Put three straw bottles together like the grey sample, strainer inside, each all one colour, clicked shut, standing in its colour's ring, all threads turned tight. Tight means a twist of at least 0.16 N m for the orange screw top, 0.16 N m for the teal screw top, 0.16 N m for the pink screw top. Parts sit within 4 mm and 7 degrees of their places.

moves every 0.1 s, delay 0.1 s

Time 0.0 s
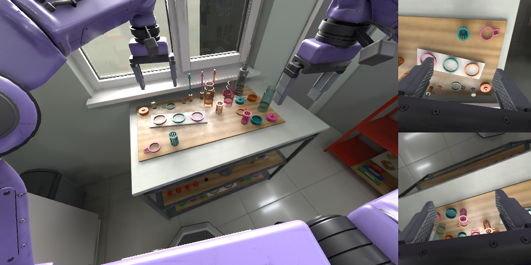C550 R564556323500600500401500483094e617541271 L466564353500600500401500483094e441524274

hold
B500500498
B500500492
B500500482
B500500471
R502500499 L502500500 B500500462
B500500454
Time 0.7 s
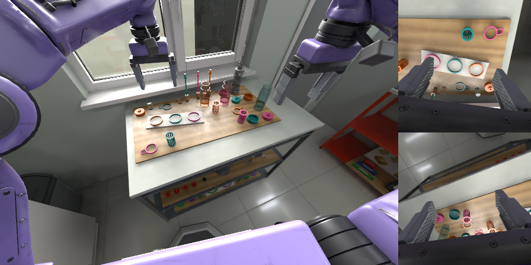C550 R564556323500600500401500483094e617541271 L466564353500600500401500483094e442524274

B500500447
B500500439
L501499500 B500500432
R501500499 B500500426
B500500421
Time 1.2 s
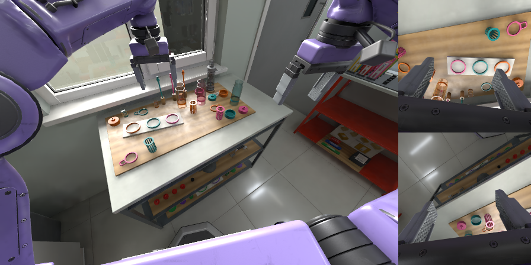C550 R564556323500600500401500483094e619541268 L467564353500600500401500483094e443524276

L501500499 B500500417
B500500414
B500500412
B500500410
B500500409
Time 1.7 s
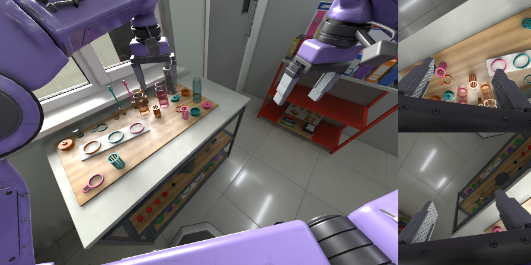C550 R564556323500600500401500483094e617541271 L467564353500600500401500483094e442524274

B500500410
B500500412
B500500415
B500500418
B500500423
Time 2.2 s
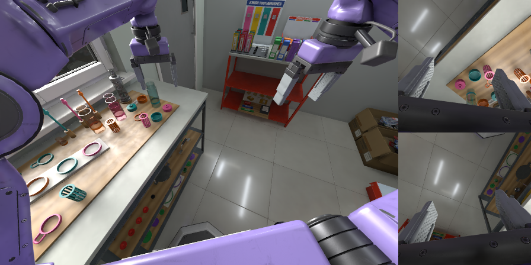C550 R564556323500600500401500483094e618541268 L467564353500600500401500483094e443524276

B500500429
B500500436
B500500443
B500500451
L498500500 B500500459
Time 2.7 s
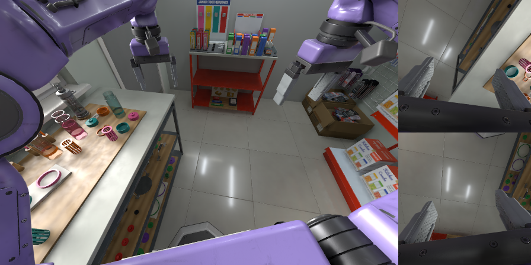C550 R564556323500600500401500483094e617541271 L467564353500600500401500483094e441524274

B500500468
R498499501 B500500477
B500500487
L498500499 B502500495
R498500500 B509500499
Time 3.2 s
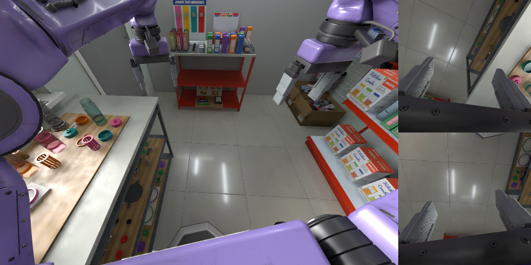C550 R564556323500600500401500483094e617541271 L467564353500600500401500483094e441524274

L498500500 B521500500
B535500500
B547500500
B556500500
B563500500
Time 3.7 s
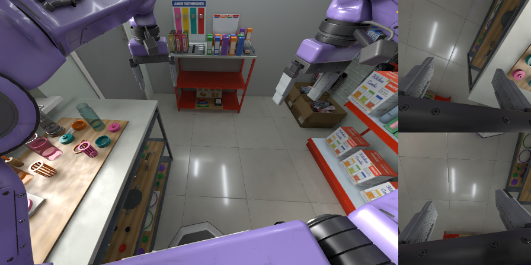C550 R564556323500600501401500483094e616541275 L466564353500600500401500483094e440524277

B568500499
B571500499
B570500499
B566500499
B560500499
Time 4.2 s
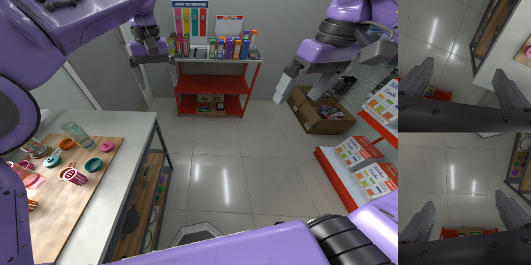C550 R564556323500600500401500483094e617541271 L466564353500600500401500483094e441524274

B552500499
B541500500
B529500500
B515500500
B505500502
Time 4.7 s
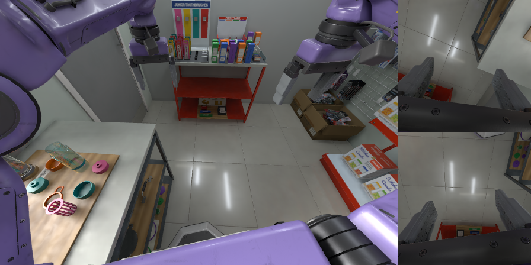C550 R564557323500600500401500483094e617540271 L466564352500600499401500483094e441524273

B500500508
B499500516
B500500526
B500500534
R498500502 B500500542
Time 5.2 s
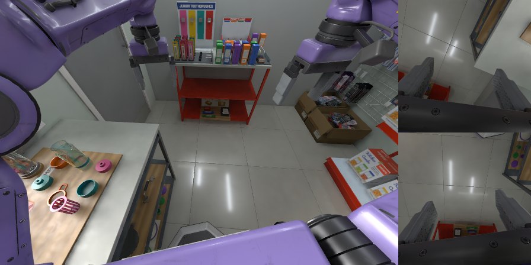C550 R564556323500600501401500483094e616541272 L466564353500600500401500483094e441524275

L498500500 B500500549
B500500556
B500500563
R499500501 B500500569
L499500500 B500500574
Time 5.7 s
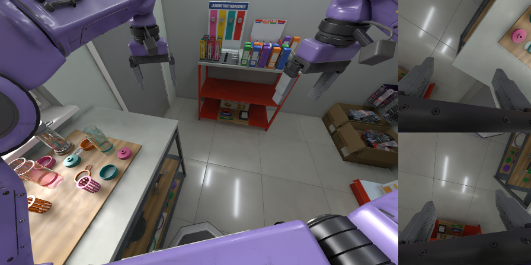C550 R564556324500600500401500483094e616540272 L466564353500600500401500483094e441524274

B500500579
B500500583
R499500499 L499499499 B500500586
B500500588
R499500500 L499500500 B500500591
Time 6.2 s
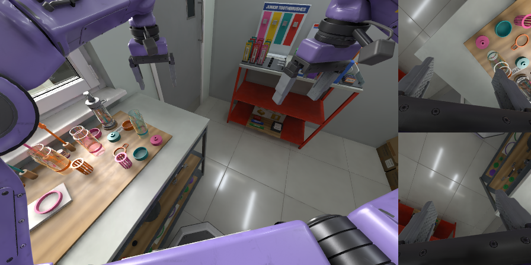C550 R564556324500600500401500483094e617540271 L466564353500600500401500483094e441524274

B500500592
B500500592
B500500591
B500500589
B500500587
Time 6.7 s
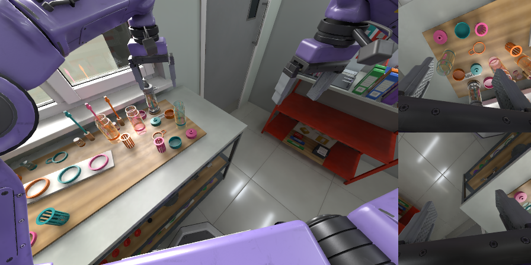C550 R563556324500600500401500483094e615540275 L466564353500600500401500483094e439524272

B500500583
B500500580
B500500575
B500500570
B500500563
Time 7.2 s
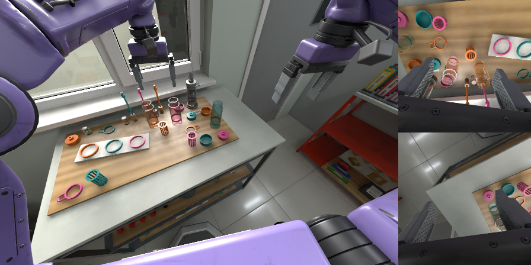C550 R563556324500600500401500483094e615540274 L466564353500600500401500483094e440524272

B500500556
R501500499 B500500549
L502500500 B500500542
B500500534
B500500526
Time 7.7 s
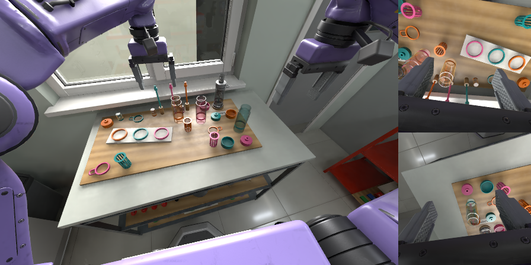C550 R564556324500600500401500483094e616540273 L466564353500600500401500483094e441524273

B500500517
R502500499 L501499500 B500500509
hold
hold
L501500499
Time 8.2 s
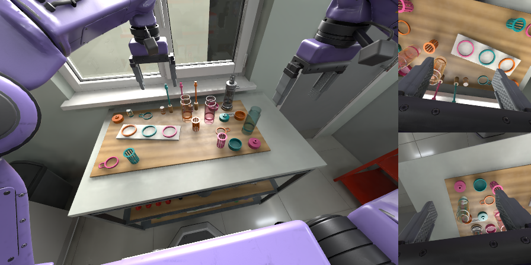C550 R564556323500600500401500483094e617541271 L466564353500600500401500483094e441524274

hold
hold
hold
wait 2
R498500499499500501500
R494501497498501503500
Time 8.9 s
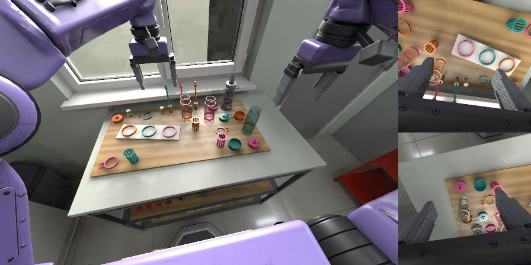C550 R564556323500600500401500483094e617541271 L466564353500600500401500483094e441524274

R489503494495501506500
R484504490493502509500
R478504487489503512500
R472503484487505516500
R466501482484506519500
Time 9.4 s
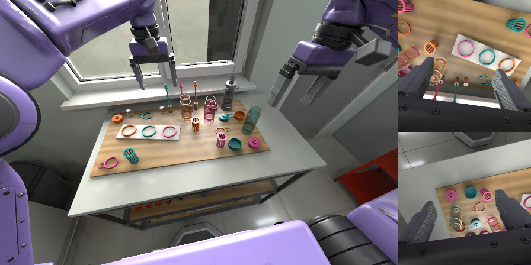C550 R556558319486598489402484488094e617542272 L466564353500600500401500483094e441524274

R461497481482507522500
R457491480479508524500e501504503
R454485481476510527500e501505503
R452477484473512529500e502506503
R452469490471514531500
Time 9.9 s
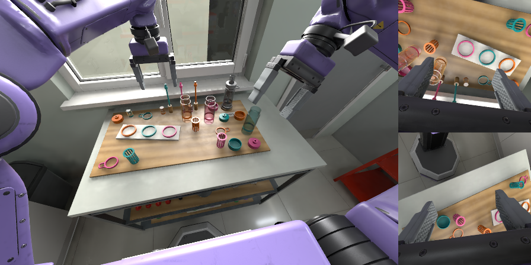C550 R540555312454582467412453507094e617543273 L466564353500600500401500483094e441524274

R454460497468517532500
R457453507466519533500
R462448519463522534500
R469445533461524533500
R478446548459526533500
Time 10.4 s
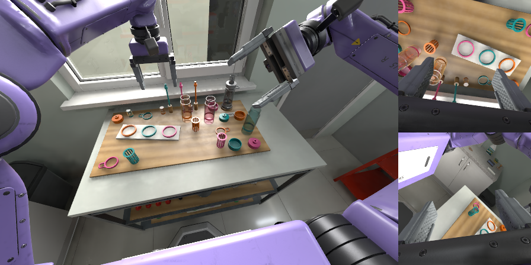C550 R521537313415530457449434555094e618547276 L466564353500600500401500483094e441524274

R488450563457529531500
R498460577455531529500
R508473587454532526500
R516487593456533523500
R518499592462535518500
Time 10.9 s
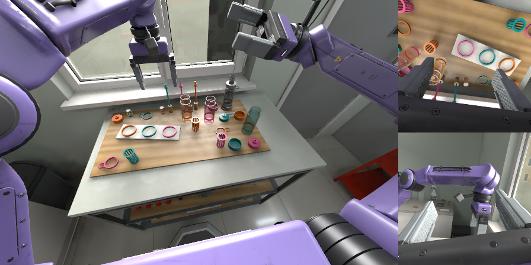C550 R519518347405470504510482598094e620553278 L466564353500600500401500483094e441524274

R516508586470536511500
R511513575479537501500
R506515563487536492500
R505517552491535484500
R505521543492532480500e488481505
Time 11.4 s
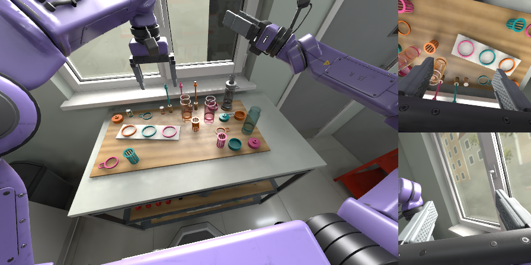C550 R524522376421474555554511583094e618552280 L466564353500600500401500483094e441524274

R508526535490529477500e487480504
R509532527487525477500e487482504
R510538519483522477500e488485505
R510543512480519479500e488487506
R510546504477516481500e489489506
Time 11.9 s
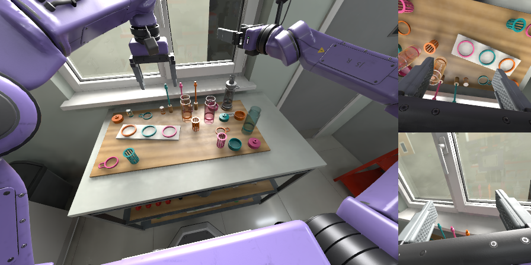C550 R527535390446509584584500554094e613545282 L466564353500600500401500483094e441524274

R510549497475513484500e489491506
R509549491474511487500e490493506
R508547486475510489500e491494506
R506543482476508490500e492495506
R505539479477507491500e493495505
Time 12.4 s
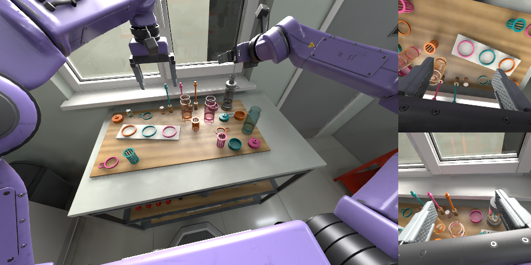C550 R531555387467549581592498538094e609541285 L466564353500600500401500483094e441524274

R505535478478505493500e493496504
R504530478481504494500e494497504
R503525480483503495500e495498503
R502519483486503496500e495498504
R501514487489502497500e496499503
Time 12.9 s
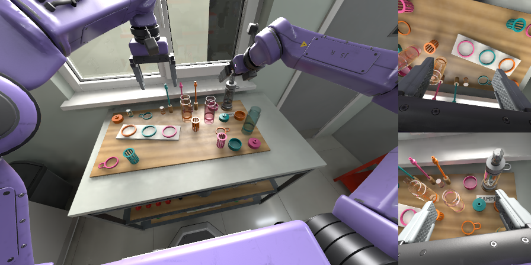C550 R533570378479575563595499532094e606540287 L466564353500600500401500483094e441524274

R501509491493502498500
hold
R501501498
R500500499
hold
hold
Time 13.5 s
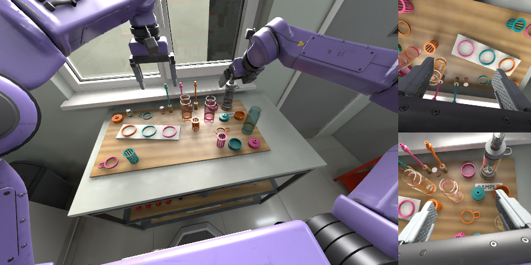C550 R533572375481579559595500530094e605539287 L466564353500600500401500483094e441524274

hold
L500500500
L502501500500500498500
L506502501501500495500
L512503503501500492500
L517503504502499488500
L523503506502499484500
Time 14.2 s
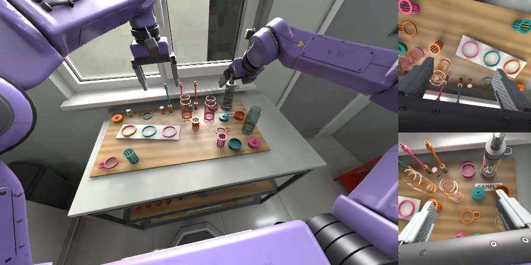C550 R533572375481579559595500530094e606539287 L469564353506600501402506483094e440524274

L528502507503498480500
L532499509504497476500
L535495511505496473500
L537490514507495470500
L538484516508493468500
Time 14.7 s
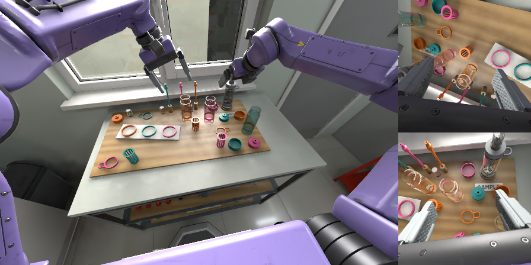C550 R533572375481579559595500530094e605539287 L482564357537593506410538480094e435524274

L536477519508491466500
L532470522509488465500
L526465525509486464500
L518460528509482464500
L508456531509479464500
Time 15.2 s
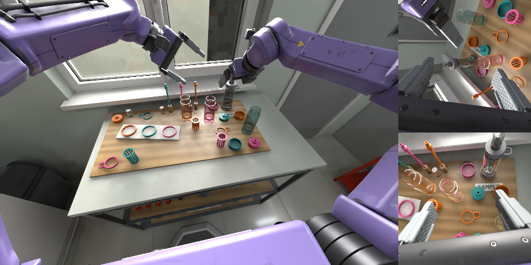C550 R533572375481579559595500530094e605539287 L497552367577557528448582476094e424525273

L497454532508476465500
L486456533507473467500
L474460533505471469500
L463467531502468472500
L453475528499467474500
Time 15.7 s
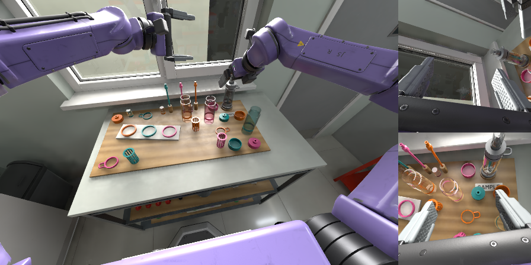C550 R533572375481579559595500530094e605539287 L491534381576515563503597474094e412527271

L446485523496466477500
L441495517493466480500e472509490
L439505510490466483500e474509490
L438514503487468485500e475510490
L438523496483469486500e476511489
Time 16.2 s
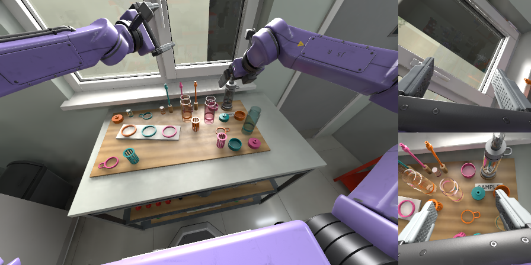C550 R533572375481579559595500530094e606539287 L466532388539506592543587476094e400531266

L435531490479470485500e476510487
L433539482475470482500e477509484
L433545474472470479500e477508482
L439549466471471477500e479508481
L449549460471474478500e481507482
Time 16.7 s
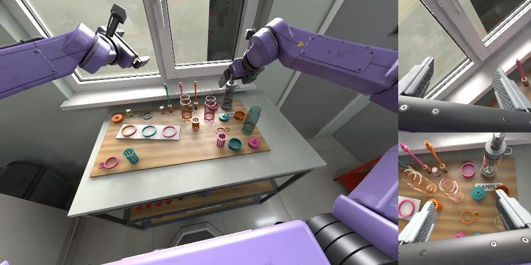C550 R533572375481579559595500530094e606539287 L441546381505531595572565475094e392535261

L460548456472477480500e483508483
L467545454472479479500
L472542455474479476500
L476534462478479474500e489504484
L481525472483480475500e492501486
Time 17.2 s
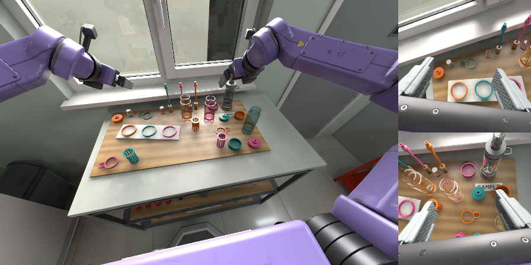C550 R533572375481579559595500530094e605539287 L424566363493567574595528484094e383539253

L486516481489483479500e496498489
L490510488492487484500e497499492
L494506493496492490500
L497503497497496495500
hold
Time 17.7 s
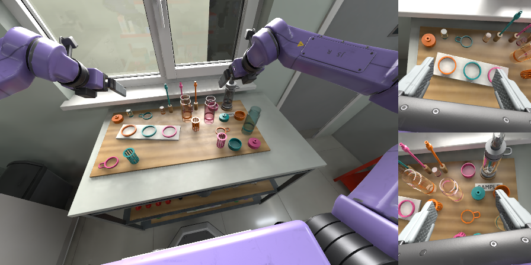C550 R533572375481579559595500530094e606539287 L419572355498578562600501502094e381540248

hold
hold
R505498488499497500500
R509499476498495499500
R514512463497491499500
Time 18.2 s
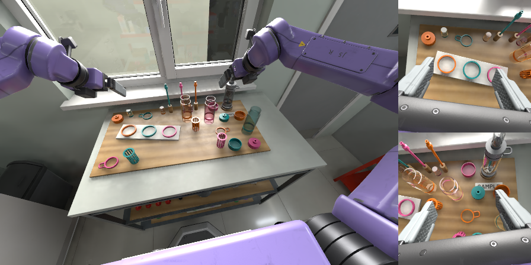C550 R535572372480579558594500533094e608540285 L419573355498579561600500503094e381540248

R516529458497488498500
R516548459496486498500
R513557464495484497491
R510564470494484497500
R507566474494483497500
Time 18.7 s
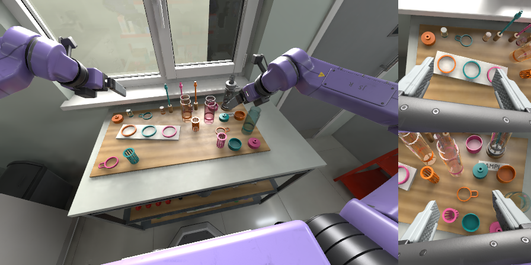C550 R540590356472583548586499551085e621554277 L419572355498579561600500503094e380540248

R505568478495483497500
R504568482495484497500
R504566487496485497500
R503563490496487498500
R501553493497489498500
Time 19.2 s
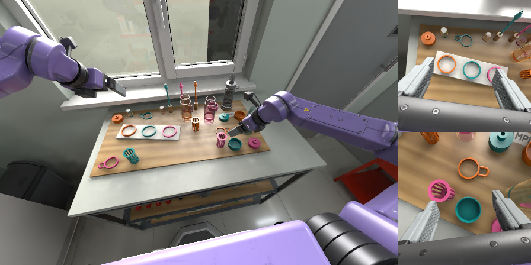C550 R542617349466587536573499569085e625564275 L419572355498579561600500503094e380540248

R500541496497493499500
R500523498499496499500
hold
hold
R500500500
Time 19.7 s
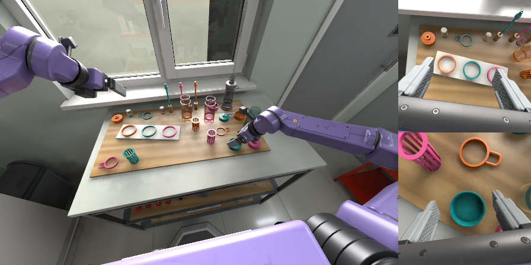C550 R543630347465588531566500575085e624566277 L419572355498579561600500503094e381540248

R500500500
R500501500
R500508501
R500516501
R500521501
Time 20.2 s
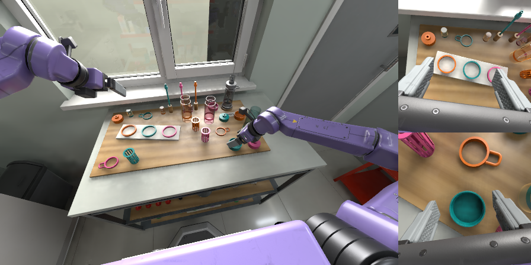C550 R543633348465588531566500575085e624566277 L419572355498579561600500503094e381540248

R499520501
R499513501
hold
R500501500
hold
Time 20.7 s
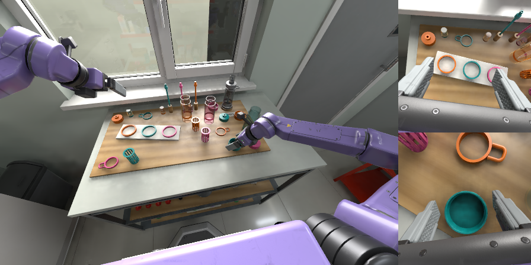C550 R542638348465588531567500575085e623567279 L419572355498579561600500503094e381540248

R500500499500500500474
R500500500
hold
R500500500
R500493499
R499479498500500500494
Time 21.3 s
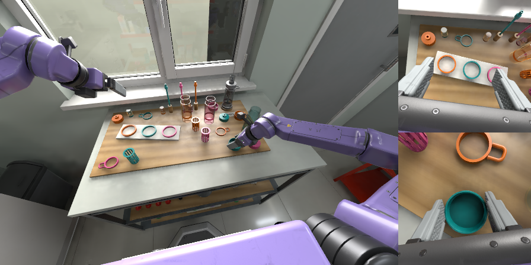C550 R542638348465588531567500575064e623567279 L419572355498579561600500503094e381540248

R496463494
R491450487
R483446477500499500500
R476448470500498500500
R467454466
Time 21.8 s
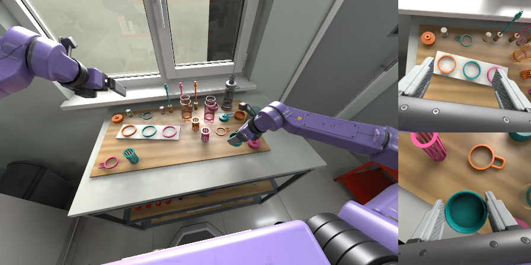C550 R538619342464588531566500575064e625564275 L419572355498579561600500503094e381540248

R460461466499497500500
R452470471499497500500
R444480479500496500500
R440493492500496500500
R439505508500496501500
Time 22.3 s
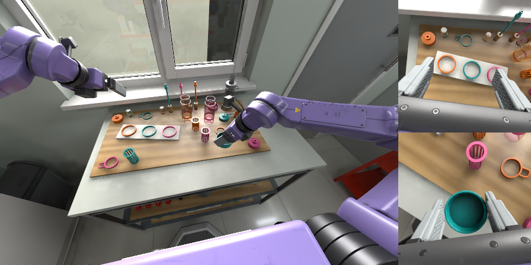C550 R520606331464588530563499577064e618553281 L419572355498579561600500503094e381540249

R444518523499497501500
R452527534500497501500 L500500500
R461535539500497501500
R470541540501497501500
R478544535501497501500
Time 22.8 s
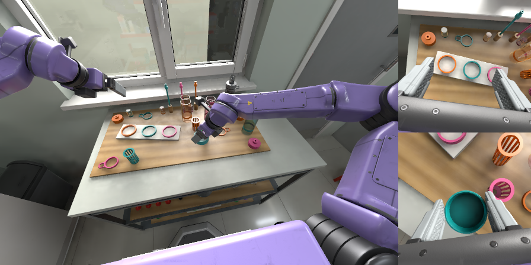C550 R497617343463589527559500581064e594545301 L419572355498579561600500503094e381540248

R485545528501497501500
R490541520
R497543511
R502501502499500500500
R503503506498500500500
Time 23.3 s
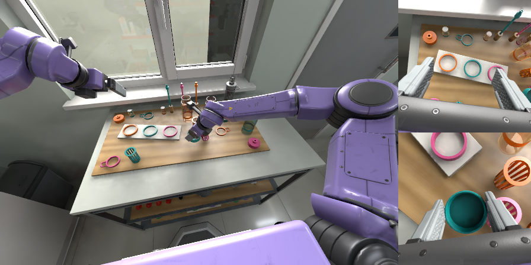C549 R492625353461586533555492583064e588549310 L419572356499578562600500503094e382540251

R504502507497501501500
hold
hold
R500506498
R501505501 L500500501
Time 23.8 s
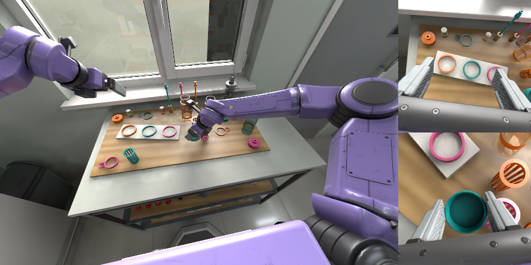C549 R491624353461586533555494583064e587548307 L419572355498579561600500503094e381540249

R501504502
R501503501
R501502500 L500500500
R500501500
hold
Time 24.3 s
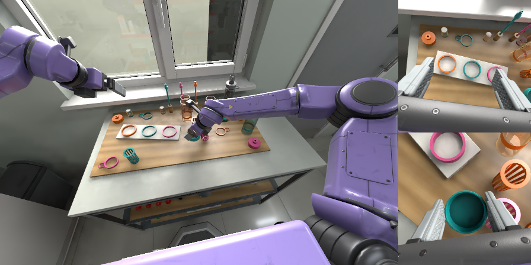C550 R491624352461586532555494583064e587548307 L419572355498579561600500503094e381540248

R501501501
R502500500
R502497499
R501495497
R498494494
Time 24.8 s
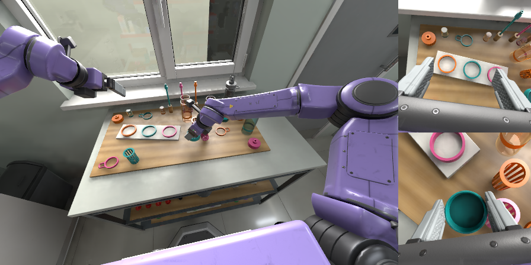C550 R491623352461586531555495583064e587548306 L419572355498579561600500503094e380540248

R492499487499500500500
R487509481498500500500
R483524478496500500500
R483534479495500500500
R487536485495500500500
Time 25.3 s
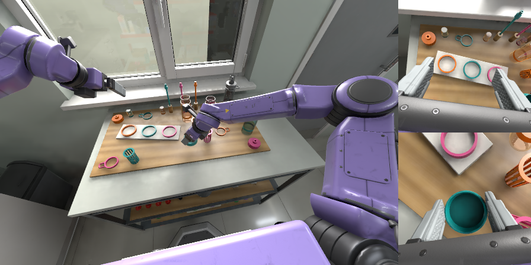C550 R487626345461587529555497583064e584548307 L419572355498579561600500503094e381540248

R492531491
R497523496
R499516498
R501509499
R501504500
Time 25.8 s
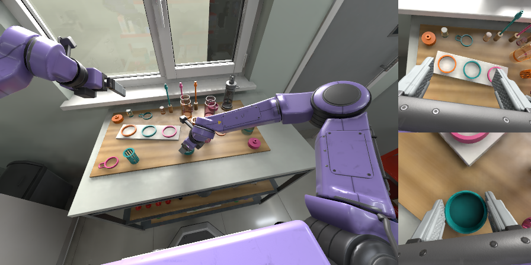C550 R484638342461588526556500583064e579553311 L419572355498579561600500503094e380540248

hold
hold
R501501500500500500519 L509501495501504500500
R501499500 L517501490502509499500
R504488500500502500500 L526502485504516498500
R508473501500504500500 L530502482505520497500
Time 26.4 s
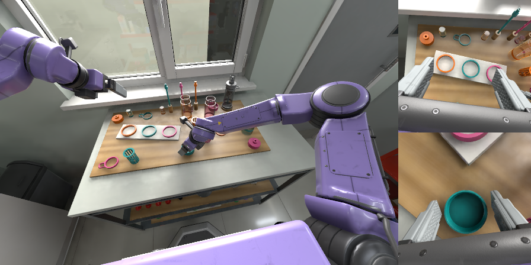C550 R484638342461588526555500583083e579553311 L421573354501578562600500499094e380540247

R518458504500508500500 L531503480505521497500
R529451508500511500500 L530502480505522497500
R539450513500514500500 L529502482505522497500
R546454516500516499495 L529502482505522497500
R550458519499517499500 L529502483505522497500
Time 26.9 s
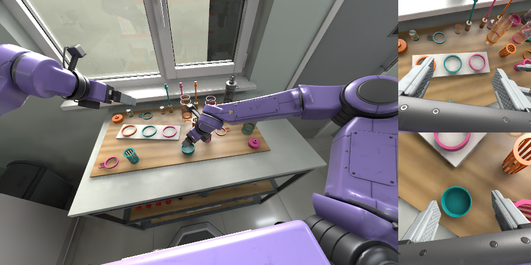C550 R493622344464588531565500576083e588546305 L434573346524573564595497468094e375547242

R553461521499518499500 L528502482505522497500
R556464522499519500500 L527502482505522496500
R558467523500520499500 L528501481505522496500
R560469523500520499500 L528502480505522497500
R561471524500520499500 L529502480505522497500
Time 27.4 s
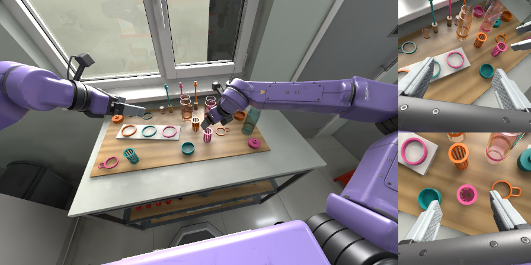C550 R518604354475588539584501554078e605543291 L447574337549566557577497437094e371554240

R561474524500519499500 L530502479505522497500
R562476524500519499500 L530502479505521497500
R563480525499519499500 L527502480504518497500
R564483525500518500500 L522502483503514498500
R564491525500517499500 L514501489502509498500
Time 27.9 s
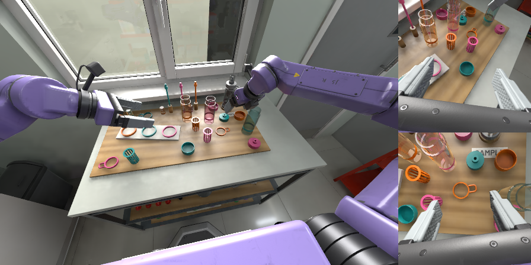C550 R541594363485589544595501531078e613545283 L459575329566561545556500417094e370557240

R561499523500515499500
R547510518500512499500
R531517512500509499500
R515516506500505499500
hold
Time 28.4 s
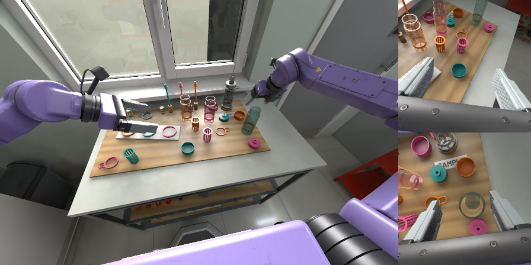C550 R564594371494589546599501511078e617549279 L462575326570559540550500413094e370557241

hold
R500500500
hold
R500502500
R500511500
R500521500
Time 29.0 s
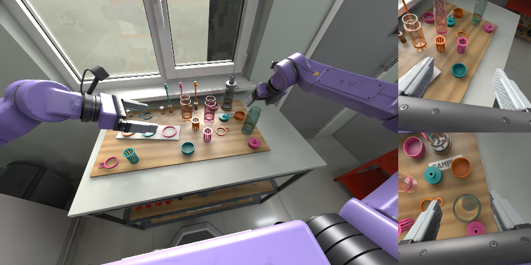C550 R566597372496589546600500509078e618550280 L462575326570559540550500413094e370557241

R500531500
R500535500
R500534500
R500529500501500500500
R500518500 L500500500
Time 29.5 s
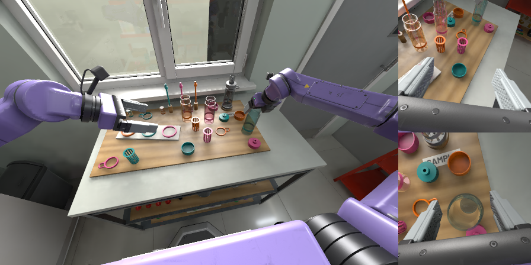C550 R566609372496589546600500509078e619554281 L462575326570559540550500413094e370557241

hold
hold
hold
R500500499500500500468
hold
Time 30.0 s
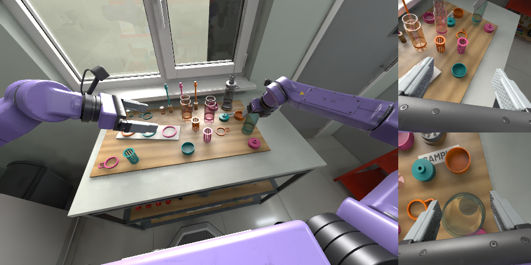C550 R566613372496588546600500509073e619555281 L462575326570559540550500413094e370557241

R500500500
hold
R500499499
R499492497500499500500
R497483492499498500500
R489470483499494500500
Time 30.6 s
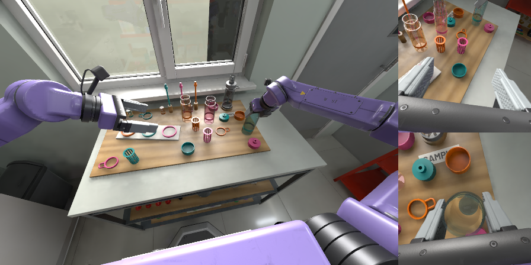C550 R566612372496588546600500509056e619555281 L462575326570559540550500413094e370557241

R478463474499491500500
R463462470499487499500
R452465470498485499500
R443471474498484499500
R438476477498483499500
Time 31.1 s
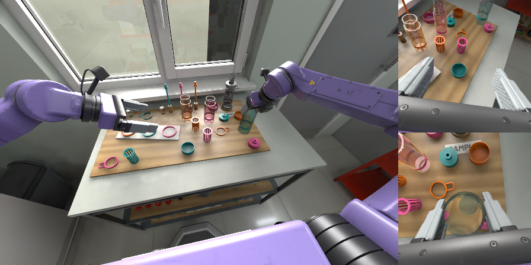C550 R552598361490589544597499525056e619551278 L462575326570559540550500413094e370557241

R435481479498482499500
R434485480498481499500
R433489481498481500500
R432492483498481500500
R431496484498481500500
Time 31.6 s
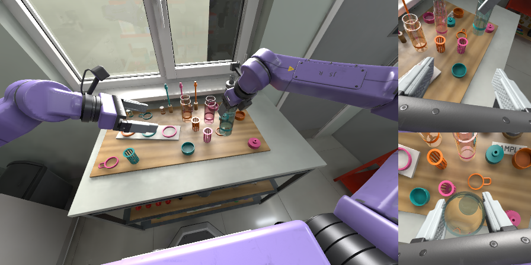C550 R525590352481591537587498549056e607540285 L462575326570559540550500413094e370557241

R430500485498481500500
R431506486498482500500
R432512487498483500500
R437523488498484500500
R443532490498485500500e457505524
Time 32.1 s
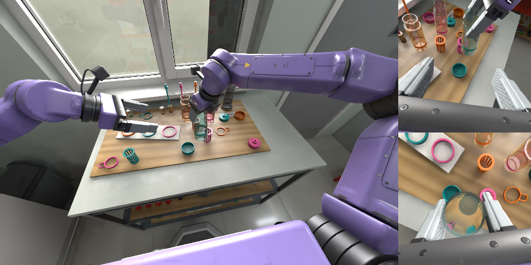C550 R496592346473592528571499571056e589534296 L462575326570559540550500413094e370557241

R459537492499488501500
R476534496499491501500
R490524497
hold
hold
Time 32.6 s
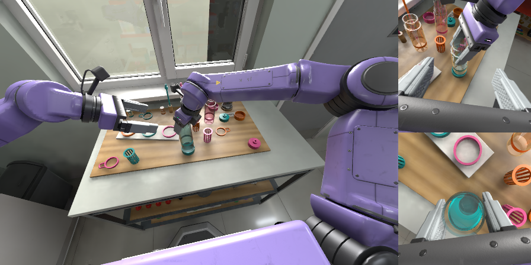C550 R482605344470593522560500580056e577538304 L462576326570559540550500413094e370557241

hold
hold
R500506500501500499500
R501510499
R501511499
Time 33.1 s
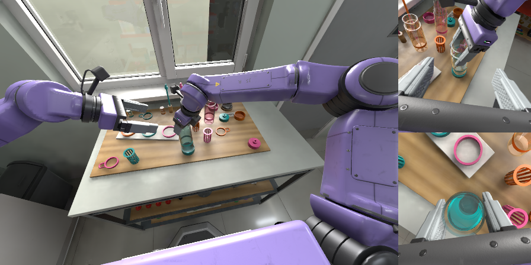C550 R482607343470593523560499580056e576538305 L462576326570559540550500413094e370557241

R500507500
R499503501
R498502502501500501500
R501501500502500503500
R504502498504500505500
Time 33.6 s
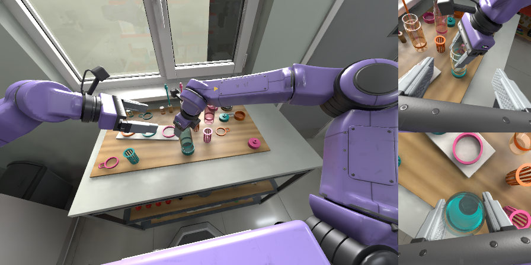C550 R482609344469592524560499580056e576539305 L462576326570559540550500413094e370557241

R507504495504500506500
R508505494504500506500
hold
R503502498
hold
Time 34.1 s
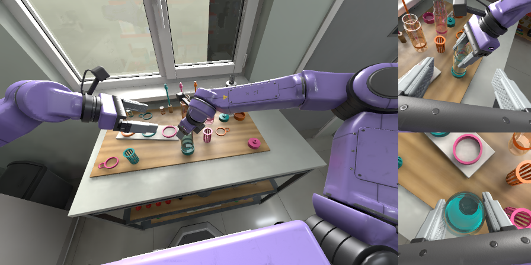C550 R484611342463588528560500580056e582540304 L462576326570559540550500413094e370558241

hold
R500505500
R500509500
R499513500
R499512500
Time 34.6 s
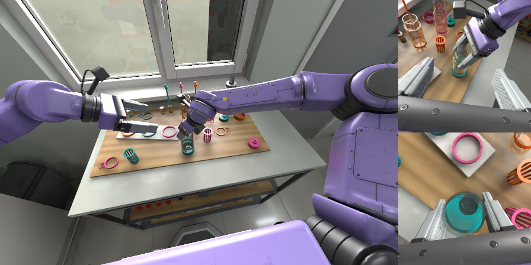C550 R484612342463588528560499580056e582541305 L462576326570559540550500413094e370558241

R498515501
R498518502
hold
R498518502
hold
hold
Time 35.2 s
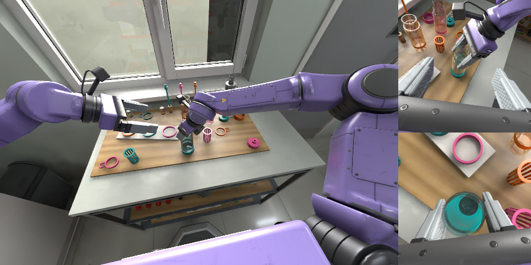C549 R483613343463588529560499580056e581541306 L462576327570559540550500413094e370558242

R499512502
R500507501
R500502501
R501498500
R501496500
R501494499
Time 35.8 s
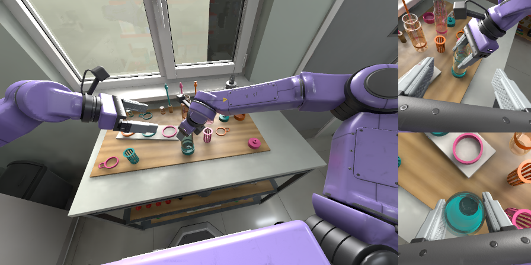C550 R484612342463588528560500580056e582541304 L462576326570559540550500413094e370557241

R501494499
hold
hold
hold
R500502501 L496507510500495500500
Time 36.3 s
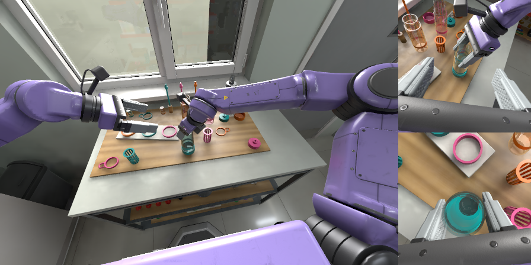C550 R484611342463589528560500580056e582540304 L462576326570559540550500413094e370557241

R500504500 L491514521500489500500
R499505500 L485522532499483500500
R499504500 L483525537499479500500
R500503500 L481526539499477501500
R500501500501500500519 L481525538499476501500
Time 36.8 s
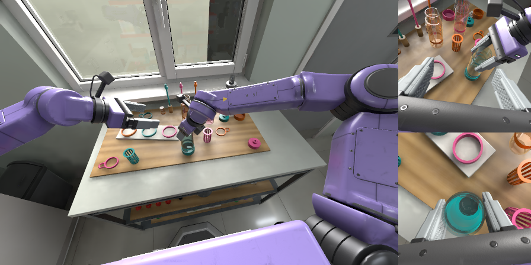C550 R484612342463589528560500580056e582541304 L458583337561559553566499425094e371557243

L482523537499477501500
R500498500 L482522536499476500484
R502489499 L482522535500476500500
R503478498500500501500 L482521533500476500500
R506465495501500502500 L483520532500476501500
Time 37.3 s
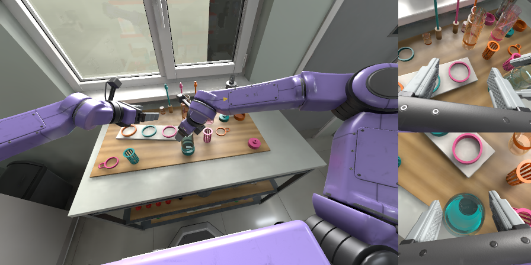C550 R484611342463588529560499580075e582540304 L450593353539561569588498452078e375552249

R508457493502501503500 L483519531499476501500
R512449490503502504500 L483520531499476501500
R515446488503502505500 L483520530500476500500
R519445484504502505500 L483520530500476500500
R523447481504502505500 L483520529500476500500
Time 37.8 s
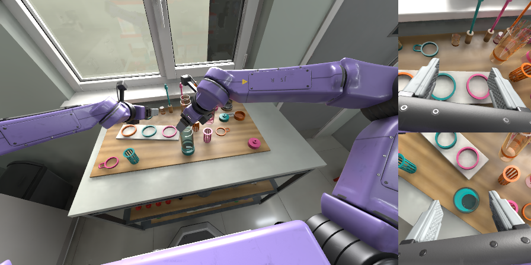C550 R490588337458584533562499579075e593535295 L442603367510562578599498488078e383549262

R526449477504502505500 L483520529499476500500
R529452475504502506500 L483520529499476500500
R531454474504502506500 L483520529499476501500
R532458474503502505500 L483521529499476501500
R528466477502501503500 L483522529499476501500
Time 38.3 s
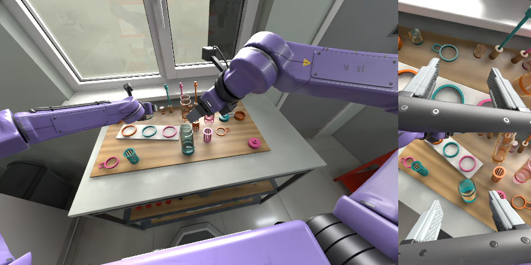C550 R501569328453579540564500577075e605536285 L435611379486563576598499520078e392549273

R522475482501501502500 L482523529500476500500
R512486489 L481525529500476500500
L480527530500476500500
L481529531499476500500
L481530530499477501500
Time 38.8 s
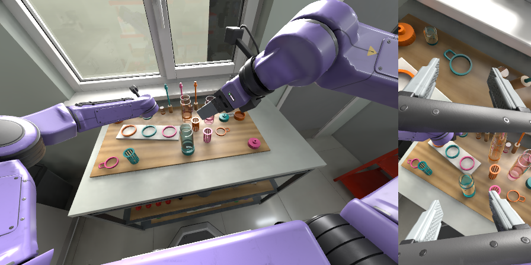C550 R508561322451577542565500576075e613539277 L427621392460564566585499553078e407556287

L485529524499481501500
L488525517500485501500
L493516509500491500500
L496508503
hold
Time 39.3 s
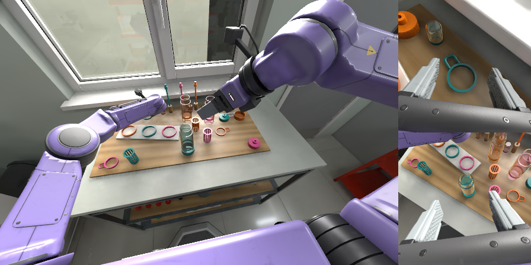C550 R508561322451577541565500576075e613539277 L421632400445564554570501571078e424571295

hold
hold
L499508502
L497516504
L496522505
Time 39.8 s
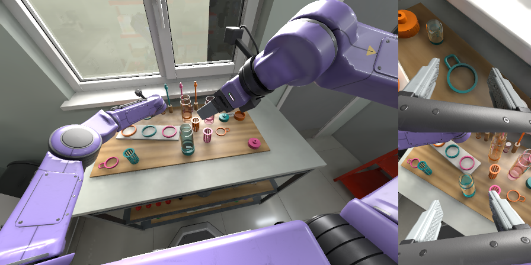C550 R508561322451577541565500576075e613539277 L421633401445564554570500571078e424571296

L496521504
L498514503
L499506501
hold
hold
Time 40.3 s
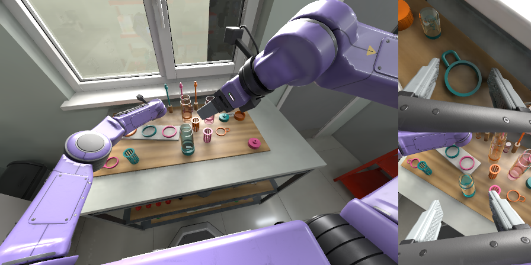C550 R508561322451577541565500576075e613539277 L420640402445564554570500571078e427578296

L500500500500500500474
L500500500
hold
hold
L501492499500502499500
L503479498500504499494
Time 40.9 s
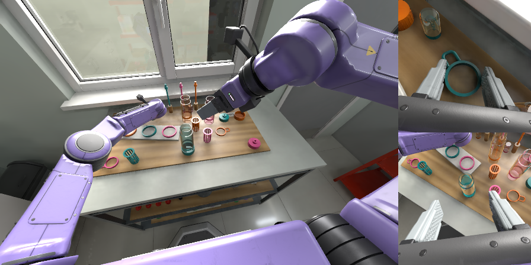C550 R508561322451577541565500576075e613539277 L420640402445564554570500571057e427578296

L509463494499509499500
L518452485498514500500
L528449477497519500500
L535451471496522500500
L538457469496523499500
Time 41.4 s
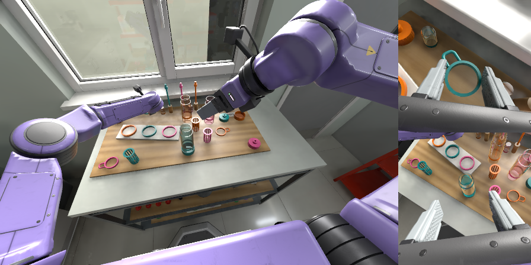C550 R508561322451577541565500576075e613539277 L427623397456565561582501557057e417563293

L539462468496523499500
L540466467496523499500
L540469466496523500500
L540471466496524500500
L541473466496524500500
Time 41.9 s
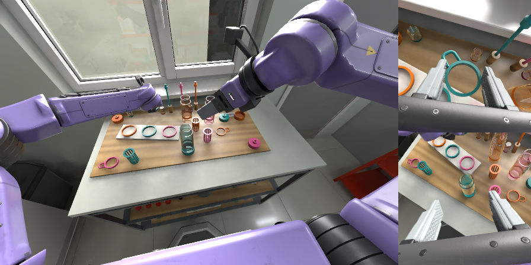C550 R508561322451577541565500576075e613539277 L443607383479569569596503527057e405549282

L541474465497524499500
L542476464497523499500
L543478463496523499500
L545479461496524500500
L546481459496524500500
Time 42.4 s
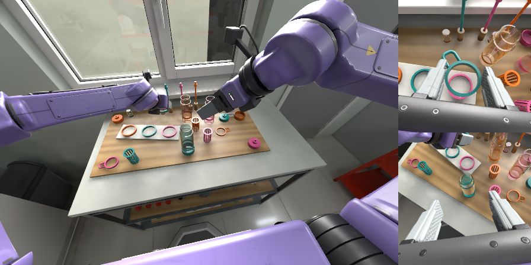C550 R508561322451577541565500576075e613539277 L461596367503572569600503492057e398543275

L548483457496524499500
L549487456496523499500
L550493455496522499500
L544503460497519499500
L532513470498515499500
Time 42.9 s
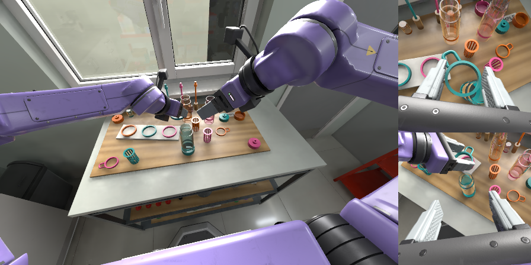C550 R508561322451577541565500576075e613539277 L484590347528576559590501457057e397540272

L519517483498510500500
L508512493
hold
hold
L500500499
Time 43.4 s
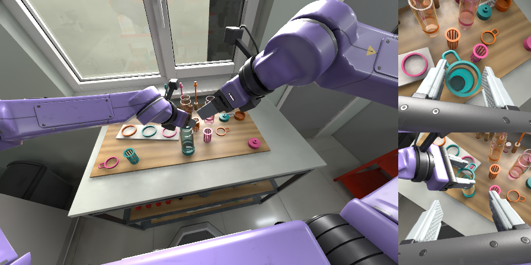C550 R508561322451577541565500576075e613539277 L488595342533577555586500449057e397542273

hold
L500503500
L499508501
L500511501
L500509500
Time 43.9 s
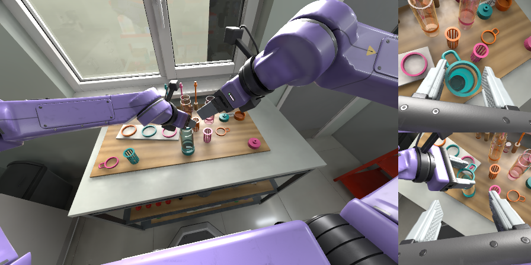C550 R508561322451577541565500576075e613539277 L488596342533577555586500449057e397542273

L499505499
L498503497
L497502496503500498500
L498503497507500496500
L499503499511500494500
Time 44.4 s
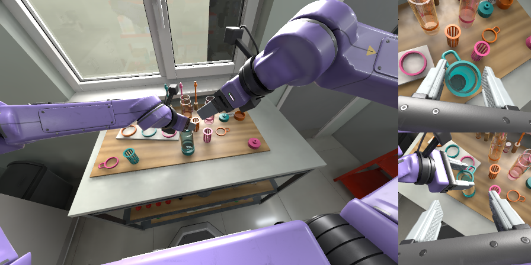C550 R508561322451577541565500576075e613539277 L488598342533576556586500449057e396543273

L500504500512500493500
L500503500510500494500
L500502500
hold
hold
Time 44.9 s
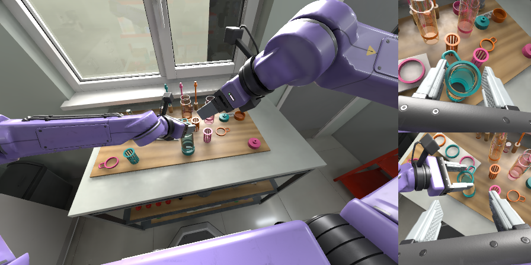C550 R508561322451577541565500576075e613539277 L488600341539564566586500449057e391547271

hold
L500505500
L500510500
L500514500
L500513500
L500508500
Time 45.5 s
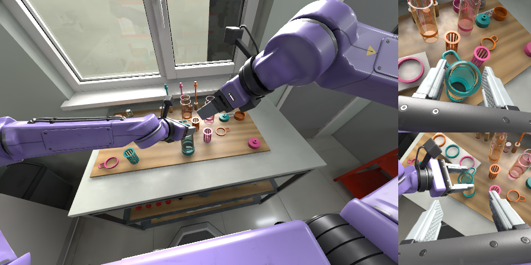C550 R508561322451577541565500576075e613539277 L488603342539564566586500449057e391548272

hold
hold
hold
L500500500500500500519
hold
hold
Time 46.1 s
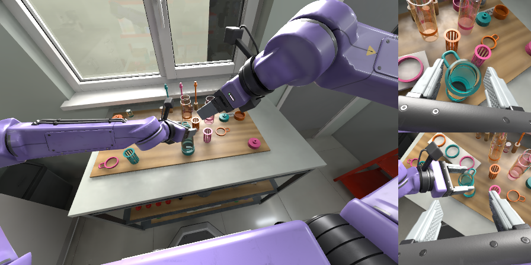C550 R508561322451577541565500576075e613539277 L488604342539564566586500449076e391549273

hold
L497495496499500500500
L491485490
L477478484497499502500
L460478481495498503500
L446486480492497504500
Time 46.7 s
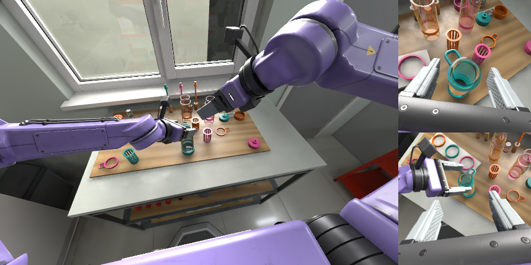C550 R508561322451577541565500576075e613539277 L485601339538565565586500449076e389548269

L437497483490497505500
L433506486489497505491
L432513488488497506500
L433518489488496506500
L434522490488496506500
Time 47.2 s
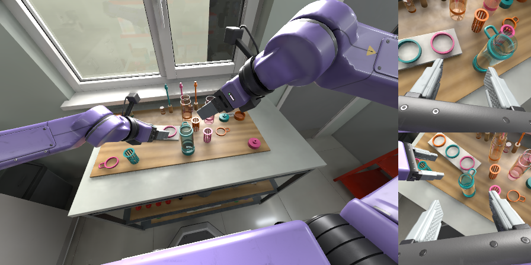C550 R508561322451577541565500576075e613539277 L459599332531576557588499453067e375551250

L435526492489496506500
L437531493490497506500
L446533494491497505500
L460533495493498504500
L477526497495498503500
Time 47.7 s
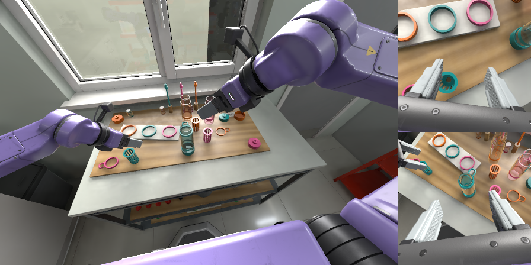C550 R508561322451577541565500576075e613539277 L432610328522586546590499457067e368561237

L489516499
hold
L499501500
hold
hold
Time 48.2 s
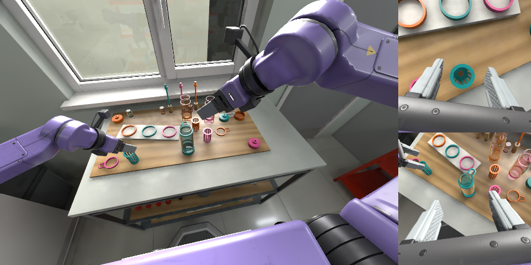C550 R508561322451577541565500576075e613539277 L426617328519588543591500459067e368563235

L500508500
L501516500
L501522500
L501520500
L500513500
L500506500
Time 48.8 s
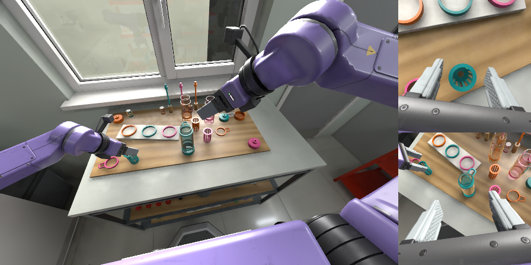C550 R508561322451577541565500576075e613539277 L426623328519588543591500459067e368564236

hold
hold
L500500500500500500474
hold
hold
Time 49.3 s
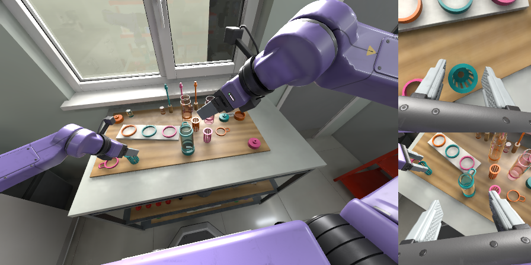C550 R508561322451577541565500576075e613539277 L426625328519588543591500459046e368564236

hold
L502492500500501500500
L505478501500501500494
L514462503500503500500
L526452506500504500500
L538449509500505500500
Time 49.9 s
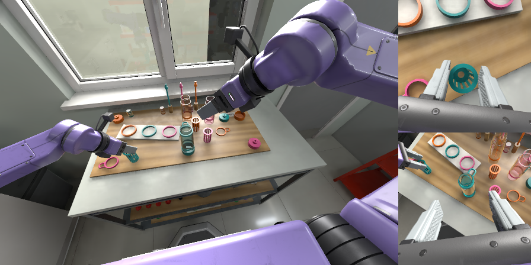C550 R508561322451577541565500576075e613539277 L428619328520588543591500458045e368563237

L547450511500506500500
L551454512500507500500
L554457512500507500500
L555460512500507499500
L557461513501507499500
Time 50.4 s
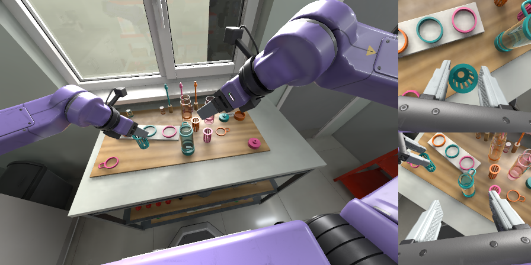C550 R508561322451577541565500576075e613539277 L447598333523589540586500450045e376548250

L559464513501507499500
L560466514501507500500
L560471514500506500500
L559475513500506499500
L552485512500505499500
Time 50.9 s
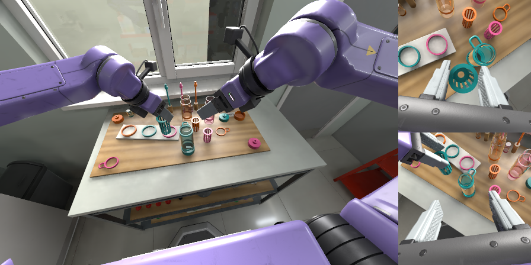C550 R508561322451577541565500576075e613539277 L472582338527589538581501441045e393536264

L540496509501504499500
L524504506
L511505503
hold
hold
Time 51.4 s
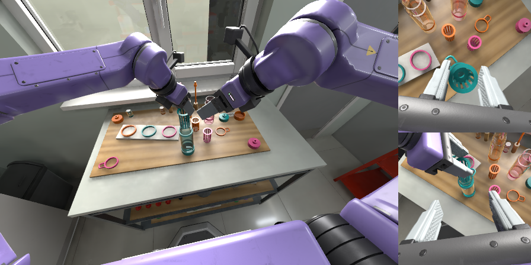C550 R508561322451577541565500576075e613539277 L489580342529588537578500437045e404534272

hold
hold
L499506500
L499513500
L499518500499500500500
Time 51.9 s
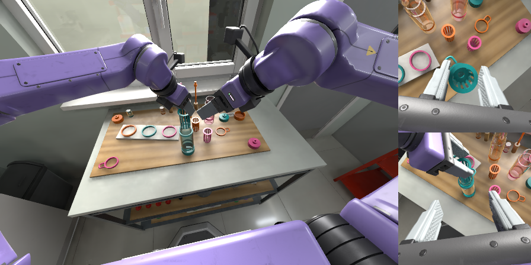C550 R508561322451577541565500576075e613539277 L489581342529588537578500437045e404534272

L499521501
L499528501
L500536500
L500538499
L500534500
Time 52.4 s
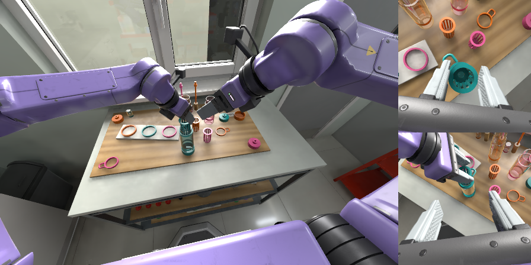C550 R508561322451577541565500576075e613539277 L488593342529589536578499437045e403538275

L499522500
hold
L500502499
hold
hold
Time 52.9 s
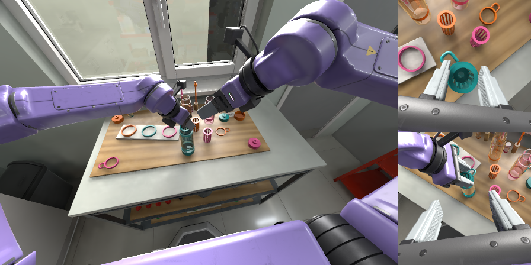C550 R508561322451577541565500576075e613539277 L488600342530588536578500437045e402541276

R504507512499499499500 L500501500500500500519
R509516525498499497500 L500500500
R515526540496499494500 L498494499501498499500
R519532547494499492500 L497488497503495499500
R520536551493498491500 L495487493507490498500
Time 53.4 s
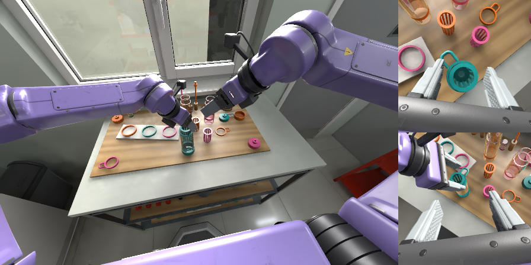C550 R511566331454580538564500577075e613541279 L488599342529588537579500438064e402540276

R520538552493498490503 L495491488510486498500
R520538551493498489500 L497498487512482497500
R521539551492498489500 L499502487513481497500
R521539551492498488500 L500506489513481497500
R521541551492498488500 L501507490513481497500
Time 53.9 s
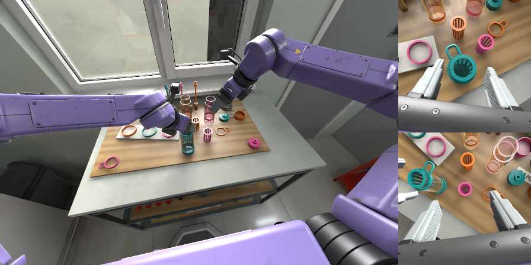C550 R521585355467591525561500579078e605542290 L487597337521578559592505461064e402533270

R520541550492498488500 L501507491513480496500
R520542549492498489500 L501507491514480496500
R520542548492498489500 L500508491514480496500
R520544547493498489500 L501508491514480497506
R519546546493498489500 L501509490513480497500
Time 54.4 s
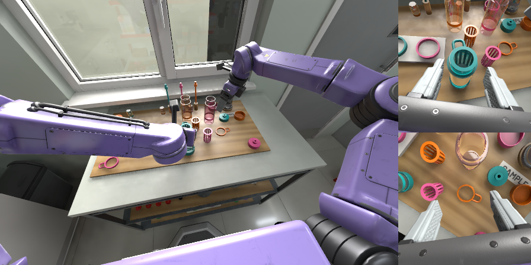C550 R529601374481597513558500581078e594544301 L487600333506565576599505487068e410528270

R517548544493498489500 L502510489513480497500
R516550541494498490500 L502513485512483497500
R514551536494498491500 L504517481510486497500
R510547526496499493500 L506520477506491498500
R506539515497499494500 L507520476
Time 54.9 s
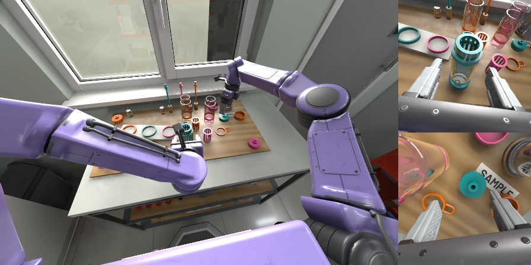C550 R537622392496600502556501583078e574556313 L488606327488551585599501513070e428524273

R502524507 L505514482
hold
L500502497
hold
hold
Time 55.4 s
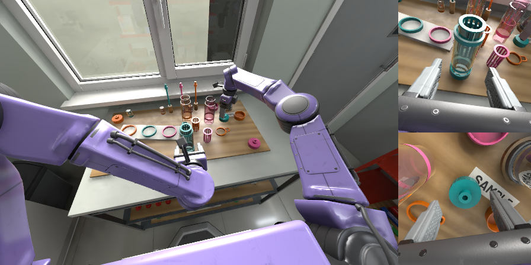C550 R538631395500600500555500583078e566564317 L489610321486550586599500516070e436525275

R500512501
R500523501
R499532501
R499529501
R499520501
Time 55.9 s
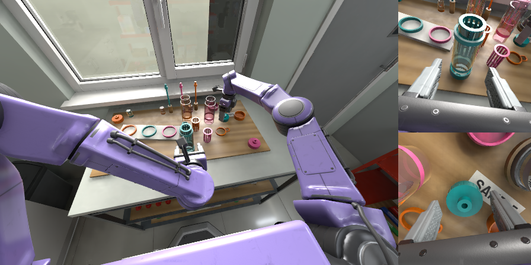C550 R538638395500600500555500583078e566567317 L489610321486550585599500516070e436525275

R500509500
hold
hold
hold
R500500500500500500473
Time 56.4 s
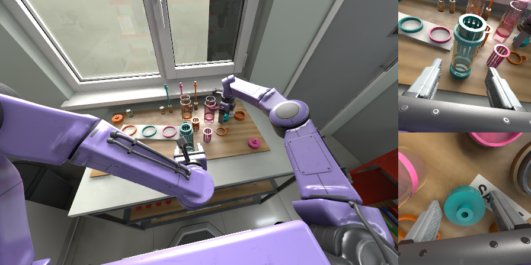C550 R538642395500600500555500583078e565570318 L489610321486550585599500516070e436525275

hold
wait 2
R500498500500500500493 L500500500499500500500
R502491498 L500504500495501500500
R504480494 L499508501490501500500
R504465484499501499500 L498514503484503499500
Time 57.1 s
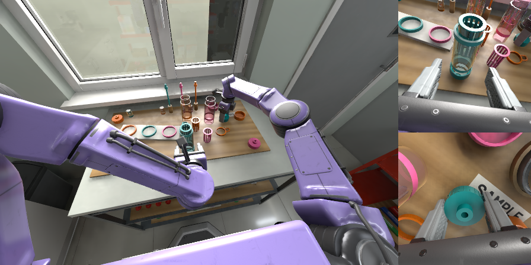C550 R538641395500600500555500583057e565569318 L489611321486551585599500516070e435525275

R501454474 L497519505481504499514
R492447466498501498500 L496525510486506499500
R483447462498500498500e514456484 L495528513494508499500
R474449460498501497500 L496526515506508499500
R469452460497501497500 L496520515515507499500
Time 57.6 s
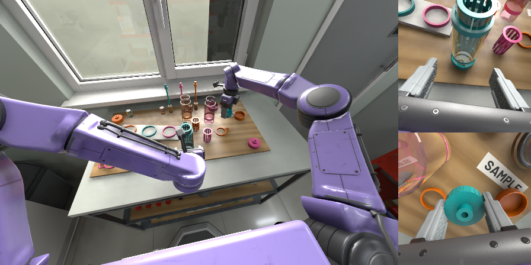C550 R536623385502600499556500583057e575554313 L488619325492568573600502509084e425532280

R464454460497501497500 L497514513521504499500
R461457460497501497500 L498510512524503500500
R457459460 L498507511524501500500
R455462460498501498500 L499505512522501501500
R453465460498501498500 L499504517516500500500
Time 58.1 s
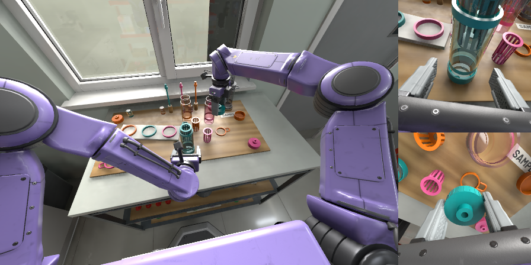C550 R519601366506600496557500582057e571538306 L487626331498542591600500502084e440536284

R451469459497501497500 L499504523510500500500
R449473460498501497500 L498505529e505509506
R447479460498501497500 L498506529
R449491462 L499504521
R454504465498501499500
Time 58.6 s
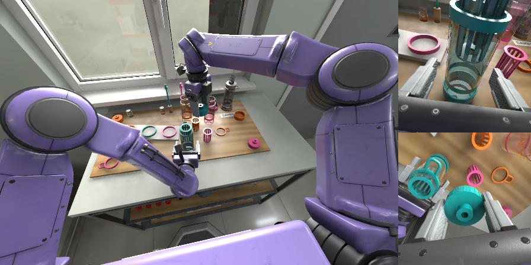C550 R500590351510599494558499581057e561532302 L487628341498531595600500502084e444540286

R467517474
R480524484
R492521494499500500500
hold
hold
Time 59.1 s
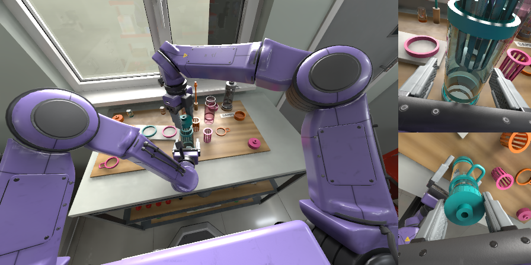C550 R486596340511599492559500581057e553534304 L486629343498531595600500502084e444541287

L500499499500500500462
hold
hold
hold
L500500500
hold
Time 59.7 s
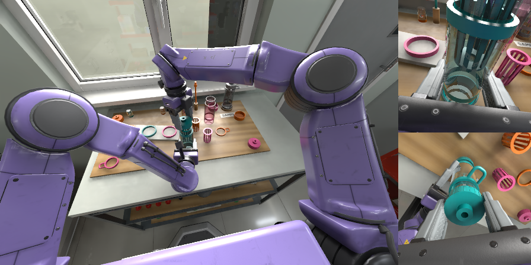C550 R486597340511599491559501581057e552534304 L486629343498531595600500502057e443540287

hold
R500505499
R500510499
R500512499
R501508500501500500500
R502504499
R503502498
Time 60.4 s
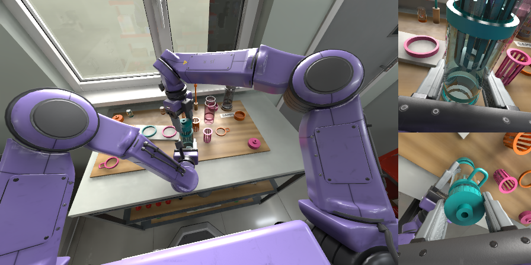C550 R486600340511599492559500581057e553535305 L486629343498531595600500502057e443540287

R502502499502500503500
R501503499505500506500
R500505500506500509500
R500505500506500508500
R500504501504500506500
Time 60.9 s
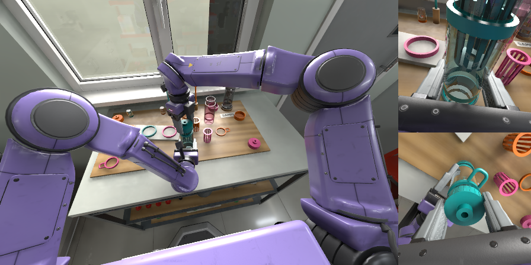C550 R487602340504600498559500581057e560535305 L486629343498531595600500502057e444540287

hold
hold
hold
R499501500500521500500e498497497
R500501500501543500500
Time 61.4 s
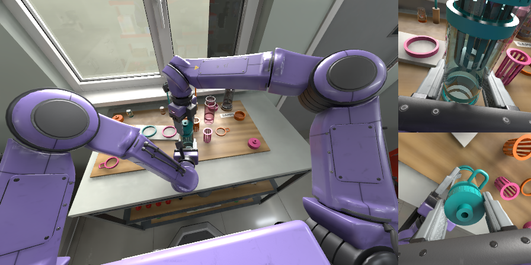C550 R487602340500600500559500581057e562535305 L487629343498531595600500502057e444541287

R500501500501560500500
R500501500501564500500
R500501501500564500500
R500501501501564500500
R500501500501564500500
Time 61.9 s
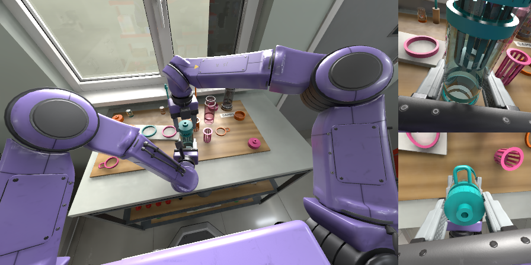C550 R486602340500600500599500516057e561534304 L486629343498531595600500502057e443540287

R500501500501564499500e495493495
R500501500500564500500
R500501501500564500500
R500501500500564499500
R500501500500564499500
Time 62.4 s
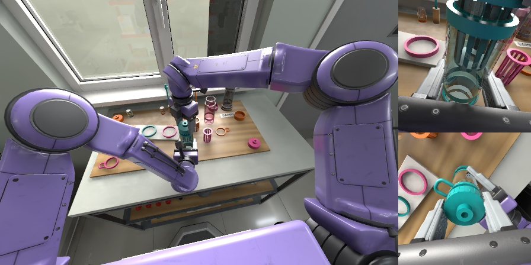C550 R486602340500600500570500429057e560531302 L486629343498531595600500502057e443540287

R499501500500564499500e493492493
R500501500500564499500
R500501500500564499500
R500501500500561499500 L500500500
R500501500500543500500
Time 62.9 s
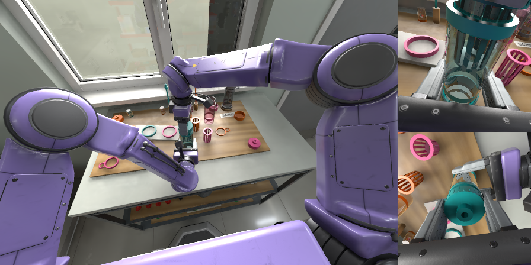C550 R486602340500600500482500402057e558528300 L486629343498531595600500502057e443540287

R500501501500522500500
hold
hold
hold
R500501500500500499511
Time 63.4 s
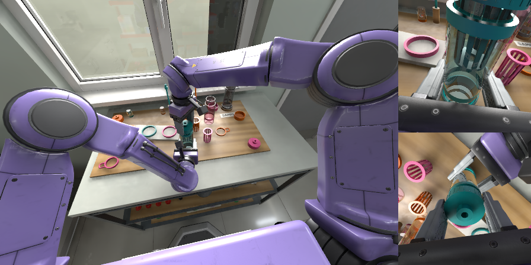C550 R486602340500600500447500415057e557527299 L486629343498531595600500502057e443540287

hold
hold
hold
R500499500501496500500
R500500500500477501500
R500500500500454501500
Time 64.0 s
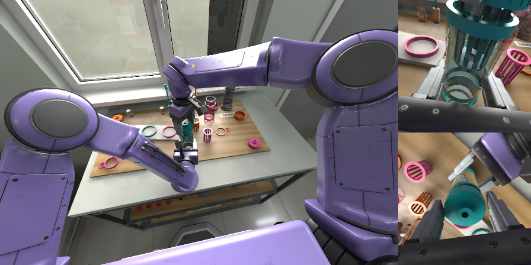C550 R486603340500600500447500415068e556527299 L486629343498531595600500502057e443540287

R500500500500437500500
R500500500500432500500
R499500500500431500500
R500500500500431500500e503505504
R500499500500430500500
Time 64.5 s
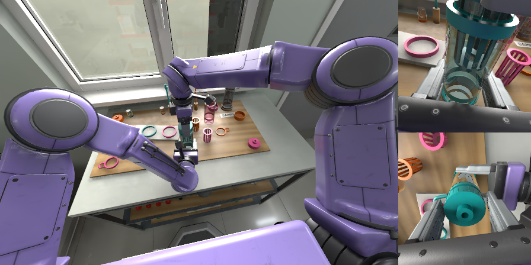C550 R486603340500600500527500404068e559530301 L486629343498531595600500502057e443540287

R500500500500430500500
R500500499500430500500
R500500500500431500500
R500500500500431500500
R500500500500431500500
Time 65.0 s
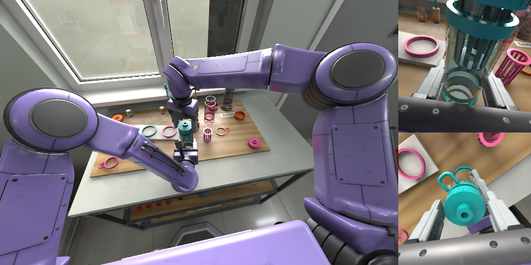C550 R486603340500600500597500475068e560533303 L486629343498531595600500502057e443540287

R500500500500430500500
R500500500500430500500
R500500500500430500500
R500500500500431500500e501502502
R500500500499431500500
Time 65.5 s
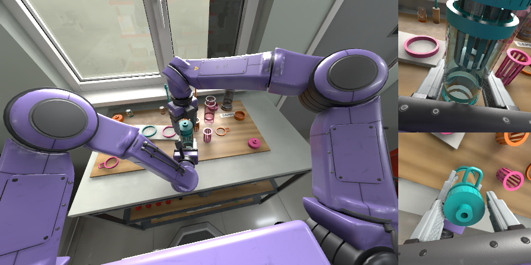C550 R486603340500600500570500571068e562535305 L486629343498531595600500502057e443540287

R500500500499431500500
R500500500500430500500
R500500500500430501500
R500500500500430500500
R500500500500431500500
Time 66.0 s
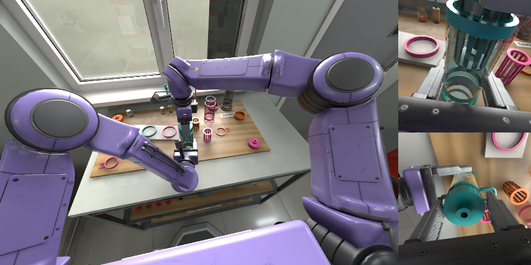C550 R486603340500600500474500597068e562537306 L486629343498531595600500502057e443540287

R500500499500431500500
R500500499500431500500
R500500500500436500500
R500500500500444500500
R500500500500463500500
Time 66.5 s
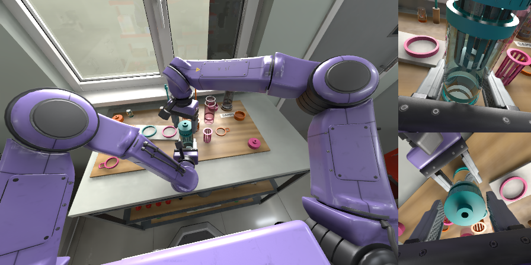C550 R486603340500600501404500528068e563538307 L486629343498531595600500502057e443540287

hold
hold
R500500500500500500487
hold
hold
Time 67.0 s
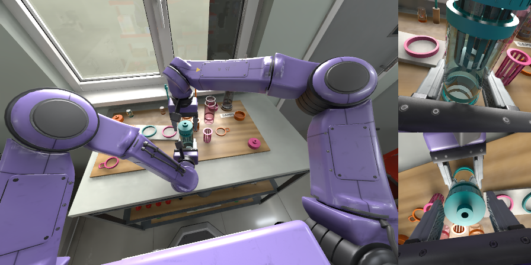C550 R486603340500600500400500495059e564539307 L486629343498531595600500502057e443540287

hold
R500500500500504500500
R500500500500523500496e497496498
R500500500500545500500
R500500500500562500500
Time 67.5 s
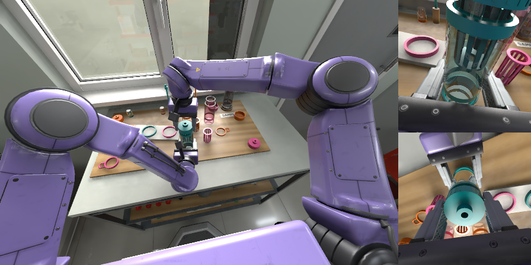C550 R486603340500600500402500518058e563538307 L486629343498531595600500502057e443540287

R500500500500567500500
R500500500500568500500
R500500500500569500500
R500500500500569500500
R500500500500569500500
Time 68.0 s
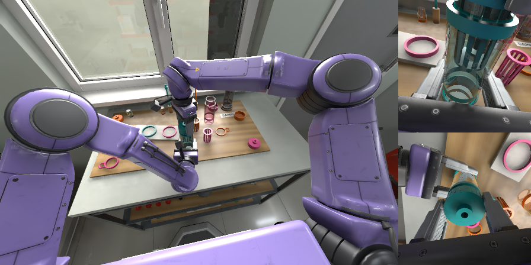C550 R486603340500600500454500589058e563537306 L486629343498531595600500502057e443540287

R500500500500569500500e497495496
R500500500500569500500
R500500500500569500500
R500500500500569500500
R500500500500569500500
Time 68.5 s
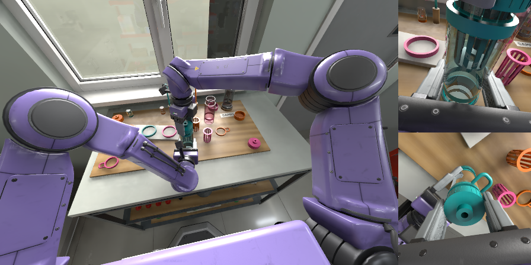C550 R487603340500600500553500585058e562535305 L486628343498531595600500502057e443540287

R500500500500569500500
R500500500500569500500
R500500500500569500500
R500500500500569499500e495492495
R500500500500569499500
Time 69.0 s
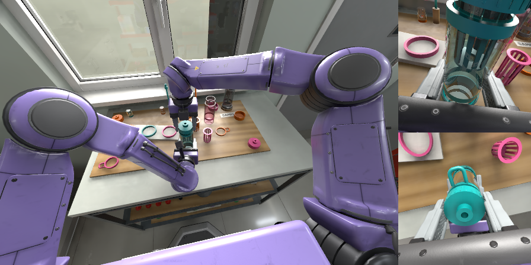C550 R486603340500600500599500488058e561534304 L486628343498531595600500502057e443540287

R500500500501569499500
R500500500501569499500
R500500500500569500500
R500500500500569500500
R500500500500569500500
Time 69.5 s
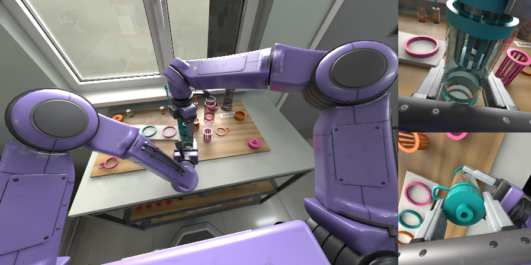C550 R486604340500600500540500408058e559531302 L486629343498531595600500502057e443540287

R500500500500569499500e493492492
R500500500500569500500
R500500500500565500500
R500500500500546500500
R500500500500524500500
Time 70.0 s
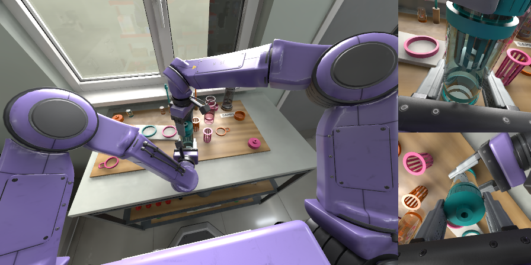C550 R486603340500600500453500412058e557528299 L486629343498531595600500502057e443540287

hold
hold
hold
R500500500500500500510
hold
hold
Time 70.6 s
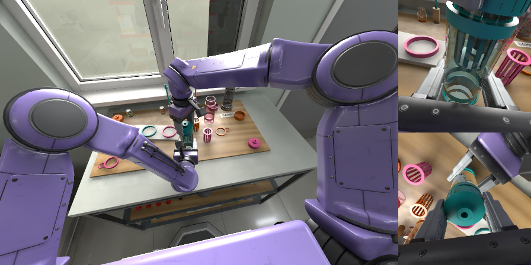C550 R486603340500600500442500418068e557528299 L486629343498531595600500502057e443540287

hold
R500500500500496500500
R500500500500477500500
R500500500500454500500
R500499500500437500500
R500500500500432500500
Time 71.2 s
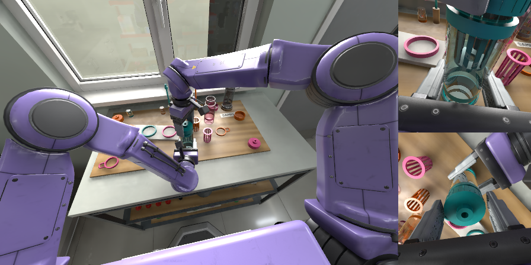C550 R486603340500600500462500408068e557529300 L486629343498531595600500502057e443540287

R500500500500431500500
R500500500500431500500e503505504
R500500500500430500500
R500500500500430500500
R500500500500430500500
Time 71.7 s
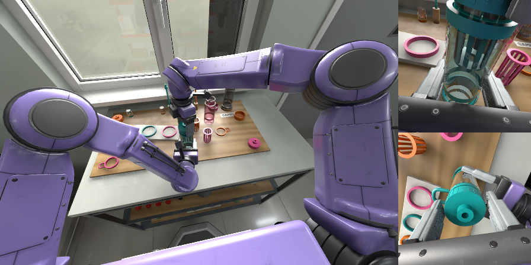C550 R486603340500600500560500420068e559532302 L486628343498531595600500502057e443540287

R500500500500431500500
R500500500500431500500
R500499499500431500500
R500500500500430500500
R500500499500430501500
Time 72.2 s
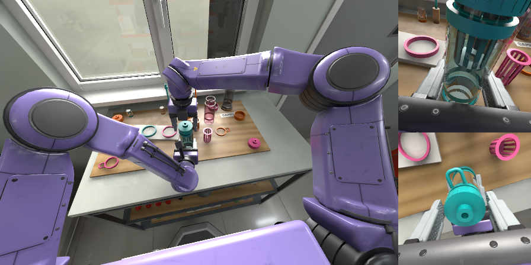C550 R486603340500600500599500511068e561534304 L486628343498531595600500502057e443540287

R500500500500430500500e502502502
R500500500500431500500
R500500500500431500500
R500500500499431500500
R500500500499430500500
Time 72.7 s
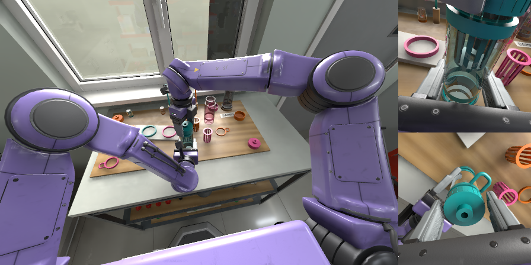C550 R486604340500600501531499595068e562537306 L486629343498531595600500502057e443540287

R500500500500430500500
R500500500500430500500
R500500499500431500500
R500500500500431500500
R500500500500431500500
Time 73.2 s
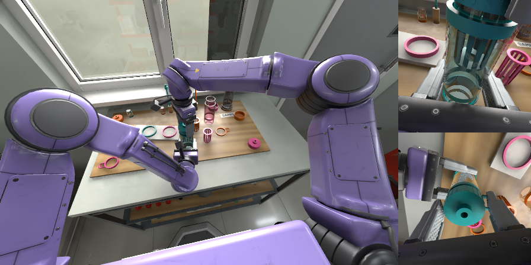C550 R486604340500600500441500581068e563538307 L486629343498531595600500502057e443540287

R500500500500430500500e500500500
R500500500499431500500
R500500500500438500500
R500499500500448500500
R500499500500467500500
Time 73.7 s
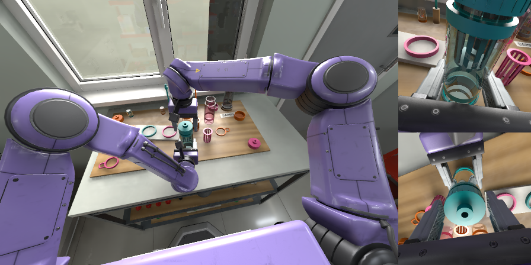C550 R486604340500600500401500484068e563539307 L486629343498531595600500502057e443540287

hold
R500500500
R500500500500499500495
R500500500500500500500
R500500500500500500495
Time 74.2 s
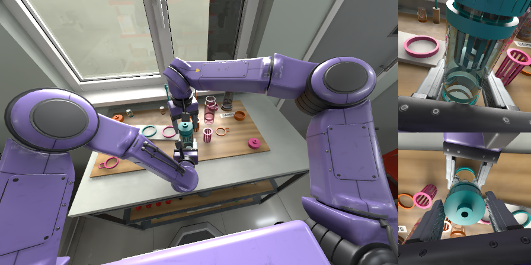C550 R486603340500600500407500463063e563539307 L486629343498531595600500502057e443540287

hold
R500500500500500500495
hold
R500500500500504500495
R500500500500523500500
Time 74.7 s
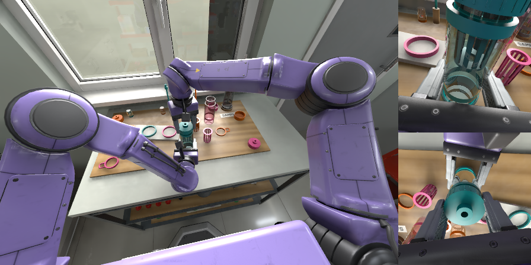C550 R486603340500600500407500463057e563539307 L486629343498531595600500502057e443540287

R500501500500544500500
R500501500500561500500
R500501500500566500500
R500501500500568500500
R500501500500568500500e498495497
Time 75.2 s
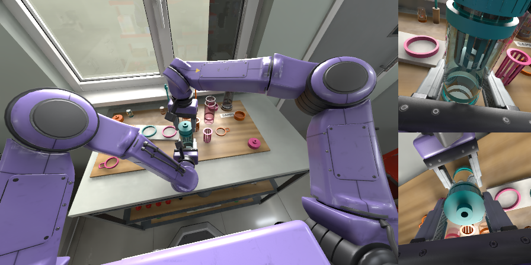C550 R486604340500600500406500533057e563539307 L486629343498531595600500502057e443540287

R500501500500568500500
R500501500500568500500
R499501500500568500500
R499501500500568500500
R499501500500567500500
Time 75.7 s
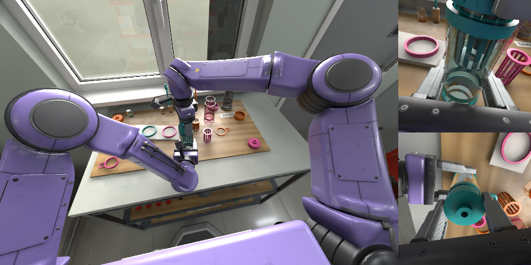C550 R487604340500600500469500595057e562537306 L486629343498531595600500502057e443540287

R500501500500567500500
R500501500500568500500
R500501500500568500500
R500501500500568500500
R500501500500568499500e496494496
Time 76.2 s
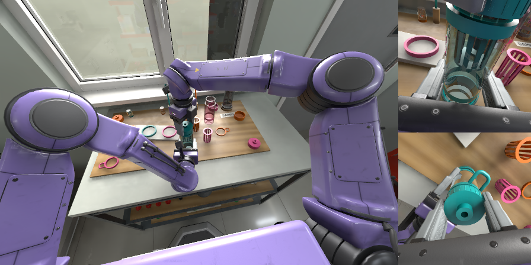C550 R486604340500600500572500570057e562536306 L486629343498531595600500502057e443540287

R500501500500568499500
R500501501500568499500
R500501501500568499500
R500501500500568499500
R500501500500568499500
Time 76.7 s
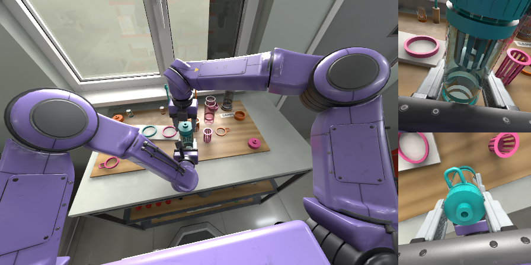C550 R486604340500600500599500485057e561534304 L486629343498531595600500502057e443540287

R500501500500568499500e495493494
R500501500500567500500
R500501500500567500500
R500501500500568499500
R500501500500568499500
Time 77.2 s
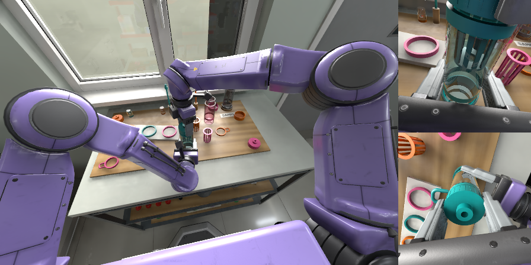C550 R486604340500600500540500408057e559531302 L486629343498531595600500502057e443540287

R500501501500568500500
R500501500500566500500
R500500501500548500500
R501500500500526500500
hold
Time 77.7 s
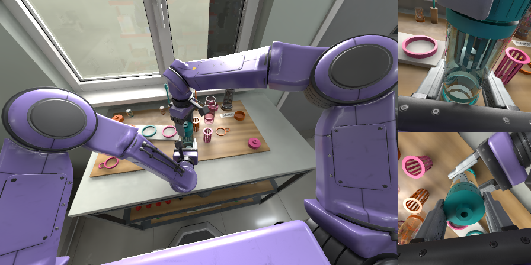C550 R486604340500600500450500413058e557529300 L487629343500531595600500500057e443540287

hold
hold
R500500500500501500510 L499500500500498500525
hold
L500500500
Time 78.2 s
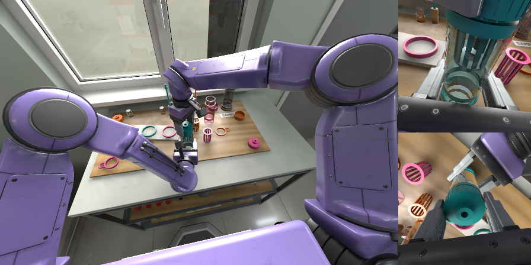C550 R486604340500600500444500417067e557529300 L486629343499531595600500501062e443540287

hold
R500500500500497500500
R500500500500477500500
R500500500500455500500e502503503
R500500500500437500500
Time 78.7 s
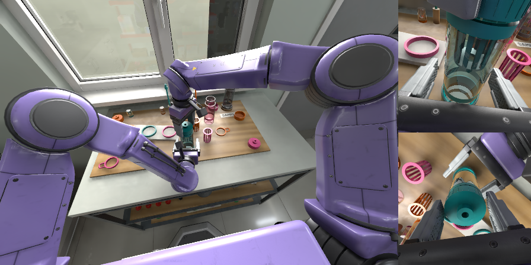C550 R486604340500600500449500414067e558529300 L486629343498531595600500502082e443540287

R500500500500432500500
R500500499500430500500
R500500500500430500500
R500500500500430500500
R500500500500431500500
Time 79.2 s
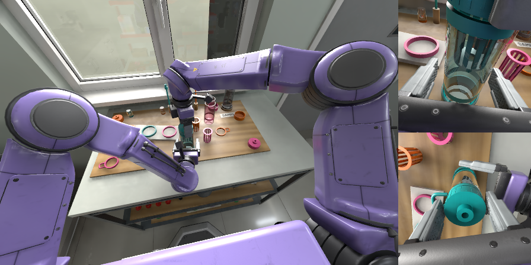C550 R487605340500600500553500415067e560533303 L486629343498531595600500502082e444540287

R500500500500431500500
R500499500500433500500
R500500500500442500500e502502501
R500499500500455501500
R500491500501471501500
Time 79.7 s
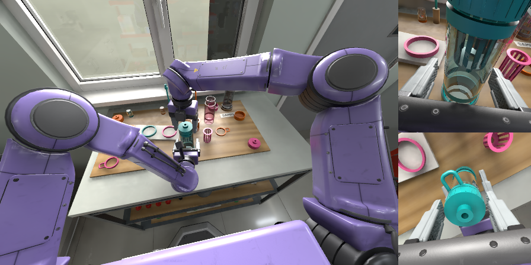C550 R486604340500600500599500488067e561535305 L486629343498531595600500502082e443540287

R500482500502483503500 L500499498
R501477501505487505500 L501497488
R503478501506487508500 L501494477
R506481502508484510500 L501487473
R509483502508483510500 L500479477
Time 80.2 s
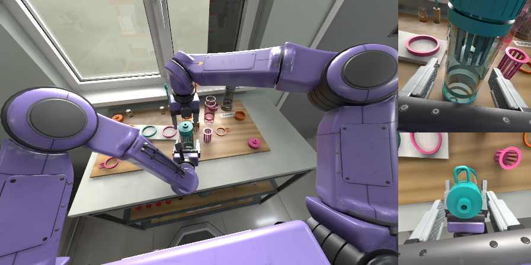C550 R487597340493600505597506524067e568532302 L487627338498531595600500502082e444538285

R511485503509482510500 L499464483
R511486503508482510500 L498452485e476467475
R511488502508482511500 L496447487e470466471
R511489501508482511500 L495449490500500500460e467470470
R512491501508482511500 L493450495499501500460e460476470
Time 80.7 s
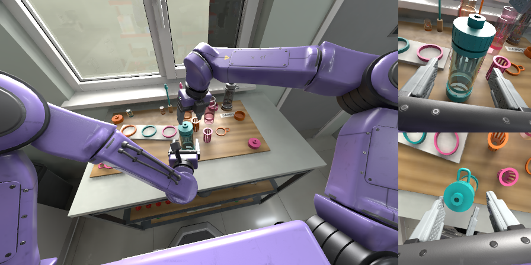C550 R491591341477596513587514548067e580534300 L486612331498531595600500502082e437528278

R512491502508482510500 L492447500498502500464
R512492503508482510500 L488443507497503500500
R511491502509482510503 L485441513497503500500
R511492501509482510500 L482442522497503500500
R512492501508482510500 L480445530497504500500
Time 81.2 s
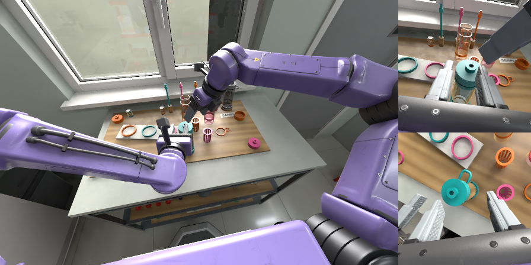C550 R497587342456589516565519573070e598542297 L481586333501534594600500499038e412520261

R513493501508481511500 L479451539496504501500
R513492501508481511500 L477457546496504501500
R513492500508482511500 L477464552496504500500e481511498
R513491501508482510500 L477471555496505500500
R513492500508482510500 L477478558496505500500
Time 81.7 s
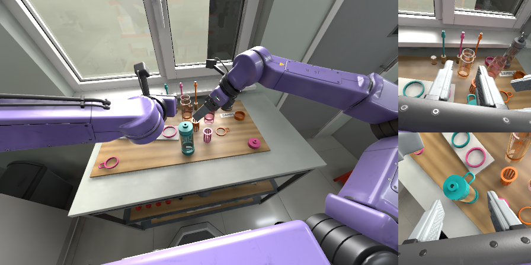C550 R502583342439578512539517590070e608552293 L472567351506540591600501493038e399525257

R514491500508481510500 L477485560496505501500
R515491500508482511500 L477493563496504500500
R516490500508482511500 L479499564496505500500
R516490500508482511500 L480507564496504500500
R516489500508482510500 L481514562496505501500
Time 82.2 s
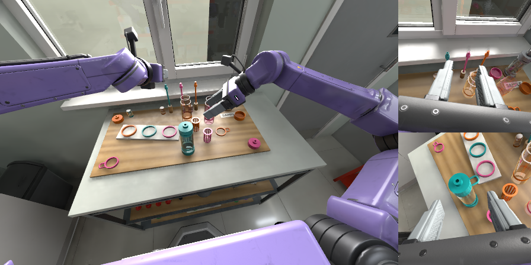C550 R508580342427568504514510599070e614558290 L463562375512546588599500486038e400531265

R514490499507484508500 L483524559497504501500
R512491499505488506500 L485533556497504501500
R507494499503493504500 L489544548497504500500
L492551540497503500500
L496550526497503500500
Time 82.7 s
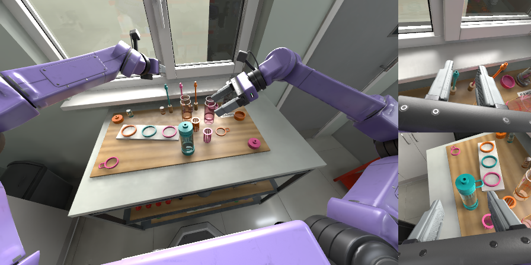C550 R514576342419559493492500600070e616562288 L455574402518551584598500479038e407546282

L499543515
L501527506
hold
hold
hold
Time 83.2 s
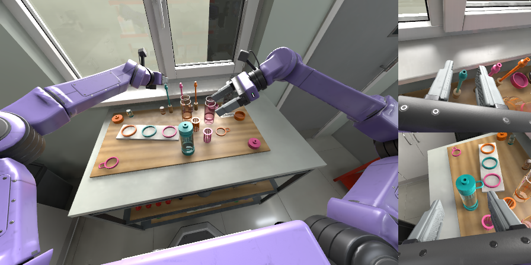C550 R514576342419559493492500600070e616562288 L455587408520553583597500477038e409552286

R500500500
L501502501
L502511505
L504522511
L505529514
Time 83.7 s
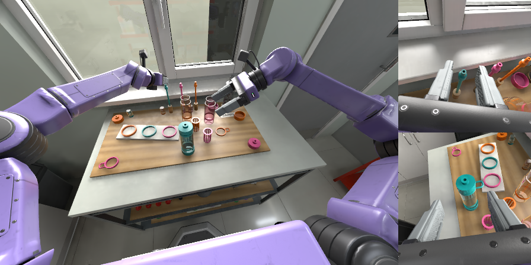C550 R514576342419559493492500600070e616562288 L455589409520553583597500477038e409553287

L504528514
L503519509
hold
hold
hold
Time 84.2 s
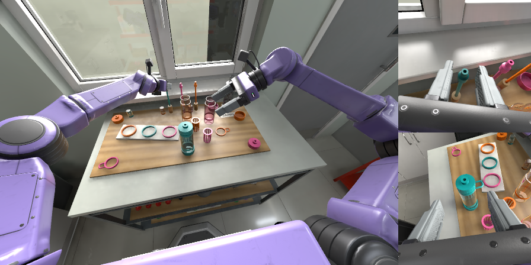C550 R514576342419559493492500600070e616562288 L457598413520553583597500477038e413559290

hold
L500500501500500500475
hold
hold
hold
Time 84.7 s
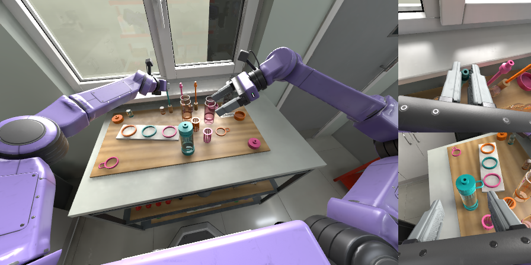C550 R514576342419559493492500600070e616562288 L457598413520553583597500477016e414559291

L500493499
L500480499500500500495
L499466500
L500458500
L500460497
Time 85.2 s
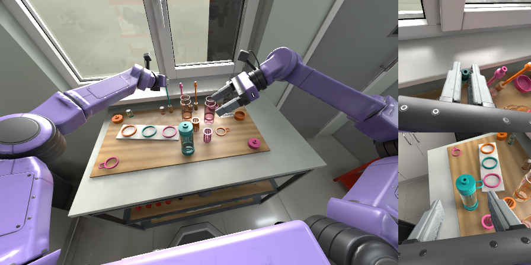C550 R514576342419559493492500600070e616562288 L456591413520553583597500477016e414557290

L500467494500501500500
L500474484500502500500
L503477469500504500500
L508475455500507500500
L513472445500509500500
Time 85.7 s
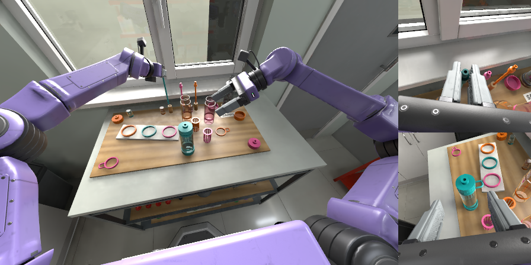C550 R514576342419559493492500600070e616562288 L457577404523553582596500473016e407548284

L518470443499510500500
L522470443499511500500e476478469
L525470444499511500500
L527470444499512500500
L528470443499512500500
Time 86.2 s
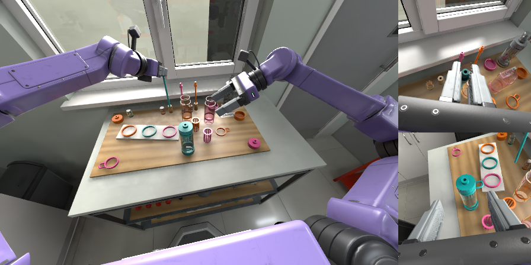C550 R514576342419559493492500600070e616562288 L465565382534553578592500460016e398541273

L529471444499512500500
L530472444500511500500
L531472444500511500500
L532475444500511500500
L532479445499510500500
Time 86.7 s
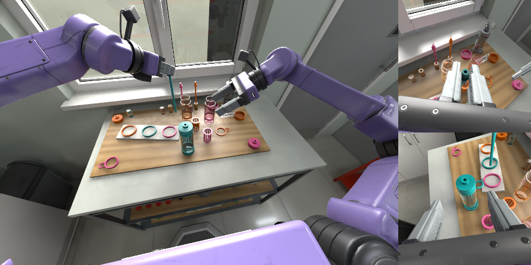C550 R514576342419559493492500600070e616562288 L478552358546553572584500446016e392536262

L528487452499508500500
L522497463499506500500
L514504478500504500500
L507506490
hold
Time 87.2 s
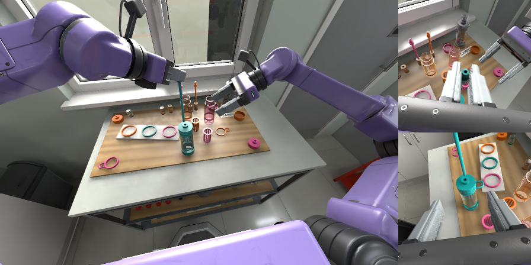C550 R514576342419559493492500600070e616562288 L488549341553553567578500438016e390533257

hold
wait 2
L500505500
L500510501
L500513501
L500512500
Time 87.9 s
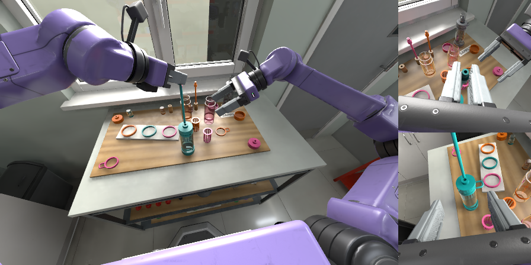C550 R514576342419559493492500600070e616562288 L488551341553553566578500438016e390533257

hold
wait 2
L500500500
hold
L500502500
L500513500
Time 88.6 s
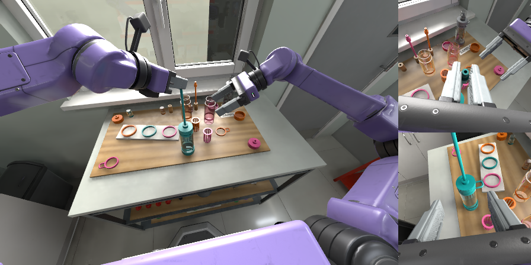C550 R514576342419559493492500600070e616562288 L488554341553553566578500438016e390534258

L500527500
L500541500
L500548500
L499552500
L499553500
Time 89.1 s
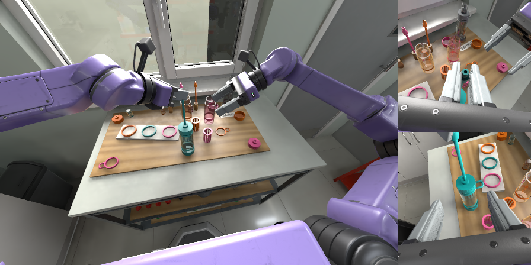C550 R514576342419559493492500600070e616562288 L488568341553553566578500438016e388538259

L500553499
L500552499
L500545499
L500536500
L500521500
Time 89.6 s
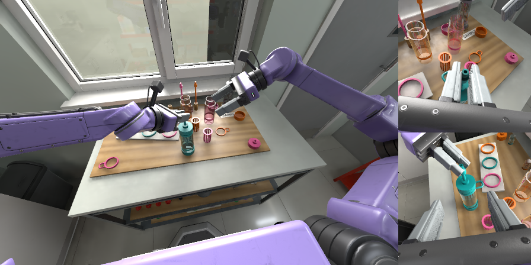C550 R514576342419559493492500600070e616562288 L488588341553553566578500438016e387543263

hold
hold
hold
L500500500499500500519
hold
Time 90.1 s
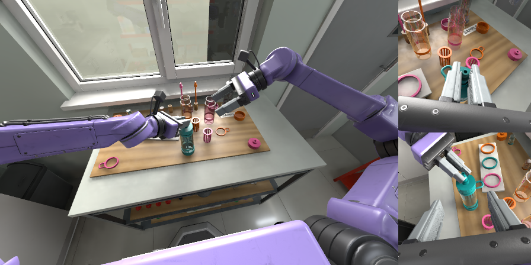C550 R514576342419559493492500600070e616562288 L488594341553553566578500438024e387546265

hold
hold
L499498499
L493492495500499500500
L484486493500497500500
L469486499500494500500
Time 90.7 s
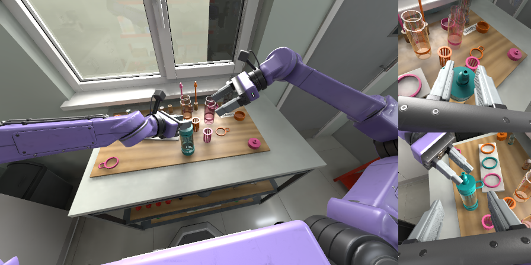C550 R514576342419559493492500600070e616562288 L487593341553553566578500438035e386545264

L456492510499490500500
L445501523498487500500
L441508531497484500514
L440513536497483501500
L441516538498481501500
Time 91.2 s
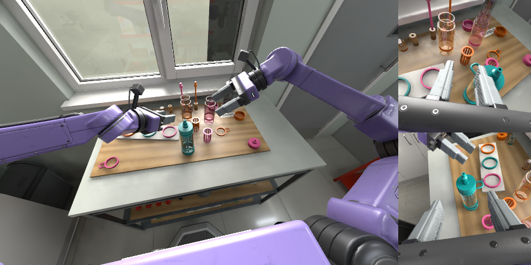C550 R514576342419559493492500600070e617562288 L466591347541555573588498452049e379548255

L442518539498480501500
L443519540498480501500
L443520541497480501500
L444521541497479501500
L445522540497479501500
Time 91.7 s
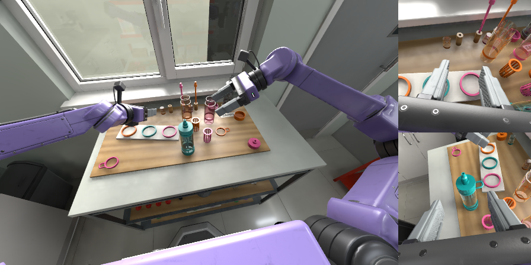C550 R514576342419559493492500600070e617562288 L444598363521558579597498476049e379550257

L446523540498479501500
L446524540498479501500
L447525541498479501500
L448526541497480500500
L450527541497481500500
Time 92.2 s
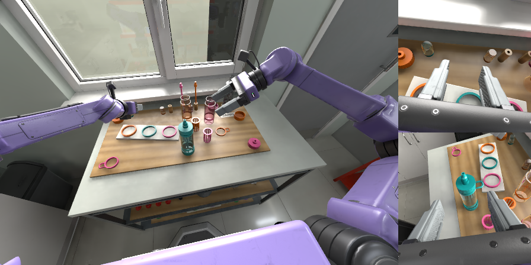C550 R514576342419559493492500600070e616562288 L420608380495561579600499507049e383553266

L452529540498483500500
L455530538499484501500
L464529532499487501500
L474525524499490501500
L487516514
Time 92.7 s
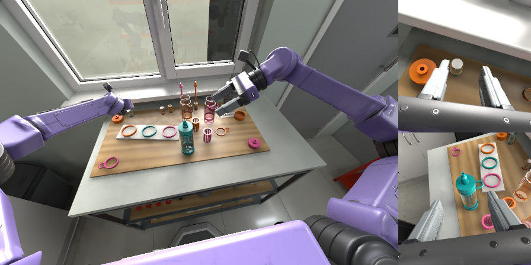C550 R514576342419559493492500600070e617562288 L399621397476564573595500532049e393561279

hold
L501501502501499500500
hold
hold
hold
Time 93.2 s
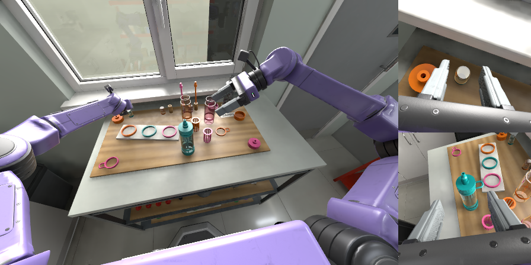C550 R514576342419559493492500600070e616562288 L396625401472564571593500537049e396565283

L499510504
L497520508
L496527510
L496525510
L498517506
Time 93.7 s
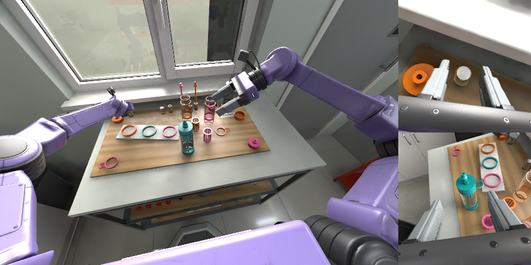C550 R514576342419559493492500600070e616562288 L395630403472564571593500537049e399569285

hold
hold
hold
L500500500500500500468
hold
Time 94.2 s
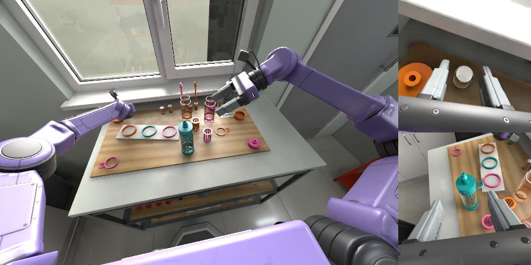C550 R514576342419559493492500600070e616562288 L395635404472564571593500537049e400572287

hold
hold
L500497499
L503487498499502500500
L508473495499504500500
L520462488498507500500
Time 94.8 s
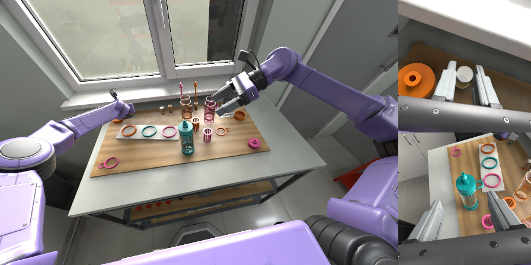C550 R514576342419559493492500600070e616562288 L395633404472565571593500536028e399570285

L532457480498509500500
L541458473497511500500
L546460471496513500500
L549464469496514500500
L550466469496515500500
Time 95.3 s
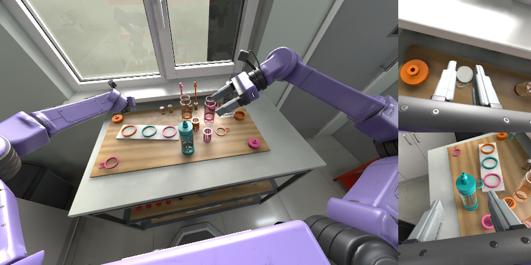C550 R514576342419559493492500600070e616562288 L408617396481566572597502524028e394558279

L551467468496515500500
L552468467495515500500
L553469466495516500500
L553471466495516500500
L553472466495517500500
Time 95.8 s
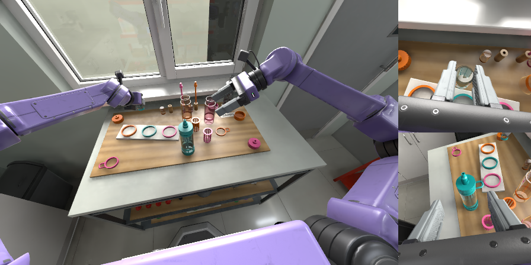C550 R514576342419559493492500600070e616562288 L430602382497571571600503502028e391548271

L554473466495516500500
L554474465495516500500
L555474464496516500500
L555475464496516500500
L555476464496516500500
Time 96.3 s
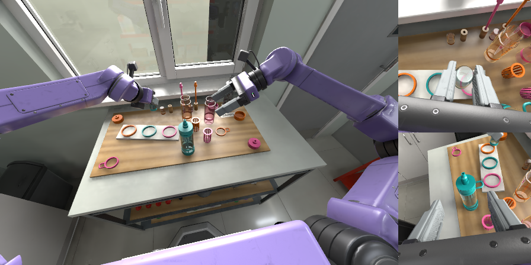C550 R514576342419559493492500600070e616562288 L452590367513575565597503478028e392542267

L555477464496515500500
L555479463496514500500
L554482463496513500500
L552486465496512500500
L543494471497509500500
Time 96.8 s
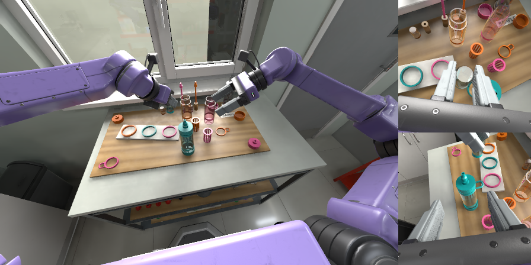C550 R514576342419559493492500600070e616562288 L476581351526578557590501457028e396536267

L531501479498507500500
L517505488
hold
hold
hold
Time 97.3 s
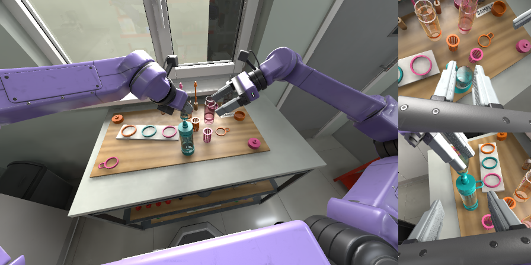C550 R514576342419559493492500600070e616562288 L489580343531580551586500449028e401534269

hold
L500509501
L500518501
L500525501
L500524501
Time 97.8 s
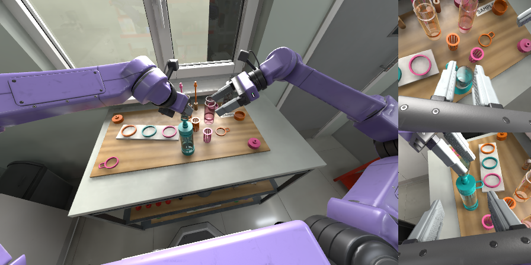C550 R514576342419559493492500600070e616562288 L489584343531580551586500449028e401534270

L500517501e501502502
L500509500
L499503498
L498501496
hold
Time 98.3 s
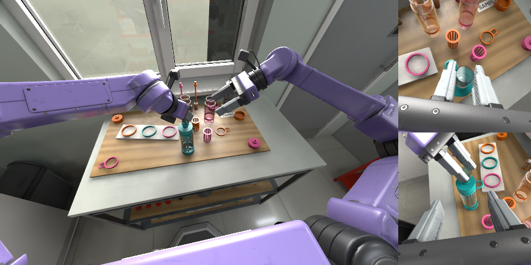C550 R514576342419559493492500600070e616562288 L488589343531580551586500449028e401535271

L498501498501500500500
L498501498506500497500
L498501498510500494500
L498501497515500491500
L498501497515500491500
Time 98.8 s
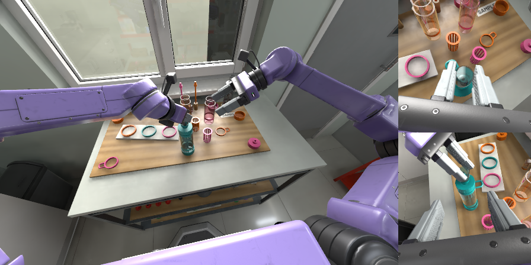C550 R514576342419559493492500600070e616562288 L488590342535573559586500449028e396537268

L499502497511500493500
hold
hold
hold
hold
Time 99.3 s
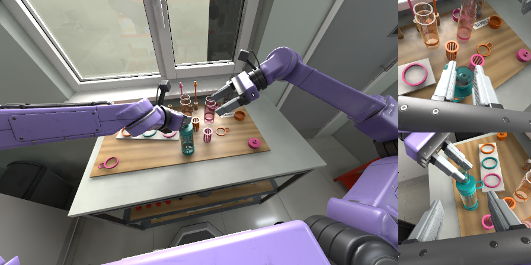C550 R514576342419559493492500600070e616562288 L487590341539564566586500449028e393538266

L500505501
L501511501500500501500
L502515502499500501500
L502516502498500501500
L501517502497500501500
hold
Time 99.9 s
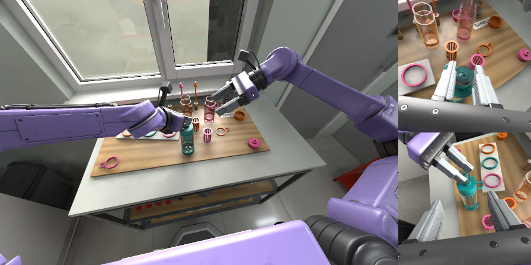C549 R514575342419559493492500600070e616562289 L488592342539564567586501449028e394539269

hold
hold
R501501503
L500515503497500501500
L500511502498500501500
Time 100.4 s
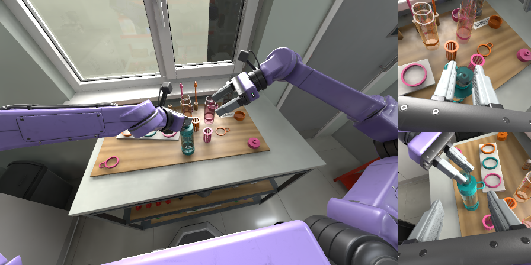C549 R514576342419559493492500600070e616562289 L488592342539564566586501449028e394539269

L499506501499500500500
R499501503 L498502501
L498498500
L499495500
L499493500
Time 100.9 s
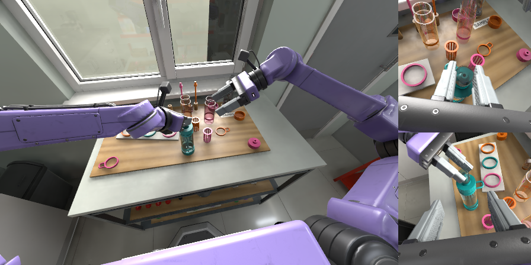C550 R514576342419559493492500600070e616562288 L488591341539564566586500449028e393539267

L500493499
hold
hold
hold
L497487502500499500500
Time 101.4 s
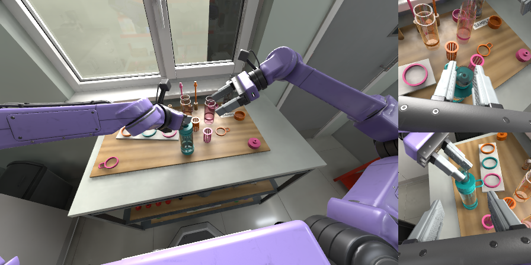C550 R514576342419559493492500600070e616562288 L488590341539564566586500449028e393538266

R500500500 L492474505499497500500
L478464513499494500500
L463465521498491500500
L450473529498488500500
L444481533498487501500
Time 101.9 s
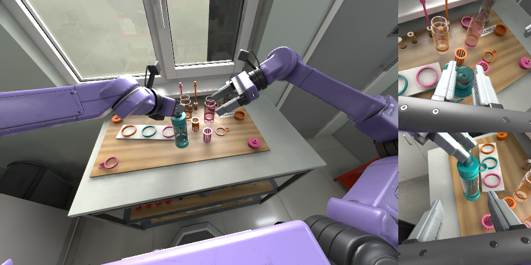C550 R514576342419559493492500600070e616562288 L479578346534566567589500455028e391536263

L441489535498486501500
L440493536498486501500
L440498535498486501500
L440502535498486501500
L441509534498487501500
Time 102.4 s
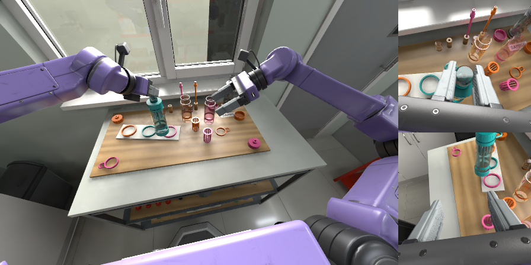C550 R514576342419559493492500600070e616562288 L454574362520568570596499474028e388538260

L444514533498488501500
L456519526498490501500
L469521518499493501500
L485515508
L494508503500498500500
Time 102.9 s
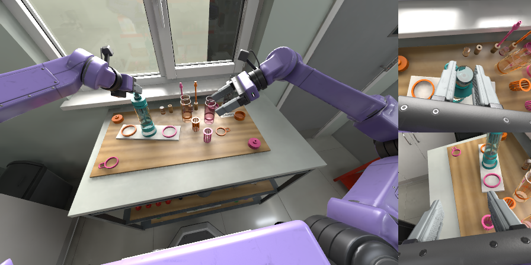C550 R514576342419559493492500600070e617562288 L434582373508571570599500489028e387542262

hold
hold
hold
L501506499
L501512499
L501513499
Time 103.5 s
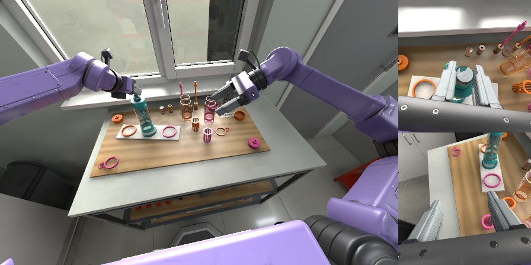C550 R514576342419559493492500600070e616562288 L433583374507571570599500490028e387543263

L500509500
L500504502
L500502502501500500500
L500501497503500500500
L499501490506500500500
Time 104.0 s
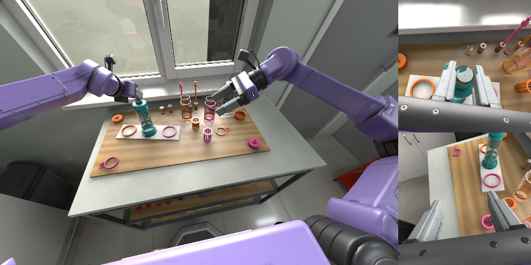C550 R514576342419559493492500600070e616562288 L434587374507571570599500490028e387544263

L498503486508500500500
L498504485508500499500
L499504490
hold
hold
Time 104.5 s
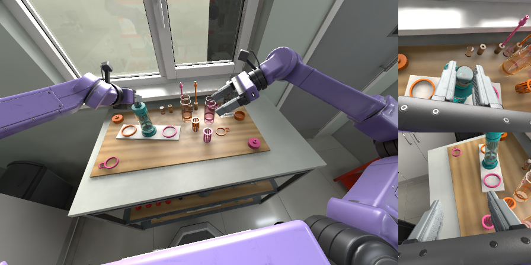C550 R514576342419559493492500600070e617562288 L433588370508564577600500490028e382546258

L501501500500500500500
hold
hold
hold
R507509510499504498500 L500501500500500500519
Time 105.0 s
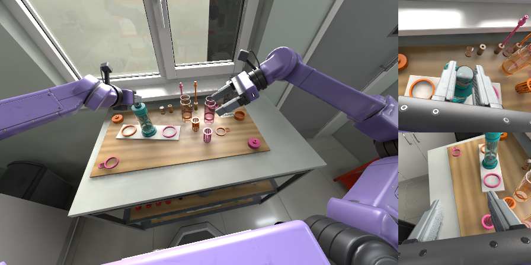C550 R514576342419559493492500600070e616562288 L433588369507563577600500490028e382546258

R514518520497508495500 L501499499
R523527531496514493500 L502490491500503500500
R526530536495517491500 L504481481500506500500
R528531537494519490500 L514475467501512499500
R527529536494520489515 L525476457501518499500
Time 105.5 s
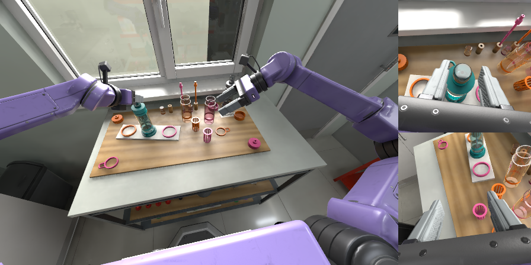C550 R520583351423564501505504600070e617563288 L433586367510563577599500487047e380546255

R526528535494520489500 L535482454502522499500
R526527534495520489500 L541488456502524499523
R526527534494520489500 L545493459502524499500
R526526533494520490500 L547495460501525499500
R525525532494520490500 L549496459501525499500
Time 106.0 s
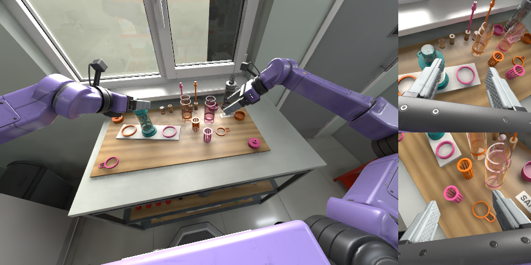C550 R532596366437576515535510593085e615562290 L447578349533561572591500459070e375549245

R525526531495520490500 L548495458501524499500
R525526530495520489500 L543495461501520499500
R525526530495520489500 L534495468501516499500
R526526531494520489500 L521497480
R526527531494520489500
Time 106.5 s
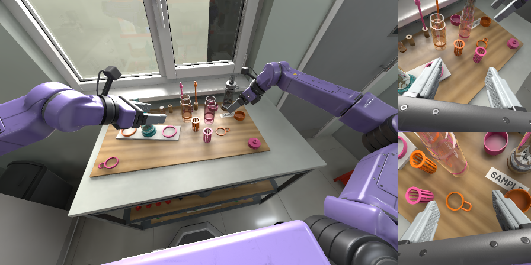C550 R543607380455586524562511577085e611560294 L466576332554559559573501432070e373550244

R526529532494519489500 L502500498
R526531531494519489500
R527534532494519490500
R526536530495519490500
R522536524496517491500
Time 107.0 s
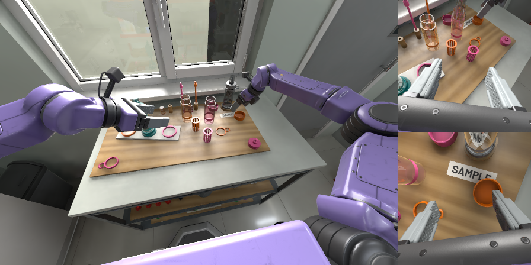C550 R556621395479594525585505553085e598561305 L469576329557559557571500429070e373550244

R515532517497513493500
R508521509
R503510504500503498500
hold
hold
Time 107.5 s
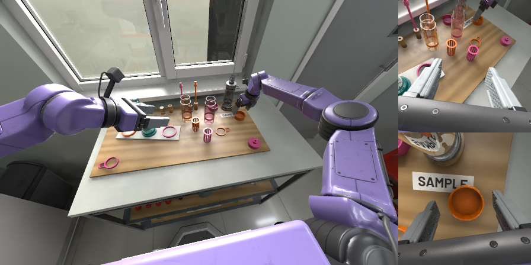C550 R561632400489597524592500540085e593564309 L469576329557559557571500429070e373550244

R499499499500500500500
R499501499
R500508500
R500515501
R500520501
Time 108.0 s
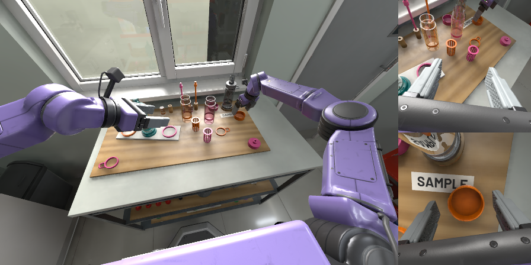C550 R561634401490597524592500540085e592565309 L469576329557559557571500429070e373550244

R499519501
R499513500
hold
hold
hold
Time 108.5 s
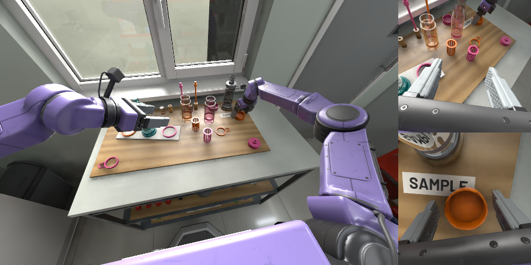C550 R561639401490597524592500540085e592567310 L469576329557559557571500429070e373550244

R500500500500500500474
hold
hold
R500500500
R500498500
R501488498500499500493
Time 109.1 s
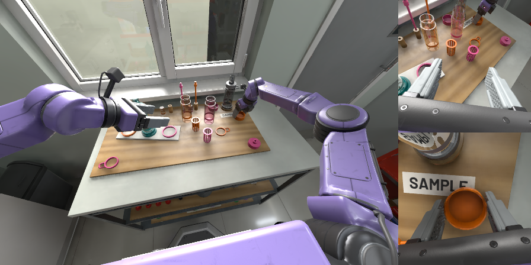C550 R561639401490597524592500540064e592567310 L469576329557559557571500429070e373550244

R500474494500498500504
R496459486500496500500
R489449477500494500500
R479448470499492500500
R469451466499490500500
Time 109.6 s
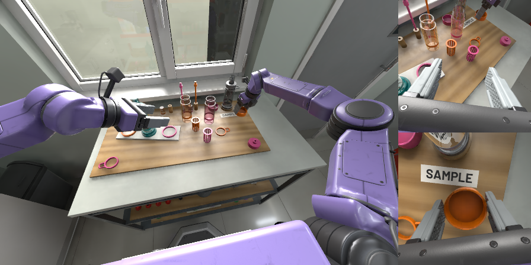C550 R559625396489596524590499544064e596561307 L469576329557559557571500429070e373550244

R459460464499489500500
R453467464499489500500
R448476463499489500500
R445482463499489500500
R442488463500488500500
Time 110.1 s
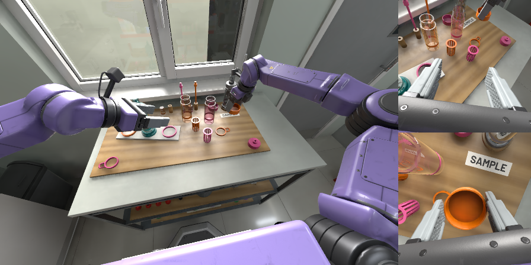C550 R540609381485597521582500558064e598551302 L469576329557559557571500429070e373550244

R441494464500488500500
R441500465500488500500
R441505466499488501500
R441512467499489501500
R442517468499489501500
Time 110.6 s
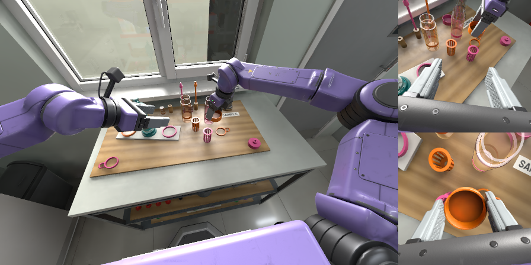C550 R515608365482597518570500571064e592547304 L469576329557559557571500429070e373550244

R445525469500489500500
R449531472500489500500
R456540476500490501500
R463546480500491501500
R474550486500492501500
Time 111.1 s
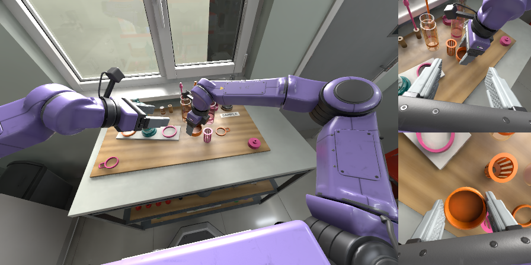C550 R492621353479597515558500581064e579549310 L469576329557559557571500429070e374550244

R484549491500494500500
R493540496500496501500
R498528499
R500514500
hold
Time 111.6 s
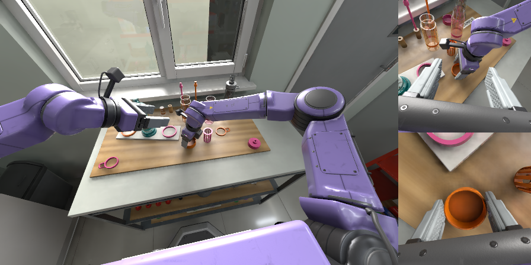C550 R486638350478597513552501585064e573558314 L469576329557559557571500429070e373550244

R500501500
hold
hold
R500501500500500500519
hold
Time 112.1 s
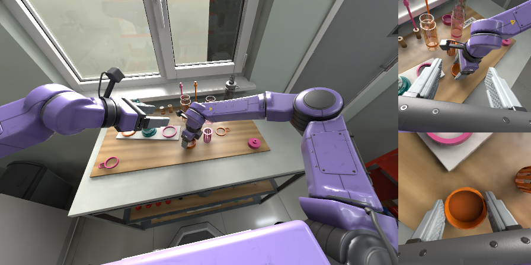C550 R486639350478597514552500585073e573559315 L469576329557559557571500429070e373550244

hold
hold
R500492501500501500500
R500478502501503501500
R500460507504506503500
R499446514506510506500
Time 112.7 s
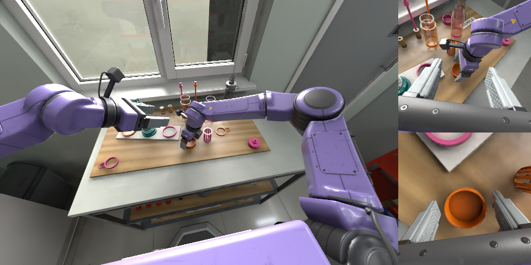C550 R486637350478597514553500585083e573557314 L469576329557559557571500429070e373550244

R498439524508513508500
R497438532509515509500
R497441539510517509495
R496443544511517510500
R496447549511518510500
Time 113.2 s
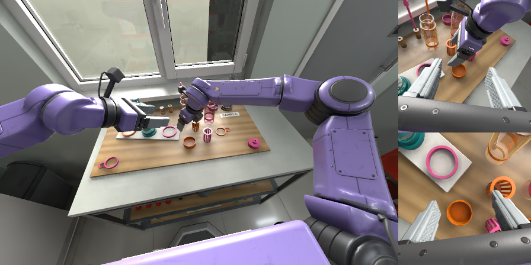C550 R485610363471590532570497571078e576548310 L469576329557559557571500429070e373550244

R496450553511517510500
R496460555510516509500
R496473555509514508500
R496491547507511506500
R496508534506509505500
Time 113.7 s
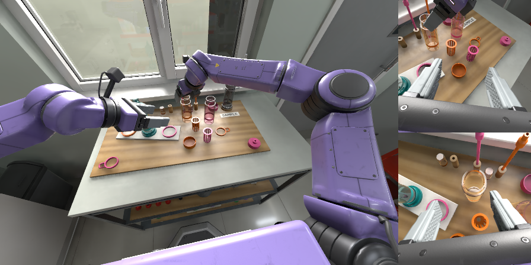C550 R484592383469581550584499554078e571546310 L469576329557559557571500429070e373550244

R497515520504506503500
R498513508
hold
hold
hold
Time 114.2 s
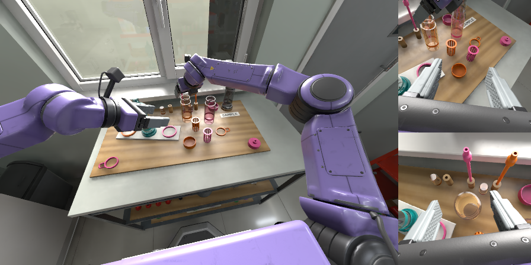C550 R483596392470577557589500546078e567549312 L469576329557559557571500429070e373550244

hold
R500511502
R499523504
R497534506
R496537507
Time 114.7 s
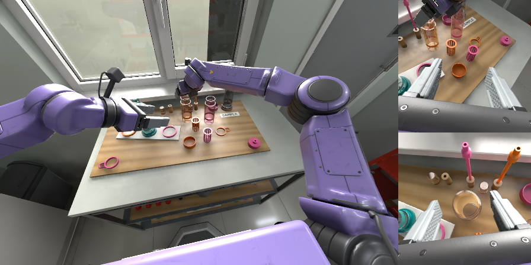C550 R483600393470577557589500546078e567550313 L469576329557559557571500429070e373550244

R496535507
R498530505
R499519503
hold
hold
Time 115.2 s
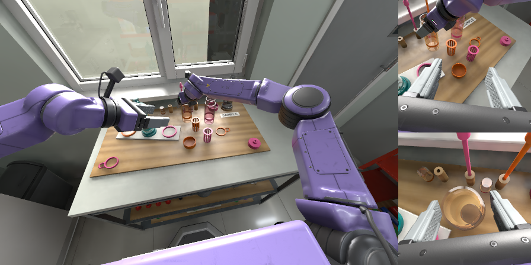C550 R481613395470577557589500546078e564557315 L469576329557559557571500429070e373550244

hold
R500499500500500500468
hold
hold
hold
R500493499
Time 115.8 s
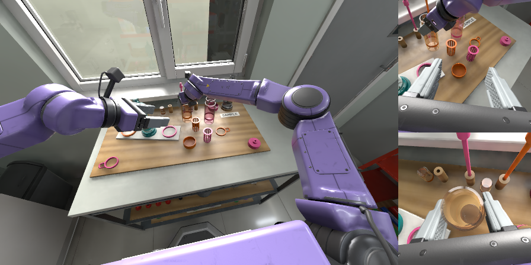C550 R481613395470577557589500546057e564557315 L469576329557559557571500429070e373550244

R500480498500498500500
R500464493500496500500
R501451485499493499500
R502449473498490498500e515472488
R502453463498489498500e520473486
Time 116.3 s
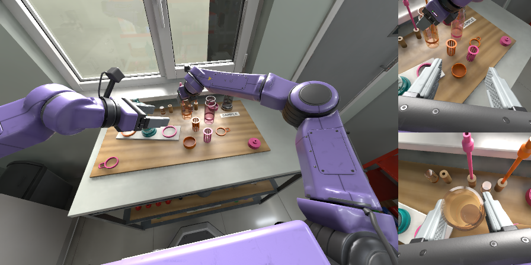C550 R481601392468577555586500551057e568551313 L469576329557559557571500429070e373550244

R503464453497488498500
R504475444497488498500
R505488439497487498500
R505501436497487498500
R504517440497487498500
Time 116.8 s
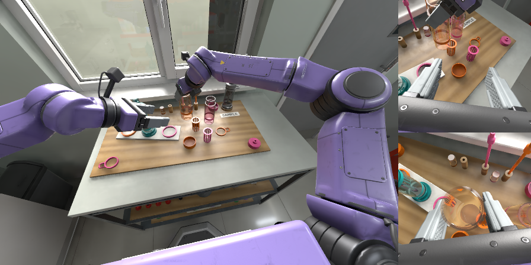C550 R483588374462580547577499564057e577543307 L469576329557559557571500429070e373550244

R504533448497488498500
R503541462497490498500 L500500500
R502542477497492499500
R500530489
R500518495499497500500
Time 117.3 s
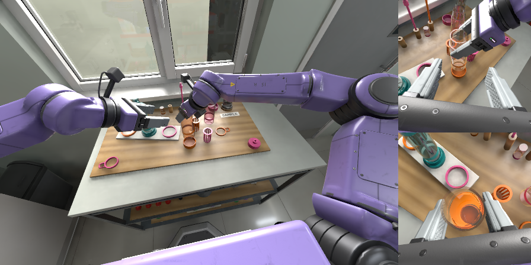C550 R484602353457582537565500576057e587547306 L469576329557559557571500429070e373550244

hold
hold
R500499500
hold
R500503500
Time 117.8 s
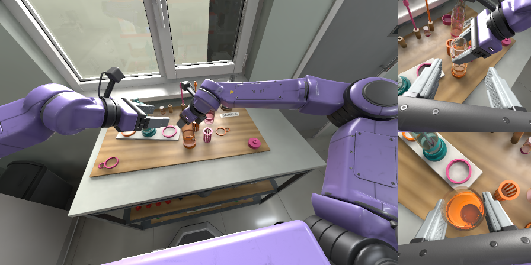C550 R484605352456582536563500578057e587548306 L469576329557559557571500429070e373550244

R500509500500500499500
R500512500
R500510500
R499505501
R498502501
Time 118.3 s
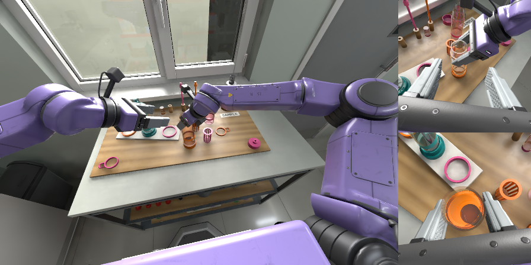C550 R484608352457583536563500578057e586549307 L469576329557559557571500429070e373550244

R499501501501500501500
R502502498503500503500
R506503496505501505500
R508505494505500506500
R507505495504500505500
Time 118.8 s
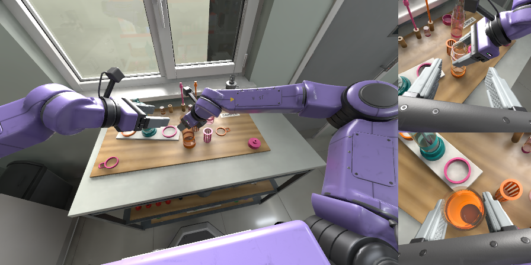C550 R485609352453579540564499577057e590550306 L469576329557559557571500429070e373550244

R504504496
hold
hold
hold
hold
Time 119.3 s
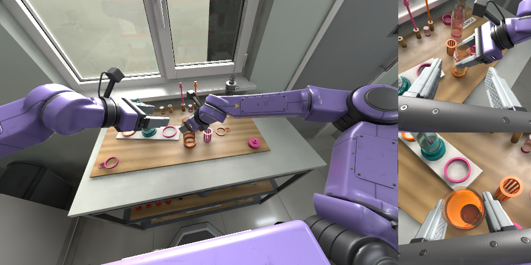C550 R486610351451577541563499577057e592551305 L469576329557559557571500429070e373550244

R500504500
R500509500
R499512501
R499511501
R498513502499500500500
R498516502
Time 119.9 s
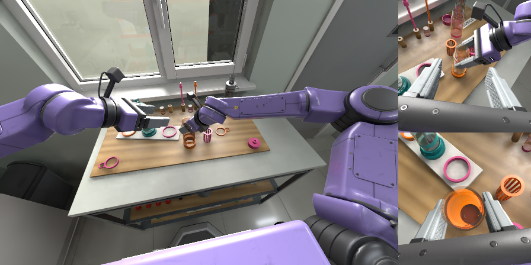C549 R486612351451577541563499577057e591552307 L469576329557559558571500429070e373550244

R498516503498500499500
hold
hold
hold
R499511501499500499500
R500506501
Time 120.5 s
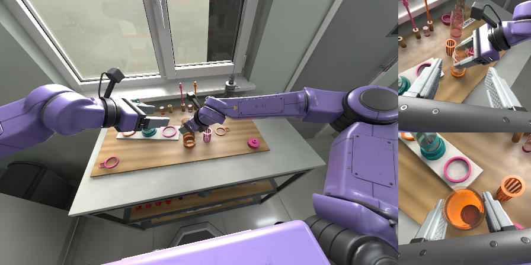C549 R485612352450576541563499577057e591553307 L469576329557559558571501429070e373551245

R501502500
R501498500
R501495500
R501493499
R501493500
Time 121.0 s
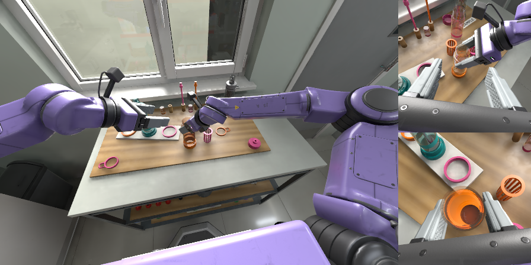C550 R486612351451577540563500577057e592552305 L469576329557559557571500429070e373550244

hold
hold
hold
hold
R500503499
R499505499
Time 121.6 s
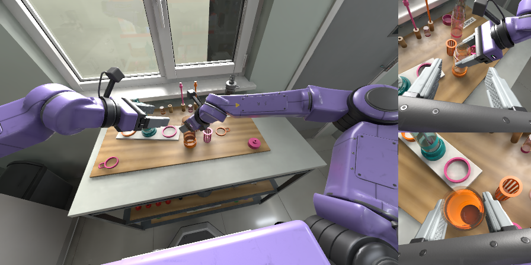C550 R486610351451577540563500577057e592551305 L469576329557559557571500429070e373550244

R499507499
R500505500
hold
R501501500500500500519
R500501500
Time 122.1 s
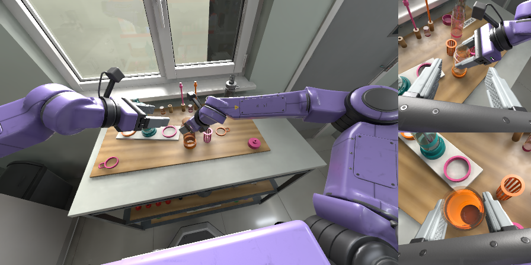C550 R486612351451577541563500577057e592552306 L469576329557559557571500429070e373550244

R500501500500500500500
hold
R500498500
R503489498
R506478496500499499500
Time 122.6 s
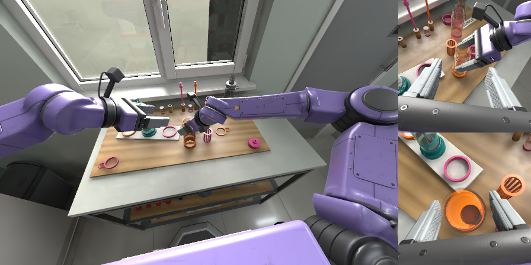C550 R486612351451577541563500578076e592552306 L469576329557559557571500429070e373550244

R512465495499498499500
R517458495499496498500
R527456501498495497500
R535459507498493496503
R544473517497493496500
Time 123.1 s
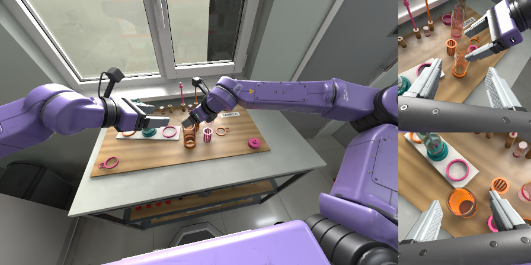C550 R493596350451579537560499580076e598548301 L469576329557559557571500429070e373550244

R549489524497492496500
R550510529497492496500
R548526530497492495500
R542539529497492495500
R536546526498492495500
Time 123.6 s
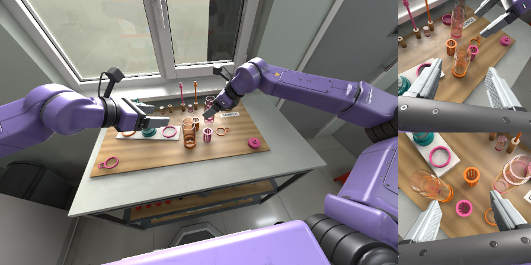C550 R513596360452583528550499587079e607553295 L469576329557559557571500429070e373550244

R530551523498492496500
R525556519498493496500
R520559515498493496500
R514559510498494496500
R509551506499495497500
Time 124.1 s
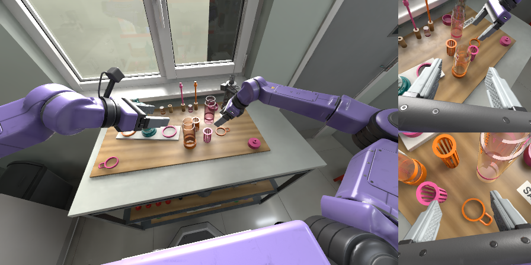C550 R525620369454587519539500592079e608561297 L469576329557559557571500429070e373550244

R505540503499497498500
R502524500500498499500
hold
hold
hold
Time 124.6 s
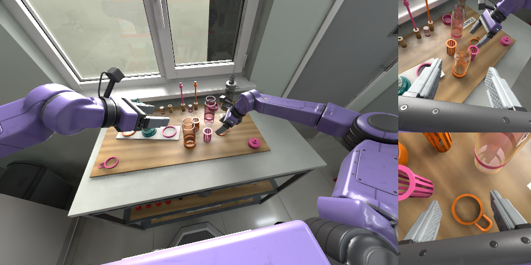C550 R527633370456588517535500594079e606566300 L469576329557559557571500429070e373550244

hold
R500507501
R500515501
R500521500
R500519500
R500512499
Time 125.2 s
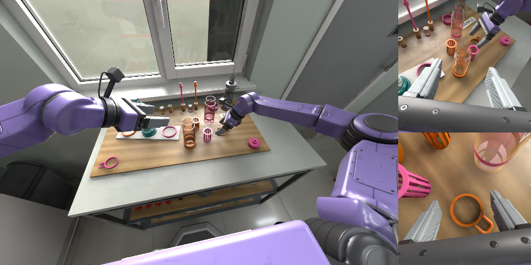C550 R527637370456588517535500594079e606567301 L469576329557559557571500429070e373550244

R500505500
hold
hold
R500500500500500500473
hold
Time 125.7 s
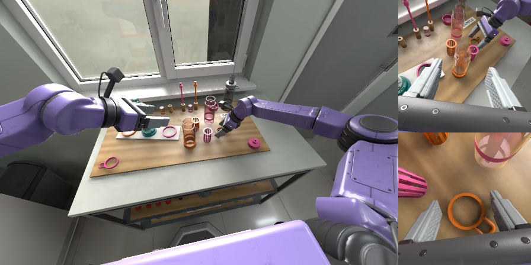C550 R527640370456588517535500594079e606568301 L469576329557559557571500429070e373550244

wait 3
R500500500500500500494
R501494499
R504485498500501499500
R504470494499501498500
R500455489499502498500
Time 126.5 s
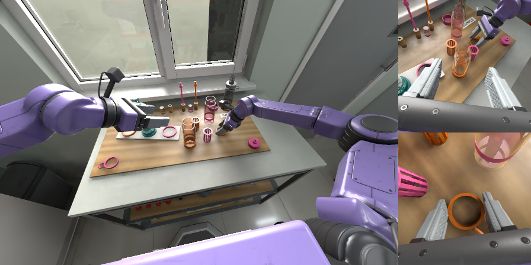C550 R528637370456588517536500593057e607567300 L469576329557559557571500429070e373550244

R492445485498503497500
R481442483498505496500
R471444482498505495500
R462447482498505495500
R457450482497505495500
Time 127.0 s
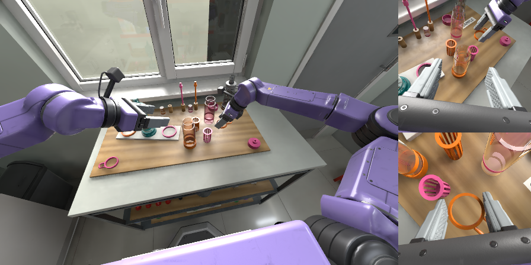C550 R523617364461590517541500591057e606558298 L469576329557559557571500429070e373550244

R454454482497505496500
R451457482498506496500
R449462482498505496500
R447469483498505496500
R446479483498504497500
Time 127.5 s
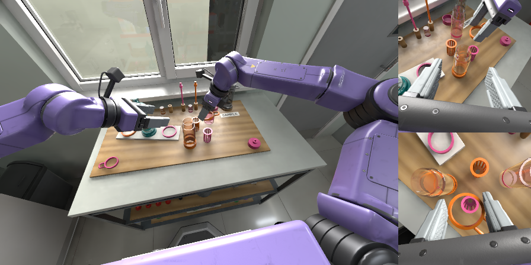C550 R503597356469594517548500588057e591545302 L469576329557559557571500429070e373550244

R454493486499503497500
R468507490499503498500
R483514495
R494511498
hold
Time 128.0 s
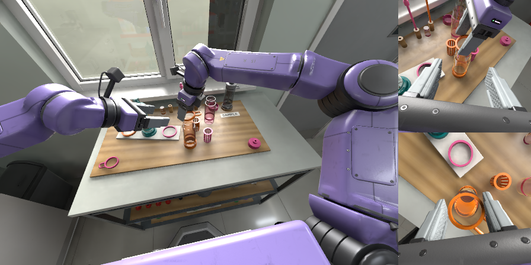C550 R486594351474595516553500585057e576540306 L469576329557559557571500429070e374550244

hold
R500500500
hold
R500503500
R500508500
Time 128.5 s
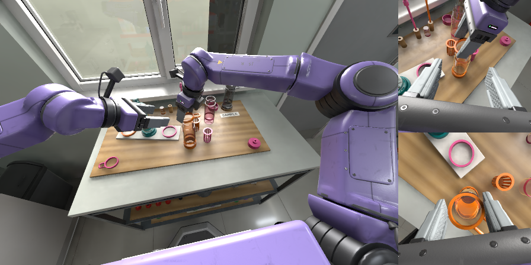C550 R485596351474595516553500585057e576540306 L469576329557559557571500429070e373550244

R500511500
R500509500
R501506499
R503503498
R504502498502500503500
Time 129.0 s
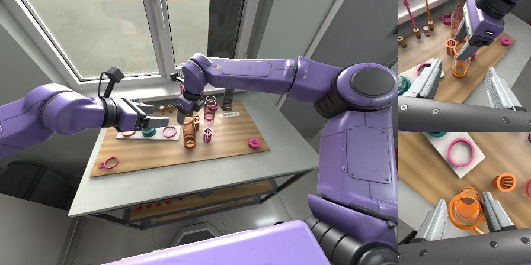C550 R485599351474595516553500585057e576541307 L469576329557559557571500429070e373550244

R503502499504500507500
R501503499506500511500
R500503500507500512500
R499502500506500510500
R499501500
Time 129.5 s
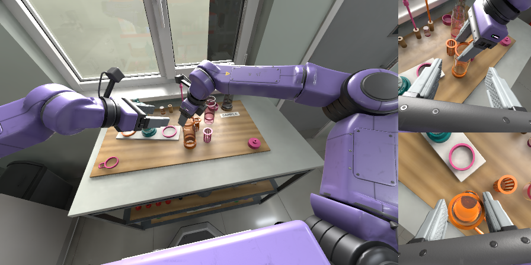C550 R486600350463590523553500585057e584545306 L469576329557559557571500429070e373550244

hold
hold
R500506500
R501511500
R501514500
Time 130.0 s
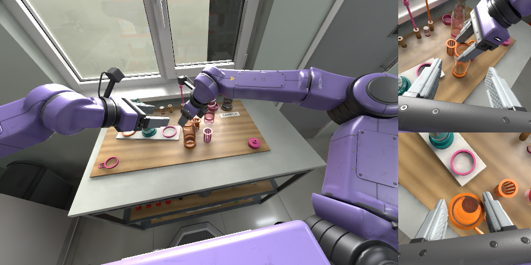C550 R486601350460588525552500585057e586546306 L469576329557559557571500429070e373550244

R500512500
R500508500
hold
hold
hold
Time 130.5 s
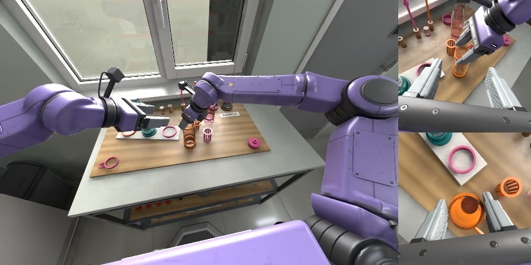C550 R486605350460588525552500585057e586547307 L469576329557559557571500429070e373550244

R500500500500500500519
hold
hold
hold
R500497500
R501486500500501500500
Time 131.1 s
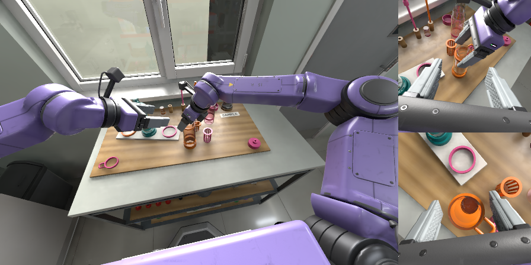C550 R486605350460588525552500585076e585547307 L469576329557559557571500429070e373550244

R503472502500502500500
R506461509500505500500
R508460518500506500500
R510475532500508500500
R511495543500509500491
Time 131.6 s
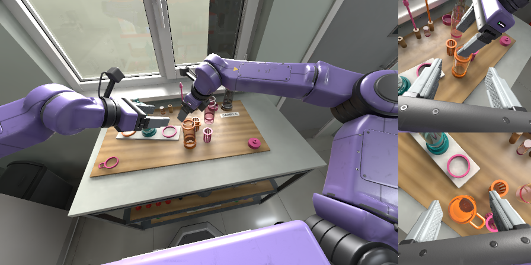C550 R488592356461588527558500581076e585543305 L469576329557559557571500429070e373550244

R512519548500510500500
R511535547500511500500
R509548539501511500500
R507553530501511500500
R505550519501508500500
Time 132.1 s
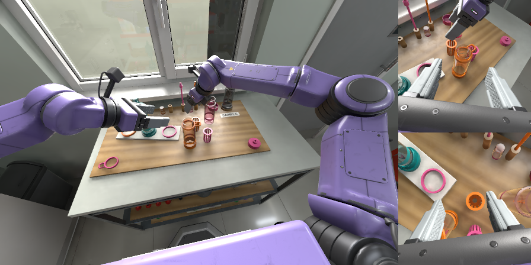C550 R492603373466588532569501572067e581548308 L469576329557559557571500429070e373550244

R503540510501506500500
R501524504
R500512500
hold
hold
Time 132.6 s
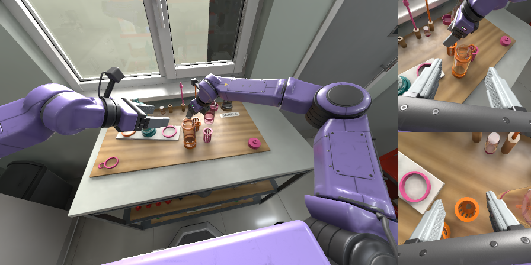C550 R493616377468588535574500568067e579553311 L469576329557559557571500429070e373550244

hold
R500507500
R500515500
R501520500
R500519500
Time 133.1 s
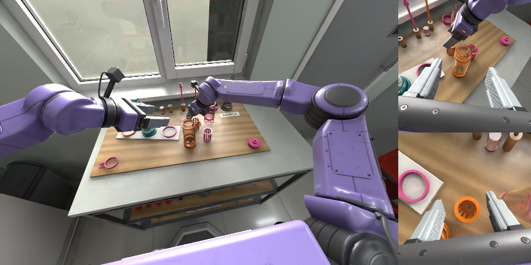C550 R493620377468588535574500568067e579554312 L469576329557559557571500429070e373550244

R500512500
R500506500
hold
hold
R500500500499500500474
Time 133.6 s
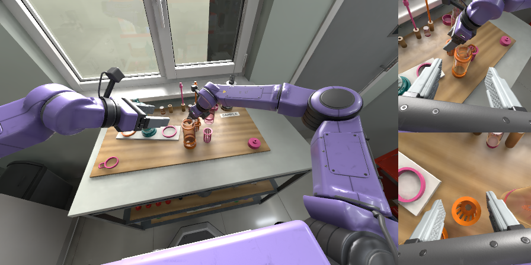C550 R493624377468588535574500568067e579556313 L469576329557559557571500429070e373550244

hold
hold
hold
R500493499
R500480499500500500494
R499464498501499500500
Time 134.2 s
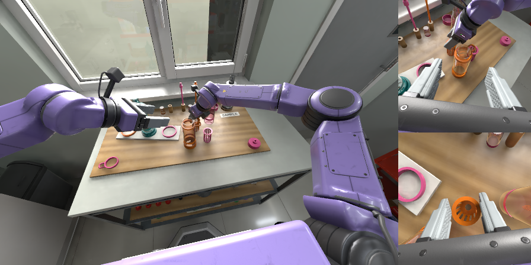C550 R493623377468588534574500568046e579556312 L469576329557559557571500429070e373550244

R498450495500498500500
R497442490500497500500
R496439486500496500500
R495439482500496500500
R494441479500496499500
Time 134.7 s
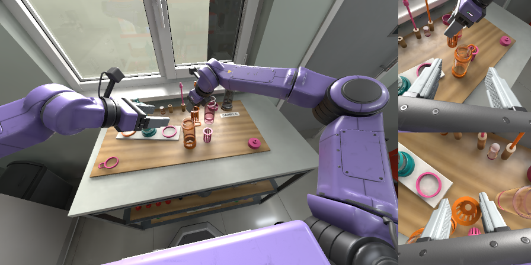C550 R492598372467588534571500571046e581546308 L469576329557559557571500429070e373550244

R493442475500496500500
R492445472500495500500
R491450467500496500500
R490457465499496500500
R490473465499497500500
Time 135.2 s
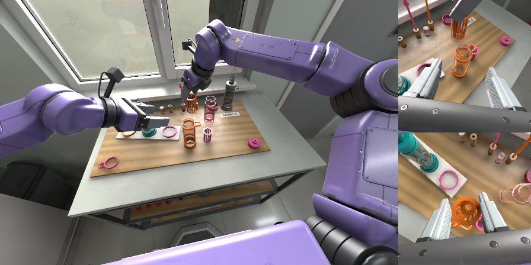C550 R489577362465588532567500575046e581538303 L469576329557559557571500429070e373550244

R491493470499497500500
R494512478
R497524487500498500500
R499524494
R500516498
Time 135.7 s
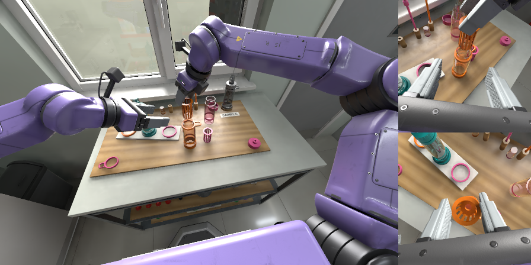C550 R486578351464588530564500577046e583536301 L469576329557559557571500429070e373550244

hold
hold
hold
hold
R500506501
R500512501
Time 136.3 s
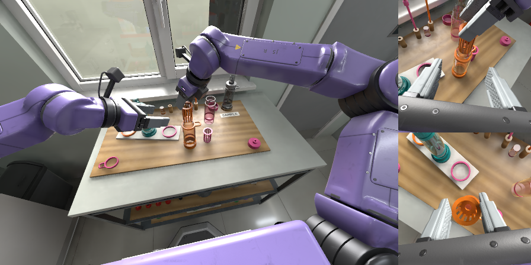C550 R486579351464588530564500577046e583537301 L469576329557559557571500429070e373550244

R500518500
R500521500e501503502
R501528500
R501535500
R500537499
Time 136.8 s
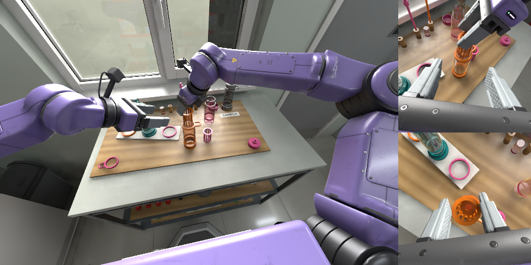C550 R486590351464588530564500577046e584540303 L469576329557559557571500429070e373550244

R500534500
R500521500
hold
hold
hold
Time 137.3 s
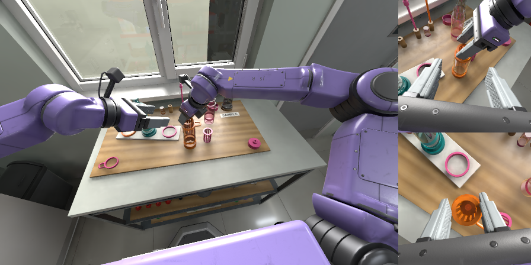C550 R486599351464588530564500577046e584543305 L469576329557559557571500429070e373550244

hold
R500500500500500500519 L489497509499498500500
R501499500 L476494518498496500500
R502494499501501500500 L460493529498492500500
R503489497502504501500 L451495535497489501500
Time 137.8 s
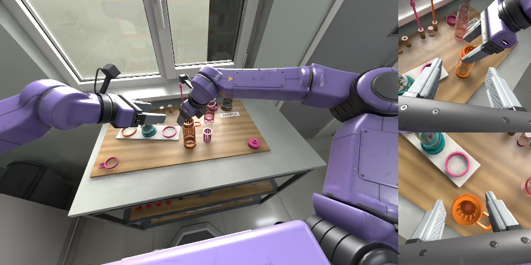C550 R486599351464588530564500577065e584543305 L464575333555560558573499431070e373551244

R505488494505508502500 L446498539497487501500
R507491491508513504500 L444500540497486502508
R507497490510516505500 L444505540497485502500
R505501489511518505500 L444509540497485502500
R502505490511518505500 L444512540496484501500
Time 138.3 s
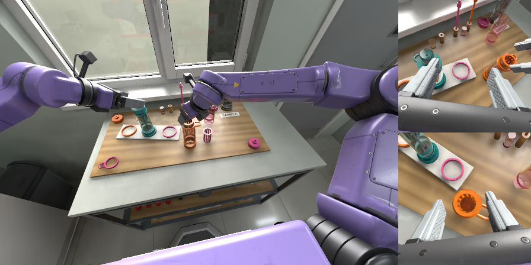C550 R489595348465583544575496566065e587539301 L441575350543563565585498447078e373552244

R501506490511518505500 L444516540496484501500
R501507491511518506500 L444519539496483501500
R501507492511518506500 L446522538496483502500
R502507492512518506500 L447524537496482502500
R501507492512518505505 L448527537496482502500
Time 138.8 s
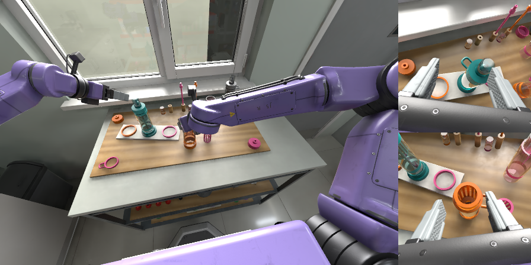C550 R489598344474571565590494542065e584534299 L417582367526568569595496468078e375552249

R501507491512518505500 L449531536496483502500
R501508491511518506500 L450535534497483502500
R501509490511518506500 L452538533497484502500
R501510489510517506500 L455542531497484502500
R501512486509514504500 L460546529497485502500
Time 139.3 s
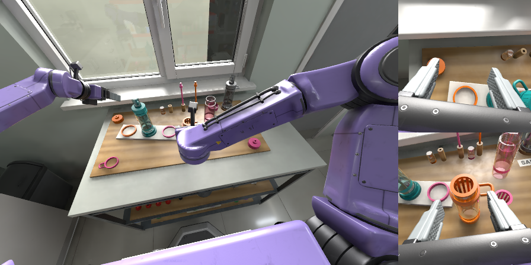C550 R490602339490555583599498513070e566528299 L394598383505573568600497495078e380555262

R500516482507510503500 L464551526497485502500
R499519478 L470555522497486501500
R499519477 L476557518497487501500
R500513483 L485552512498489501500
L492541507499492501500
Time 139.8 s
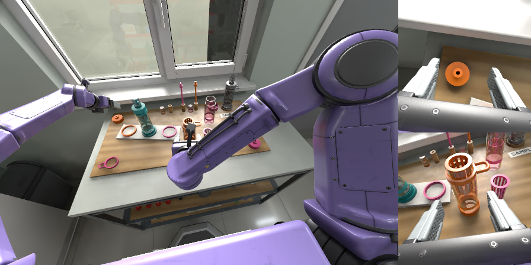C550 R489609332496550587600500505070e555528298 L381619392492576564599499514078e386562273

L497525503
L499511501500498501500
hold
hold
hold
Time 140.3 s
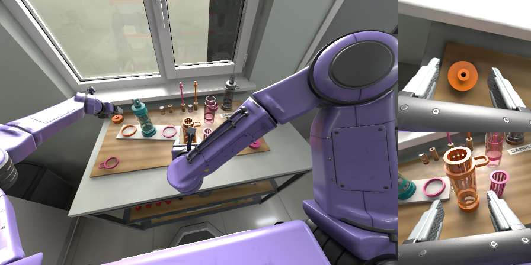C550 R489610330496550587600500505070e553528299 L380628393488577563598500519078e389566277

L501512502
R500500500 L501523504
L500533506
L499530506
L500521504
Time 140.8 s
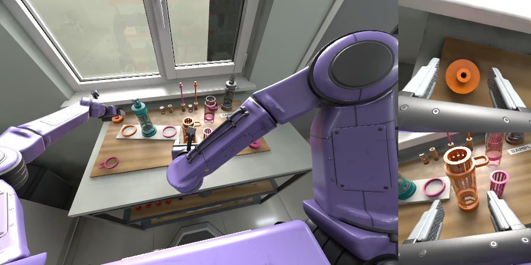C550 R489610330496550587600500505070e553528299 L380636394488577563598500519078e390570279

hold
hold
hold
L500500500500500500473
hold
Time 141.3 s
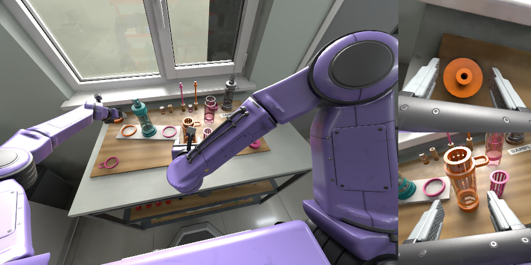C550 R489610330496550587600500505070e553528299 L380639395488577563598500519067e391573280

hold
hold
R500502501 L500497499
R501510506502499500500 L500486499500501500492
R501521513504498501514 L502470499500503500500
R502531520509494501500 L506453498499505500500
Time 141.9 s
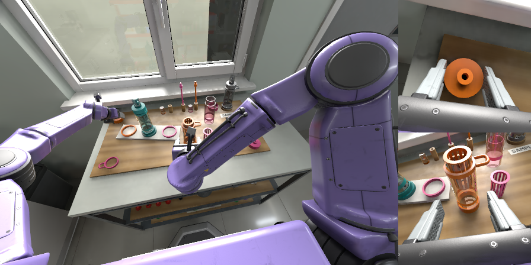C550 R489612332495548587600500506082e552529300 L380636395488577563598500518057e391571279

R502535523513492502500 L512442495499507500500
R501533523514490502500 L520438492498508500500
R500528523513491502500 L525439488498509500500
R497520525508494501500e482515506 L532441486498510500500
R496513528 L536444483498510500500
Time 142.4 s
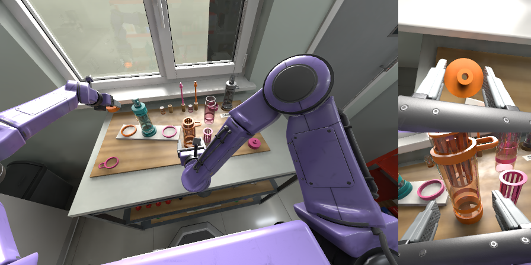C550 R490625341484533593599500517084e543536303 L387613392494578563600501508057e388561275

R495507529501499500500 L541448482498511500500
R496505527 L543452480498511500500
R498503518 L547455478498511500500
L549457477498511500500
R499500502 L552461475498512500500
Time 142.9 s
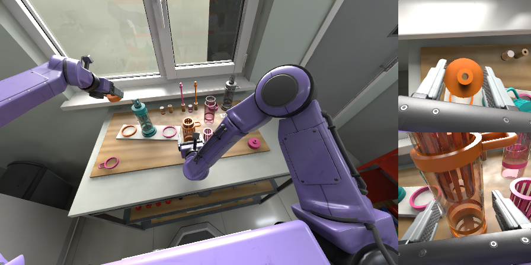C550 R488628352483531593598500518084e542541306 L406590382505579561600501491057e387548267

L554464474497512500500
L556468474497512501500e508479492
L557471474497512501500e510479493
L558474473498512501500
L559477472498512500500
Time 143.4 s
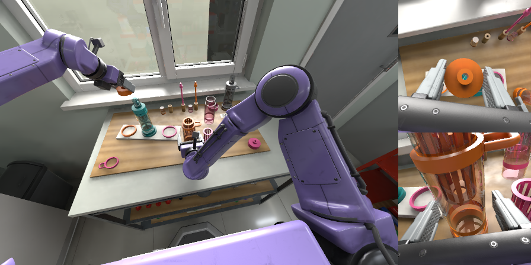C550 R488628352483531593598500518084e542541306 L427577372513581557597502475057e389541264

L560481471498512500500
L561485471498512500500
L561491471498511500500
L562496470498511500500
L561503470498511500500
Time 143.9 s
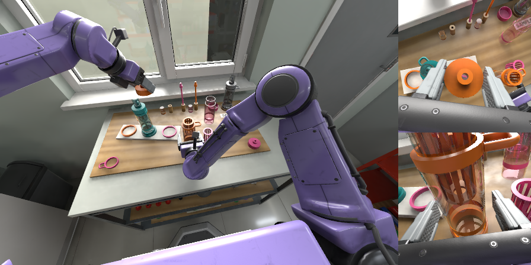C550 R488628352483531593598500518084e542541306 L453570360522583552591502459057e393535263

L560509470498511500500
L557520472498510500500
L552531474498509500500
L543543479498509500500
L533551484498509500500
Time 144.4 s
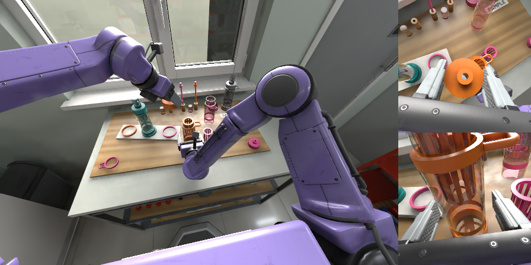C550 R488628352483531593598500518084e542541306 L478577348529584546584501446057e399532266

L520549490499507500500
R500500500 L510541494499505499500
L503525497500503499500
hold
hold
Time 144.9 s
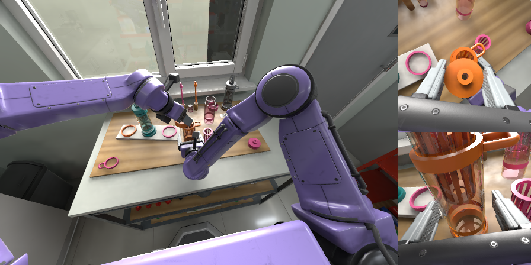C550 R488628352483531593598500518084e542541306 L485595344533585542579500438057e400537272

R500500500500500500462
R500500500
hold
hold
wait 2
L508501511
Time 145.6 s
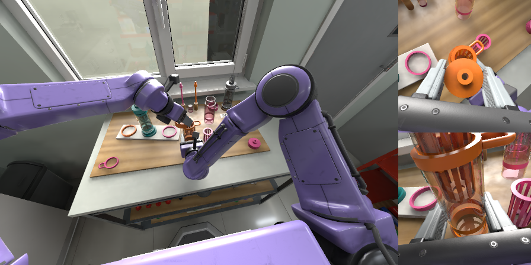C550 R488628352483531593598500518057e542541306 L485595344533585542579500438057e400537272

L514504520499500501500
L517507524
L514509519
L508507511
L503505503
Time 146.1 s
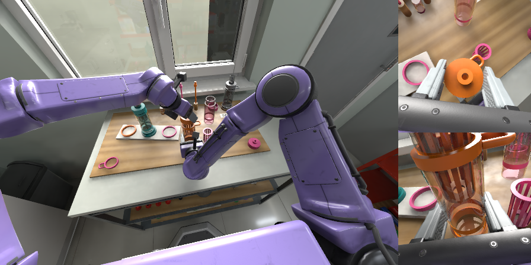C550 R488628352483531593598500518057e542541306 L490597351532585541579500438057e406539277

L499502499
L498502497501500499500
L498502498504500497500
L498503499507500495500
L499504500508500494500e488501493
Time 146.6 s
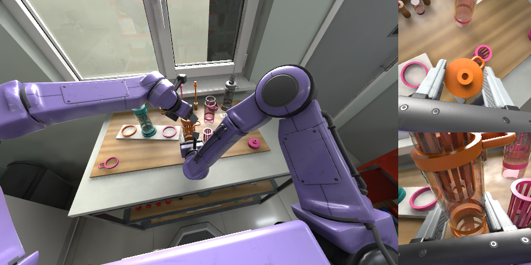C550 R488628352483531593598500518057e542541306 L490599351534583543579500438057e406539278

L500504500508500494500
L501503499505500496500
hold
hold
hold
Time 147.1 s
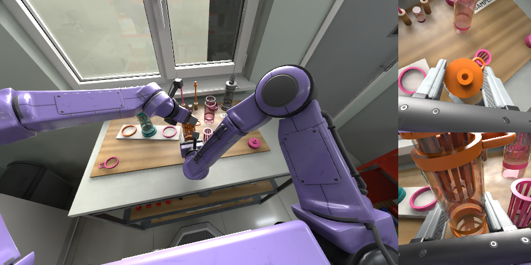C550 R488628352483531594598500518057e542541306 L490600351539577550579500438057e402540276

L500501500500500499516
hold
hold
hold
L500500500498500502500
L500500500495500505500
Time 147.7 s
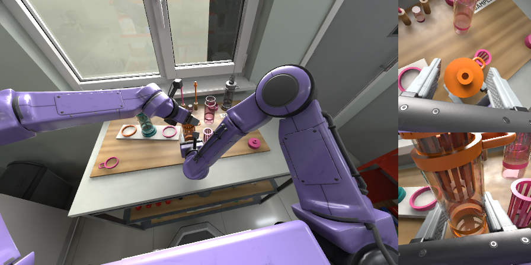C550 R488628352483531593598500518057e542541306 L490600351540577550579500438073e402540276

L500500499490500508500
L499500499486500511500
L499501498484500512500
L499501498483500514500
L499502498482500514500
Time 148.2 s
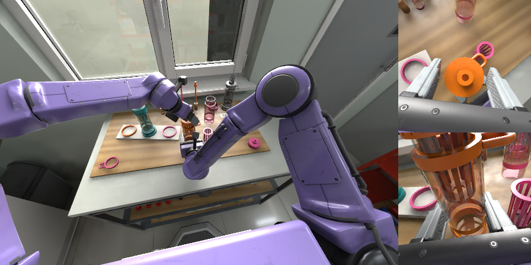C550 R488628352483531593598500518057e542541306 L490600351530588538579500438073e409538279

L499502497482500514500
L498503497482500513500
L498503497483500513500
L498503497484500512500
L499502497487500511500
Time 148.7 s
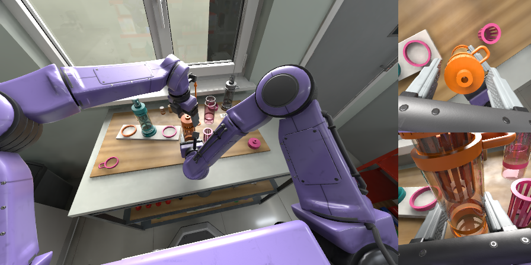C550 R488628352483531593598500518057e542541306 L489601350510599513579500438073e424538284

L499501498491491507494
L499501499495475504500
L499501500498468501500
L499500500500476500500
hold
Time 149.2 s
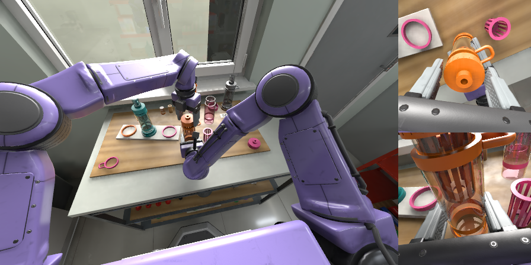C550 R488628352483531593598500518057e542541306 L489602349500600500592500461067e434539286

L500499500500498500500
L501500500500500500488
hold
hold
L500500499500501500497
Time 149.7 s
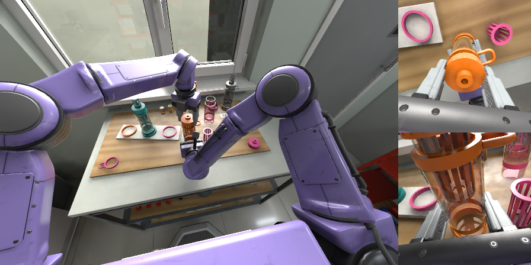C550 R488628352483531593598500518057e542541306 L489602349500600500594500466057e434539286

L500501500500512500500
L500501500500533500500
L500501500500552500500
L500501500500563500500
L500501500500565500500e499502501
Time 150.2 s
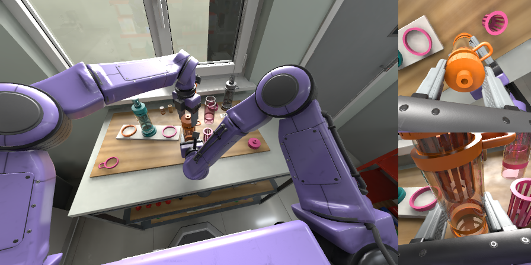C550 R488628352483531594598500518057e542541306 L489602349500600500566500425057e433539287

L500501500500566500500
L500501500500566500500
L500501500500566500500
L500501500500566500500
L500501500500565500500
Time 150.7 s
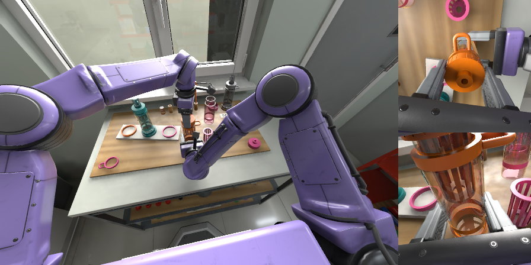C550 R488628352483531594598500518057e542541306 L489602349500600500483500401057e433540287

L500501500500565500500
L500501500500566500500
L500501500500566500500
L500501500500566500500e500500500
L500501500500554500500
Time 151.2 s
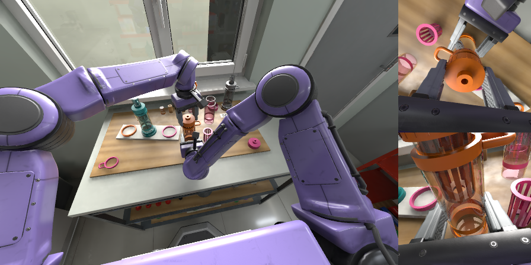C550 R488628352483531593598500518057e542541306 L489602349500600500409500460057e431542288

L500501500500533500500
hold
hold
hold
L500501500500500500510
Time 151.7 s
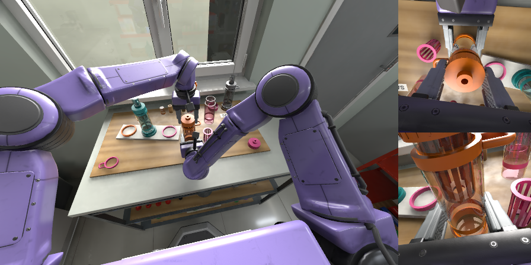C550 R488628352483531593598500518057e542541306 L489602349500600500400500497057e431542288

hold
hold
hold
L500499500500496500500
L500499500500477500500
L500499500500454500500
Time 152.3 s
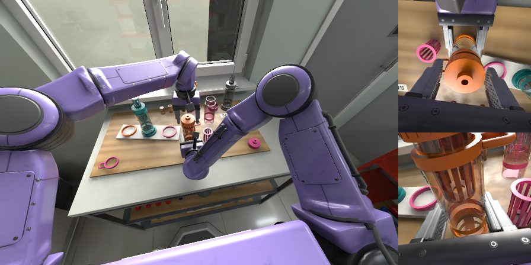C550 R488628352483531593598500518057e542541306 L489602349500600500400500495067e432542288

L500500500500437500500
L500500500500432500500
L500500500500431500500
L500500500500430500500
L500500500500430500500e502495497
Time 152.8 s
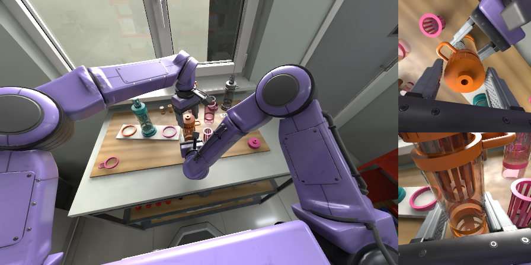C550 R488628352483531593598500518057e542541306 L489602349500600500435500424067e432541287

L500500500500430500500
L500499500500431500500
L500500500500431500500
L500500500500431500500
L500500500500430500500
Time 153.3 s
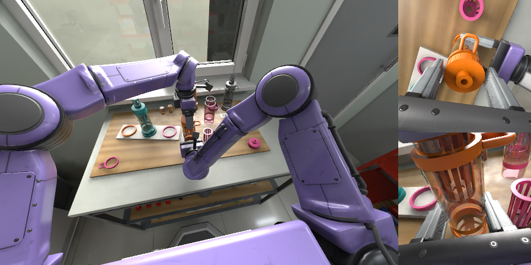C550 R488628352483531593598500518057e542541306 L489603349500600500543500410067e433540287

L500500500500430500500
L500500500500430500500e504494497
L500500500500431500500
L500500500500431500500
L500500500500431501500
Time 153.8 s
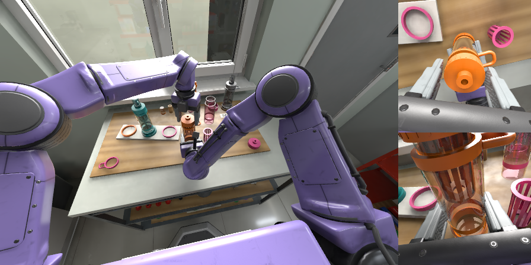C550 R488628352483531593598500518057e542541306 L489603349500600500598500481067e434538286

L500500499500430500500
L500499499500430500500
L500499500500430500500e506494496
L500499500500431500500
L501500500500431500500
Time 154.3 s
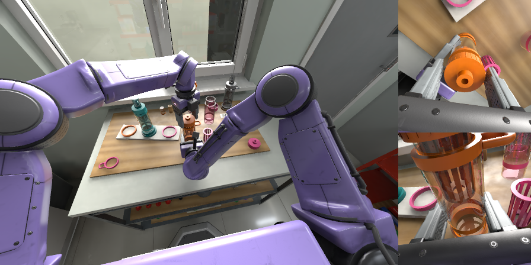C550 R488628352483531593598500518057e542541306 L489603349500600500566500575067e435536285

L501500500500431500500
L500500500500430500500
L499500500500430500500e509494495
L500500499499432500500
L500500500499440500500
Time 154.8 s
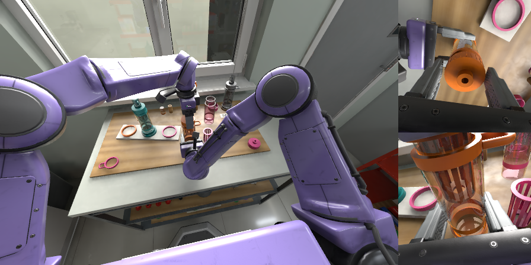C550 R488628352483531593598500518057e543541306 L489602349500600500458500591067e440533282

L500499500500451500500
L500500500500469500500
hold
hold
L500500500500500500488
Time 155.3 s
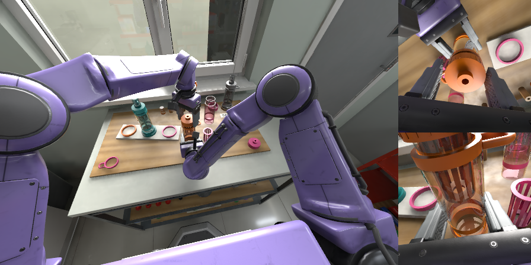C550 R488628352483531593598500518057e543540306 L489602349500600500417500555067e441532282

hold
hold
hold
L500500500500504500496
L500500500500522500500
L500500500500544500500
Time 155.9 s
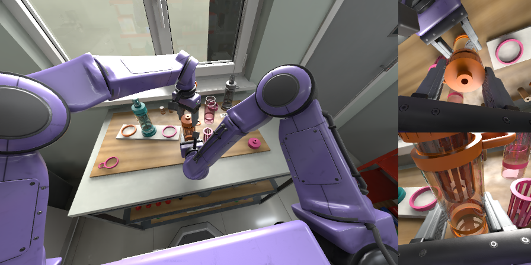C550 R488628352483531593598500518057e542540306 L489602349500600500417500556057e441532282

L500500500500561500500
L500500500500567499500
L500500500500567499500e493504504
L500500500500567499500
L500500500500568500500
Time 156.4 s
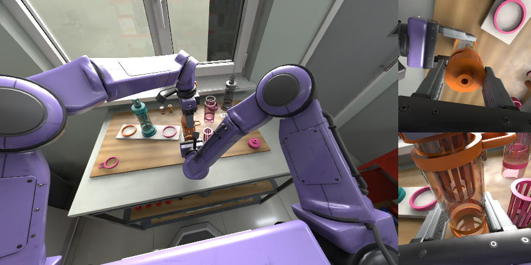C550 R488628352483531593598500518057e543540306 L489602349500600500483500599057e438534283

L501501499500568500500
L500500500500568500500
L500500500500568500500
L500501500500568500500
L500501500500568500500
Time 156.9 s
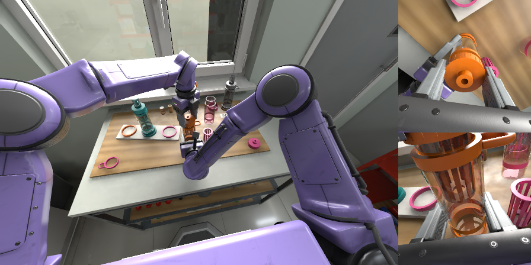C550 R488628352483531593598500518057e543541306 L489603349500600500581500558057e435537285

L500501500500567500500e497503502
L500500500500568500500
L500500500500568500500
L500501500500568500500
L500501500500568500500
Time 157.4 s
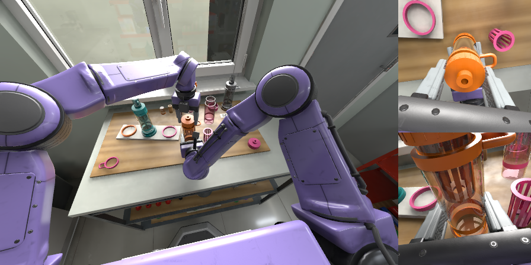C550 R488628352483531593598500518057e542541306 L489603349500600500596500471057e434539286

L500501500500568500500
L500501500500568500500
L500501500500567500500
L501501500500567500500e499501500
L500500500500568500500
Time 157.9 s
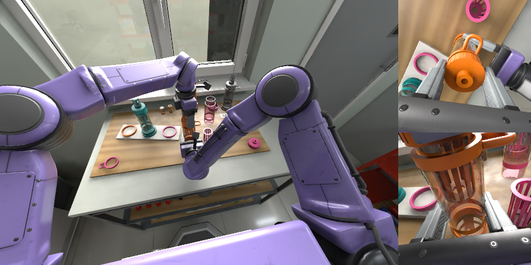C550 R488628352483531593598500518057e542541306 L489603349500600500517500401057e432541287

L501500500500568500500
L500501500500568500500
L500501500500568500500
L500501500500568500500
L500501500500568500500
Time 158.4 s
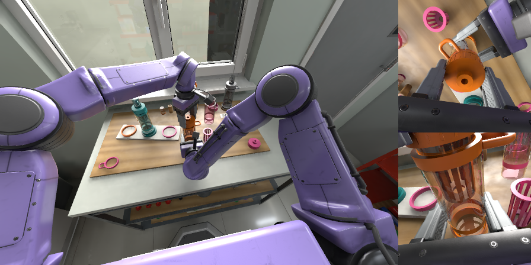C550 R488628352483531593598500518057e542541306 L489603349500600500425500434057e431542288

L501501500500564500500
L501500500500545500500
L500500500500523500500
hold
hold
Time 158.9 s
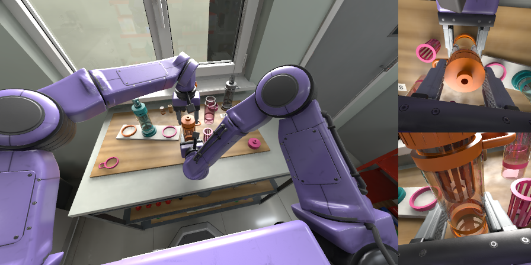C550 R488628352483531593598500518057e542541306 L489603349500600500400500498057e431543288

hold
L500500500500500500510
hold
hold
hold
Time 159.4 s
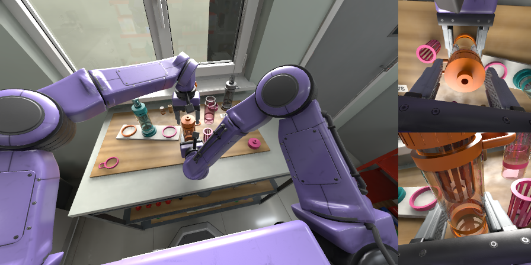C550 R488628352483531593598500518057e542541306 L489603349500600500400500499067e431543288

L500500499500488500500
L500500499500466500500
L500500500500445500500e503496498
L500500500500433500500
L500500500500431500500
L500500500500430500500
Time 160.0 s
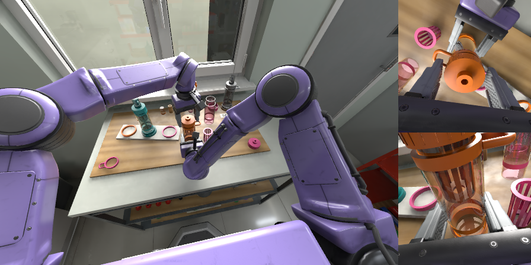C550 R488628352483531593598500518057e542541306 L489603349500600500414500449067e432542288

L500500500500431500500
L500499500500430500500
L501499500500430500500
L500499500500430500500e503495497
L500500500500431500500
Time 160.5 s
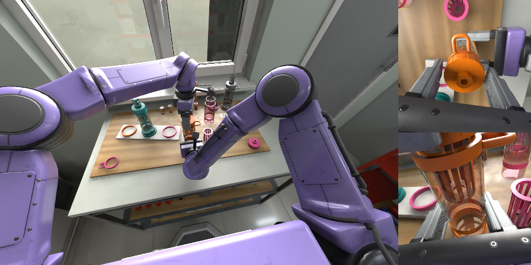C550 R488628352483531593598500518057e542541306 L489603349500600500501500400067e432541287

L500500500500431500500
L500500500500431500500
L500500500500430500500
L500500500500430500500
L500500500500430500500e504494497
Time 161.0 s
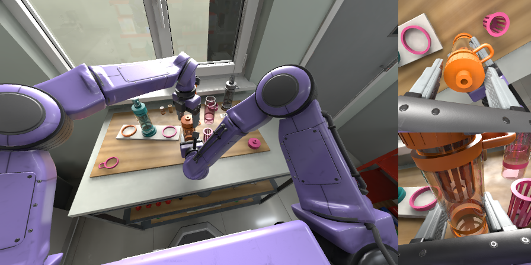C550 R488628352483531593598500518057e542541306 L489603349500600500587500451067e433540287

L500500500500431500500
L500500500500431500500
L500500499500431500500
L500500500500430500500
L500500500500430500500
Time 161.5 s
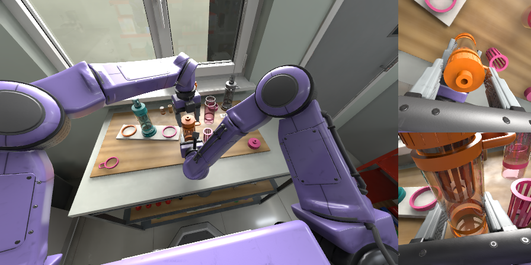C550 R488628352483531593598500518057e542541306 L489604349500600500581500559067e435537285

L500500500500430500500e508494496
L500499500500431500500
L500500500499431500500
L500500499499431500500
L500500500499430500500
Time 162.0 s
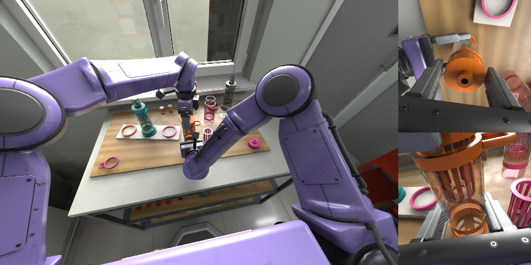C550 R488628352483531593598500518057e542541306 L489603349500600500500500600067e437535284

L500500500500435500500
L500500500500444500500
L500499500500460500500
L500499500500478500500
hold
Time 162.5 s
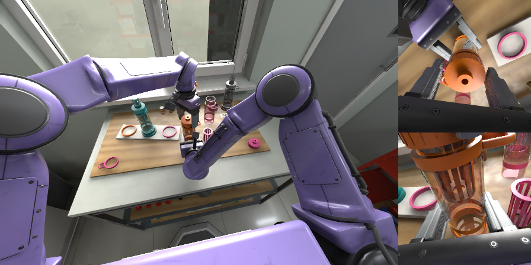C550 R488628352483531593598500518057e542541306 L489603349500600500421500562067e440533282

hold
L500500500500500500495
hold
L500500500500500500495
hold
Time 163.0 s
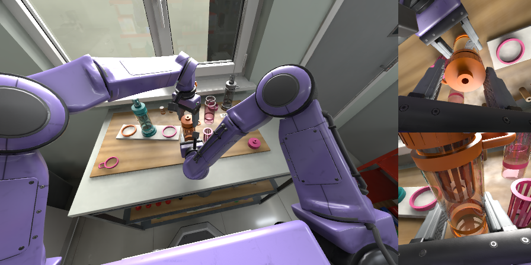C550 R488628352483531593598500518057e543541306 L489603349500600500417500556062e440533282

L500500499500500500495
hold
L500500499500500500495
L500501500500500500504
L500501500499512500500
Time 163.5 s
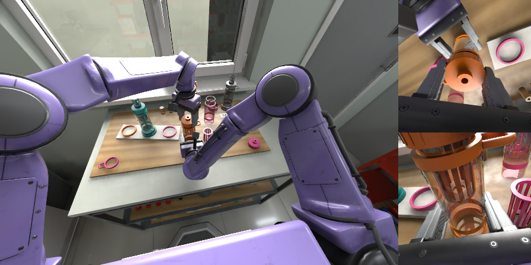C550 R488628352483531594598500518057e542541306 L489603349500600500417500556056e440533282

L500501500499534500500e499502502
L500501499500554500500
L500501499500565500500
L500501499500567500500
L500501500500568500500
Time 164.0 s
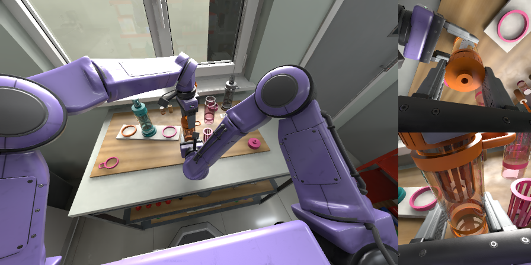C550 R488628352483531594598500518057e542541306 L489603349500600500464500593056e439534283

L500501500500568500500
L500501500500568500500
L500501500500568500500
L500501500500568500500
L500501500500568500500e497503502
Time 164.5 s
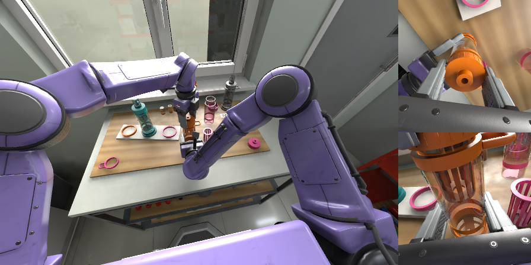C550 R488628352483531593598500518057e542541306 L489604349500600500561500579056e436537285

L500501500500568500500
L500501500500568500500
L500501500500568500500
L500501501500567499500
L500501501500567499500
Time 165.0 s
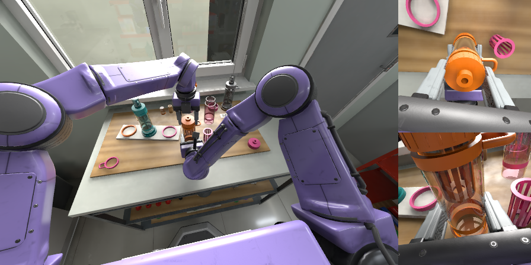C550 R488628352483531593598500518057e542541306 L489604349499600500599501490056e434539286

L500501501500568499500
L501501500500568500500
L501501500500568499500
L501501500500568499500e499502500
L501501500500568499500
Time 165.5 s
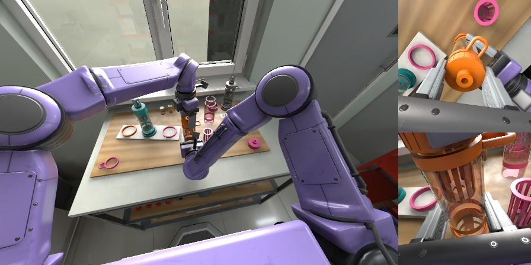C550 R488628352483531593598500518057e542541306 L489604349499600500535500406056e432541287

L501501500500568499500
L501501500500568500500
L501501500500568500500
L500501500500568500500
L500501500499568500500
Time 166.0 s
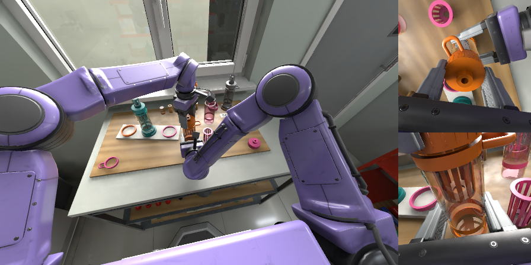C550 R488628352484531594599500517057e542541306 L489604349500600500440500420058e432542288

L500501500500569500504
L500501500499569500500
L500501499500558500500
L500501499499536500500
L500501499500516500500
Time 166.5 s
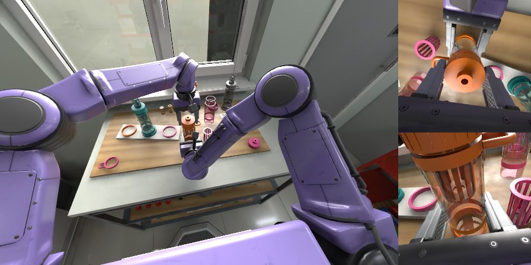C550 R488628352484531594599500517057e542541306 L489604349500600500400500492058e431543288

L500500500
hold
hold
L500500500500501500504
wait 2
R500500500500499500525 L500500500500501500511
hold
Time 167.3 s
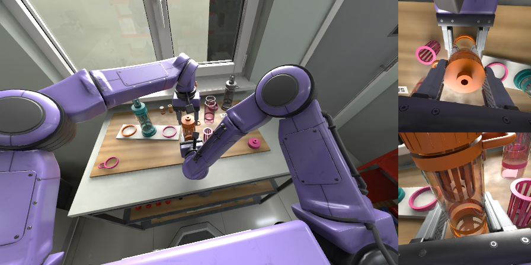C550 R488628352484531594598500517057e542541306 L489604349500600500400500499057e431543288

hold
hold
L500500500500496500500
L500500500500477500500e502496499
L500500500500454500500
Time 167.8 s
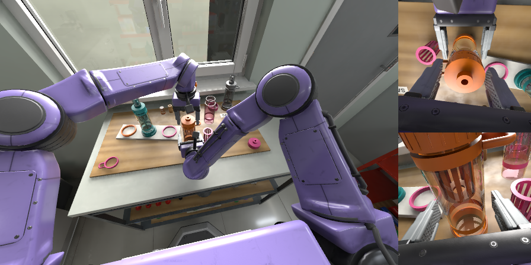C550 R488628352483531593598500518082e543540306 L489604349500600500400500499068e431543288

L500500500500438500500
L500500499500432500500
L500500499500431500500
L500500500500430500500
L500500500500431500500
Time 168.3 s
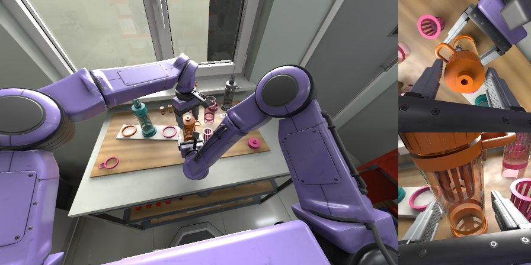C550 R488628353483531593598500518082e542541306 L489604349500600500441500419068e432542288

L500498500500435500500
L500491500501454499500e500493495
L500482499502474496500e495489493
L499475497504488492500
L496473494505490488500
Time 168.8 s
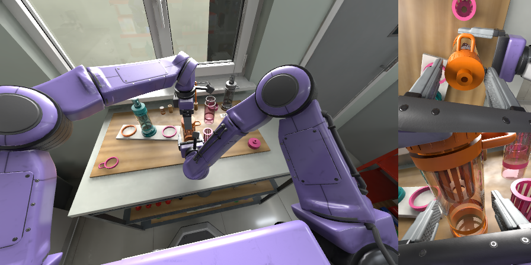C550 R488628352483531593598500518082e542541306 L489601349502600501510501401068e430539286

L492475492506489485500
R499499497 L490479490507488484500
R501497487 L489482488508488483500
R504494477 L489484487508488483500
R505486474 L488486486508488483500
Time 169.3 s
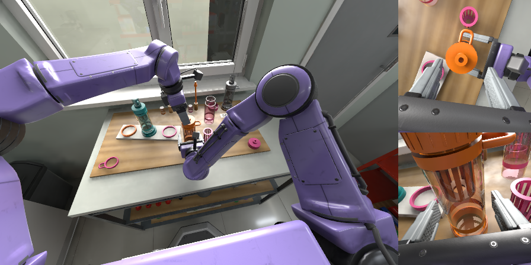C550 R488628351483531593598500518082e542540306 L486592345521597512526507404068e415537280

R505477478 L487486486507488484503
R505462483e517471483 L487488487507488484500
R506450484 L487488488507488484500
R507444487 L487489487508488483500
R508445490500499500460 L486488486508488483500
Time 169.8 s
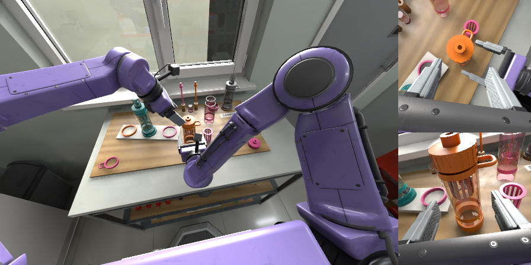C550 R490617342483531593598500518082e547531300 L480586340540587529545509411071e395540269

R508444496499498500460 L486487485508488483500
R509440502498497499464 L485487486507488483500
R510437510497496499500e567488473 L484486486507488484500
R512437518496495499500e565496474 L484485485507489484500
R511441529496495499500 L485486485506490487500
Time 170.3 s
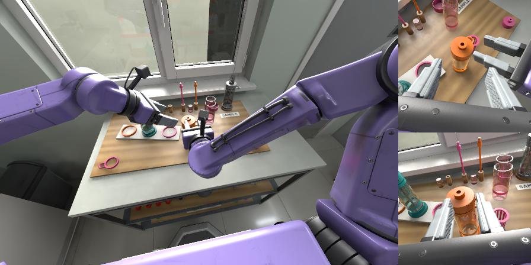C550 R494591340480534592598499522038e571521290 L474581334554570547562505422071e380547255

R510445538496495499500 L488488488505492490500
R508453548496495499500 L493493494503495494500
R507460555496494499500
R506470561496494499500
R505478564496494498500
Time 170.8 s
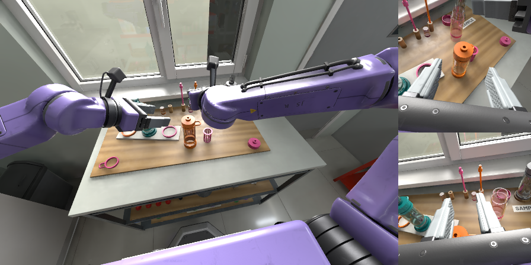C550 R498568357473540588596499529038e590524285 L469576329557558558571500429071e373552245

R503487566496494498500 L499500500
R501495567496494498500
R499504567496494499500
R499513567496494499500 L500500500
R498524564496494499500
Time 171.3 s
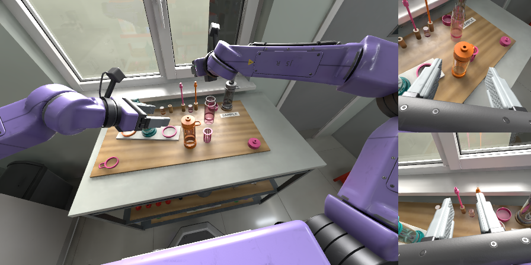C550 R499562385467546582593499538038e587531294 L469576329557559557571500429071e373552245

R497533560497495499500
R495545551497495498500
R495552541497496498500
R495552527497496499500
R496545515
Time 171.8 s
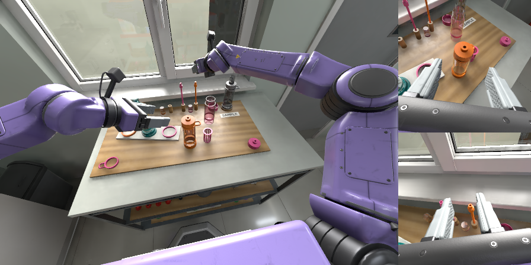C550 R498576410461551577589500545038e577543307 L469576329557559557571500429071e373552245

R497529505499498500500
hold
hold
hold
hold
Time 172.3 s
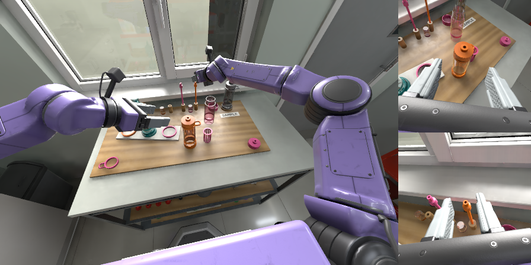C550 R498588414460553575588500548038e575549311 L469576329557559557571500429071e373552245

R497511506
R494521511
R491529515
R492526515
R494517510
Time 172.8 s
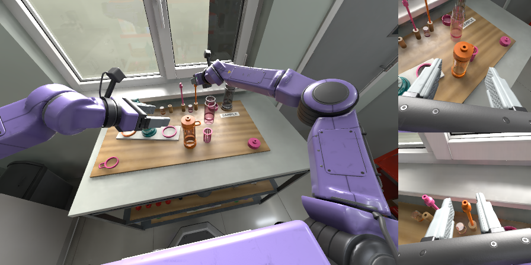C550 R496593417460553574588500548038e572553313 L469576329557559557571500429071e373552245

R498508504
hold
hold
hold
R500500500500500500475
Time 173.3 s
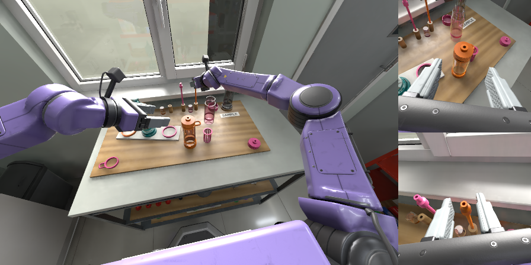C550 R495598419460553575588500548038e569556315 L469576329557559557571500429071e373552245

hold
hold
hold
R500497500500500500495
R500486500
R500472500
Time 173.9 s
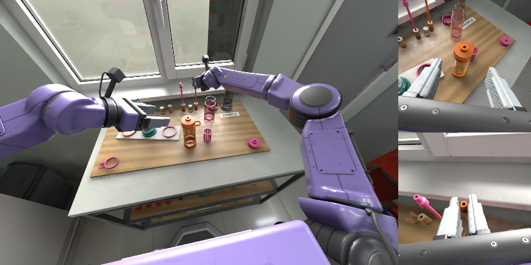C550 R495598419460553575588500548016e570556314 L469576329557559557571500429071e373552245

R500460500
R500457499
R501462495
R503471488500499500500
R506475473500496500500
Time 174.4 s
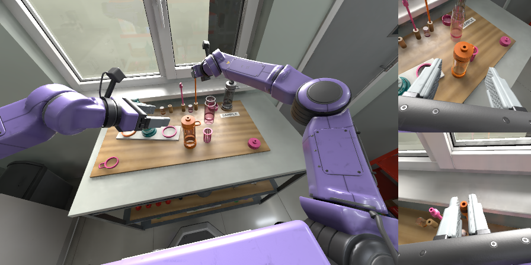C550 R495583419460553575588500548016e569551313 L469576329557559557571500429071e373552245

R507474458500494500500
R504470446500492500500
R501467440500490500500e536476474
R496466438499489500500e533480474
R493466438499489499500
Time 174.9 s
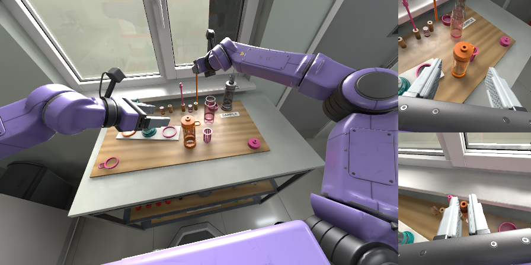C550 R496569399452552571583500556016e585540302 L469576329557559557571500429071e373552245

R490466438499489499500
R489466438499488500500
R488467438499488500500
R488468438499489500500
R487472438500490500500
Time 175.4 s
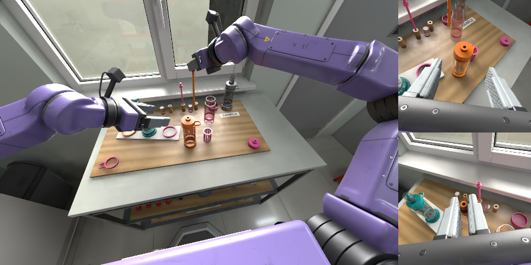C550 R493556375442553562574500568016e594536295 L469576329557559557571500429071e373552245

R486477440500491500500 L500500500
R488489451500492500500
R491500466
R495505482499497500500
hold
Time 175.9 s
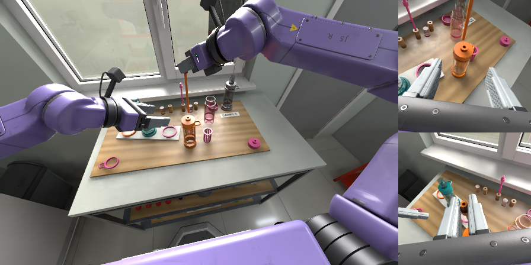C550 R488548352435553555565500576016e599534289 L469576330557559557571500429071e373552245

hold
hold
R500500500
R500501500
R501505500
R501510500
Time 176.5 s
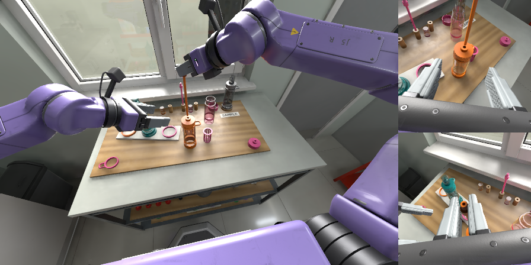C550 R487549350435553554564500577016e599534288 L469576329557559557571500429071e373552245

R501512500
R500511500
R500507500
hold
hold
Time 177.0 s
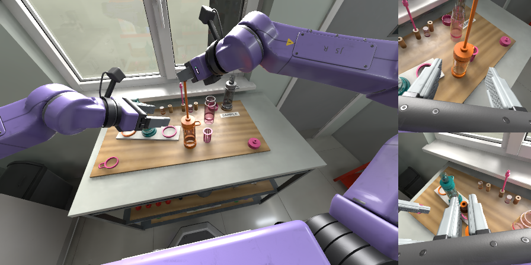C550 R487553350435553554564500577016e600535289 L469576329557559557571500429071e373552245

hold
R500513500
R500527500
R500543500
R501549500
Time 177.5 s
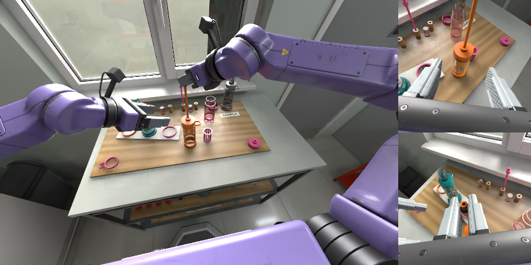C550 R487559351435553554564500577016e600536289 L469576329557559557571500429071e373552245

R501552499
R500553499
R500552499
R500552500
R500545500
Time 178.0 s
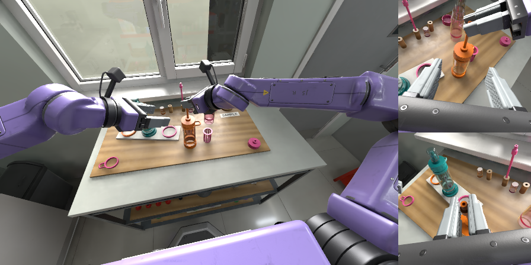C550 R487581350435553554564500577016e601541293 L469576329557559557571500429071e373552245

R500536499
R500521499
hold
R500502500
hold
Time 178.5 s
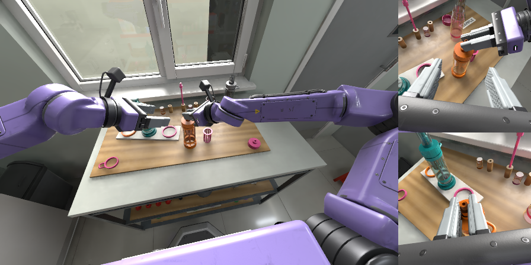C550 R487593350435553554564500577016e601546296 L469576329557559557571500429071e373552245

R500500500
R500500500500500500519
hold
hold
hold
R501498499
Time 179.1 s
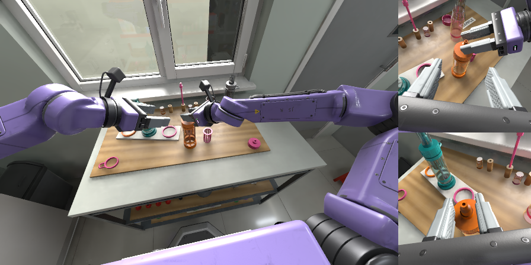C550 R487593350435553554564500577035e601546296 L469576329557559557571500429071e373552245

R505492496
R509484493
R513473490
R514466489
R512468490
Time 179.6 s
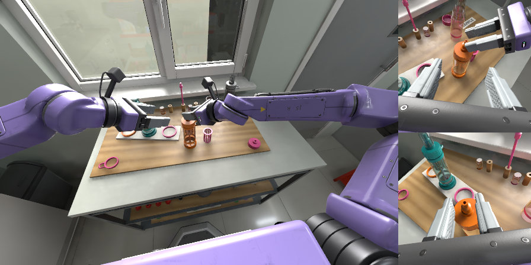C550 R490587348435553554564500577035e605544291 L469576329557559557571500429071e373552245

R509474492
R505485496
hold
hold
hold
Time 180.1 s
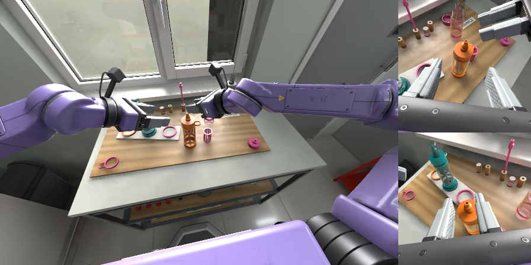C550 R493579345435553554564500577035e608543287 L469576329557559557571500429071e373552245

hold
B500500502
B500500510
B500500524
B500500542
R498500499 B500500558
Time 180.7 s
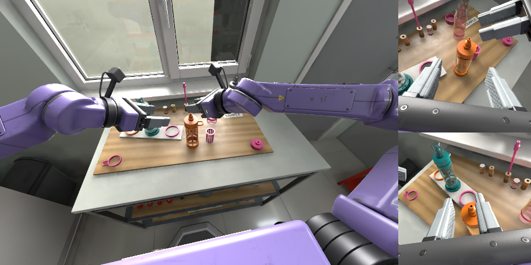C550 R493579345435553554564500577035e608543286 L469576329557559557571500429071e373552247

L498500499 B500500569
R498500499 L498500499 B500500574
B500500574
B500500570
B500500561
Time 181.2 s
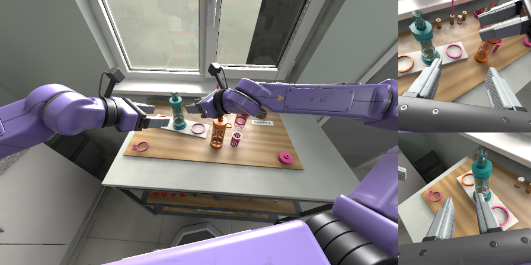C550 R493579345435553554564500577035e610542285 L469576329557559557571500429071e374552248

B500500547
B500500530
B500500513
R503500500 L503500501
hold
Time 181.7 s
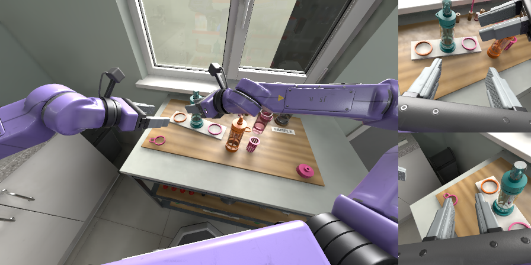C550 R493579345435553554564500577035e608542288 L469576329557559557571500429071e373552245

hold
hold
hold
R505500513499500499500 L512501500
R512501528499501498500 L525502502
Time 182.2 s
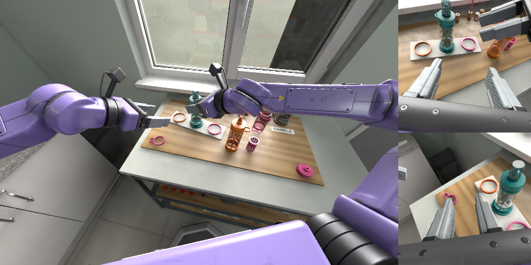C550 R493579345435553554564500577035e608543287 L469576330557559557571500429071e373552245

R519505546498501497500 L542503508502500498500
R523509556497502497500 L551503514504500496500
R525513561496502496500 L557504513506500494500
R525516561496502495514 L558504506507500493500
R526520560496502495500 L557503492508500492500
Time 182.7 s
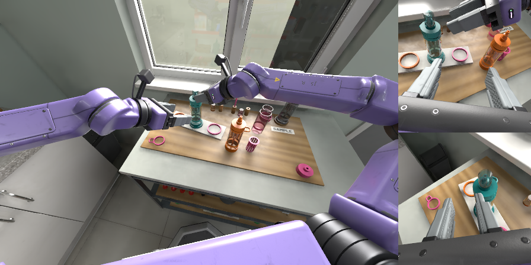C550 R503583369439559552566501575049e605546292 L491578333560552561571500430071e384543259

R525522558496503495500 L554502480509501491500
R525526557495503495500 L550502469509501491500
R523529556495503495500 L545502466508501491500
R523533555495503494500 L538501471506500493500
R522536554496503494500 L530500480505500495500
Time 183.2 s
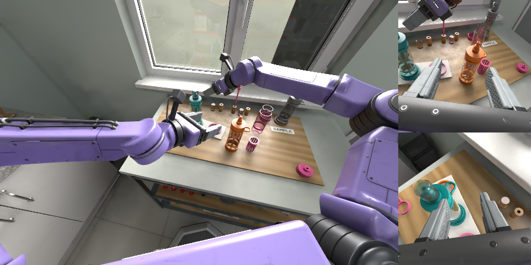C550 R512593391445567550568501573049e600551300 L510579324565539565571500429071e392543270

R521541550496503495500 L519500489503500497500
R519546547496503495500
R515551540496503495500
R511554534497502495500
R506550523498502496500
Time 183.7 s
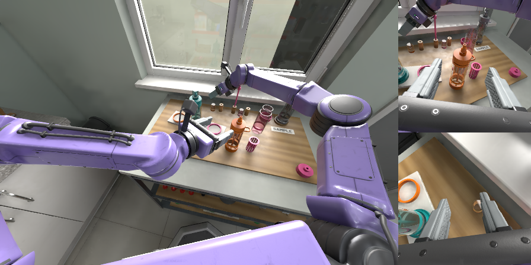C550 R521612412452574547571501571049e587561311 L517579320567534566571500429071e398544275

R503541514
R501525506499501499500
hold
R500502500
hold
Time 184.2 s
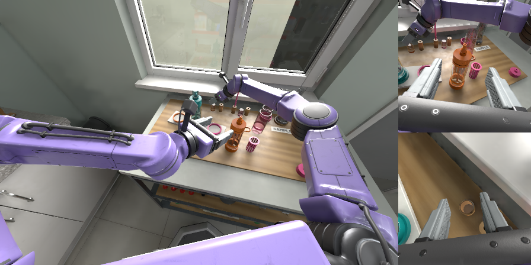C550 R522625417455577546571500570049e579570315 L516579320567534566571500429071e398544275

hold
R499510502
R497520503
R496527504
R496525504
R498516503
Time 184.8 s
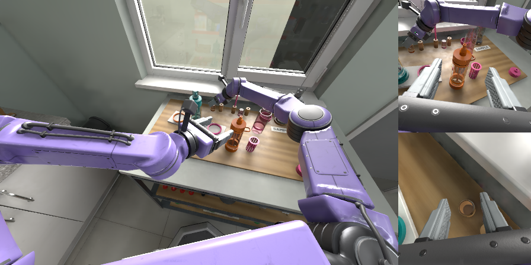C550 R521632418455577545571501570049e577575316 L516579320567534566571500429071e398544275

R498508501
hold
hold
hold
R500500500500500500468
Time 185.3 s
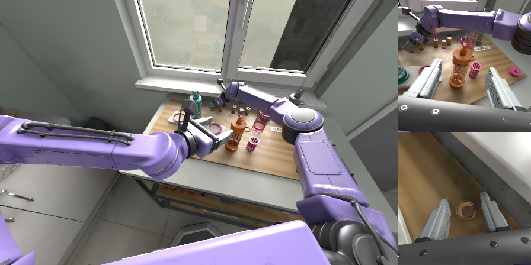C550 R521635418455577546571500570049e576576317 L516579320567534566571500429071e398544275

hold
hold
hold
R501492499500501499500
R501479498500503499500
R503463492499506499500
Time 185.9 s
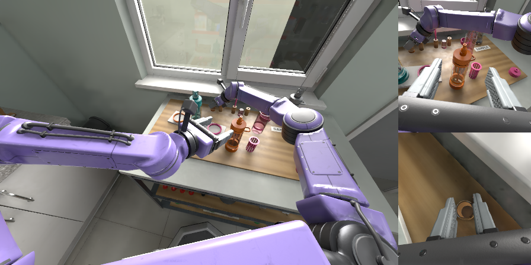C550 R521634418455577546572500570028e576576316 L516579320567534566571500429071e398544275

R505452483497510499500
R508446473496513499500
R511447466496515499500e526446478
R513449461496516498500
R514453457495517498500
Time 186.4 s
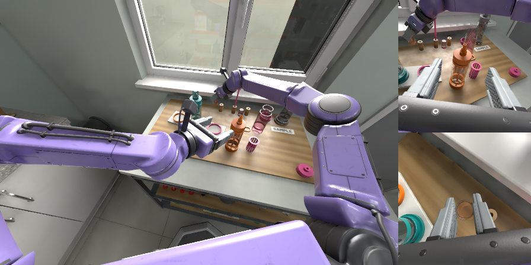C550 R523615411463579550581501558028e584559311 L516579320567534566570500429071e398544275

R514455454494518498500
R514457452494519498500
R514459451494519498500
R515460449495519498500
R516463447494518498500
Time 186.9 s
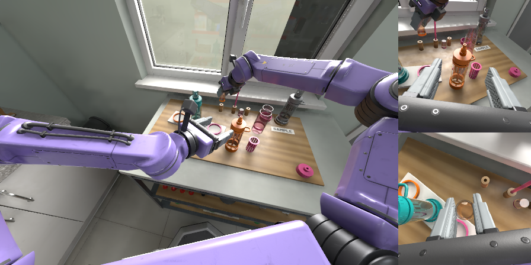C550 R529594389480583552595503532028e594537295 L516579320567534566570500429071e398544275

R516464445494518498500
R516467444494518497500
R516470443495517497500
R516476442495516497500e519495472
R516484442495514498500e526509481
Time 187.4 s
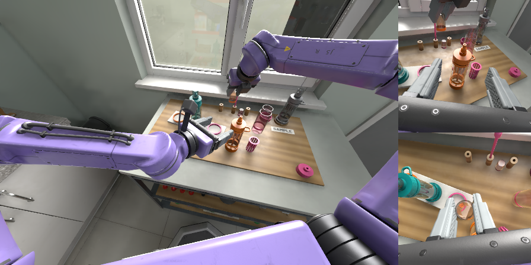C550 R536581368494586550600502509028e599529282 L516579320567534566570500429071e398544275

R514495451496512499500e526519491
R510508466497509499500e520519499
R506514481498506499500e511515504
R502511492498503499500
R500504498
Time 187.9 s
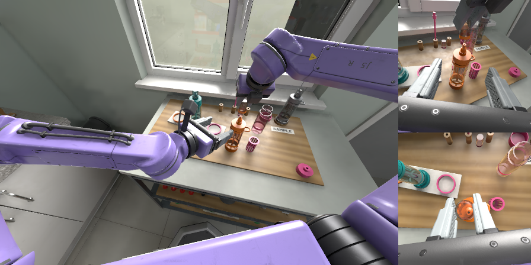C550 R541579349503589546600500492028e608534278 L516579320567534566571500429071e398544275

hold
hold
hold
R500509500e503508504
R500518500e506514507
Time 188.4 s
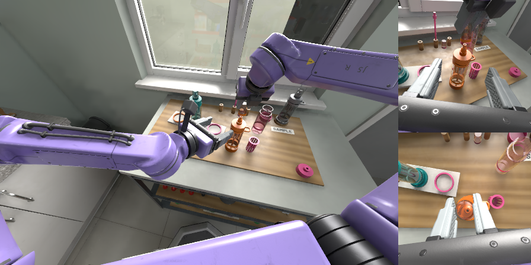C550 R541580348504589545600500491028e609535278 L516579320567534566571500429071e398544275

R500525500e506516509
R501524501
R500517501
R500509500
R499503498
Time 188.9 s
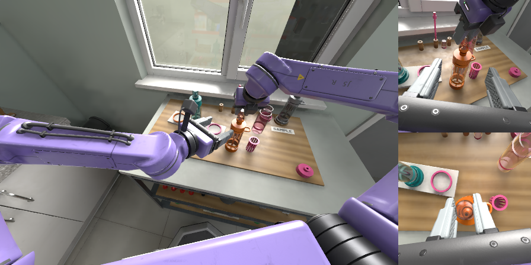C550 R541589349504589545600500491028e611540281 L516579320567534566571500429071e398544275

R500501496
R500501496
R500501497501500500500
R500501498506500500500
R500501498512500499500
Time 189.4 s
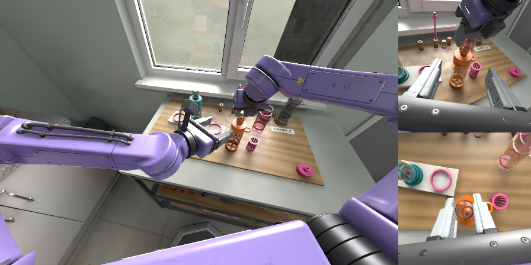C550 R541590348504589546600500491028e611540281 L516579320567534566571500429071e398544275

R500501497517500498500
R500501497518500498500
R499500497513500499500
hold
R499500500
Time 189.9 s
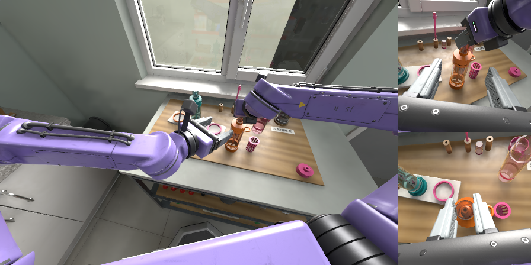C550 R541590347506576564600500491028e614542278 L516579320567534566571500429071e398544275

hold
hold
hold
R500506501
R500512502
R501516502499500500500
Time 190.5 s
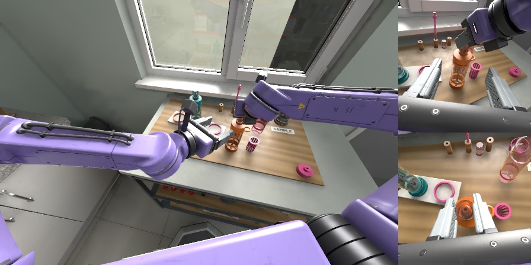C550 R541590347506576564600500491028e614542278 L516579320567534566571500429071e398544275

R501516502
hold
hold
hold
hold
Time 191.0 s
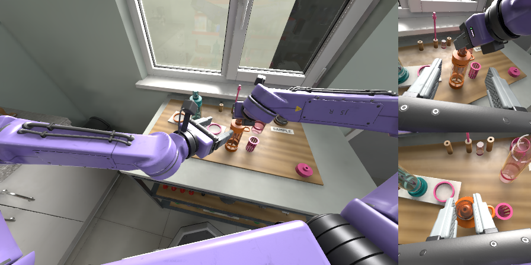C549 R541592348506576565600500491028e615543280 L517579320567534566571500429071e398544276

hold
R502511502
R502506501499500500500
R501502501
R501498500
R501495500
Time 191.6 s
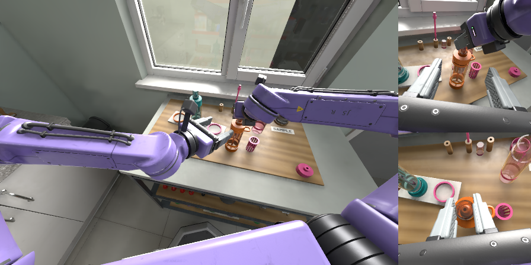C550 R541592347505576565600500491028e615543279 L517579320567534566571500429071e398544275

R500493499
hold
hold
hold
hold
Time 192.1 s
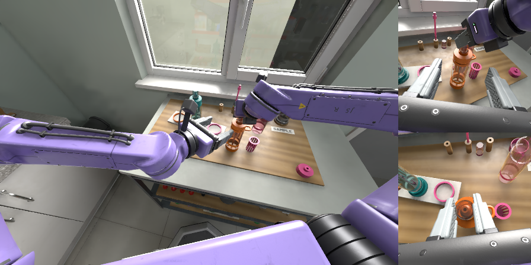C550 R541590347506576564600500491028e614542278 L516579320567534566571500429071e398544275

R499485500e500500501
R496469499e497496501
R487452498
R476447496
R462446497500498500500
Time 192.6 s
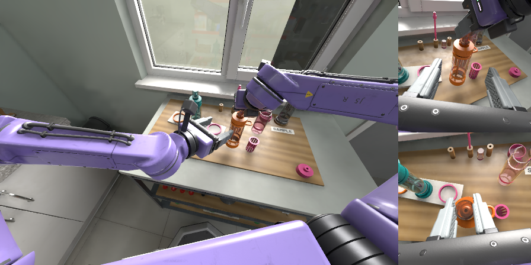C550 R537577346506576564600500491028e611538278 L516579320567534566571500429071e398544275

R452451498499495500500
R445459502499492500500
R441465506499490500500
R438471512499489500500
R437477517499489500500
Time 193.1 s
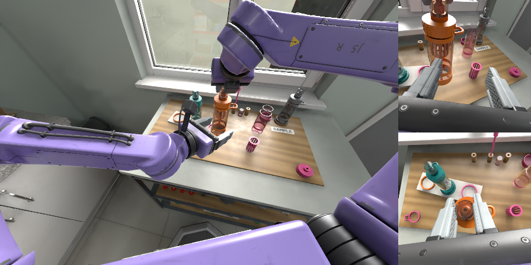C550 R517560347501578563600499500028e597527282 L516579320567534566571500429071e398544275

R437483523499488500500
R438489529499488500500
R442494537499487500500
R446500542499487500500
R451506548499487500500
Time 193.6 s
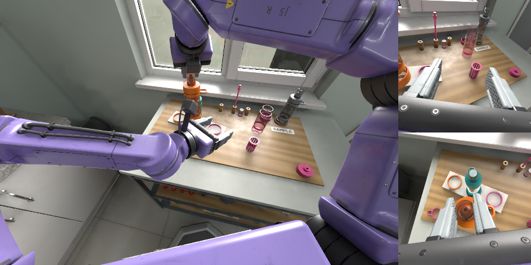C550 R491554358491580560598499517028e574523292 L517579320567534566571500429071e398544275

R456511552499487501500
R462517555500487501500
R468522557500487500500
R475529557500488500500
R480534556499489500500
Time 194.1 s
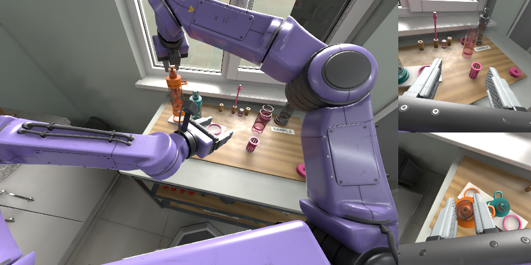C550 R472561383478581554593499538028e549536305 L516579320567534566571500429071e398544275

R486542551500490500500
R491547544500490500500
R496547531500492500500
R500540518500494500500
R502525508
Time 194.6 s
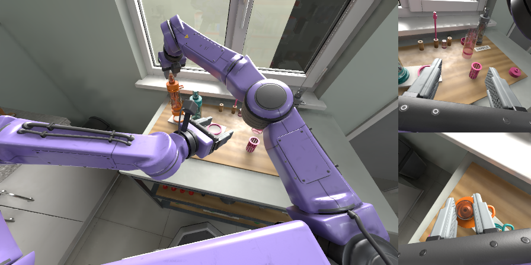C550 R467578399471582550587501549028e537550309 L517579320567534566571500429071e398544275

hold
hold
hold
R500500500
R500501500
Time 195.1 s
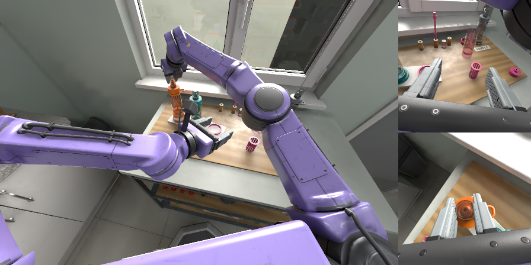C550 R467583400471582549586500551028e538553311 L516579320567534566571500429071e398544275

R501506500
R501512500
R501512500
R501509500
R500504501
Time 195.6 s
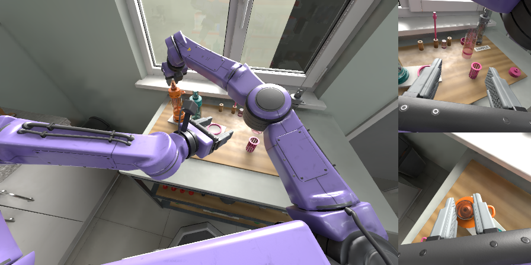C550 R467587400471582549586500551028e539554311 L516579320567534566571500429071e398544275

hold
R501501498502500501500
R504501493505500503500
R507503489507500504500
R508504488507500505500
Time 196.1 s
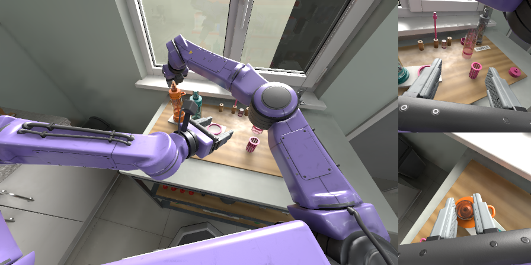C550 R469588399469579553586500551028e547553313 L517579320567534566571500429071e398544275

R506504491
hold
hold
hold
hold
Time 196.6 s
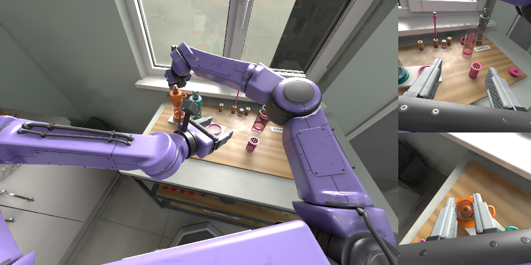C550 R470589397467576556586500551028e554552313 L516579320567534566571500429071e398544275

hold
R500501500500500500519
hold
hold
hold
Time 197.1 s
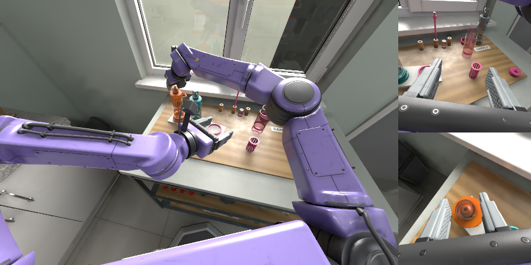C550 R470589397467576556586500551047e553552313 L516579320567534566571500429071e398544275

R501497499
R504488495499501500500
R511477491499503500500
R527470489498507500500
R544471489496511501500
R559479492495514501500
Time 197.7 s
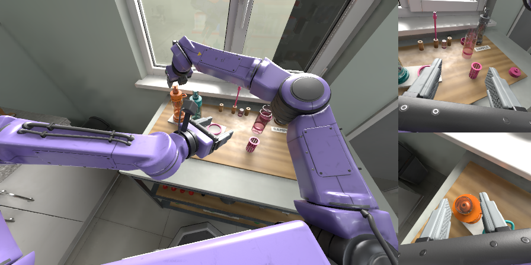C550 R473583394469577556588501548047e557548312 L517579320567534566571500429071e398544275

R567490495494515501531
R570500498494516500500
R571506500493518500500
R571510501493519500500
R571514502492519501500
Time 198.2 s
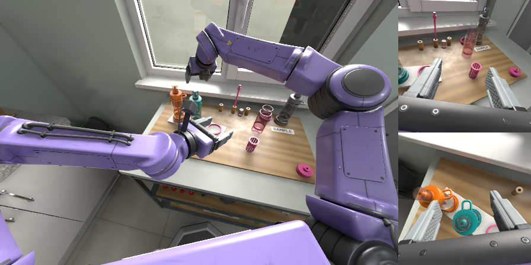C550 R503579392482581556597506524078e578542306 L516579320567534566570500429071e398544275

R571517502492519501500
R570519503492520501500
R569521503493521500500
R568522504493521500500
R566524503493520500500
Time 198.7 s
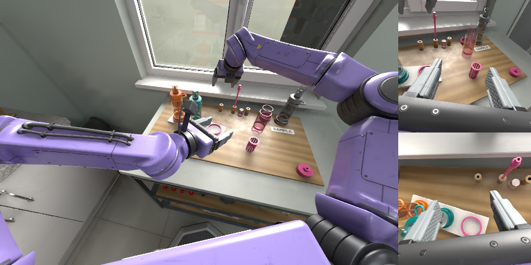C550 R531585393494586550600508497078e590544303 L516579320567534566570500429071e398544275

R566525504492520501500
R565527504492520501500
R565529504492520501500
R563530504493520500500
R562532504493519500500
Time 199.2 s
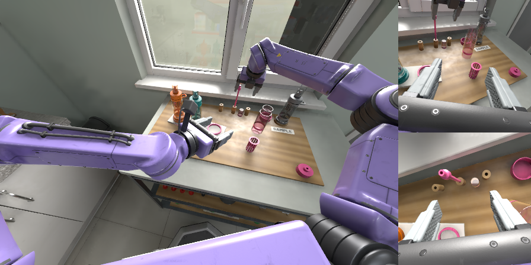C550 R559597395506591540594508467078e598549300 L516579320567534566571500429071e398544275

R560533504494519500500
R559536504494518500500
R557539504494517500500
R554542504494516500500
R546543503495514500500
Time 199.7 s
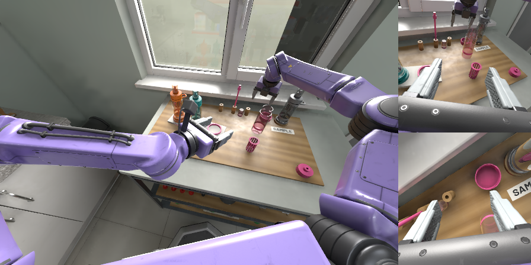C550 R586612396515595528581504441078e601555301 L516579320567534566571500429071e398544275

R537541502496512500500
R524537501497510500500
R514531501498507500500
R506520500499504500500
R502509500
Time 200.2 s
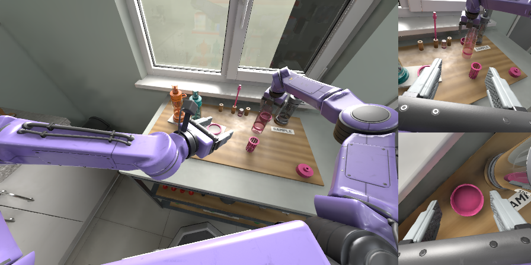C550 R601629397519597518569500428078e599563305 L516579320567534566571500429071e398544275

R500501500500501500500
hold
hold
R500509500
R500517500
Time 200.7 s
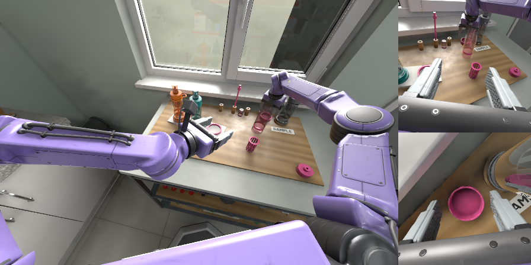C550 R601631397519597518568500427078e599565305 L516579320567534566571500429071e398544275

R500523500
R500520500
R500514500
hold
hold
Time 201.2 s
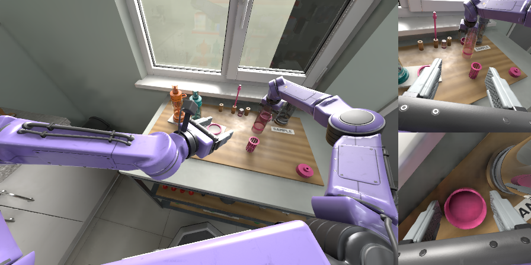C550 R602639397519597517568500427078e599568306 L516579320567534566571500429071e398544275

hold
R499499500500500500481
hold
hold
hold
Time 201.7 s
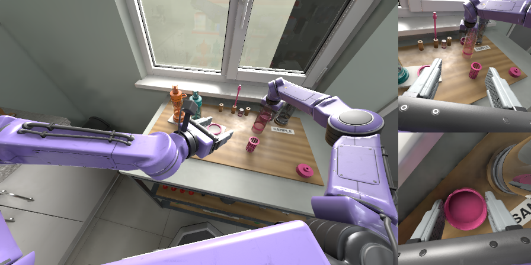C550 R601639397519597517568500427064e599568306 L516579320567534566571500429071e398544275

R500498499
R499488498500500500493
R497476497500500500504
R493461497
R488452496500499500500
R482444495500497500500
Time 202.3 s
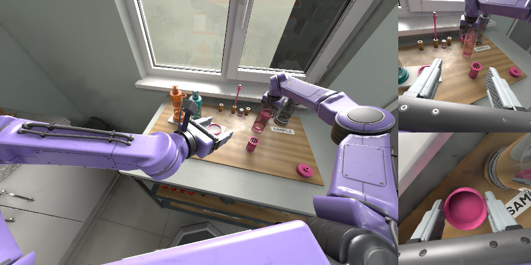C550 R599628396519597518568500427064e600563304 L516579320567534566571500429071e398544275

R475440495500493500500
R468439495500488500500
R462442494499483500500
R456448490499479500500
R452455486499477500500
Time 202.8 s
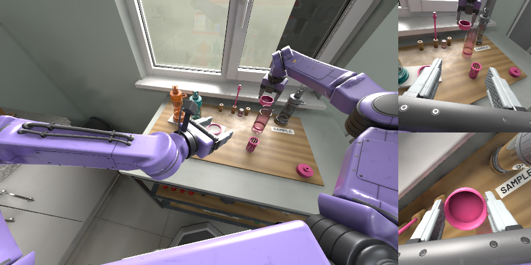C550 R586603394515597521581500441064e598551301 L516579320567534566571500429071e398544275

R450465480500476500500
R450475475500476500500
R451486469500476501500
R453495464499476501500
R457504461499476501500
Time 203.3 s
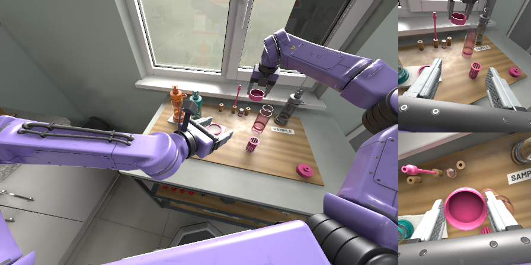C550 R566593385508596525595500470064e600545297 L516579320567534566570500429071e398544275

R460512459499476500500
R464519457500476500500
R468525456499476500500
R472531457499476501500
R475536458499476501500
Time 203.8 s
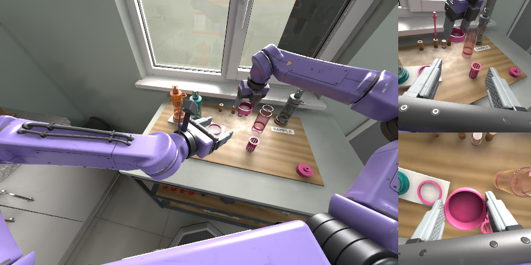C550 R549600365498596526600499509064e608548291 L516579320567534566570500429071e398544275

R478543460499476501500
R481548462500476501500
R484555466499476501500
R487559471500477501500
R491560479499480500500
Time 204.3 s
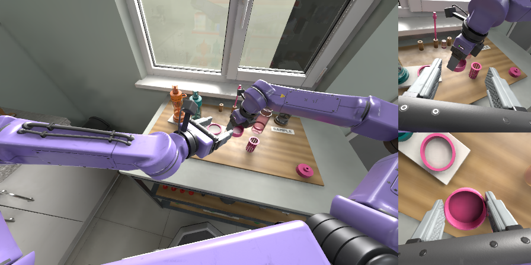C550 R541619350490597524591500541064e614555288 L516579320567534566570500429071e398544275

R495556487500483500500
R497543493500489500500
R499529497
R500514499
hold
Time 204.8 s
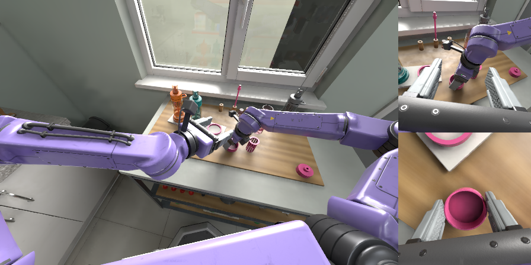C550 R539639346485597521582500558064e614562290 L516579320567534566571500429071e398544275

hold
hold
R500501500500500500519
hold
hold
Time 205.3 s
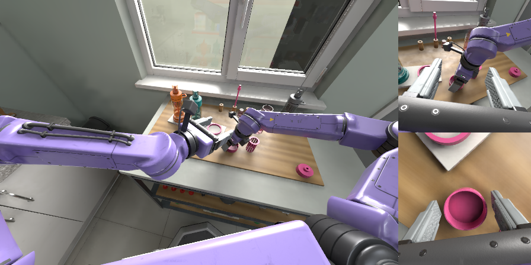C550 R539640346485597521582500557083e615562291 L516579320567534566571500429071e398544275

hold
R500497500
R501486501500501500500
R503472502500502500500
R508456506500505500500
R515447510500507500500
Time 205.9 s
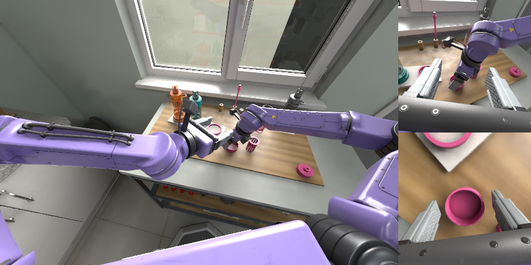C550 R540634346486597522583500556083e615561289 L516579320567534566571500429071e398544275

R522444516500508500500
R528445520500509500495
R533449523500509500500
R537452525499510500500
R540456527499510500500
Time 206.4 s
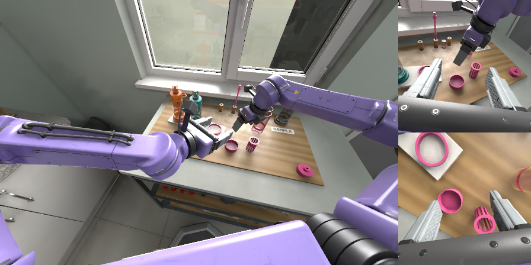C550 R550611354488596524589500546078e618557284 L516579320567534566571500429071e398544275

R542459529500510499500
R544463530500510499500
R546469532500510499500
R546479531500509500500
R542492529500507499500
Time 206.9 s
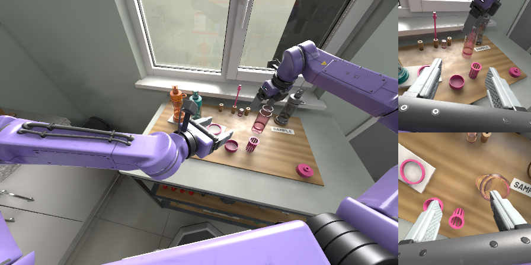C550 R569594366491597524595501532078e618553282 L516579320567534566571500429071e398544275

R531506521501506499500
R519516513
R509516506
R503509502500501500500
hold
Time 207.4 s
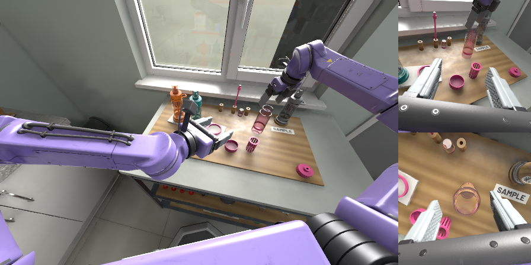C550 R580597373493597525597500525078e617554283 L516579320567534566571500429071e398544275

hold
hold
R500511500
R500522500
R500534500
R500537500
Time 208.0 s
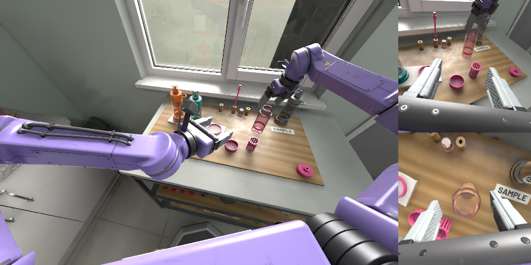C550 R580600373493597525597500525078e617555283 L516579320567534566571500429071e398544275

R500536499
R500530499
R500519499
hold
hold
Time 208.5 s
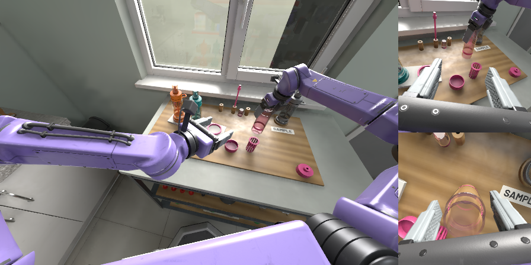C550 R580615373493597525597500525078e619559284 L516579320567534566571500429071e398544275

hold
R500499500500500500468
hold
hold
hold
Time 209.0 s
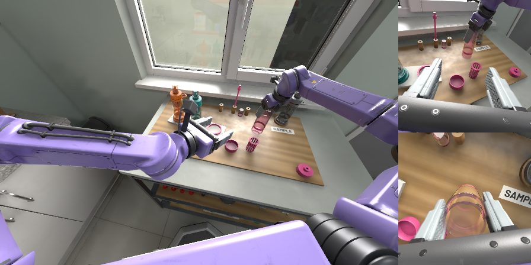C550 R580615373493597525597500525058e619559283 L516579320567534566571500429071e398544275

R499498499
R499488496
R498475492500499499500
R493459484499497499500
R485451477498495499500
R472450471498494499500
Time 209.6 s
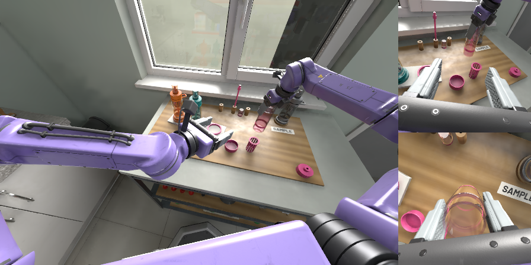C550 R579606370494597524596500527058e619558282 L516579320567534566571500429071e398544275

R460456468497493499500
R449467468497493499500
R443478469496493499500
R439492470496493499500
R439505472496493499500
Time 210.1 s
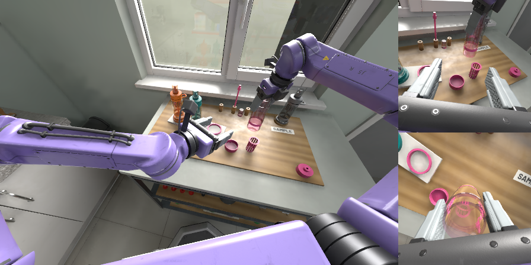C550 R557590356493598519593499537058e615548282 L516579320567534566571500429071e398544275

R443522475497493499500
R452536480498494500500
R467542487498495500500
R481539493
R493526497499498500500
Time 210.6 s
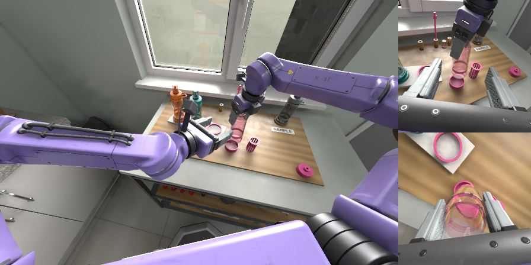C550 R540601348493599516590499544058e610547288 L517579320567534566571500429071e398544275

hold
hold
hold
hold
R500506500
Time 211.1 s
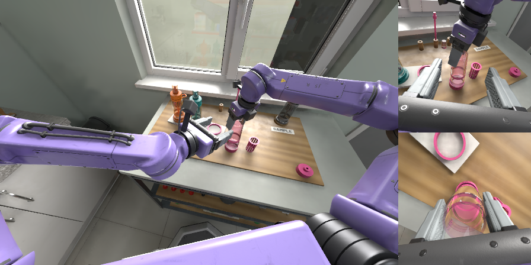C550 R538606348493599515589499545058e610548290 L516579320567534566571500429071e398544275

R500512500
R500513499
R499508500
R499503501
R498501502
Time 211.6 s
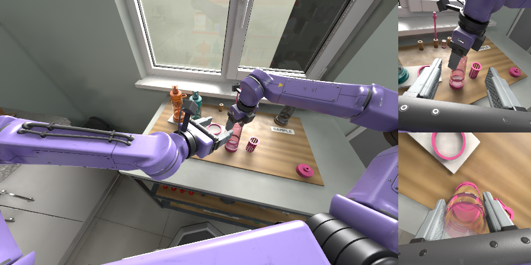C550 R538610348493599515589499545058e610549290 L516579320567534566571500429071e398544275

R500501499502500501500
R502502496505500503500
R504504493507500504500
R504505492506500504500
R503504494504500502500
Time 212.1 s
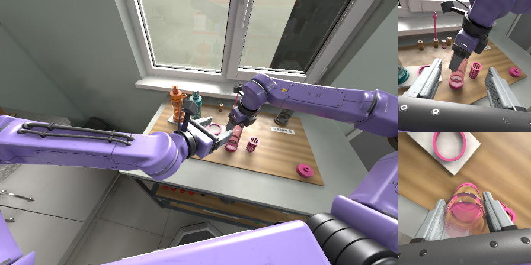C550 R539611347490597521589500545058e612551288 L516579320567534566570500429071e398544275

hold
hold
hold
hold
R500505499
R500510500
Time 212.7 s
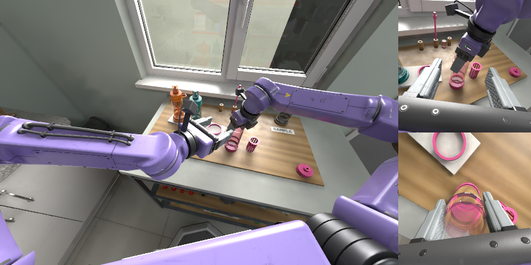C550 R539612346489597523589500545058e615553286 L516579320567534566571500429071e398544275

R500514500
R499513501
R499516501
R500519502
hold
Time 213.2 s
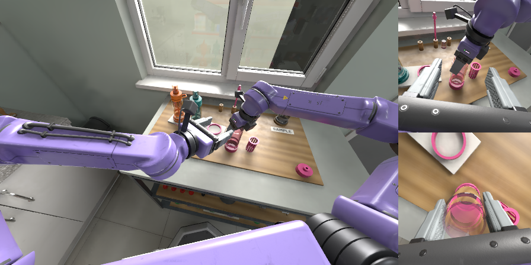C549 R539614346489596524589499545058e615554288 L517579320567534566571500429071e398544276

hold
hold
hold
R500511502
R500506502
R500502501
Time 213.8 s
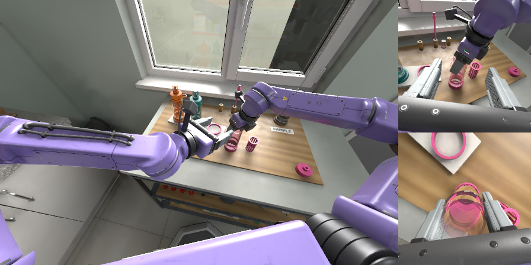C549 R539615347489596524589499546056e615554288 L517579320567534566571500429071e398544277

R501498501
R500495500
R500493500
hold
R500496500
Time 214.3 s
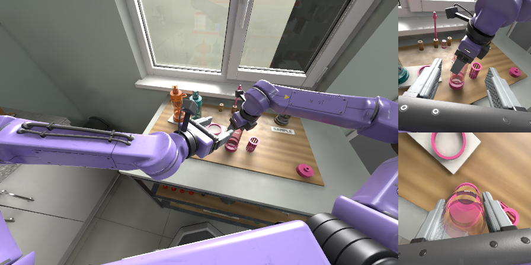C550 R539613345489597523589500545056e615553286 L516579320567534566571500429071e398544275

hold
hold
hold
R500503499
R500505499
R500506500
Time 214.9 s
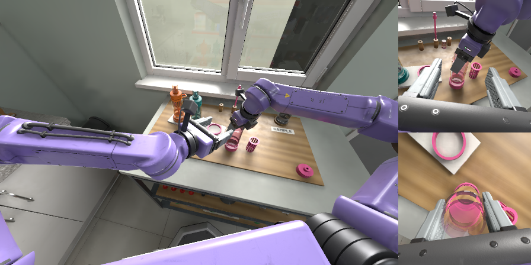C550 R539613346489597523589500545056e615553286 L516579320567534566571500429071e398544275

R500505500
hold
R500501500500500500520
R500501500
hold
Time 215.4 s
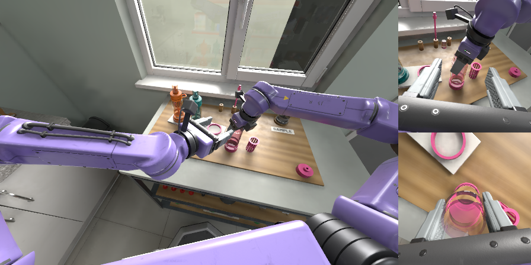C550 R539614346489597523589499545061e615554286 L516579320567534566571500429071e398544275

hold
R500498499
R501490497
R502479494
R504469487
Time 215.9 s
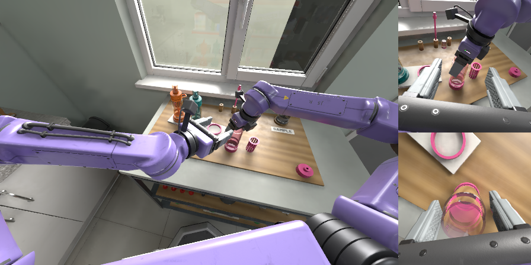C550 R539614345489597523589500545076e615554286 L516579320567534566571500429071e398544275

R507464478
R510466465
R511473456
R510486456
R508497464
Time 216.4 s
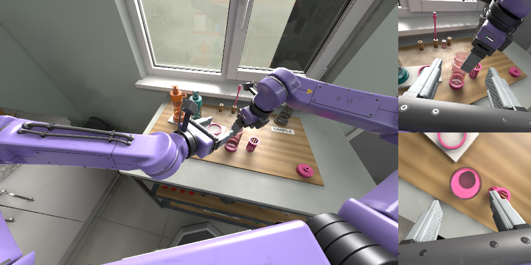C550 R543600335489597524589500545076e620554278 L516579320567534566570500429071e398544275

R505503478
hold
hold
hold
hold
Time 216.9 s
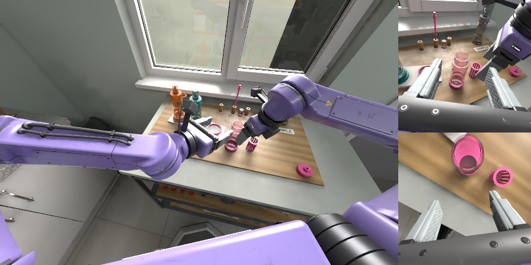C550 R545600325489597523589500545076e624558273 L516579320567534566571500429071e398544275

B500500496
B500500485
B500500468
R501500499 L501500500 B500500451
R503500499 L503500500 B500500437
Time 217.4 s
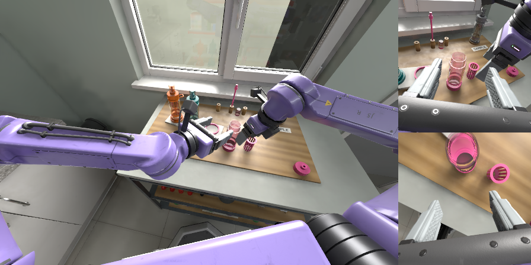C550 R545600325489597523589499545076e624558273 L517579320567534566571500429071e398544275

B500500428
B500500424
B500500426
B500500432
B500500442
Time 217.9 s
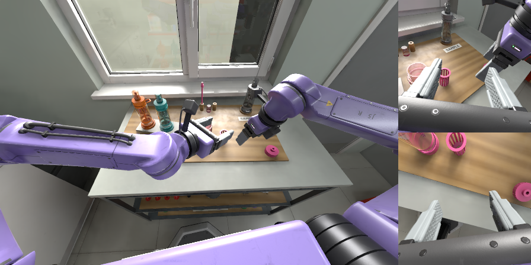C550 R545600325489597523589500545076e624559273 L517579320567534566571500429071e398544275

B500500455
R499500500 B500500472
R498500500 L498500499
hold
L497499500
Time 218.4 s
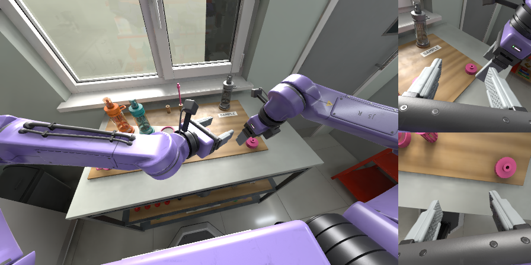C550 R545600325488597523589500545076e624559273 L517579320567534566571500429071e398544275

hold
R500500500
L501500500
hold
hold
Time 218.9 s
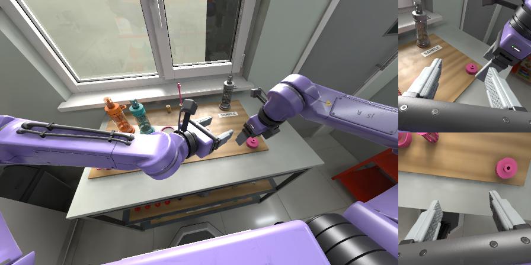C550 R545600325489597523589500545076e624558273 L516579320567534566571500429071e398544275

R491491501502498501500 L493490500498500501500
R482481503504495503500 L483482500497499503500
R469468505507492506500 L464481502494498505500
R461461505510489508500 L446491502493498506500
R457457506512487510500 L434503503490498507500
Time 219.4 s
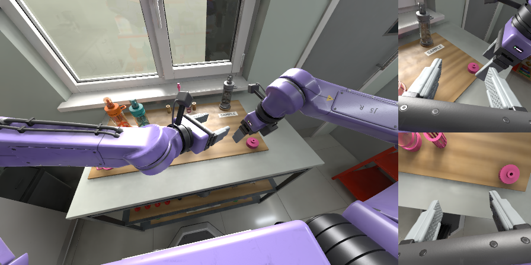C550 R538593326483595527586501551076e620553276 L509574320564540566572500430071e390540265

R457457506512486510500 L430513502490498508508
R459458507512486510500 L431520503489497509500
R460458507512486510500 L432525502488497510500
R460458506512486510500 L433528502487497510500
R459458506511487510500 L432530501487497511500
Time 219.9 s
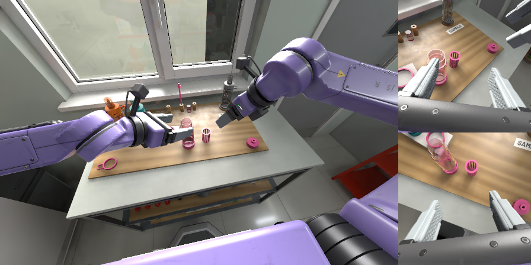C550 R520574329464585538574501567076e615545279 L480581321556556561574498433079e374549246

R464464504509490508500 L432532501487497511500
R472472504506493506500 L433534502486497512500
R485483502504496504500 L434536502486496511500
R494492501502498502500 L435536502486496512500
L435537501486496512500
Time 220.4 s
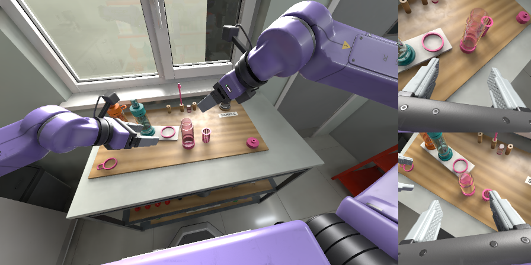C550 R507561331451577541565500576076e611540282 L451594322544575550577497437079e368560234

L435538500487497512500
R500500500 L435540500487497511500
L435541501487496511500
L437542501487496511500
L439544501488496511500
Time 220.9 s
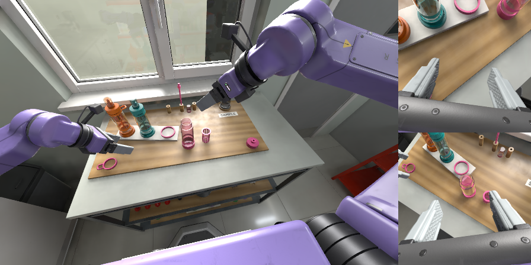C550 R507561331451577542564500576076e611540282 L424610323530588537581497441079e367566230

L442547500489497510500
L446548500490497509500
L458545500491498508500
L471539500494498507500
L485525499496499504500
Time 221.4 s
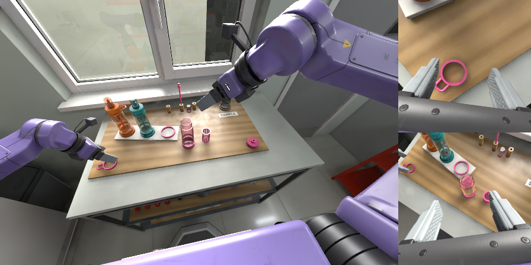C550 R507561331451577542564500576076e611540282 L402630323517596523583499444079e366568231

L494512499
hold
L500500500500500501500
hold
hold
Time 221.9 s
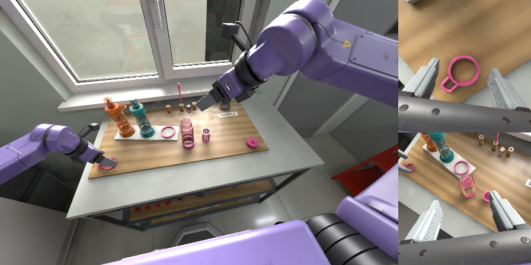C550 R507561331451577542564500576076e611540282 L399634323514597521583500445079e366568232

L501508500
L501515500
L501520499
L501518499
L501512499
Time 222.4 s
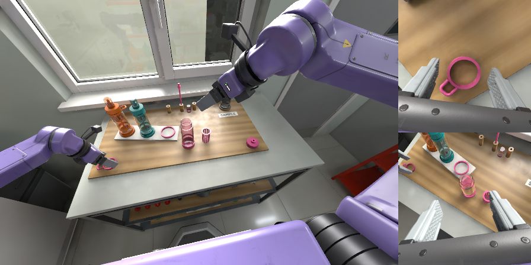C550 R507561331451577542564500576076e611540282 L399639323514597521583500445079e366569233

hold
L500502500
hold
L500500500500500500474
hold
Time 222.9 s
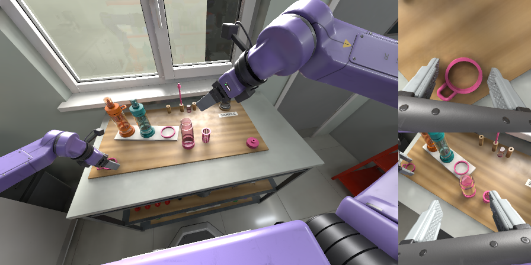C550 R507561331451577542564500576076e611540282 L400642323514597521583500445077e366569233

hold
hold
L502492501
L506479502500500500494
L516465506
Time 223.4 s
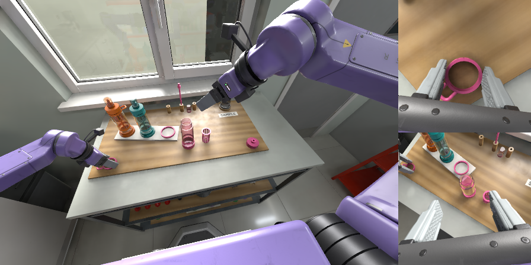C550 R507561331451577542564500576076e611540282 L400640323514597521583500445056e366569233

L531457509498501501500
L544455514e510475530
L552458517497502502500
L556462518497501502500
L557465518497502502500
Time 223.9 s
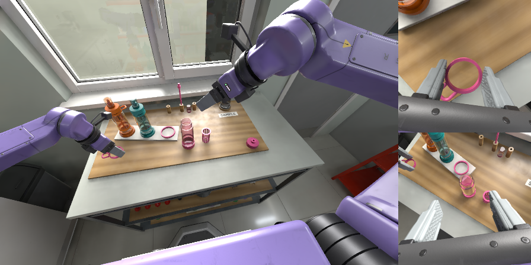C550 R507561331451577542565500576076e611540282 L415623328512597519583500444056e369561241

L558467518497501502500
L559469518497502501500
L560470519498501502500
L560472519498502502500
L561473520498501502500
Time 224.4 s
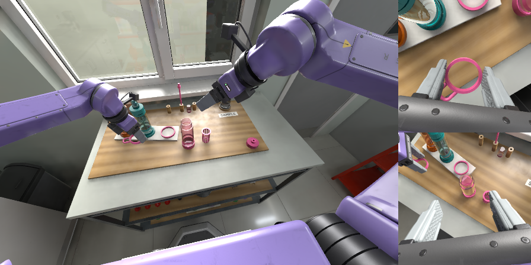C550 R507561331451577542565500576076e611540282 L441609336509599514582500442056e382547260

L561474519497502501500
L562476520497501501500
L562478520498501501500
L563481520498501501500
L563484520498501501500
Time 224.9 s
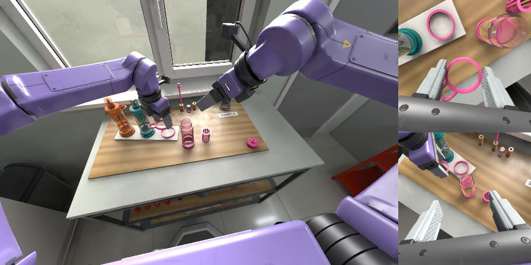C550 R507561331451577542565500576076e611540282 L467598344507599509581500441056e404540276

L556491518499501501500
L544500514499501501500
R500500500 L527506509
L512505505
hold
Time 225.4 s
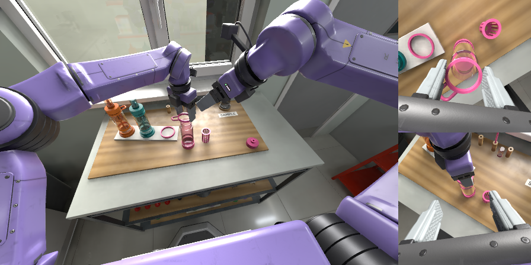C550 R507561331451577542565500576076e611540281 L487596350505600506580500440056e425540286

hold
hold
hold
L500506499
L500511499
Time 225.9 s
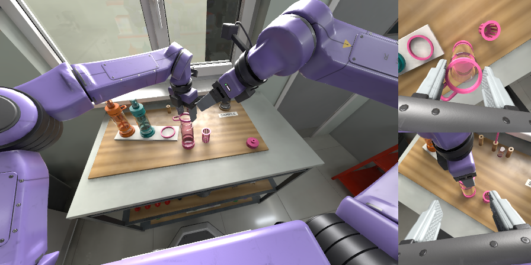C550 R507561331451577542564500576076e611541282 L488597351506600507580500440056e427541286

L500513499499500501500
L499508500
L499504498
L498502497501500499500
L498503497505500497500
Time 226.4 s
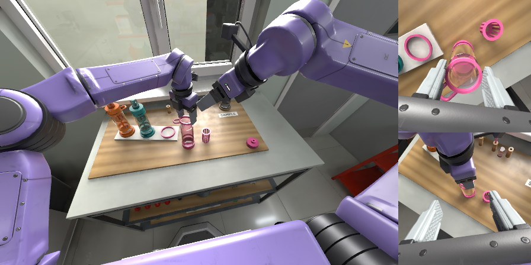C550 R507561331451577541564500576076e611541281 L488601350505600506580500440056e426542287

L498503499508500494500
L500504500511500492500
L501503500510500491500
L501502500507500494500
hold
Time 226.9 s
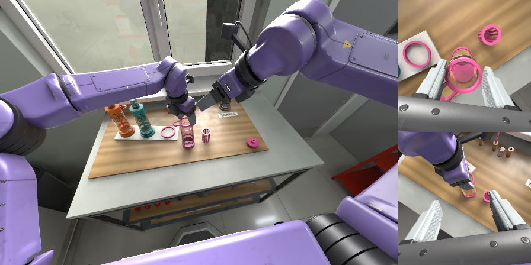C550 R507561331451577541564500576076e611541282 L488602350514597518580500440056e418543285

hold
hold
L500506500
L500511500
L499515500
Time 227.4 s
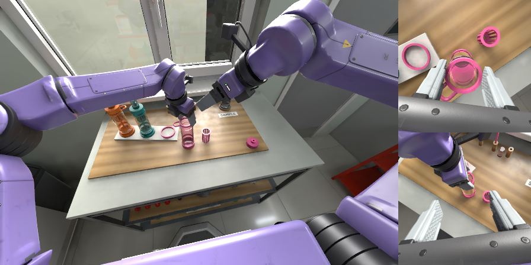C550 R507561331451577541564500576076e611541282 L488603350515597520580500440056e415543285

L500513500
hold
hold
L500500500
hold
hold
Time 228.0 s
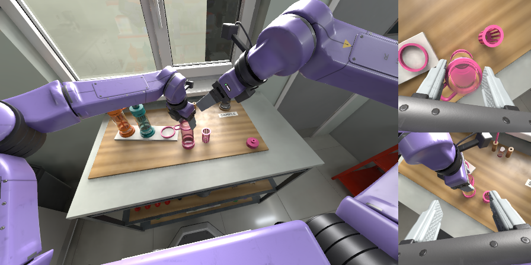C550 R507561331451577542564500576076e611541282 L488607350515597520580500440056e415545286

R500494503 L500500500500500500519
R501492507 L500498500
R501504515 L499486499503501498500
R502523521 L497472497506502495500
R502544526 L491462492510503491500
R502555527500501500491 L484461485514503488500
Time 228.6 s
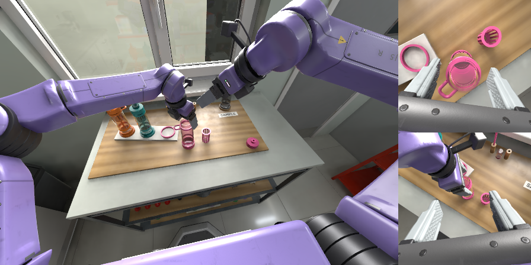C550 R508562335451577541564500576076e610541283 L487603350518596522579500439075e413544284

R501562527 L479465480516504486500
R500564526 L476470476517504485500
R500564525 L475474475517505485500
R501565524 L475476474517505485500
R501565523500501500500 L474476473517505485500
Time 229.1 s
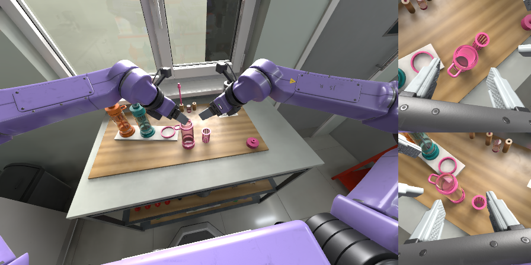C550 R508588347451577541565500576067e611549288 L479588342537583542575499434075e391545269

R500564521 L474475472516504485500
R499555516 L475476474514504487500
R498544511 L479479479511503490500
R499526507 L487487487507502494500
L495494494
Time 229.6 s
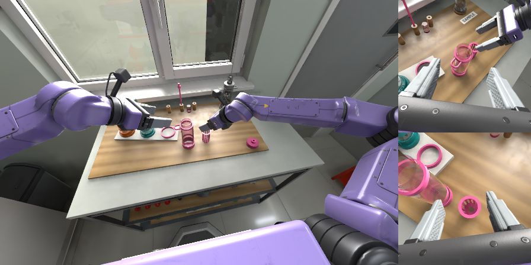C550 R508614355452577542565500576067e609556295 L468578330556561556571500430075e373557248

hold
hold
hold
R498507501
R497514502
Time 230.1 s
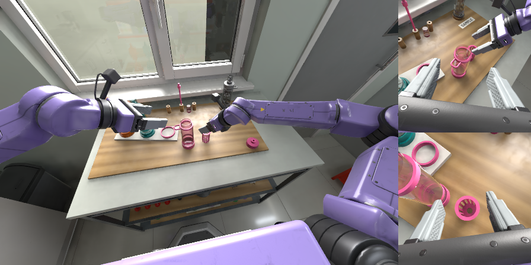C550 R508617356452577542566500575067e608556296 L467576329557558557571500429075e371558245

R497519503
R497517504
R498511503
hold
hold
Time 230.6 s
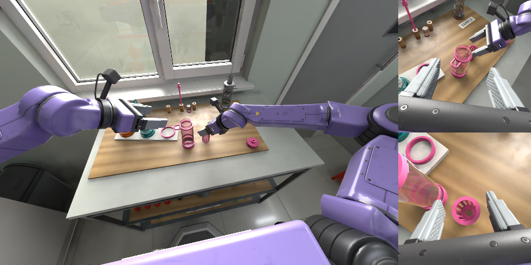C550 R507623357452577542566500575067e606558298 L467576329557559557571500429075e371558245

hold
R500500499500500501474
hold
hold
R500500500
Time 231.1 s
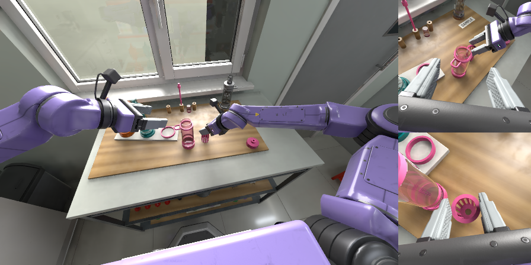C550 R507623357451577542566501575045e606558298 L467576329557559557571500429075e371558245

R501498500
R502489499500500500495
R503477497
R503461493
R501449491
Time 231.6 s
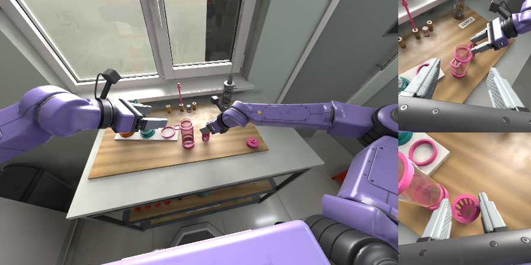C550 R507619356451576542566501575045e607558297 L467576329557559557571500429075e371558245

R497442490500499499500
R491440490
R485440491500498499500
R480441493
R475443494
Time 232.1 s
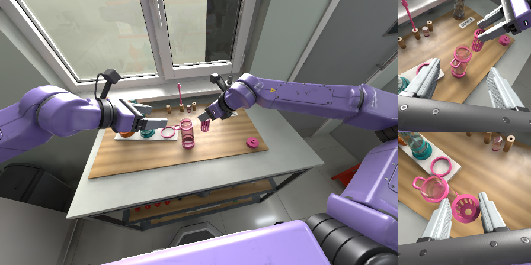C550 R505594352451577541565500576045e607550293 L467576329557559557571500429075e371558245

R471446495500499501500
R466452496500498501500
R463461497
R465480498
R471499498
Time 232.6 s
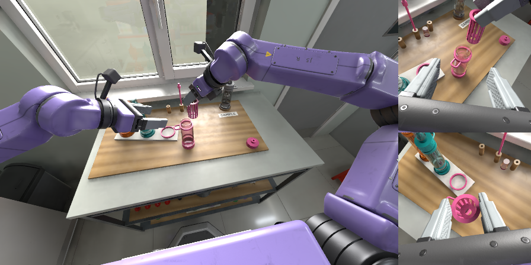C550 R491573351450577540563500578045e597539295 L467576329557559557571500429075e371558245

R482516499501499500500
R491523500
R497519500
hold
R500503499
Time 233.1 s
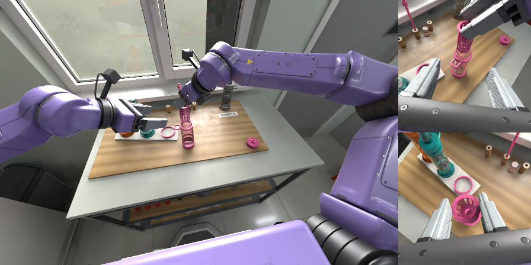C550 R484579350450576540562500578045e590538298 L467576329557559557571500429075e371558245

hold
hold
R502505500
R503511499501500500500
R503517499
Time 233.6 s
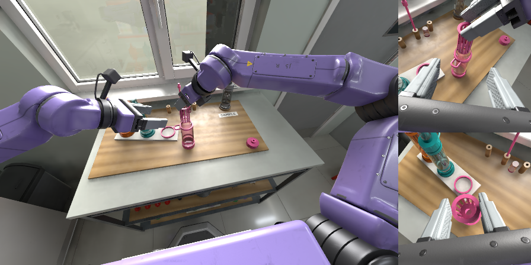C550 R485580350450576540562500578045e591538299 L467576329557559557571500429075e371558245

R502521499
R501528499
R500536499
R500538499
R500535500
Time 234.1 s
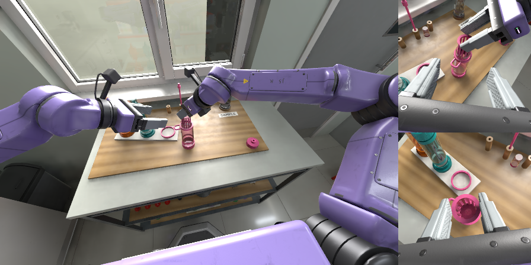C550 R485592350450576541562499578045e592541300 L467576329557559557571500429075e371558245

R500522500
hold
R500502499
hold
hold
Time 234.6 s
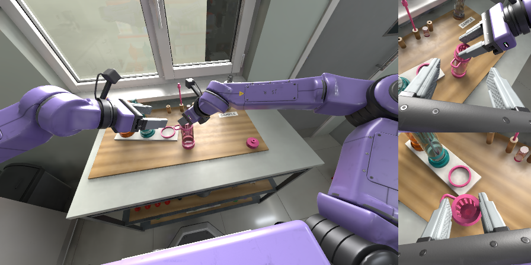C550 R485599350450576541562499578045e592544302 L467576329557559557571500429075e371558245

hold
R500500500500500501519
hold
R500500500
hold
R501498500
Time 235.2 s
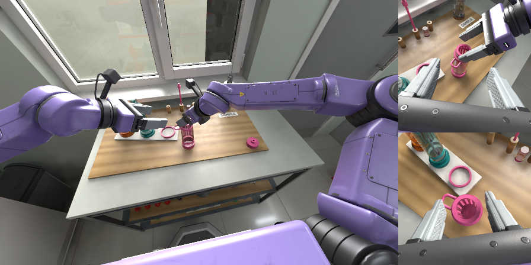C550 R485599350449576541562499578064e592544302 L467576329557559557571500429075e371558245

R506492497500501499500
R514486494499502498500
R531486491496504496500
R548492490492507495500
R561502492489509493500
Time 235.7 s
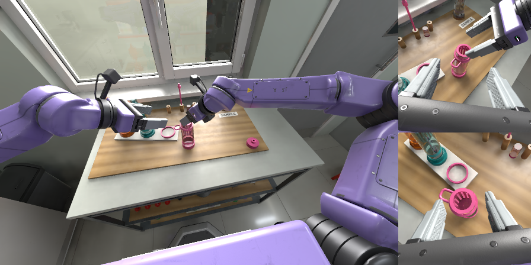C550 R492595348452578541565500576064e595543299 L467576329557558557571500429075e371558245

R567511495487511492514
R568518498486512490500
R568522500486513490500
R567525501485513489500
R566527502485513489500
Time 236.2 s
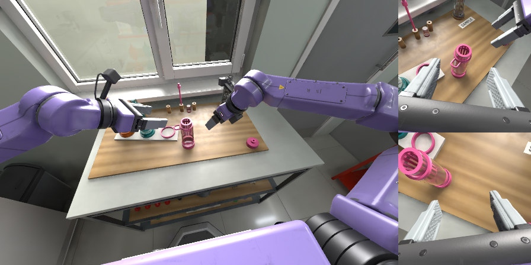C550 R520601346468589532577504564078e609547289 L467576329557559557570500429075e371558245

R566530502485513489500
R565531503485513489500
R564533504485514489500
R562535504486513489500
R559537504487512490500
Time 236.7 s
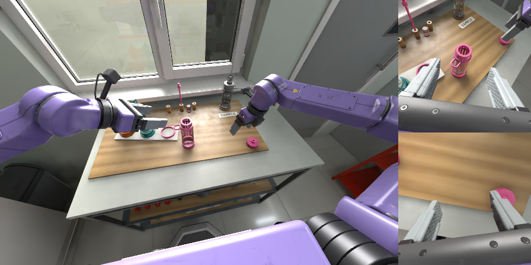C550 R547614347487598515588505547078e617553283 L467576329557559557571500429075e371558245

R555539504488511491500
R544537503490509492500
R531533502493507494500
R516521501
R506510500
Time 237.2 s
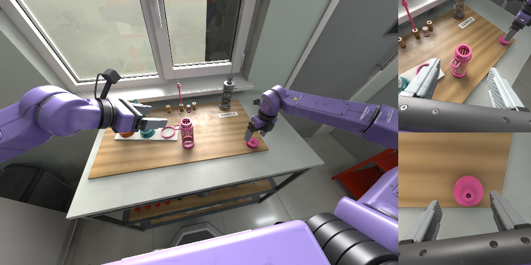C550 R567629348499600501594501534078e618557283 L467576329557559557571500429075e371558245

R501502500500500499500
hold
hold
R500512501
R500524501
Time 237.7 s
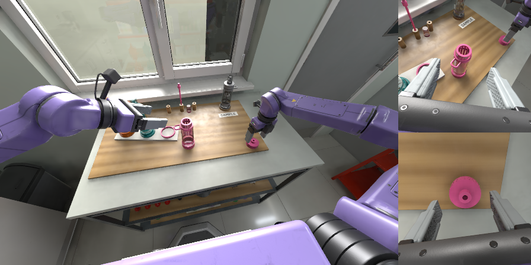C550 R568631348500600500594500533078e618557284 L467576329557559557571500429075e371558245

R501532500
R501530500
R500520500
hold
hold
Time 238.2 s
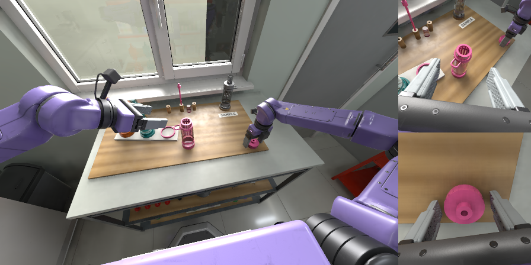C550 R568642348500600500594500533078e617560286 L467576329557559557571500429075e371558245

R500500500
R500500500500500500473
hold
hold
hold
R500498499 L500501500499500501500
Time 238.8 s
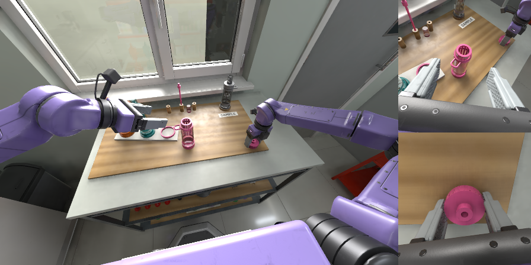C550 R568642349500600500594500533057e617560286 L467576329557559557571500429075e371558245

R500492496500500500493 L502509501496500503500
R499483492500499500500 L504520503492499506500
R490471486499498500500 L507536505488497509500
R479461483498497499500 L510549507487495510500
R464455484497496499500 L512559508491494507500
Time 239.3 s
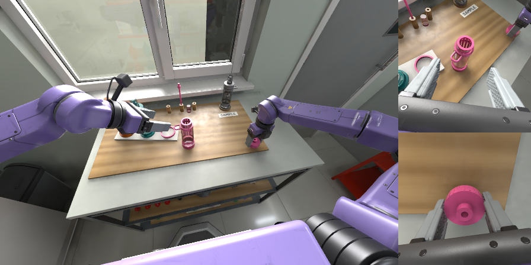C550 R566635346500600500594500534057e618559284 L468584330552568552572499430075e373556249

R453454489497495498500 L513563510497494503509
R446456494497495499500 L513562512505494498500
R443459498497494499500 L514558513511494493500
R442461501497494499500 L515550512516495489500
R441463503497494499500 L515542512518496487500
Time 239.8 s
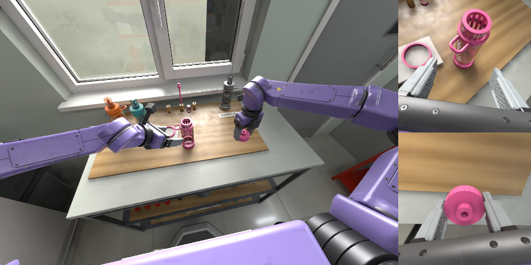C550 R543615342503600495591499542057e605545292 L475612336547565559579500438084e378562262

R440464504498494499500 L515536512519498486500
R439467505498494499500 L515531513519499486500
R438469506497494499500 L514525513518500486500
R437470507497494499500 L513519514516500488500
R436473508497494500500 L514513517511500491500
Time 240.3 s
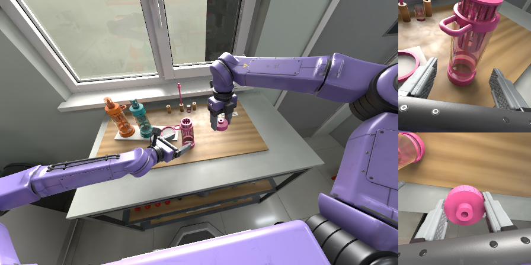C550 R519601344506600492587499549057e587537300 L481625341555540573580500439084e377581264

R436476508498494500500 L517509521
R437483509498495499500 L518505524503500498500
R440490510499496499500 L517505523
R453502508499497499500 L511503516
R468511506500497500500 L505502508
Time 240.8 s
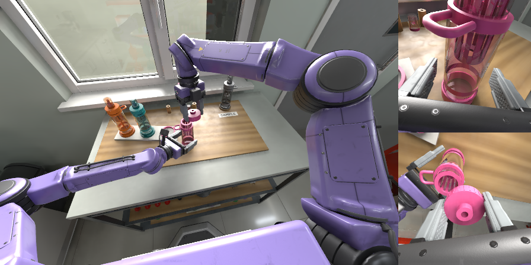C550 R492593348508599489583500556057e559536305 L488629350558531576580500439084e383592270

R485512503
hold
hold
L501499499500500500462
hold
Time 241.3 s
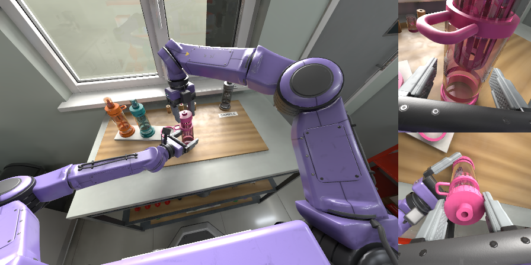C550 R486596349508599489581500558057e550539307 L489629351558531576580500439084e385593271

R500501500
L500500500
hold
hold
R502505501
R503509502
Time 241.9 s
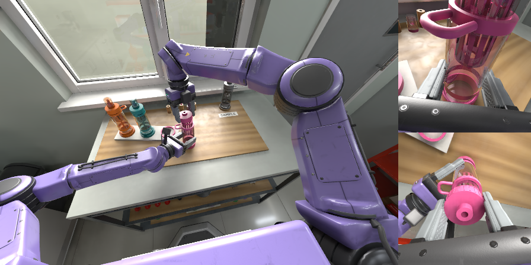C550 R486597349508599489582500558057e550539307 L489629351558531576580500439056e385593271

R503511502
R502507501
R502504499
R502501497
R502502498503500503500
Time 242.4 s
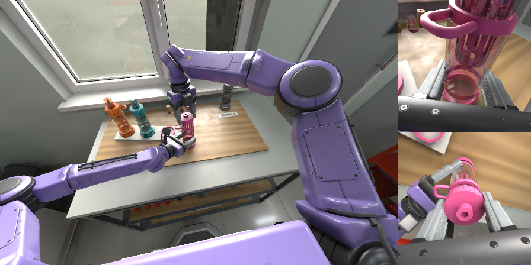C550 R487600349508599489582500558057e551540308 L489629351558531576580500439056e385593271

R501503499506500505500
R501505500509500506500
R500506500508500506500
R500504500506500504500
hold
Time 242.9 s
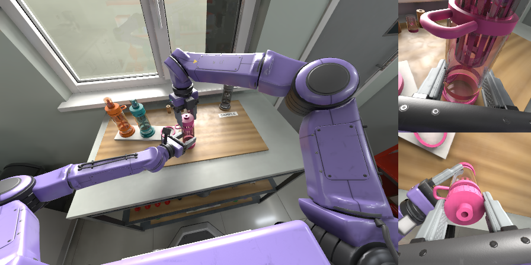C550 R487602349501600499582500558057e559540308 L489629351558531576579500439056e385593272

hold
hold
R500501500500523500500
R500501500500546500500
R500501500500564500500
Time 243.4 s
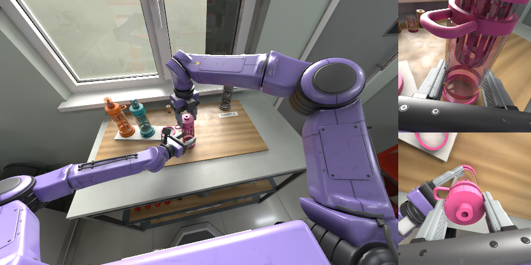C550 R487602349500600500584500554057e560539308 L489629351558531576579500439056e385593272

R500501500500567499500
R500501500500568499500
R500501500500568499500
R500501500500568499500
R501501500500568499500
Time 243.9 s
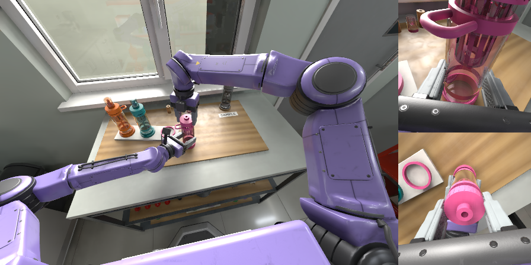C550 R487602349499600499587500451057e560539308 L489629351558531576579500439056e385593271

R501501500500569499500e496494496
R501501500500569499500
R500501500500569499500
R500501500500568499500
R500501500499568499500
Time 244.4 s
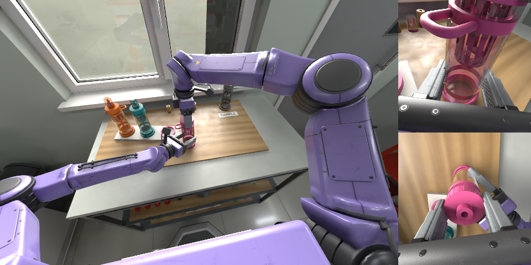C550 R487602349499600500513500401057e559537306 L489629351558531576580500439056e385593272

R501501500499564499500
R501501500499546499500
hold
R500500500
hold
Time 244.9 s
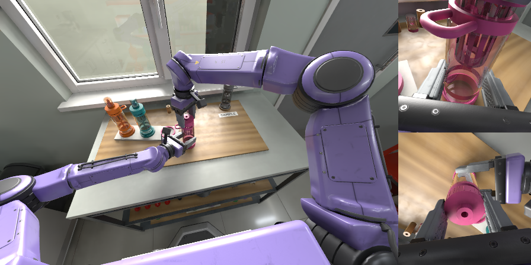C550 R487602349500600500438500422057e558536306 L489629351558531576579500439056e385593272

hold
R500500500500500500511
hold
R500500500500496500500
R500500500500477500500
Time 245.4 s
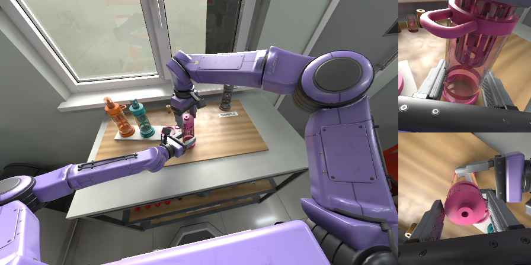C550 R487602349500600500437500422068e558536305 L489629351558531576580500439056e385593271

R500500500500455500500
R500500500500438500500
R500500499500432500500
R500500500500430500500
R500500499500430500500
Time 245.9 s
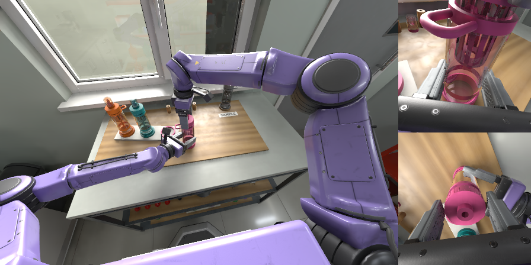C550 R487602349500600500495500400068e559537306 L489629351558531576580500439056e385593271

R500500500500430500500
R500500500500431500500
R500500500500431500500
R500500500500431500500
R500500500500430501500
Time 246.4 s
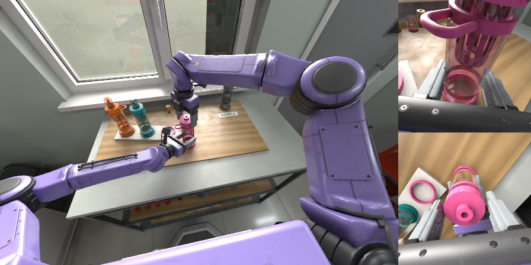C550 R487602349500600500584500445068e559539307 L489629351558531576580500439056e385593271

R500500500500430501500
R500500500500430500500
R500500500500430500500
R500500500500431500500
R500499500500431500500e500499500
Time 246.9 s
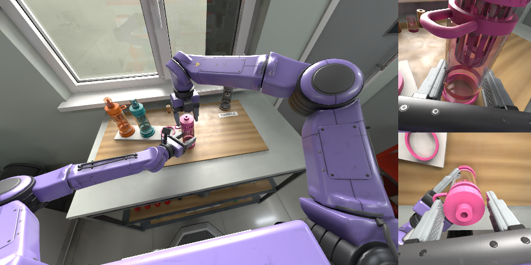C550 R487603349500600500584500554068e560540308 L489629351558531576580500439056e385593271

R500499500500431500500
R500500500500430500500
R500500499500430500500
R500500500500430501500
R501500500500431501500
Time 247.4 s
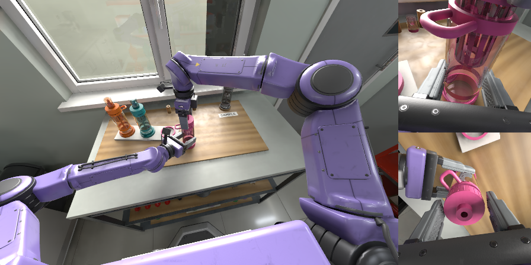C550 R487603349500600500506500600068e560541309 L489629351558531576580500439056e385593271

R500500500499431500500
R500500500500431500500
R500500500500430500500
R500500500500430500500
R500500500500433500500
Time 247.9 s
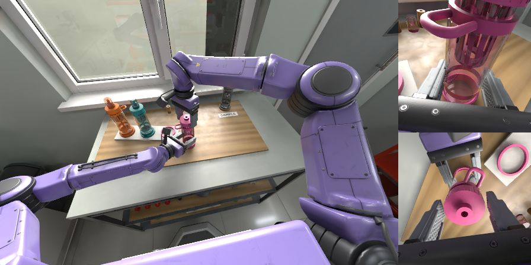C550 R487603349500600500411500547068e561542309 L489629351558531576580500439056e385593271

R500500500500445500500
R500500500500461500500
R500500500500478500500
hold
hold
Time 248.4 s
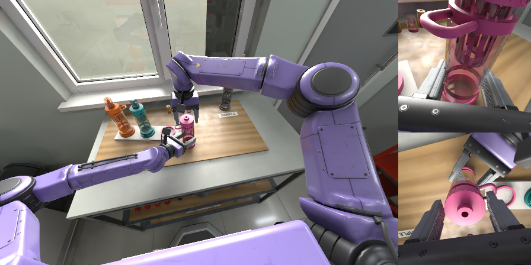C550 R487603349500600500401500484068e561542309 L489629351558531576580500439056e385593271

R500500499500500500487
hold
hold
hold
R501500500500504500497
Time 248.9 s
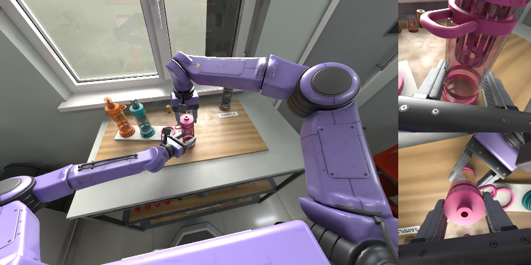C550 R487603349500600500402500481057e561542309 L489629351558531576580500439056e385593271

R501500500500523500500
R501500500500544500500
R500500500500560500500e497497498
R500500500500565499500
R500500500500566499500
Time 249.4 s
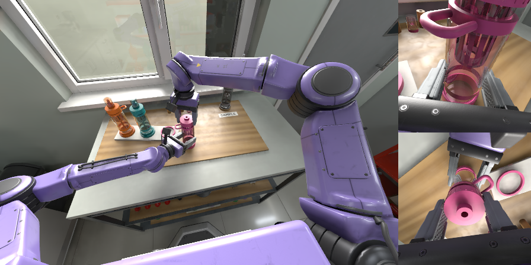C550 R487603349500600500409500540057e561541309 L489629351558531576579500439056e385593271

R500500500500567500500
R500500500500567500500
R501500500500567500500
R500500500500566500500
R500500500500566500500
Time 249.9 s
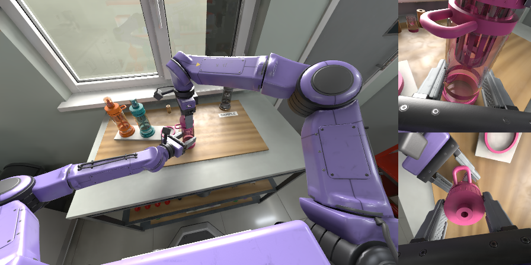C550 R487603349500600500475500597057e560541309 L489629351558531576580500439056e385593271

R500500500500566500500
R500500500500567500500
R500500500500567500500
R500500500500567499500e498495497
R500500500500566499500
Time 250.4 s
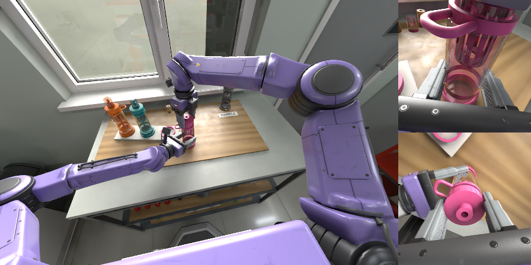C550 R487603349500600500575500567057e560540308 L489629351558531576580500439056e385593272

R500500500500566500500
R500500500500566500500
R501500500500567500500
R501500500500567500500
R500500500500567499500
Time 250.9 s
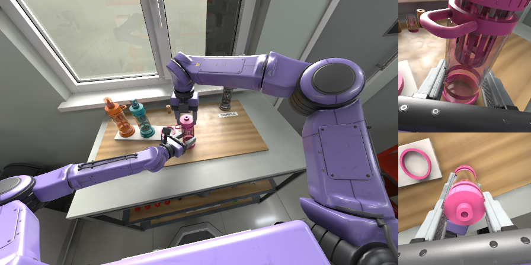C550 R487603349500600500599500484057e560540308 L489629351558531576580500439056e385593272

R500500500500567499500
R500500500500567499500
R501500500500566500500
R501500500500566500500e498495497
R501500500500566500500
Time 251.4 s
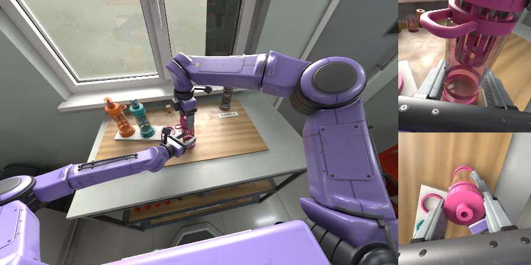C550 R487603349499600500540500408057e560539307 L489629351558531576579500439056e385593272

R500500500500567499500
R500500500500567499500
R500500500500563499500
R501500500500544500500
R501500500500523500500
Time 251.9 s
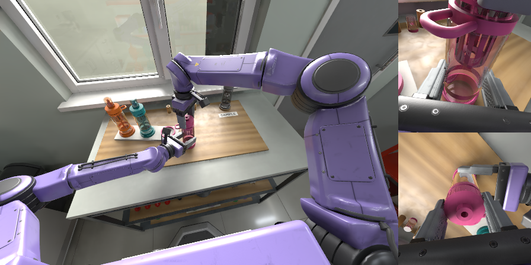C550 R487603349500600500446500416057e559537306 L489629351558531576579500439056e385593272

hold
hold
hold
R500500500500500500510
hold
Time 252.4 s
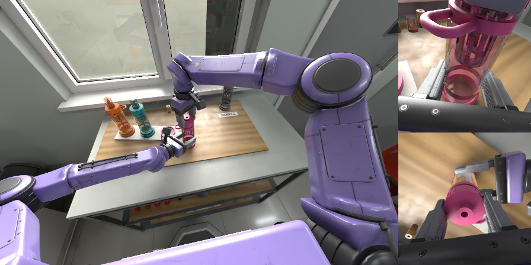C550 R487603349500600500437500423062e559537306 L489629351558531576579500439056e385593272

R500500500500496500500
R500499499500476500500
R500499500500454500500
R500500500500437500500
R500500500500432500500
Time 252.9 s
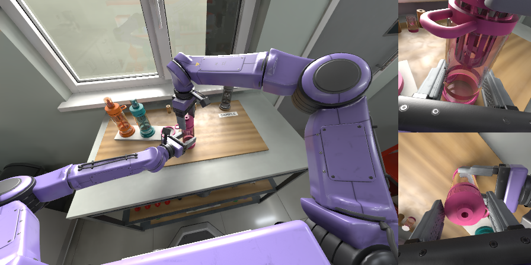C550 R487603349499600500474500403067e559537307 L489629351558531576580500439056e385593271

R500501500500431500500
R500500500500431500500
R500500500500431500500
R500499500500430500500
R500500500500430500500
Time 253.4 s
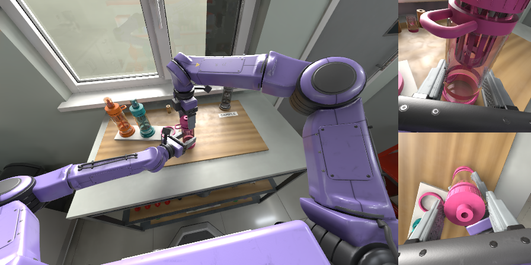C550 R487603349500600500562500422067e560539307 L489629351558531576580500439056e385593271

R500500500500430500500
R500500500500431500500
R500500500500431501500
R500500500500430501500
R500500499500430501500e500499500
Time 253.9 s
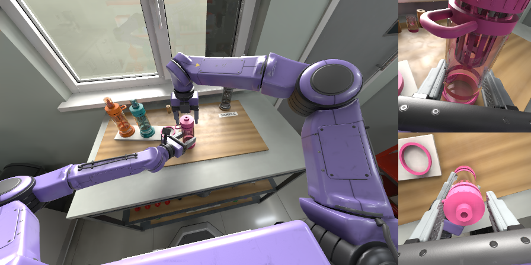C550 R487603349500600500599500514067e560540308 L489629351558531576580500439056e385593271

R500500499500430500500
R500500500500431500500
R500500500500431500500
R500500500500431501500
R500500500500430501500
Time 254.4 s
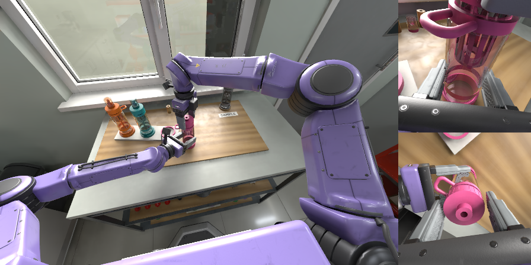C550 R487603349500600500537500593067e560541308 L489629351558531576580500439056e385593271

R500500500500430500500
R500500500500430500500
R500500500500431500500
R500500500500431500500
R500500500500431500500
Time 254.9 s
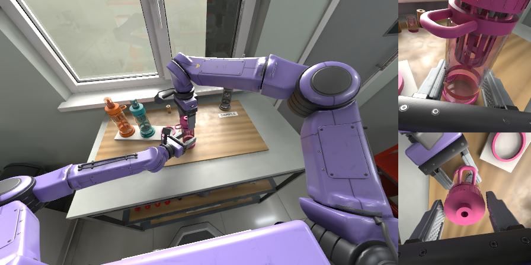C550 R487604349500600500431500572067e561542309 L489629351558531576580500439056e385593271

R500499500500430500500
R500499500500431500500
R500500500500438500500
R500500500500448500500
R500500500499466500500
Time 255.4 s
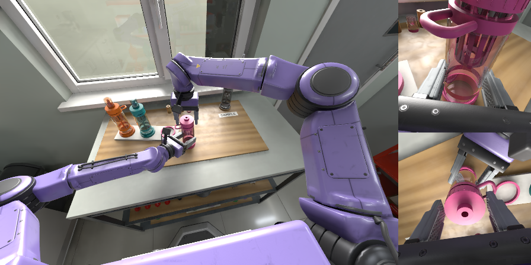C550 R487604349500600500401500484067e561542309 L489629351558531576580500439056e385593271

hold
hold
R500500500500500500495
hold
R500500500500500500495
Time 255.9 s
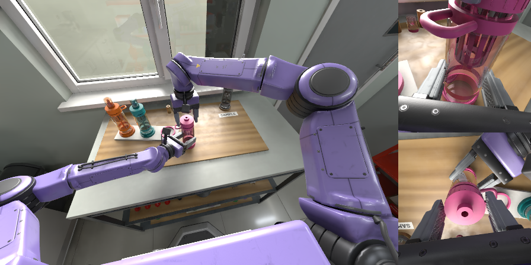C550 R487603349500600500405500469062e561542309 L489629351558531576580500439056e385593271

R500500499500500500495
R500500499500500500495
R501500500500500500495
hold
R501500500500500500495
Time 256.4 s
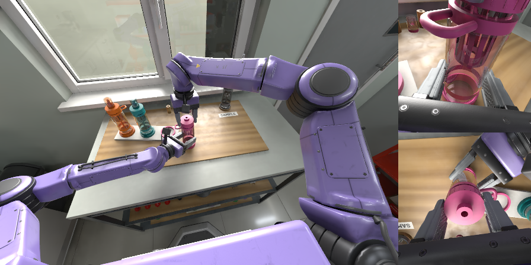C550 R487603349500600500405500469057e561542309 L489629351558531576580500439056e385593271

R500500500500504500500
R500500500500523500504
R500501500500545500500
R500501500500561500500
R500501500500566499500e499496497
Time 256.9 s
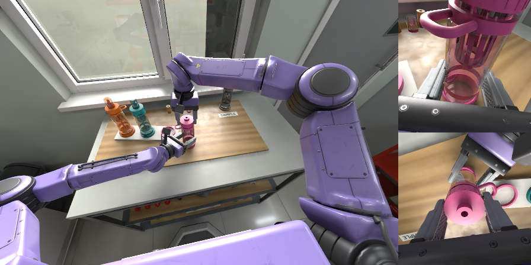C550 R487603349500600500400500501057e561542310 L489629351558531576579500439056e385593271

R500501500500567499500
R500501500500568499500
R500501500500568499500
R501501500500568499500
R501501500500568499500
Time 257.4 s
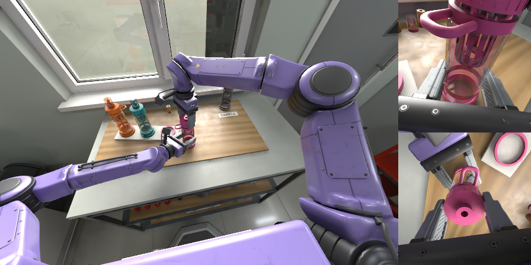C550 R487604349500600500447500585057e561541309 L489629351558531576580500439056e385593271

R500501499500568499500
R500501499500568499500
R500501500500567499500
R500501500500567500500
R500501500500568500500
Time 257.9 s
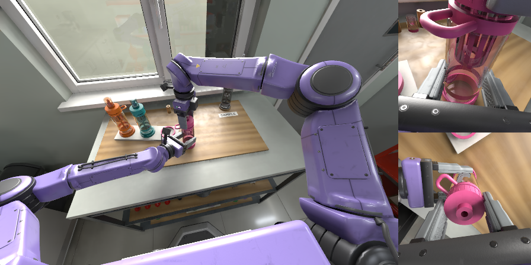C550 R487604349500600500544500590057e560541309 L489629351558531576580500439056e385593271

R500501500500568500500
R500501500500568500500
R500501500500568499500e497496497
R500501500500568499500
R500501500500568499500
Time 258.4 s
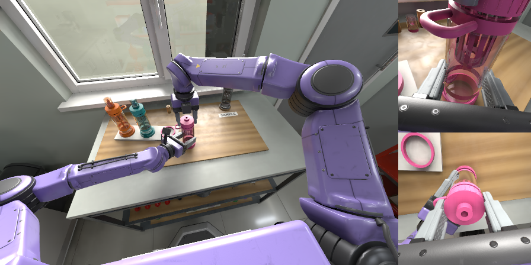C550 R487604349500600500600500509057e560541309 L489629351558531576580500439056e385593272

R501501500500568500500
R501501500500568500500
R501501500500568500500
R500501501499568499500
R500501501499568499500
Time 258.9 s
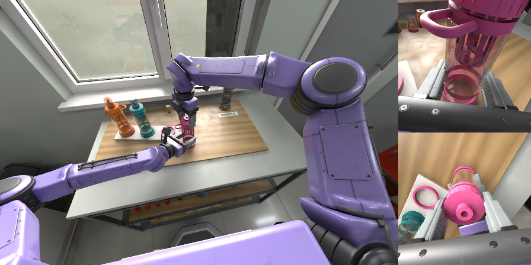C550 R487604349499600500552501414057e560539308 L489629351558531576580500439056e385593272

R500501500499568499500
R501501500500567500500e497494497
R501501500500567500500
R501500500500565500504
R499500500500547500500
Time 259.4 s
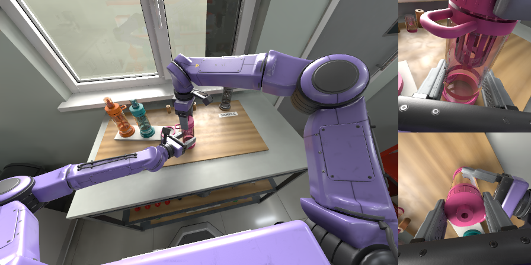C550 R487604349500600500466500406058e559538307 L489629351559531575578500438056e384593271

R500500501500527500500
hold
R500500500
hold
R500500500500501500504
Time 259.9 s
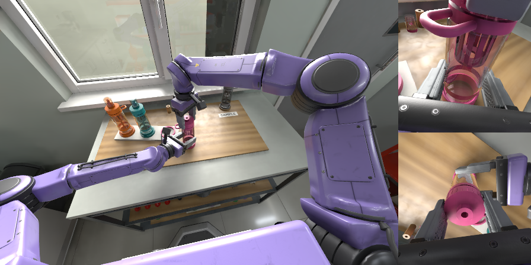C550 R487604349500600500439500421057e558537306 L489629351558531575579500439056e385593271

hold
hold
R500500500500501500511 L499500500500499500527
hold
hold
hold
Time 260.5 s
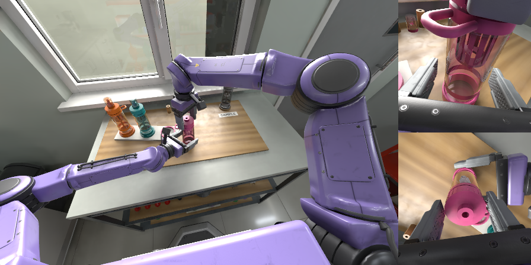C550 R487604349500600500438500421068e559537306 L489629351558531575579500439082e385593271

R500500500500488500500 L497498495
R500500500500465500500 L490496486
R500500500500444500500 L484493481500498500500
R500500499500433500500 L484490481499495501500
R500500499500431500500 L486483486498490502500
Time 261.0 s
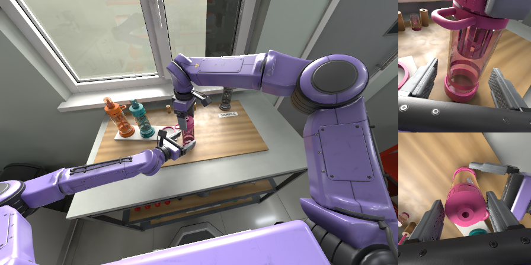C550 R487604349500600500476500403068e559538307 L485627346557531576580500440082e382592268

R500500500500431500500 L487476489496485503500
R501500501500431500500 L485466489494482504500e499477504
R501500500500431501500 L483458487492481504500
R500500500500431501500 L481451485490485505500
R500499499500431501500 L482446484488491506500
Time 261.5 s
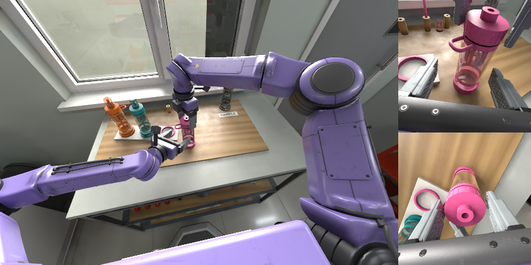C550 R487604349500600500571500430068e559539308 L479614341537539584592500460082e379584267

R500494500501443500500 L484443485487499506500
R500485501502464500500 L486443486487507505500
R499475507506483501500 L488445487489514504500
R497468516511490502500 L490449488492519503500
R496468527515490503500 L491454489495521502500
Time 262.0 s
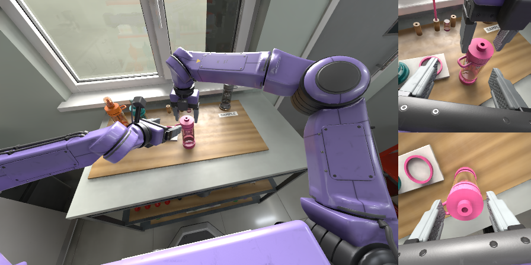C550 R487599350499600503599502486068e560539307 L472591335537556574589501455082e376567261

R495472536518488504500 L491460490498522501500
R494478542519487505500 L492468491499520500500
R494483543519486505500 L493477491500517499500
R494486543519487505500 L495486493500512499500
R494489543520487505500 L497493496
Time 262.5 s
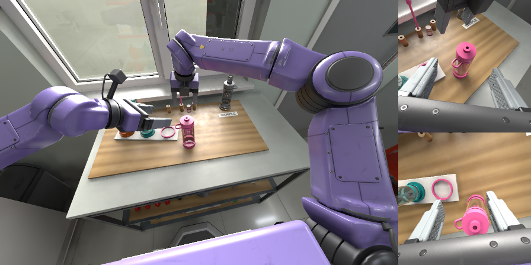C550 R485588366490595528599509507068e561536306 L468577330555559559573500432082e372564251

R493490542520487505470
R493492542520486505500e507507505
R493494542520486505500 Le499504501
R492495542520486505500
R491497542520487505500
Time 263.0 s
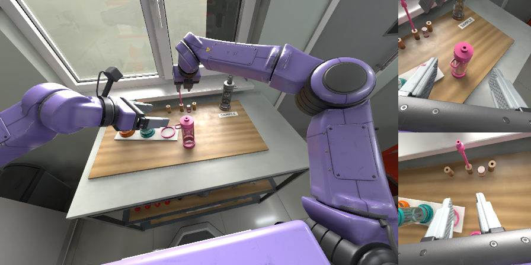C550 R482584386474581553594509532038e564540308 L468576330557559557570500429082e371566250

R491498543520487505500
R491501544520487505500
R490505545520486505500
R489509542519487505500
R489513535515489504500
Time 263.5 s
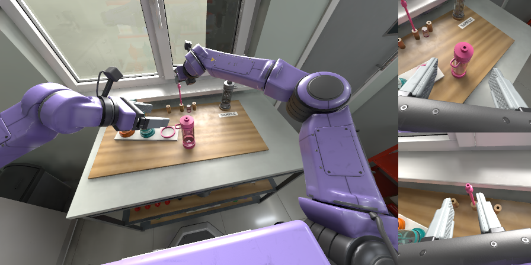C550 R478584403459563566586504550038e564548312 L468576330557559557570500429082e371566250

R492512523511493503500
R495508512
hold
hold
hold
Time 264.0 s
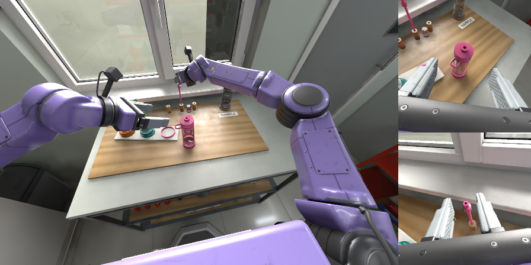C550 R475588411452553569582500557038e563556315 L468576330557559557570500429082e371566250

hold
R497511505
R493521509
R491528512
R491527512
R494518508
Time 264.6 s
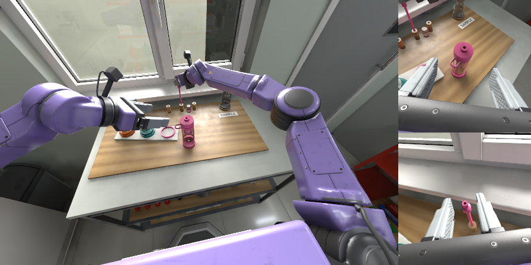C550 R473594414452553569582500557038e558561317 L468576330557559557570500429082e371566250

hold
hold
hold
hold
R500500501500500500475
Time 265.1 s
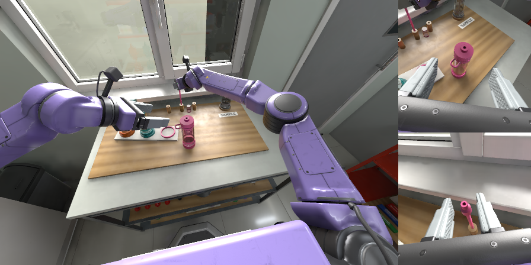C550 R472598416452553569582500557038e556563317 L468576330557559557570500429082e371566250

hold
hold
hold
R500493499
R500480499500499500495
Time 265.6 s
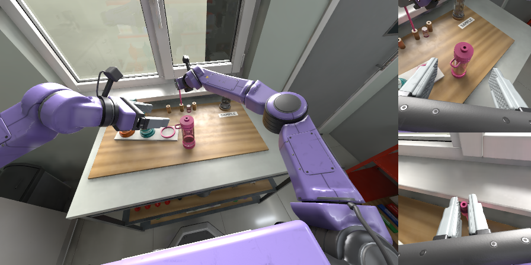C550 R472598416452553569582500557016e556563317 L468576330557559557570500429082e371566250

R500466500
R500457500
R501459498
R504466494
R509474484500499500500
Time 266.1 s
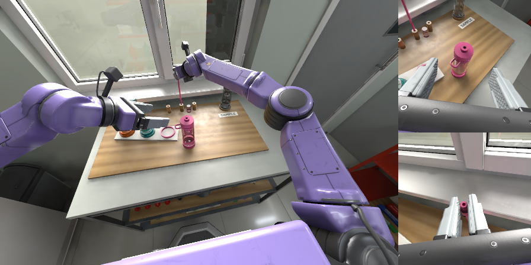C550 R472583415451553569582500558016e556558316 L468576330557559557570500429082e371566250

R514475469500497500500
R518473456500495500500
R518469446500493500500
R516467442500493500500
R513466441499492500500
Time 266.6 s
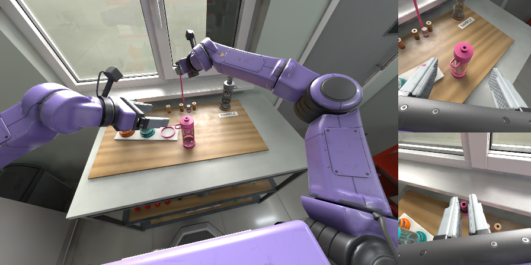C550 R478571400447553567578500562016e570549312 L468576330558559557570500429082e371566250

R511466441499492500500
R510465441499491500500
R510465440499491500500
R509466439499492500500
R508469439499492500500
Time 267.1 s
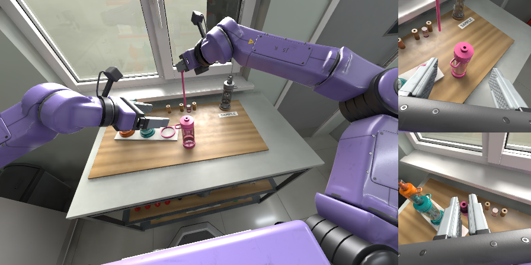C550 R483556374439553560570500571016e587541302 L468576330558559557570500429082e371566250

R507473439500493500500
R506482447500494500500
R505495460500495500500
R502503476 L500500500
R501505489
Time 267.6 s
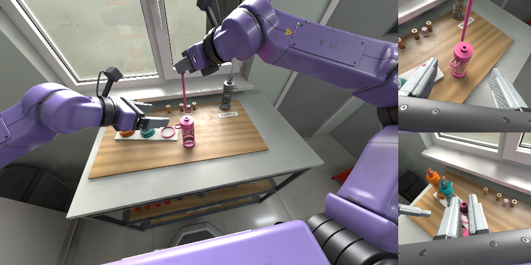C550 R486548352434552554564500577016e598538294 L468576330558559557570500429082e371566251

hold
R500501499499500499500
hold
R500500500
hold
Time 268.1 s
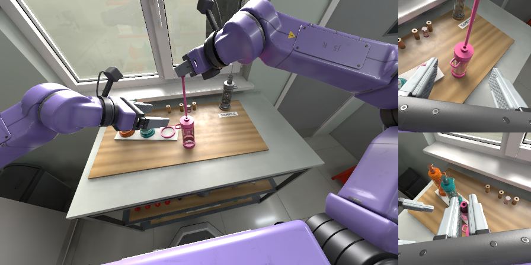C550 R486549350434553553563500578016e599539293 L468576330557559557570500429082e371566250

R500503501
R500507500
R500511499
R500512499
R500510500
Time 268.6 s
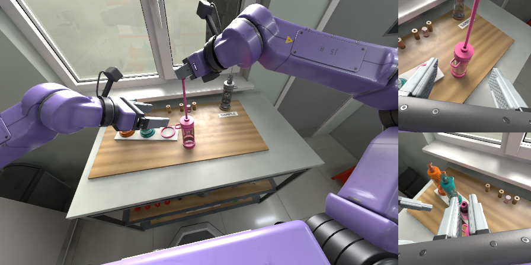C550 R486551350434553553563500578016e599539293 L468576330557559557570500429082e371566250

hold
hold
hold
R500513499
R500527499
R500543500
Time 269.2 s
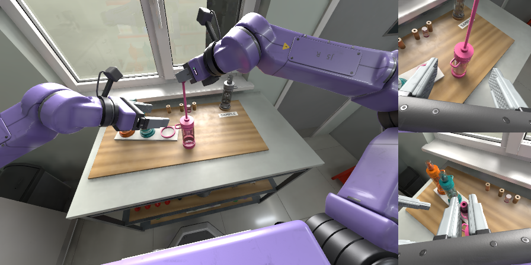C550 R486554350434553553563500578016e600540294 L468576330557559557570500429082e371566250

R500549500
R500552500
R500553499
R500552499
R500551499
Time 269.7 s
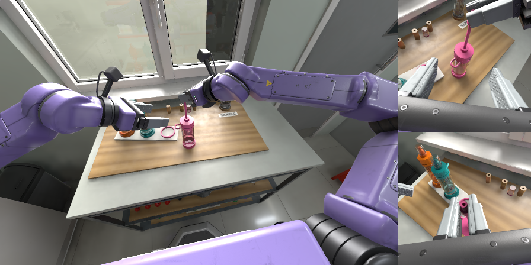C550 R486574350434553553563500578016e602546296 L468576330557559557570500429082e371566250

R500545500
R501536500
R500522499
hold
hold
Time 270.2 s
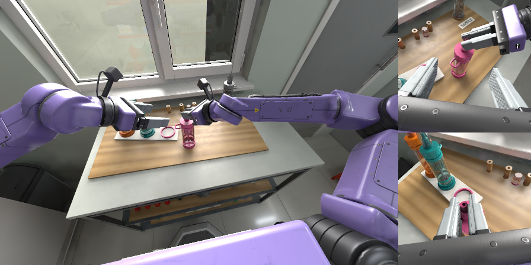C550 R486592350434553553563500578016e602552299 L468576330557559557570500429082e371566250

hold
hold
R500499500500500500519
hold
hold
R500500500
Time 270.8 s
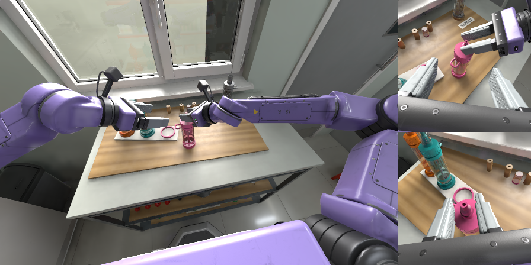C550 R486593350434553553563500578035e602552299 L468576330557559557570500429082e371566250

R503496498
R507489495
R512478491
R514469489
R513466489
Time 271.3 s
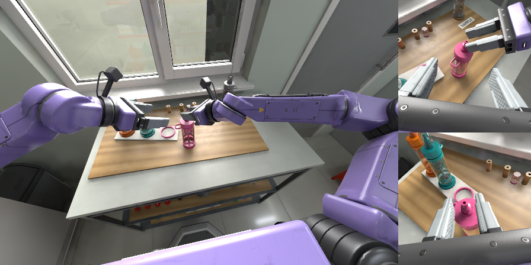C550 R488589348434553553563500578035e604552297 L468576330558559557570500429082e371566250

R511470491
R507480494
hold
hold
hold
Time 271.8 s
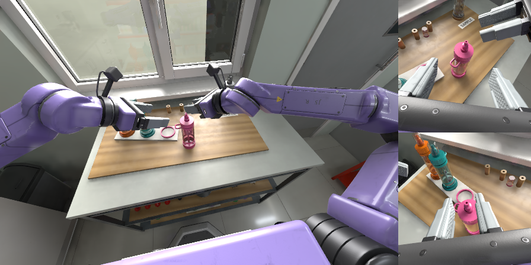C550 R492579345434553553563500578035e608549292 L468576330557559557570500429082e371566250

B500500501
B500500508
B500500523
R499500500 L499500500 B500500541
B500500557
R497499499 L497500499 B500500567
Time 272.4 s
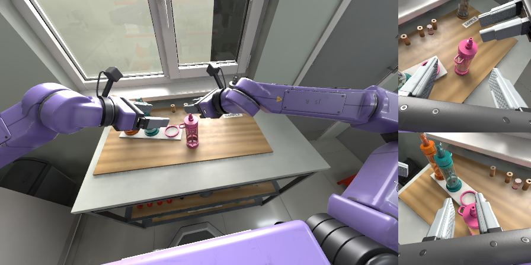C550 R492579345434553553563500578035e608549291 L467576330557559557570500429082e370566250

R497499499 B500500574
B500500576
B500500575
B500500569
B500500558
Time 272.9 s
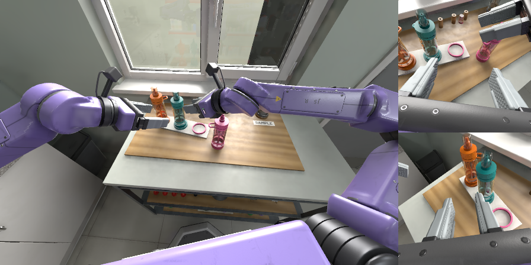C550 R491579345434553553563500578035e608549292 L467576329557559557570500429082e371566250

R501500500 B500500544
R502500500 B500500527
R503500500
R503500500 L502500501
hold
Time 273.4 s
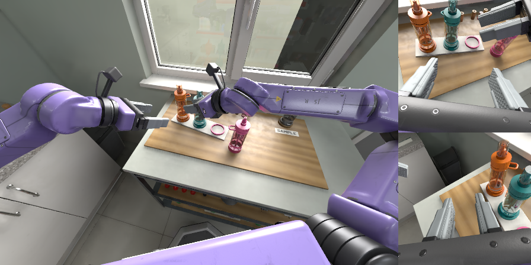C550 R492579345434553553563500578035e608549292 L467576329558559557570500429082e371566250

hold
hold
hold
R510506508499500498500 L514495499501502498500
R521513517497499496500 L530491498503504497500
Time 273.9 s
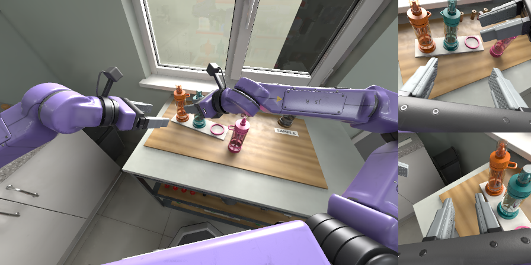C550 R492579345434553553563500578035e608549292 L468576330557559557570500429082e371566250

R535521528495498494500 L549488496505507494500
R543525534494497492500 L560490496506509493500
R548528538493497490500 L567496494507511491500
R548528538493497489514 L568502494508511490500
R548527538492497488500 L566510493508511489500
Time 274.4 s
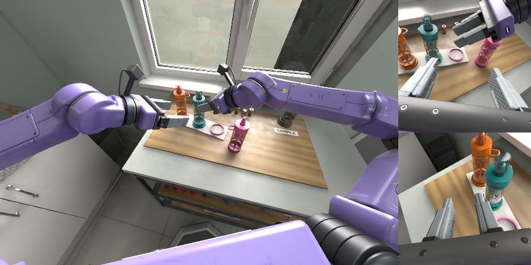C550 R505587356438563548561500579035e613554289 L487572328567550554563499422082e377564261

R549527538492497487500 L562515494507511490500e527517538
R550526538492497487500 L552518494506509492500e524520532
R550527538492497487500 L540517496504507494500e521519525
R549526538492497487500 L523511497
R548526537492497486500
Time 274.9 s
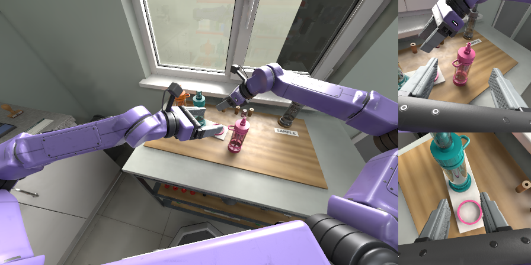C550 R529600374450579535557499582049e611557292 L513578325581535547550500414082e389570278

R548526538492496487500
R548527537492497487500
R549528538492497488500
R548529537493497488500
R547532536493497488500
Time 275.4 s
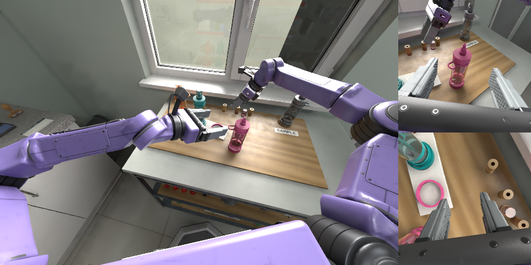C550 R548610389463590523552500585049e603557300 L514579325582534547550500413082e389571278

R544533534494497489500
R534533527495498491500
R523529518497499493500
R512520509
hold
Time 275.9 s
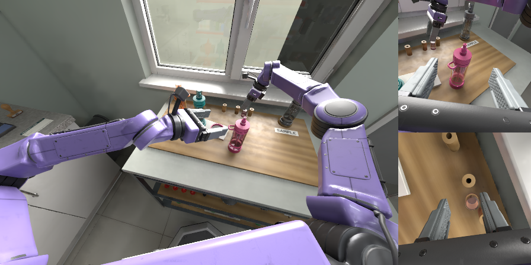C550 R566625402476596512549501587049e586566312 L514579325581534547550500413082e389571278

hold
hold
hold
R499510501
R499520501
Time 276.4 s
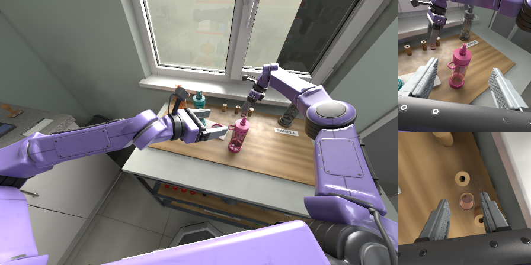C550 R567626403477597513549500587049e586566312 L514579325582534547550500413082e389571278

R499527501
R500525502
R500516501
hold
hold
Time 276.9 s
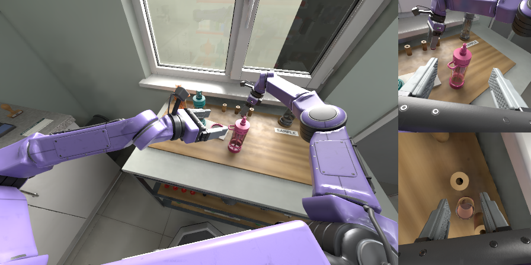C550 R567636403477597513549500587049e585571313 L514579325582534547550500413082e389571278

hold
hold
R500500500500499500468
hold
hold
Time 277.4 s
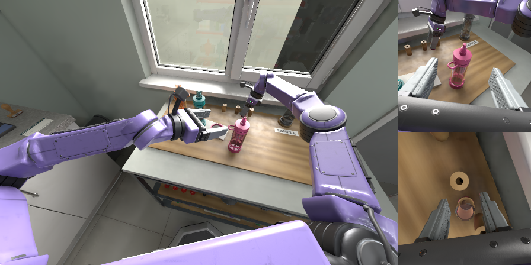C550 R567636403477597513549500587028e585571313 L514579325582534547550500413082e389571278

hold
R500493499500501500500
R499481497499503499500
R496465491499505498500
R492454481498508498500
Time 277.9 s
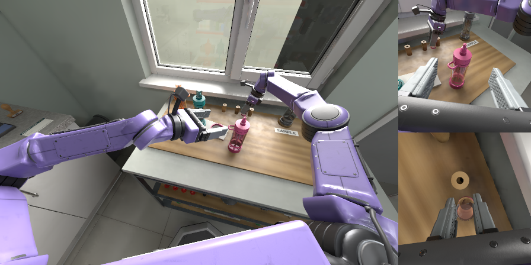C550 R566632403478597513550500587028e585570313 L514579325582534547550500413082e389571278

R488449471497510497500
R486449464496513497500
R484451460495514497500
R483454458495514496500
R482455456495514496500
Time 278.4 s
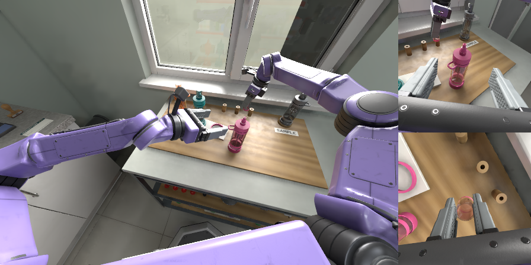C550 R561611390484598512564501577028e595555305 L514579325582534547550500413082e389571278

R482457454495515496500
R481458453495515496500
R481460452495515496500
R480461452495515496500
R479463451495515496500
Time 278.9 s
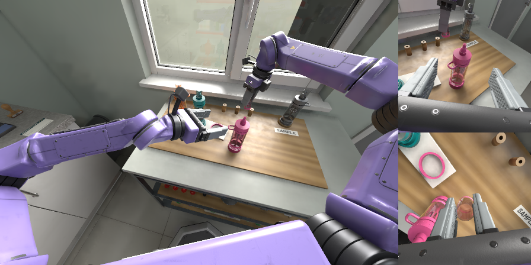C550 R553593370492599509579501561028e601543295 L514579325582534547550500413082e389571278

R478466450496514497500
R478470450496512497500
R481479455496510498500
R486492466497507498500
R491502479498504499500
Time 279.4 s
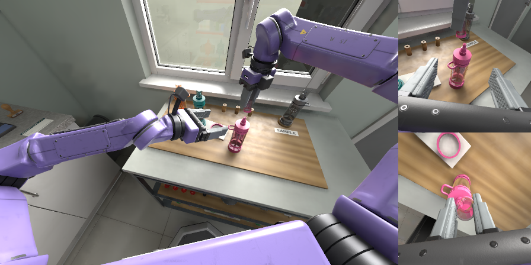C550 R544580350498600505589500545028e602535287 L514579325582534547550500413082e389571278

hold
hold
R500500500
hold
hold
R500508500
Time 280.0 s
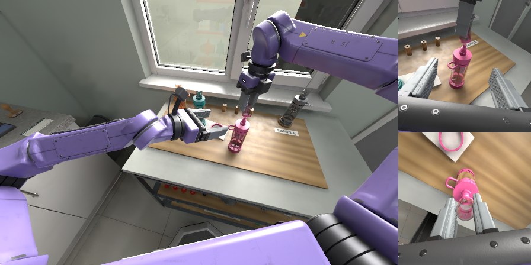C550 R543581346498600503590500543028e603535286 L514579325582534547550500413082e389571278

R499517500
R499524501
R499523501
R500516501
R500509500
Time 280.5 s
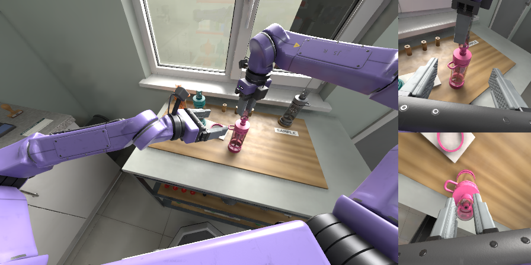C550 R542588346499600503590500543028e604537287 L514579325582534547550500413082e389571278

R501504498
R502501496
R502501496
R501501497501500500500
R501501498505500502500
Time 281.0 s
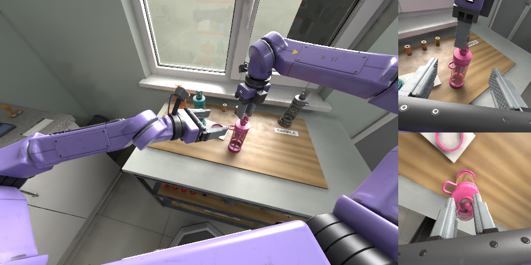C550 R543590346498600504590500543028e605538287 L514579325582534547550500413082e389571278

R501501498511500505500
R501501498515500507500
R501502497516500508500
R500501498512500506500
hold
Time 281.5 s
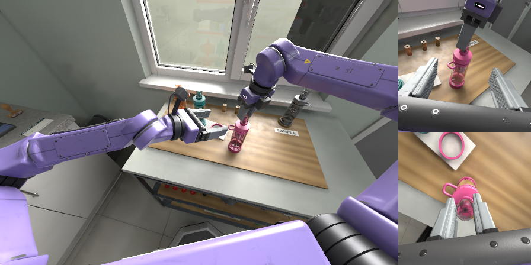C550 R543591345492598519590499543028e613543282 L514579325582534547550500413082e389571278

hold
hold
hold
R500504500
R500509501
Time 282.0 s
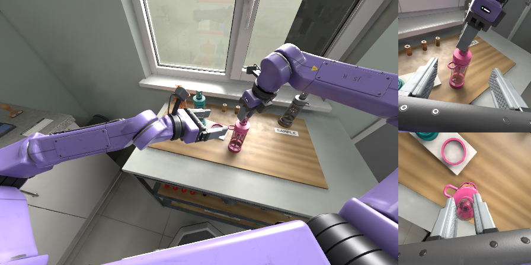C550 R543591345489596524590500543028e615546280 L514579325582534547550500413082e389571278

R500513501
R500513501
R500516501
R500519502
L501501503500500500500
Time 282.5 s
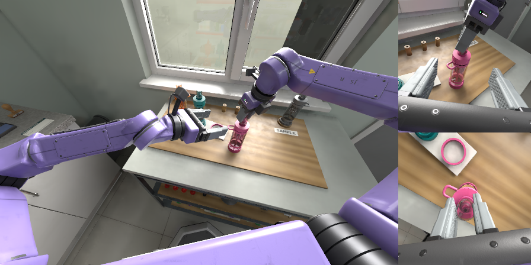C549 R543593346489596526590499543028e616546281 L514579326582534547550500413082e389571279

hold
hold
R501511501
R501506501
R502502501
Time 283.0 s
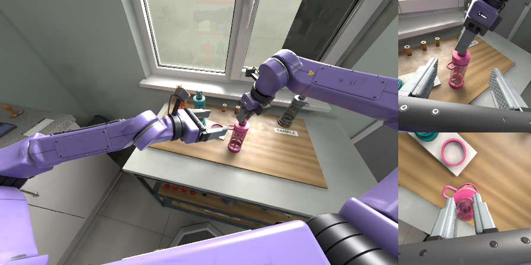C549 R543593346489596526590499543028e616547281 L515579326582534547550500413082e389571279

R501498500
R501495499
R500493499
R500493499
hold
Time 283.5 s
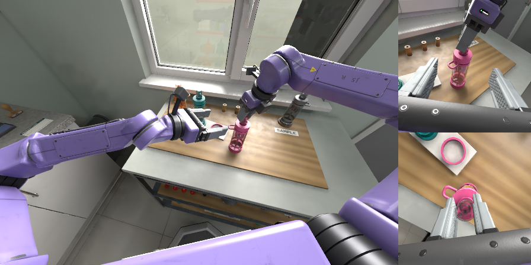C550 R543592345489596524590500543028e615546280 L514579325582534547550500413082e389571278

hold
hold
R498488503
R495477508499501500500
R486469521499501499500
R477471534498501499500
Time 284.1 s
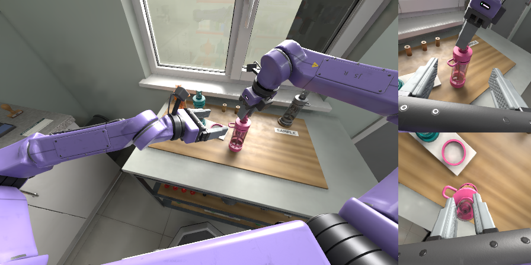C550 R543588346489596524591500542028e614544280 L514579325582534547550500413082e389571278

R468478546497501499500
R464486552497501499500
R464496554498501499500
R466503552498501499500
R473511542499501499500
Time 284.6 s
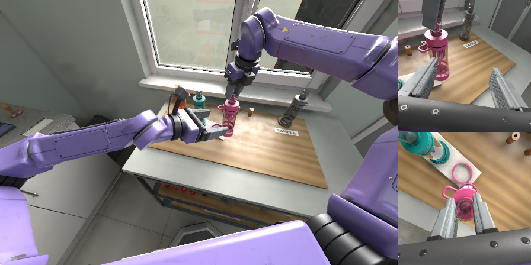C550 R530579364491598519591500541028e593534293 L514579325582534547550500413082e389571278

R480515529499501499500
R490513516
R496507506
hold
hold
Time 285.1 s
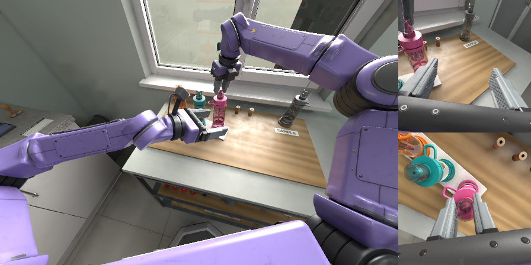C550 R522584376493598517592500540028e580537302 L514579325582534547550500413082e389571278

L500500500
hold
R501501500
R501506500
R501512499
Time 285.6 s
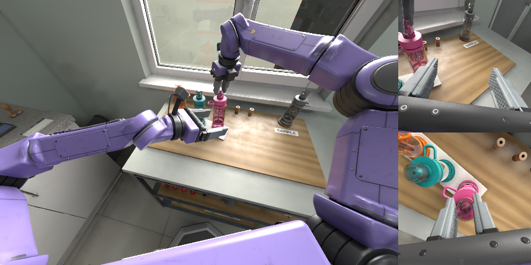C550 R522584376493598518592500540028e580537302 L514579325582534547550500413082e389571278

R500512499
R500508500
R499503502
hold
R501502497503500501500
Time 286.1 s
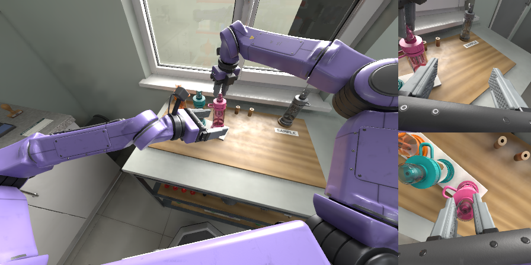C550 R522588377493598518592500540028e580538303 L514579325582534547550500413082e389571278

R504502492505500502500
R506504487507500503500
R506504487507500503500
R504503490505500502500
hold
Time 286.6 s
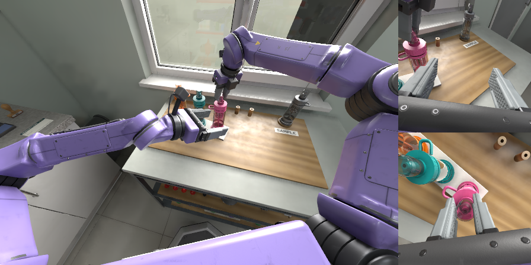C550 R524590373489596525592500540028e589539300 L514579325582534547550500413082e389571278

R500500499
hold
hold
hold
R500500500500500500519
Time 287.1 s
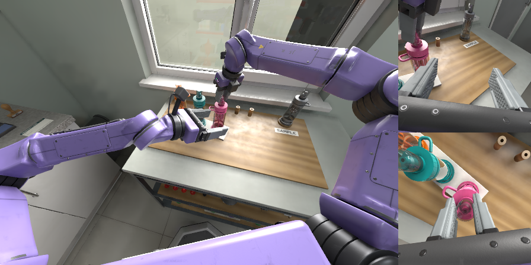C550 R524590372489596526592499540028e590539299 L515579325582534547550500413082e389571278

hold
hold
hold
R500499499
R501493497
R502485494
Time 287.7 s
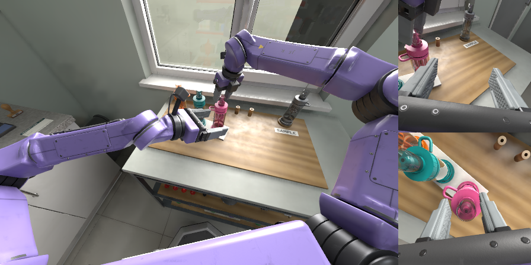C550 R524590372489596526592499540047e590539299 L515579325582534547550500413082e389571278

R506475486
R510468477
R514462468
R516460466
R514464469
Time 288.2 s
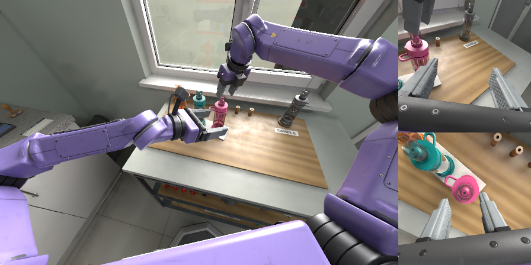C550 R527580366489596527592499540047e594535294 L515579325582534547550500413082e389571278

R510472476
R505484486499500500500
R502493494
hold
hold
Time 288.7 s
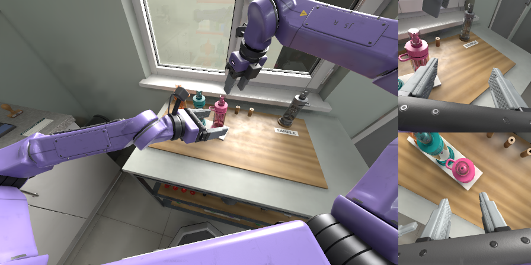C550 R531569356489596526592500540047e599532287 L514579325582534547550500413082e389571278

hold
hold
hold
hold
hold
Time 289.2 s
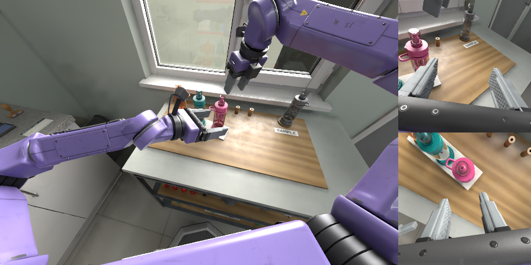C550 R531569356489596526592500540047e599532287 L515579325582534547550500413082e389571278

hold
hold
hold
hold
hold
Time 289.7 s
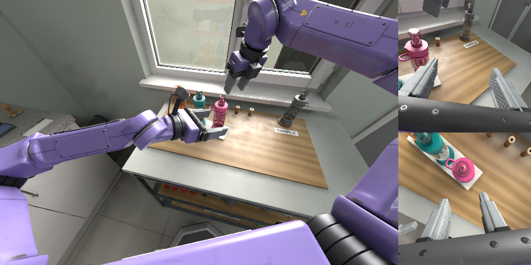C550 R531569356489596526592500540047e599532287 L515579325582534547550500413082e389571278

done
